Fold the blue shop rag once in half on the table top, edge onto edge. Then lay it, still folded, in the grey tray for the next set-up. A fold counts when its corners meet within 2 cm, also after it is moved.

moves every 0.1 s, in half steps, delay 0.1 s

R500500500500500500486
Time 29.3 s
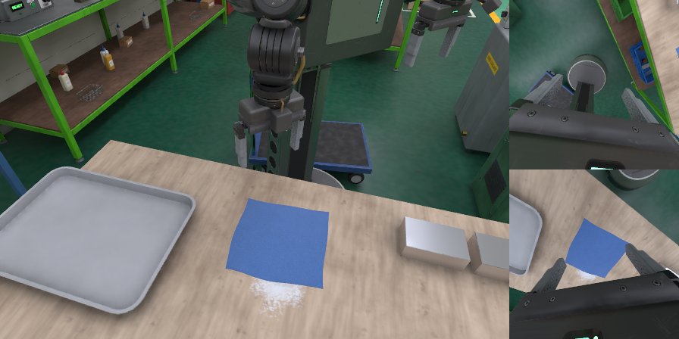C542 R510606380500600500588500547110e463518415 L607583445500600500412500453110e640482494

R505516487500486500500
R511540467500466500472
R517560451500450500500
R518570446500442500488
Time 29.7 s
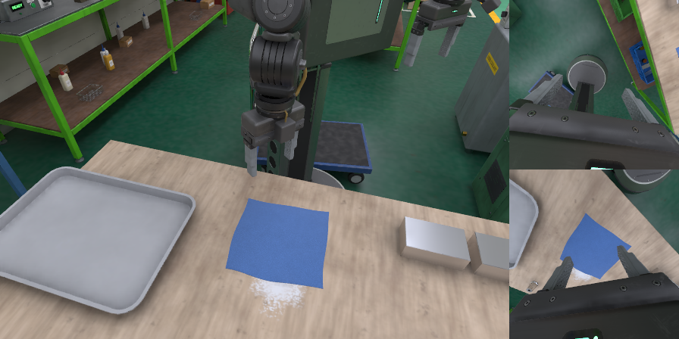C542 R513615373500600500573500568074e468520411 L607583445500600500412500453110e640482494

R517576448500440500500
R516578454499440498500
R514578461499440498500
R510580466497442500500
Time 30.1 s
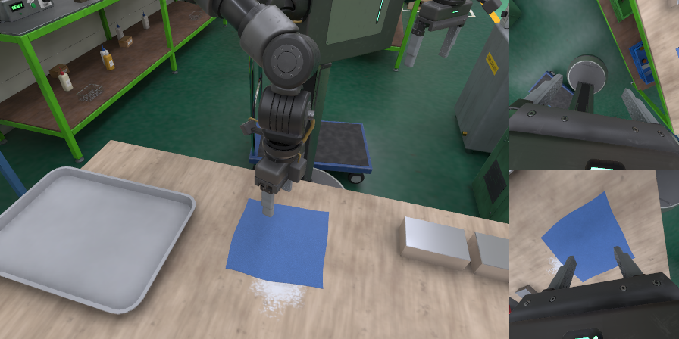C542 R516631364500600501537499593070e478527402 L607583445500600500412500453110e640482494

R509572474497456500500
R507558483498478501500
R503536490500492500500
hold
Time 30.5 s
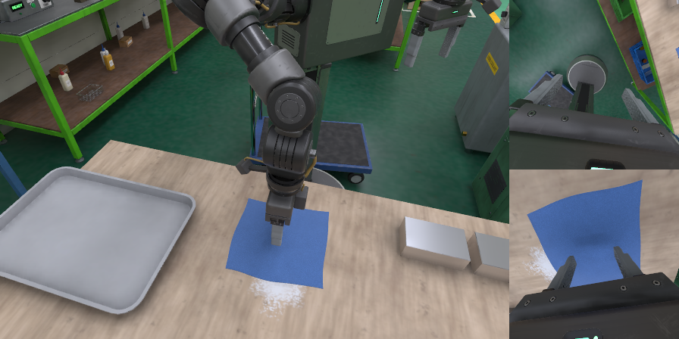C542 R517642360500600501522500598070e484533398 L607583444500600500412500453110e640482494

R501502502499500498500
hold
hold
R500502500
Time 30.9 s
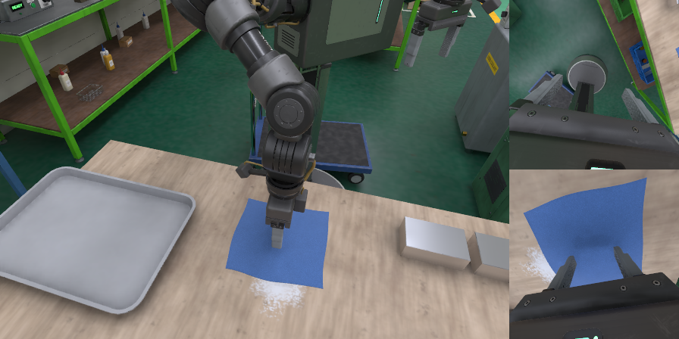C542 R517642361500600500522500597070e484534398 L607583445500600500412500453110e640482494

R500506500
R500510500
R502512499
R502512499
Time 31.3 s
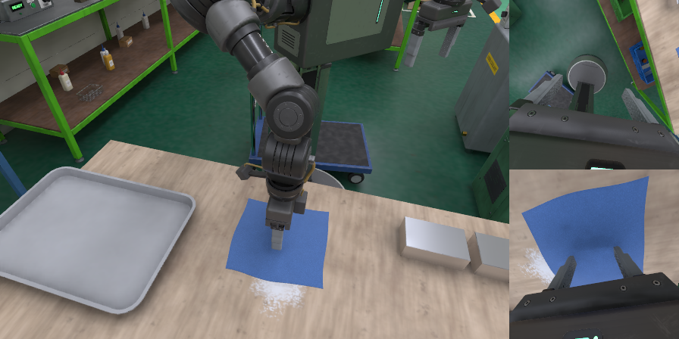C542 R517644361500600500522500597070e484535397 L607583445500600500412500453110e640482494

R502510499
R503510500
R503512500
R500512500
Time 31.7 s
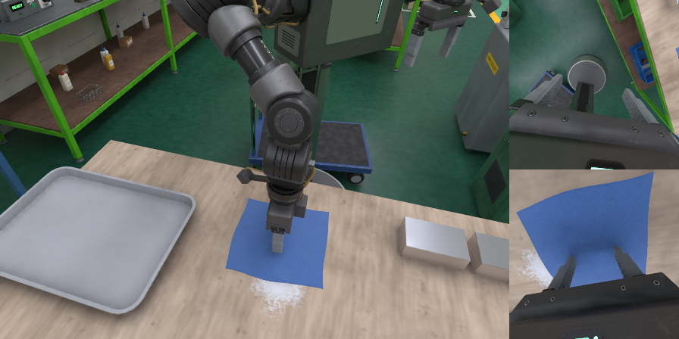C542 R517646361500600500522500597070e485536397 L607583445500600500412500453110e640482494

R500512500
R500510500
R500510500
R500500500
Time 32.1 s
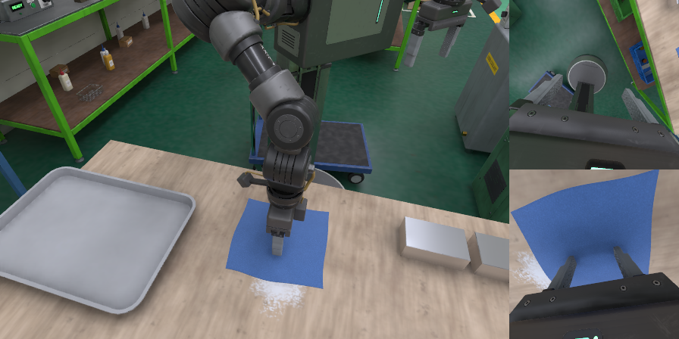C542 R517648360500600500522500597070e486538396 L607583445500600500412500453110e640482494

hold
R500500500
hold
hold
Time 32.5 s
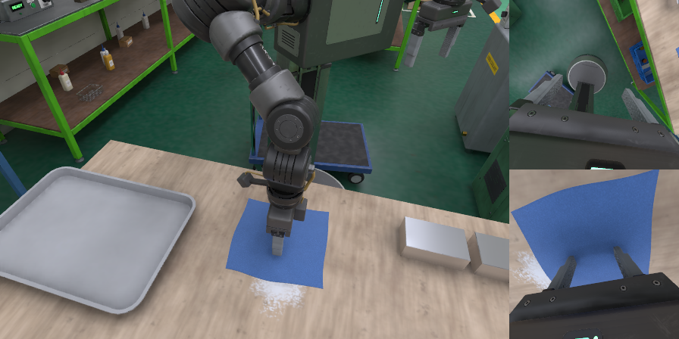C542 R517648360500600500522500597070e485537396 L607583444500600500412500453110e640482494

hold
R500502500
R500506500
hold
R498504501500500500490
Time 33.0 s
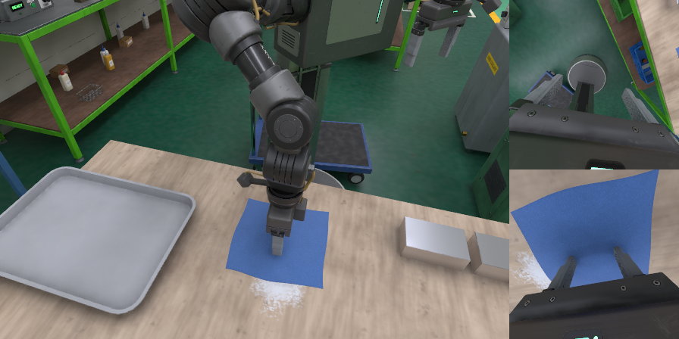C542 R517648361500600500522500597070e485538396 L607583445500600500412500453110e640482494

R497506500500500500490
R496506501500500500490
R496504501500502500490
R496506501500502500490
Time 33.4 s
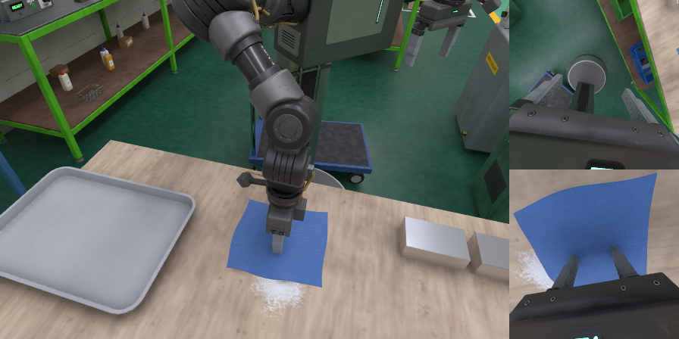C542 R517648361500600500523500597060e485538396 L607583445500600500412500453110e640482494

R496506501500500500490
R496504501500500500490
R494506502500500500490
R496506501500500500490
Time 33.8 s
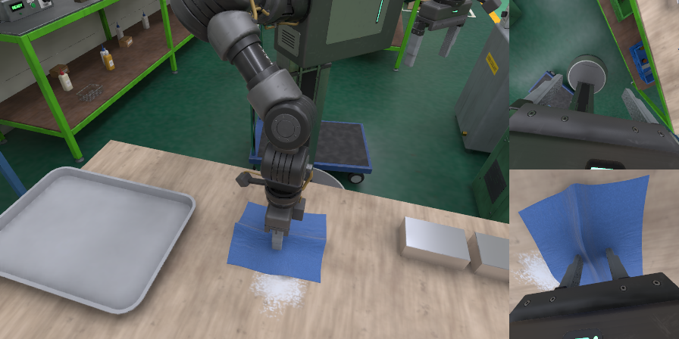C542 R516648361501600500523500597040e484538396 L607583445500600500412500453110e640482494

R496506501501500502490
R496506501500500500490
R496506501500500500490
R494506502500500500490
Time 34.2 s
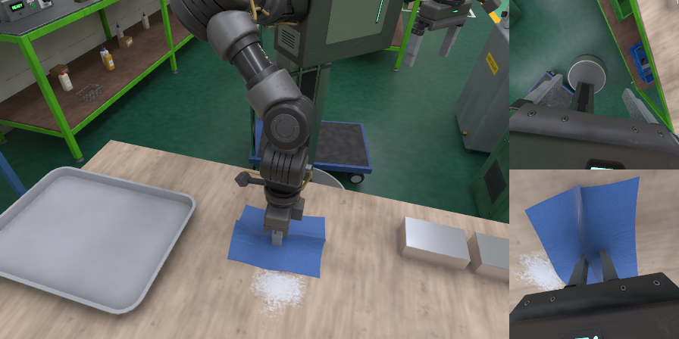C542 R516648361501600500523500597020e484538397 L607583445500600500412500453110e640482494

R496506501501500502490
R497506500500500500495
R497506500500500500495
hold
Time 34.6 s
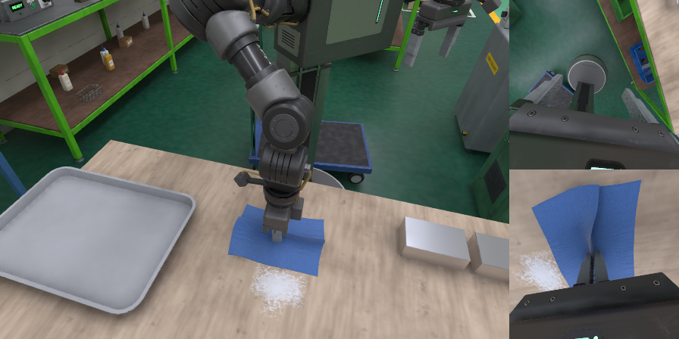C542 R516648361501600500523500597003e484537397 L607583445500600500412500453110e640482494

hold
R497476495501500502500
R495444489
R497424482
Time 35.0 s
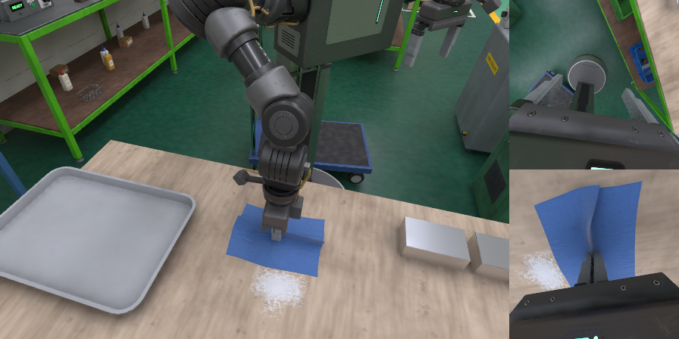C542 R515643360500600500523500597003e484534398 L607583444500600500412500453110e640482494

R499424488
R504440512
R508460539
R516484570498500501500
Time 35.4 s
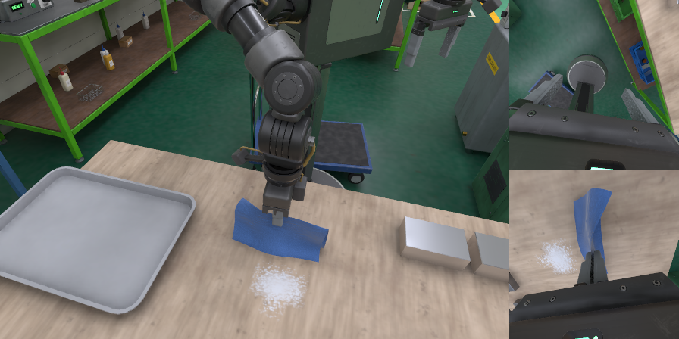C542 R516630363500600500523500597003e481526401 L607583445500600500412500453110e640482494

R522500593497500502500
R524516603490500503500
R525530600483500504500
R520542586477500506500
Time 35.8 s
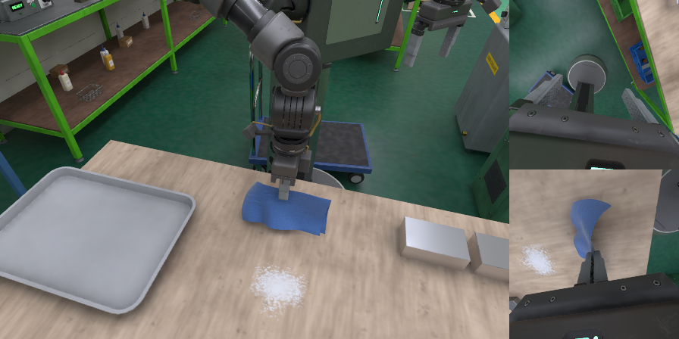C542 R520633381498600492523508597003e477525404 L607583445500600500412500453110e640482494

R516548570473500507500
R510546549469500508500
R508542536469500508500
R506530523476500505500
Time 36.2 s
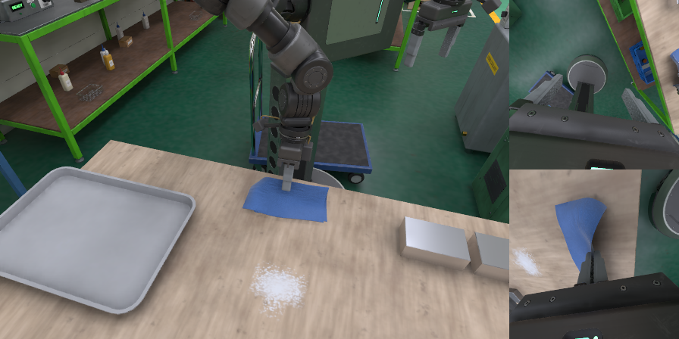C542 R523643393492595471522530593003e492529397 L607583445500600500412500453110e640482494

R504520517482500503526
R503508510487500502500e544522486
R502500506491498501500e529518492
hold
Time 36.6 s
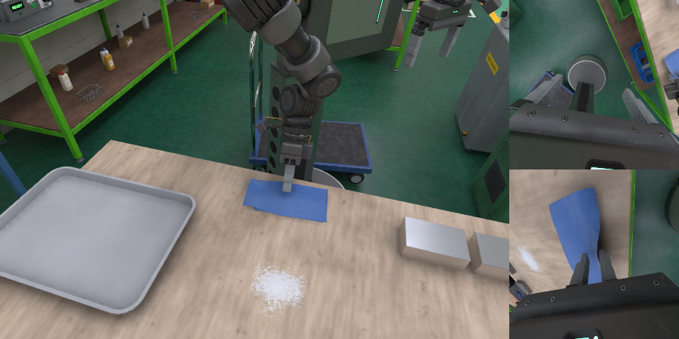C542 R523645395491592462521540589029e502533394 L607583445500600500412500453110e640482494

R500500500497500500500
R500500500
hold
hold
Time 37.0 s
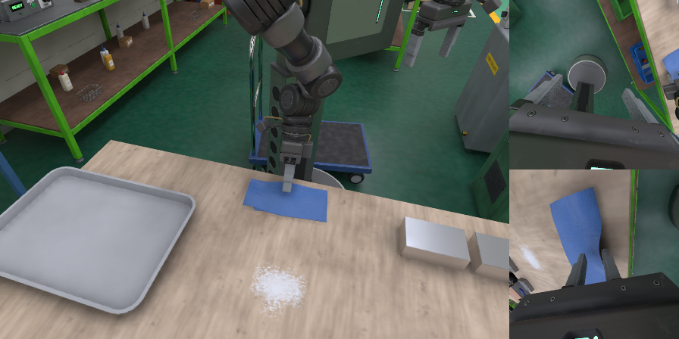C542 R523645395491591460521541589029e503533394 L607583445500600500412500453110e640482494

hold
R503482508507500500512
R505464514516500498531
R504452512522500497500
R501452504525496494540
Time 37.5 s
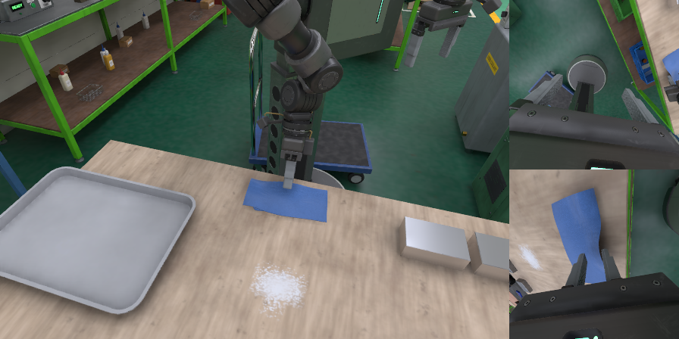C542 R524640397492594467521534592037e496527397 L607583444500600500412500453110e640482494

R497464495522474499540
R492480486515448504540
R490492480513426508535e428516520
R487496475515410507500e430520523
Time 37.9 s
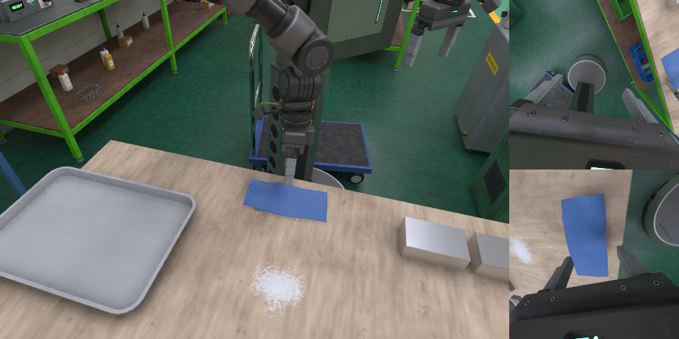C542 R523634395498598480489519598102e479525403 L607583445500600500412500453110e640482494

R484502474516404508500e444520518
R484506474514400510500
R486514473514400510500
R486518473513402508500
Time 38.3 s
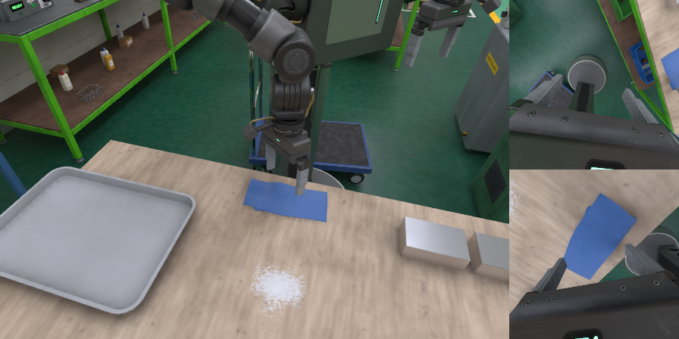C542 R520635389502600492427507568108e471528405 L606583445500600500412500453110e640482494

R488526479512418506500
R491530484509438506500
R495534489505458504500
R497536495504474502500
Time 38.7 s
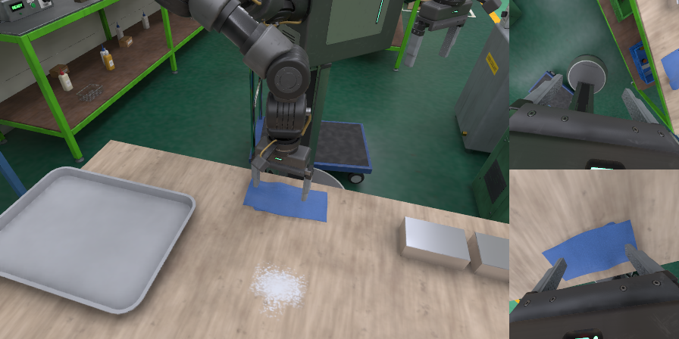C542 R518640386500600499405500530108e474531403 L607583445500600500412500453110e640482494

R500532510501488502500
R505526524
R508516536
R510506545
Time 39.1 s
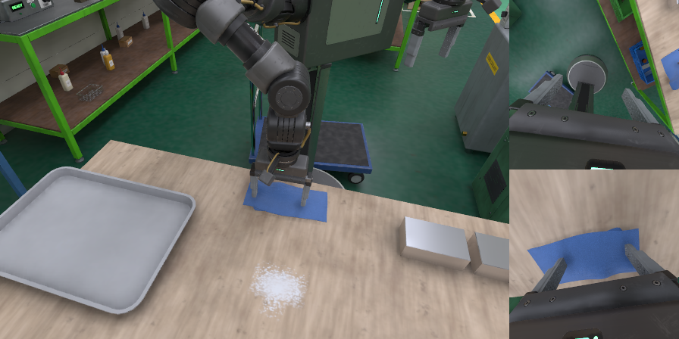C542 R518647389499600500402499522108e476534401 L607583444500600500412500453110e640482494

R512500551
R513498552
R512498548
R508494539500500500460e499502498
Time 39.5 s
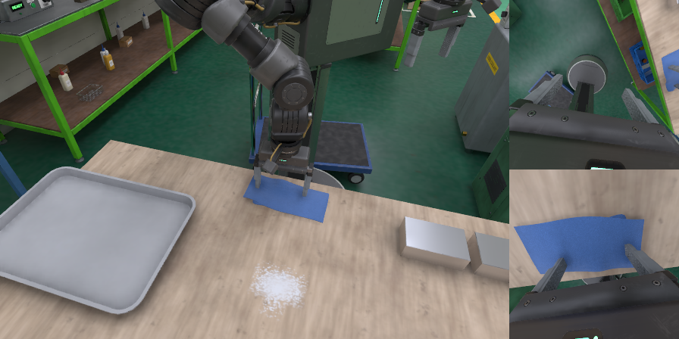C542 R520647399499600500403499522108e478533400 L607583445500600500412500453110e640482494

R495482513500500500460e481494508
R479470488502500499460
R459472463
R446482452500500500470
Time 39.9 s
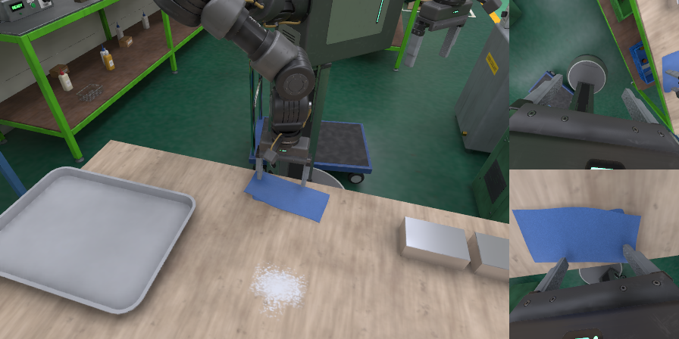C542 R517642399500600500402500522079e471532404 L607583445500600500412500453110e640482494

R453494458
R469500470
R487502485
hold
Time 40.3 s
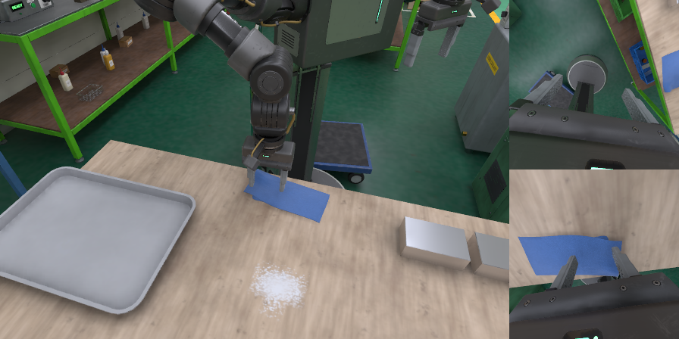C542 R510641392500600501403500522064e465532407 L606583445500600500412500453110e640482494

hold
hold
R524500495500506500500
R549500490500514500500
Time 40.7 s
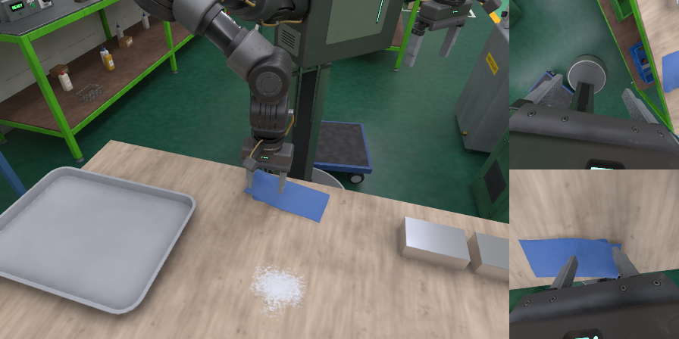C542 R510641392499600500403499523064e467532406 L607583445500600500412500453110e640482494

R570500487500518500500
R577500487500518500500
R575500488500518500500
R568502488499518498500
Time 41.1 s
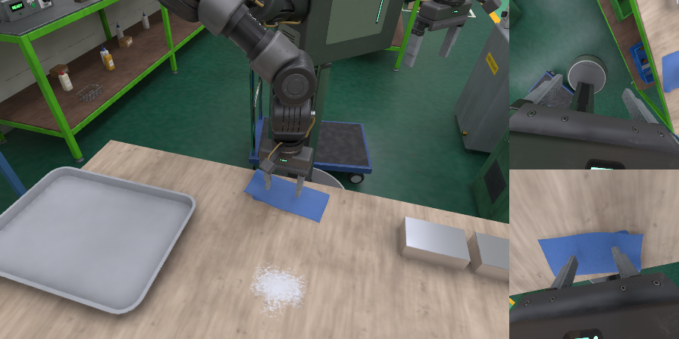C542 R526642389499600500407499536064e482530400 L607583445500600500412500453110e640482494

R556502489499516498500
R541500493499512498500
R522500497
hold
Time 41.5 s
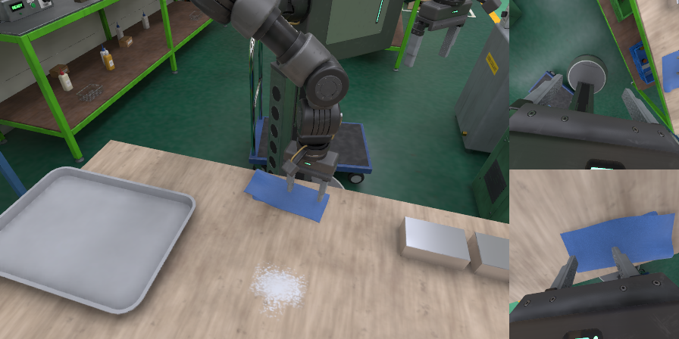C542 R535642388500600500410500544064e490530397 L607583445500600500412500453110e640482494

R500498500500500500500
hold
hold
hold
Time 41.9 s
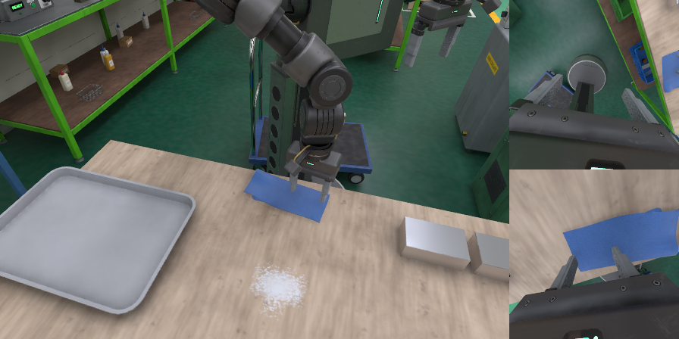C542 R535642388500600500410500544064e491530397 L607583445500600500412500453110e640482494

R501504502
R501510502
R501512502
R501512502
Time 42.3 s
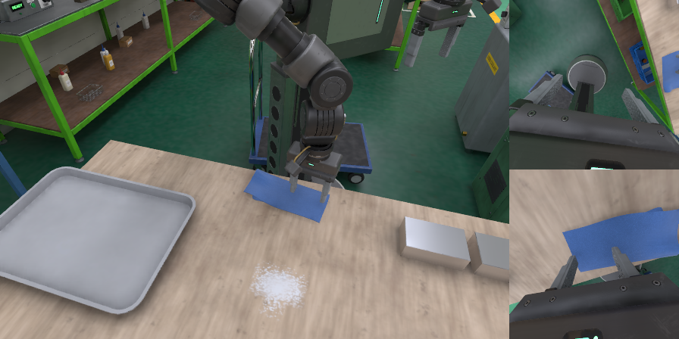C542 R535643388500600500410500544064e491531396 L607583445500600500412500453110e640482494

R501512502
R501512502
R501510502
R501512502
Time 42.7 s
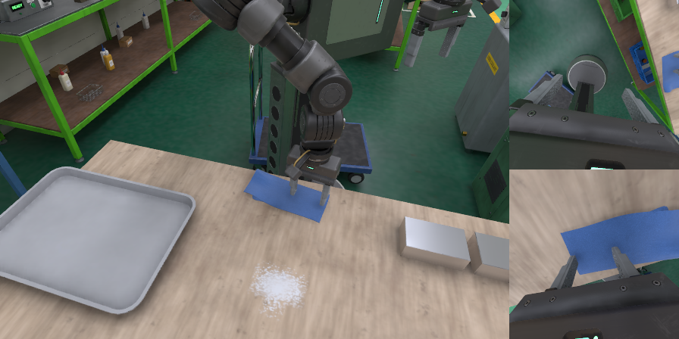C542 R535646388500600500410500544064e492533396 L607583445500600500412500453110e640482494

R500512500
R500512500
R500510500
R500512500
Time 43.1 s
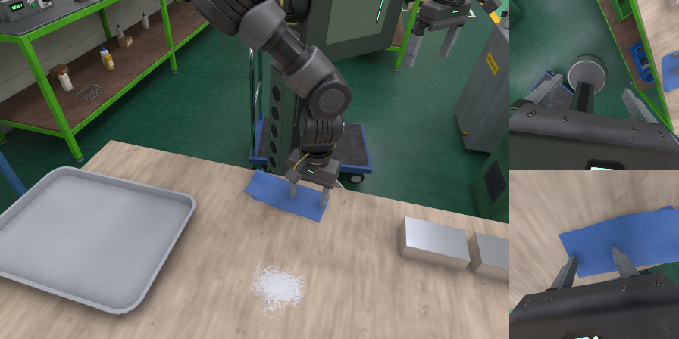C542 R536648388500600500410500544064e493534395 L607583445500600500412500453110e640482494

R500500500
hold
hold
hold
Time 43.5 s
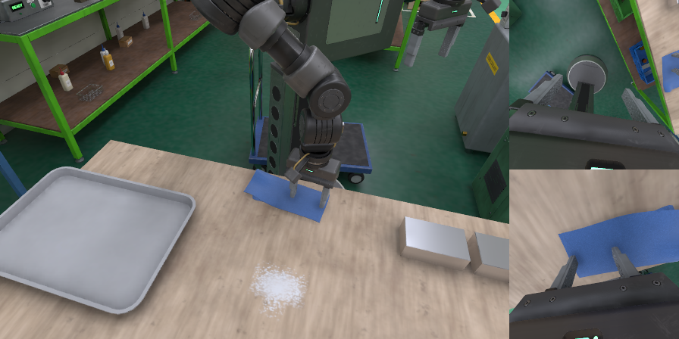C542 R536648388500600500410500544064e492534395 L607583445500600500412500453110e640482494

hold
hold
R500504500
R500506500
R498504501
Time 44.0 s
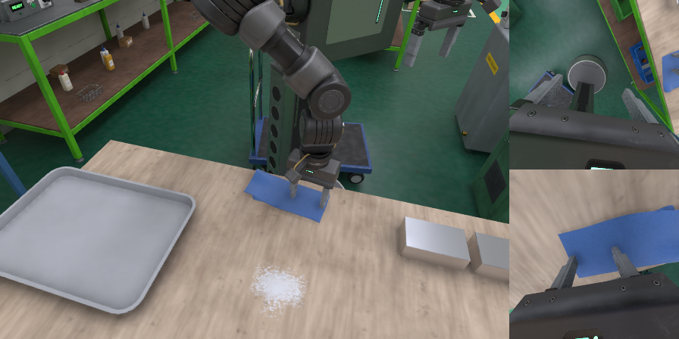C542 R536648388500600500410500544064e493534395 L607583445500600500412500453110e640482494

R496506501500500500490
R490506503501500502490
R483504507501500502490
R481506508501500502490
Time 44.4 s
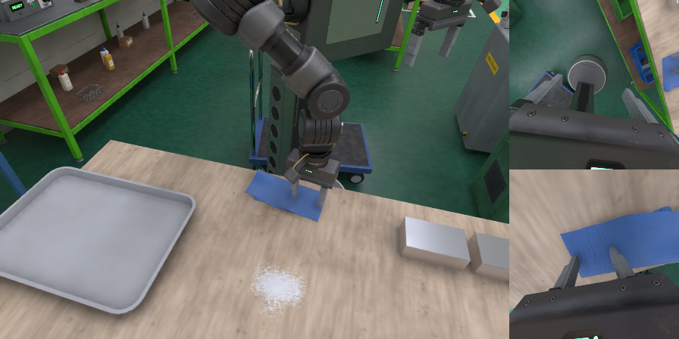C542 R535648388500600500410500544054e491534396 L607583445500600500412500453110e640482494

R481506508500500500490
R481504508501498502490
R481504508501498502490
R483506507501500502490
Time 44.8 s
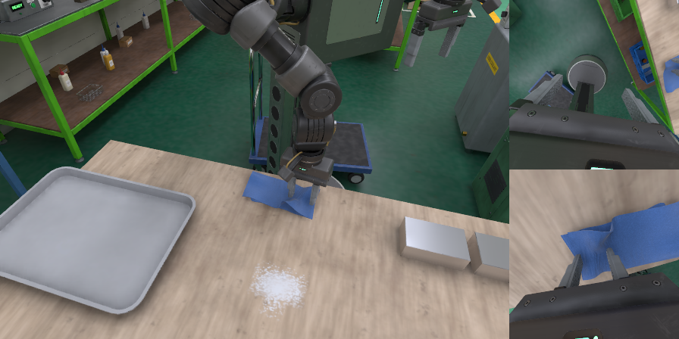C542 R531648390500600499410500543034e488534396 L607583445500600500412500453110e640482494

R486506508500500500490
R487504507501500502490
R491504501501500502490
R494506499501500502490
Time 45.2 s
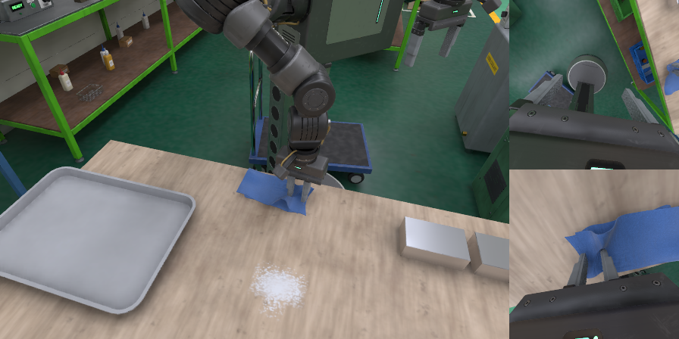C542 R529648391500600499410500544025e486534397 L607583445500600500412500453110e640482494

R496506498500500500490
R497504500501500502492
R496504501501500502492
R497506500
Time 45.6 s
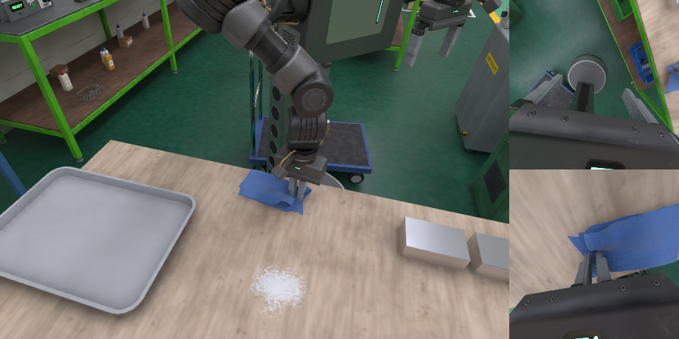C542 R529648391500600500410500544006e486534397 L607583445500600500412500453110e640482494

hold
hold
hold
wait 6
R497484500
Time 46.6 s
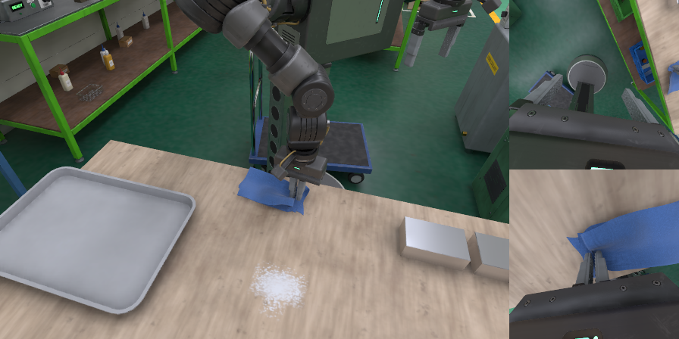C542 R529648391500600500410500544006e486534397 L607583445500600500412500453110e640482494

R496458501
R494432502500500500495
R491416504
R488406504
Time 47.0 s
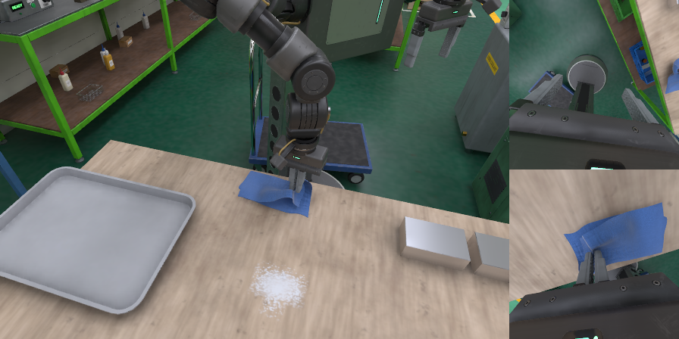C542 R527635391500600500410500544002e481526402 L607583444500600500412500453110e640482494

R483406500
R475408496e457456543
R471412494e455462544
R470422492e460468541
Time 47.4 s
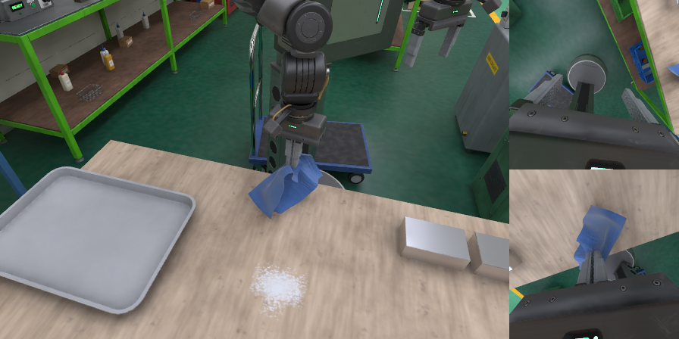C542 R522616390500600500410500544002e472516411 L607583445500600500412500453110e640482494

R471434494
R482462496
hold
hold
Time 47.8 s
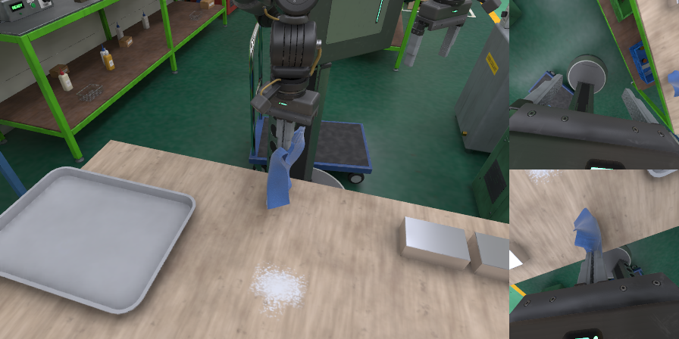C542 R518607389500600500410500544002e468512416 L607583445500600500412500453110e640482494

hold
hold
hold
hold
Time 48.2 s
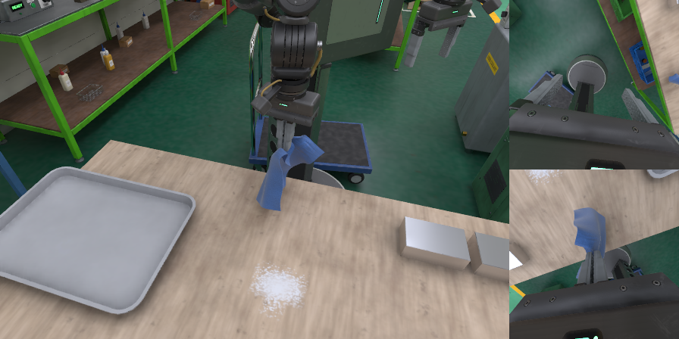C542 R518607389500600500410500544002e469512416 L607583445500600500412500453110e640482494

hold
hold
hold
hold
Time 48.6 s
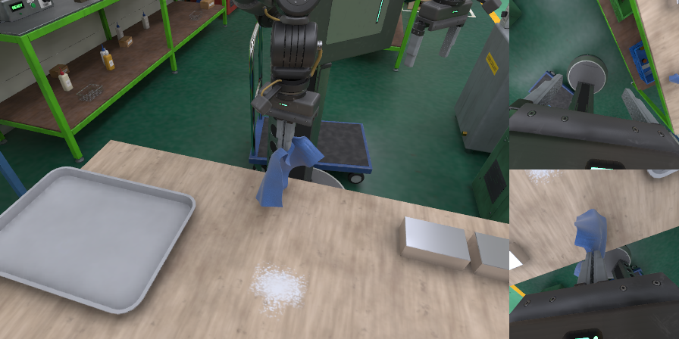C542 R519607389500600500410500544002e469512416 L607583445500600500412500453110e640482494

hold
hold
hold
hold
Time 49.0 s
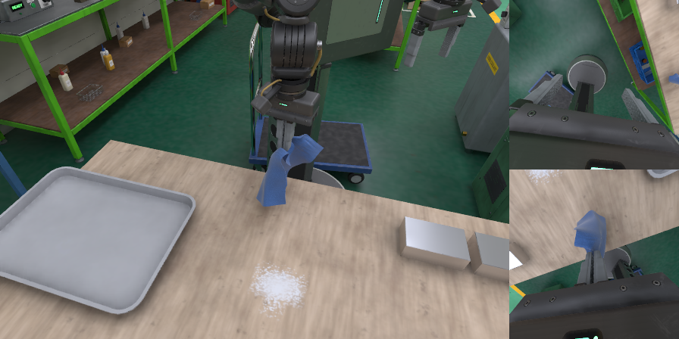C542 R518607389500600500410500544002e468512416 L607583445500600500412500453110e640482494

hold
hold
hold
hold
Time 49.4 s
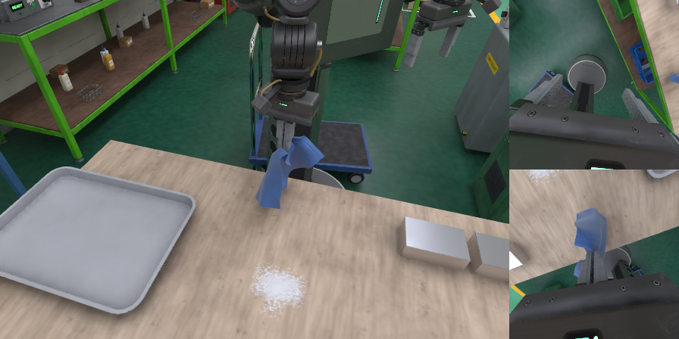C542 R518607389500600500410500544002e468512416 L607583445500600500412500453110e640482494

hold
hold
hold
hold
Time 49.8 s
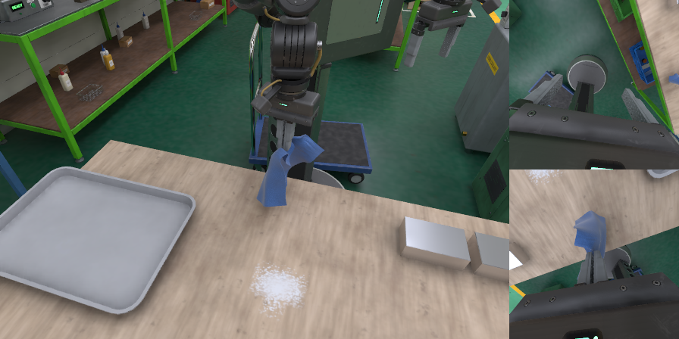C542 R518607389500600500410500544002e468512416 L607583445500600500412500453110e640482494

hold
hold
hold
hold
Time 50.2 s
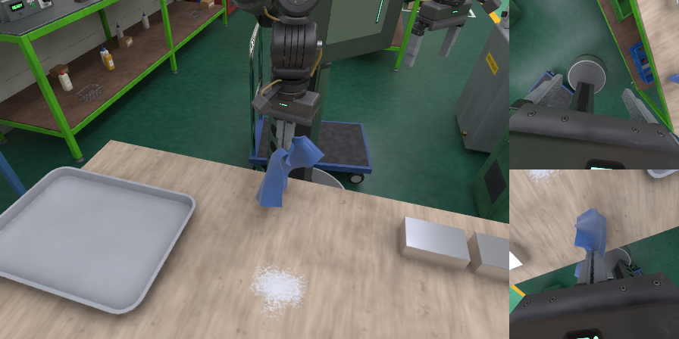C542 R518607389500600500410500544002e469512416 L607583445500600500412500453110e640482494

hold
hold
hold
hold
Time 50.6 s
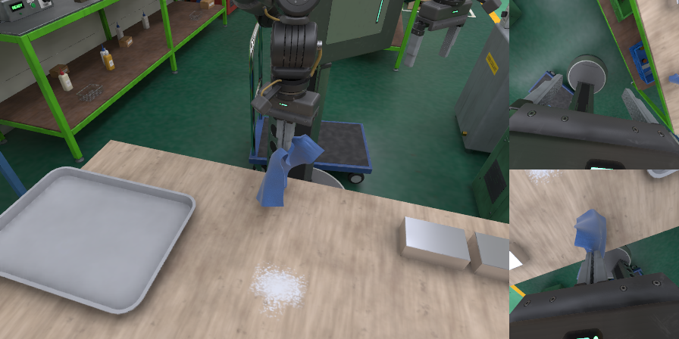C542 R518607389500600500410500544002e469512416 L607583445500600500412500453110e640482494

hold
hold
hold
hold
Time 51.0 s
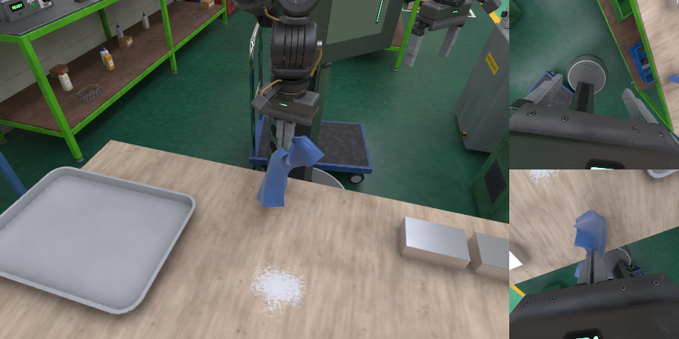C542 R518607389500600500410500544002e469512416 L607583445500600500412500453110e640482494

hold
hold
hold
hold
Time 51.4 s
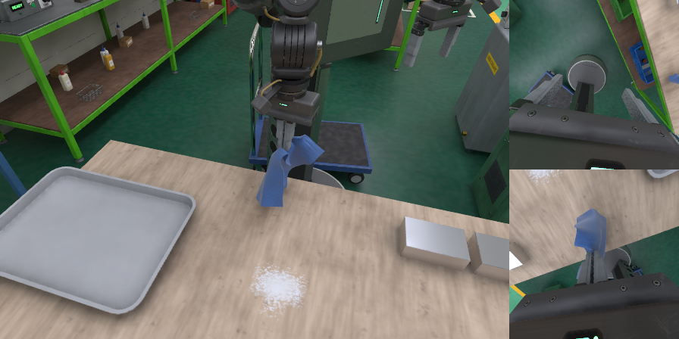C542 R518607389500600500410500544002e469512416 L607583445500600500412500453110e640482494

hold
hold
hold
hold
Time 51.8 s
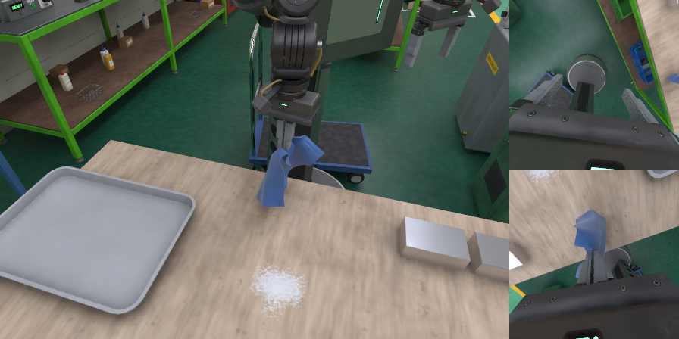C542 R518607389500600500410500544002e469512416 L607583445500600500412500453110e640482494

hold
R489488505498500501500
R477476509496498501500
R462470515494496502500
R450474519495496503500
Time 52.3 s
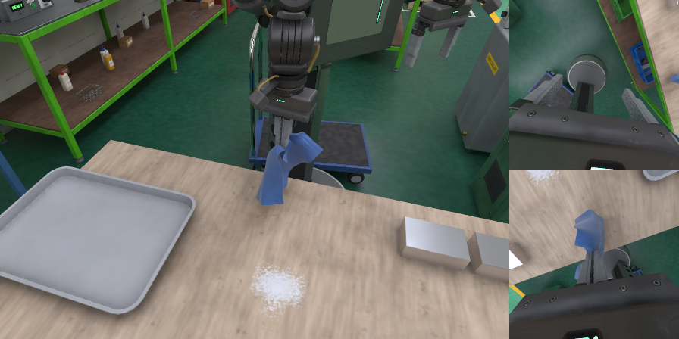C542 R515604390500600498410501543002e463511420 L607583444500600500412500453110e640482494

R445484520495496503500
R450496519495496503500e451508535
R462508515495496503500e470504527
R477516509495498503500e488500514
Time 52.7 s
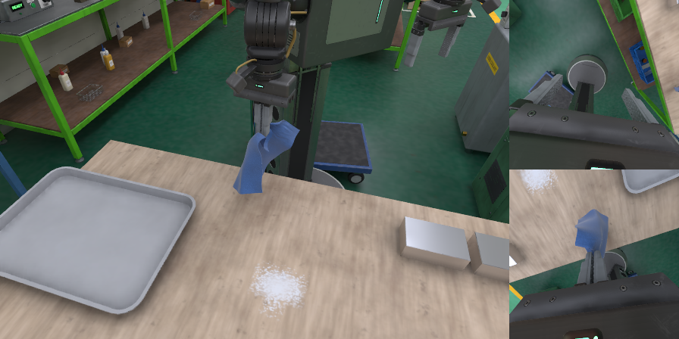C542 R505602394498600494408501540002e454513427 L606583445500600500412500453110e640482494

R495522493495498503500e504500495
R511524477494496502500
R521524458494496502500
R527522441494496502500
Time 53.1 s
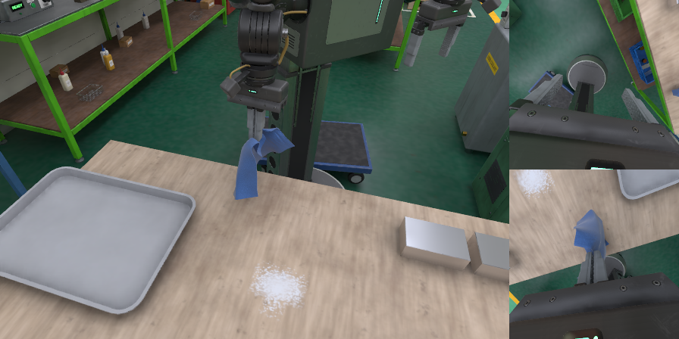C542 R504606392496599490408500538002e458513423 L607583445500600500412500453110e640482494

R532526431494496502500
R537534424494496502500e552516448
R537538424492496503500e555524446
R534542424494496502500
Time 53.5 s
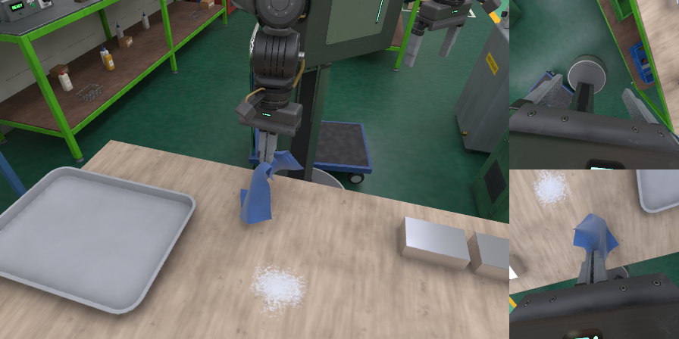C542 R512614375494599486407500536002e470515413 L607583445500600500412500453110e640482494

R535546426496498501500
R535550428
R533552432
R531554436
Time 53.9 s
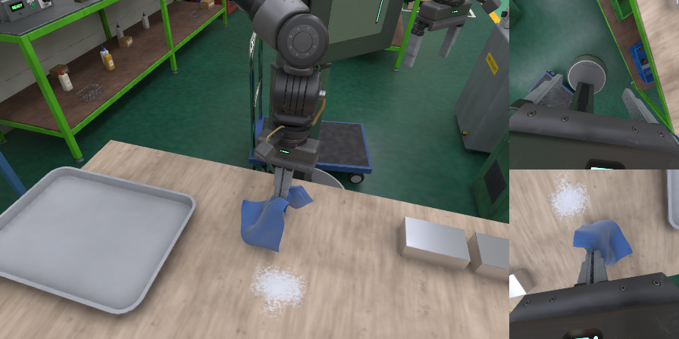C542 R518623362494599484406499535002e483521403 L607583445500600500412500453110e640482494

R525556443
R523554449
R520550459
R515542470
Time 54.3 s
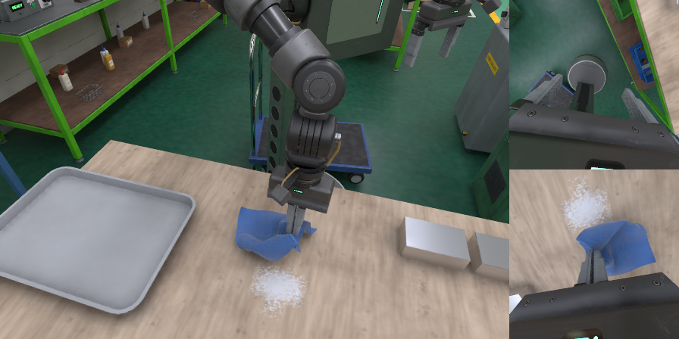C542 R523634350494599484406500535002e493530396 L607583445500600500412500453110e640482494

R509530481
R505520489
R502510496
hold
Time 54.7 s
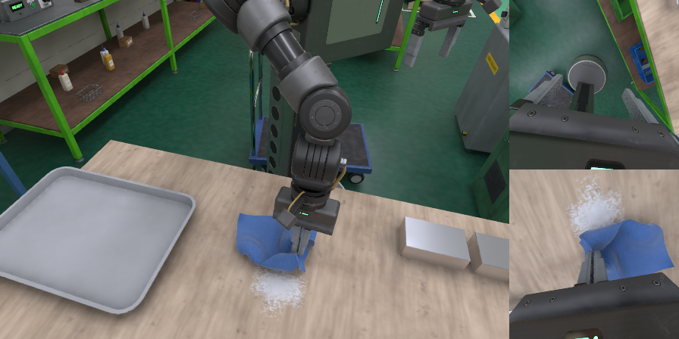C542 R525641346494599484406500535002e496534395 L607583445500600500412500453110e640482494

hold
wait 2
R498510501496498501500
R495522503492498503500
R491528509491500504500
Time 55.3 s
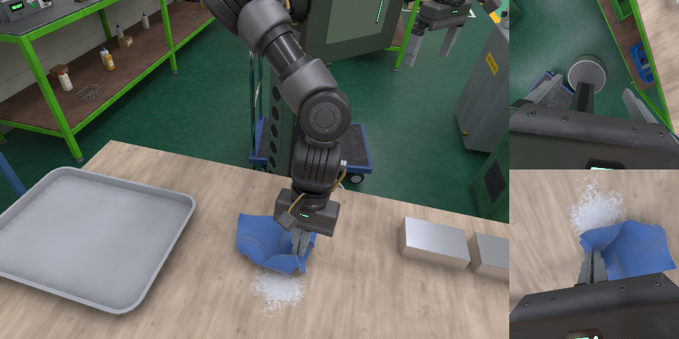C542 R525642346494598482406500534002e496535394 L607583445500600500412500453110e640482494

R488526511492500503500
R491520509
R493514505497500500510
R501508502499500498508
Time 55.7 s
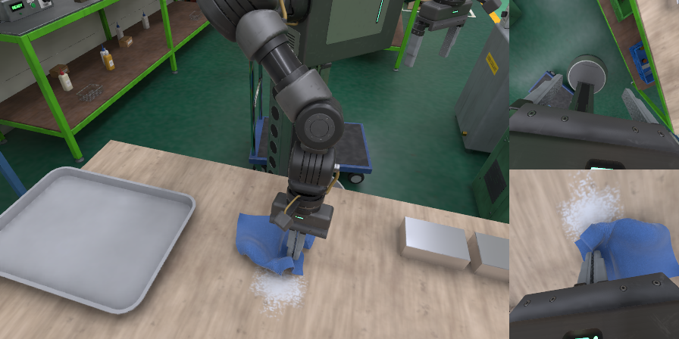C542 R523647348492597477406500534002e495537394 L607583445500600500412500453110e640482494

R507504500500500500527
R514500495
R515500494500500500539e525496497
R518500494e528494497
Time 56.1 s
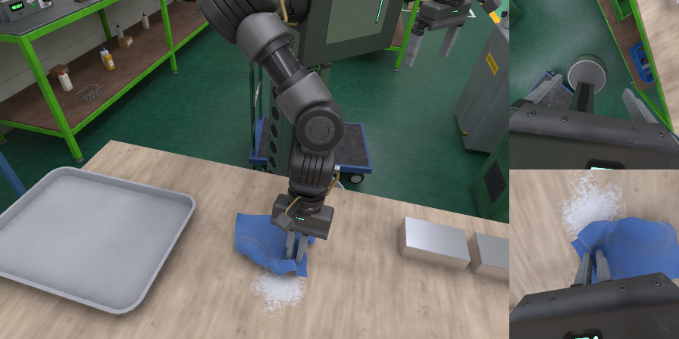C542 R525648348492597477406501535017e498537394 L607583445500600500412500453110e640482494

R518500494500500500540e528494497
R517500493500500500531e528496497
R515500494e526494499
R509500496e516498498
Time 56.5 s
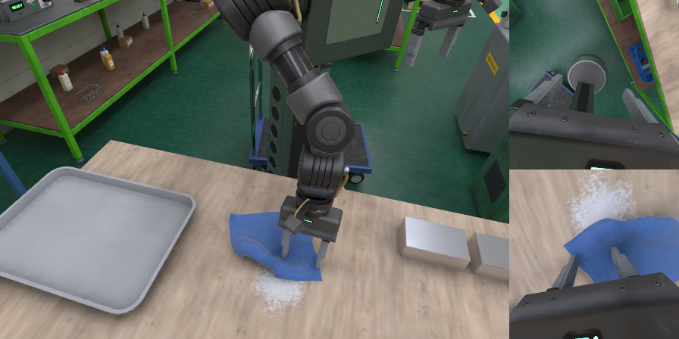C542 R529648346492597477406500534070e503535393 L607583445500600500412500453110e640482494

R505498497
R497490500
R497474502
R493454510e471476511
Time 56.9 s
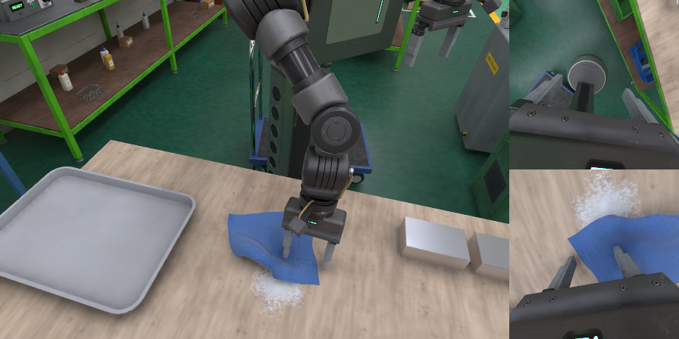C542 R529646346492597477406501534070e503534394 L607583444500600500412500453110e640482494

R487438519e456468517
R473432534e444456525
R464434543e443450531
R473458531e462468522
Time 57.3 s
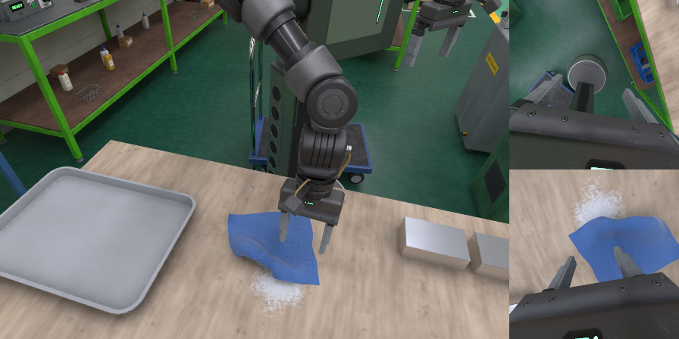C542 R525634351492597477406501534070e492525399 L607583445500600500412500453110e640482494

R490484514501500502500e489488508
hold
R502502499
hold
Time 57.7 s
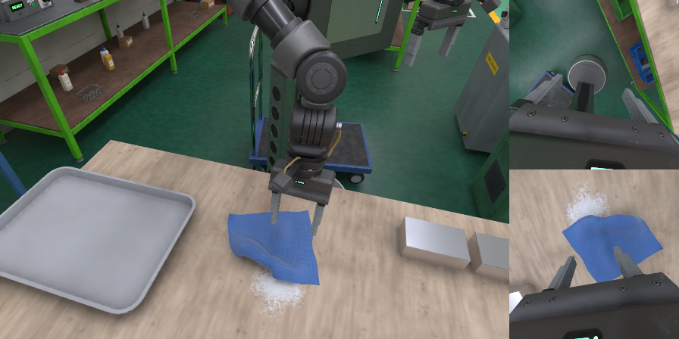C542 R523630354492597477406500534070e491523400 L607583445500600500412500453110e640482494

hold
hold
R498498501
hold
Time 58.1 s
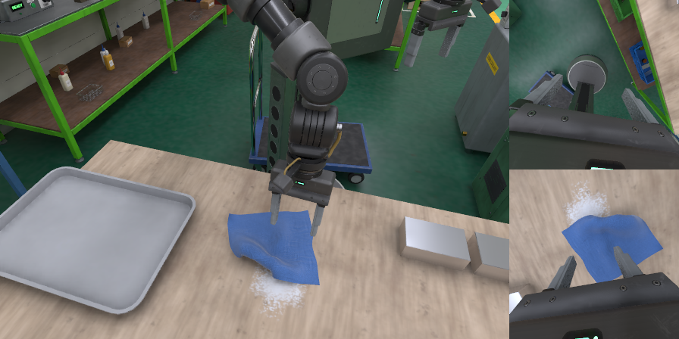C542 R522630354492597477406500534070e490523400 L606583445500600500412500453110e640482494

hold
hold
R494506502502522496497
R490512503504542492500
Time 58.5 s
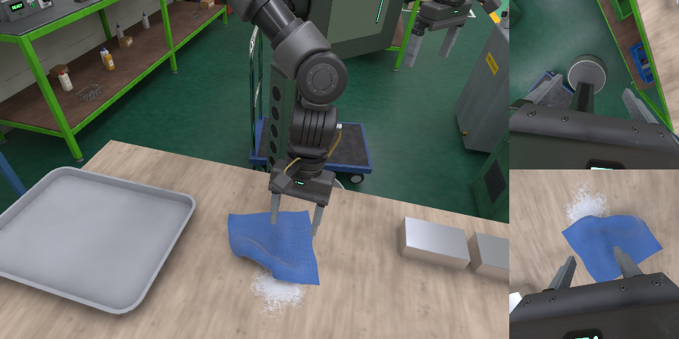C542 R522630354492597477406500535070e490524400 L607583445500600500412500453110e640482494

R486516500507552490500
R486516500507554490496
R485516503507554490500
R486514505507552490500
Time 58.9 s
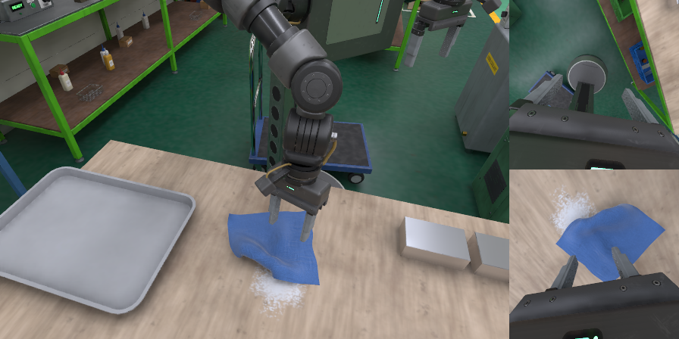C542 R519633354492599486426504568063e488528398 L607583444500600500412500453110e640482494

R488514504507554490500
R487514502507554493500
R487514502507552493500
R488514501507552490500
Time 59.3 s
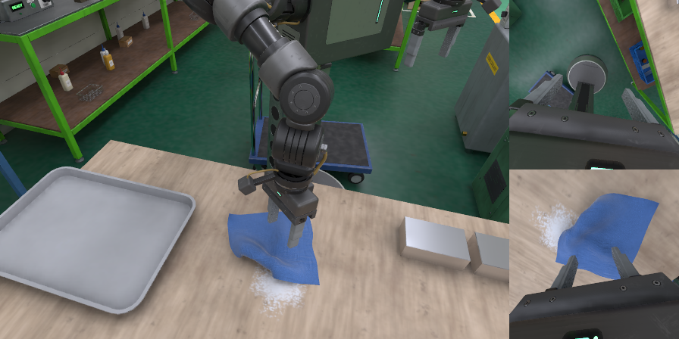C542 R516636355494600494458503591063e486532398 L607583445500600500412500453110e640482494

R488514501507552490500
R488514501506550491500
R493508500504532495500
hold
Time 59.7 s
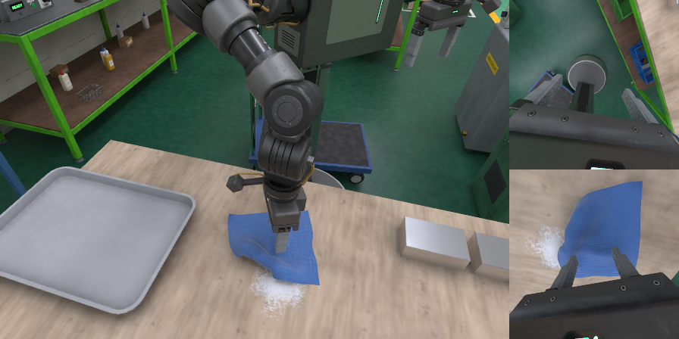C542 R514639355500600499493501600063e482536398 L607583445500600500412500453110e640482494

hold
R501498502500500500500
hold
R500500500500500500505
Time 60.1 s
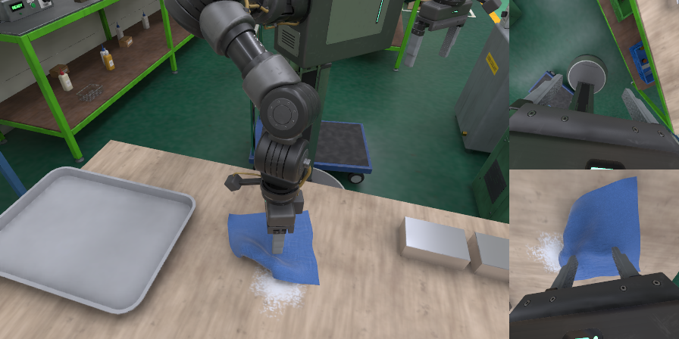C542 R514639355500600500495500600063e482536398 L607583445500600500412500453110e640482494

R500506500
R502510499
R502512499
R502510499
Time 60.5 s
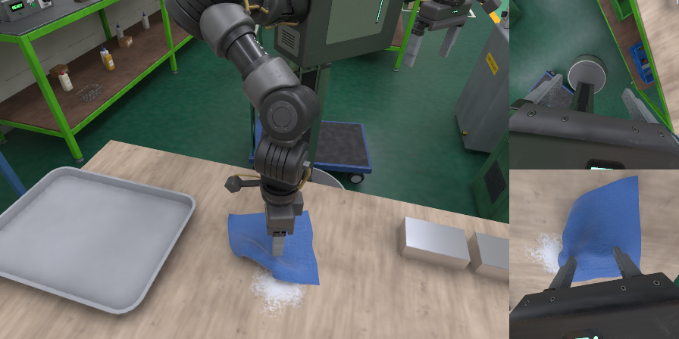C542 R514641355500600500495500600068e482537397 L607583445500600500412500453110e640482494

R502510499
R502510499
R500512500
R500512500
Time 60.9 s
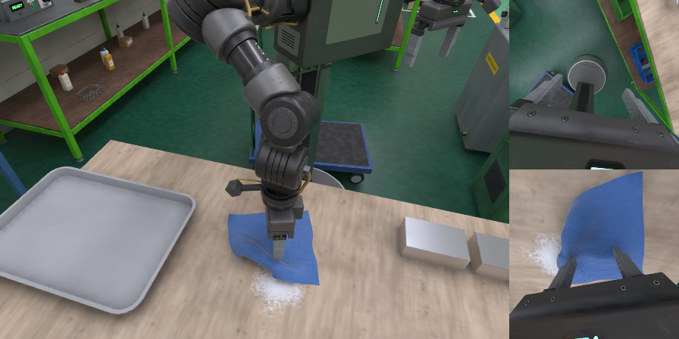C542 R514643355500600500495500600068e483539397 L607583445500600500412500453110e640482494

R502512499
R502510499
R500510497
R500512497e508502497
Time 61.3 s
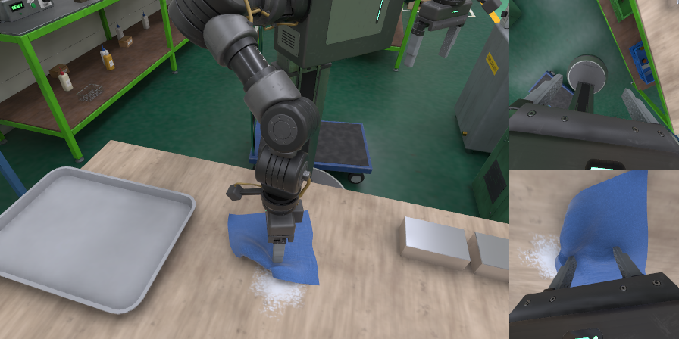C542 R514646354500600500495500600068e484540396 L607583445500600500412500453110e640482494

R500512500e512498496
R501512502e513492498
R501512502e510498497
R500512500e510498497
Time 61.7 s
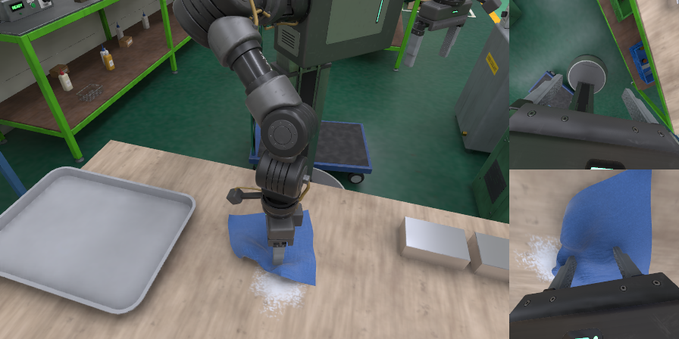C542 R515648354500600500495500600068e486540395 L607583445500600500412500453110e640482494

R500500500e498500501
hold
hold
R498500501
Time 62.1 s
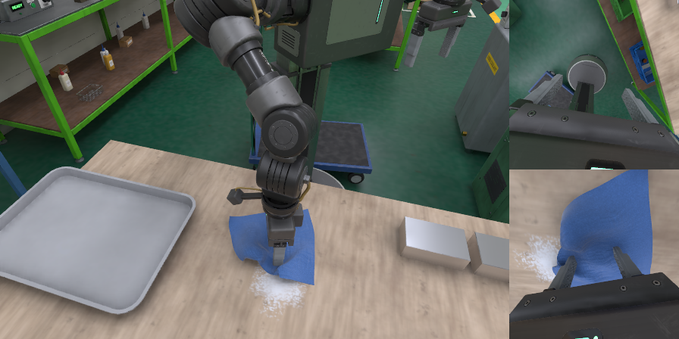C542 R515648354500600500495500600068e486539395 L607583444500600500412500453110e640482494

hold
hold
R500504500
R500506500
hold
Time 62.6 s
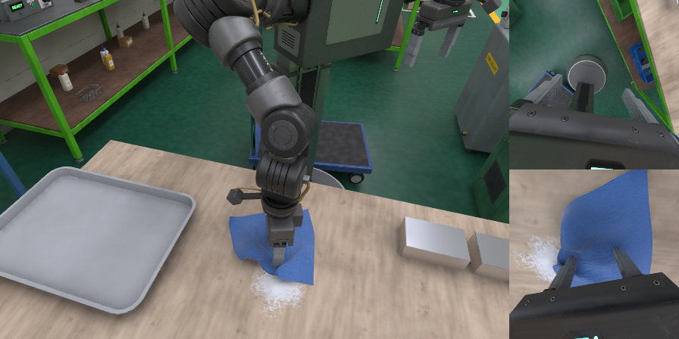C542 R514648354500600499495501600068e486540395 L607583445500600500412500453110e640482494

R497506500502500499490
R497506500502500499490
R496504501502500499490
R496504501503500500490
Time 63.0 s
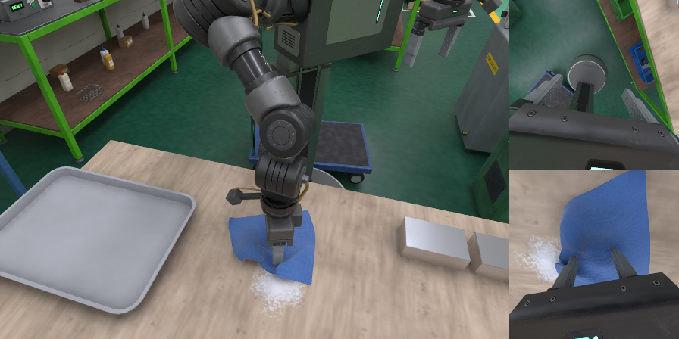C542 R514648354501600499495501600058e485540396 L607583445500600500412500453110e640482494

R496506501503500500490
R497506502503500500490
R495506503503500500490
R494506502503500500490
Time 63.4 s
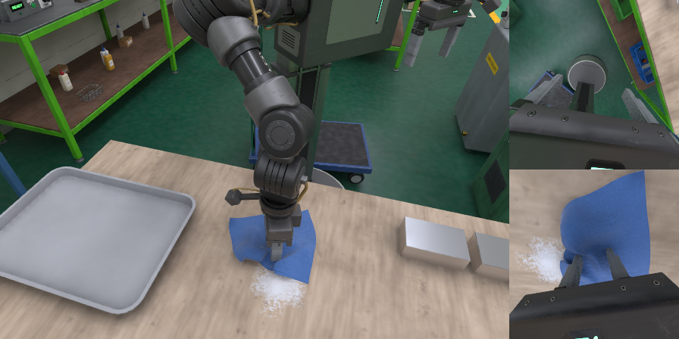C542 R514648354500600500495500600034e486540396 L607583445500600500412500453110e640482494

R496506501500500500490
R496506501500500500490
R497506502503500500490
R494506502503502500490
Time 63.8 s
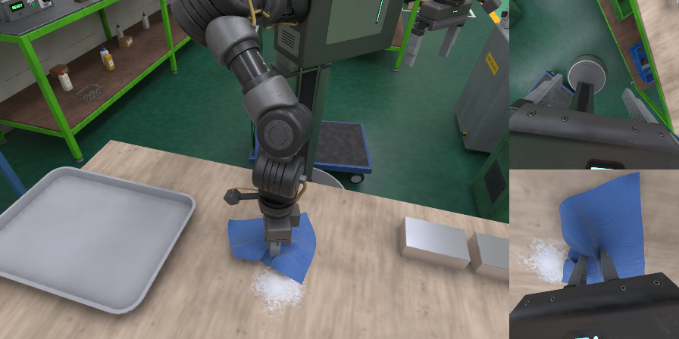C542 R513648354500600499495501600019e485540396 L607583445500600500412500453110e640482494

R496506501503502500491
R497506502502500499493
R498506501502500499495
hold
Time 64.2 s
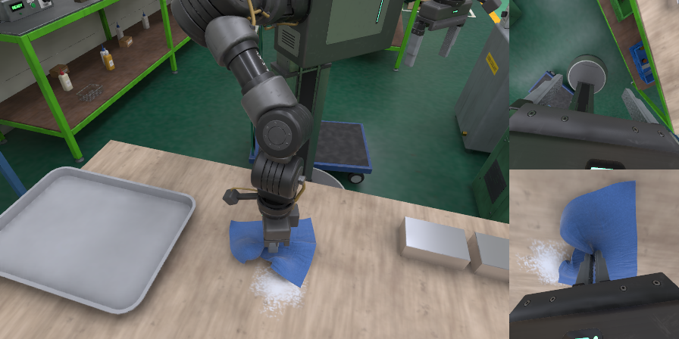C542 R513648354501600500496500600003e485540396 L607583445500600500412500453110e640482494

hold
hold
hold
R497498510501498502500
R496492522
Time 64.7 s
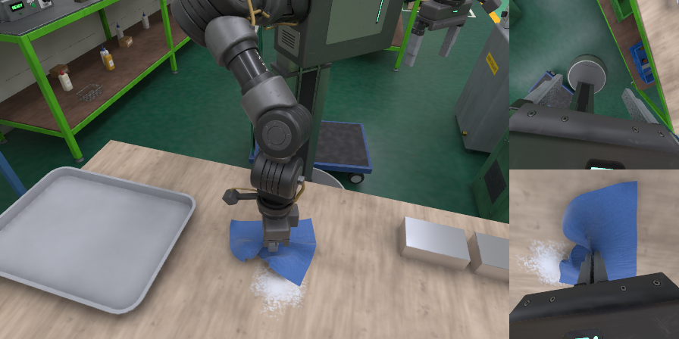C542 R513648355500600500495500600003e485539396 L607583445500600500412500453110e640482494

R499488540
R498484556
R498484566
R496484567
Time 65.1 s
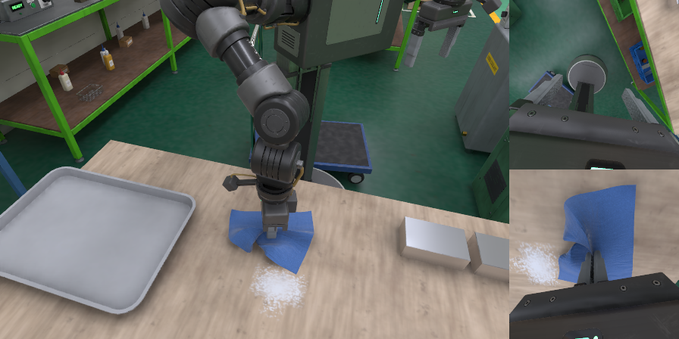C542 R512645365500600500495500600003e478536399 L607583445500600500412500453110e640482494

R497478564
R497470561
R498458556
R499450547
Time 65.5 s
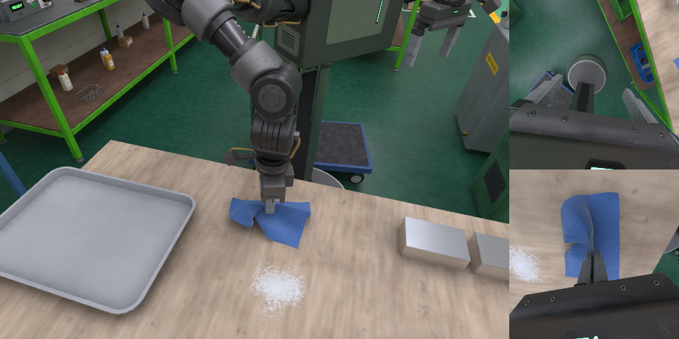C542 R511639377500600500495500600003e470531404 L607583444500600500412500453110e640482494

R500450534
R500458520
R499470506
R500480497
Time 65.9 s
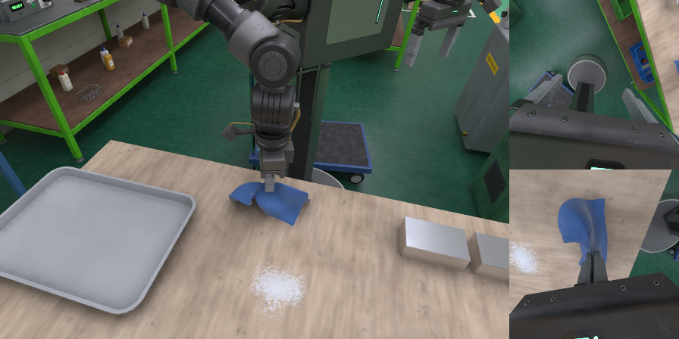C542 R511630382500600500495500600003e467527408 L607583445500600500412500453110e640482494

hold
R502496499
hold
hold
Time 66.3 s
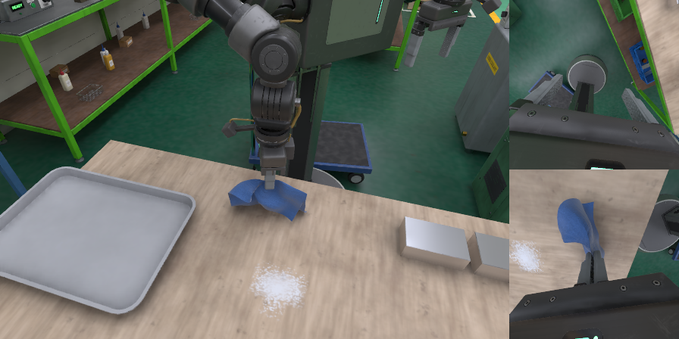C542 R511629382500600500495500600003e467526409 L607583445500600500412500453110e640482494

hold
hold
R502502499
hold
hold
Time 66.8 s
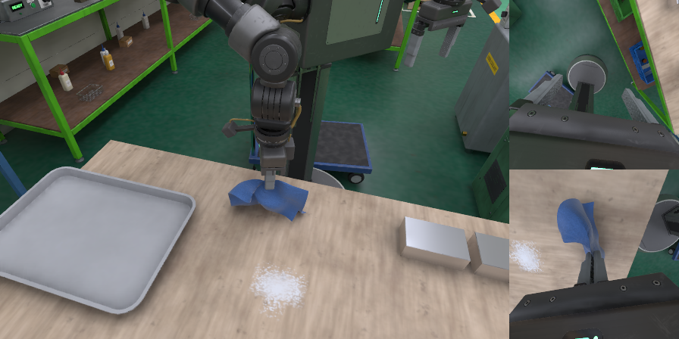C542 R511629382500600500495500600003e467526408 L607583445500600500412500453110e640482494

hold
hold
hold
hold
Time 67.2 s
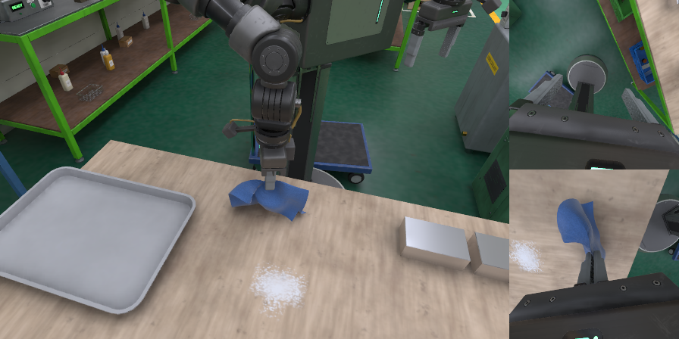C542 R511629382500600500495500600003e467526408 L607583445500600500412500453110e640482494

R502498499
R502496489
R503494476
R504496460
R503500449
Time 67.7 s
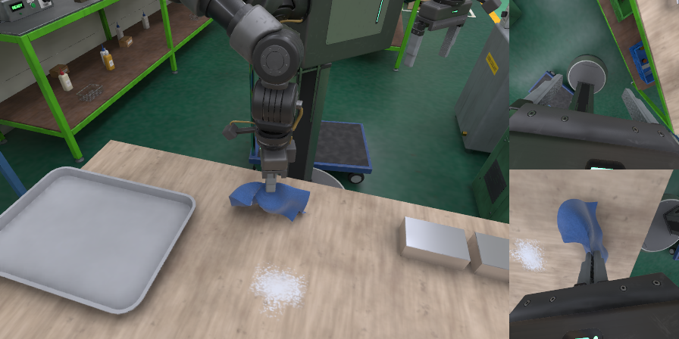C542 R512628377500600500495500600003e470525407 L607583445500600500412500453110e640482494

R502504444498502501500
R503504446
R503504456
R501502467
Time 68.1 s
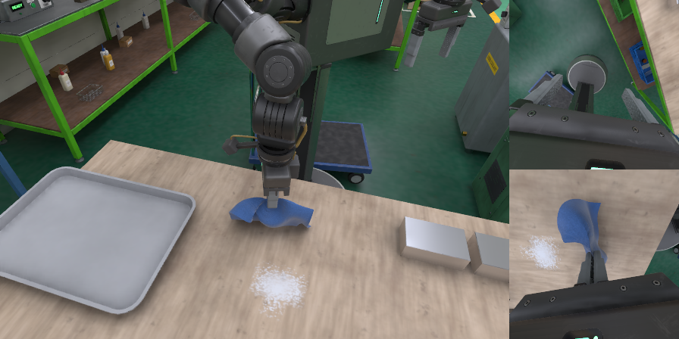C542 R512630365499600500496500600003e476526404 L607583444500600500412500453110e640482494

R500500483
hold
hold
hold
hold
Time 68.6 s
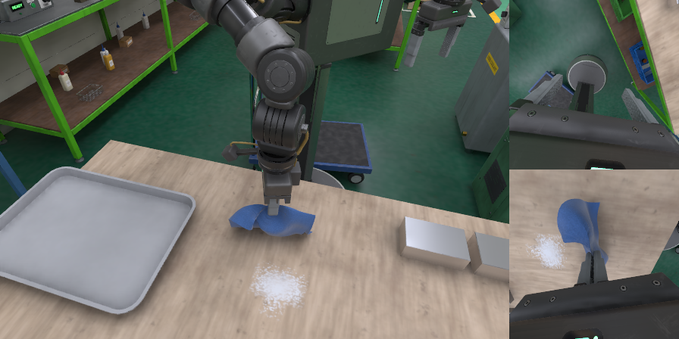C542 R512629364499600500496500600003e477526403 L607583445500600500412500453110e640482494

hold
R502490489500508500500
R502480479500518497500
R501476474500524497500
R499480478500524500500
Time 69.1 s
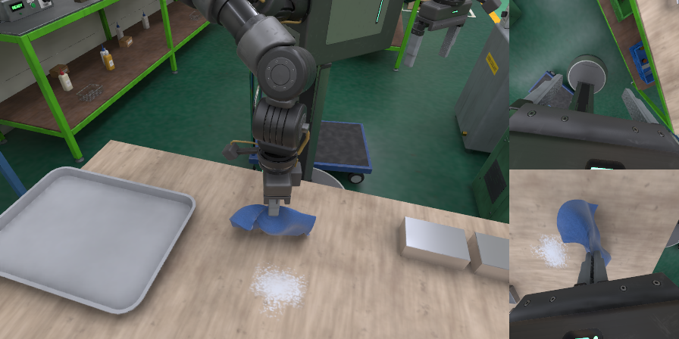C542 R513627361501600500504500600003e478526403 L607583445500600500412500453110e640482494

R502488496500518500500
R506498518500512500500
R507506544
R509514560
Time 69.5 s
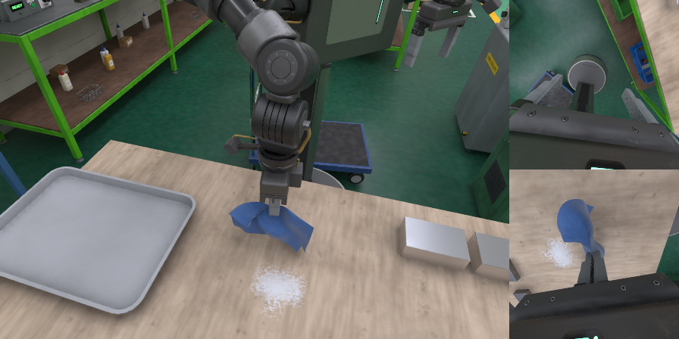C542 R513625362501600500516500599003e476525404 L607583444500600500412500453110e640482494

R510520569496500501500
R511524571491500501500
R513528570487500502500
R513534570485500503500
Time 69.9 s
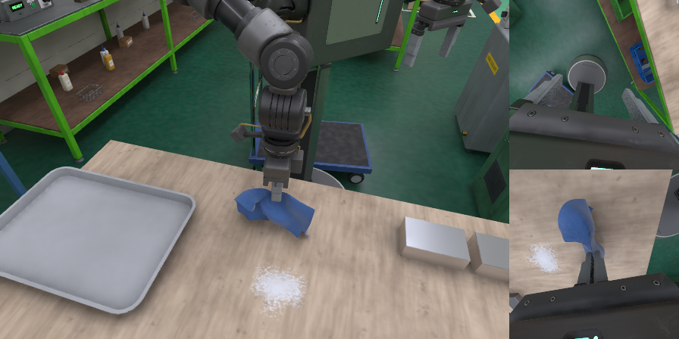C542 R515630376500600495516505599003e471526406 L607583445500600500412500453110e640482494

R511538563481500504500
R510538555480500502500
R507534541481500501500
R505526528485500503500
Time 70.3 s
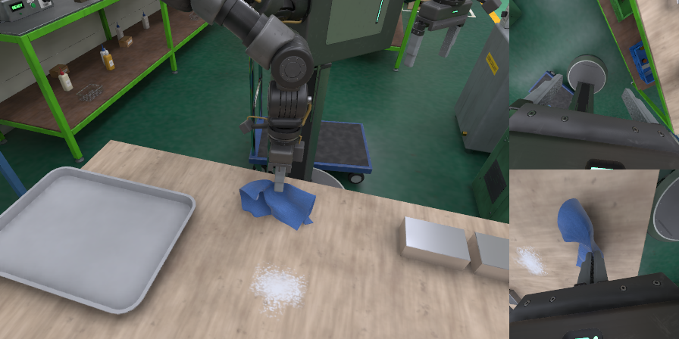C542 R518638389497598480516520597003e474529403 L607583445500600500412500453110e640482494

R503514515491500501500
hold
hold
hold
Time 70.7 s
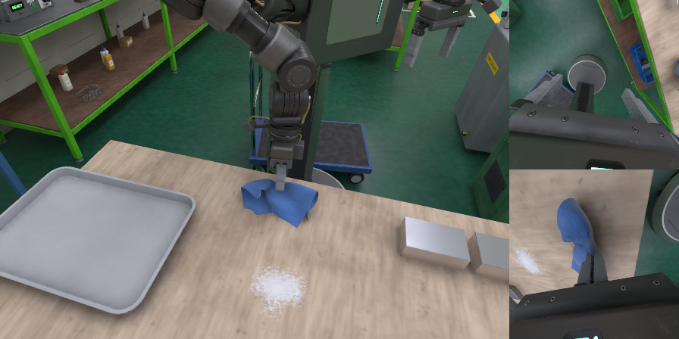C542 R518640391497597476516524596003e476530402 L607583445500600500412500453110e640482494

hold
hold
hold
hold
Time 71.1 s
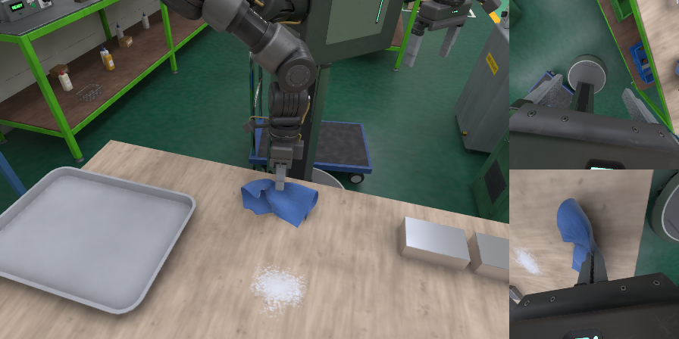C542 R518640391497597476516524596003e476530402 L607583445500600500412500453110e640482494

hold
hold
hold
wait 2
R500510510491500504500
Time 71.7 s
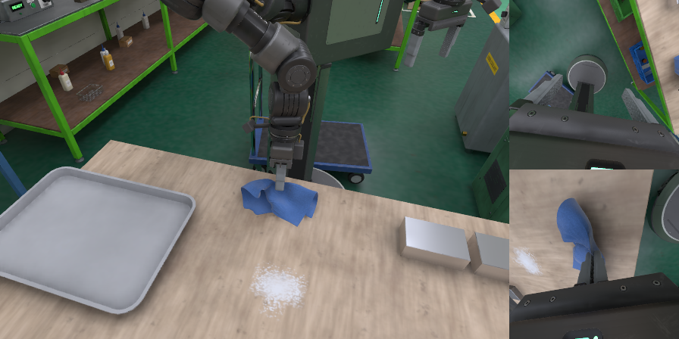C542 R518640391497597476516524596003e476530402 L607583445500600500412500453110e640482494

R500522517482502506500
R502526520479502505500
R504520517482500503525
R504510512487498502500
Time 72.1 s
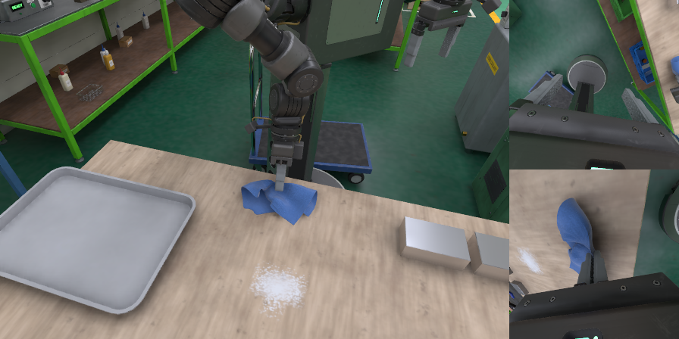C542 R519645395493593463515538591010e488533397 L607583445500600500412500453110e640482494

R501500509493498500540
R501482512502500499528
R500466514513500498529
R501452509522502497500
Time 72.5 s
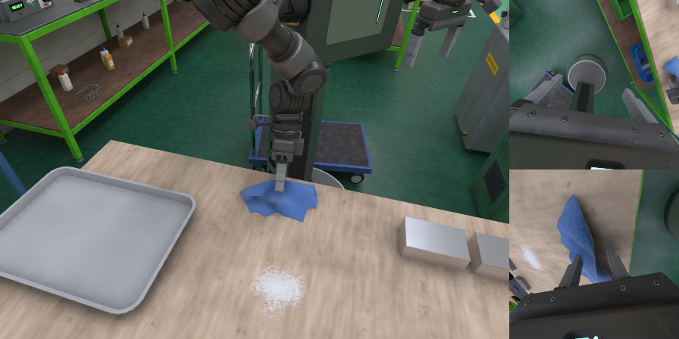C542 R519640397494594467515534593060e489530398 L607583444500600500412500453110e640482494

R498444497527500496511
R486440480531500495500e402470553
R471440467534500496500e404484554
R457450454534500496500
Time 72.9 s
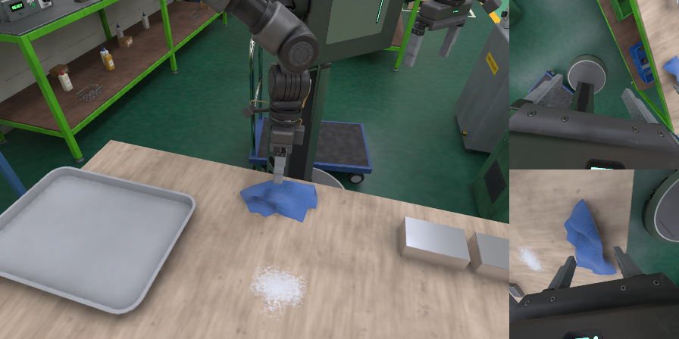C542 R515628392498599488516512598070e470523408 L607583445500600500412500453110e640482494

R454464449531500495500
R467480454519500496500
R486490466
R496496481501500502500
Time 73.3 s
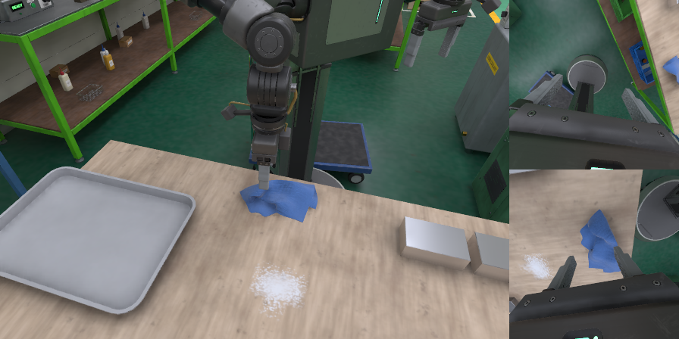C542 R509624384500600500516500599070e463524412 L606583444500600500412500453110e640482494

hold
hold
hold
R511506502500476500496
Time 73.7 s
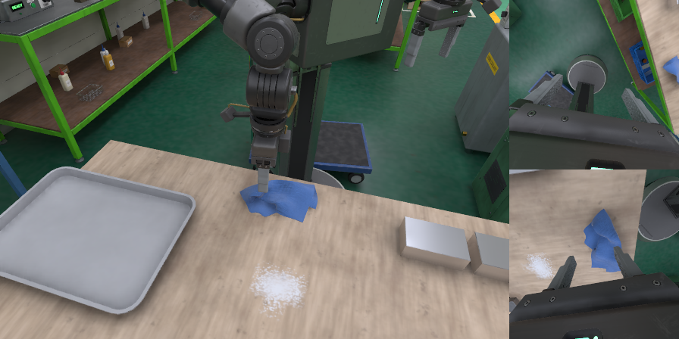C542 R509624383500600500516500599070e464523412 L607583445500600500412500453110e640482494

R522512504500452500492
R528516505500440500500
R528516505500440500496
R525516504500440500500
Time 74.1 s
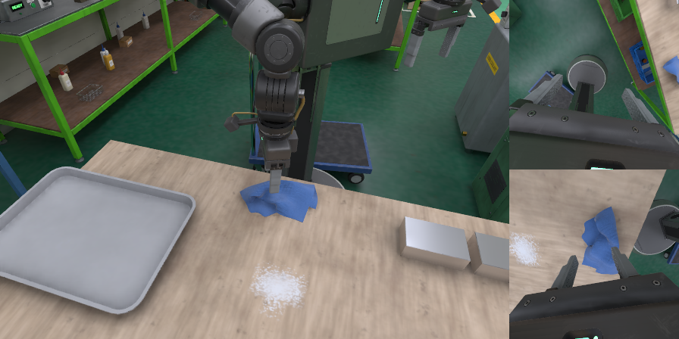C542 R514627384500600500478500598058e469523409 L607583445500600500412500453110e640482494

R524516503500440500496
R524516503499440498500
R524518503500440500500
R522518504500440500500
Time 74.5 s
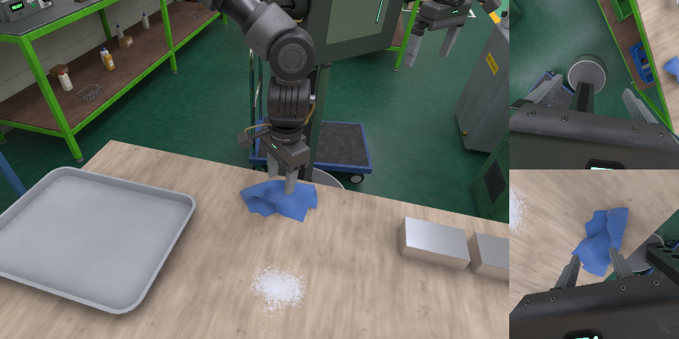C542 R519630384499600500439500579054e475523406 L607583445500600500412500453110e640482494

R522520504500440500500e521510485
R520522503500440500500
R517526503500444500497
R516532501499462498497
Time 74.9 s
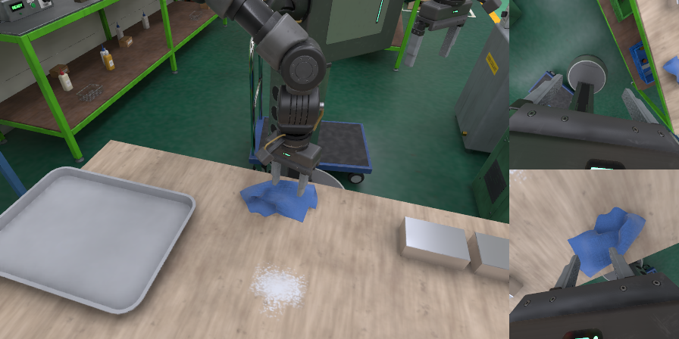C542 R524636385499600500410500543054e480525402 L607583445500600500412500453110e640482494

R514538502499482498497
R508526501
R503510500
hold
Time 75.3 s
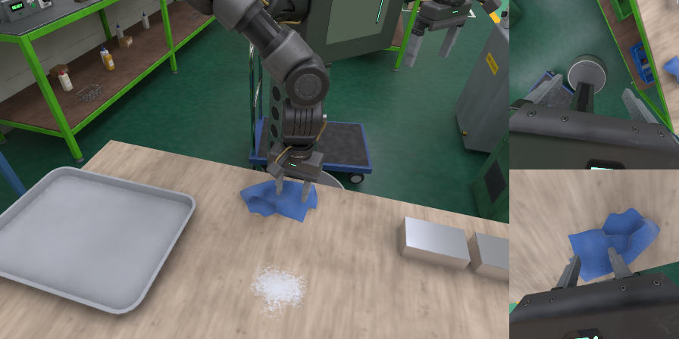C542 R525641385500600499408500539051e483528400 L607583444500600500412500453110e640482494

hold
hold
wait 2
R500504500
R500508500
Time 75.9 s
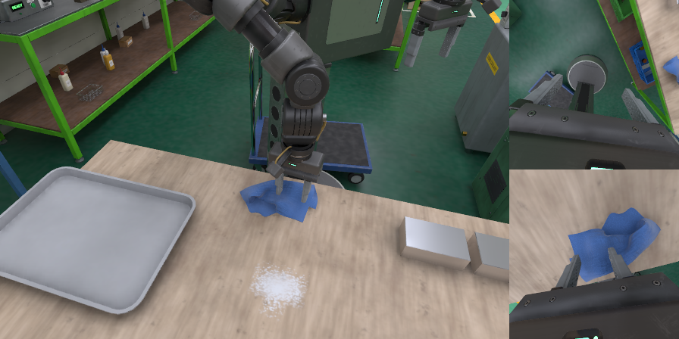C542 R525641385500600499408500539051e483528400 L607583445500600500412500453110e640482494

R501512502
R503512500503500500500
R502512499
R502512499
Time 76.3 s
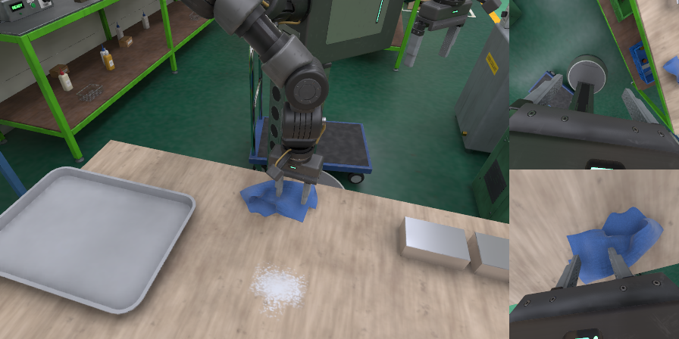C542 R525643385500600500408500539051e484529399 L607583445500600500412500453110e640482494

R500512500
R502510499
R502510499
R503512500
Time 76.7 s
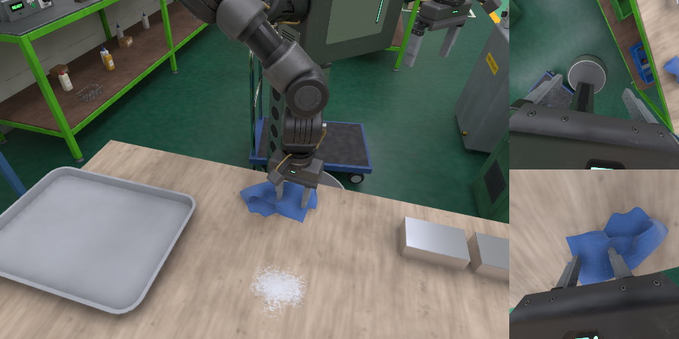C542 R525645385500600501408500539051e485531398 L607583445500600500412500453110e640482494

R501512502
R500512500
R500512500500500500497
R500500500500500500496
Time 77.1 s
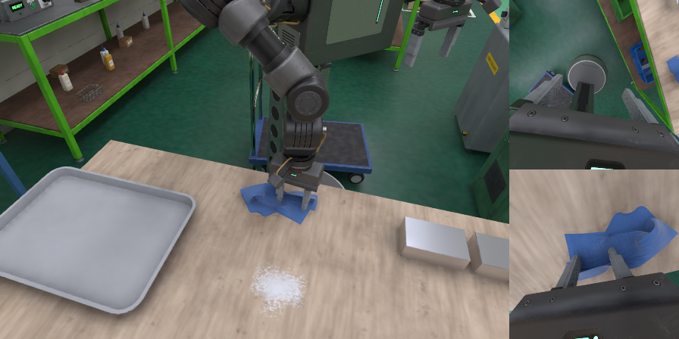C542 R526648385500600501408499539051e486532397 L607583445500600500412500453110e640482494

hold
hold
hold
hold
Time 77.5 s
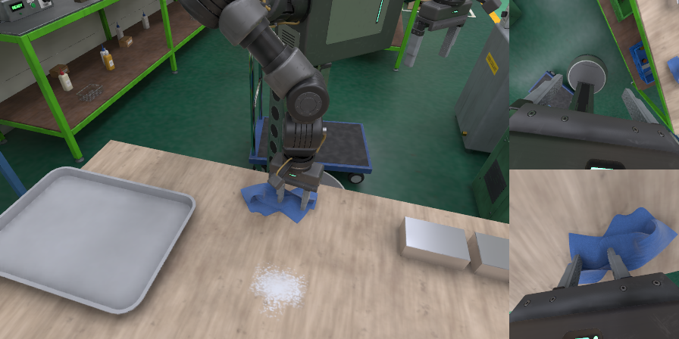C542 R526648385500600501408499539047e486532398 L607583445500600500412500453110e640482494

hold
R500500500500500500503
R500502500
R500504500
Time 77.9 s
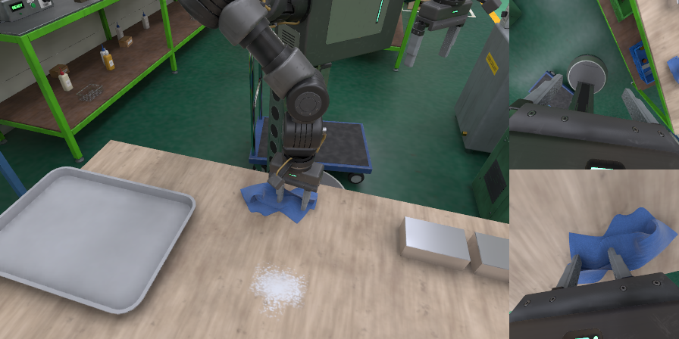C542 R526648385500600501408499539050e486532398 L607583445500600500412500453110e640482494

R500504500
R499504498500500500497
hold
R498504497
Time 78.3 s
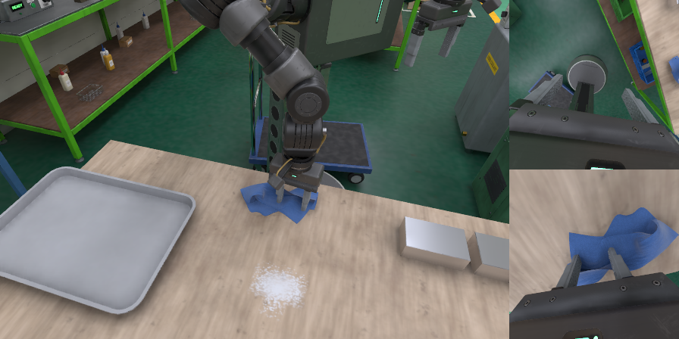C542 R526648385499600501408499539047e486532397 L607583445500600500412500453110e640482494

R498504497500500500497
R499504496
R499504496499500498497
hold
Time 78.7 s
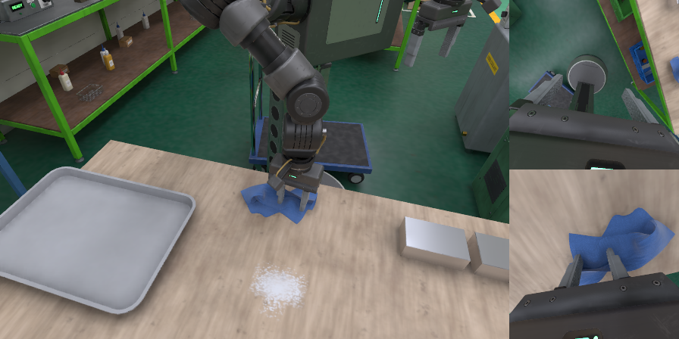C542 R525648384499600500408499539041e486532397 L607583445500600500412500453110e640482494

R498504497500500500497
hold
R498504497500500500497
hold
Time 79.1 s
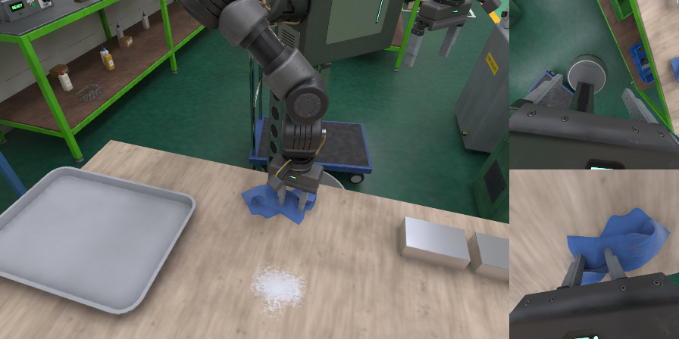C542 R525648384499600500408499539036e486532397 L607583445500600500412500453110e640482494

R498504497499500498497
hold
R499504498502500499497
hold
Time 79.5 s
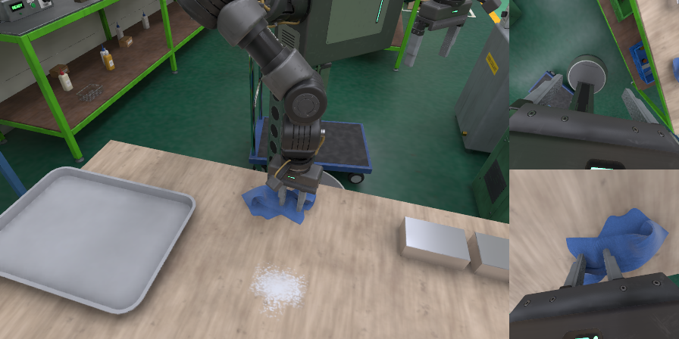C542 R525648383500600500408500539030e485533398 L607583445500600500412500453110e640482494

R500504497500500500497
hold
R500504500500500500497
hold
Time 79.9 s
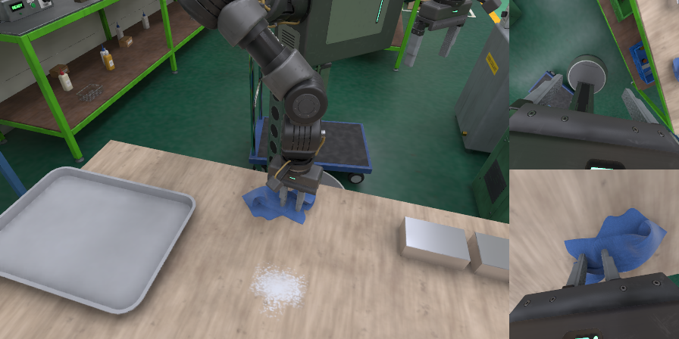C542 R525648383499600501408499539024e486532398 L607583445500600500412500453110e640482494

R500504500500498500497
R500504500500498500490
R500504500500500500490
R500504500502500499492
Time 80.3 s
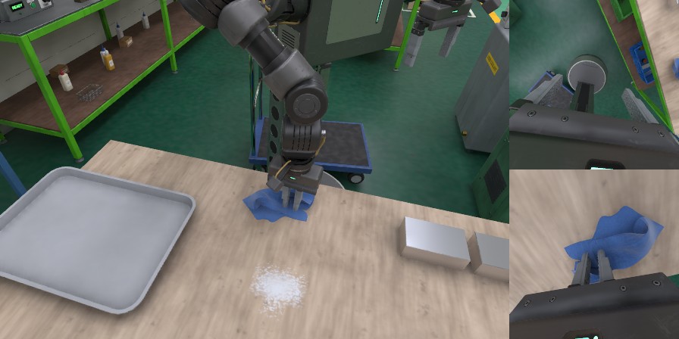C542 R525648383499600500408499539012e486532397 L607583445500600500412500453110e640482494

R500504500502500499494
hold
hold
R500480500
R499454498499500498490
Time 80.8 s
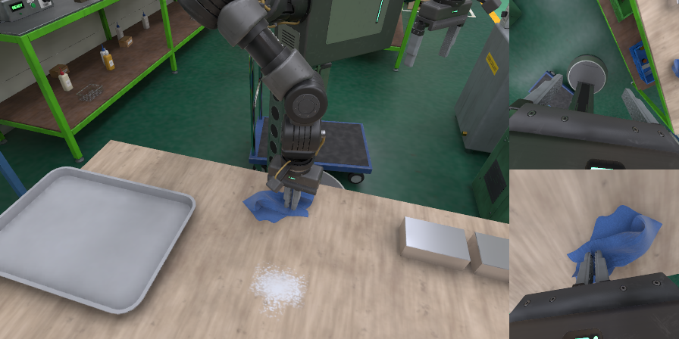C542 R525647383500600501408499539006e485531398 L607583445500600500412500453110e640482494

R499428496
R498414494
R500408493
R499408491
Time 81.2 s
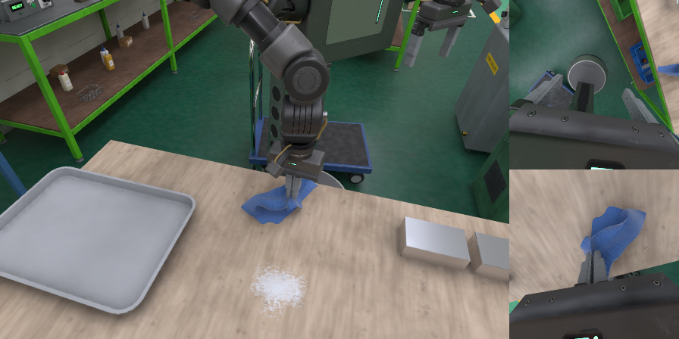C542 R524632382501600500408501539002e481521404 L607583445500600500412500453110e640482494

R498408487
R498410484
R497410482
R496414481498502501500
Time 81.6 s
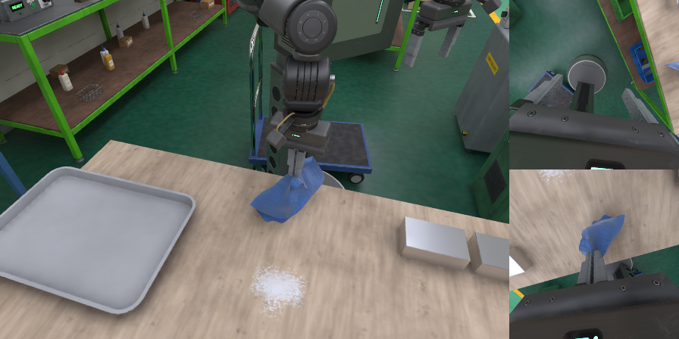C542 R524613379501600500408500539002e479510411 L607583445500600500412500453110e640482494

R497426482e499468523
R501444487
R500470493
hold
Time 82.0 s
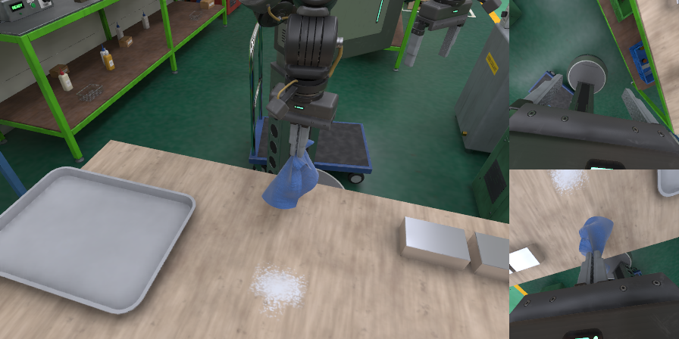C542 R524599376500600499408501539002e479505415 L607583445500600500412500453110e640482494

hold
R502500499
hold
hold
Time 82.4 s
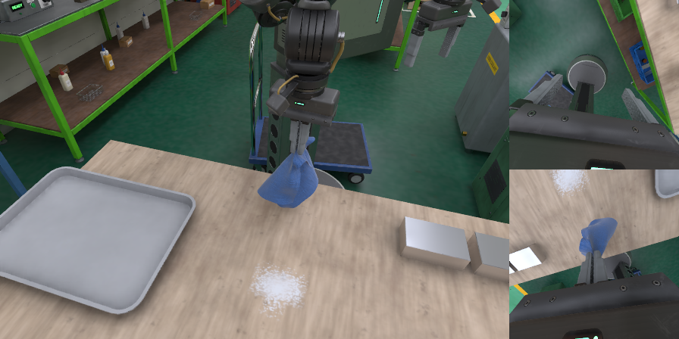C542 R524599376500600500408500539002e480505415 L607583445500600500412500453110e640482494

hold
hold
hold
hold
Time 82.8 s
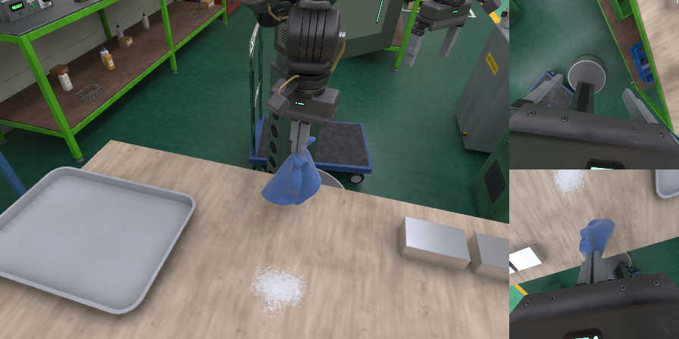C542 R524599376500600499408500539002e480505415 L607583445500600500412500453110e640482494

hold
hold
hold
hold
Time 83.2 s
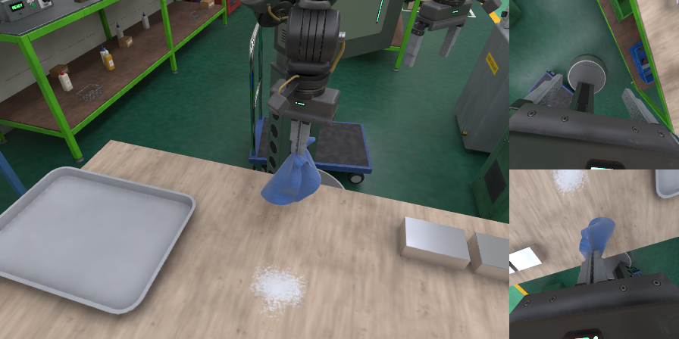C542 R524599376500600499408500539002e480505415 L607583445500600500412500453110e640482494

hold
hold
hold
hold
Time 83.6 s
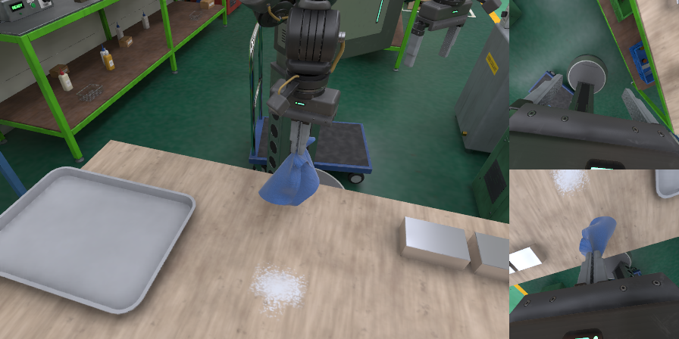C542 R524599376500600499408500539002e480505415 L607583445500600500412500453110e640482494

hold
hold
hold
hold
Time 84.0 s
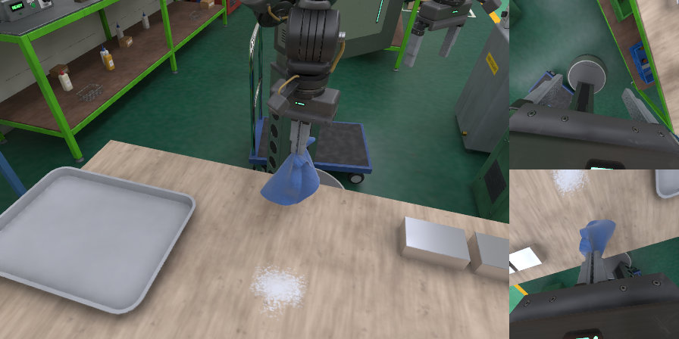C542 R524599376500600499408500539002e480505415 L607583445500600500412500453110e640482494

hold
hold
hold
hold
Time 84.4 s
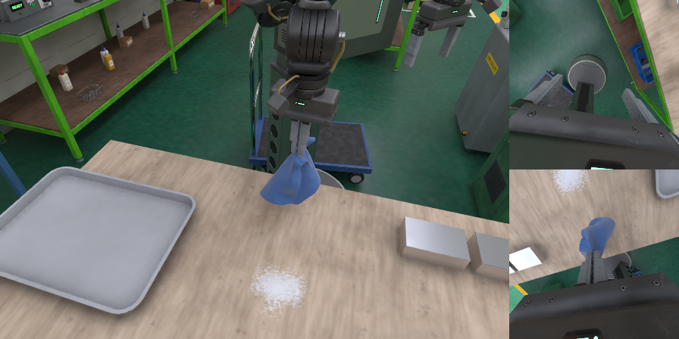C542 R524599376500600499408500539002e480505415 L607583445500600500412500453110e640482494

hold
hold
hold
hold
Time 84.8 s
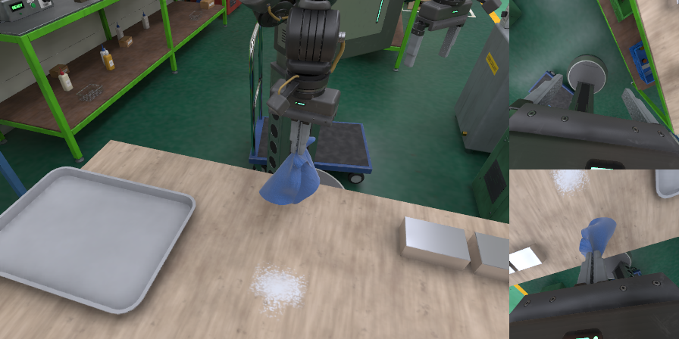C542 R524599376500600499408500539002e480505415 L607583445500600500412500453110e640482494

hold
hold
hold
hold
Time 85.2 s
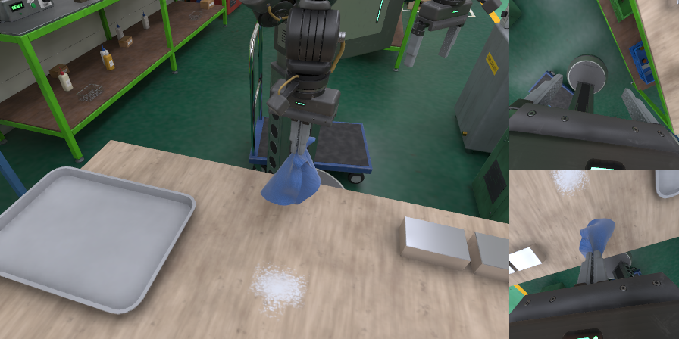C542 R524599376500600499408500539002e480505415 L607583445500600500412500453110e640482494

hold
hold
hold
hold
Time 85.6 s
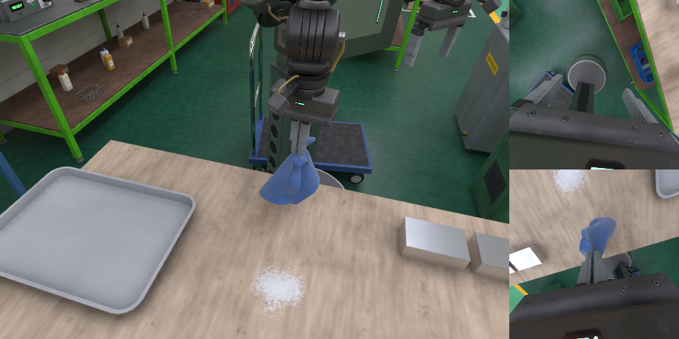C542 R524599376500600499408500539002e480505415 L607583445500600500412500453110e640482494

hold
hold
hold
hold
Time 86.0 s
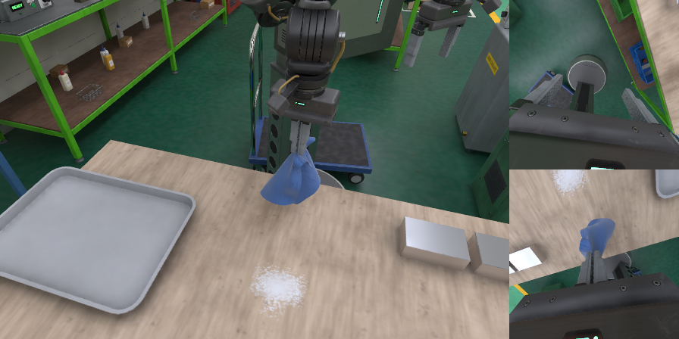C542 R524599376500600499408500539002e480505415 L607583445500600500412500453110e640482494

hold
hold
R506498501500484500500
R511498502500468500500e505504497
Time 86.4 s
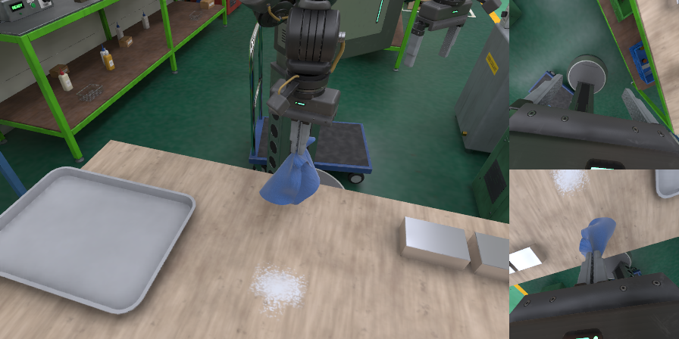C542 R524599376500600499405500532002e480505415 L607583445500600500412500453110e640482494

R514498502500462500500e501510492
R515498504500462500500e504508492
R514496502500462500500
R514496502500462500500
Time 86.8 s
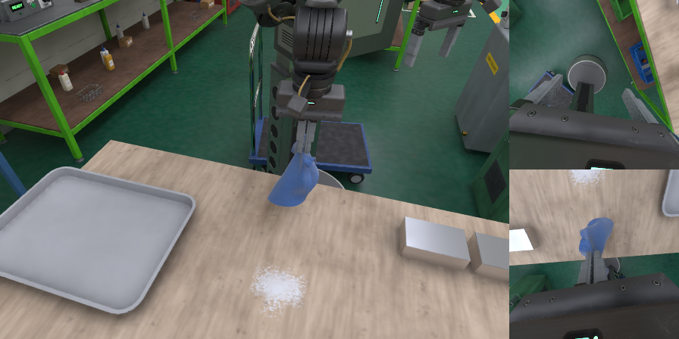C542 R527598376500600500400500505002e481506414 L607583444500600500412500453110e640482494

R517496503500462500500e509502496
R517498503500462500500e506510491
R514498502500462500500e507506493
R513498501500462500500e509500496
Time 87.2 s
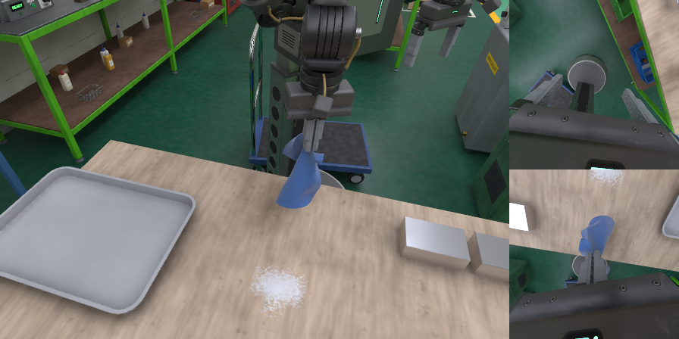C542 R530598376500600500402500481002e483506412 L607583445500600500412500453110e640482494

R514498502500462500500e508504494
R515496504500462500500e506508491
R515496504500462500500e507504493
R514498502500464500500e510498497
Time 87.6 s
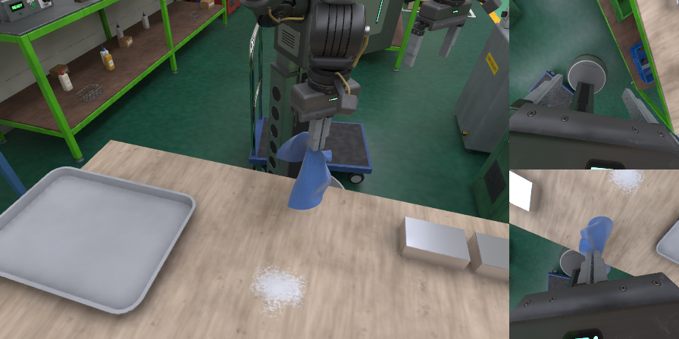C542 R534597377500600500412500452002e484507411 L607583445500600500412500453110e640482494

R508500501500478500500e509498499
R503498500500492500500
hold
hold
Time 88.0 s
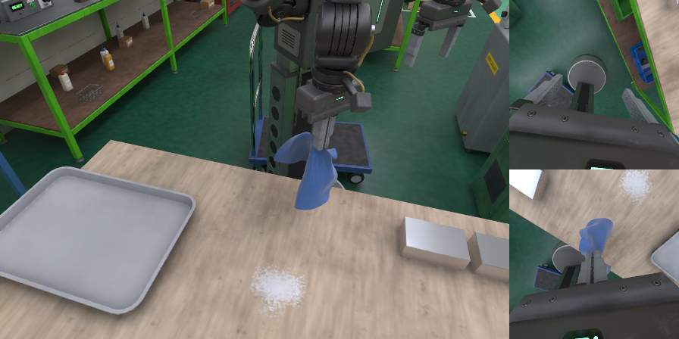C542 R534597377500600500416500446002e485506411 L607583445500600500412500453110e640482494

hold
hold
hold
hold
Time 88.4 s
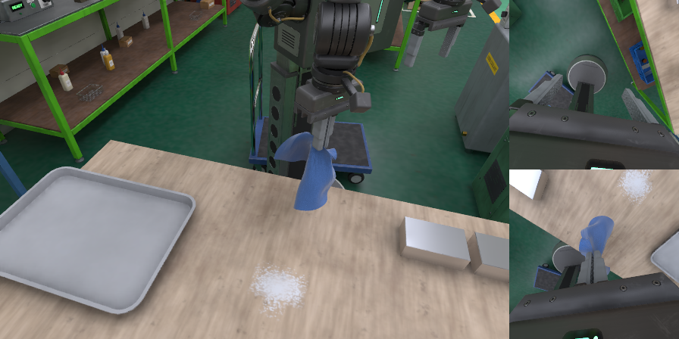C542 R534597377500600500415500447002e485506411 L607583445500600500412500453110e640482494

hold
hold
hold
hold
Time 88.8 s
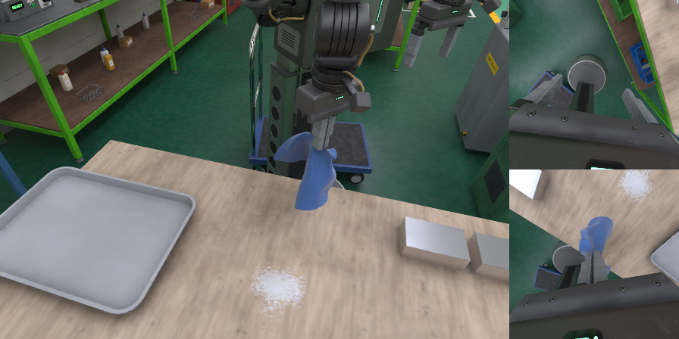C542 R534597377500600500415500447002e485506411 L607583445500600500412500453110e640482494

hold
hold
hold
hold
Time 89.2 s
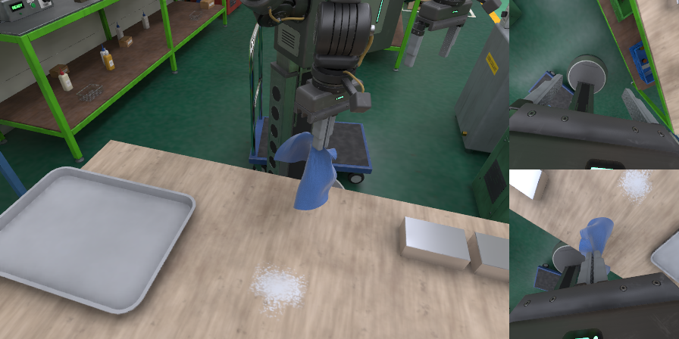C542 R534597377500600500415500447002e485506411 L607583445500600500412500453110e640482494

hold
hold
hold
hold
hold
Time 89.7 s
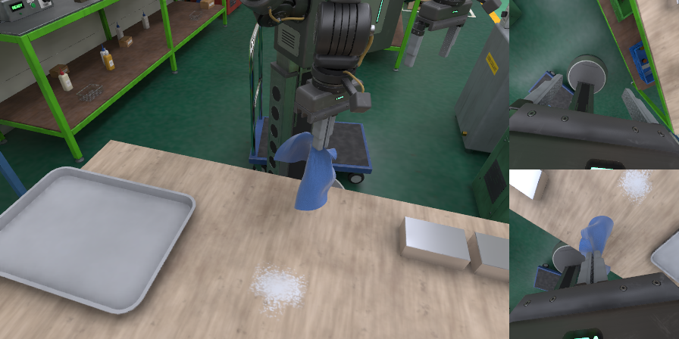C542 R534597377500600500415500447002e485506411 L607583445500600500412500453110e640482494

hold
hold
hold
R501504502500516500500
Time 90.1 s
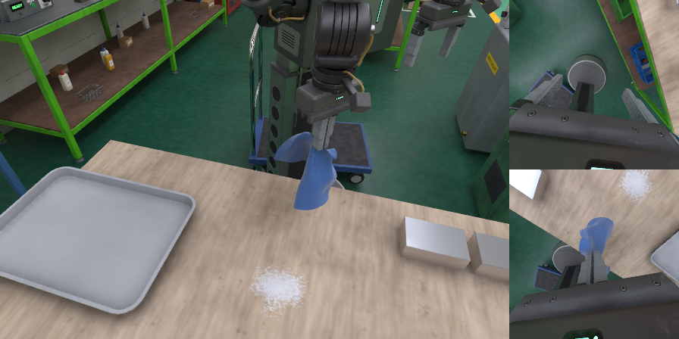C542 R534597377500600500415500448002e485506411 L607583445500600500412500453110e640482494

R500506500500532500500
R497510500500538500500
R496516498500538500500
R491522494500538500500
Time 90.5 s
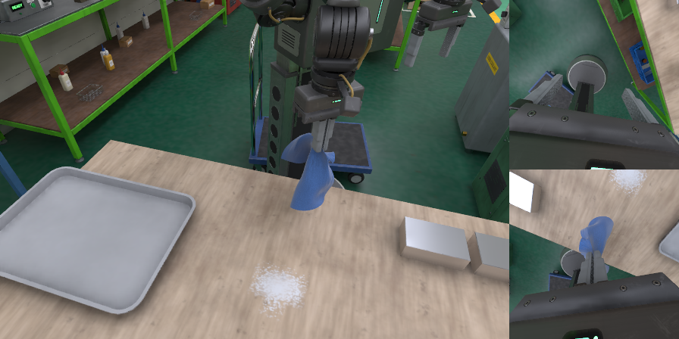C542 R534599377500600500405500469002e485508410 L607583445500600500412500453110e640482494

R483524487500536500500
R471528477500530500500
R457532467500524500500
R445536458
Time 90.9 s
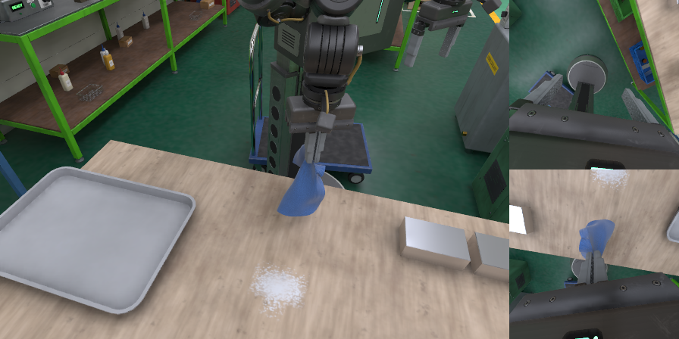C542 R528605372500600500400500491002e482513408 L607583445500600500412500453110e640482494

R440536454500504500500
R438542451e479536488
R436546448e481540487
R434552449
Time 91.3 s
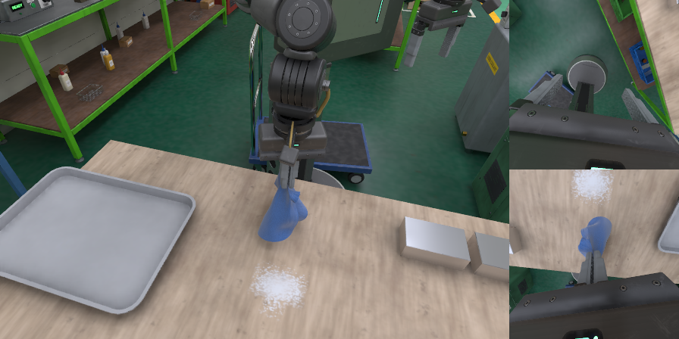C542 R513615361500600501400500493002e478520406 L607583445500600500412500453110e640482494

R435554451
R439558453
R443562455
R448562458
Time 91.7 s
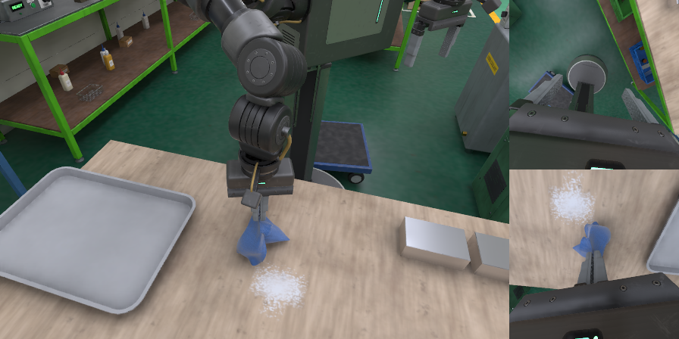C542 R501628351500600501400500493002e477528402 L607583445500600500412500453110e640482494

R453558462
R462550471
R472540478
R482526486
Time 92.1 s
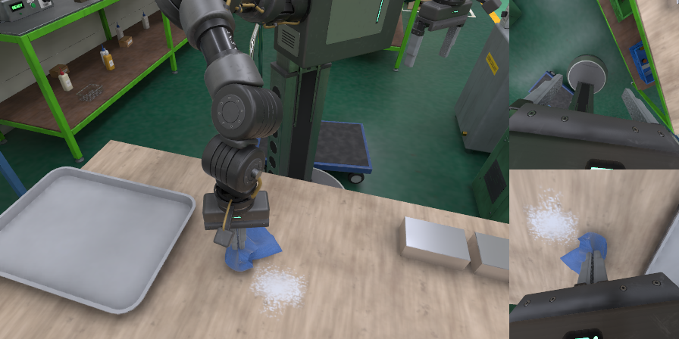C542 R494637345500600501400500493002e478536399 L607583444500600500412500453110e640482494

R491516494
hold
R500502500
hold
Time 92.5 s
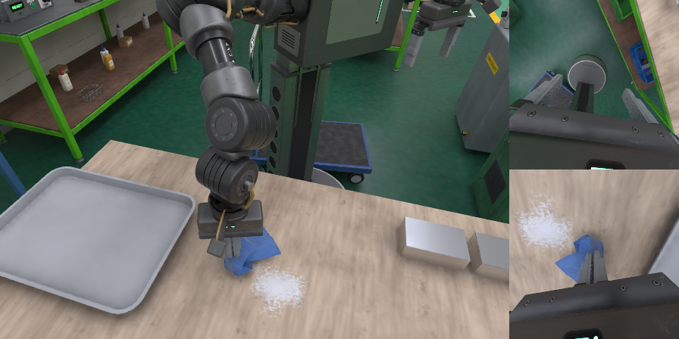C542 R493639344500600500400500493002e478538398 L607583445500600500412500453110e640482494

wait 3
R510472510
R520442520
R527422527
R529420533500502500500e485454523
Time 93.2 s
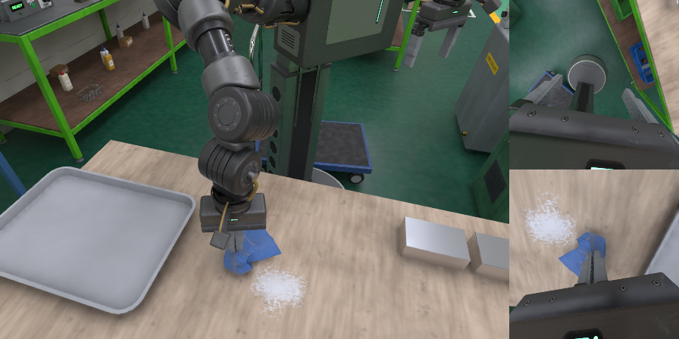C542 R496630348500600500400500493002e477531401 L607583444500600500412500453110e640482494

R532420534500508500500
R533426536501518502500
R534434537503530500500
R535440539502538499500
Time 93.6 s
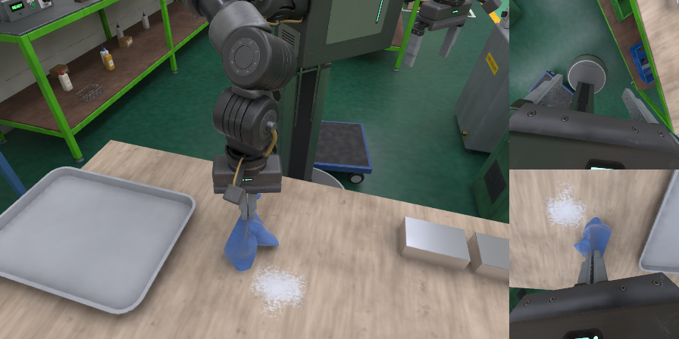C542 R502616354500600499400500501002e474522406 L606583445500600500412500453110e640482494

R536442540500542500500
R537444542501544502500
R539448541502542499500
R540448543502542499500e505464521
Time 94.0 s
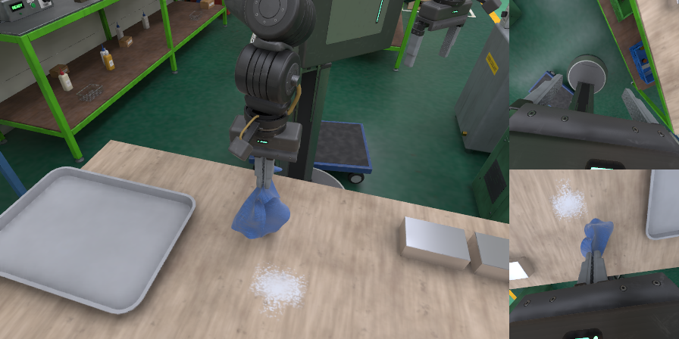C542 R509604363500600500405500531002e473516410 L607583445500600500412500453110e640482494

R539448544500544500500e508460521
R539448544500542500500
R535454539500538500500
R528464532501532502500
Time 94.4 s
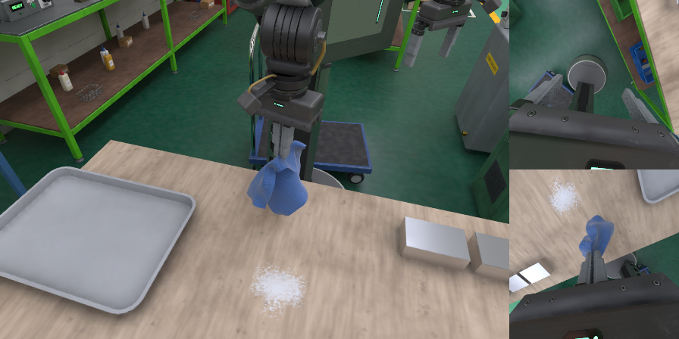C542 R517593371500600499419500558002e474509415 L607583445500600500412500453110e640482494

R517478517502518499500e510480510
R506492505502506499500e505490507
hold
hold
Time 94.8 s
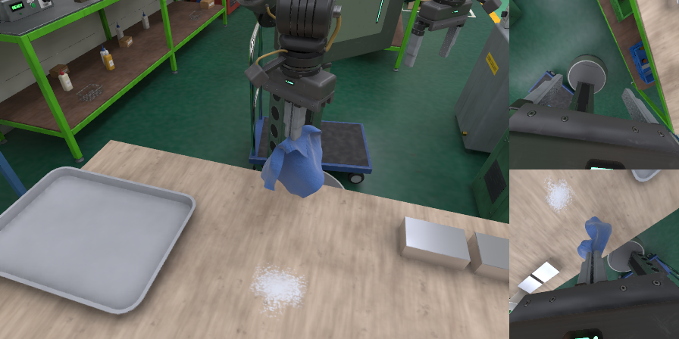C542 R520589375500600500425500567002e475506416 L607583445500600500412500453110e640482494

hold
hold
hold
hold
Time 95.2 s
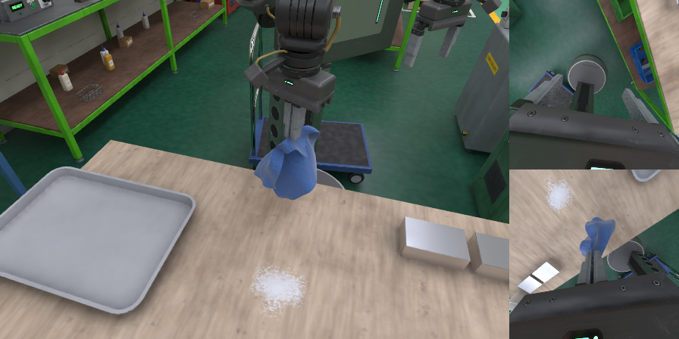C542 R520589375500600500425500567002e475506416 L607583445500600500412500453110e640482494

R498500501500502500500
hold
hold
hold
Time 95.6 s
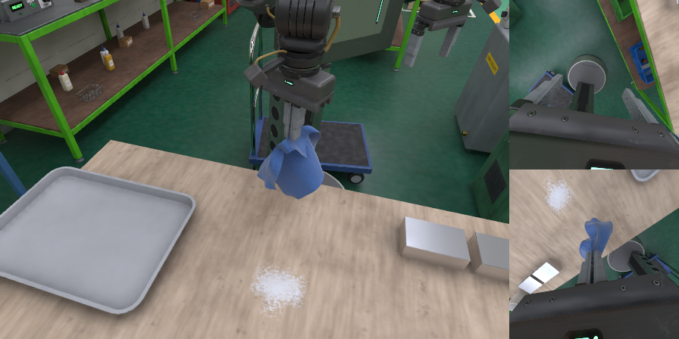C542 R520589375500600500426500567002e475507416 L607583445500600500412500453110e640482494

hold
hold
hold
hold
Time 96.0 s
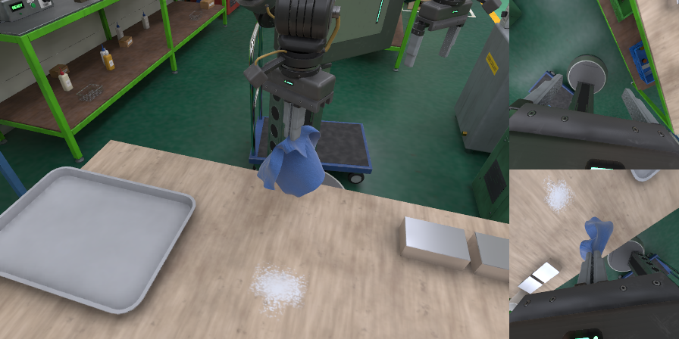C542 R520589375500600500426500567002e475507416 L607583445500600500412500453110e640482494

hold
hold
hold
hold
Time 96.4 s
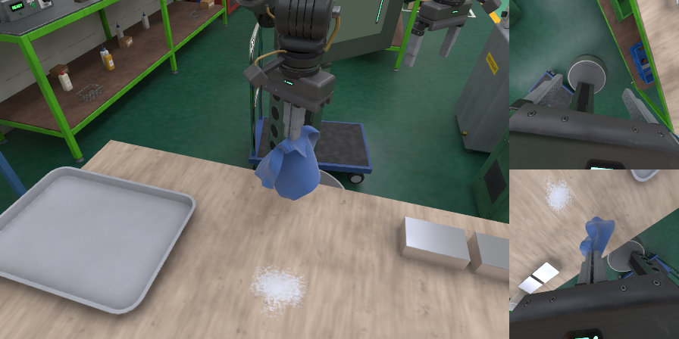C542 R520589375500600500426500567002e475506416 L607583445500600500412500453110e640482494

hold
hold
hold
hold
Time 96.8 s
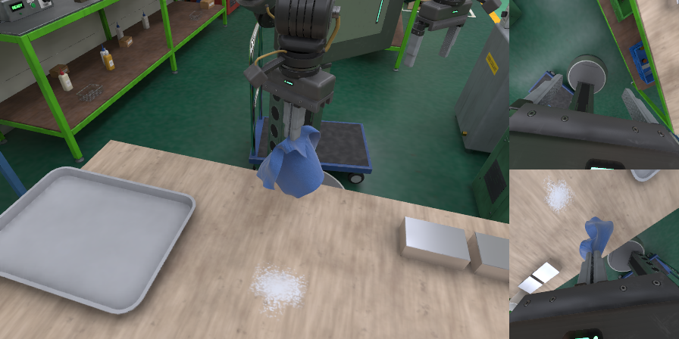C542 R520589375500600500426500567002e475506416 L607583445500600500412500453110e640482494

hold
hold
hold
hold
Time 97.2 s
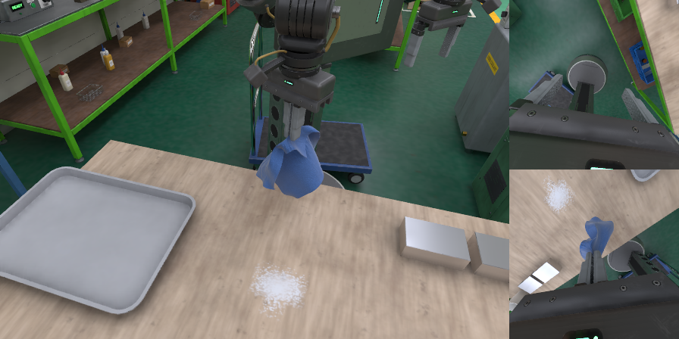C542 R520589375500600500426500567002e475506416 L607583445500600500412500453110e640482494

hold
hold
hold
hold
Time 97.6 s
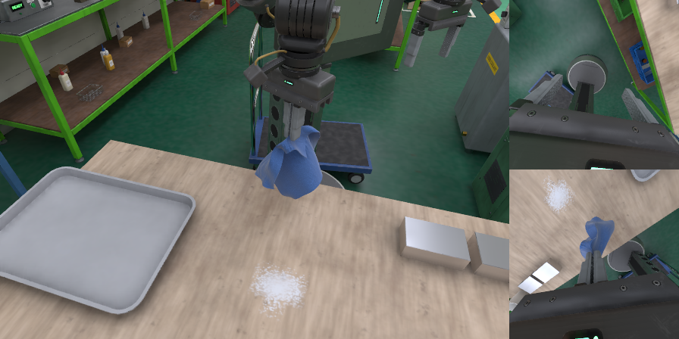C542 R520589375500600500426500567002e475506416 L607583445500600500412500453110e640482494

hold
hold
hold
hold
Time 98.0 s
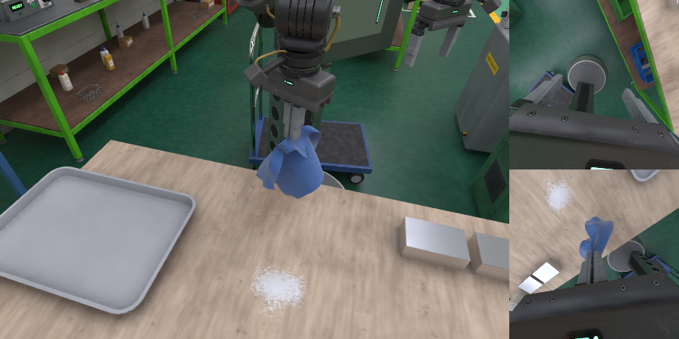C542 R520589375500600500426500567002e475506416 L607583445500600500412500453110e640482494

hold
hold
hold
hold
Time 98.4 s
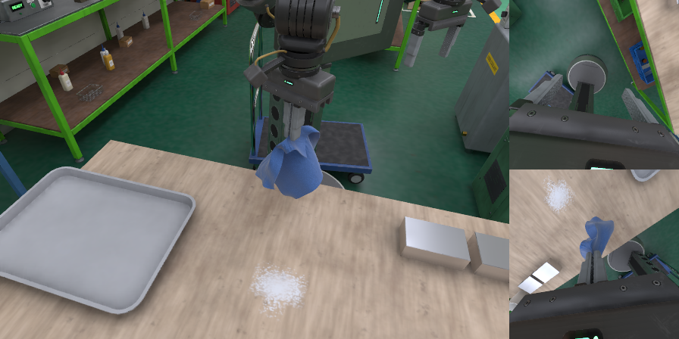C542 R520589375500600500426500567002e475507416 L607583445500600500412500453110e640482494

hold
hold
hold
hold
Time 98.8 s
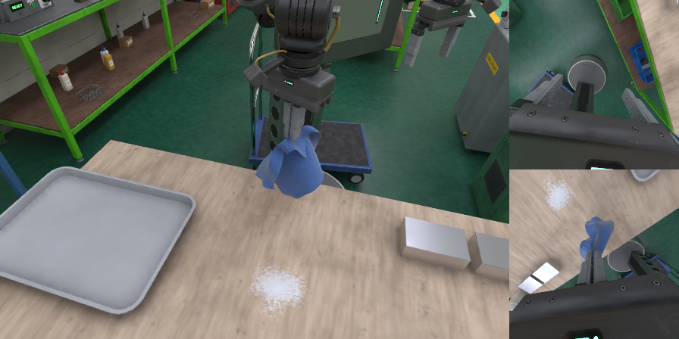C542 R520589375500600500426500567002e475507416 L607583445500600500412500453110e640482494

hold
hold
R507502503500486500500 L485512493500486514494
R512504503500472500500 L470524485501472529489
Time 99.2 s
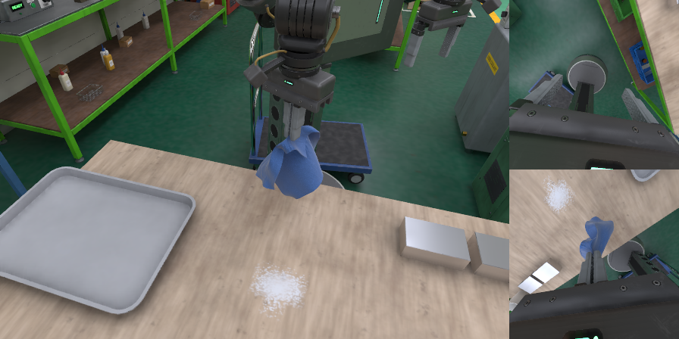C542 R520589375500600500423500564002e475506416 L605584444497600500414497450107e642483493

R517506503500466500500 L465530478502464538500
R518506502500466500500 L467528477502462538494
R515506504500466500500 L467526477501464536500
R512504506500466500500 L463526480501464536495
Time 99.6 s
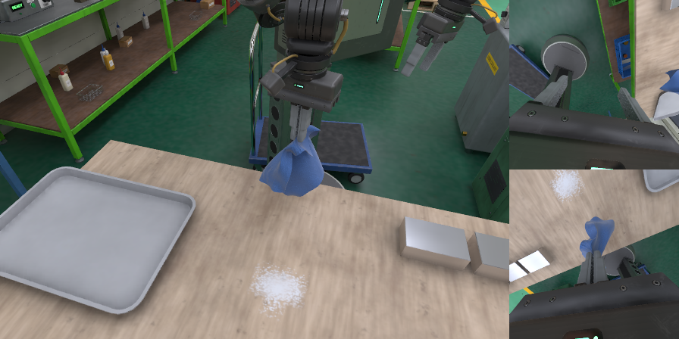C542 R524591375500600500410500544002e478506415 L598590439471596497433478429093e658494486

R512504506500466500500 L462526478501464536500
R513506505500466500500 L464526477502464538494
R515506504500466500500 L467524474501464539500
R514506502500466500500 L469522473500464537494e549564480
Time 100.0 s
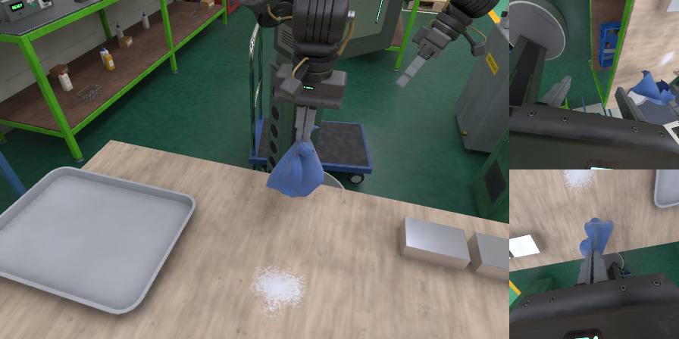C542 R526592376500600500402500520002e480505415 L590595434449585488462465415082e670508480

R512506503500466500500 L467522474501466536500e542564480
R512506506500466500500 L467522474501466536495e536570479
R512506506499466498500 L469522473501464536500
R513506505499466498500 L470522472501464536494
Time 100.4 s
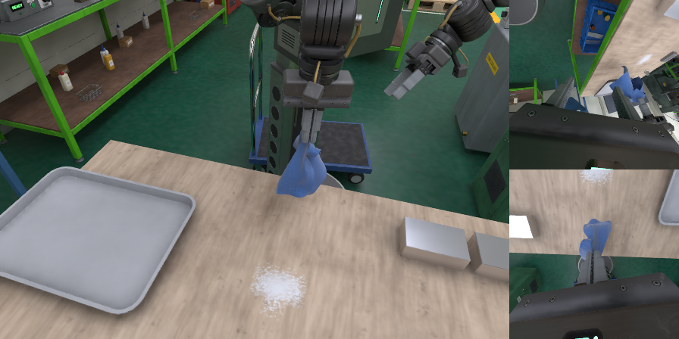C542 R529594377500600500400500492002e482504415 L583601428432568471499460408065e678522476

R514504502500466500500e508502494 L472520471501464536500
R514504502500466500500e507508490 L471520469500464537495
R513506505500466500500e506508491 L472520468500464537500
R513506505500466500500e508504494 L472520468502464538500
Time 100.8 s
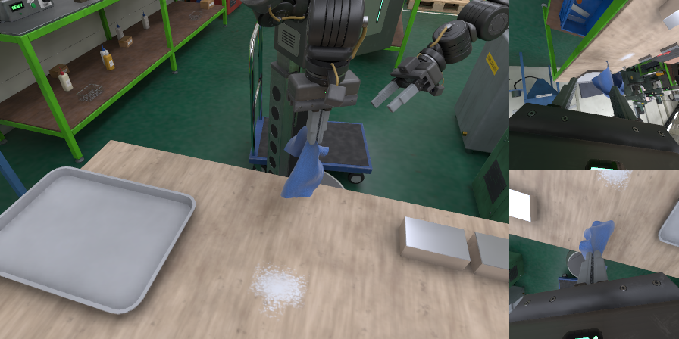C542 R532595378500600500405500468002e483505413 L577605421426549453533465412060e682541471

R513506505500466500500e507508493 L475520469501464536500
R513504505500466500500e503514488 L475520469501464536500
R513506505502466499500e505512489 L475520469500464537500
R512506503502466499500e508502494 L477518467500464537500
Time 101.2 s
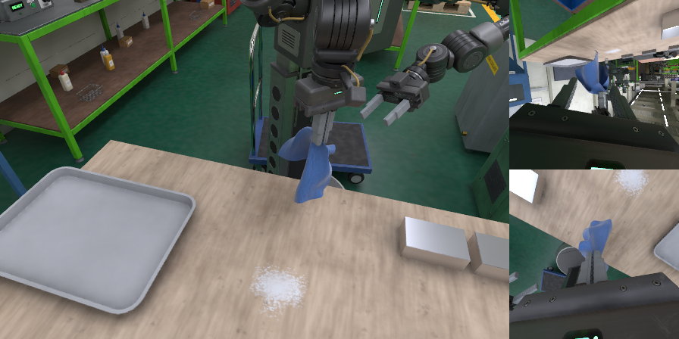C542 R535596379500600500414500449002e484507411 L572609415430533437559477422060e682564468

R512506503500466500500e510498497 L478520469501464536500
R513504505500468500500 L480520468501466536500
R508502504500480500500 L474526464500470532500
L469530460500476524500
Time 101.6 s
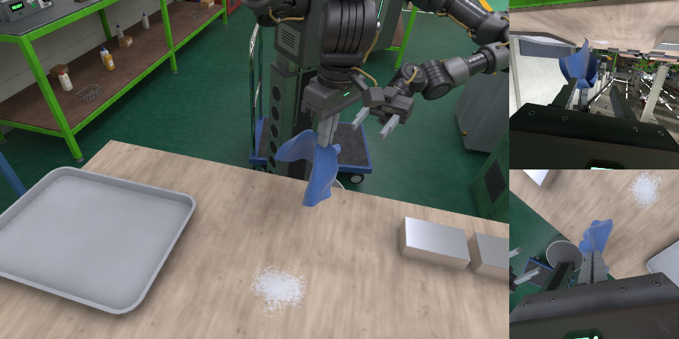C542 R537597380500600500427500432002e486506411 L568613408441517421579495439060e674590468

L464532460499486513500
L466530463
R500500500 L479518478
L493506493
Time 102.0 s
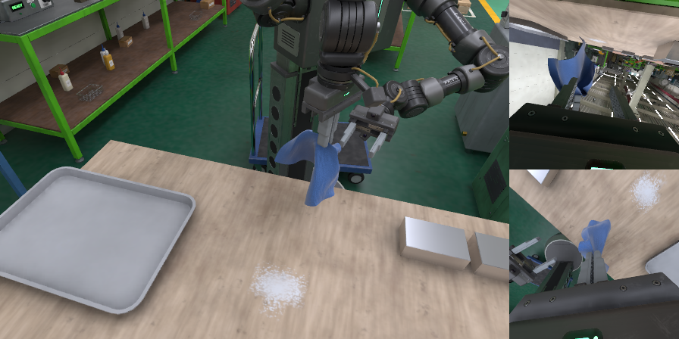C542 R537597379500600500427500432002e486506411 L561619401445514418583500444060e664599467

hold
hold
hold
hold
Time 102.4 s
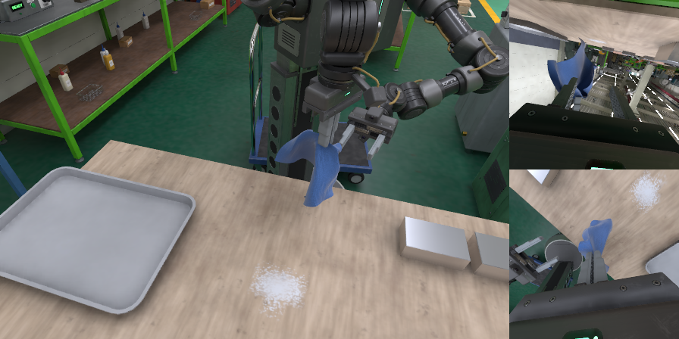C542 R537597380500600500427500432002e486506411 L561619401445514418583500444060e664599467

hold
hold
hold
hold
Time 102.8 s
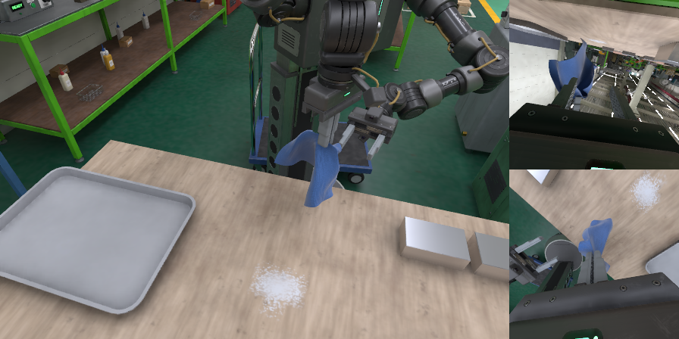C542 R537597380500600500427500432002e486506411 L561619401445514418583500444060e664599467

hold
hold
hold
hold
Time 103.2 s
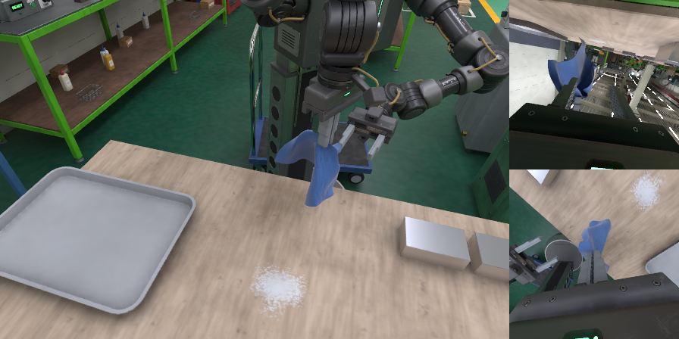C542 R537597380500600500427500432002e486506411 L561619401445514418583500444060e664599467

hold
hold
hold
hold
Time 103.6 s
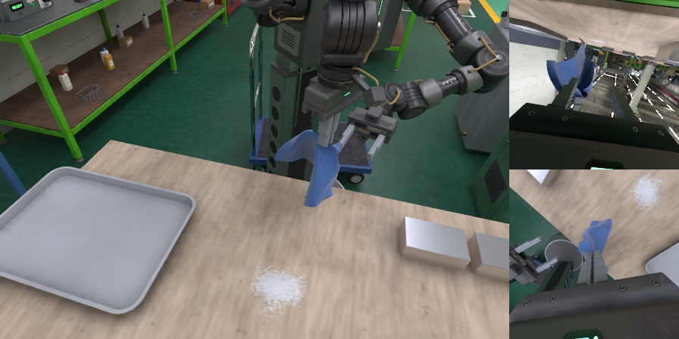C542 R537597380500600500427500432002e486506411 L561619401445514418583500444060e664599467

hold
hold
hold
hold
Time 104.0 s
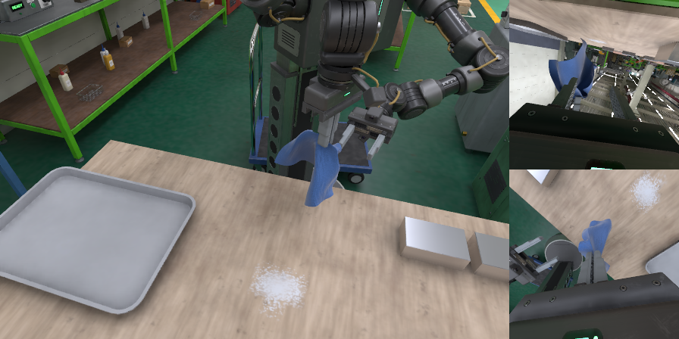C542 R537597380500600500427500432002e486506411 L561619401445514418583500444060e664599467

hold
hold
hold
hold
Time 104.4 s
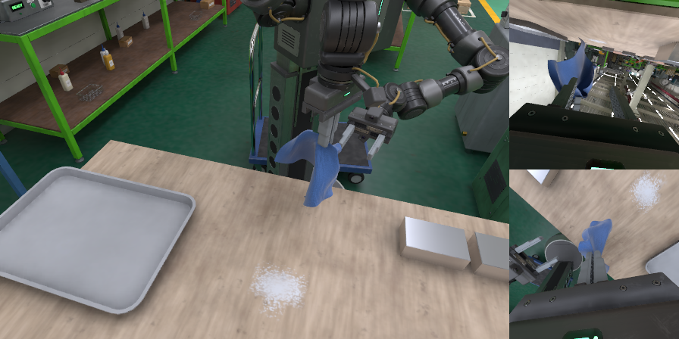C542 R537597380500600500427500432002e486506411 L561619401445514418583500444060e664599467

hold
hold
hold
hold
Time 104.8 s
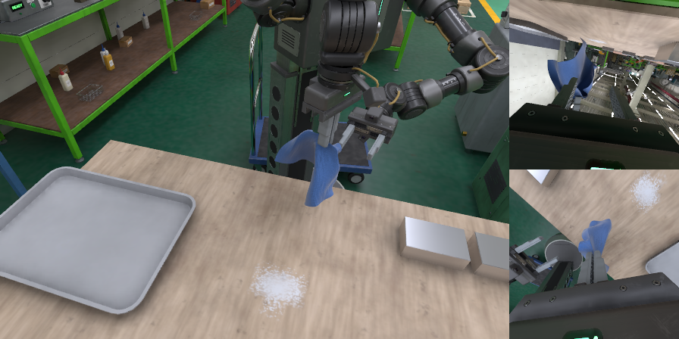C542 R537597380500600500427500432002e486506411 L561619401445514418583500444060e664599467

hold
hold
hold
hold
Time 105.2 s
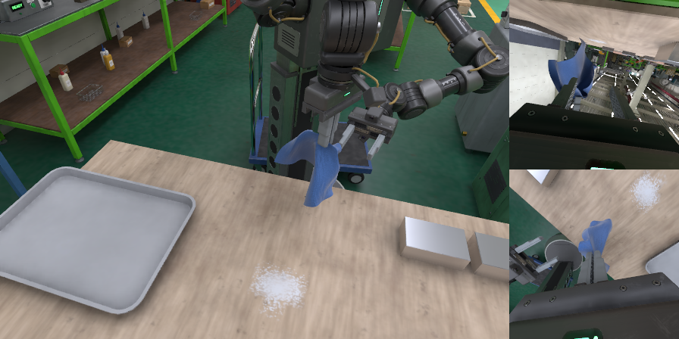C542 R537597380500600500427500432002e486506411 L561619401445514418583500444060e664599467

hold
hold
hold
hold
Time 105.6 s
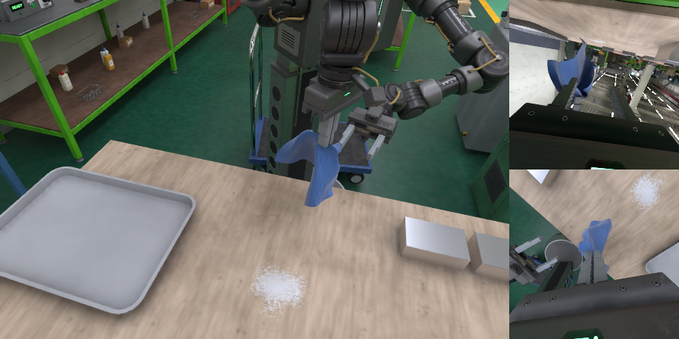C542 R537597380500600500427500432002e486506411 L561619401445514418583500444060e664599467

hold
hold
L487500478500496500497e475494486
L471500457500492500500
L464500447500490500500
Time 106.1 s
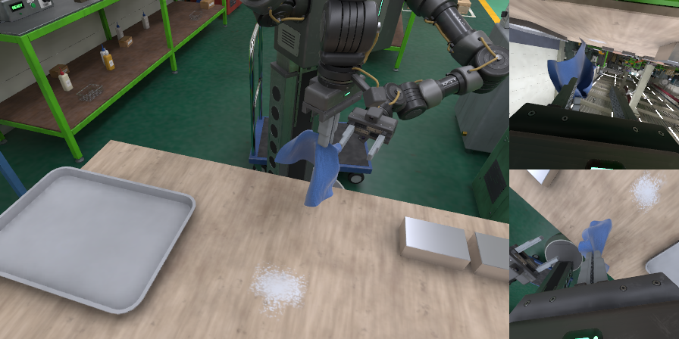C542 R537597380500600500427500432002e486506411 L559619398446514417584500446057e659599465

L464500447500488500492
L465500444500490500500
L466502446500492500500
L468504444502494499500
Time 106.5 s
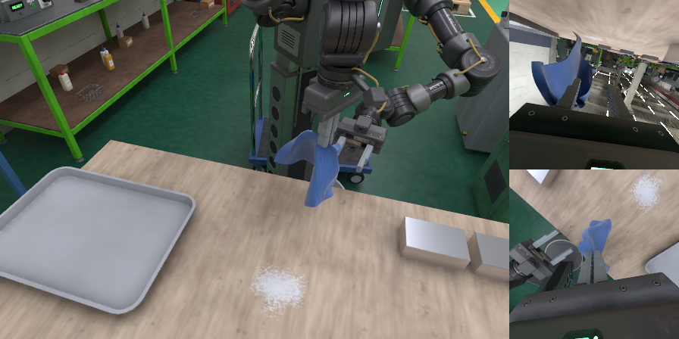C542 R537597380500600500427500432002e486506411 L552619386452514413588500452049e647599461

L466504446
L468506444
L469506446
L475506454
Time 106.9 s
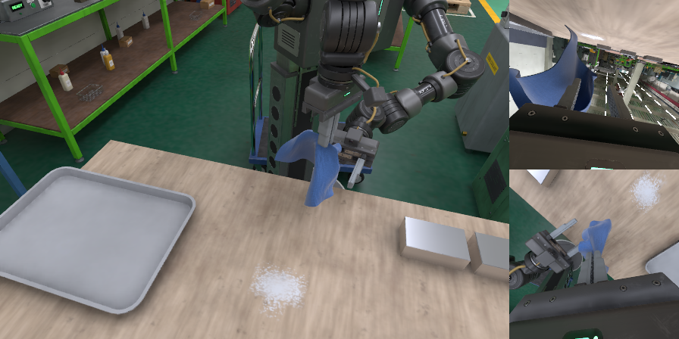C542 R537597379500600500427500432002e486506411 L545621374454514412589500454049e635599459

L481504467
L490502483
hold
hold
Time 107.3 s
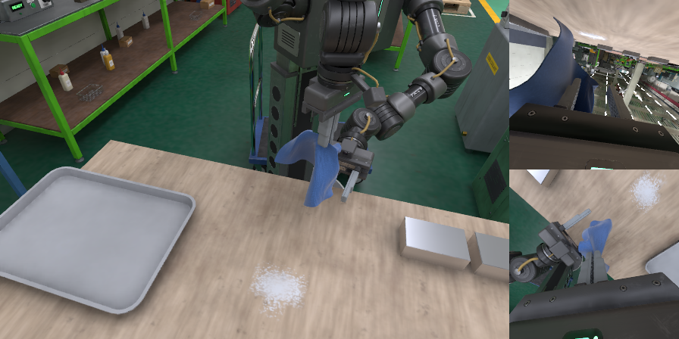C542 R537597379500600500427500432002e486506411 L541621368454514412589500453049e630599458

L501500502
hold
hold
L500500500498500501460
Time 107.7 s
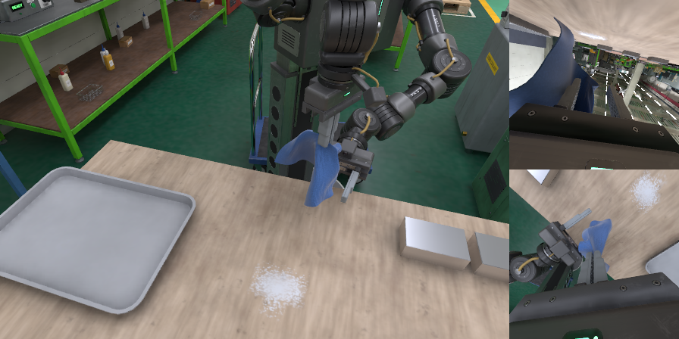C542 R537597379500600500427500432002e486506411 L541622368454514412589500453049e630599458

L500500500498500501460
L501500502500500500460
L501498502500500500460
L500498500500500500469
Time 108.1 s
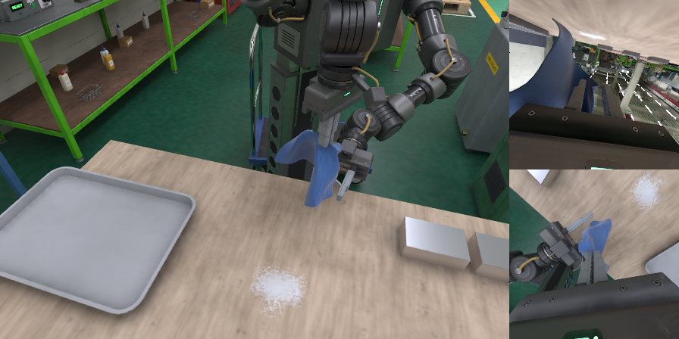C542 R537597380500600500427500432002e486506411 L541622368454514412589500453016e630599459

hold
hold
hold
hold
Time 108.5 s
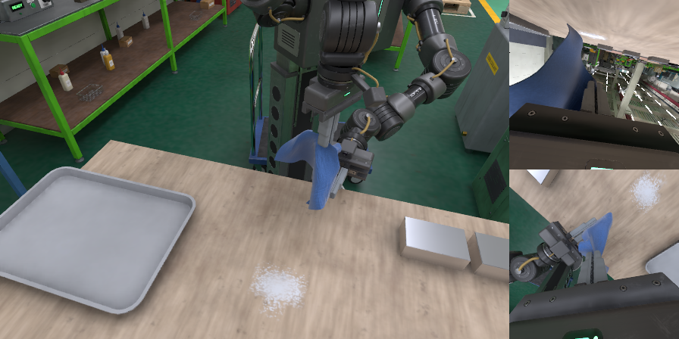C542 R537597379500600500427500432002e486506411 L541621368454514412588500453002e630599459

hold
hold
hold
hold
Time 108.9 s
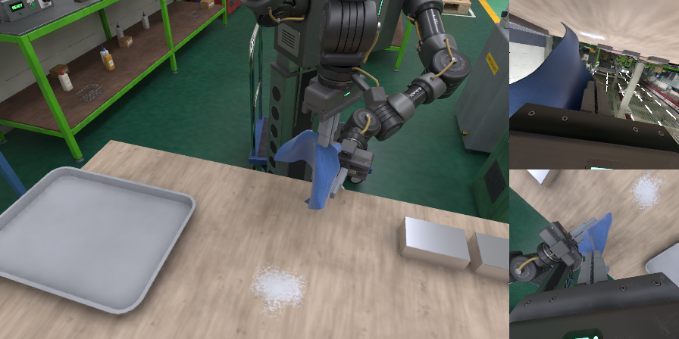C542 R537597380500600500427500432002e486506411 L541621368454514412588500453002e630599459

hold
hold
hold
hold
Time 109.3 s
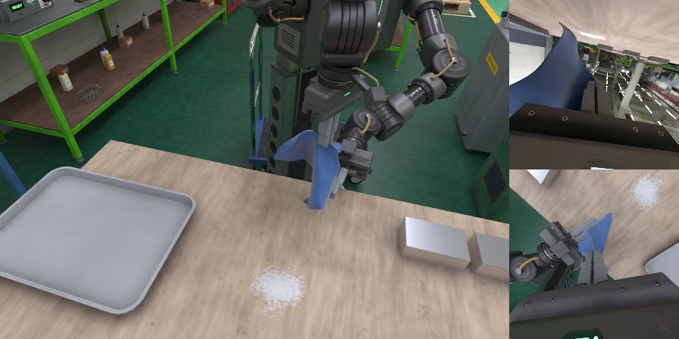C542 R537597380500600500427500432002e486506411 L541621368454514412588500453002e630599459

hold
hold
hold
hold
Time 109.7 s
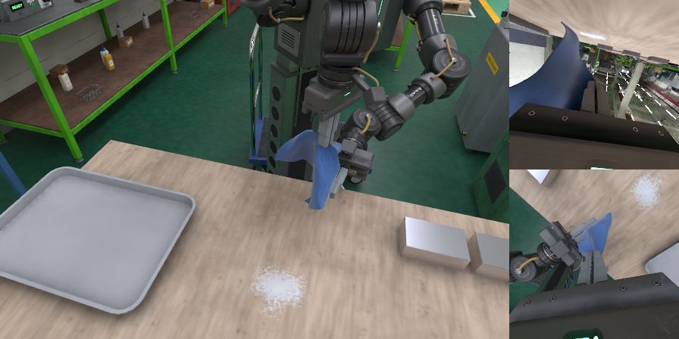C542 R537597379500600500427500432002e486506411 L541621368454514412588500453002e630599459

hold
hold
hold
hold
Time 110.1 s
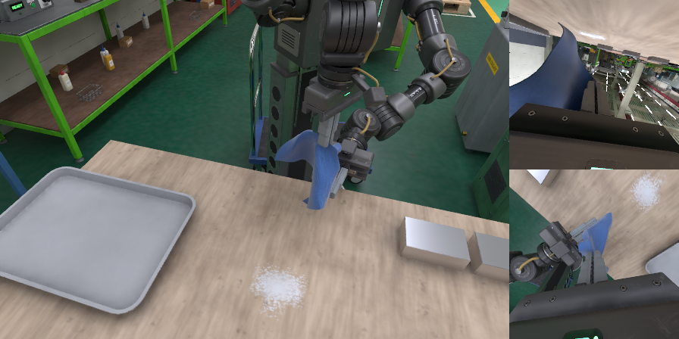C542 R537597379500600500427500432002e486506411 L541621368454514412588500453002e630599459

hold
R498500501500490500500 L502496499498500494500
R496500501500480500500 L502494496495502489500
R494502502498474501500 L501492494491504484500
R493502500500474500500 L503492493490504480500
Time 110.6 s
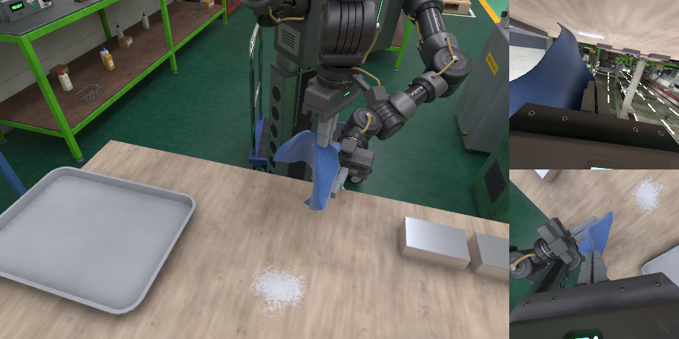C542 R536597380500600500435500424002e486506411 L541621368454514412588492452002e630597458

R493500500500470500500 L503490493489502478500
R493500500500468500500 L504488495489502478500
R491502501500466500500 L504488495488504477500
R490502500500464500500 L505488497487504472500
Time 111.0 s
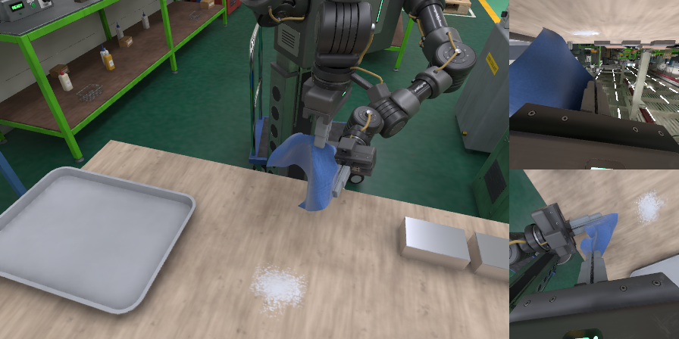C542 R534598380500600500454500411002e485505412 L542618366454514412584475452002e630592456

R490502500500462500500 L505486497486504470500
R488502501500460500500 L503486498486504470500
R488502501500458500500e490504503 L503486498486504470500
R488502501500456500500 L504486499485504469500
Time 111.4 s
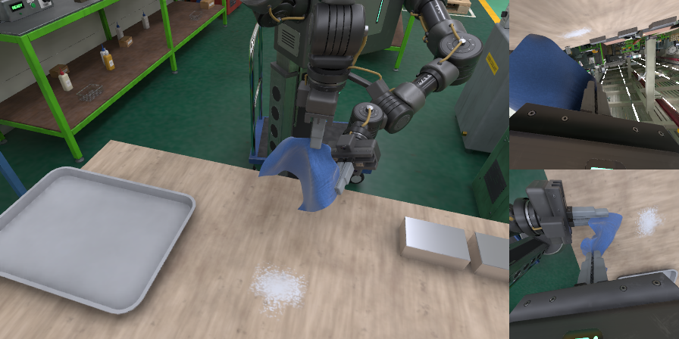C542 R532598380500600500481500402002e484505413 L543616366455515412575453453002e630585454

R488502501500456500500 L504484499485504469500
R488502501500456500500 L504484502485506469500e503470493
R488504501500456500500 L504484502485506469500e504480495
R488504501500456500500 L505486504485504469500e505478497
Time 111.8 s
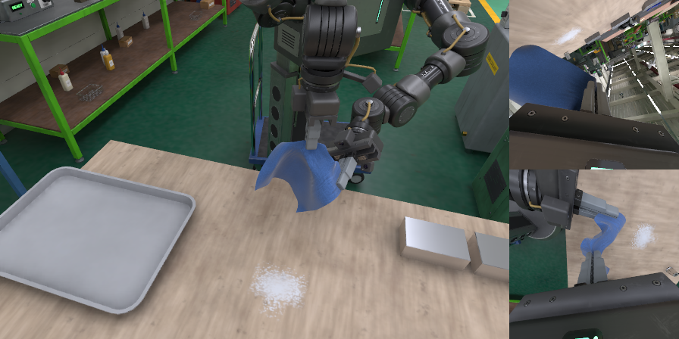C542 R530599380500600500513500401002e482505414 L544612366455516412560433457002e631579452

R487502502500456500500 L505484504484504467500
R488502501500456500500 L505484504484506467500
R488502501500456500500 L503484505485506469500
R488502501500458500500 L505484507485504469500
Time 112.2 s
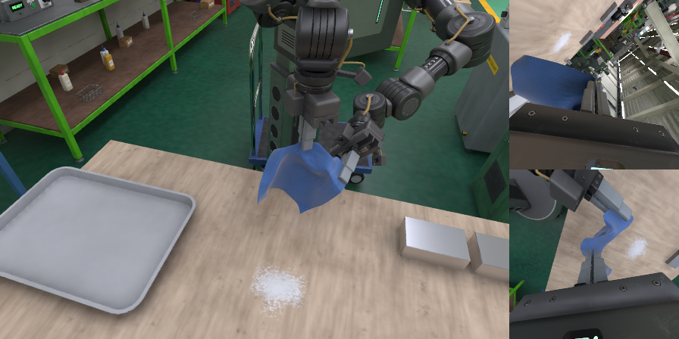C542 R527600380500600500547500412002e480505415 L545609367456516412539415465002e631571451

R488502501500458500500 L503484508486504470500
R488502501498458501500 L503484508486504470500
R490502500498460501500 L503484508487504472500
R491502501500464500500e493502500 L504484509487506472500
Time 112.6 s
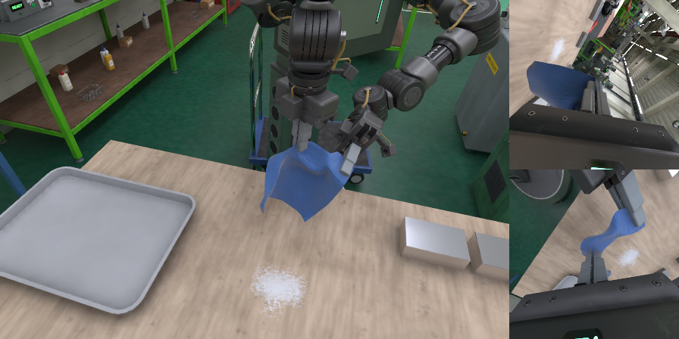C542 R525600380500600499568499427002e479504416 L545606368457517411521406472002e630563451

R491502501501466502500e493504500 L504486509489504474500
R491502501500466500500 L503486508490504475500
R490502500500468500500 L500486507489504478500
R493500500500472500500 L500486507490504480500
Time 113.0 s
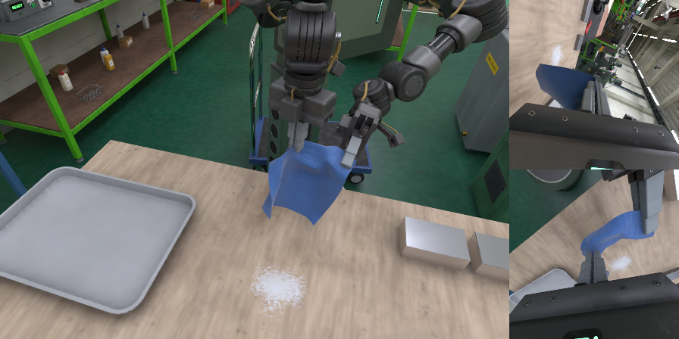C542 R523601380500600500584500445002e478505416 L546603370457517411503402479002e630556451

R494500502500476500500 L500488507492502481500
R496500501500478500500 L502490506494502485500
L499494506496502491500
L500498503
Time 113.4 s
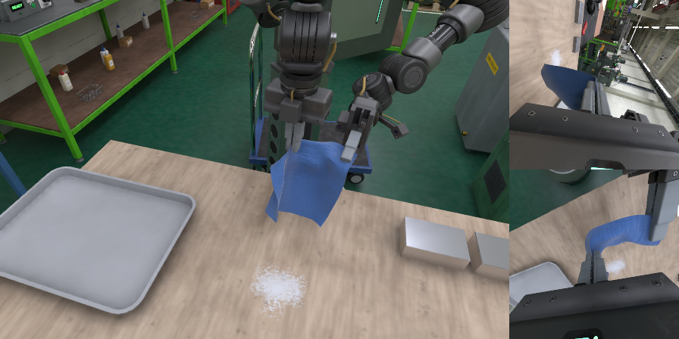C542 R522601380500600500591500458002e477504417 L546601371457518411492402484002e628552451

hold
hold
hold
hold
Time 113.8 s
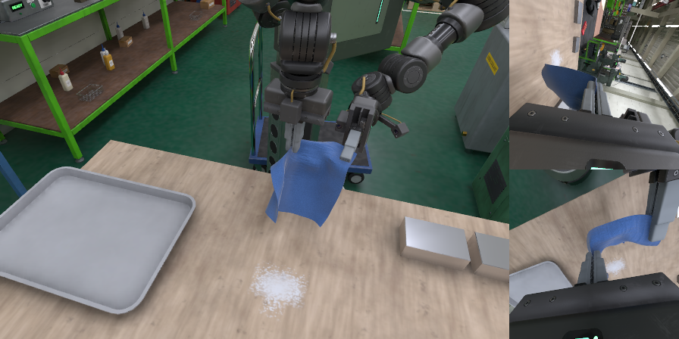C542 R522601380500600500591500458002e477504417 L546601371457518411492402484002e628552451

R498500501500498500500
hold
hold
hold
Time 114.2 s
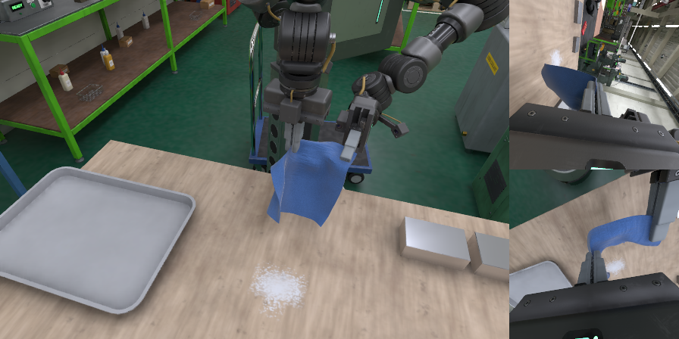C542 R521601380500600500591500458002e477504417 L546601371457518411493402484002e628552451

hold
hold
hold
hold
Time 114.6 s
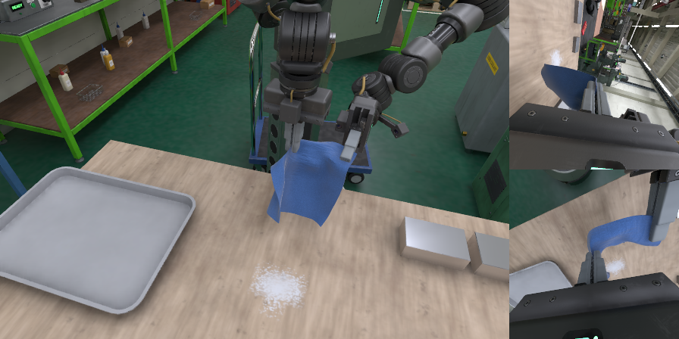C542 R521601380500600500591500458002e477504417 L546601371457518411493402484002e628552451

R502500503503500500500 L502498503
R510498517512498496500 L512498516506498498500
R519498533521496492500 L522498531511498495500
R523498543526496489500 L529496541513498493500
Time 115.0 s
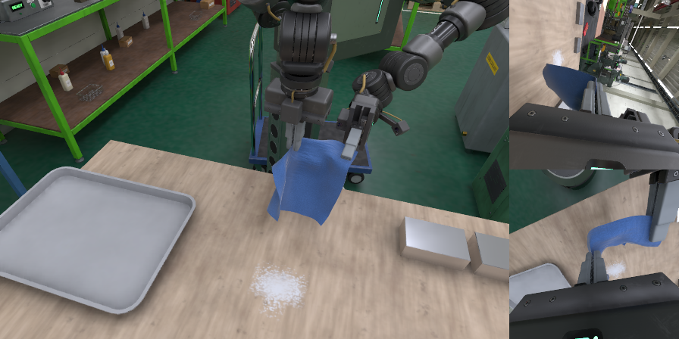C542 R523601383503600508591500459002e477505416 L548601374458522412491402480002e631549451

R524498544528498487500 L529494541513496493500
R523498543528498487500 L529496541514496492500
R522500541526496489500 L528498539514496492500
R520500542525496490500 L528498539513496493500
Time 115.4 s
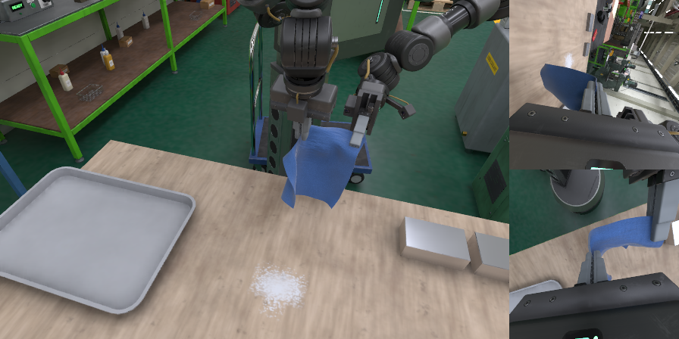C542 R528600392511596526592500460002e476508415 L553600383462532413487405471002e638545453

R521500544526496491500 L528498539511496495500
R520500542524496493500 L527498537511496495500
R517500542523496491500 L527500537511496495500
R517500542521496492500 L527500537511498495500
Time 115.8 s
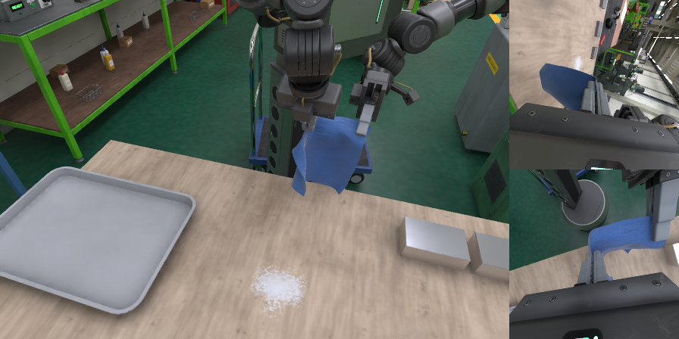C542 R533600400517589542593500462002e476511412 L558600391465539415485408463002e643542454

R516500543520496493500 L526500536511498495500
R516500543520498493500 L526502536509496496500
R516502543517498493500 L527504537509496496500
R515504541517496493500 L524506537509496496500
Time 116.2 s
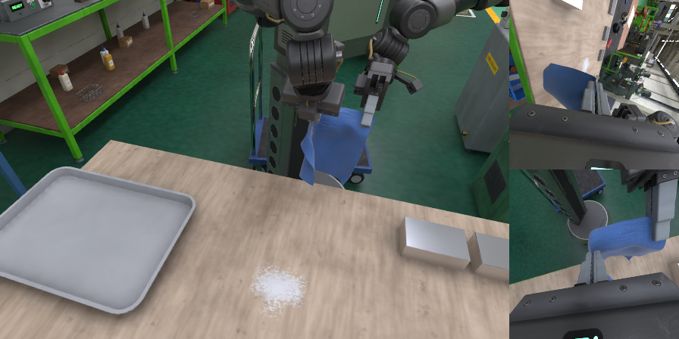C542 R537600408521582553593500463002e474515411 L563600400467546418483411457002e645539455

R515508541517494493500e492528486 L524508534509498496500
R514510540517496496500 L526510536507498495500
R514510540517496496500 L526512536507496495500
R513510542515496494500 L526514536508496497500
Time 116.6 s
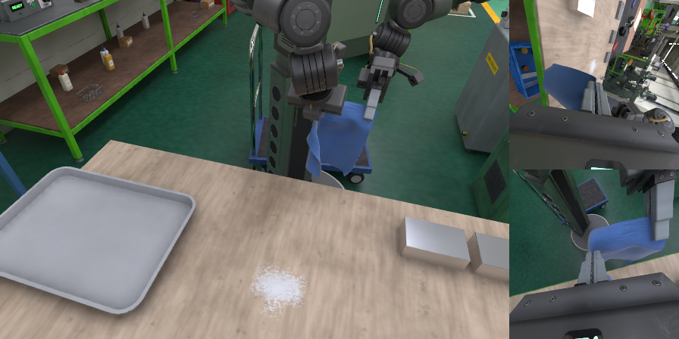C542 R541602416524574562593501464002e473520408 L567602408469551420482414452002e645536456

R512512541514496495500 L524514534508498497500
R512514541512496496500 L523516533507498495500
R511516539512496496500 L523516533507496495500
R509516540512496496500 L523518535507496495500
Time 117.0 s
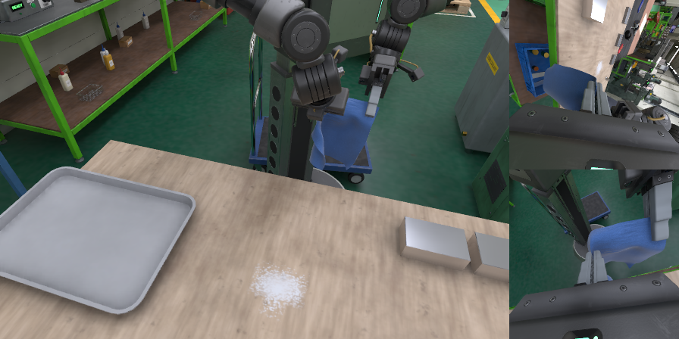C542 R544605424525568569594501465002e472525406 L570604415470555422481416448002e644534456

R507514537509496496500 L520518532
R503510525506496498500 L516512518503498498500
hold
hold
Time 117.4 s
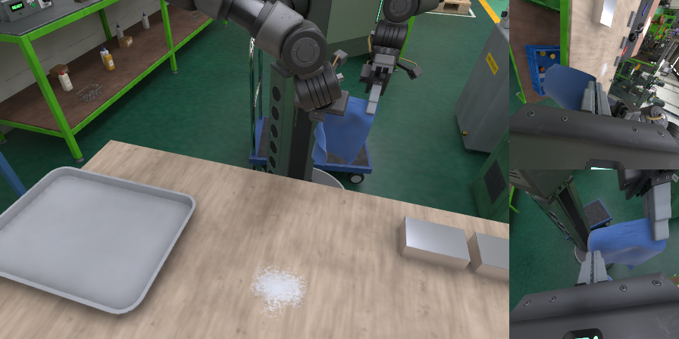C542 R546607428526564572594501465002e473528404 L572607420471557423481418446002e642532456

hold
hold
hold
hold
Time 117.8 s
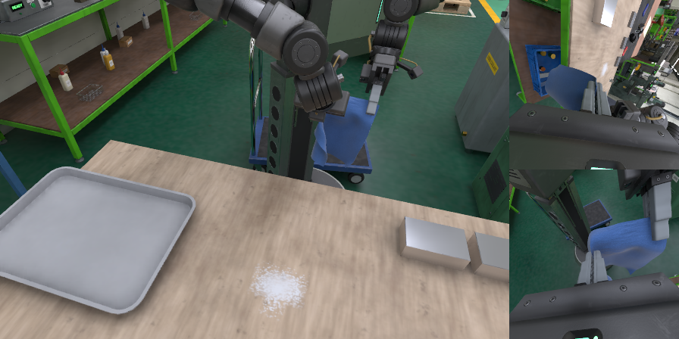C542 R546607428526564572594500465002e473528404 L572607420471557423481418446002e642532456

hold
hold
hold
hold
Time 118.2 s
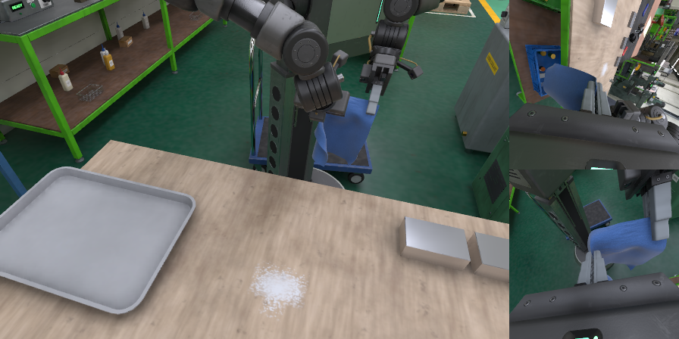C542 R546607428526564572594500465002e473528404 L572607420471557423481418446002e642532456

hold
hold
hold
hold
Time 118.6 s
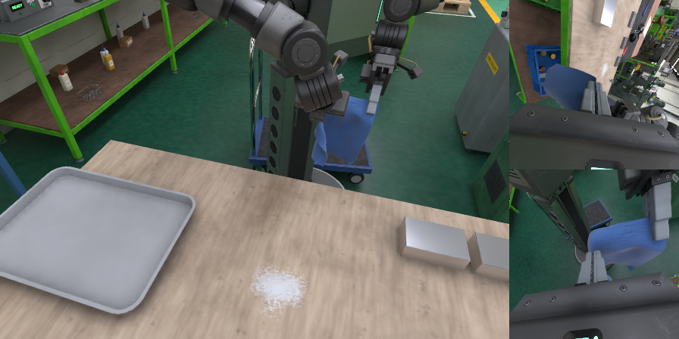C542 R546607428526564572594500465002e473528404 L572607420471557423481418446002e642532456

hold
hold
hold
hold
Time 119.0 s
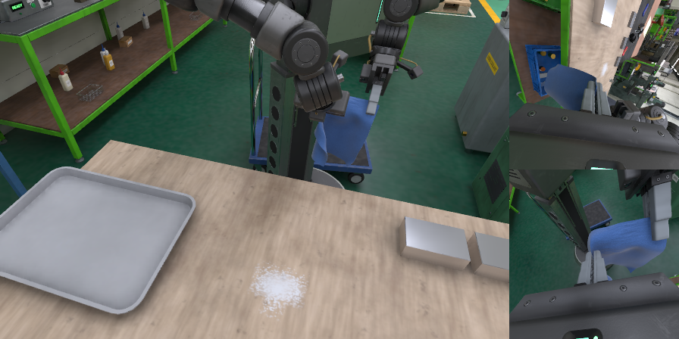C542 R546607428526564572594500465002e473528404 L572607420471557423481418446002e642532456

hold
hold
hold
hold
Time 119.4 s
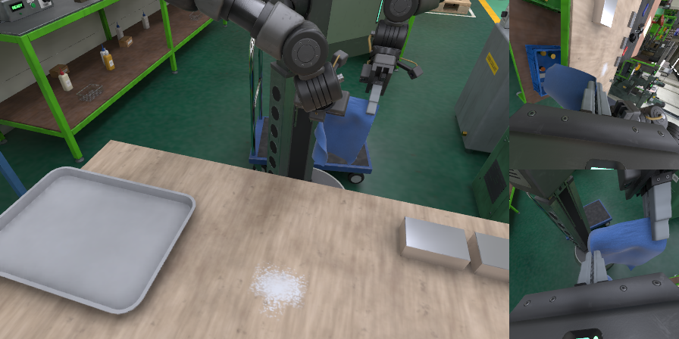C542 R546607428526564572594500465002e473528404 L572607420471557423481418446002e642532456

hold
hold
hold
R492500506 L504504499
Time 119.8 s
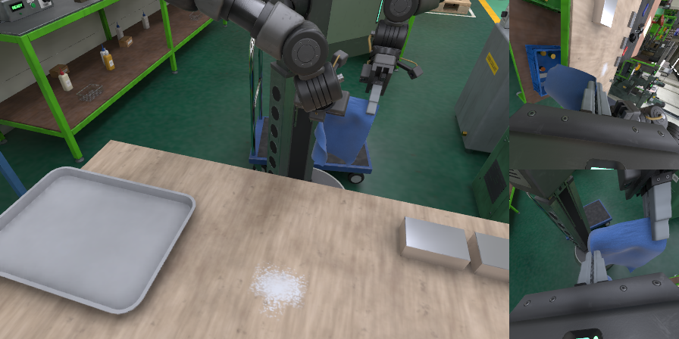C542 R546607428526564572594500465002e473528404 L572607420471557423481418446002e642532456

R480500517502502503500 L491506509500500497500
R468502528503508508500 L477508519499502496500
R461504535504512509500 L466508524
R462506532504512509500 L463510524499502498500
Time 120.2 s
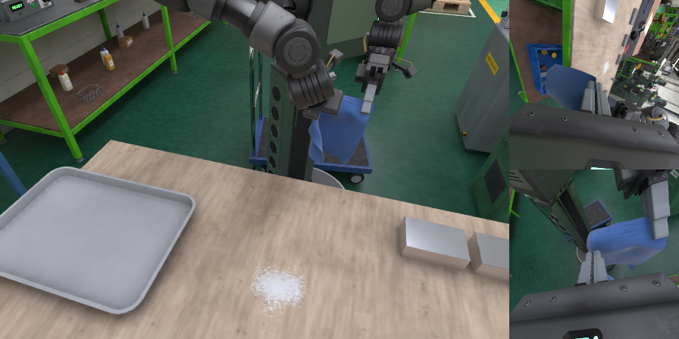C542 R540608433529564571591506458002e466530407 L566608424471557423479418447002e633531456

R468508528504512509500 L468512520499502498500
R475510523504512509500 L473514517500504500500e465524493
R478512518503510508500 L478516514e488556484
R481514511503510508500 L480518510500502500500e499584478
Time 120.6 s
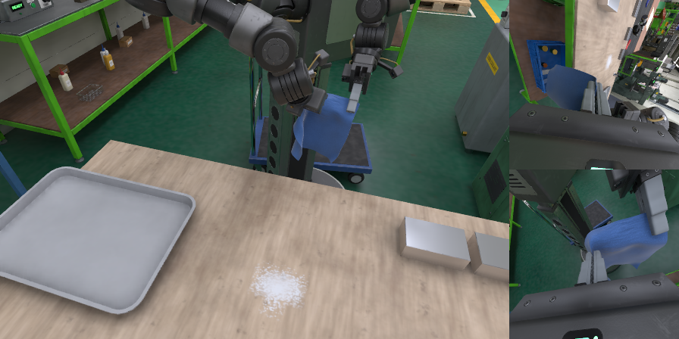C542 R536610437531564570587511452002e458533411 L561610427469557424478418448002e626536454

R485522506503508508500 L483524504497502500500e503592480
R485532503503506505500 L486532500498502501500e505584487
R487546502503506505500 L487544499498502501500e503578490
R488552501502508506500e500528490 L488554501e501580494
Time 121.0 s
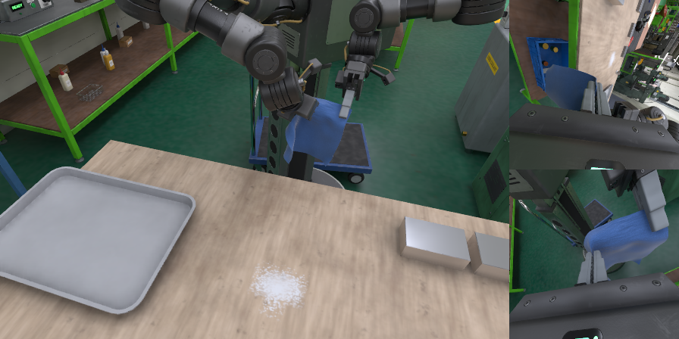C542 R532618438532564570583517447002e456537411 L557618427468556423478417449002e627553451

R490558500502506506500 L490558503e500572497
R492556499501506504500e514518485 L491556501e502550499
R493544497e520504486 L493544497498502501500e511530502
R497532495500502503500e517498486 L498532497e518524502
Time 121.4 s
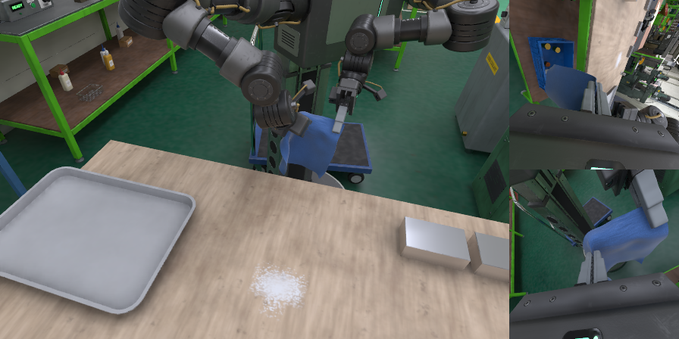C542 R530627438533564570581519445002e459541408 L556628427467555423478416450002e627565451

R500518493e515500490 L501518494e523518501
R502508489e509498491 L502508489e523510501
R503502480e513492493 L502504482e531510502
R504502475e520486490 L503502476e538518505
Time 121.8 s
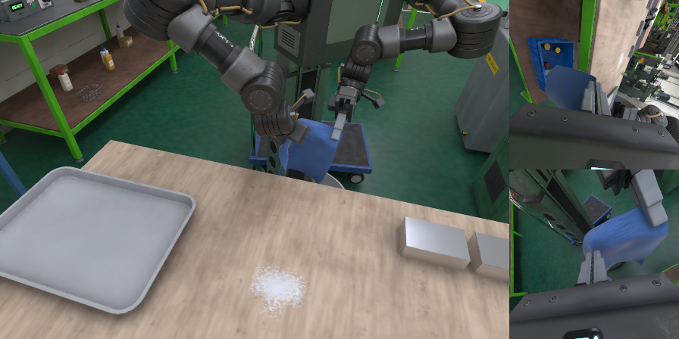C542 R530630435532564570581520444002e462540406 L556631425467555423478416450002e632568451

R507502468e528482487 L508502470500500500500e542520507
R509502464e530484486 L510500466500498500500e534510503
R509502461 L510500463e528494502
R509502461 L509500464e524486503
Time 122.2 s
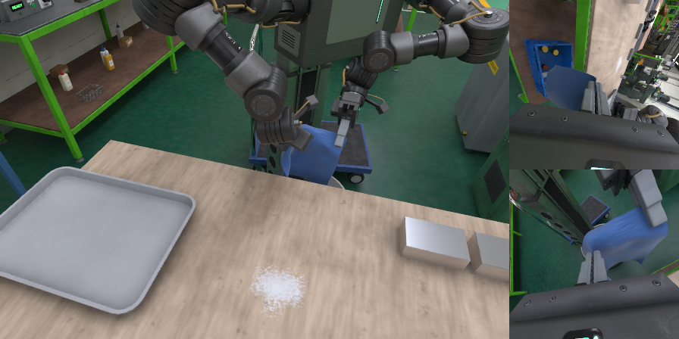C542 R532630428532564570581520445002e468537404 L557631417468555423478416450002e639570452

R509502461500498500500 L509500464500500500500
R510502463 L510500463
R512502465 L513502466500498500500
R511502467500498500500 L514502468
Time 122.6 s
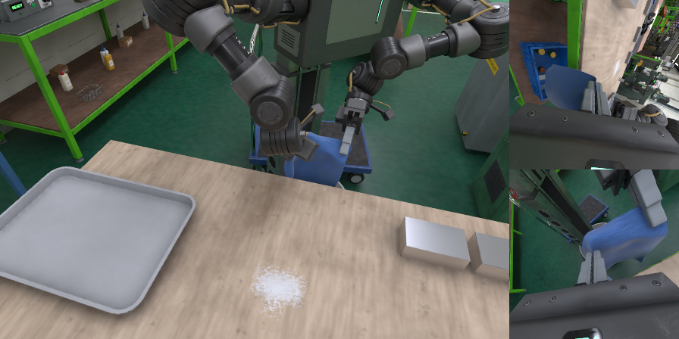C542 R534631420531564570581520445002e473537401 L560631410469555422478416450002e643567452

R511502467 L511502470500498500500
R513500466500496500500 L513502471
R516502467500496500500 L518502470500498500500
R517502466500494500500 L520502469500496500500
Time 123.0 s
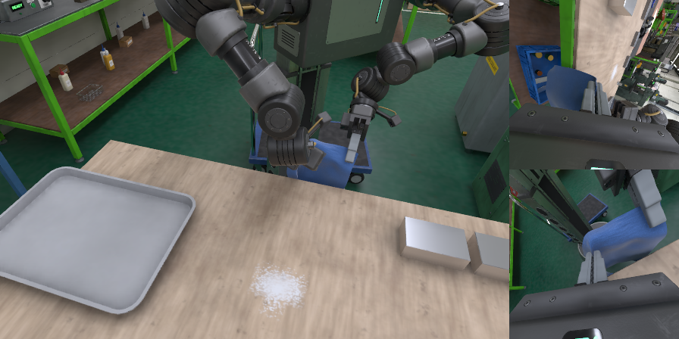C542 R537631412529564571583520448002e480537398 L563632402470555422479416449002e645566452

R519502464498494501500 L518502467
R518502463498494501500 L518502467500498500500
R518502463500494500500 L520502469500496500500
R517502466500494500500 L519502472
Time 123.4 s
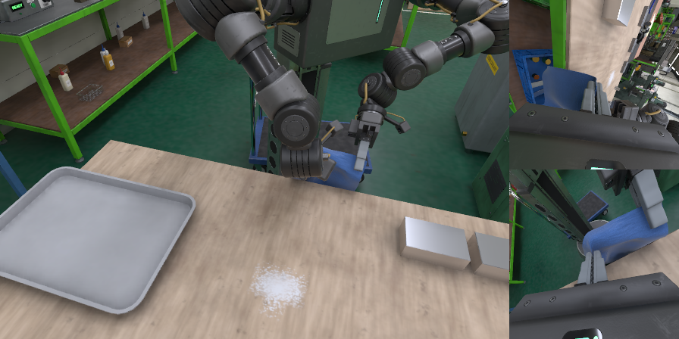C542 R541632404526564572586520452002e489537395 L567632396472555421481416449002e647565453

R512502479 L512500482
L505500494
hold
hold
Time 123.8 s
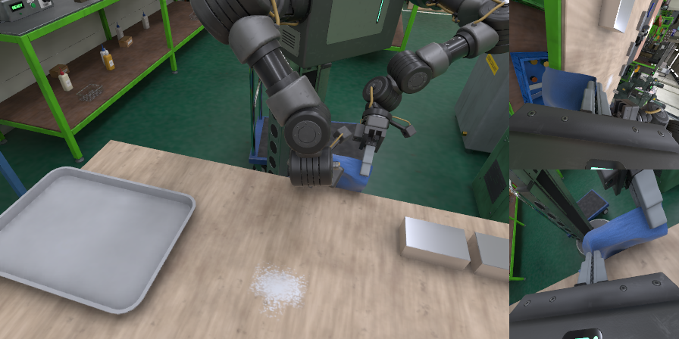C542 R542632403525564572586520453002e493537394 L568633394472554421481416449002e647565453

hold
hold
hold
hold
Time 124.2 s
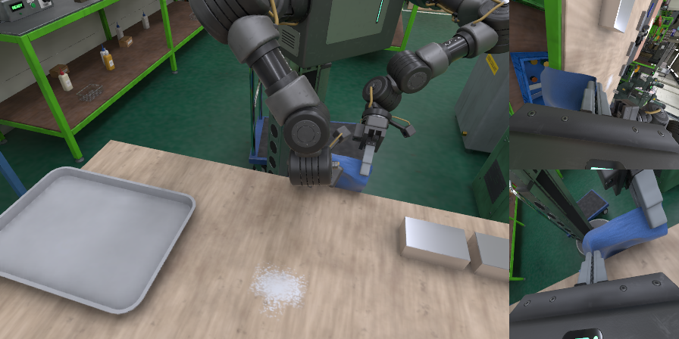C542 R542632402525564572586520453002e493537394 L568633394472555421481416449002e647565453

hold
hold
hold
R496502488498500501500 L497502490
R494504477496500501500 L495504479500498503500
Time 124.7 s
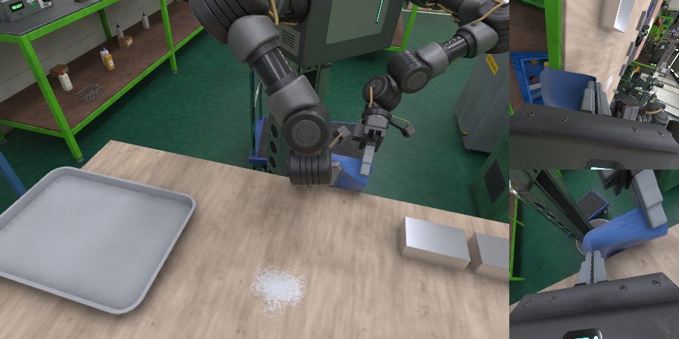C542 R542632402525565572586520452002e493537394 L568633393472554421481416449002e647565453

R492506471494500502500 L493506473
R493508473493498500500 L494508475498498501500
R493506473493496500500 L493506476
R493506476491496501500 L494506477498500501500
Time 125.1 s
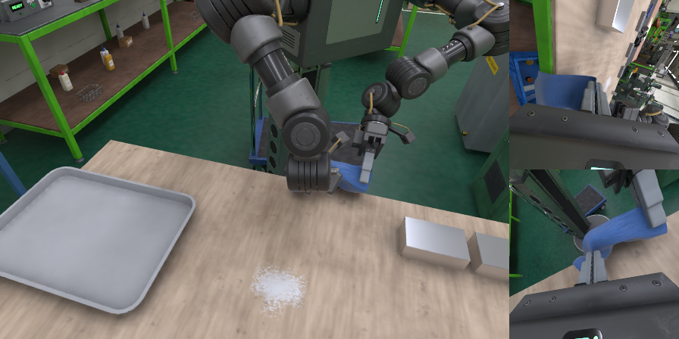C542 R540634395524569569586517453002e495537394 L566634387472553420483415450002e644566452

R493504476491498501500 L493504476498500501500
R494504475491498501500 L494504477497498500500
R493504473491496501500 L494504477497498500500
R493504476491496501500 L494504477
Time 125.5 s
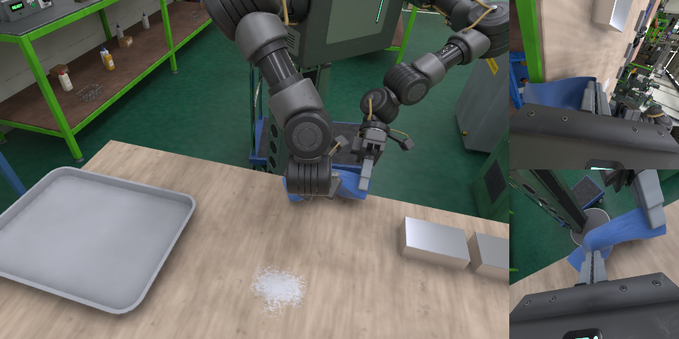C542 R538635390522573565587515453002e498536394 L564635383473552419483415451002e641568452

R493504476491496501500 L495504476497500502500
R493504476491496501500 L494504477
R493504476490498503500 L492504479497498502500
R494502477490498503500 L492504479497498500500
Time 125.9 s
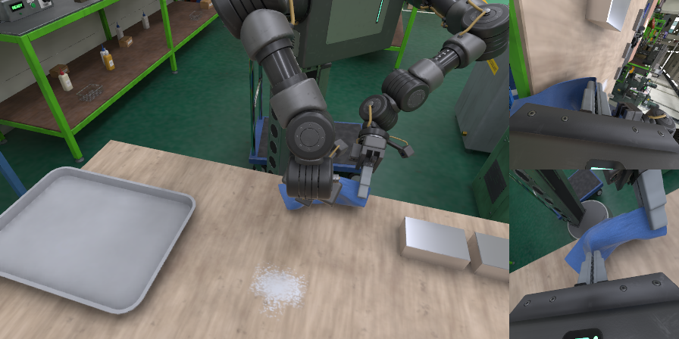C542 R537636385520577561588513454002e500535394 L563636378473550418485413452002e638569452

R492502479488496501500 L492504479497498500500
R492502479488496501500 L492502479
R494502477488496504500 L495502479497500502500
R495502479490496503500 L496502481
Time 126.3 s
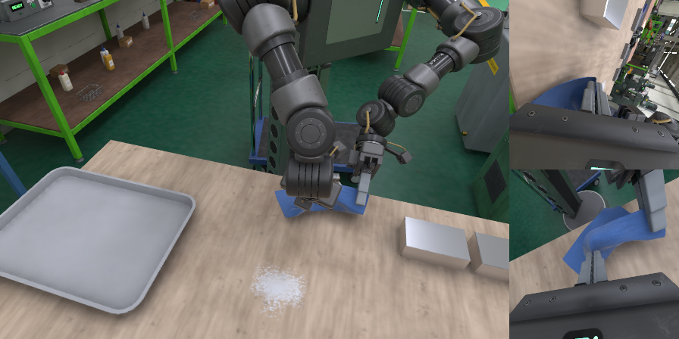C542 R535636380518582555589511455002e502533394 L562637373473548417485413454002e634571451

R496502488493498500500 L496500488
hold
hold
R500498500
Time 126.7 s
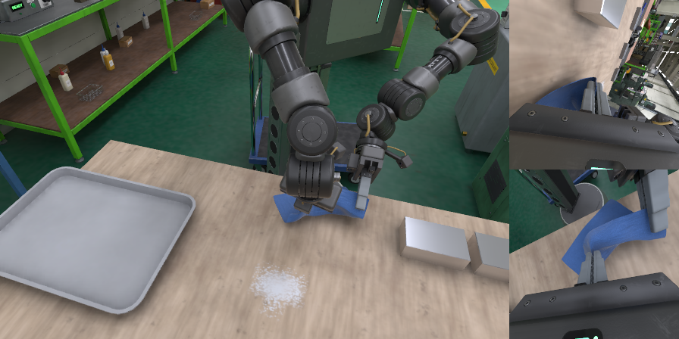C542 R535636379517584552589509456002e502533394 L561637372473548416486412454002e633571451

hold
L502500499
R502500499499502498500e490506500 L498502494498504501500
R503500500498504497500e481506501 L495502486497508500500
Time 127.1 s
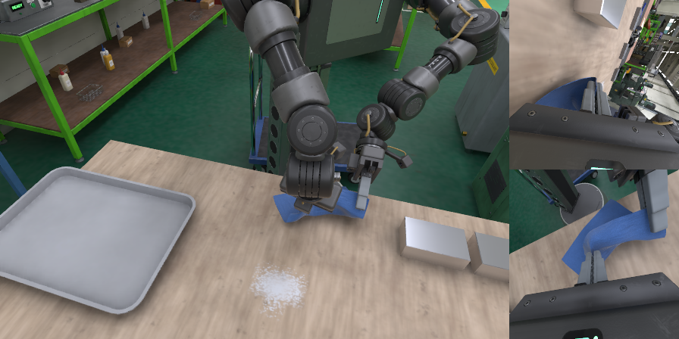C542 R535636379518584551589508455002e501533394 L561637371471547417485412455002e633571451

R503500500498504497500 L494500482497510500500
R503498500497504495500 L494498482498510501500
R503498500497506495500 L496500483497510502500
R503498500498506494500 L493500483497510502500
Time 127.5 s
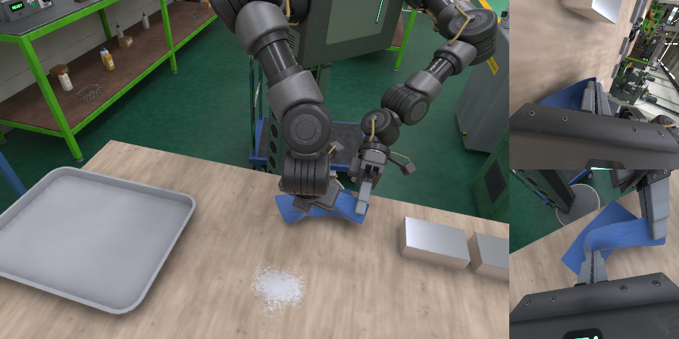C542 R536636379523584549587505451002e497533395 L560637367465545418482411458002e632572451

R503500498499506496500 L493498483497512500500
R503500498499504496500 L494498482497512500500
R504500499497504495500 L494500482498510501500
R503498500497504495500 L496500483498510501500
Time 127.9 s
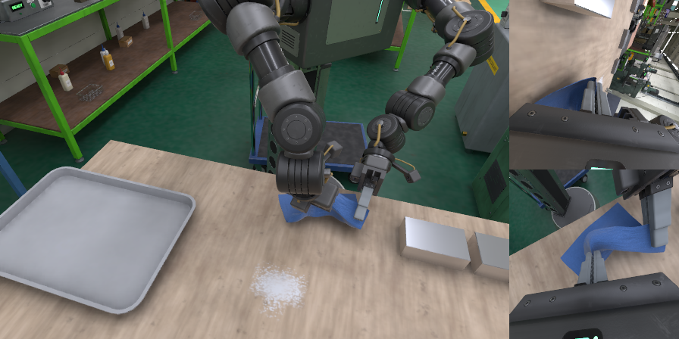C542 R536636378527584547586501448002e493534395 L558637363459544420480410461002e631573451

R501498502
L500498497
R500500503500500500500
hold
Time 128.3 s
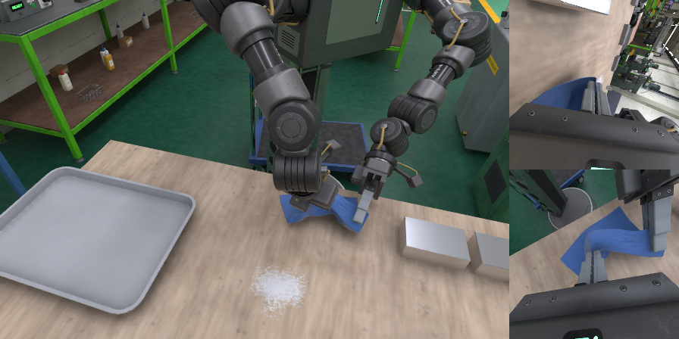C542 R536636378528584546585500448002e492534396 L558637362457544421479410462002e630573451

hold
R495500503496494505500 L503500508498494501500
R491500504493490510500 L503500518498490501500
R492500506490486514500 L503500522498488501500
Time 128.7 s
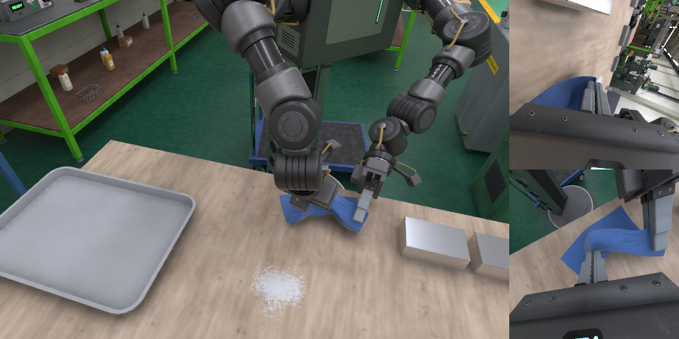C542 R535636378523587544587502451002e494532396 L558637364460543419481410461002e631573451

R493500507489486515500 L503500522497488500500
R492502506489486515500 L502502523497486500500
R493502505490486514500 L501502522498486501500
R493502505490486514500e527488500 L502502520498488501500
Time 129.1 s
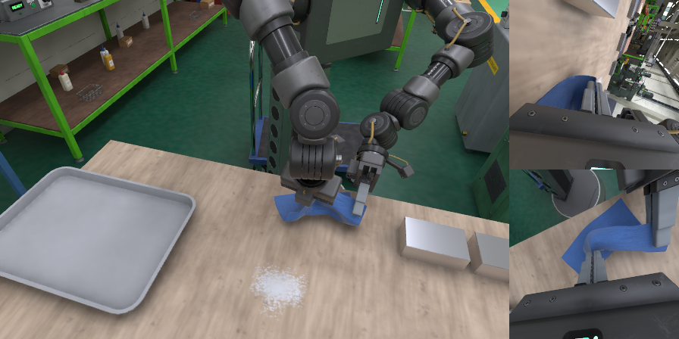C542 R534637380511591540591508458002e501527396 L558637369467542415485409461002e632574452

R495504503490486514500e519496499 L502500520498488501500
R496504505490486514500e510504497 L502500520498488501500
R498504504489486513500e508506497 L502502520497488500500
R499506506488486511500e506504498 L504504519496488501500
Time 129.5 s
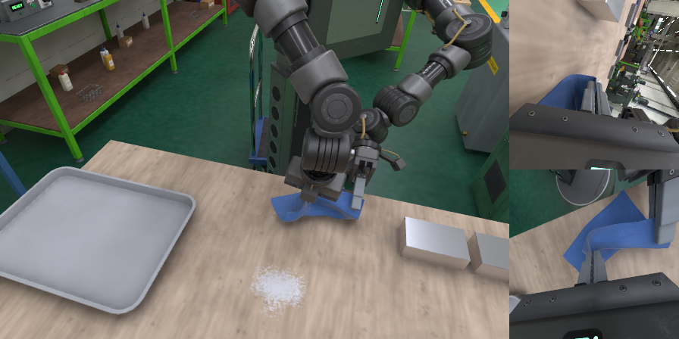C542 R533638380497595532593514467002e503527396 L559638373475540412489408461002e632575452

R499506506489486508500 L502504520496488501500
R501508504489486508500e506504498 L501506522497488502500
R501508504489488508500e500506497 L502506523497488502500
R502510506489488508500e502508496 L502510520496488501500
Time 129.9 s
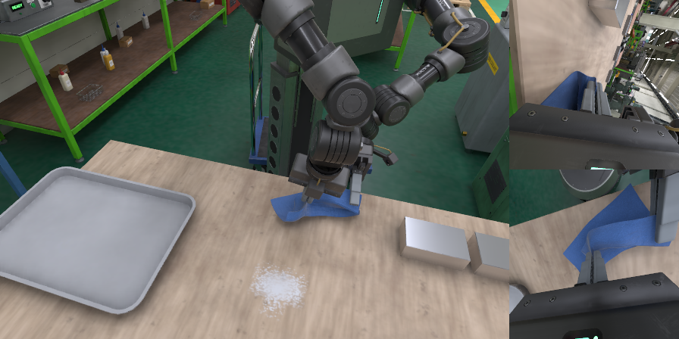C542 R533639381490596525595517474002e504528395 L559639377482538409493408463002e631578452

R503510505487486507500e505506497 L504512519496488501500
R503512505487486507500e505510497 L506510515496486501500
R503510505489488505500e505510497 L508510511496488501500
R504510502488492501500e496508498 L507510507498490501500
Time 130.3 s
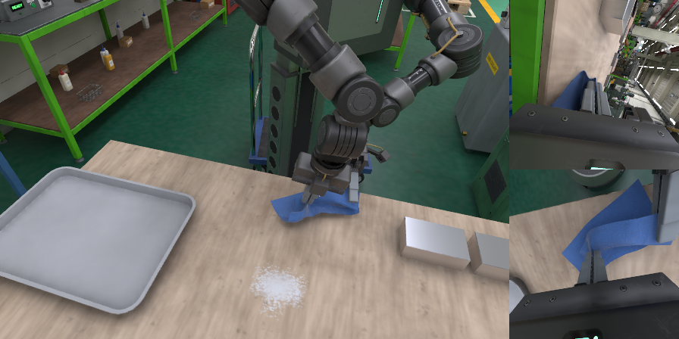C542 R534641382484597515596519481002e505530394 L560641380490535407496406465002e629582453

R506510501488494494500 L508508504498494501500
R506512501489496491500 L509508506498494501500
R508510501489498491500 L509508506
R508510501490498493500 L508508504497496500500
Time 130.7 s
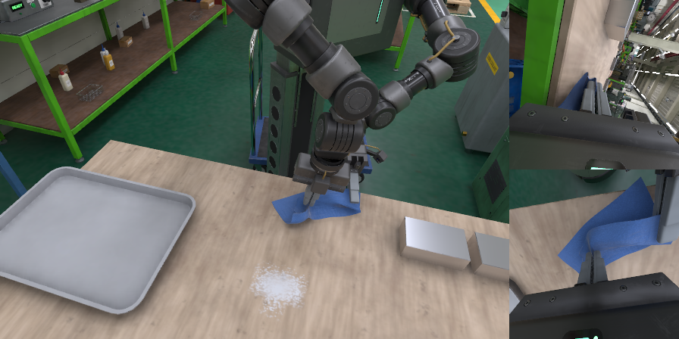C542 R535644382489599506598511482002e502531395 L562643382494534406498406466002e629584453

R510510500490496493500 L510508503497494500500
hold
hold
R500500500499500498500
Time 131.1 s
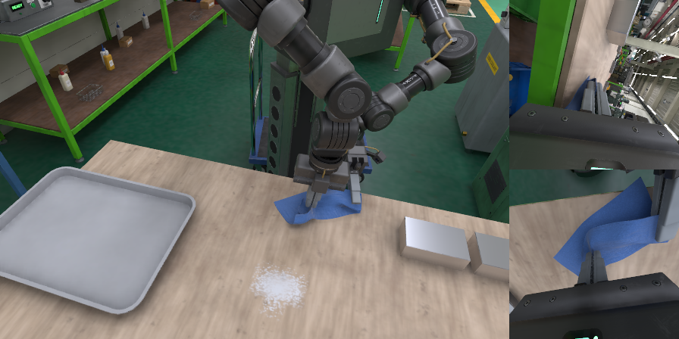C542 R536645382492600502598508483002e500532395 L563644382496533406498406467002e628585454

hold
hold
R500502500
R500508500500500497500
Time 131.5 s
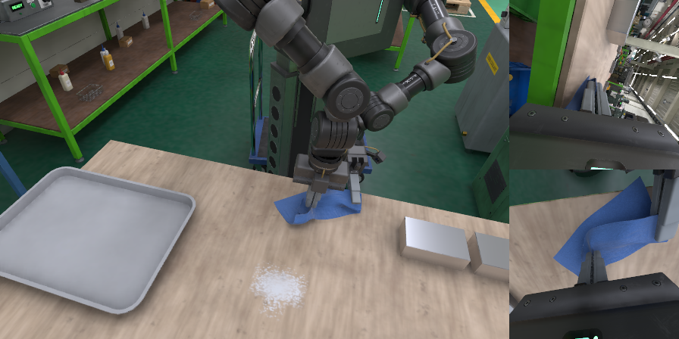C542 R536645382493600501598507483002e500532395 L563644382496533406498406467002e628585454

R499512498498500494500
R498508497497500490500
R498504497497498490500
R499502498
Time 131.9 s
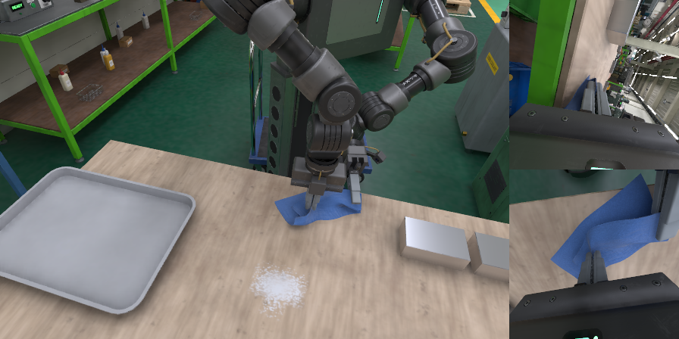C542 R536647382499600500599501483002e495534395 L563644382496533406498406467002e628585454

R500502497
R502502496500500500500 L503500500
R500502497500502500500
R498502497500506500500
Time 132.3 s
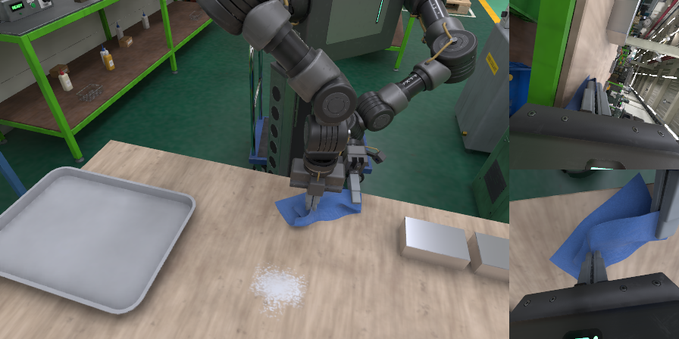C542 R536647381500600500598500482002e494534395 L563644382496533406498406467002e628585454

R498502497500512500500
R500502497498514501500
R500502497498514501500
R500502497500514500500
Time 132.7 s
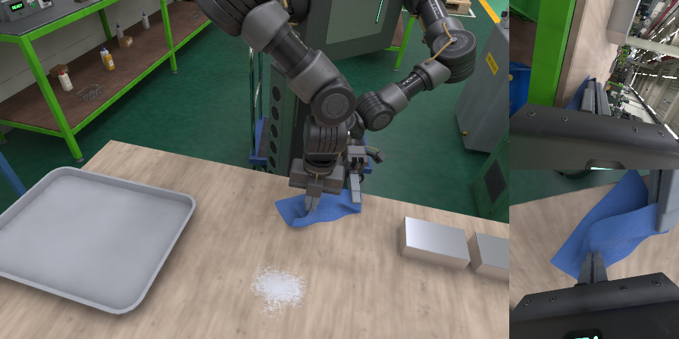C542 R536647380500600500596500473002e494534395 L563644382496533406498406467002e628585454

R500502497500516500500
R500502497500516500500
R500502497500516500500
R502502499500516500500
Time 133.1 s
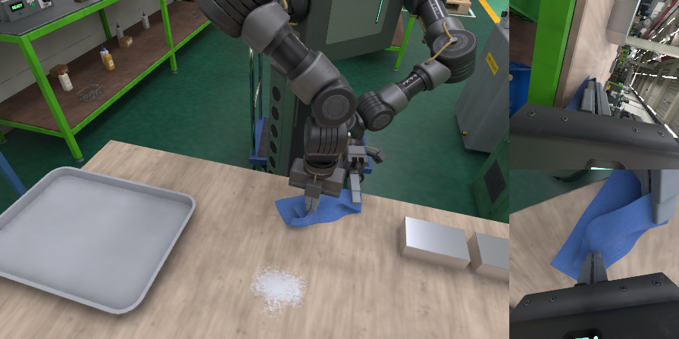C542 R536647380500600500593500463002e494535395 L563644382496533406498406467002e628585454

R502502499500514500500
R500502500498508501500
hold
hold
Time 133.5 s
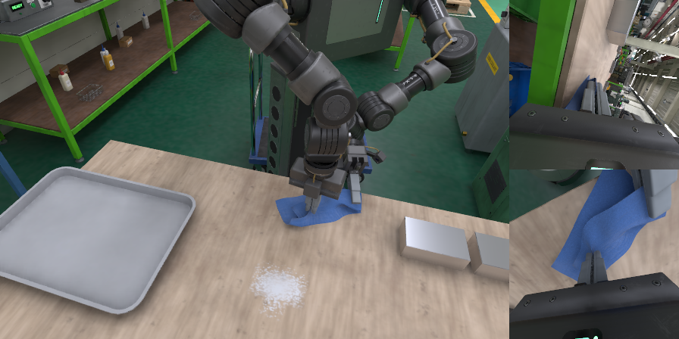C542 R537647380500600500590500457002e494535395 L563644382496533406498406467002e628585454

hold
R499504498 L497498507503498500500
L494496512504494499500
L493496515504492499500
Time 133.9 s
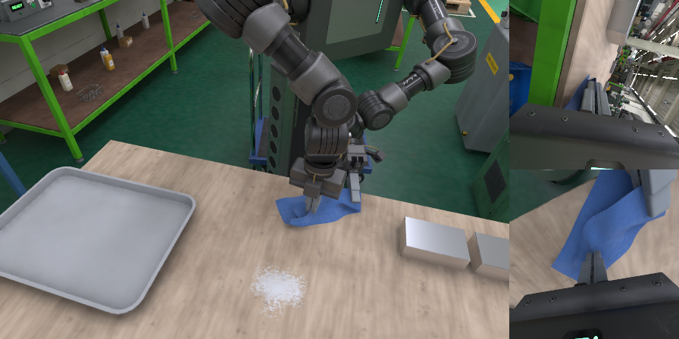C542 R537647380500600500590500457002e494535395 L562644383498535406499406465002e628586454

L493498515503492500500
L495498513503492500500
L495498513503492500500
L495498513504494502500
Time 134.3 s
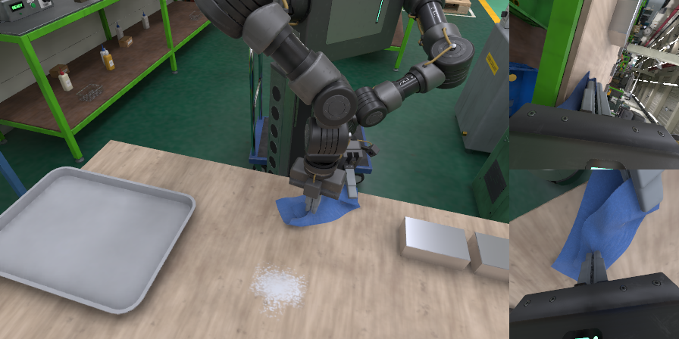C542 R537647380500600500590500457002e495535395 L561643386503537407501407463002e627590455

L495500513503494500500
L495502511503494500500
L495504511503494500500
L497504512503494500500
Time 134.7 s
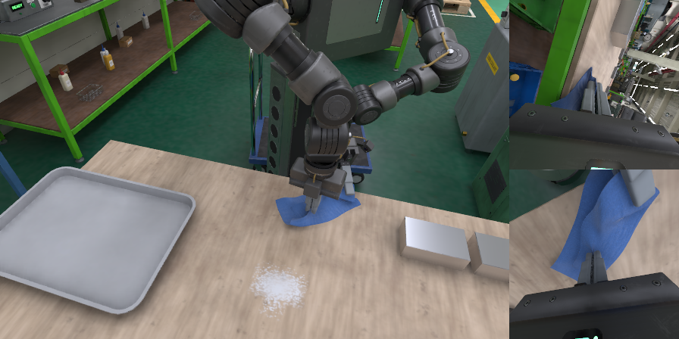C542 R537647380500600500590500457002e494535395 L560643389507539408503408461002e626594457

L497504512503494500500
L498504511503494500500
L499504508503494500500
L499504506
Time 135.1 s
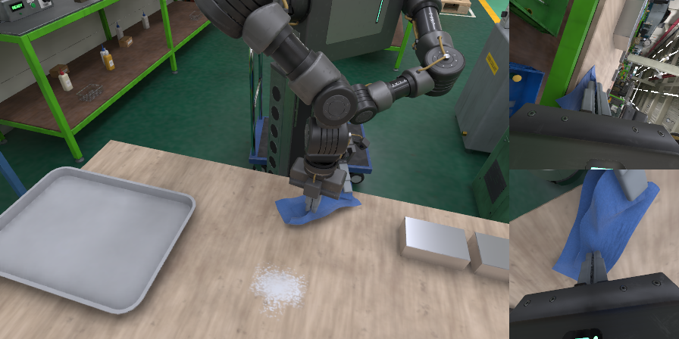C542 R537647380500600500590500457002e494535395 L560644391511541409505409459002e625597458

hold
hold
L500500500
R497502500500502500511
R494502502
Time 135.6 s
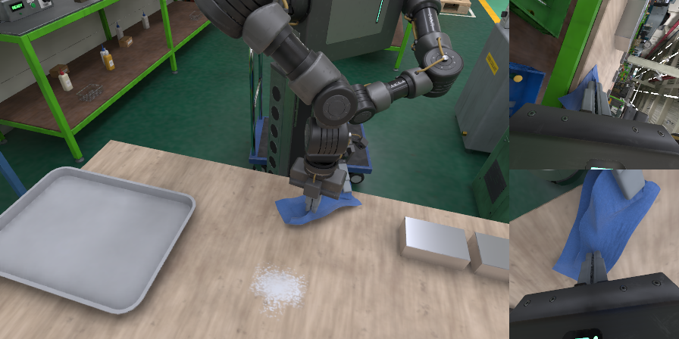C542 R537647380500600500590500457006e494535395 L560645391511541409505409459002e624598458

R492502506500500500519
R488500511
R487500512500500500512
R485500510
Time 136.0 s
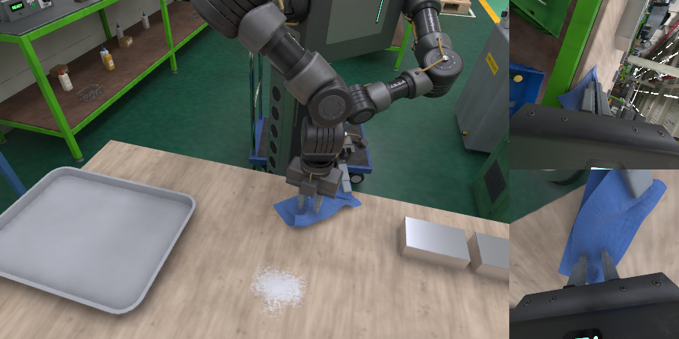C542 R534648382500600500590500456037e492535395 L560644391511541409505409459002e624598458

R485502510500500500511
R485502510
R487502509
R490502507
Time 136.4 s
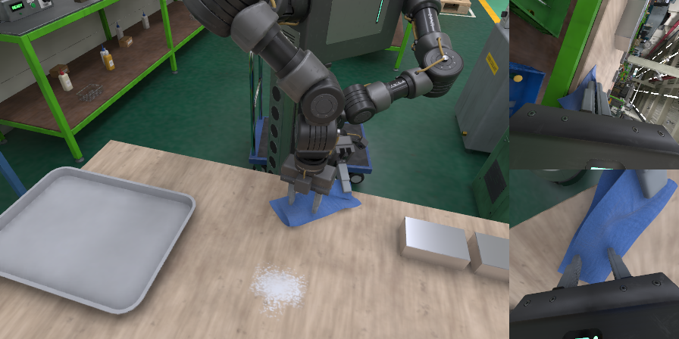C542 R532648384500600500590500457048e489535396 L559645391511541409505409459002e624598458

R493502505
R497502502
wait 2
L498500504
L493500507503502500500
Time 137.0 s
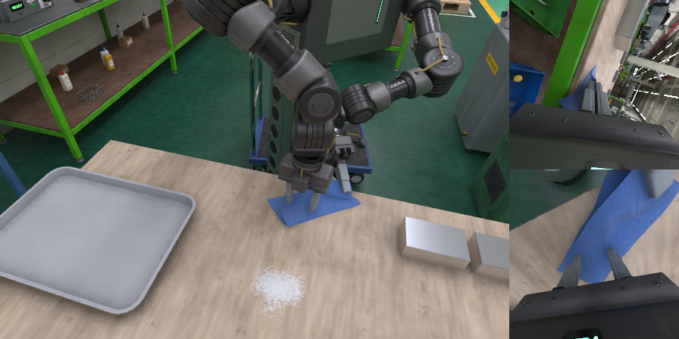C542 R531648384500600500590500456048e488535396 L559645391511541409505409459002e624598458

L490500510
R500504500 L490502510504504502500
L489502508504504502500e506512505
R500502500 L490502507503504500500e505514507
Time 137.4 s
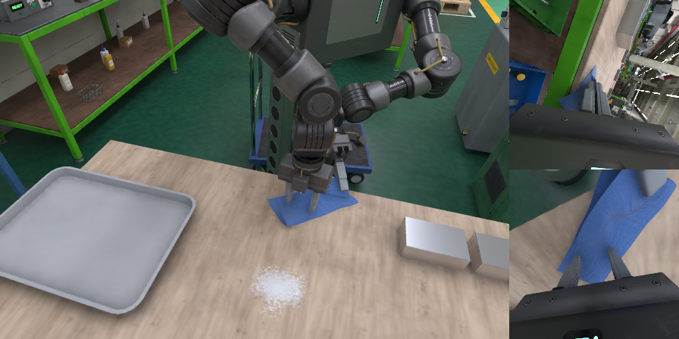C542 R531648384500600500590500456048e489535396 L557645393509543410504410457002e625599459

L490502507503504500500
L491500509503504500500
hold
hold
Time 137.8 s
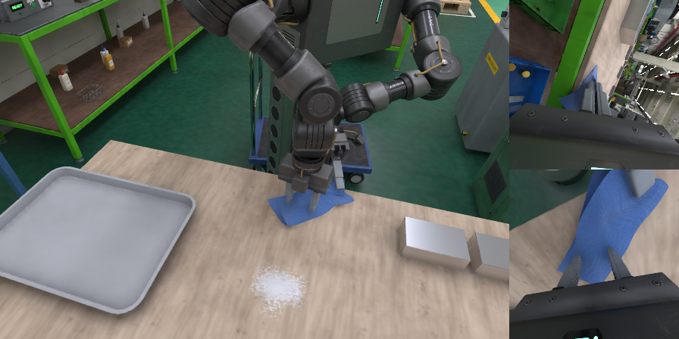C542 R531648384500600500590500457048e489535396 L556645395506545411504411455002e625601459

hold
L500498500502500499511
L500496500
L498494501
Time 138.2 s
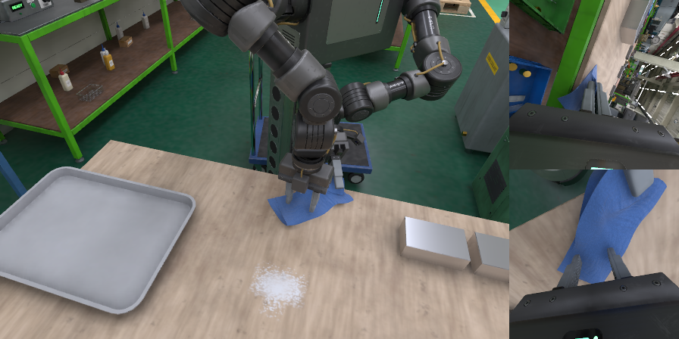C542 R531648384500600500590500457048e489535396 L556644395507545411503411455005e625601460

L498492504
L498492511
L498492518
L499490526
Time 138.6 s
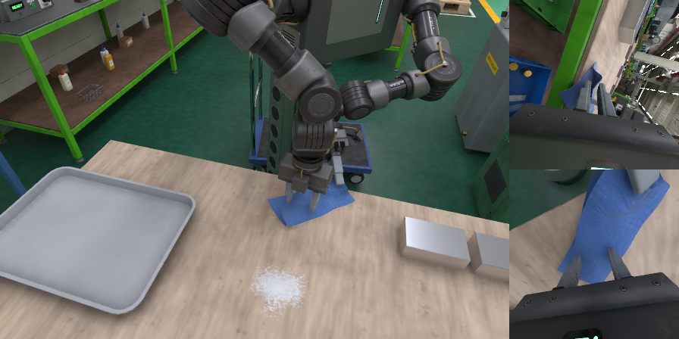C542 R531648384500600500590500456048e489535396 L555643398507545411503411455013e626602460

L498490528
L497488530498502501500
L498488531498506501500
L499486530497510500500
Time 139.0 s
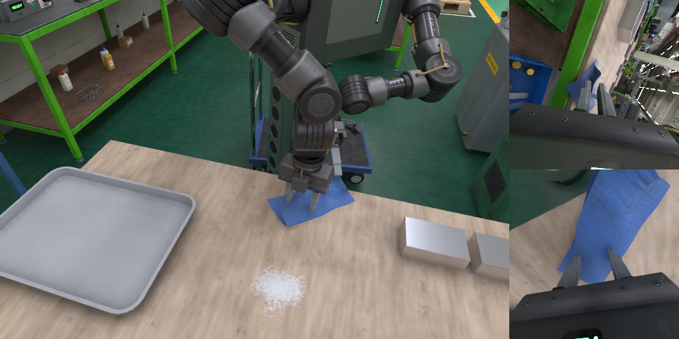C542 R531648384500600500590500457048e489535396 L555640403505545411503411455013e628603460

L503486528497514500500
L502486520497516500500
L505490514497514500500
L503494508
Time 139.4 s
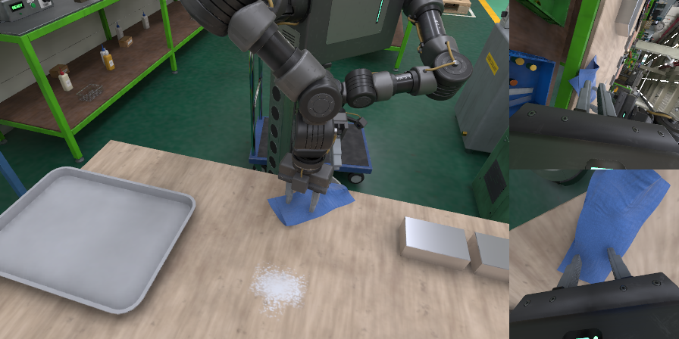C542 R531648384500600500590500457048e489535396 L555637408495543410498410457013e633599459

hold
hold
hold
L500500500500502500500
R500504500
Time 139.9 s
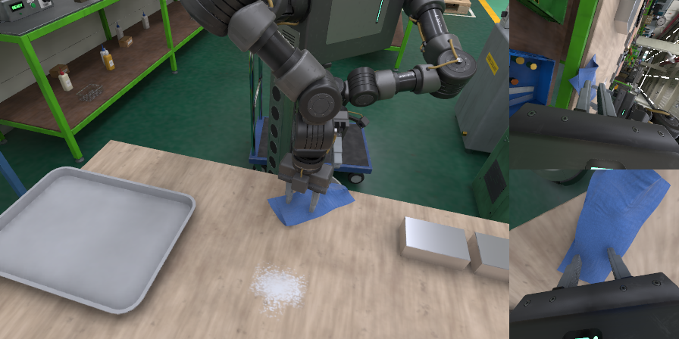C542 R531648384500600500590500456048e489535396 L555637408495543410497410457013e634599459

R497506500
hold
R494506499
R492506496500502500500
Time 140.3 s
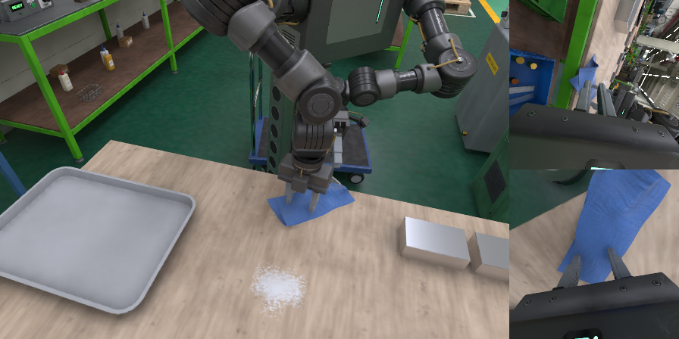C542 R531648384500600500590500457048e488535396 L555637409494543410497410457013e634599459

R488506494
R484506492500504500500
R483506490500506500500
R481506491500506500500
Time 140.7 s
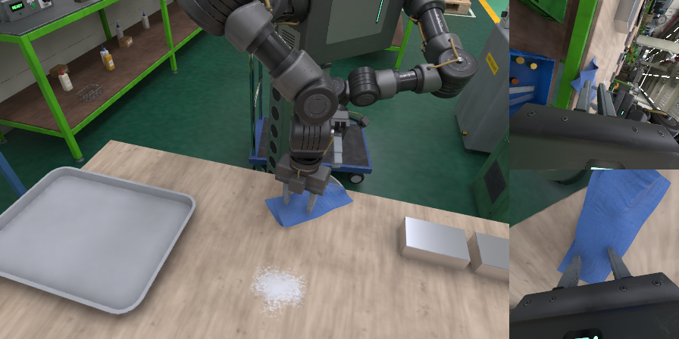C542 R528648383499600500589501455048e486535397 L555637409494543410497410457013e634599459

R485506493499506498500
hold
R496506498
hold
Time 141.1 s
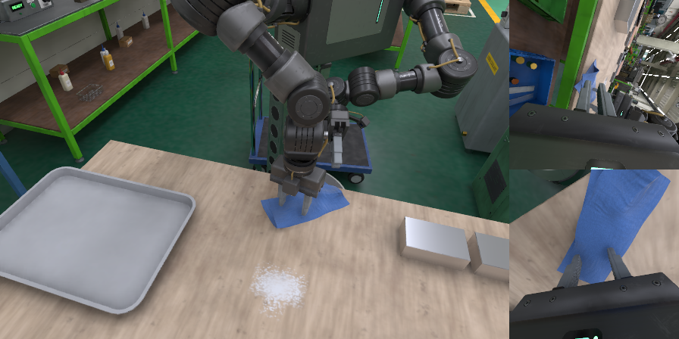C542 R526648382500600500588500452048e484535397 L555637409494543410497410457013e634599459

hold
R499506498500500500500
R498506497500502500500
R494506495500506500500
R493506493500508500500
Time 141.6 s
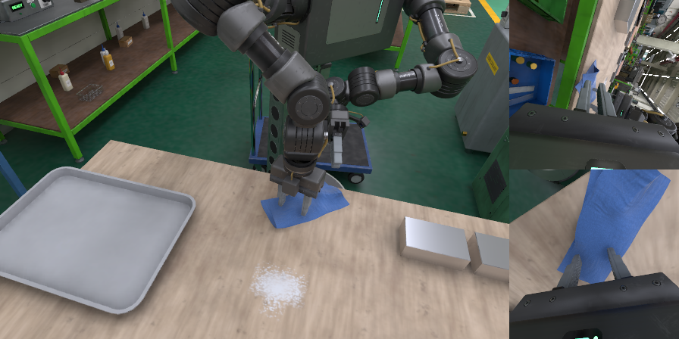C542 R526648381499600500586501449048e485535397 L555637409494543410497410457013e634599459

R491506491500510500500
R491506491500512500500
R490506490499514498500
R490506490499514498500
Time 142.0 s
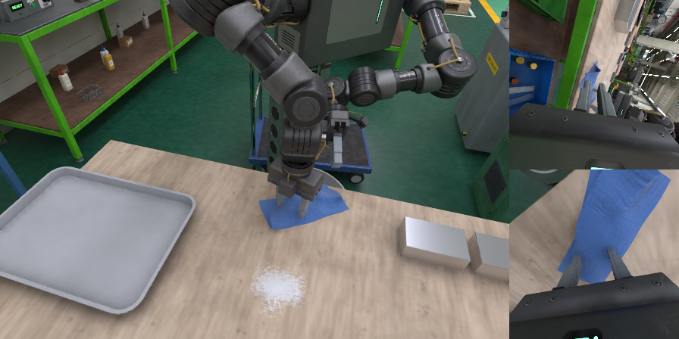C542 R524648380500600501582501443048e483536397 L555637409494543410497410457013e634599459

R490506490500512500500
R492508489500512500500
R492506489498512501500
R493506490498510501500
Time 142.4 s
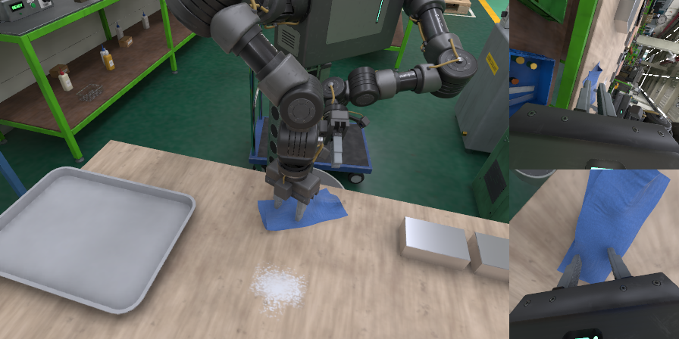C542 R523648378499600501577501436048e482536398 L555637409494543410497410457013e634599459

R494506492499508498500
hold
hold
hold
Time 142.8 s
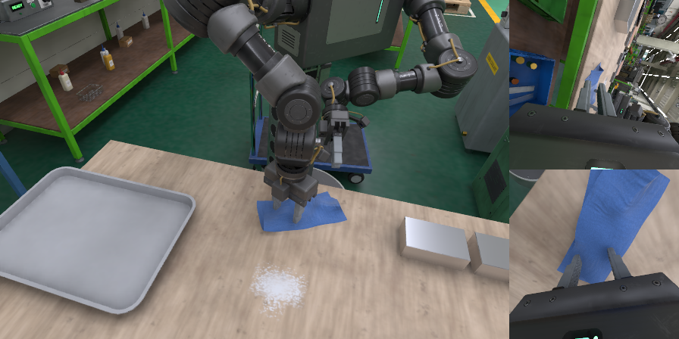C542 R522648377500600500574500433048e482536398 L555637409494543410497410457013e634599459

R500482500
R503460500500500500496
R520446500500506500497 L500500500
R538446502498516501490
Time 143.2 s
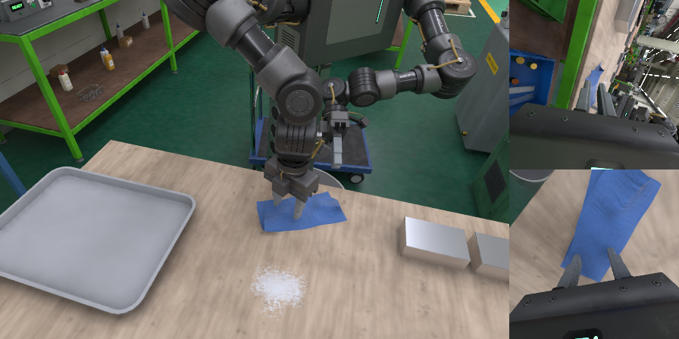C542 R524640377500600500572500431045e481532399 L555637408494543410497410457013e634599459

R564462503498524501500
R577486504500528500489
R582502505500528500500
R578508506500528500500e563512482
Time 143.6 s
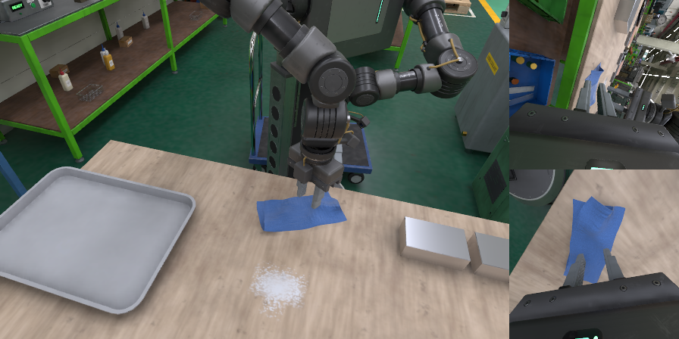C542 R538637378499600500559500420034e493528397 L556637408494543410497410457013e634599459

R566510507500524500500
R550510508499520498500
R528506505
R510502503
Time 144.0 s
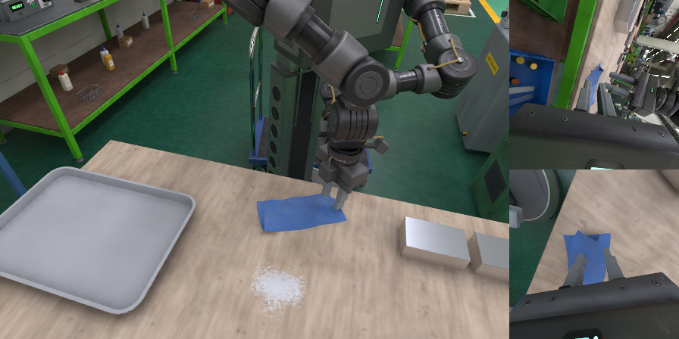C542 R548639380500600500548500412034e502531395 L556637408494543410497410457013e634599459

hold
hold
hold
hold
R500516500507502490500
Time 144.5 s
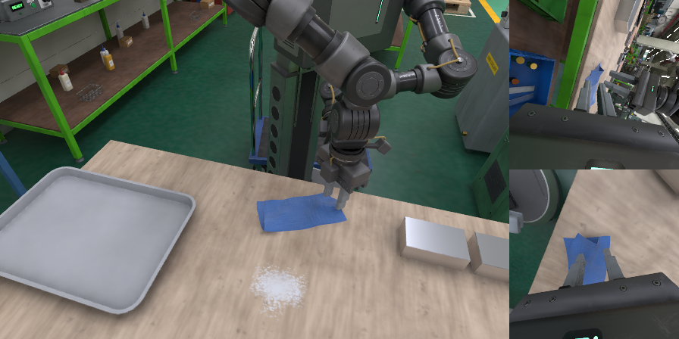C542 R549639380500600499548500412034e502531395 L555637408494543410497410457013e634599459

R500534503513502481500
R496542501510500483500
R496536501505500489500e495518496
R498524501e509500499
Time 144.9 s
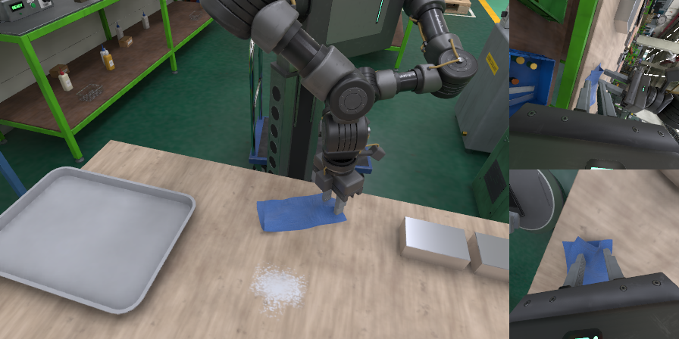C542 R548645380510599506547501412034e497537394 L555638408494543410497410457013e634599459

R502512503e512496499
R502506503
R501502502500500500510
R498504504
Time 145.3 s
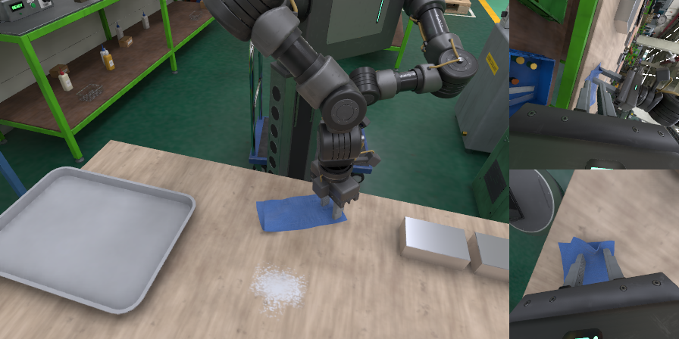C542 R548648380511599506547500412034e498536394 L556637408494543410497410457013e634598459

R497502507500500500519
R497502510
R494502509500500500509
R494502509
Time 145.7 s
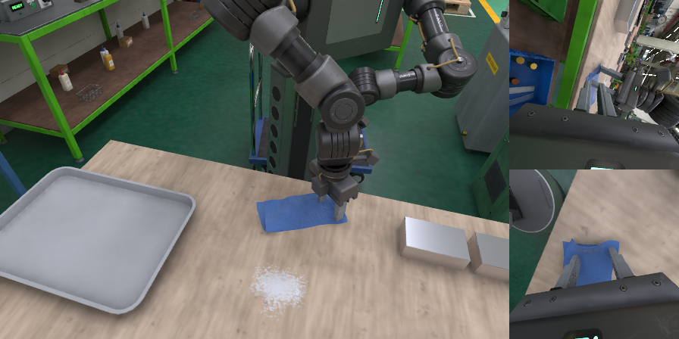C542 R548648381511599506547500412060e497536394 L555637408494543410497410457013e634599459

R494502509
R496502508
hold
R497502502
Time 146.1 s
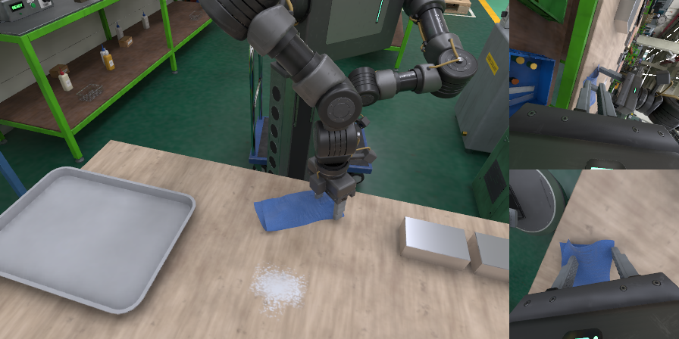C542 R547648383511599506547500412062e496536394 L555637408494543410497410457013e634599459

R497502500
R497502500
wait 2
R497488500
R498476501498502501475
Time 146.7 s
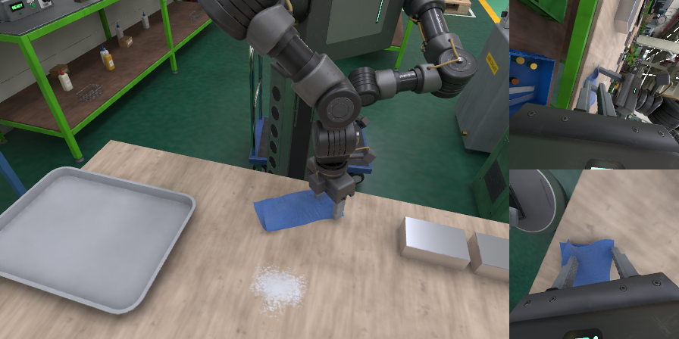C542 R547646383511599506547500412062e496535394 L555638408494543410497410457013e634599459

R502468506498510501500
R504472512500518500462
R504480517500522500500
R504492522500522500500
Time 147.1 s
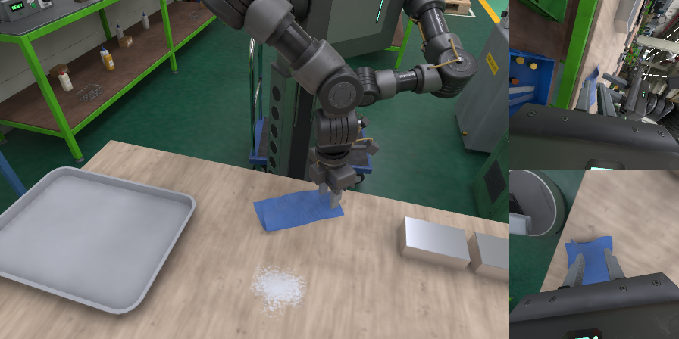C542 R547642385511599505537500407024e494531396 L555637408494543410497410457013e634599459

R504498517498514501500
R505500507
hold
hold
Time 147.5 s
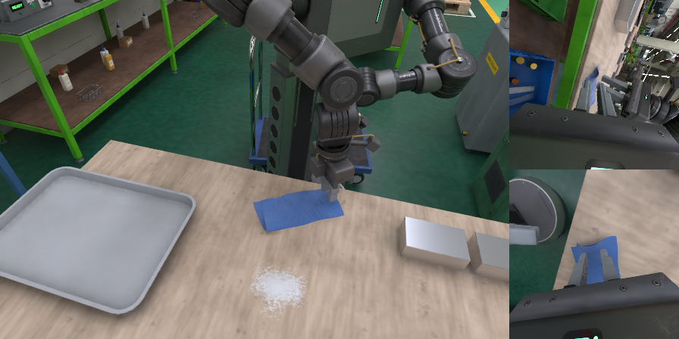C542 R548641387511599503531500405024e495531396 L555637408494543410497410457013e634599459

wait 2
R502510499502496499504
R503522498502494499500
R503526498
R503524498500498500500
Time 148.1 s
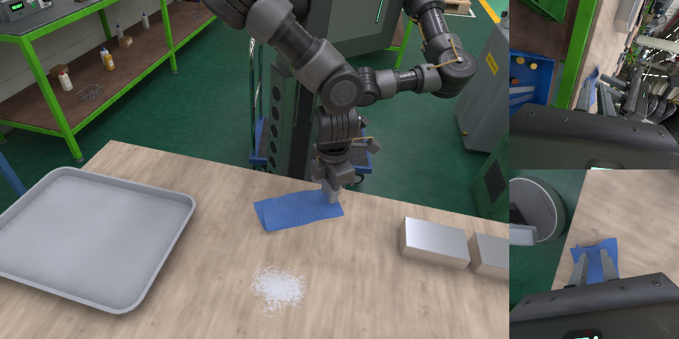C542 R548644387511599504534500406028e496533395 L555637408494543410497410457013e634599459

R502518499
R501514502
hold
R501502502500500500507
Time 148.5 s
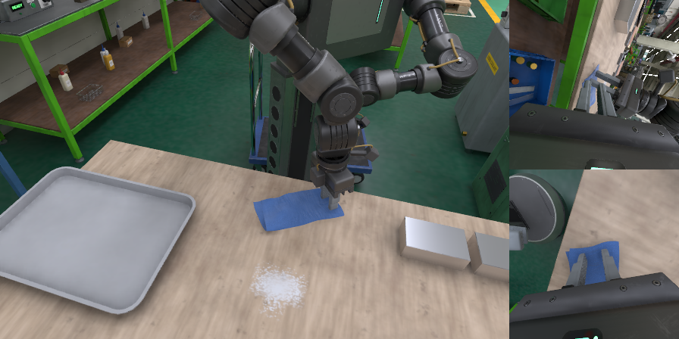C542 R548647386511599504534500406028e497535394 L555637408494543410497410457013e634599459

R501502504
R499502506500500500515
R499502508 L500500500
R497502510502500499507
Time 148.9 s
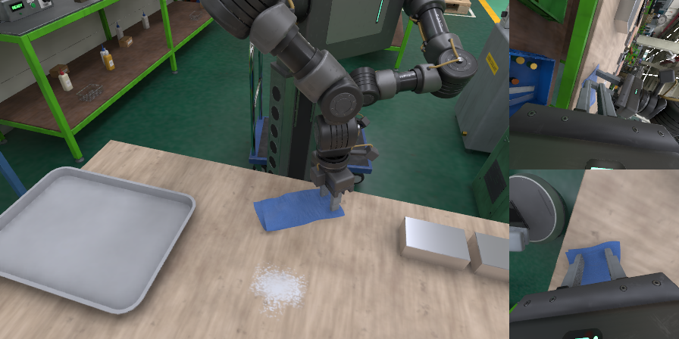C542 R548647387511599504534500406043e497535394 L555637408494543410497410457013e634599459

R496502508
R496502508500500500500
hold
R498502504
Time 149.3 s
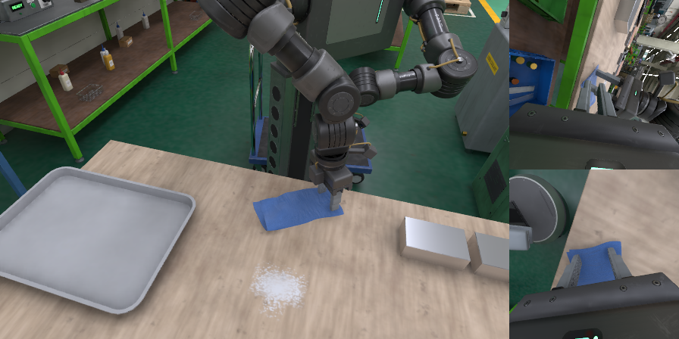C542 R548647389512599504534500406049e496535394 L555637408494543410497410457013e634599459

R497502502
hold
R497496502
R498486501
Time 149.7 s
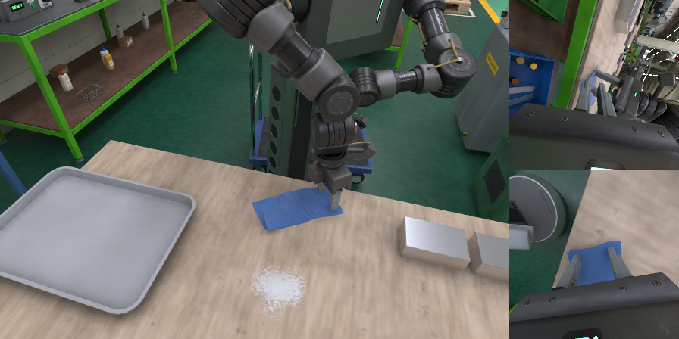C542 R548647389512599504534500406049e495535394 L555637408494543410497410457013e634599459

R500470500
R500458500e485476510
R497454500
R493460500
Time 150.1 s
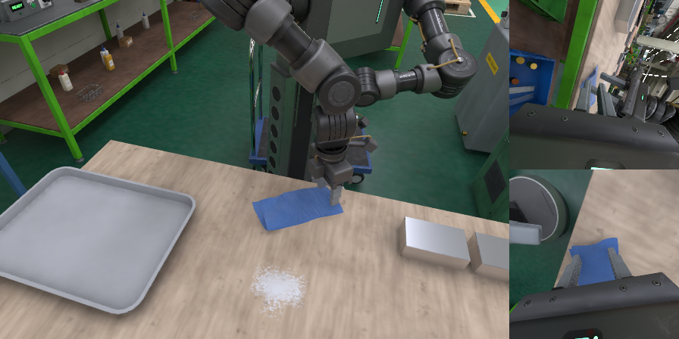C542 R547640389512599504534500406050e493530396 L555637408494543410497410457013e634599459

R494474499
hold
hold
hold
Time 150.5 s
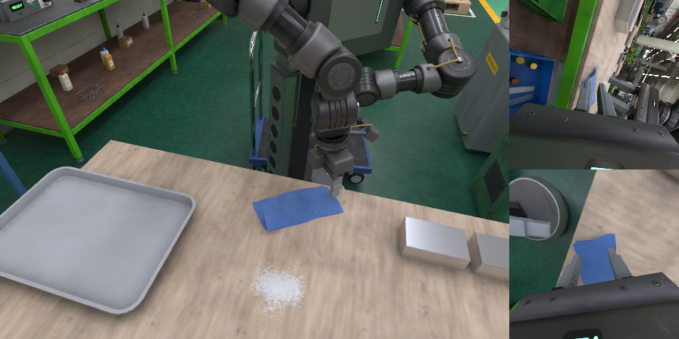C542 R546636389512599505534500406050e491528398 L555637408494543410497410457013e634599459

R485500496501526502504
R467500492502550503507
R459498490502562506500
R461498491502562506503
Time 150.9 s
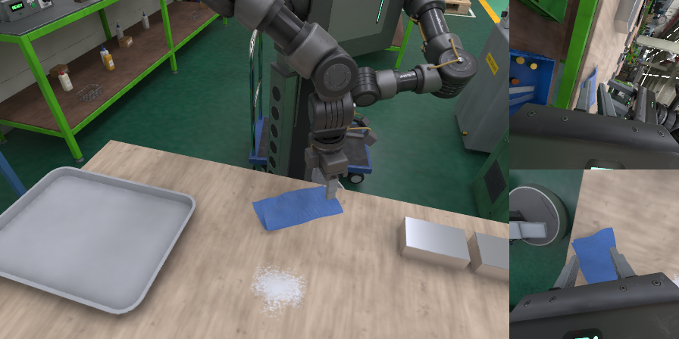C542 R542637388511599503512502401057e487528399 L555637408494543410497410457013e634599459

R461498491502564506500
R461500491502564506504e466510507
R461500491502562506500
R460500492503562505500
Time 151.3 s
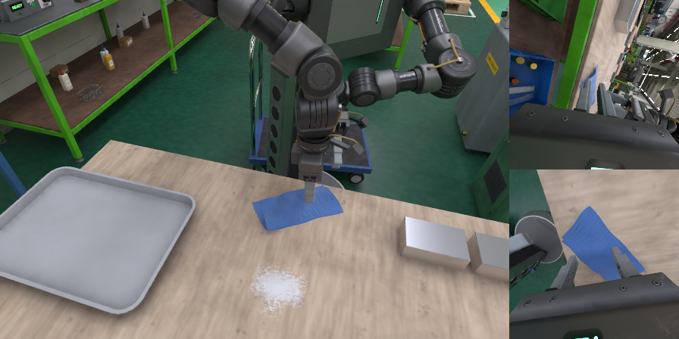C542 R534636386507600500466503406064e481530400 L556637408494543410497410457013e634599459

R461498491503562505500
R461498491502562506500
R461498491502562506500
R460498492502562506500
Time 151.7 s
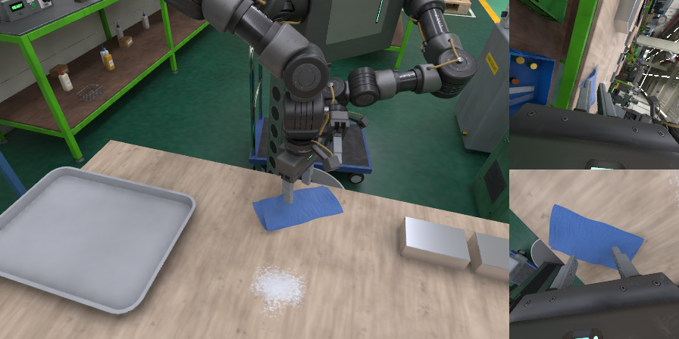C542 R525636383503600500425502434064e476530402 L555637408494543410497410457013e634599459

R461498494502562506500
R465498493501558504500
R478500496501536504500
R492500499
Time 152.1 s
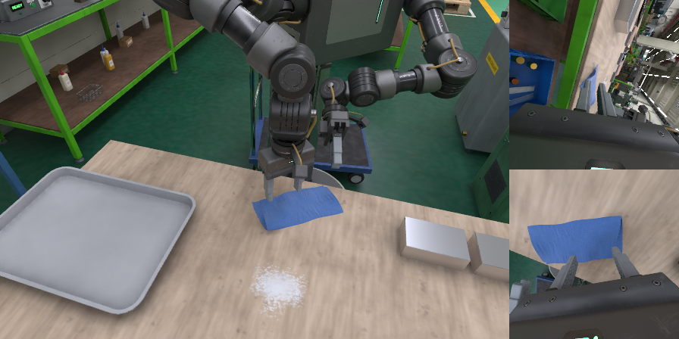C542 R518636382500600500406500467064e472531404 L555637408494543410497410457013e634599459

hold
R503500500500500500500
Re493508500
R500500500
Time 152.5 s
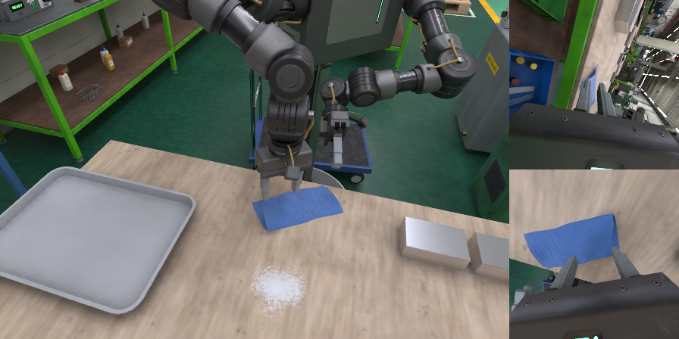C542 R518636382500600500405500468064e472531403 L555637408494543410497410457013e634599459

hold
R501500502500500500504
R504512509
R506526518499500498506e508506494
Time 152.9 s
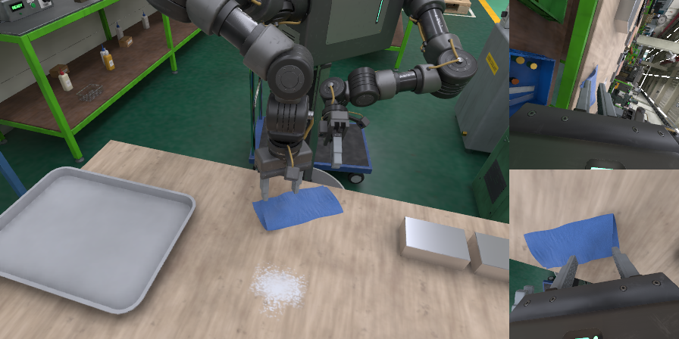C542 R518637383500600500405500468068e472532403 L555637408494543410497410457013e634599459

R505538524e511508492
R503540522e515508490
R503536515e519508489
R501530509e516506491
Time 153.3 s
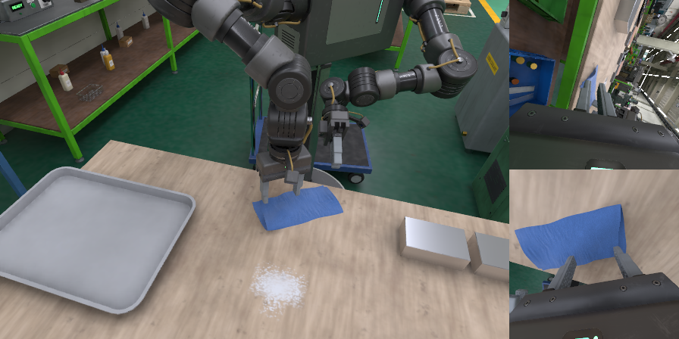C542 R519644387500600500405500468070e475534401 L555637408494543410497410457013e634598459

R501522504
R501512502
R500506500
R499504498500498500507
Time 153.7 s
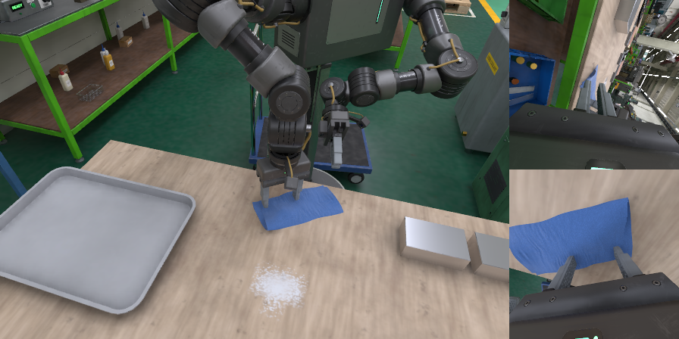C542 R519648387500600500405500468070e477535400 L555637408494543410497410457013e634599459

R498504497
R495504496500500500513
R493502497
R492502499500500500507
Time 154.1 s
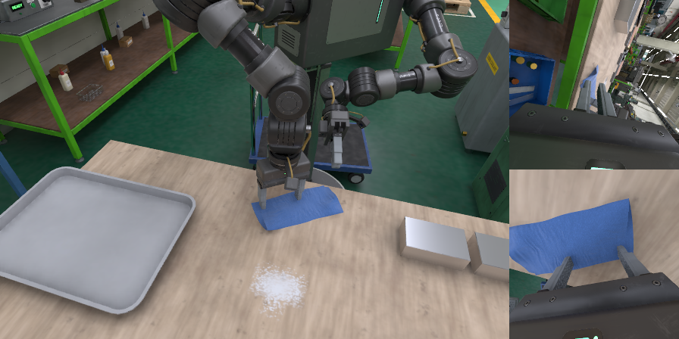C542 R518648387500600500405500467082e476535400 L555637408494543410497410457013e634599459

R490504497
R492504499
R492502499
hold
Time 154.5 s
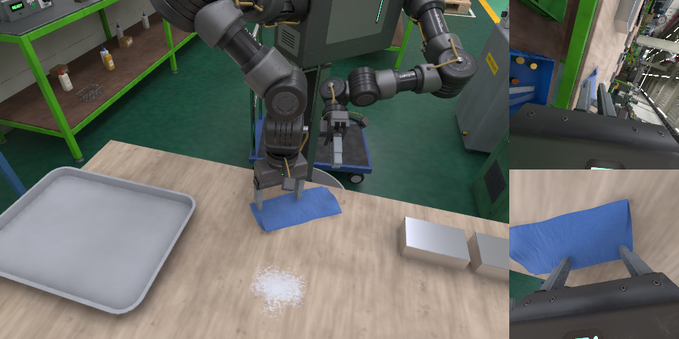C542 R517648386500600499406500467089e475535401 L555637408494543410497410457013e634599459

R496504498
R499502498
R499496498
R499486498
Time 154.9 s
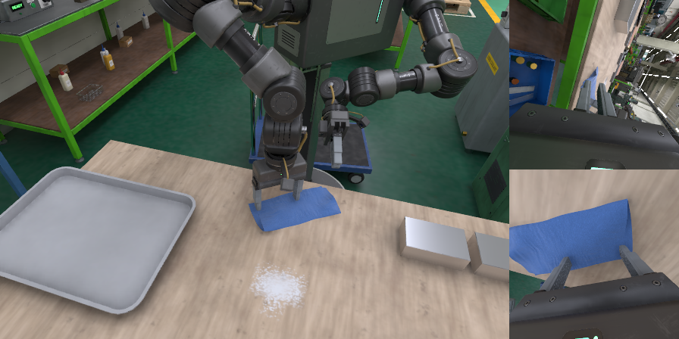C542 R517647386500600500405500467089e475535401 L555638408494543410497410457013e634599459

R504470495
R511458492
R522458482
R524466475
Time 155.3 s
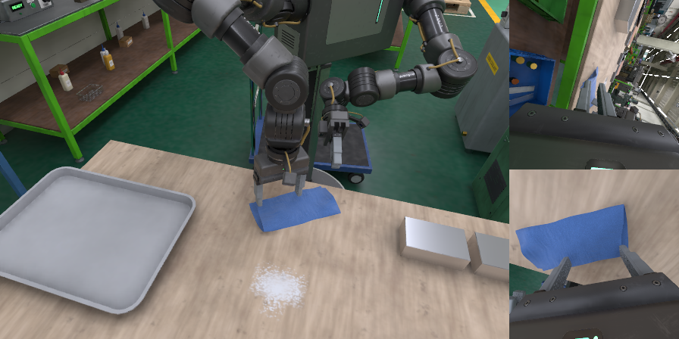C542 R519640384501600500406500467089e476530402 L555637408494543410497410457013e634599459

R518482480
R507494490
hold
hold
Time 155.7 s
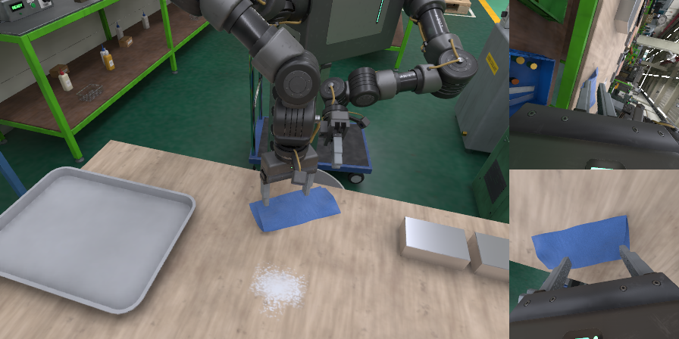C542 R521638381500600500405500467089e478528402 L555638408494543410497410457013e634599459

hold
hold
R510504515500492500503
R522506531501484502504
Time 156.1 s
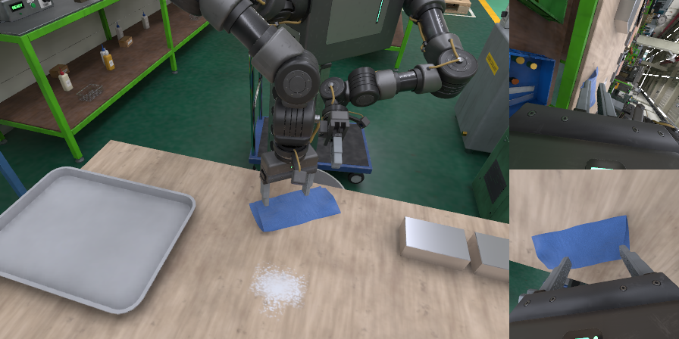C542 R522638382500600500406500466089e478528402 L555638408494543410497410457013e634599459

R529508541500478503500
R533510543500478503500
R533514543498482501500
R531520540500486500500
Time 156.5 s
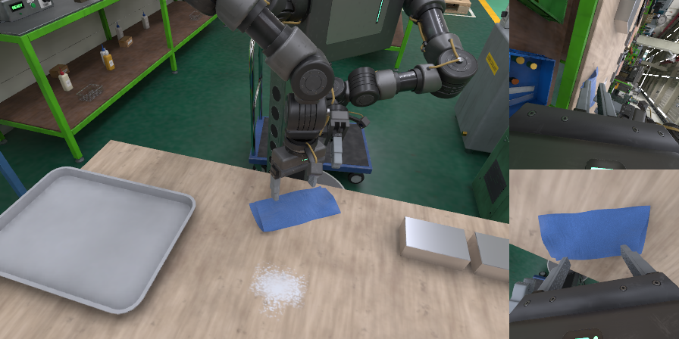C542 R529641392499600499413498451093e485528399 L555637408494543410497410457013e634599459

R521524529500492500500
R514524520
R506516508
hold
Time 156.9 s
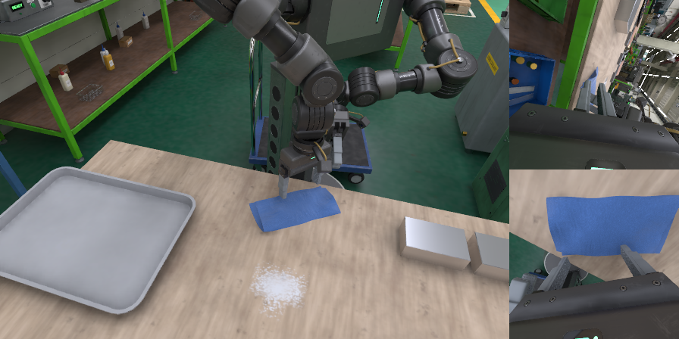C542 R531645395499600499414498449093e490531397 L555638408494543410497410457013e634599459

R500502500
hold
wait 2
R506504501
R511510502
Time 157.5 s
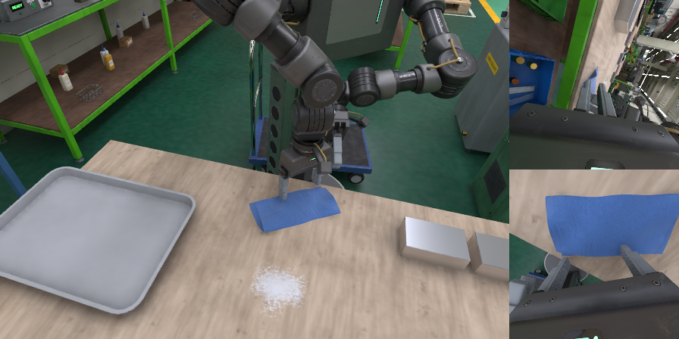C542 R532646395499600499414498449093e491531397 L555637408494543410497410457013e634599459

R510512503
R504510502
R500506500
R498504501
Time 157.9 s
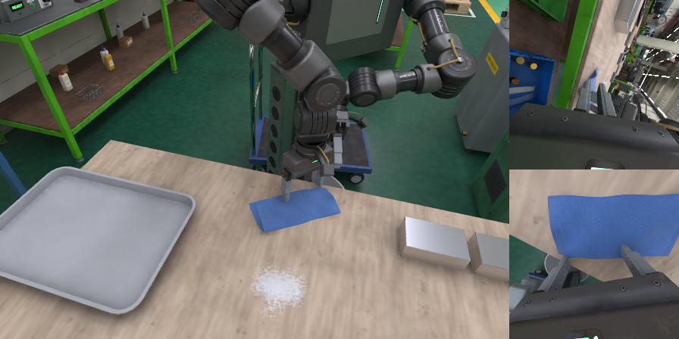C542 R533648395499600499414498449093e492532396 L555637408494543410497410457013e634599459

R497504500
R497504500500498500505
R496502498
R496502498501500502505
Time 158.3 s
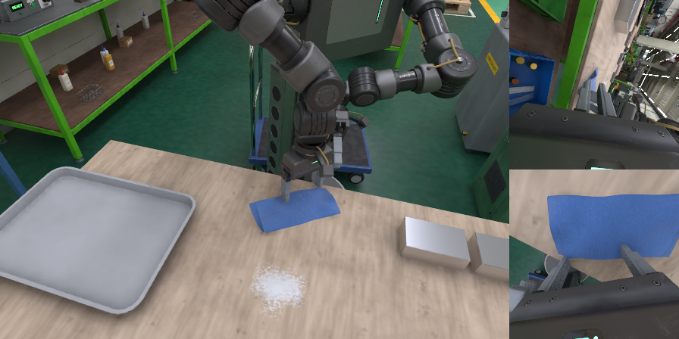C542 R533648395499600499414499448098e492532396 L555637408494543410497410457013e634599459

R496502498
R496502498500500500504
hold
R496502498
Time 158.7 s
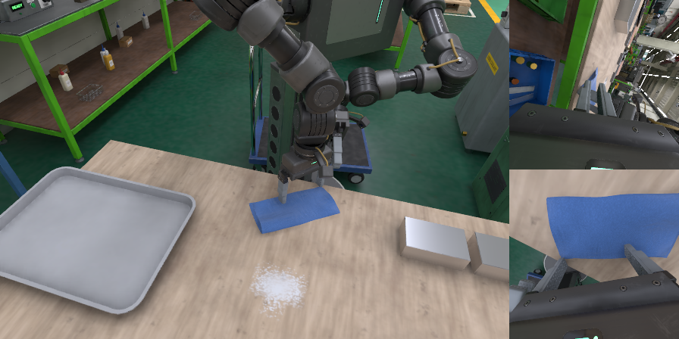C542 R532648395499600499414499448106e491533396 L555637408494543410497410457013e634599459

R494502499
hold
R497498500
R499494498e491500501
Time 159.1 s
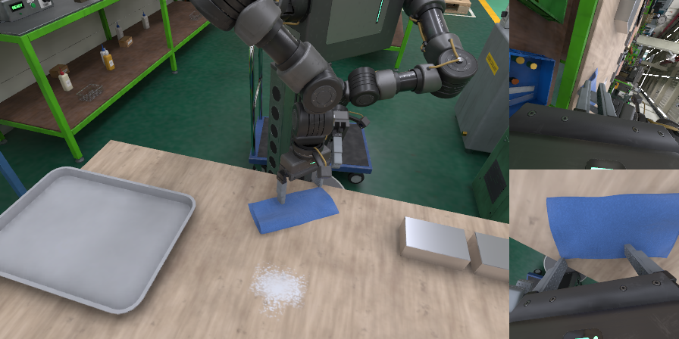C542 R532648395499600499414499448106e491532396 L555637408494543410497410457013e634599459

R500484500
R501478502
R501478502
R500486500
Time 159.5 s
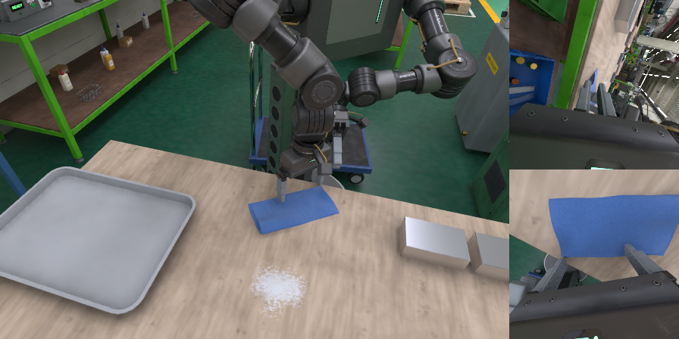C542 R531645395499600499414499448106e489530397 L555637408494543410497410457013e634599459

hold
R500498500
hold
hold
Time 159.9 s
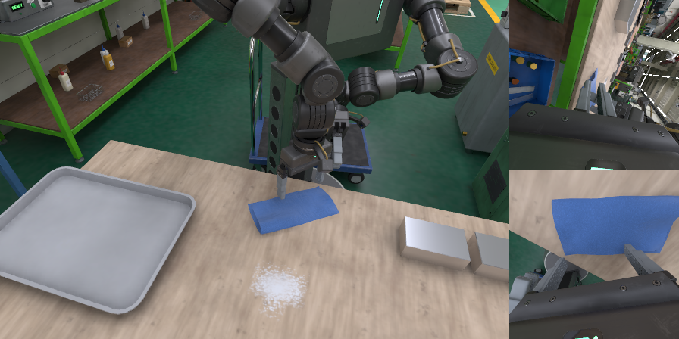C542 R531643394499600499414499448106e489530398 L555638408494543410497410457013e634599459

R484486484500510500485
R468476466502518499470
R455476451500522497500
R450488447502524499500
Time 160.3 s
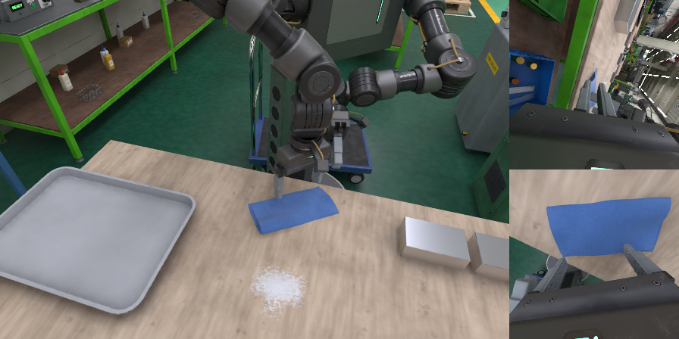C542 R527640390499600500410499456089e482528400 L556637408494543410497410457013e634599459

R451510449500520500500
R459530456500514500500
R472540471500508500500
R485538486
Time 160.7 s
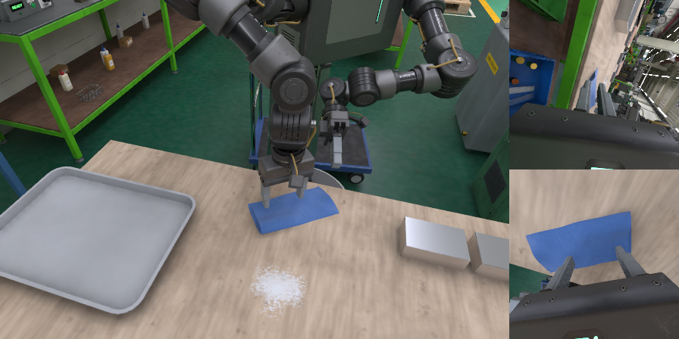C542 R517644379500600501405500468076e477532401 L555637408494543410497410457013e634599459

R497526495
R502512499
R503506500
hold
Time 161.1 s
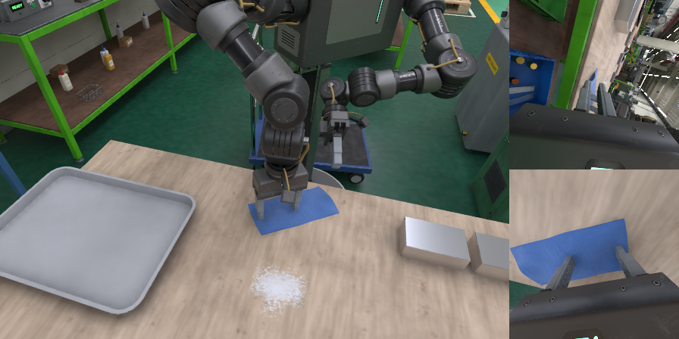C542 R517648379500600500405500468076e478535400 L555637408494543410497410457013e634599459

R500504500
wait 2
R500504500500500500490
R502506499500500500490
R500506500500500500490
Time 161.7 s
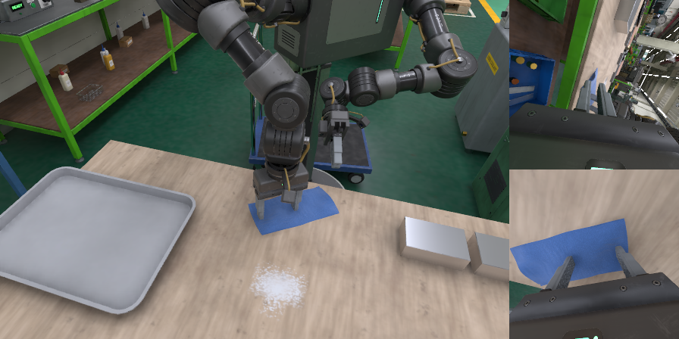C542 R517648379499600500405500468069e478535399 L555637408494543410497410457013e634599459

R500506500500500500490
R500506500500500500490
R500506500500500500490
R500506500500500500490
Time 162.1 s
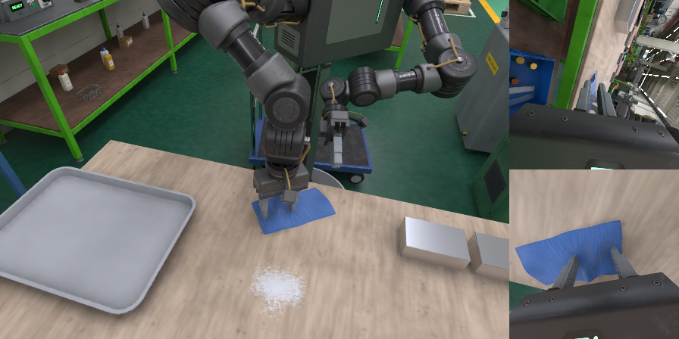C542 R517648379499600500405499468056e478535399 L555637408494543410497410457013e634599459

R498506501500500500490
R500506500500500500490
R500506500500500500490
R500506500500500500490
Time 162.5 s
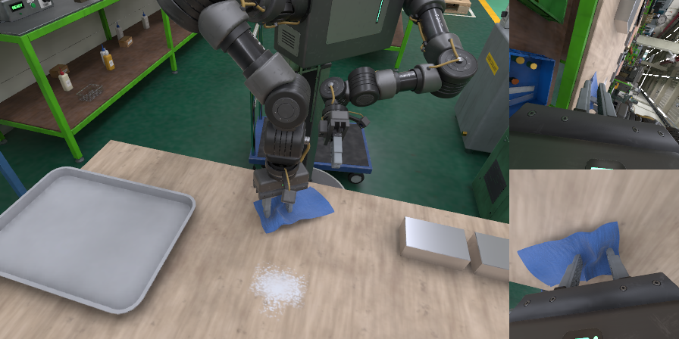C542 R517648379499600500405499468038e478535399 L555637408494543410497410457013e634599459

R500506503500500500490
R500506503502498499490
R500506500502498499490
R500506500500500500490
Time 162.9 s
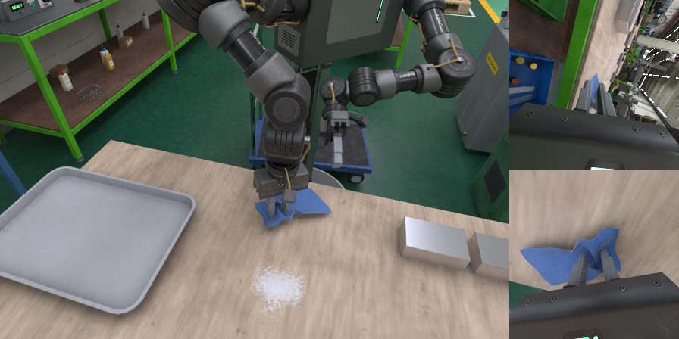C542 R517648379500600500405500468019e478535399 L555637408494543410497410457013e634599459

R498506501500500500491
R500506500500500500492
R499506498500500500495
hold
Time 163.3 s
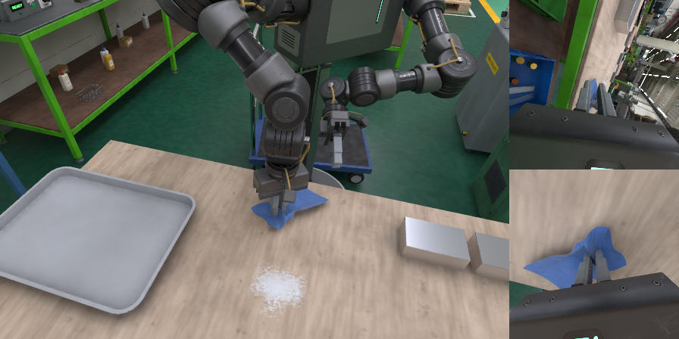C542 R517648379500600500405500468004e478535399 L555637409494543410497410457013e634599459

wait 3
R498506501
hold
hold
R500504500
R500500500
R497494500
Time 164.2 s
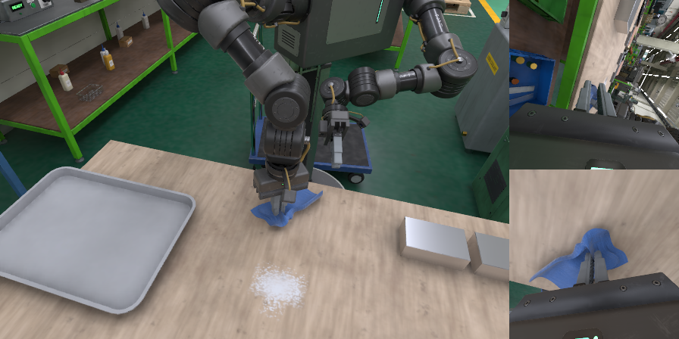C542 R517648378500600500405500468004e478534400 L555637408494543410497410457013e634599459

R494484499
R493474497
R488468497
R486470498e478490513
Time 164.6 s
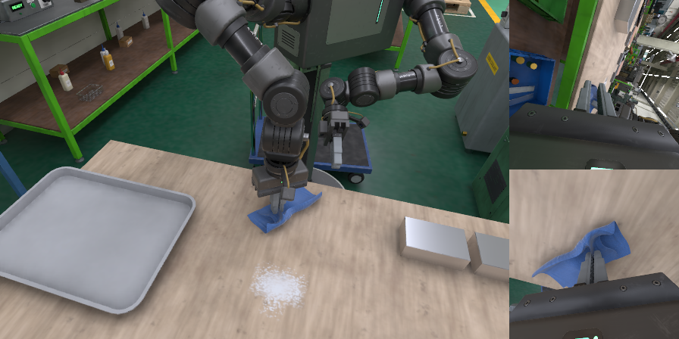C542 R516644378500600500405500468003e476532401 L555637408494543410497410457013e634599459

R490480497
R496492498
hold
hold
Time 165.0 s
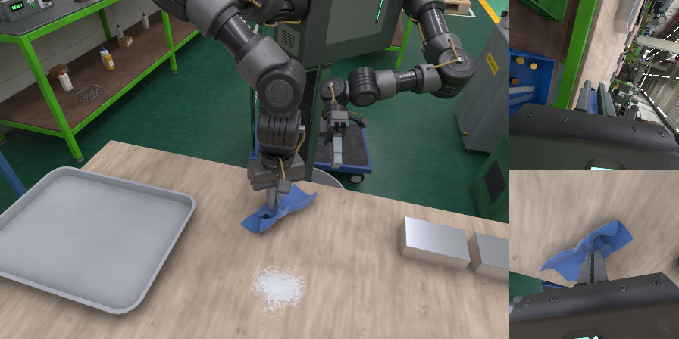C542 R514641378500600500405500468003e474531403 L555637408494543410497410457013e634599459

R500504493500486500500
R497508485500470500500
R497510482500464500500
R498510484500464500500
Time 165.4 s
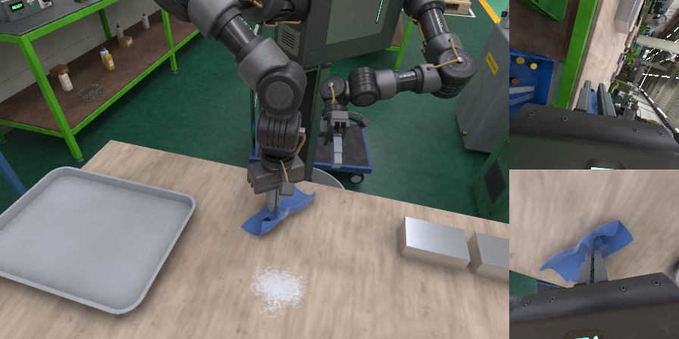C542 R514642376500600500410500455003e475531402 L555637408494543410497410457013e634599459

R500512486500466500500
R498516487500470500500
R497518490500474500500
R497518490500476500500
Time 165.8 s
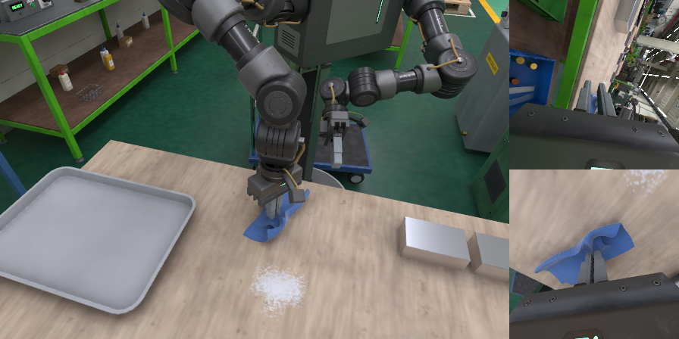C542 R513645372500600500423500436003e478533400 L555637408494543410497410457013e634599459

R498512494500484500500
hold
hold
hold
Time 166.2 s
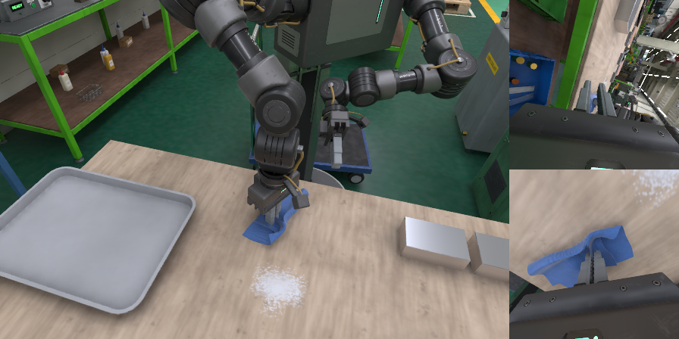C542 R513646371500600500430500429003e479533400 L555637408494543410497410457013e634599459

hold
R500506500
R502512499500500500511
hold
R500504497500498500526
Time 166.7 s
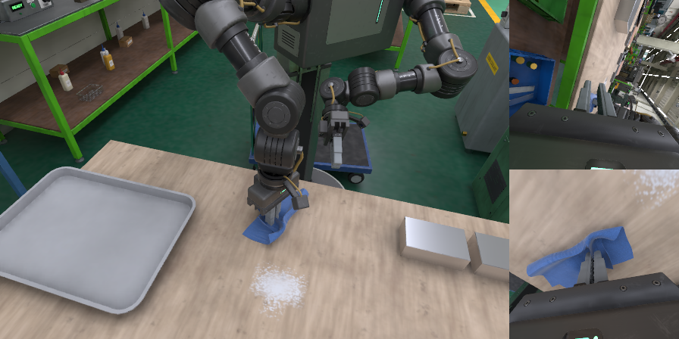C542 R513648371500600500430500429014e479534399 L555637408494543410497410457013e634599459

R500502497500494500500
R502502496500490500525
R504502495500488500500
R504502495500488500525
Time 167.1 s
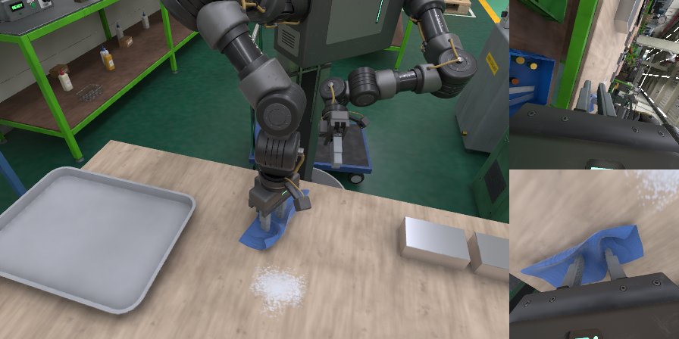C542 R514648371500600500433500426052e480534399 L555637408494543410497410457013e634599459

R504502495500486500500
R503502493500486500511
R504502495502486499500
R502502496502488499500
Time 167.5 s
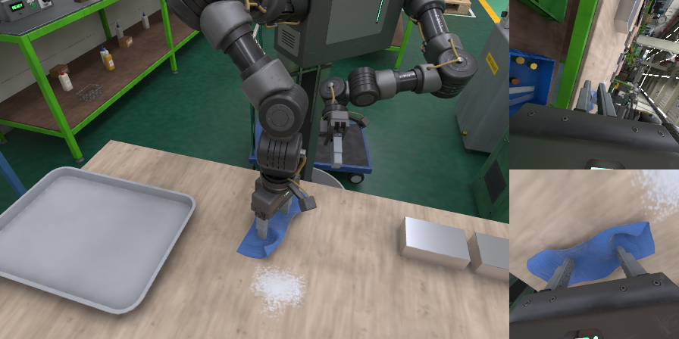C542 R514648369499600500440500420078e482534399 L555637408494543410497410457013e634599459

R502502496500492500500
R502502496500496500500
R502502499
hold
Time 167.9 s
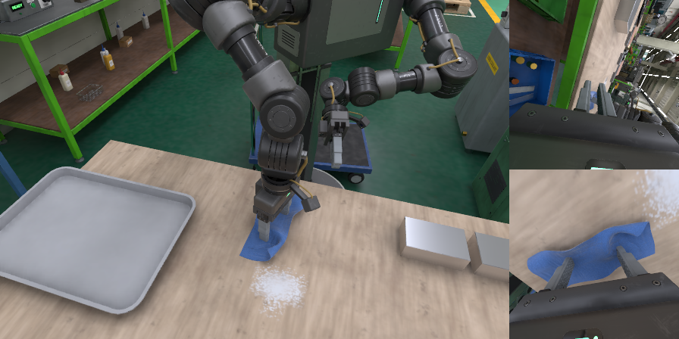C542 R515648369500600500444500417078e483533398 L555637408494543410497410457013e634599459

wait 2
R498492501500498497500
R498480501500498497508
R501468502500494500500
R507456503500490500527
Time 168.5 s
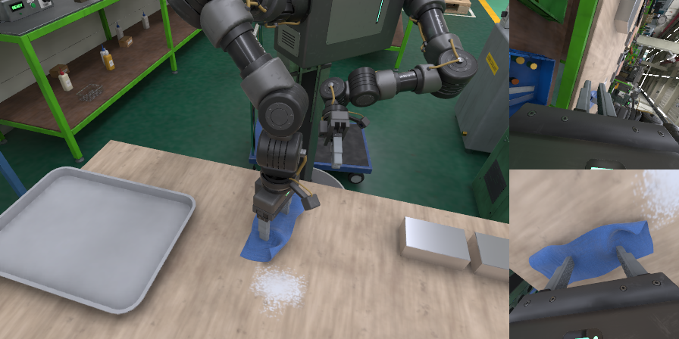C542 R514644369500600500446500416086e481531400 L555638408494543410497410457013e634599459

R513444501500490500500
R516440501500490500500
R510458500
hold
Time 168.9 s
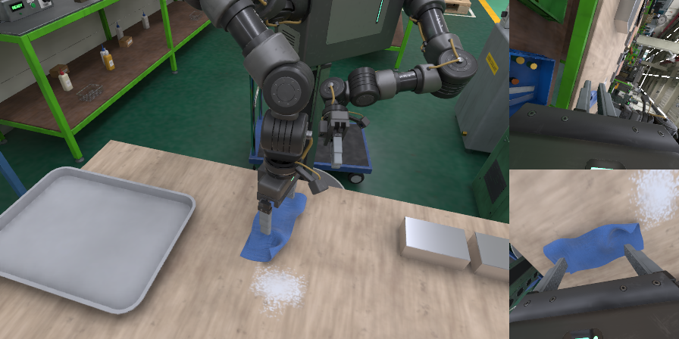C542 R517634369501600500452500412105e481524402 L555637408494543410497410457013e634599459

hold
hold
hold
R487504524498488501489e476504507
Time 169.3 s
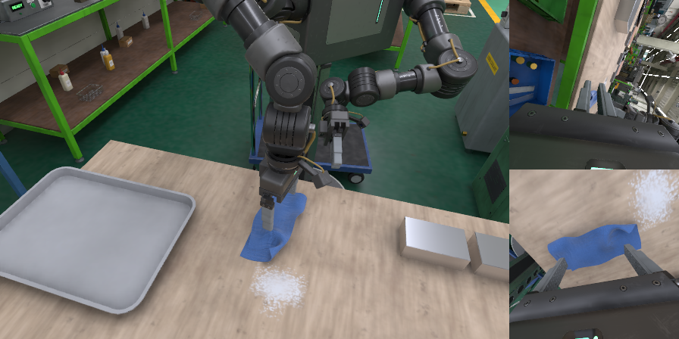C542 R517634369501600500452500412105e482524402 L555638408494543410497410457013e634599459

R473510544498478501482
R466518552498474501500
R470522544498474501487
R478528535498474501500
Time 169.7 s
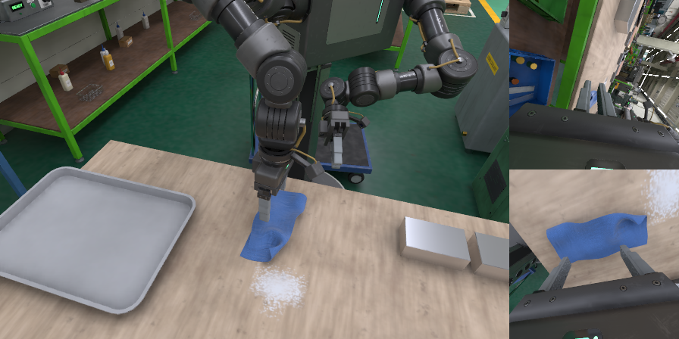C542 R511636377500600499465499406085e474525405 L555637408494543410497410457013e634599459

R484532526498476501500
R487540519500484500500
R490542514
R496530508
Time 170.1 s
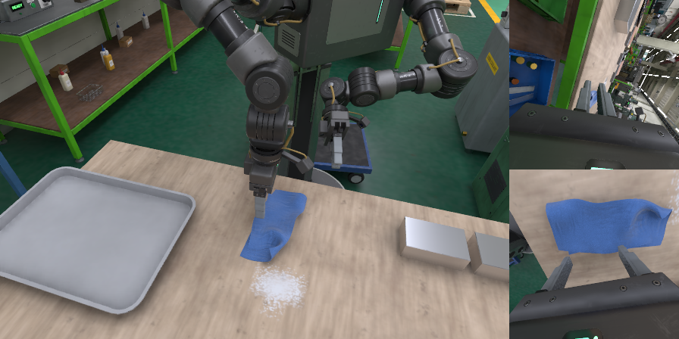C542 R508644382500600498479498402085e472529404 L555637408494543410497410457013e634599459

hold
hold
hold
hold
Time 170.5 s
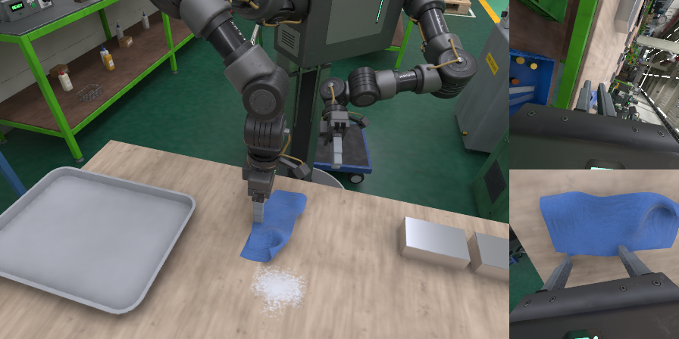C542 R508646382500600498479498402085e472530404 L555637408494543410497410457013e634599459

hold
R498506501
R500512503
R500512503
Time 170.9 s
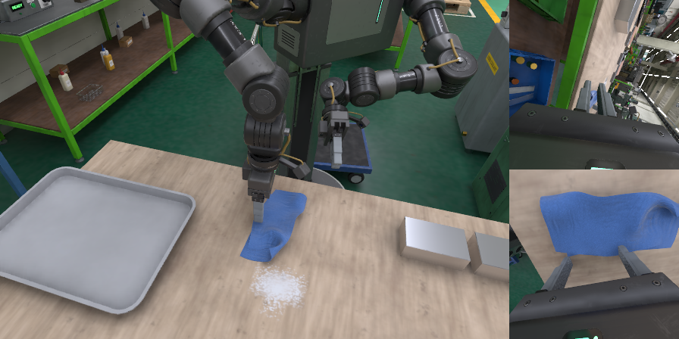C542 R508647383500600498479498402085e472531404 L555637408494543410497410457013e634599459

R500508500498500501500
R500504500
hold
hold
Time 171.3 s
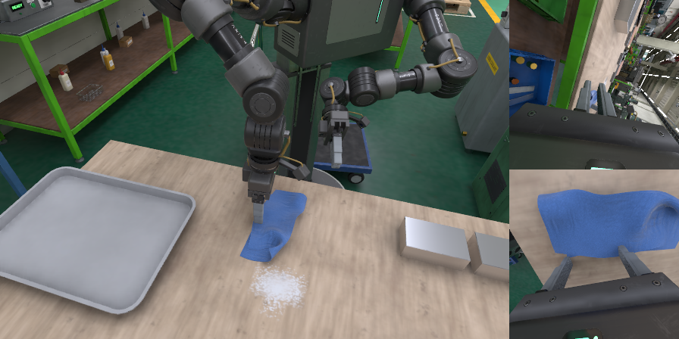C542 R508648383499600498479498402085e472531403 L555637409494543410497410457013e634599459

R500506500500500500500
R499506498502500499506
R498506497
R498506494500500500512
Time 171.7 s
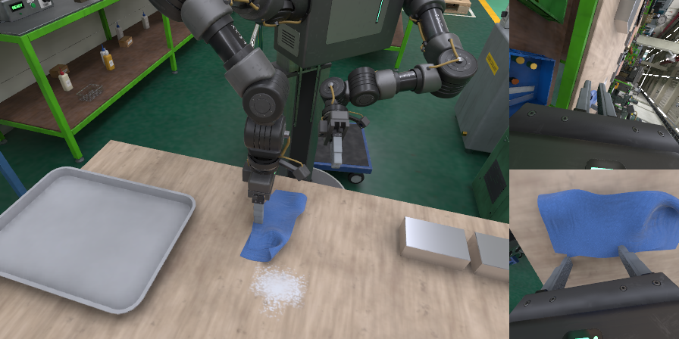C542 R508648383500600499479499402091e472532403 L555637409494543410497410457013e634599459

R497506492
R497506492501500502506
R497506492
R497506495
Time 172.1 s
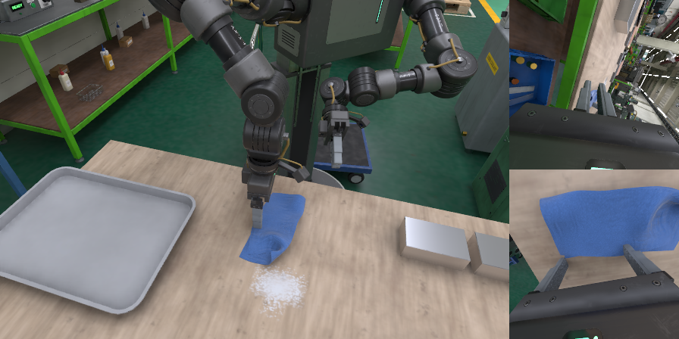C542 R508648381500600499479499402102e473532403 L555637408494543410497410457013e634599459

R497506495
hold
hold
hold
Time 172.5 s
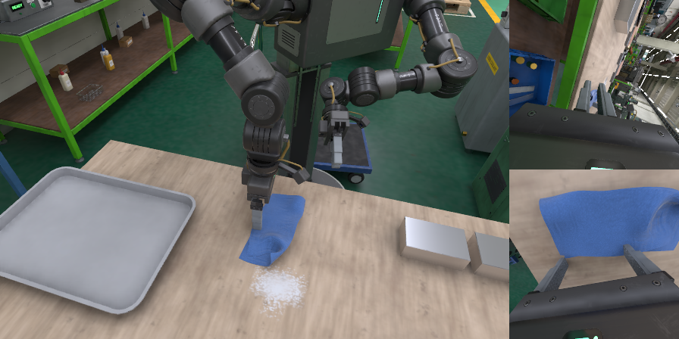C542 R508648381500600499479499402102e473532403 L555637409494543410497410457013e634599459

R498490501500500500497
R499474498500504500490
R501468487500518500500
R504468475503534500485
R509472457503544500500
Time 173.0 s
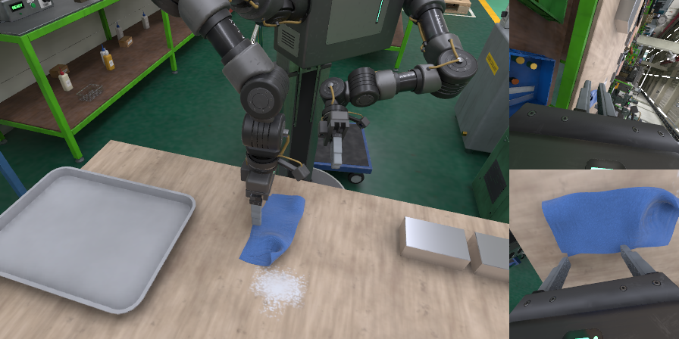C542 R507643379500600499471499404086e472529404 L555637408494543410497410457013e634599459

R511476443500546500487
R511482440500544500500
R508488445500544500492
R507496455500540500500
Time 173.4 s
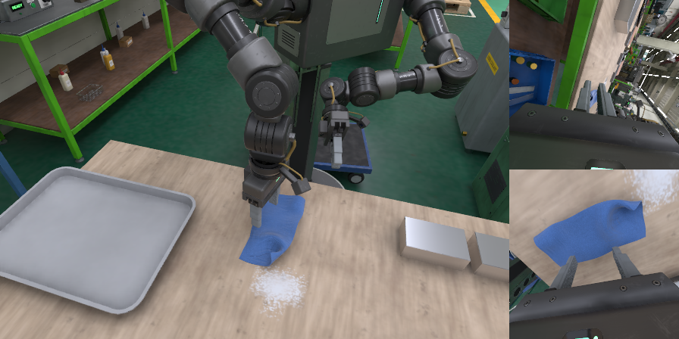C542 R510639366500600500439500421057e477528402 L555638408494543410497410457013e634599459

R508502463500538500493
R507510468500536500500
R505516472498534501500
R502520479498534501500
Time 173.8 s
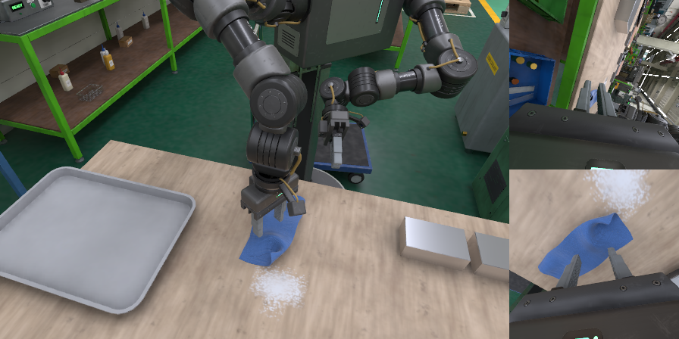C542 R511640359500600500420500440050e482532399 L555637408494543410497410457013e634599459

R502524486499532498500
R501530494499520498500
R500534497500508500497
R500526500
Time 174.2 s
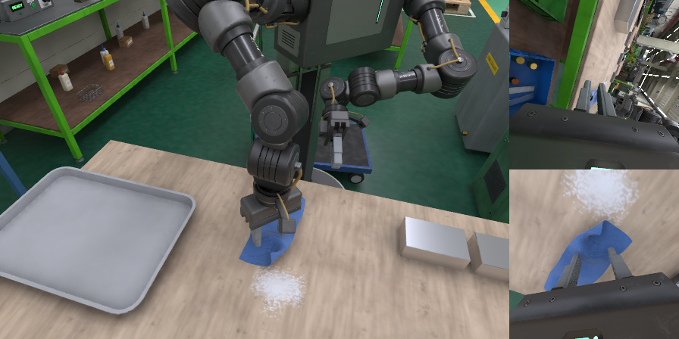C542 R511645357500600500412500453050e483536397 L555637408494543410497410457013e634599459

R500514500498500501510
R497504500498500501507
R494504499500498500512
R493504497
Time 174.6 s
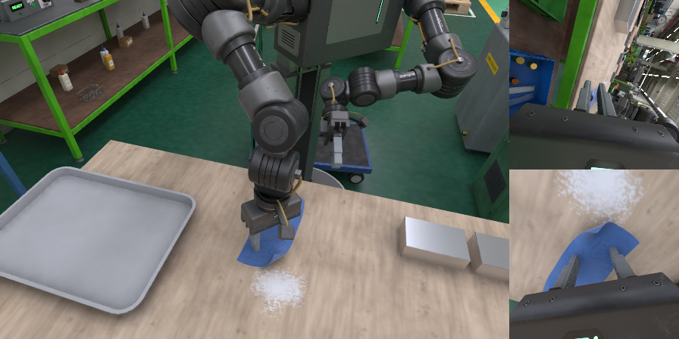C542 R511648357499600500412499453060e484537397 L556637409494543410497410457013e634599459

R492502496502500499511
R492502496
R493504497
R494504499
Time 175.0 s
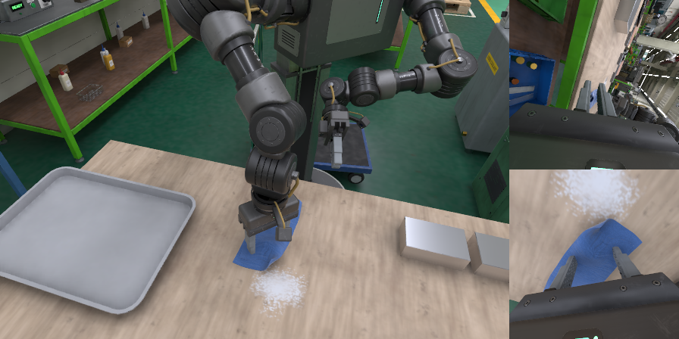C542 R510648356500600500412500453066e483538397 L555637408494543410497410457013e634599459

hold
hold
hold
R498488501e489496505
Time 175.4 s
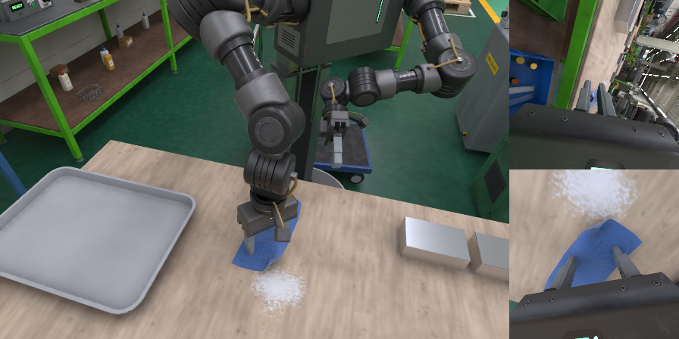C542 R509648356500600500412500453066e483538397 L555637408494543410497410457013e634599459

R498472501500496500503
R499466508499484498500
R497468520500470500507
R493472532500460500500
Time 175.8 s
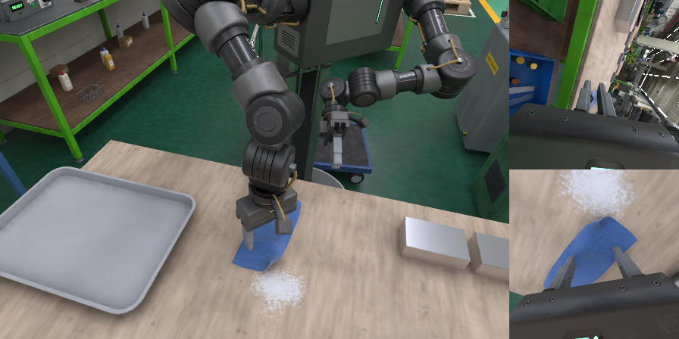C542 R509642358500600500417500444073e480533399 L555637408494543410497410457013e634599459

R491478539500460500505
R490484541500460500500
R490490541501460502504
R491496539501462502500
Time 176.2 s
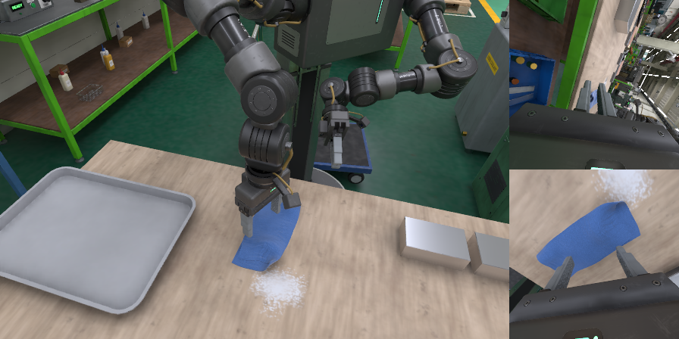C542 R506638367500600499440499420082e475528403 L555637408494543410497410457013e634599459

R492502537500464500504
R490508537500464500500
R490512537500462500500
R490514531500464500500e480508507
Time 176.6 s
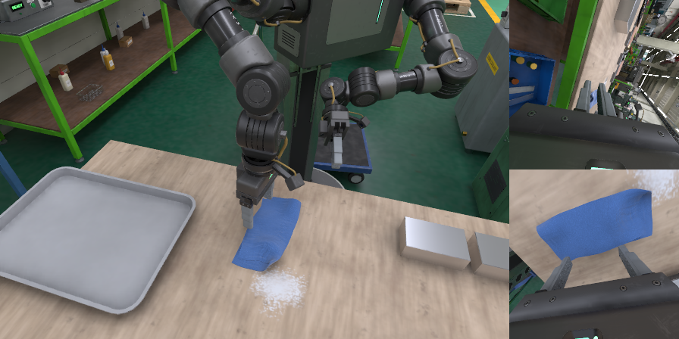C542 R505640374500600499461499408086e472527405 L555637408494543410497410457013e634599459

R495518523500466500500
R496528515500474500500
R497534510500484500503
R498522504
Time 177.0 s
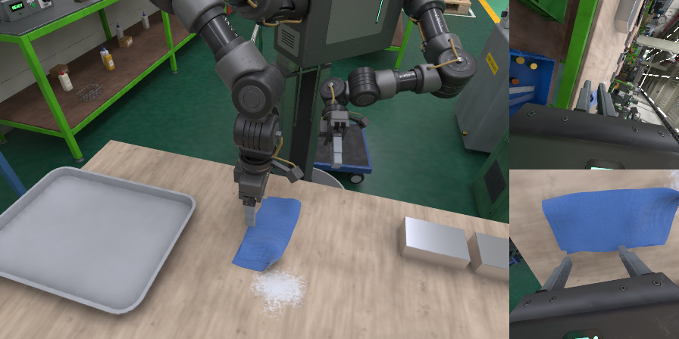C542 R503646378500600499479499402089e470530405 L555637408494543410497410457013e634599459

hold
R500500500
hold
hold
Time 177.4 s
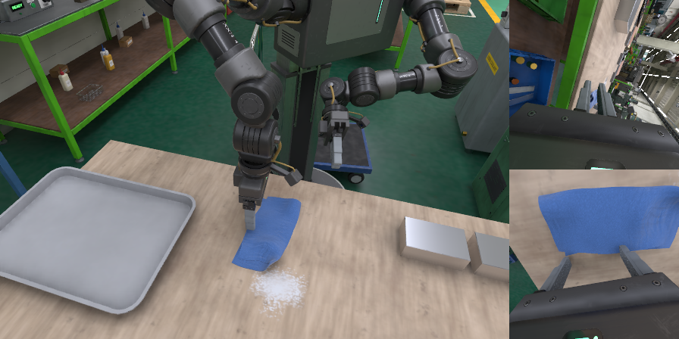C542 R503646378500600499479499402089e470531405 L555637408494543410497410457013e634599459

hold
R504504499
R506506498
R505510497
R502510499
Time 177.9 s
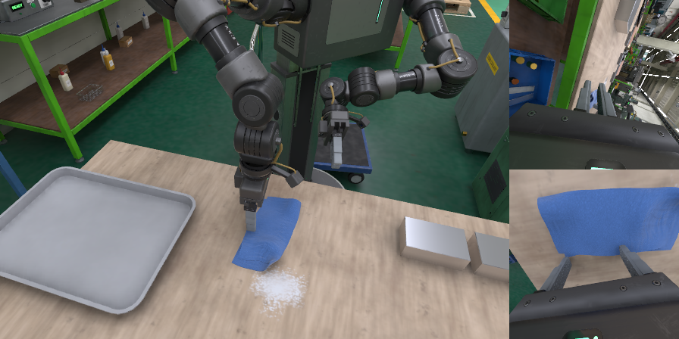C542 R504648377500600499479499402089e471532404 L555637408494543410497410457013e634599459

R500508500
R500506500500500500506
R499506498
R498504494500500500512
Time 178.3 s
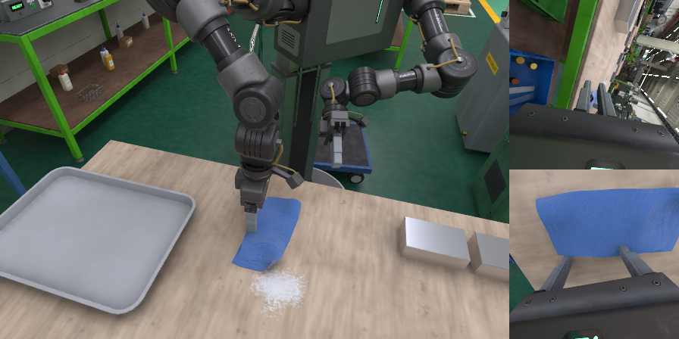C542 R504648377500600499479499402095e471532403 L555637409494543410497410457013e634599459

R497504492
R498506494
hold
R499504498
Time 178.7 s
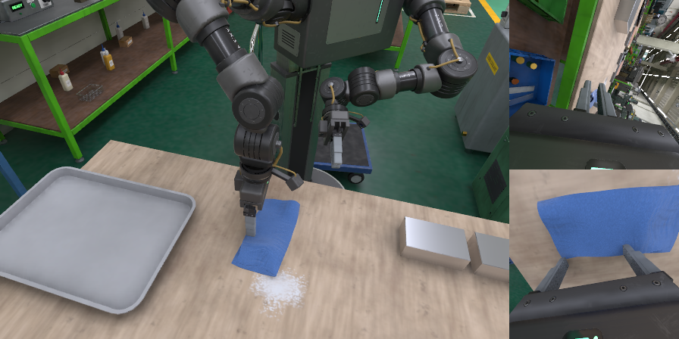C542 R504648376500600499479499402101e472532403 L555637409494543410497410457013e634599459

hold
hold
R499490498
R499474498501504502496
R502468499500524500500
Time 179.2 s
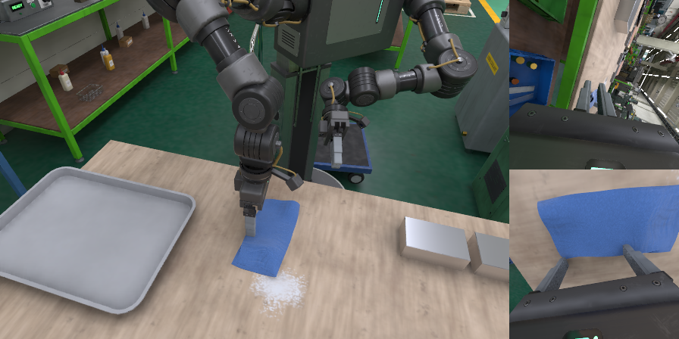C542 R504647376500600499479499402101e471531404 L555638408494543410497410457013e634599459

R506470498500544500490
R511474495500556500500
R513476491500558500492
R513480488500558500500
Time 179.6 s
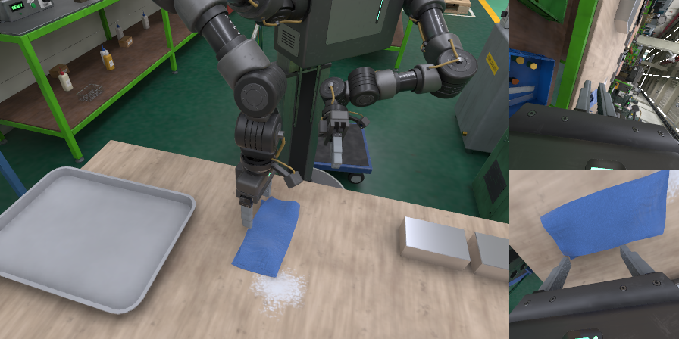C542 R505641375500600499449499414084e471528405 L555637408494543410497410457013e634599459

R516482488502556499492
R518486487502556499500
R518490484500558500492
R519496482500558500500
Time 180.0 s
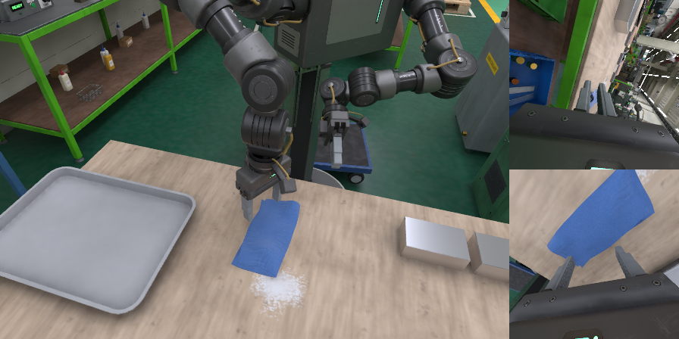C542 R509637372500600500419500441068e473528404 L555637408494543410497410457013e634599459

R524500478501560502492
R526502471500560503500
R530502469500560503494
R528502470498560501500e529518482
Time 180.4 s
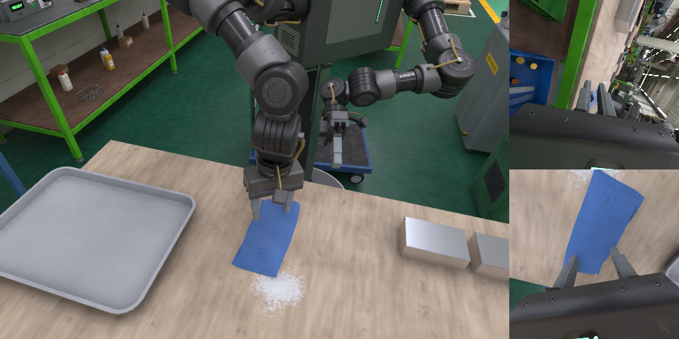C542 R514637366499600500401499486053e480529401 L555637408494543410497410457013e634599459

R525504473498560501497e526518484
R518504477500560503500e522518487
R514508485500556503500e519516489
R507520493500534503500
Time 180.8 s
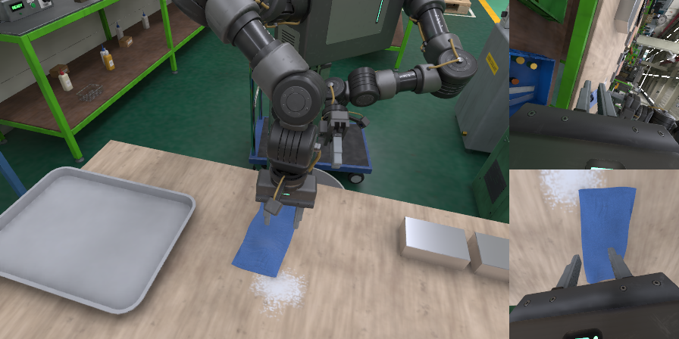C542 R518638361497600501403497524050e485533398 L555637408494543410497410457013e634599459

R503528498500512500500
R500522500500502500500
hold
hold
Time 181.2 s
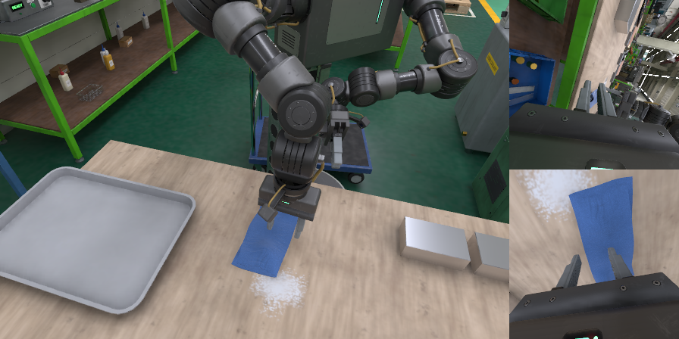C542 R519643361497600501406497535050e486536396 L555638408494543410497410457013e634599459

hold
hold
hold
R503516500500500500497
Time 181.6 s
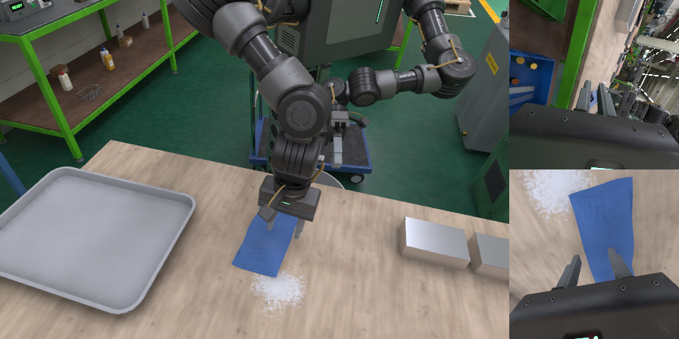C542 R519642361497600501406497534050e486536396 L555637408494543410497410457013e634599459

R506532498
R504532499
R502522499e511508495
R498510501
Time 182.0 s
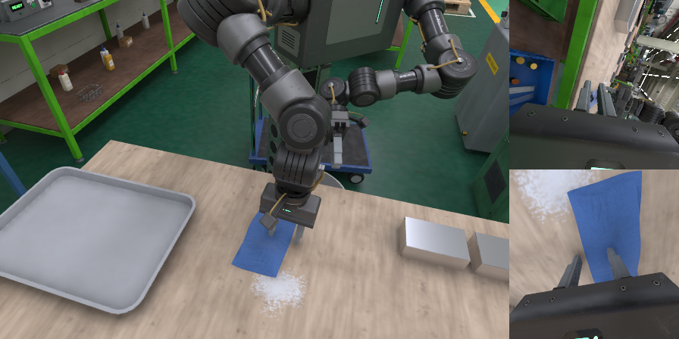C542 R519648360497600501406496534047e488539395 L555638408494543410497410457013e634599459

R498504501500500500492
R495504503
R492504503500500500490
R488504504
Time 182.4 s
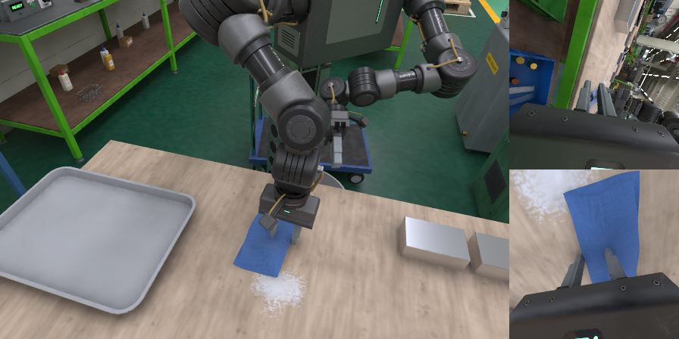C542 R519648361496600501406496535030e488539395 L555637408494543410497410457013e634599459

R488504504500500500490
R486504505
R486504505500500500490
R488504504500500500490
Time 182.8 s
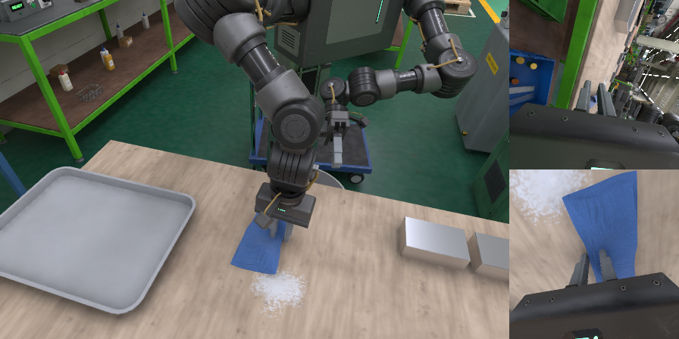C542 R517648361497600501406497535013e486538396 L555637408494543410497410457013e634599459

R489506505500500500493
R491506504500500500494
R491506504502500499494
R495508503502500499495
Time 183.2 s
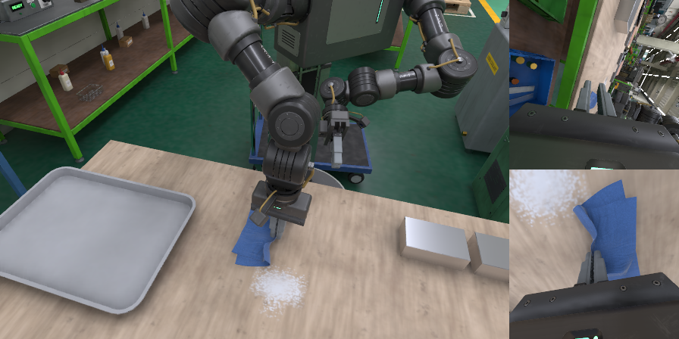C542 R515648362497600500406497534003e484538396 L555637408494543410497410457013e634599459

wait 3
R498506501
hold
hold
R503496500499500496500
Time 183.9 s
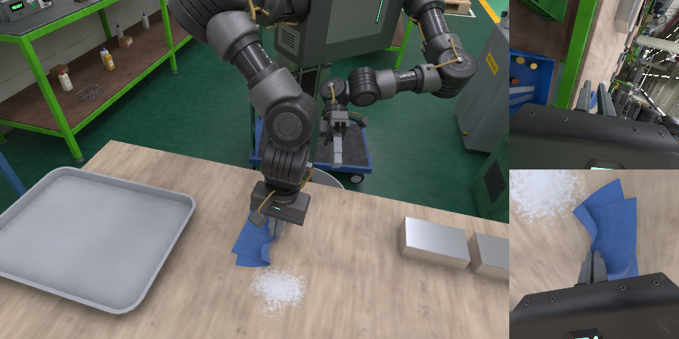C542 R515648362497600500406497535002e484538397 L555637408494543410497410457013e634599459

R506488498499500491500
R514478495
R520470493500500500500
R526468491
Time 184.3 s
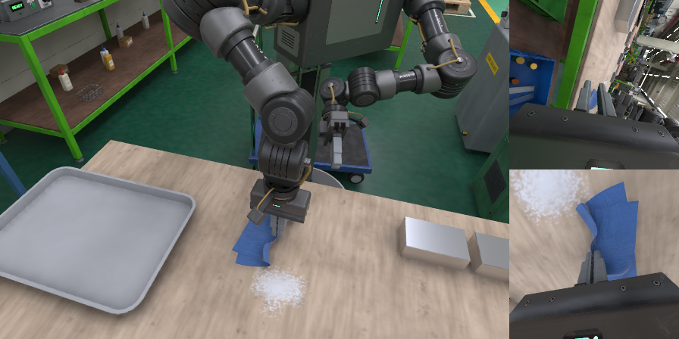C542 R518643361500600500406500534002e483536397 L555637408494543410497410457013e634599459

R529470492
R524476493
R518480494
R510488497
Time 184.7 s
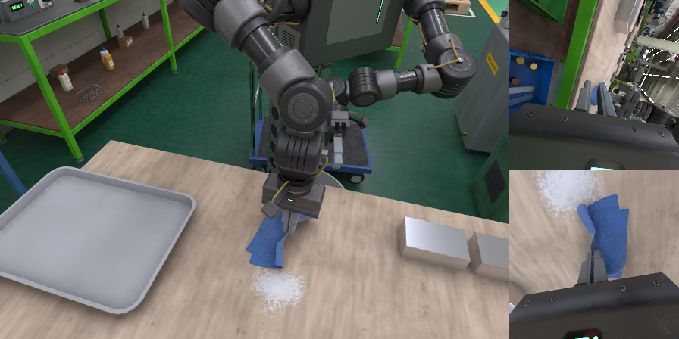C542 R522639360500600500406500534002e487533397 L555637408494543410497410457013e634599459

hold
hold
hold
R502512499
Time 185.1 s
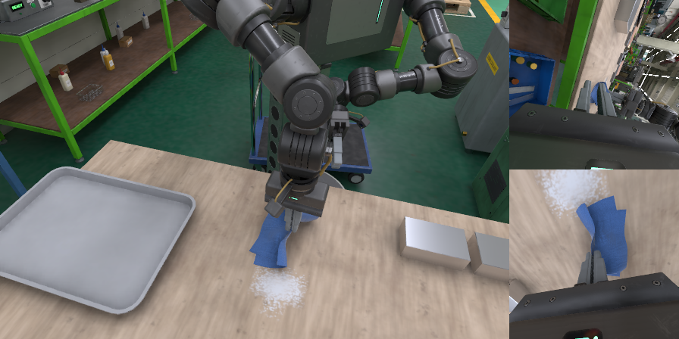C542 R523638360500600500406500535002e487532397 L555637408494543410497410457013e634599459

R505524497
R508532497
R508534497
R504532499
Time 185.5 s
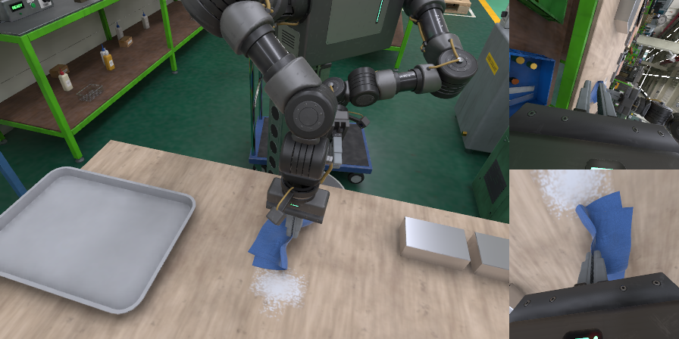C542 R524645359500600500406500534002e490536395 L555637408494543410497410457013e634599459

R503524500499500498514
R506512498
R510504497500500500528
R517500496e522494497
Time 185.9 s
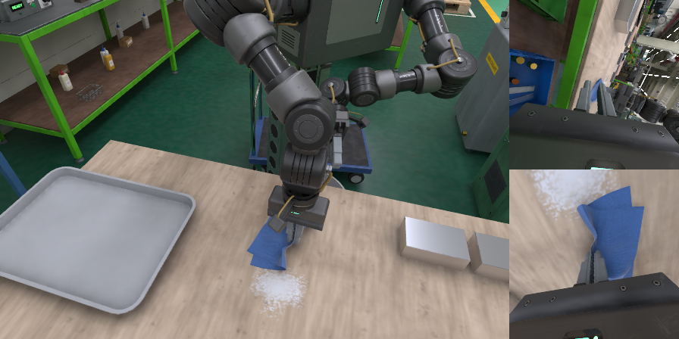C542 R525648358500600500406500535025e491538394 L555637408494543410497410457013e634599459

R518500494500500500522e525492497
R515498494e520492498
R510498497e518496497
R506498498
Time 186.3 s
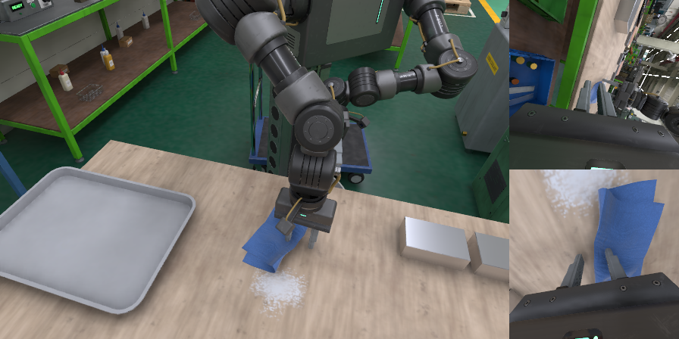C542 R528647357500600500406500535040e496537394 L555637408494543410497410457013e634599459

hold
hold
R497482502
R491464504500494500505
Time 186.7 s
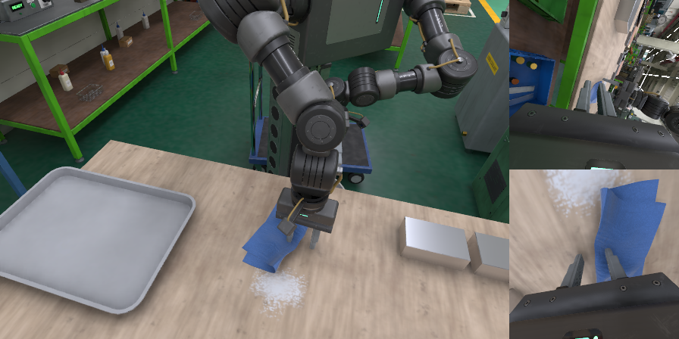C542 R528646357500600500406500535040e496536394 L555638408494543410497410457013e634599459

R487456507500474500500
R485460510500454500518
R485464513500442500500
R484468516500438500512
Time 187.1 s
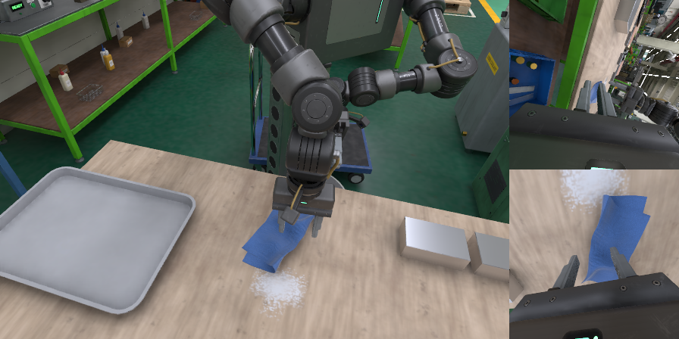C542 R525637360500600500400500501065e493528397 L555638408494543410497410457013e634599459

R484472516501438502500
R488478514501440502512
R489482513500440500500
R491486509500440500513e487488509
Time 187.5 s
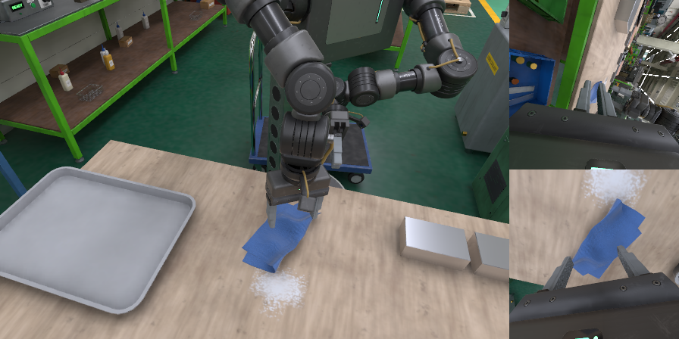C542 R522633362500600500407500463082e491522400 L555637408494543410497410457013e634599459

R493490507500442500500e487494507
R492492506500442500513e489496505
R495492506500440500500e493494505
R497496507500444500500e494498502
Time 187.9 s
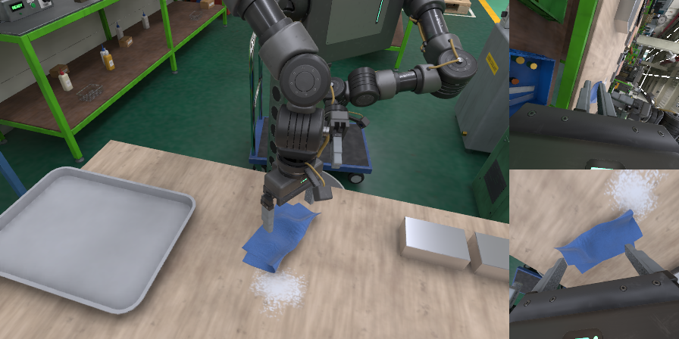C542 R521631364500600500431500428108e489521401 L555638408494543410497410457013e634599459

R500498503500466500500
hold
hold
R500498500500500500500
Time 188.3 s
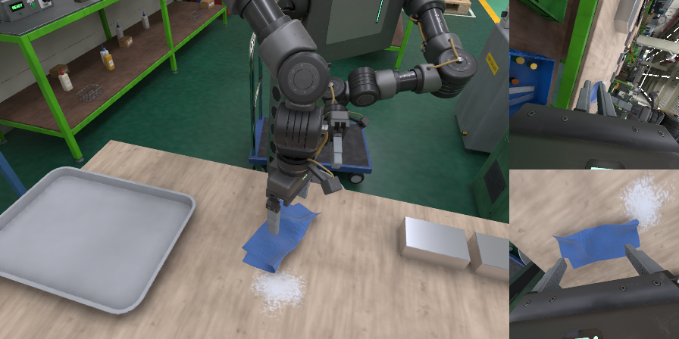C542 R521631364500600500443500418108e489521401 L555638408494543410497410457013e634599459

hold
hold
R508512511500484500478
R515522521500466500463
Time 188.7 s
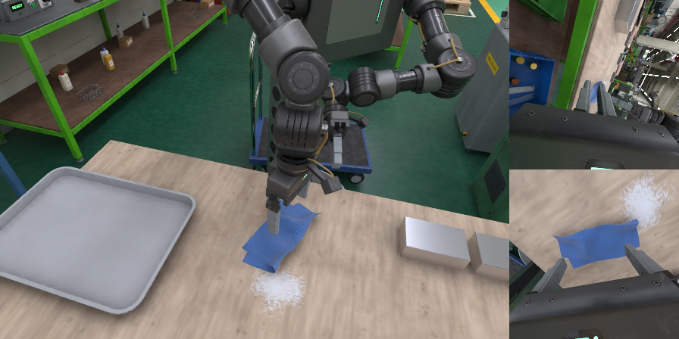C542 R522632365500600500449500414105e489521401 L555637408494543410497410457013e634599459

R517528524500456500500e507514493
R515528521500456500466e496524491
R509530516500458500500e497526490
R507530510500462500500e507518490
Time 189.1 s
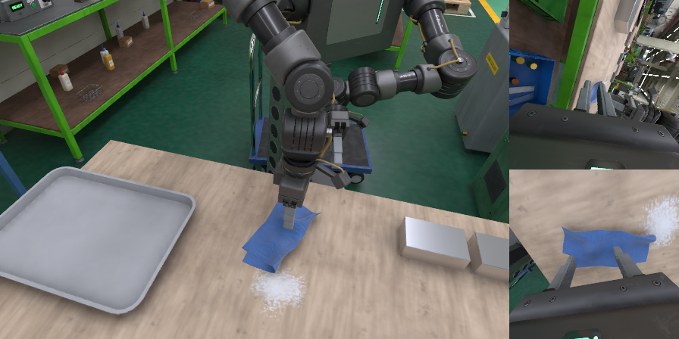C542 R524637369500600500475500403064e490524399 L555637408494543410497410457013e634599459

R503530505500474500500e510518490
R502530503
R500534500
R500534500
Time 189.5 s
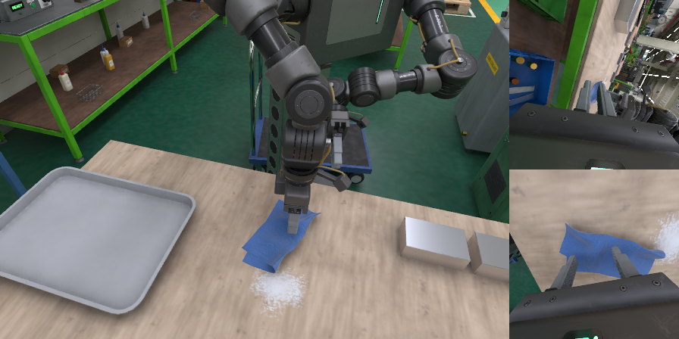C542 R525644369500600500486500401064e492529397 L555637408494543410497410457013e634599459

R500526500
R501516502500500500507
R502506503
R502504506500500500515
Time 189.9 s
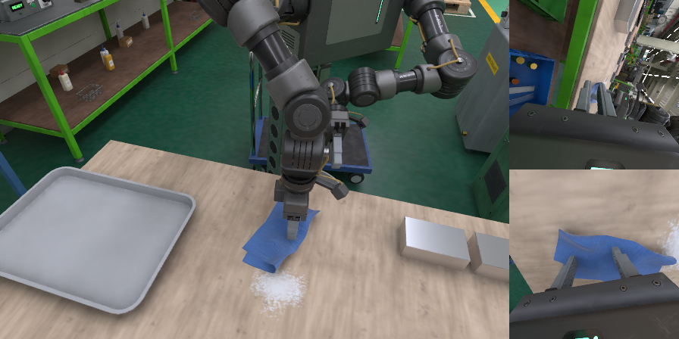C542 R525648370500600500486500401068e492531396 L555637408494543410497410457013e634599459

R501504509
R500504510500500500508
R501504512
R501504512
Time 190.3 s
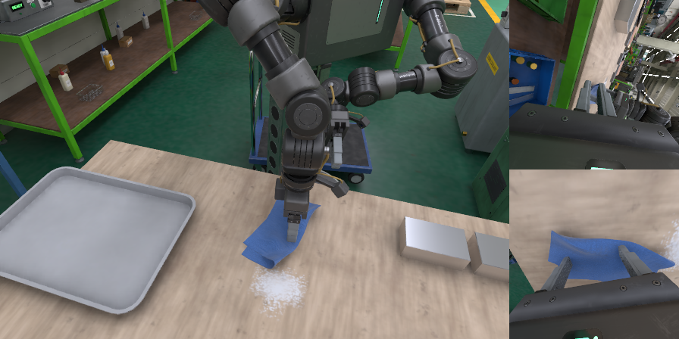C542 R525648372500600500486500401086e492531396 L555637408494543410497410457013e634599459

hold
hold
hold
R498484501498502501497
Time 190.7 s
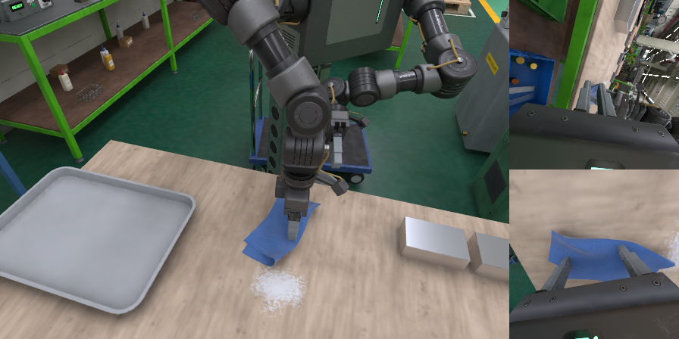C542 R525648372500600500486500401086e492531396 L555637408494543410497410457013e634599459

R497466502498504501490
R486466515497514500493
R470480531497528500500
R461492542498536501497
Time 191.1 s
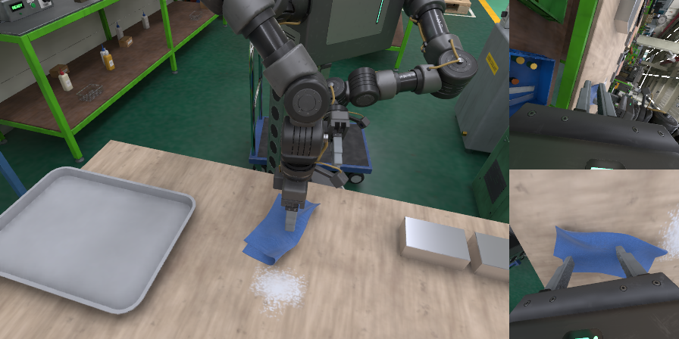C542 R522642375500600499476499403080e487527399 L556637408494543410497410457013e634599459

R460496541498534501493
R474504529500524500500
R487512517500514500500
R496522508500508500500
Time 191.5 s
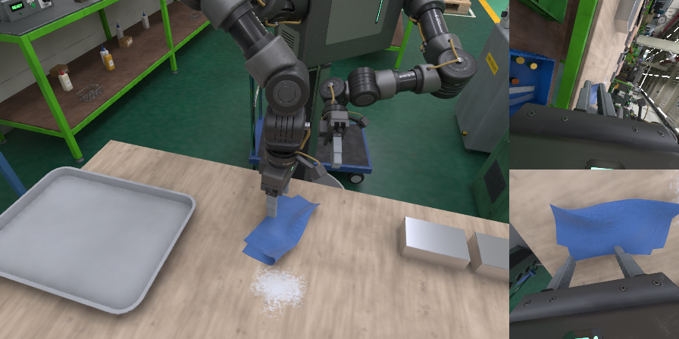C542 R516643381500600498459498409073e480527402 L555637408494543410497410457013e634599459

R498530504500506500500
R498526501
R500518500
R500508500
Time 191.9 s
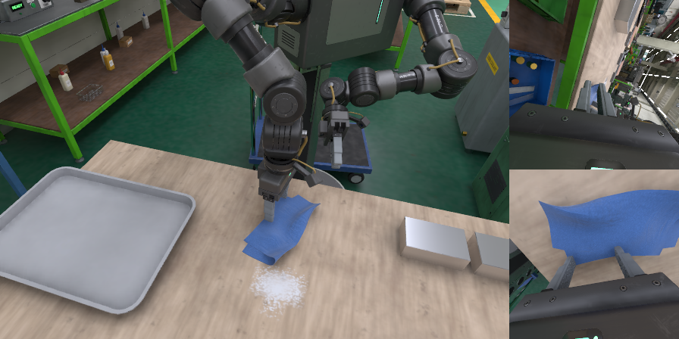C542 R516648382500600498456498410073e481530400 L555637408494543410497410457013e634599459

hold
hold
hold
hold
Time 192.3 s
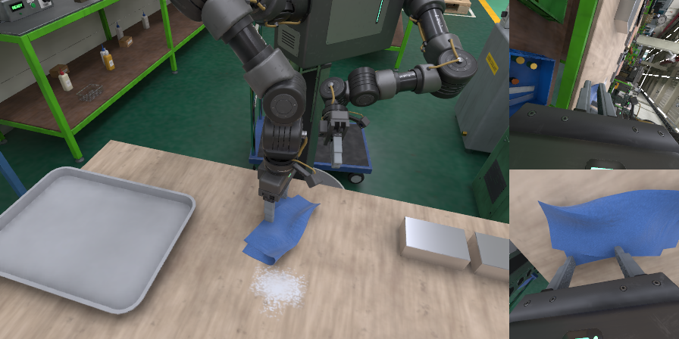C542 R516648382500600498456498410073e481530400 L555637408494543410497410457013e634599459

R500506500501500502508
R498506497
R495506493500500500516
R494506492
R494506492500500500509
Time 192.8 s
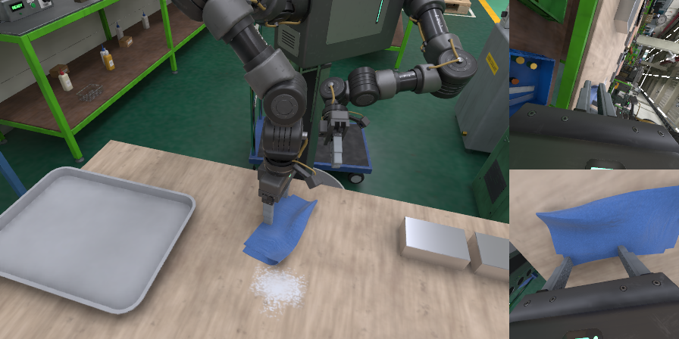C542 R516648381500600499456499410088e480530400 L555637408494543410497410457013e634599459

R493506490
R494506492
R495506493
hold
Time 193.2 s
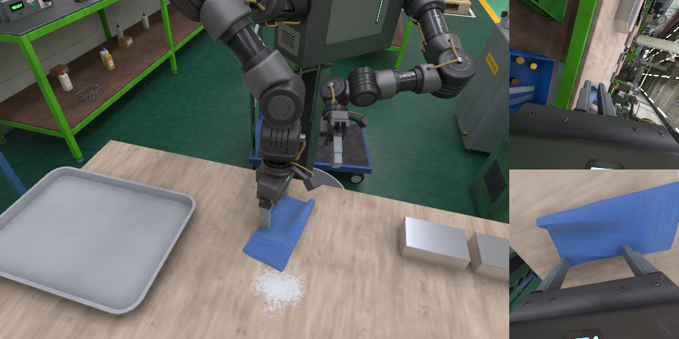C542 R515648379500600499456499410097e480531400 L555637409494543410497410457013e634599459

hold
hold
R497488500
R497472500500504500494
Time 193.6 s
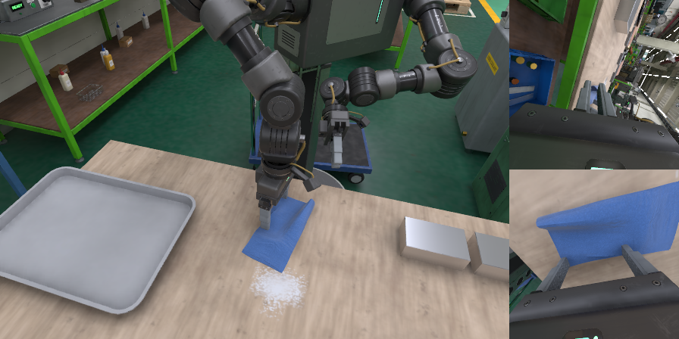C542 R515647379500600499456499410097e480530400 L555637408494543410497410457013e634599459

R501468504500522500495
R501472512500542500485e483490510
R504476519500552500500
R505480524502554499478
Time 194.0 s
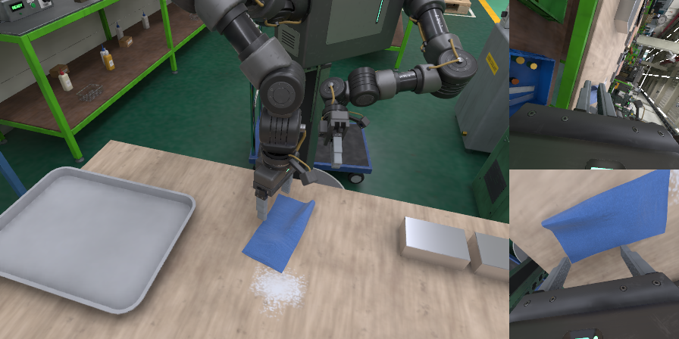C542 R515641381500600499435499424092e477527403 L555637408494543410497410457013e634599459

R504486527502554499500
R507488527500554500468
R510490525500554500500
R512494521502556499465
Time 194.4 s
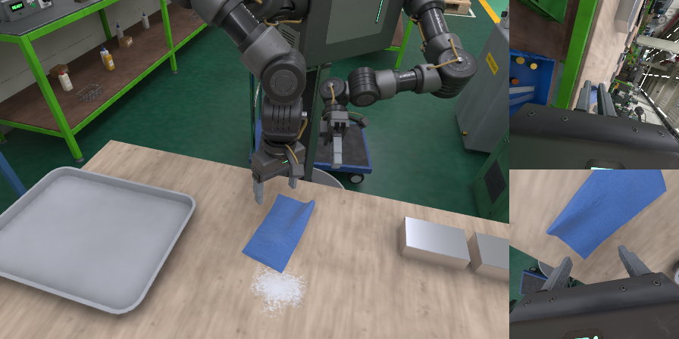C542 R516639387500600499411500454071e475526404 L555637408494543410497410457013e634598459

R514498512502562499500
R516502506500568500485
R520506503500570500500
R521508502500572497496
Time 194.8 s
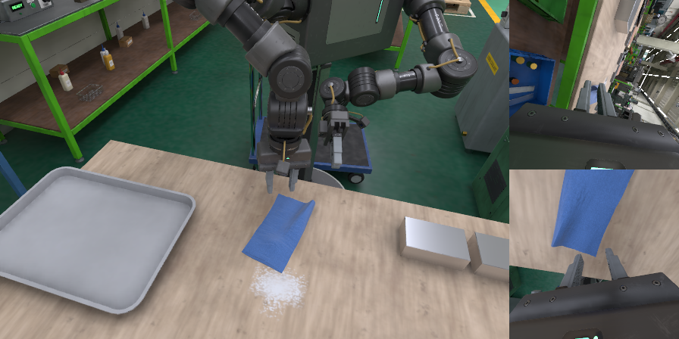C542 R520639388500600499400500500041e477527403 L555637408494543410497410457013e634599459

R517510500500572497500
R510516500500568497500
R504528499499544498500e500526490
R501536502
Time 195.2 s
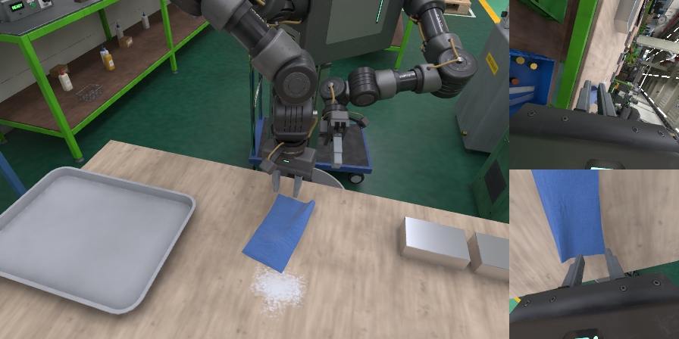C542 R522643388502600499410502543037e478530401 L555637408494543410497410457013e634599459

R500524500
hold
hold
R501500502
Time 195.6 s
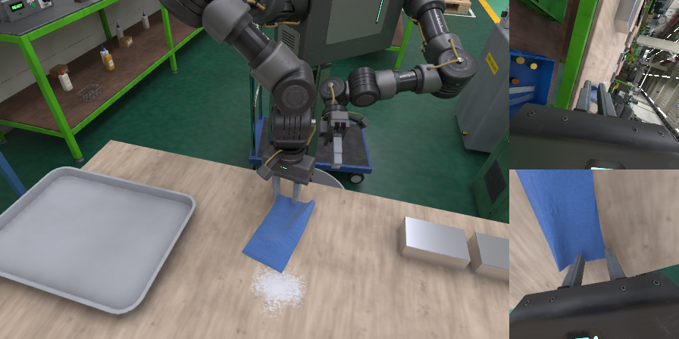C542 R522646388502600499410502544037e478532400 L555637408494543410497410457013e634599459

R500502500
R500508497
R499512496
R499512496
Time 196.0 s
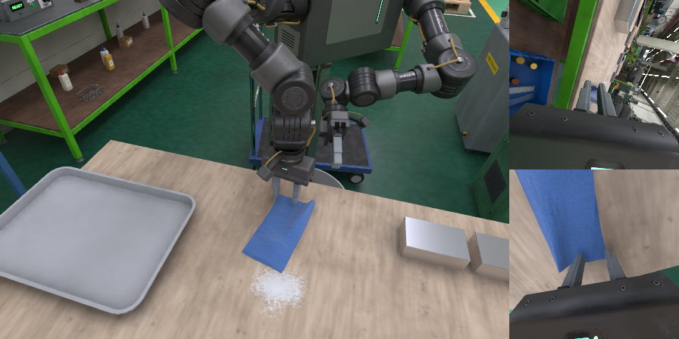C542 R522647388502600499410502544037e479533400 L555638408494543410497410457013e634599459

R499510498
hold
hold
hold
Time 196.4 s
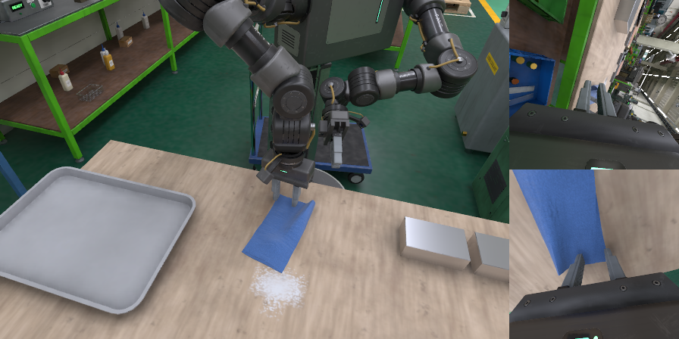C542 R522648388502600498410503544037e479534399 L555637408494543410497410457013e634599459

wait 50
R498504501500500500491
R495504503
R493504505500500500490
R491504504502500499495
R491504504502500499490
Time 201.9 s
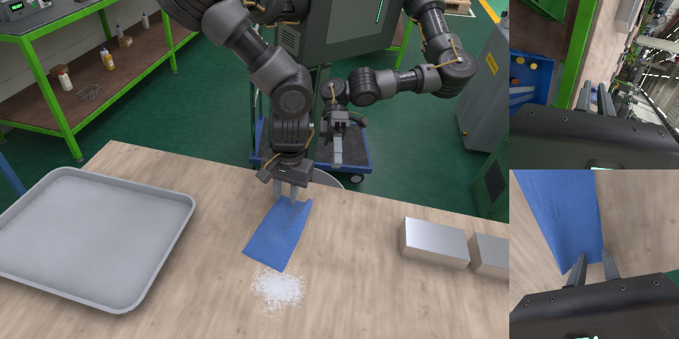C542 R521648388503600498410503544024e477534400 L555637408494543410497410457013e634599459

R491506504
R493506505
hold
hold
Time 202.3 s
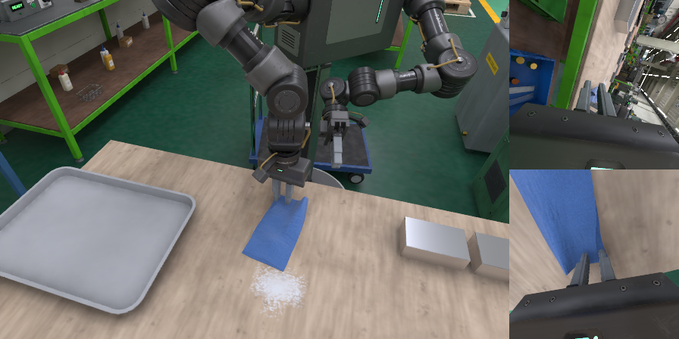C542 R520648388503600498410504544018e476534401 L555637408494543410497410457013e634599459

R498498501
R497490502500500500516
R498488504500496500500
R498492504501494502518
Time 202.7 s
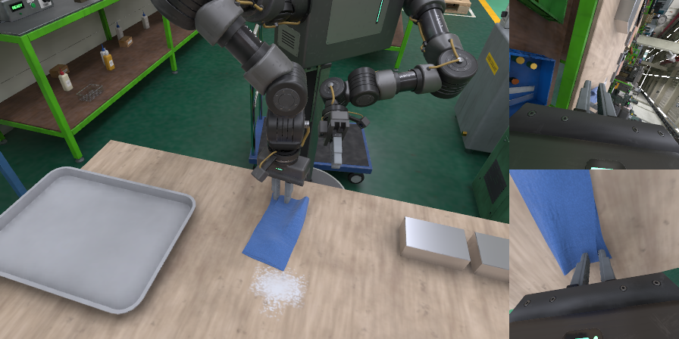C542 R520647389503600498410504543023e475533401 L555638408494543410497410457013e634599459

R500502503501494502500
R503510500
R503512500
R500510500
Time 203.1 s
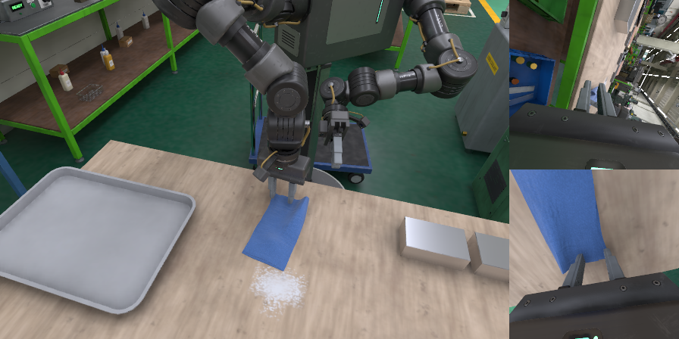C542 R520648389503600499409503540036e476534401 L555637408494543410497410457013e634599459

R500504500
hold
hold
hold
R498504501499500498497
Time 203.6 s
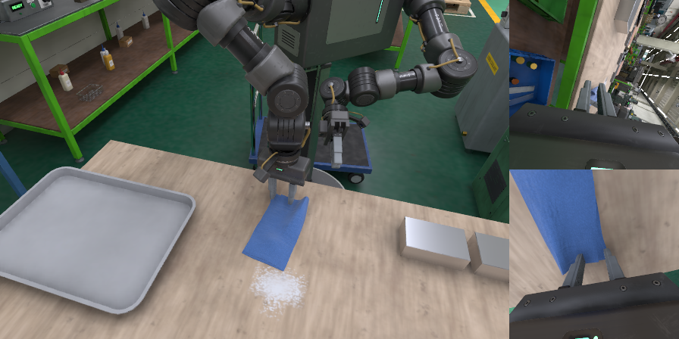C542 R520648389503600499409503540036e476534401 L555637408494543410497410457013e634599459

R498504501499500498490
R496504501499500498490
R494504502499500498492
R494504502
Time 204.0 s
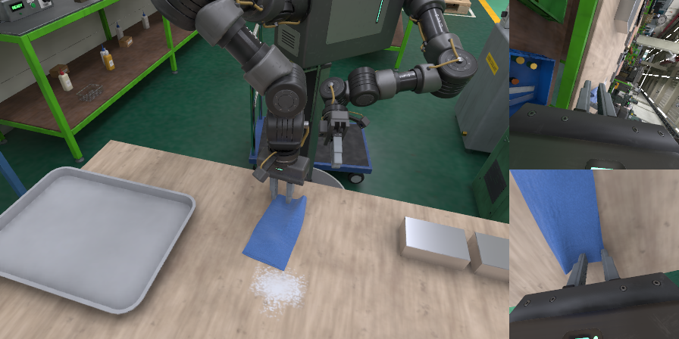C542 R519648389504600498409504540022e475534401 L555637408494543410497410457013e634599459

R494504502
hold
R497504502
hold
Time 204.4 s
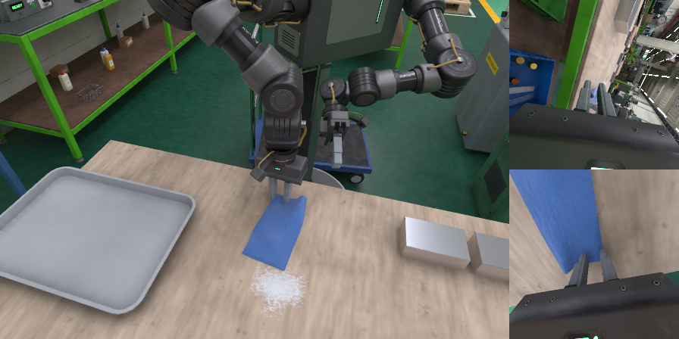C542 R519648390504600498409505540022e474534402 L555637408494543410497410457013e634599459

hold
R498492501
R497476500500500500504
R496462491503502505500
R494456477508502514508
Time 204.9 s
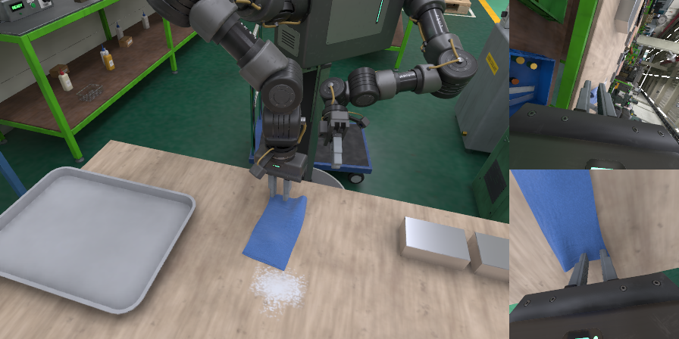C542 R518644389503600499409503541025e473531403 L555638408494543410497410457013e634599459

R493450463508502519500
R493446456510502520500
R487442455508500519500
R481438457508498519505
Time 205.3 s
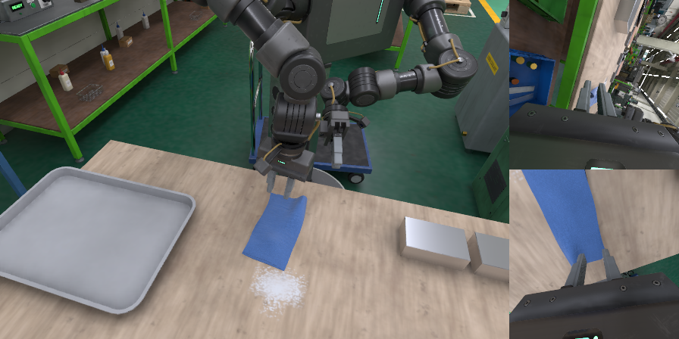C542 R515631379488599506410486541035e484523402 L556638408494543410497410457013e634599459

R479434456508498519500
R479436461507498517500e537476500
R487458475504498512500e517492500
R494486492501500504500e506500498
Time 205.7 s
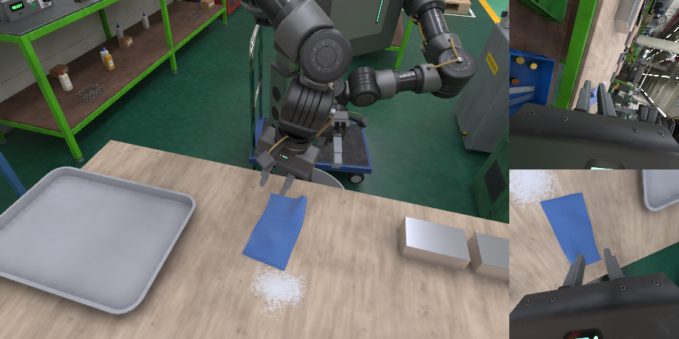C542 R512620373478597510411476539035e491517403 L556638408494543410497410457013e634599459

R497500500
hold
hold
hold
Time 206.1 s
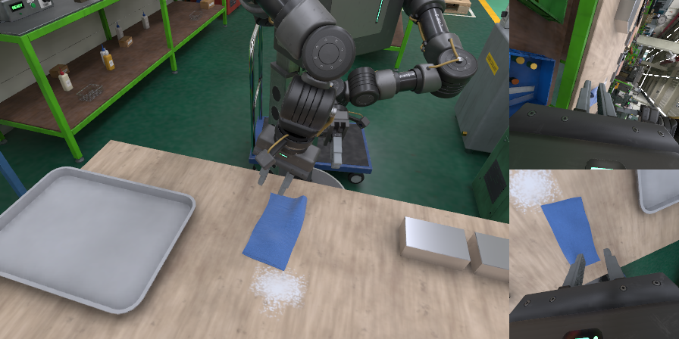C542 R512621373478597510411476539035e491517403 L555637408494543410497410457013e634598459

R521512505500468490513
R538524512499436481526
R545528515499422478500
R543526511501422477520
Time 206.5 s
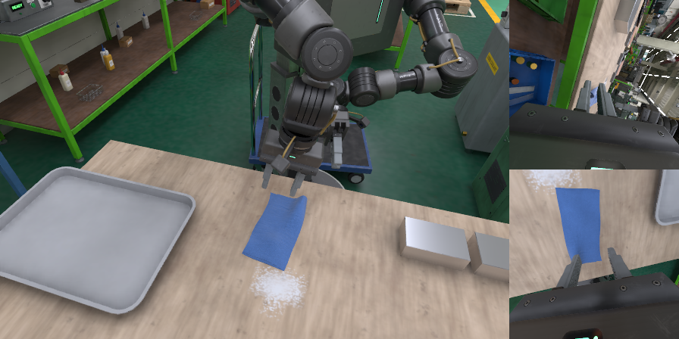C542 R519625375487599502401487498068e489518403 L555637408494543410497410457013e634598459

R536528506501422477500
R528528502501424477508
R522526499501432484500
R517524496501442494508
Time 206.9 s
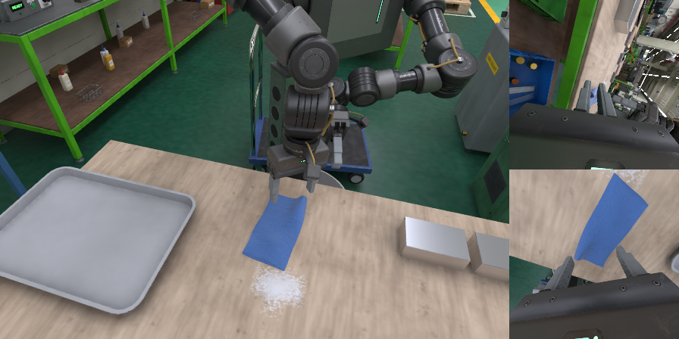C542 R524630375500600500412500453077e485520403 L555638408494543410497410457013e634598459

R515522494500446500500
R516522491500446500505e521514488
R514522492500446500500
R510524493500446500500
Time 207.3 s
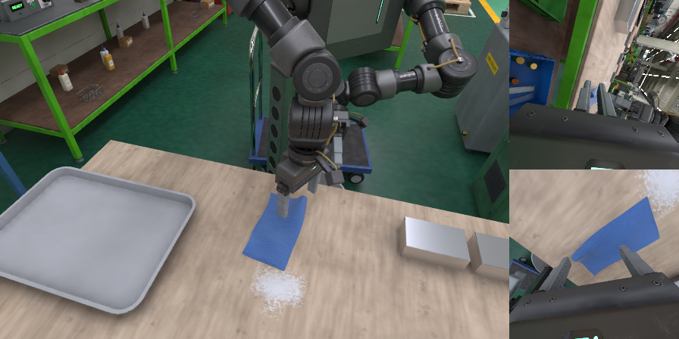C542 R527635374500600500437500422090e490523400 L556637408494543410497410457013e634599459

R505524494499448498500
R505526497499450498500
R500528500500468500500
R495532503
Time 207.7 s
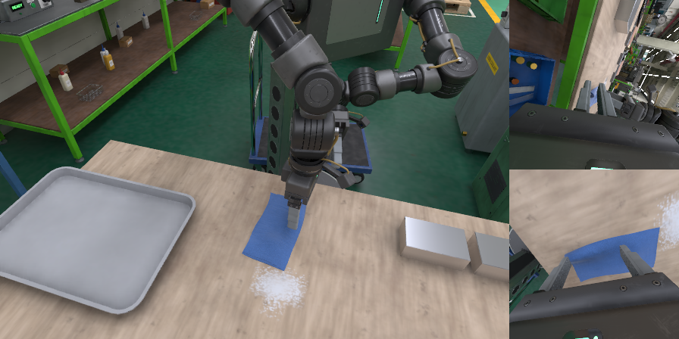C542 R528641373500600500465500406090e493525398 L555637408494543410497410457013e634599459

R491532504
R486528505
R486520505
R489514505
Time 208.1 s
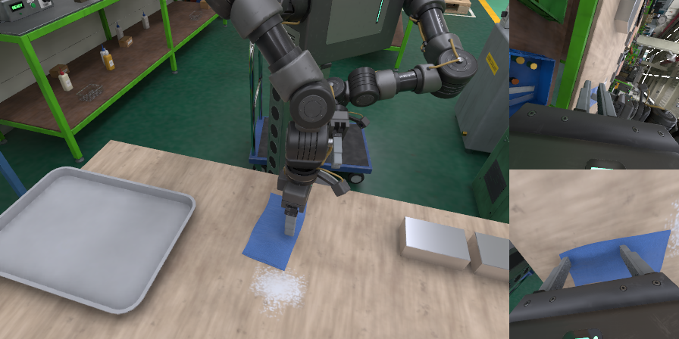C542 R526647374500600500466500406090e493529397 L555638408494543410497410457013e634599459

R492512503
R497508502
R498504501
hold
hold
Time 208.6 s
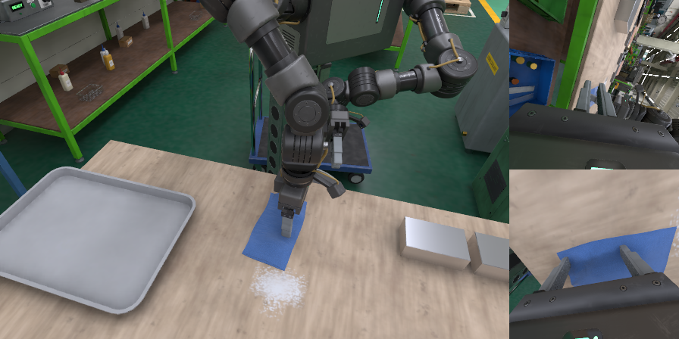C542 R525648374500600500466500406090e492530397 L555637408494543410497410457013e634599459

R498504501498506501500
R500504503500520500500
R501504504500532500500
R501504504500538500500
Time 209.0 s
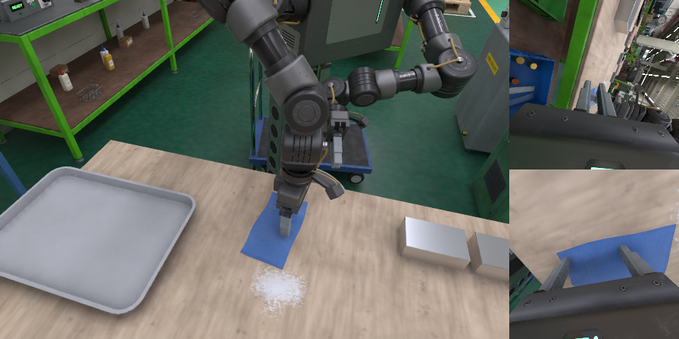C542 R525648375500600500452500413090e491530397 L555637408494543410497410457013e634599459

R499504506500540500500
R497504507500540500500
R494504509498540501500
R494504512498542501500
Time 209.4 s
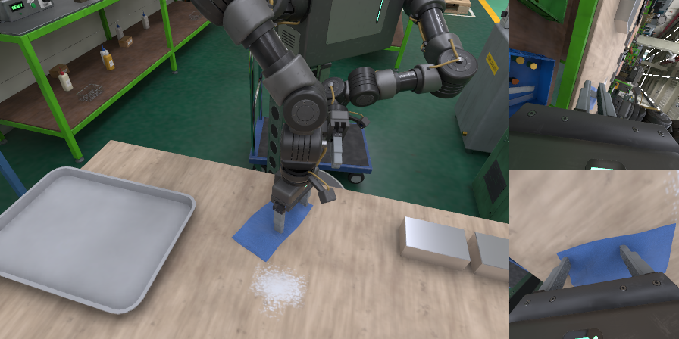C542 R524648376500600500432500427090e489531397 L555637408494543410497410457013e634599459

R494506512500542500500
R494504512500540500500
R491504511500540500500
R489504513500542500500
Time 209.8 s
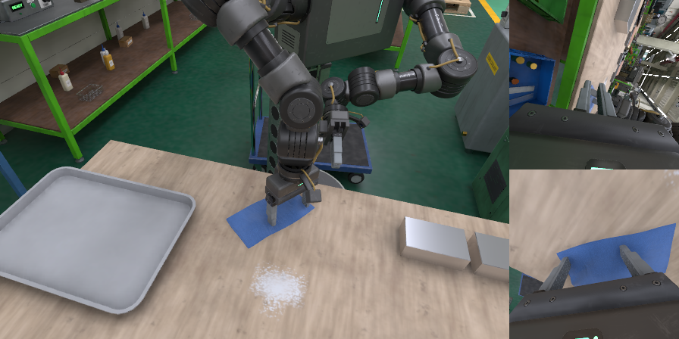C542 R523648378501600500414501449090e486532398 L555637408494543410497410457013e634599459

R487504517500542500500
R484506519501542502500
R481506518501542502500
R476504522500542500500
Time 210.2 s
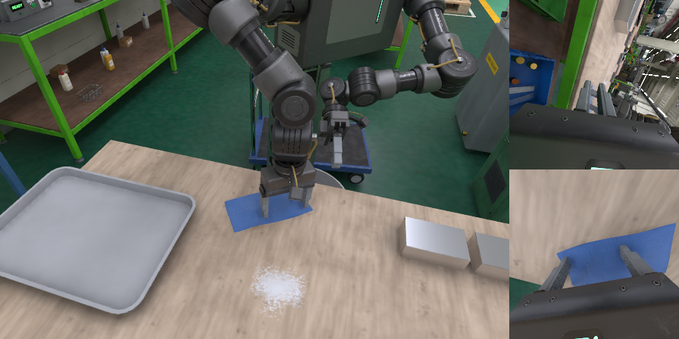C542 R520648381501600500403501477091e482533399 L555637408494543410497410457013e634599459

R473504524500540500500
R469506525500540500500
R461506528501542502500
R450504533501542502500
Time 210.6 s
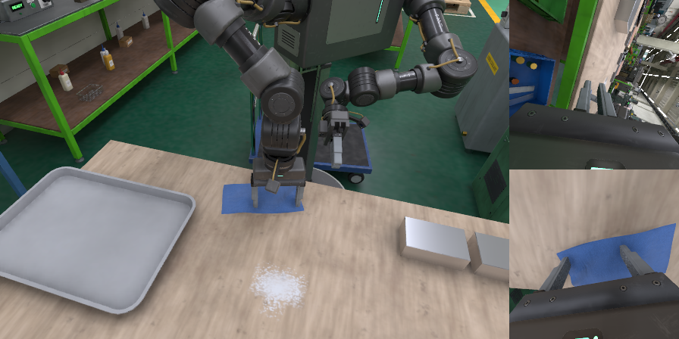C542 R513648387501600500400501509091e474533402 L556637408494543410497410457013e634599459

R435504537500536500500
R422506539500526500500
R414506542501516502500
R410506542
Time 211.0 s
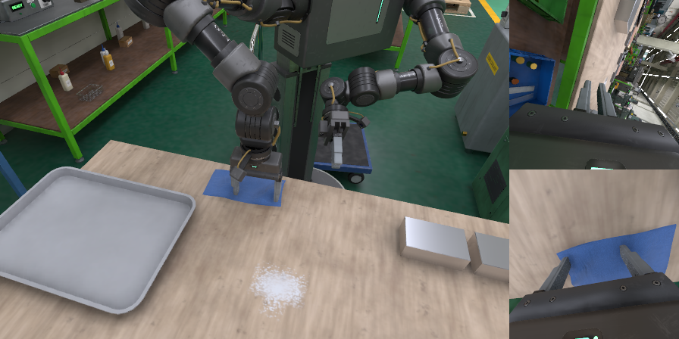C542 R498648395500600499403501525090e458536411 L555637408494543410497410457013e634599459

R404504541
R388514556505502504500
R397510552504498502500
R405502539500498500500
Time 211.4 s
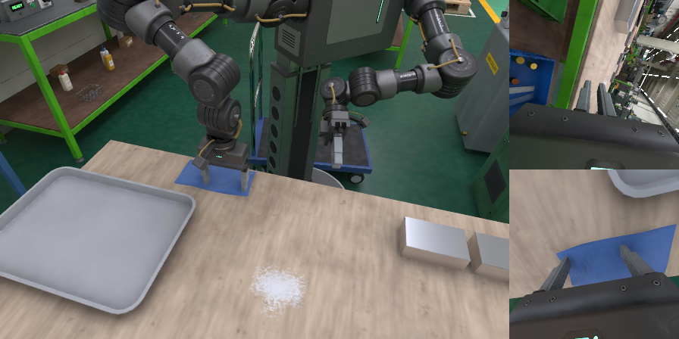C542 R479648404501600500403501525090e436546429 L555637409494543410497409458013e634598459

R395502536
R385502545498502501500
R393504550
R402504548
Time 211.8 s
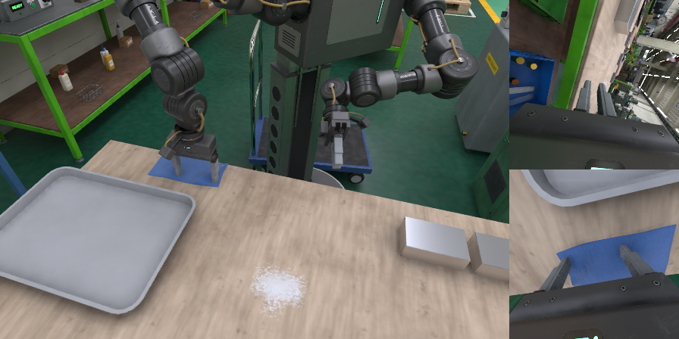C542 R458648412501600499403501525090e435529440 L556637408494543410497410457013e634599459

R407504545
R413504540
R419504538
R427504535
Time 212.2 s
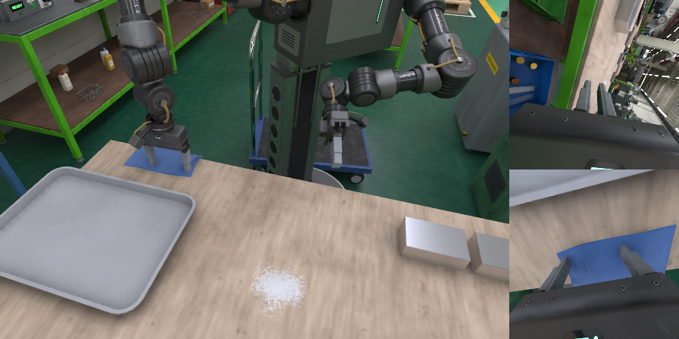C542 R442648419501600499403501526090e434522447 L555637408494543410497410457013e634599459

R432504532
R438504527
R454506518
R475506510
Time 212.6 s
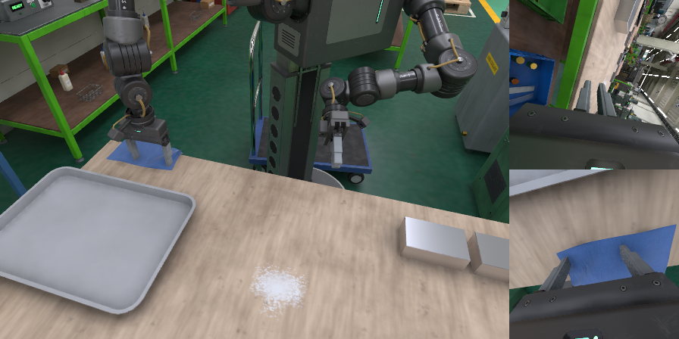C542 R430648425501600499403501526090e434520450 L555637408494543410497410457013e634599459

hold
hold
hold
R500496500
R500492500
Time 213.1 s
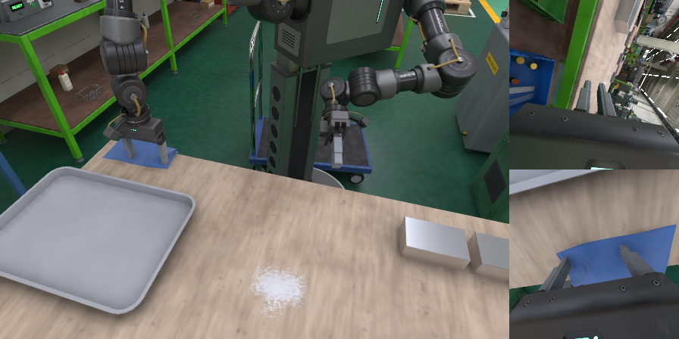C542 R429648425500600500403501526090e434520450 L555637408494543410497410457013e634599459

R502480499
R500468500500504500500
R498462504500528500500
R497464510500552500497
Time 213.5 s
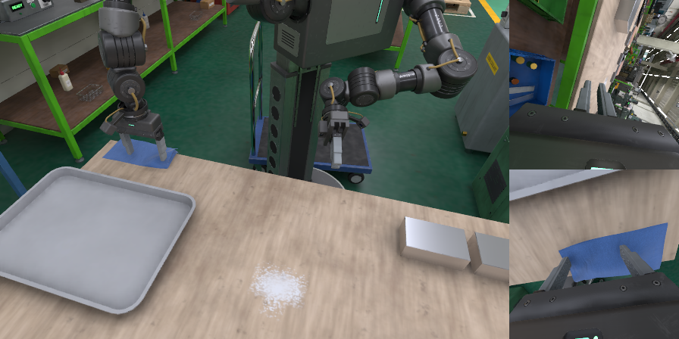C542 R429642425500600499405501533090e435515453 L555637408494543410497410457013e634599459

R492468516501566502500
R488472521501568502497
R486478522502566499500
R487484524499566498497
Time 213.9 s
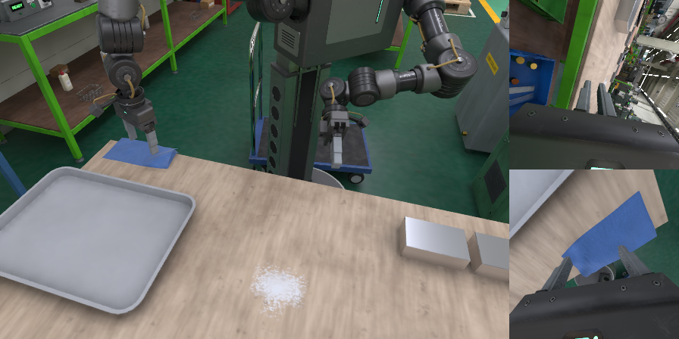C542 R427636429500600500431500573085e436511458 L555637408494543410497410457013e634599459

R491494521490562497500
R491498521480560497497
R491502521473558497500
R492504523472558495497
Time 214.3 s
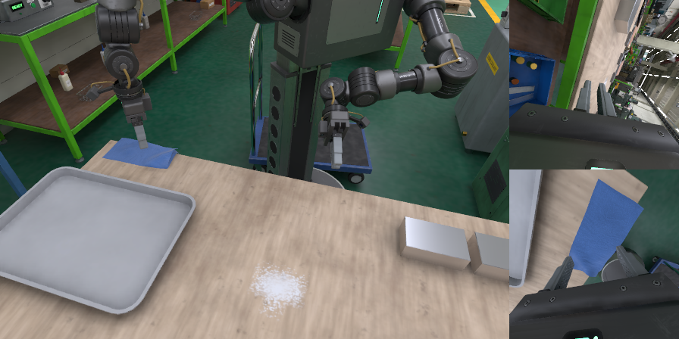C542 R424636434500599485475514596076e433510470 L555637408494543410497410457013e634599459

R495504521472556495500
R495504521473556497500
R495506521473556497500
R495506521473554497500
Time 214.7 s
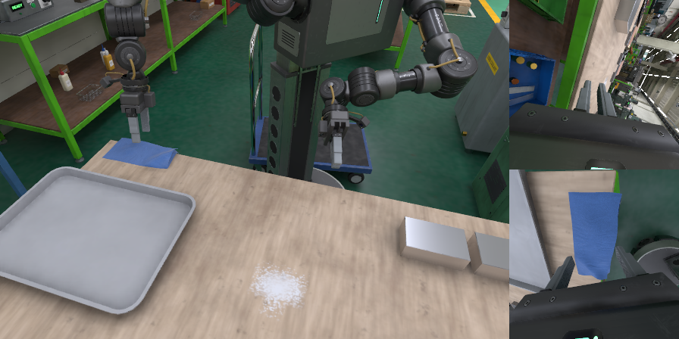C542 R423637438494595470510531595076e431513485 L555638408494543410497410457013e634599459

R498506521470534499500
R501506522467512506500
R505508524467500509500e492554602
R507510524467498509500e496558594
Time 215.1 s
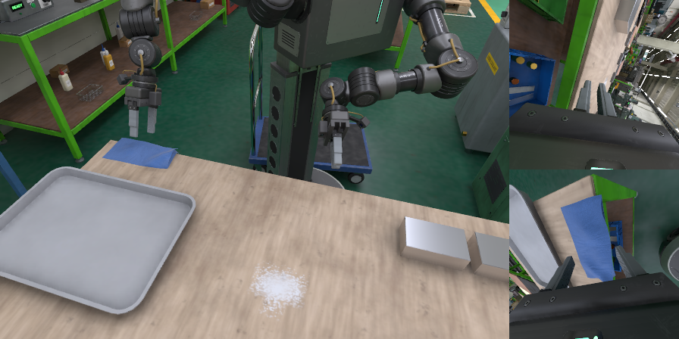C542 R423638443486586450523552583076e428521504 L555637408494543410497410457013e634598459

R509510523465500510500e500564589
R509510523467500509500e504568585
R506506515480500507500e505544555
hold
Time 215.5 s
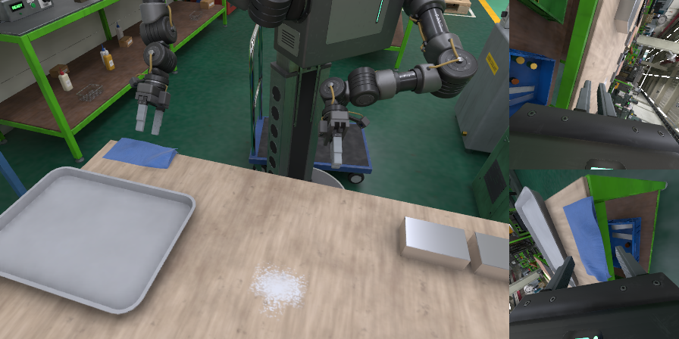C542 R425640447481572433519569570076e429533520 L555637409494543410497410458013e634598459

hold
hold
hold
hold
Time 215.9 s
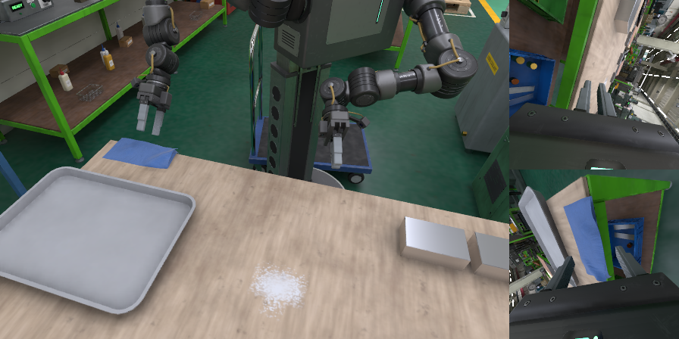C542 R425640447481572433519569570076e429534520 L555638408494543410497410457013e634599459

R500498503
hold
hold
R500500500
hold
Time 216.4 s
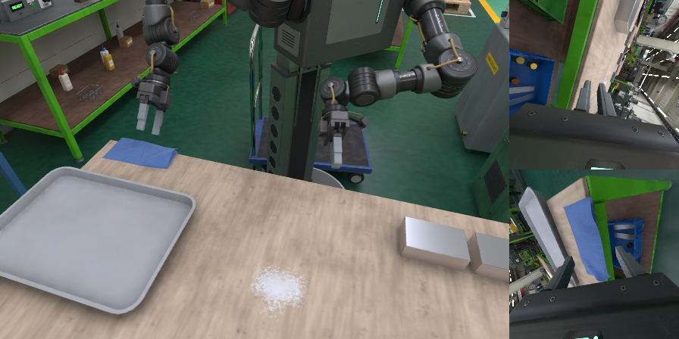C542 R425640447481572433519569570076e429533520 L555637408494543410497410457013e634599459

R499504498499500498496
R497518485e484516474
R495534472499500498492e472530451
R492538461e472534451
R488530459500500500494e480534458
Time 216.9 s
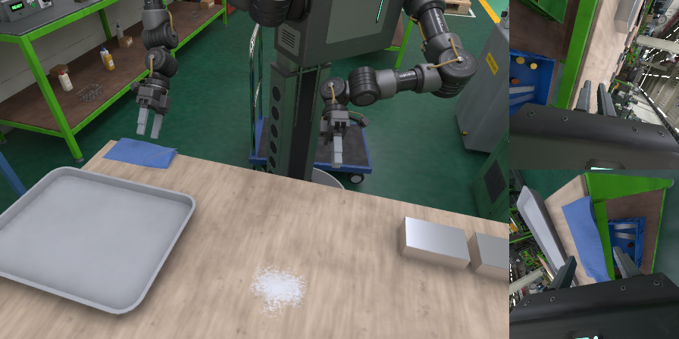C542 R423646442482572433520570569068e425539513 L555638408494543410497410457013e634598459

R492516469e487518468
R496504481500500500492e493508480
R500494493e499496491
R500488500498500501490
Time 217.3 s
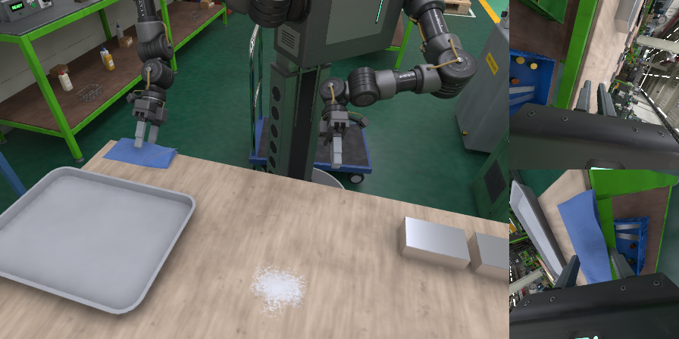C542 R422648437482572433519570569054e423540508 L555637408494543410497410457013e634598459

R502488506
R500488507500500500488
R502490506
R502494506500500500485
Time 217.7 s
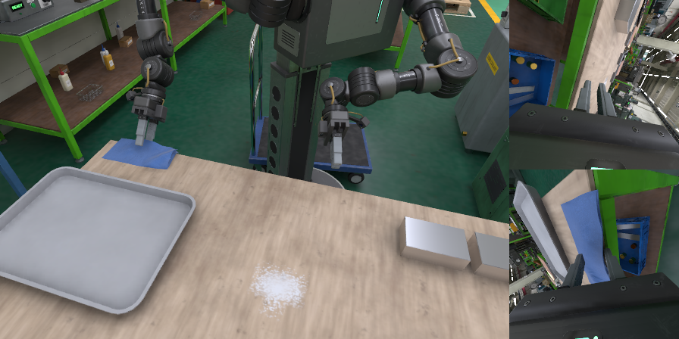C542 R422645438482572433519570569032e424538509 L555637408494543410497410457013e634598459

R503502508
R504508512500500500482
R505510514
R504510512
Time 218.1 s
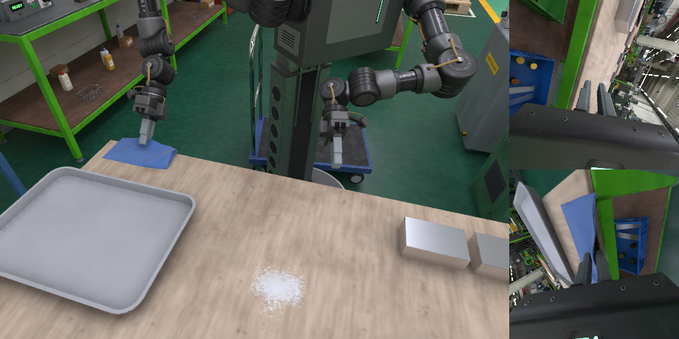C542 R423646440482572433519570569003e424539511 L555637408494543410497410457013e634598459

hold
R501502504
hold
hold
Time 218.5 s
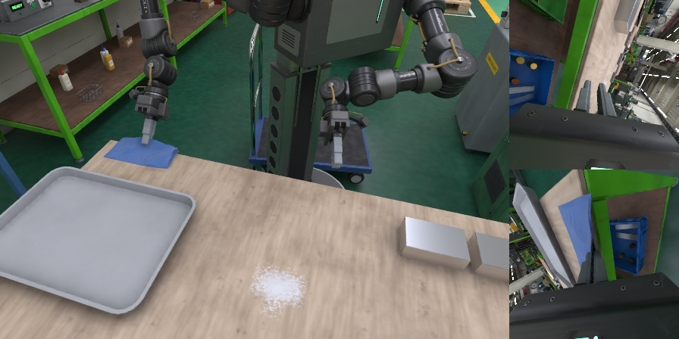C542 R423647441482571432519570569003e424540513 L555637408494543410497410457013e634598459

R500500500
hold
hold
hold
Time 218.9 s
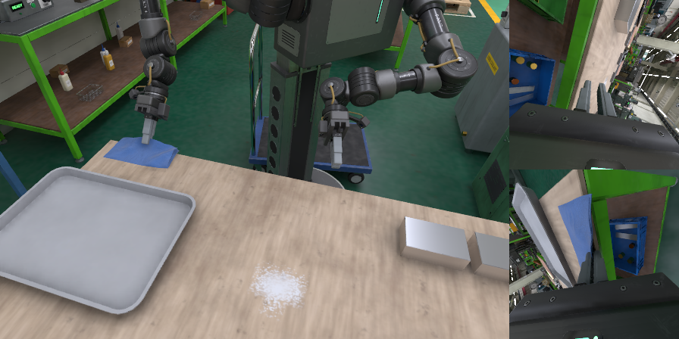C542 R423647441482572432519570569003e424540512 L555637408494543410497410457013e634598459

hold
R498484497
R497468492
R495454486
R496448481
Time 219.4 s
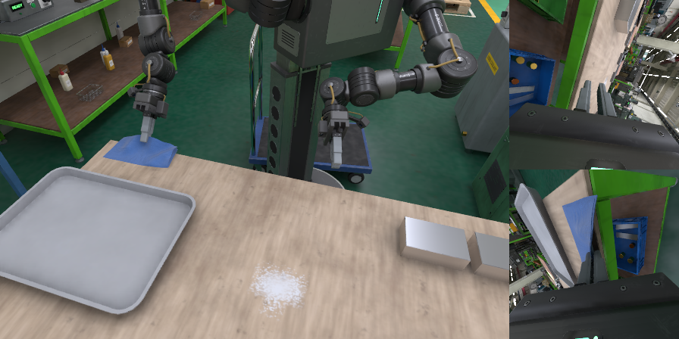C542 R423642440482572433519569569003e425533510 L555637408494543410497410457013e634598459

R494442475
R492440469
R495438462
R496438456e521432443
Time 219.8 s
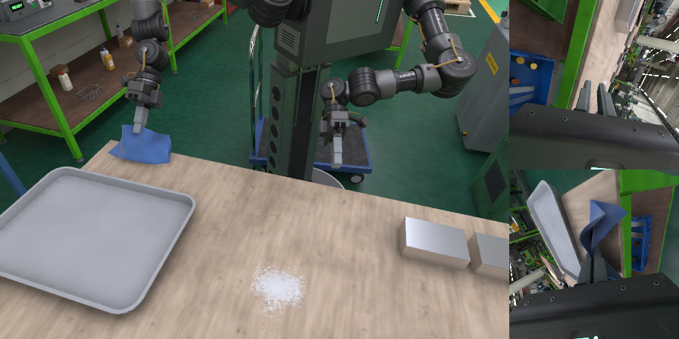C542 R421630435482572433519569569003e429520504 L555637408494543410497410457013e634598459

R497436448e526430423
R499442444
R501464460
R500484486
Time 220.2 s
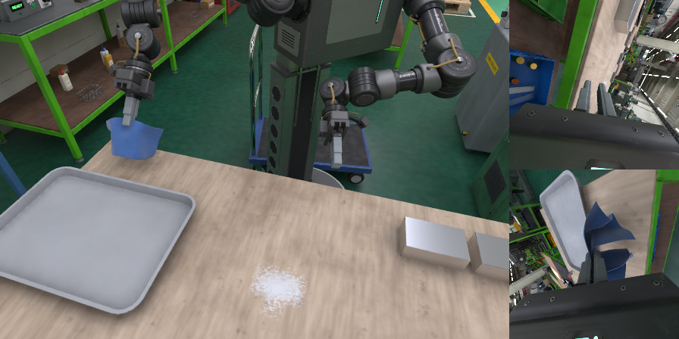C542 R421618424482572433519569569003e434508491 L555638408494543410497410457013e634599459

hold
hold
R500500500
hold
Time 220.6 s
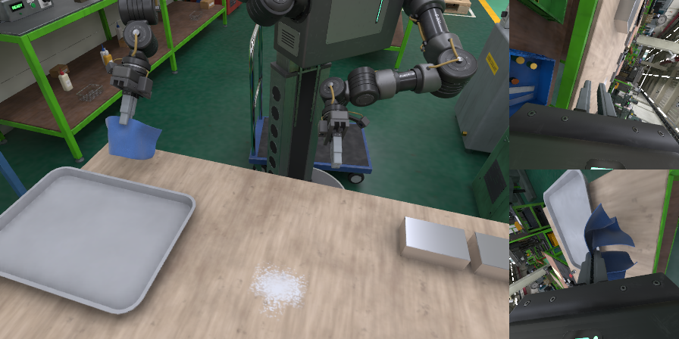C542 R421617423482572433519570569003e434508491 L555637408494543410497410457013e634599459

hold
hold
hold
hold
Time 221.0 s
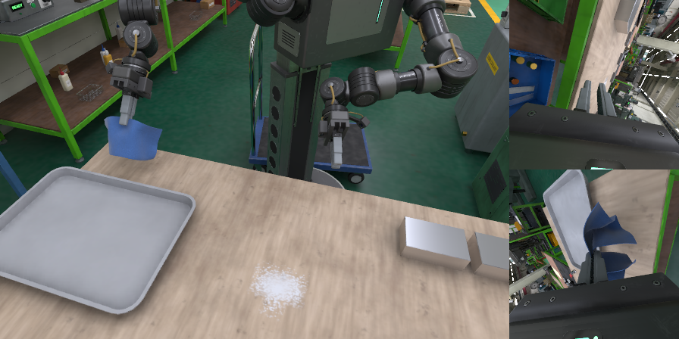C542 R421617423482572433519570569003e434508491 L555637408494543410497410457013e634599459

hold
hold
hold
hold
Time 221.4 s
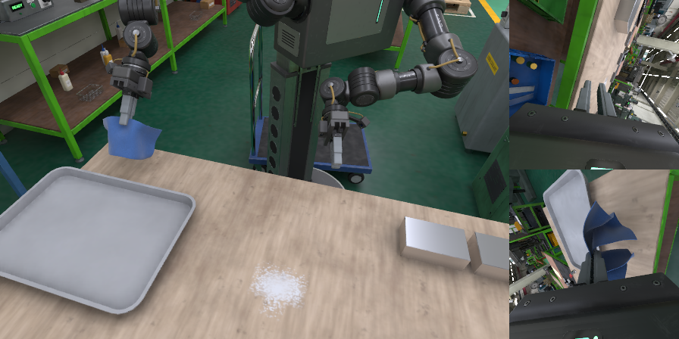C542 R421618423482572433519570569003e434508491 L555638408494543410497410457013e634599459

hold
hold
hold
hold
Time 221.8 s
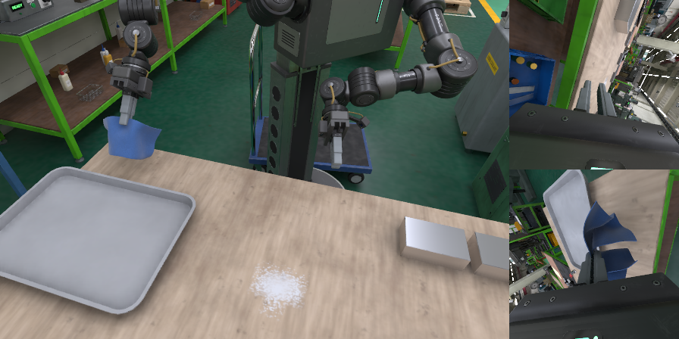C542 R421618423482572433519570569003e434508491 L555637408494543410497410457013e634599459

hold
hold
hold
hold
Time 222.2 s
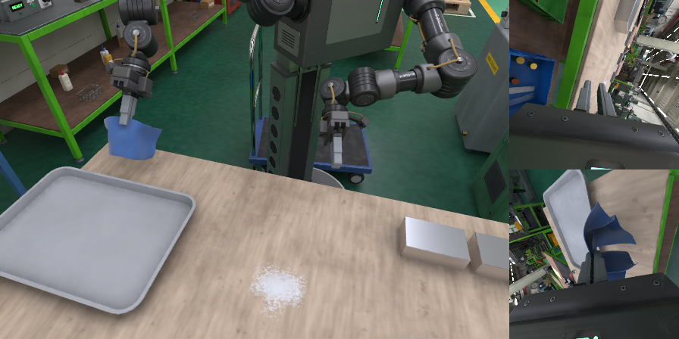C542 R421618423482572433519570569003e434508491 L555637408494543410497410457013e634599459

hold
hold
hold
hold
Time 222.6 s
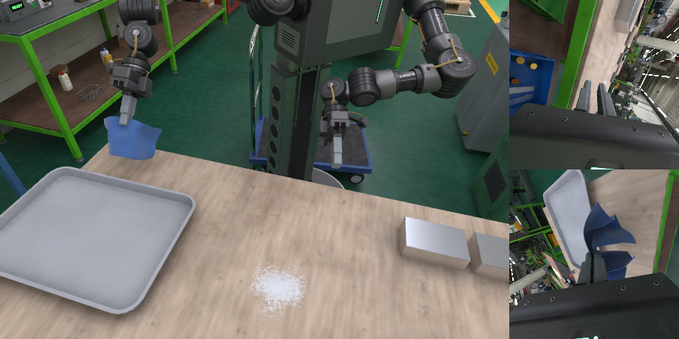C542 R421617423482572433519570569003e434508491 L555637408494543410497410457013e634599459

hold
hold
hold
hold
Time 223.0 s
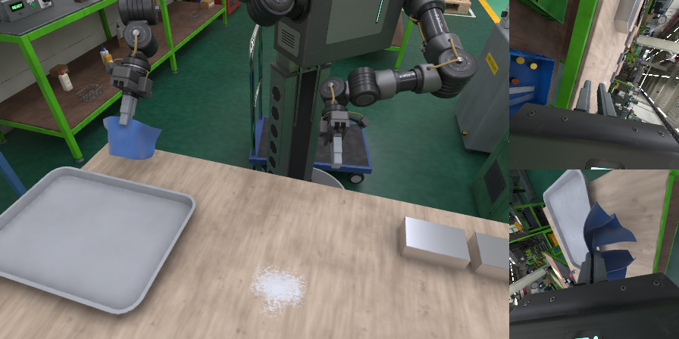C542 R421618423482572433519570569003e434508491 L555637408494543410497410457013e634599459

hold
hold
hold
hold
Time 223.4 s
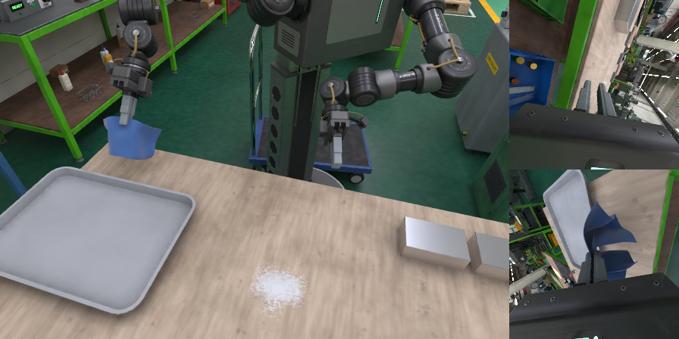C542 R421618423482572433519570569003e434508491 L555637408494543410497410457013e634599459

hold
hold
hold
R499484491506494498500
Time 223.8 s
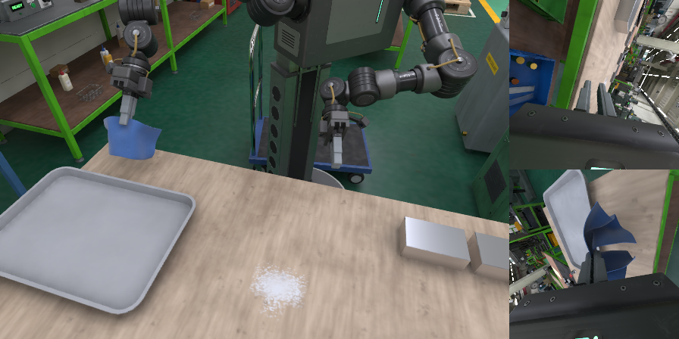C542 R421618423482572433519570569003e434508491 L555637408494543410497410457013e634599459

R496470481510490497500
R495468472515488497500
R492474469516484498500
R488480462517472500500
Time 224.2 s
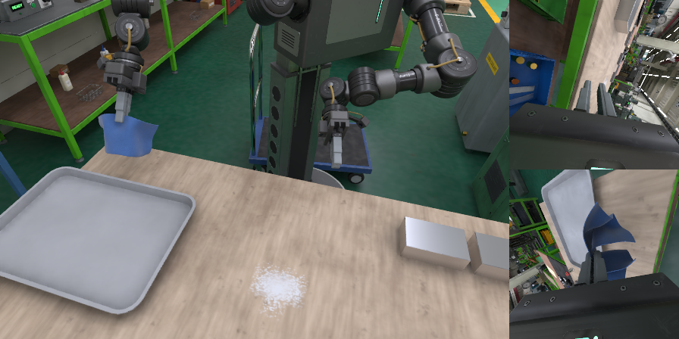C542 R420612418489578439514562577003e440500483 L556638408494543410497410457013e634599459

R485484454520462503500
R482488447521456505500
R480488441521456505500
R476490436522454504500
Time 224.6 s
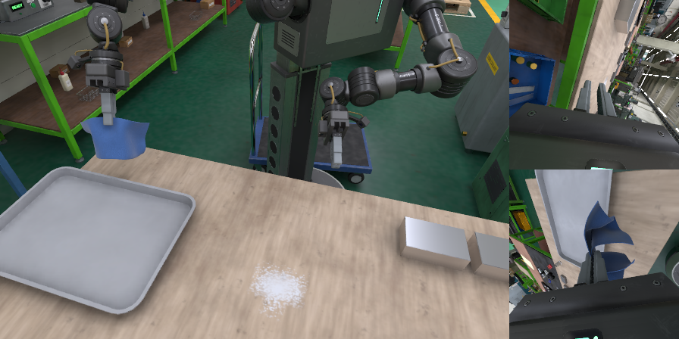C542 R416609409502585448492552585003e442499470 L555637408494543410497410457013e634599459

R475492434522454504500
R476494439520456503500
R475496441520456503500
R476498446515456507500
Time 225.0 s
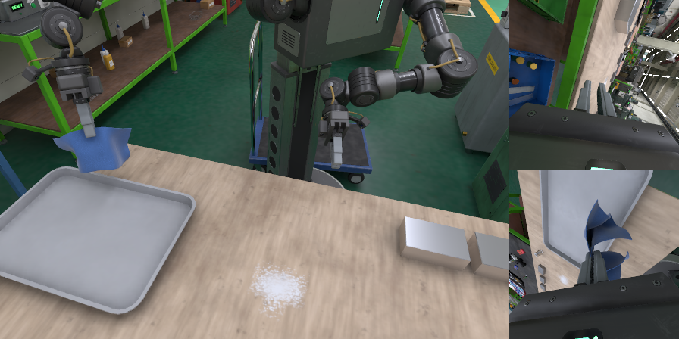C542 R411608396515592465463538585003e442505454 L555638408494543410497410457013e634599459

R478498449509456509500
R481498452507456510500
R480500455507458510500
R479502456506458508500
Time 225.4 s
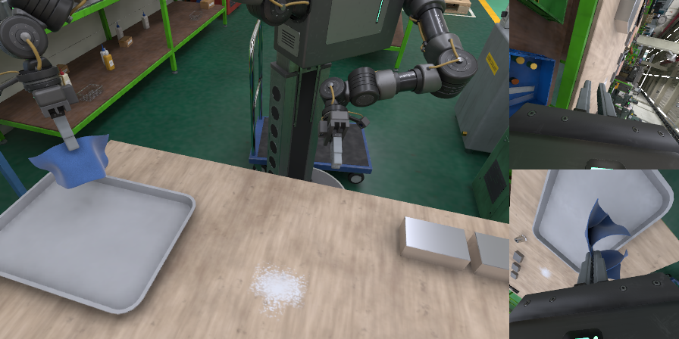C542 R406608385518596478436529571003e442513441 L555637408494543410497410457013e634599459

R477502455506458508500
R479504456506456508500
R480504458507456510500
R479506461505456511500
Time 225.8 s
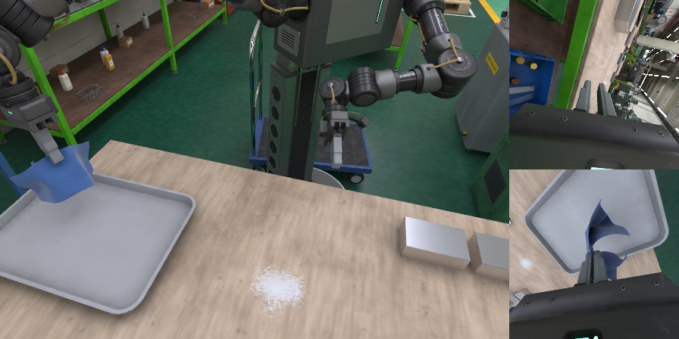C542 R402608376518598488415522548003e442525431 L555637408494543410497410457013e634599459

R480506465504460509500
R488504479503476505500
hold
hold
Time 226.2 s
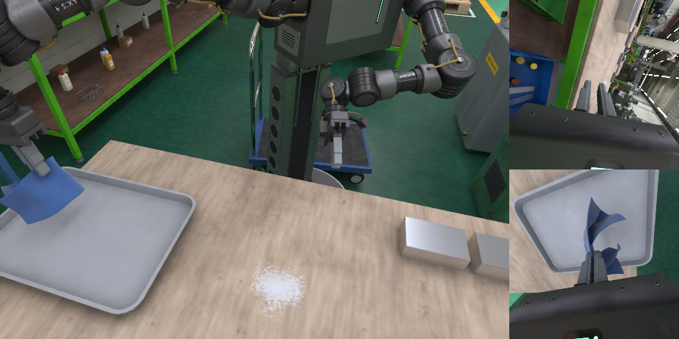C542 R398610370515599496405516529003e442535426 L555638408494543410497410457013e634599459

hold
hold
hold
hold
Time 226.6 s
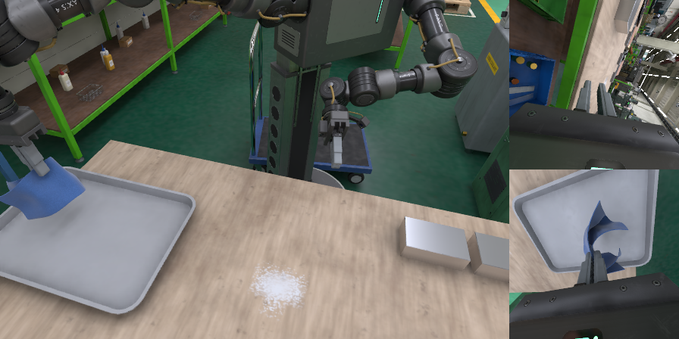C542 R399609370515599495406516529003e442535426 L555637408494543410497410457013e634599459

R502500499
hold
hold
hold
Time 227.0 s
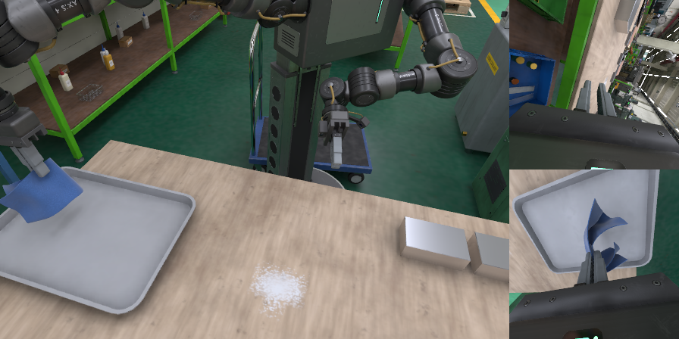C542 R399609370515599495406516529003e442535426 L555637408494543410497410457013e634599459

hold
hold
hold
hold
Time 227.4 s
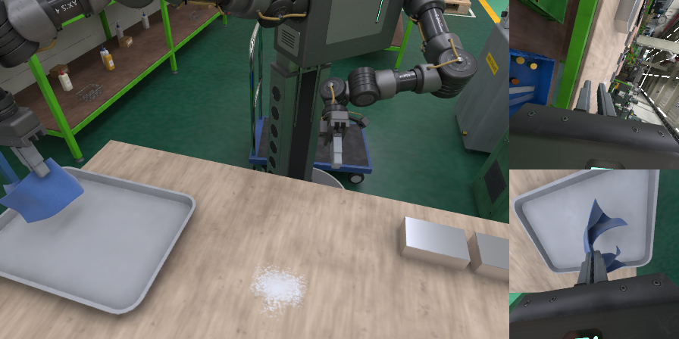C542 R399609370515599495406516529003e442535426 L555637408494543410497410457013e634599459

hold
hold
hold
hold
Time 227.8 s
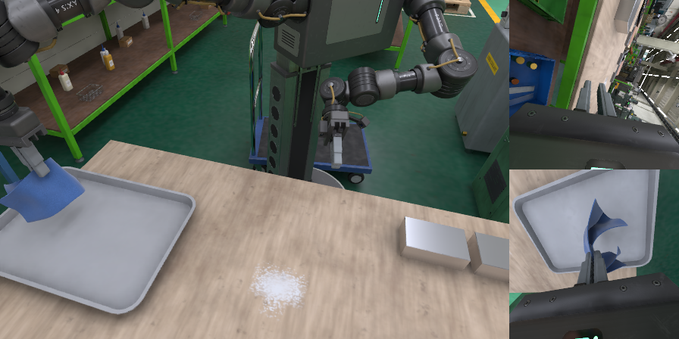C542 R399609370515599495406516529003e442535426 L555638408494543410497410457013e634599459

hold
hold
hold
hold
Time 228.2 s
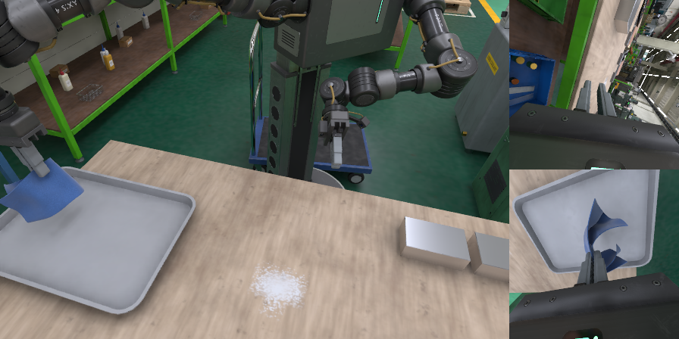C542 R399609370515599495406516529003e442535426 L555637408494543410497410457013e634599459

hold
hold
hold
hold
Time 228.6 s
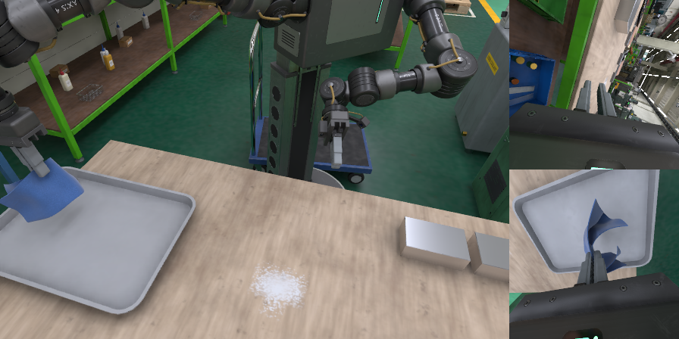C542 R399609370515599495406516529003e442535426 L555637408494543410497410457013e634599459

hold
hold
hold
hold
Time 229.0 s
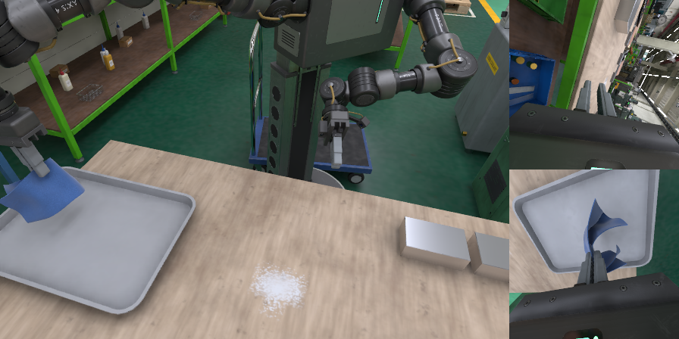C542 R399609370515599495406516529003e442535426 L555637408494543410497410457013e634599459

hold
hold
hold
hold
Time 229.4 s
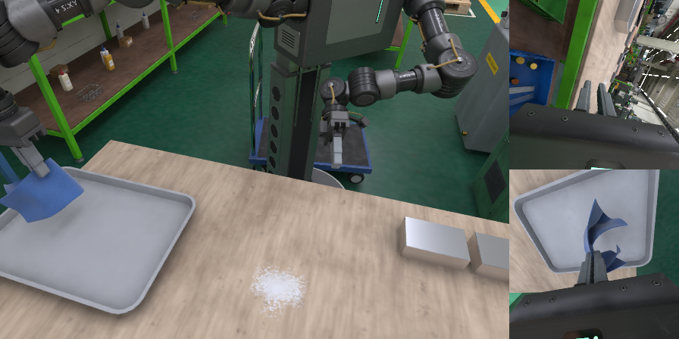C542 R399609370515599495406516529003e442535426 L555637408494543410497410457013e634599459

hold
R503516498
R508534494501498504500
R517552490502498506500
R530556483501500509500
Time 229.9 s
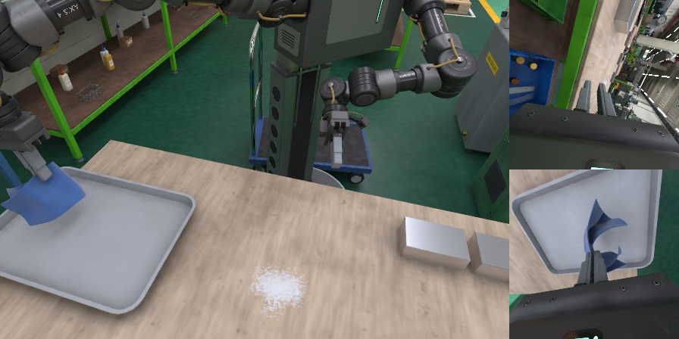C542 R400616369513599496405514528003e444536423 L555637408494543410497410457013e634599459

R543560481504500512500
R553558477503500515500
R563558477503500515500
R567558477505500514500
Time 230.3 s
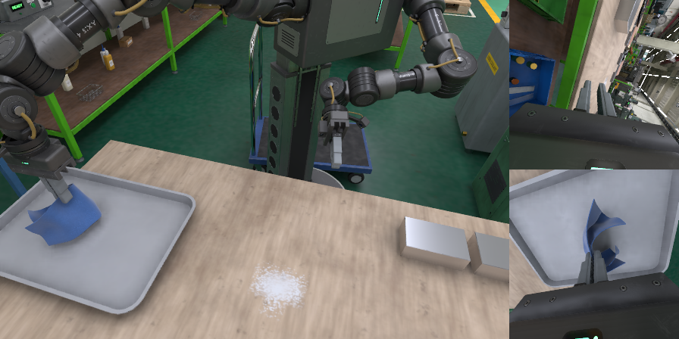C542 R409627365505600498404505529003e454535414 L555637408494543410497410457013e634599459

R568552478505500514500
R568548478503500515500
R566540480504500519500
R559534483507500524500
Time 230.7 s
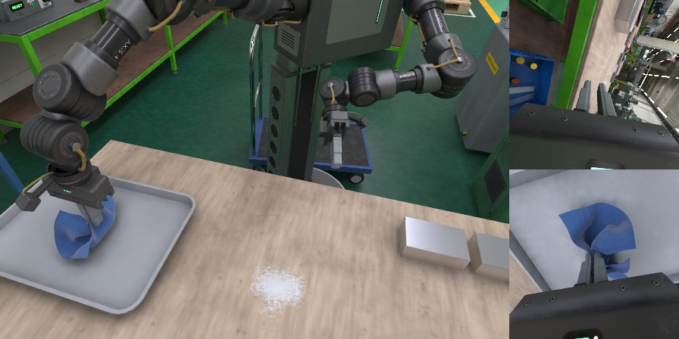C542 R425639360492600502405492529003e468535404 L555638408494543410497410457013e634599459

R551528486509500526500e581510459
R541522488509500526500e568512468
R524516495504500517500e542506483
R509506499502500506500e515502494
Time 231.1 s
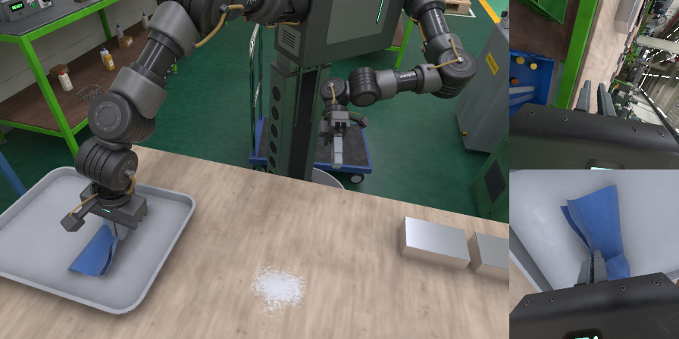C542 R433644357476597507407475528003e482537397 L556637408494543410497410457013e634599459

hold
hold
hold
hold
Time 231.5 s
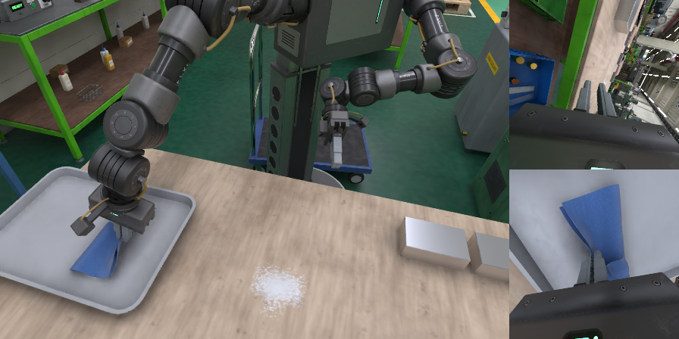C542 R433644357475597507408474528003e482537397 L555637408494543410497410457013e634599459

R500502497496500488513
R503502498493500476529e440492526
R507502500491500470500
R513504498490500468533
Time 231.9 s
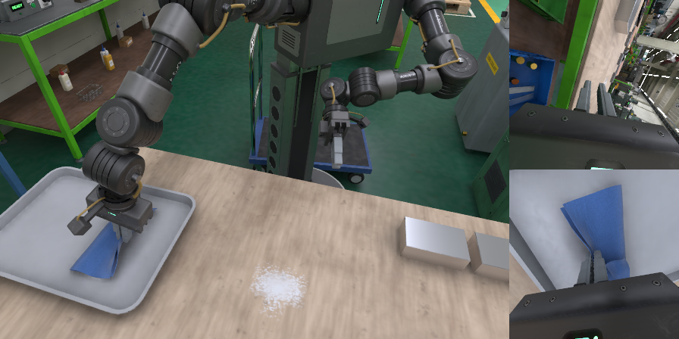C542 R434644357488599504405487529022e474536401 L555637408494543410497410457013e634599459

R520502493490500468500
R526500491492500471500
R531500492494500482500
R533502491497500490500
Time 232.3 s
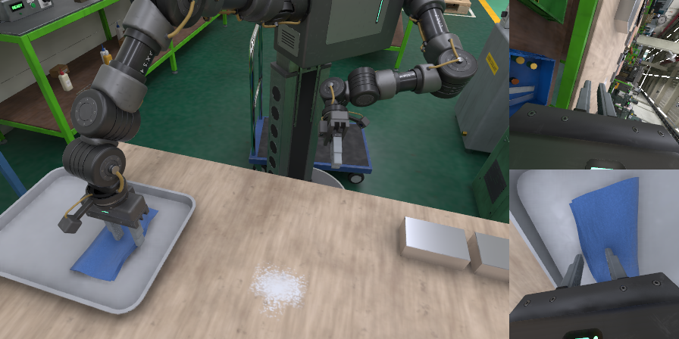C542 R439645356507600498405507529041e465537406 L555637408494543410497410457013e634599459

R531500492
R527496493
R517482496500500503500
R503462498499500506509
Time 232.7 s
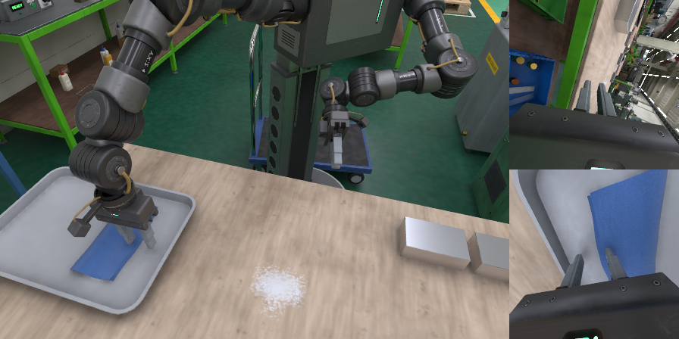C542 R445644354508600497405508529041e466535405 L555638408494543410497410457013e634599459

R486434500490500510500
R468416503480500514519
R449408504477500516500
R436414504477502516500
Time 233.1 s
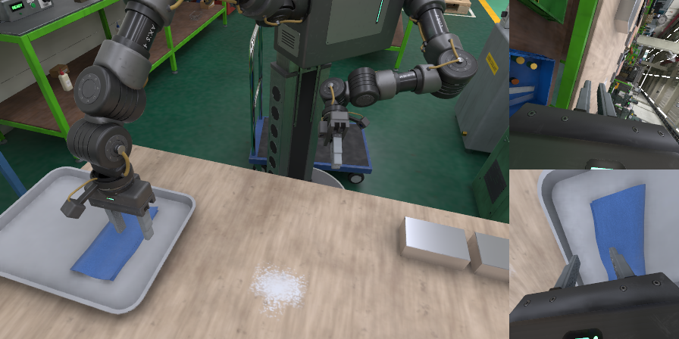C542 R440630354501599488404504528060e467520411 L555638408494543410497410457013e634599459

R441432500478502513500
R453450497481500508500
R475472496491500504500
R492488499497500502500
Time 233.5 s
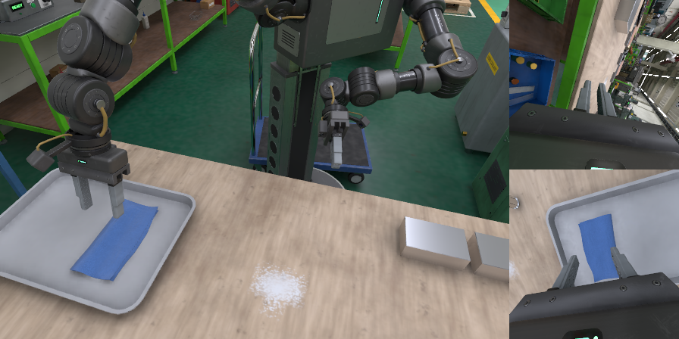C542 R429617354493596474404501529060e464513418 L555637408494543410497410457013e634599459

R500498500
hold
R501500502500498500500
R510500507503488500500 L501496504
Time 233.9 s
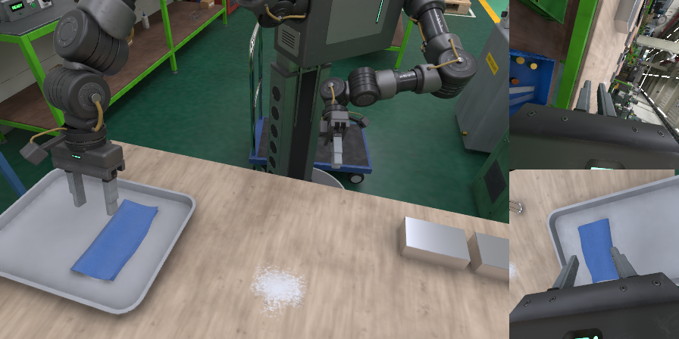C542 R429617354492596473404500528060e465512418 L555637408494543410497410457013e634599459

R520500515508476504505 L502490506
R537500525513458508500 L504484509
R550500533517442510506 L507480513500498500507
R559500541520430510500 L504476517
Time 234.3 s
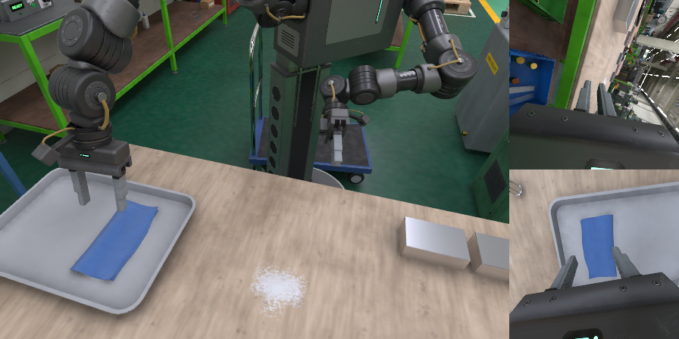C542 R434617357494597478400495506068e470509416 L556635410494543410497410457013e635601460

R563500546523422511504e545474495 L504474517500500500515
R565500550524418513500e532472504 L506472518e502524513
R567500548524416513504e524472510 L506472518500500500512
R564500548524418513500e523474511 L504472519
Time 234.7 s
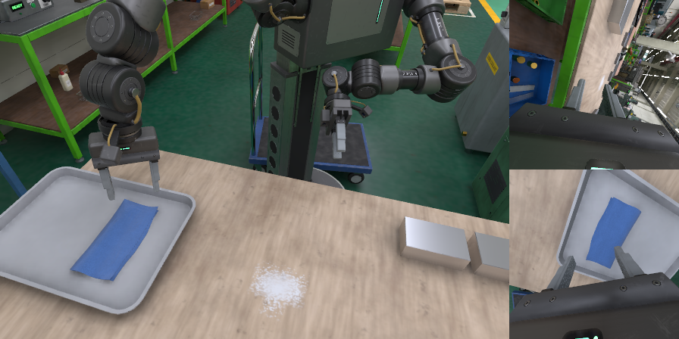C542 R449617368493599492417490444076e478504416 L557629414494543410497410457045e636606462

R560500546524420513500e519480509 L504474517499500498510
R552498539521430512500e513484508 L503476515
R547500535519438509504e509488506 L502480513500500500505
R537500528515452507500e506492505 L503484510
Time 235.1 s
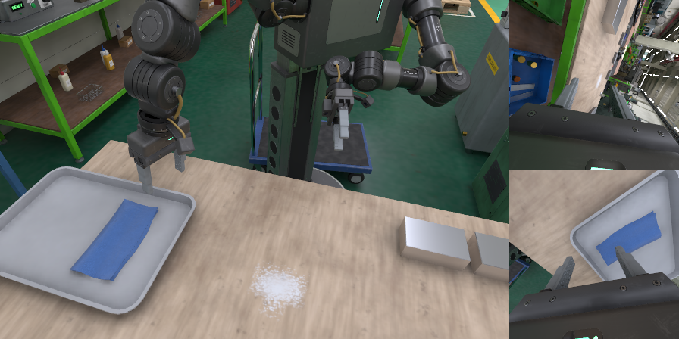C542 R459617376487599501452495412080e481500418 L558625417494543410497410457060e636610465

R524498520511466505500e504496502 L503488508
R513500511507482503500e501498502
R505500504 L501498502
hold
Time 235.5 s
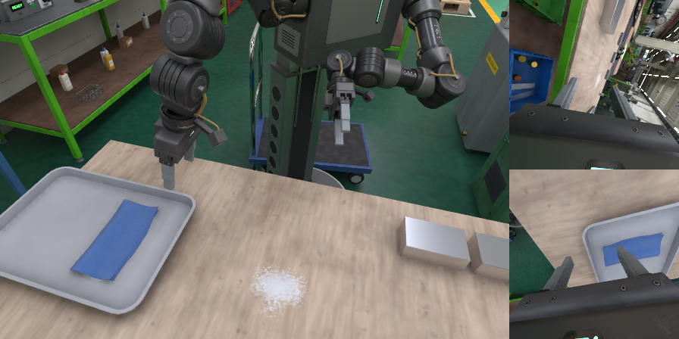C542 R463617379483599505472500404080e482499419 L558623418494543410497410457060e636612466

R500500500500500500500
hold
hold
hold
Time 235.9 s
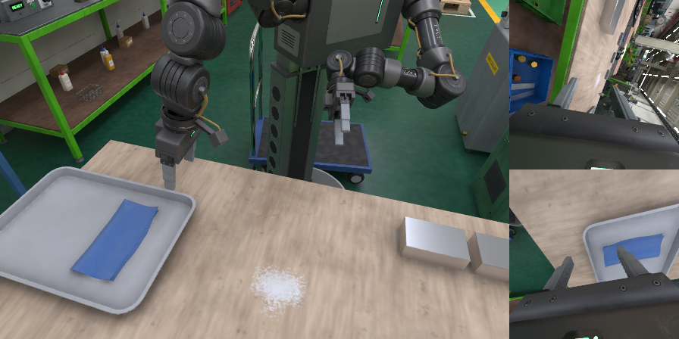C542 R463617379483599505473500404080e482499419 L558623418494543410497410457060e636612466

hold
hold
hold
hold
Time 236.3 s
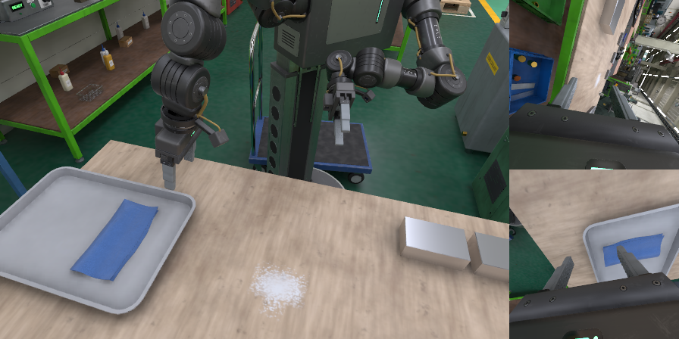C542 R463617379483599505472500404080e482499419 L558623418494543410497410457060e636612466

done
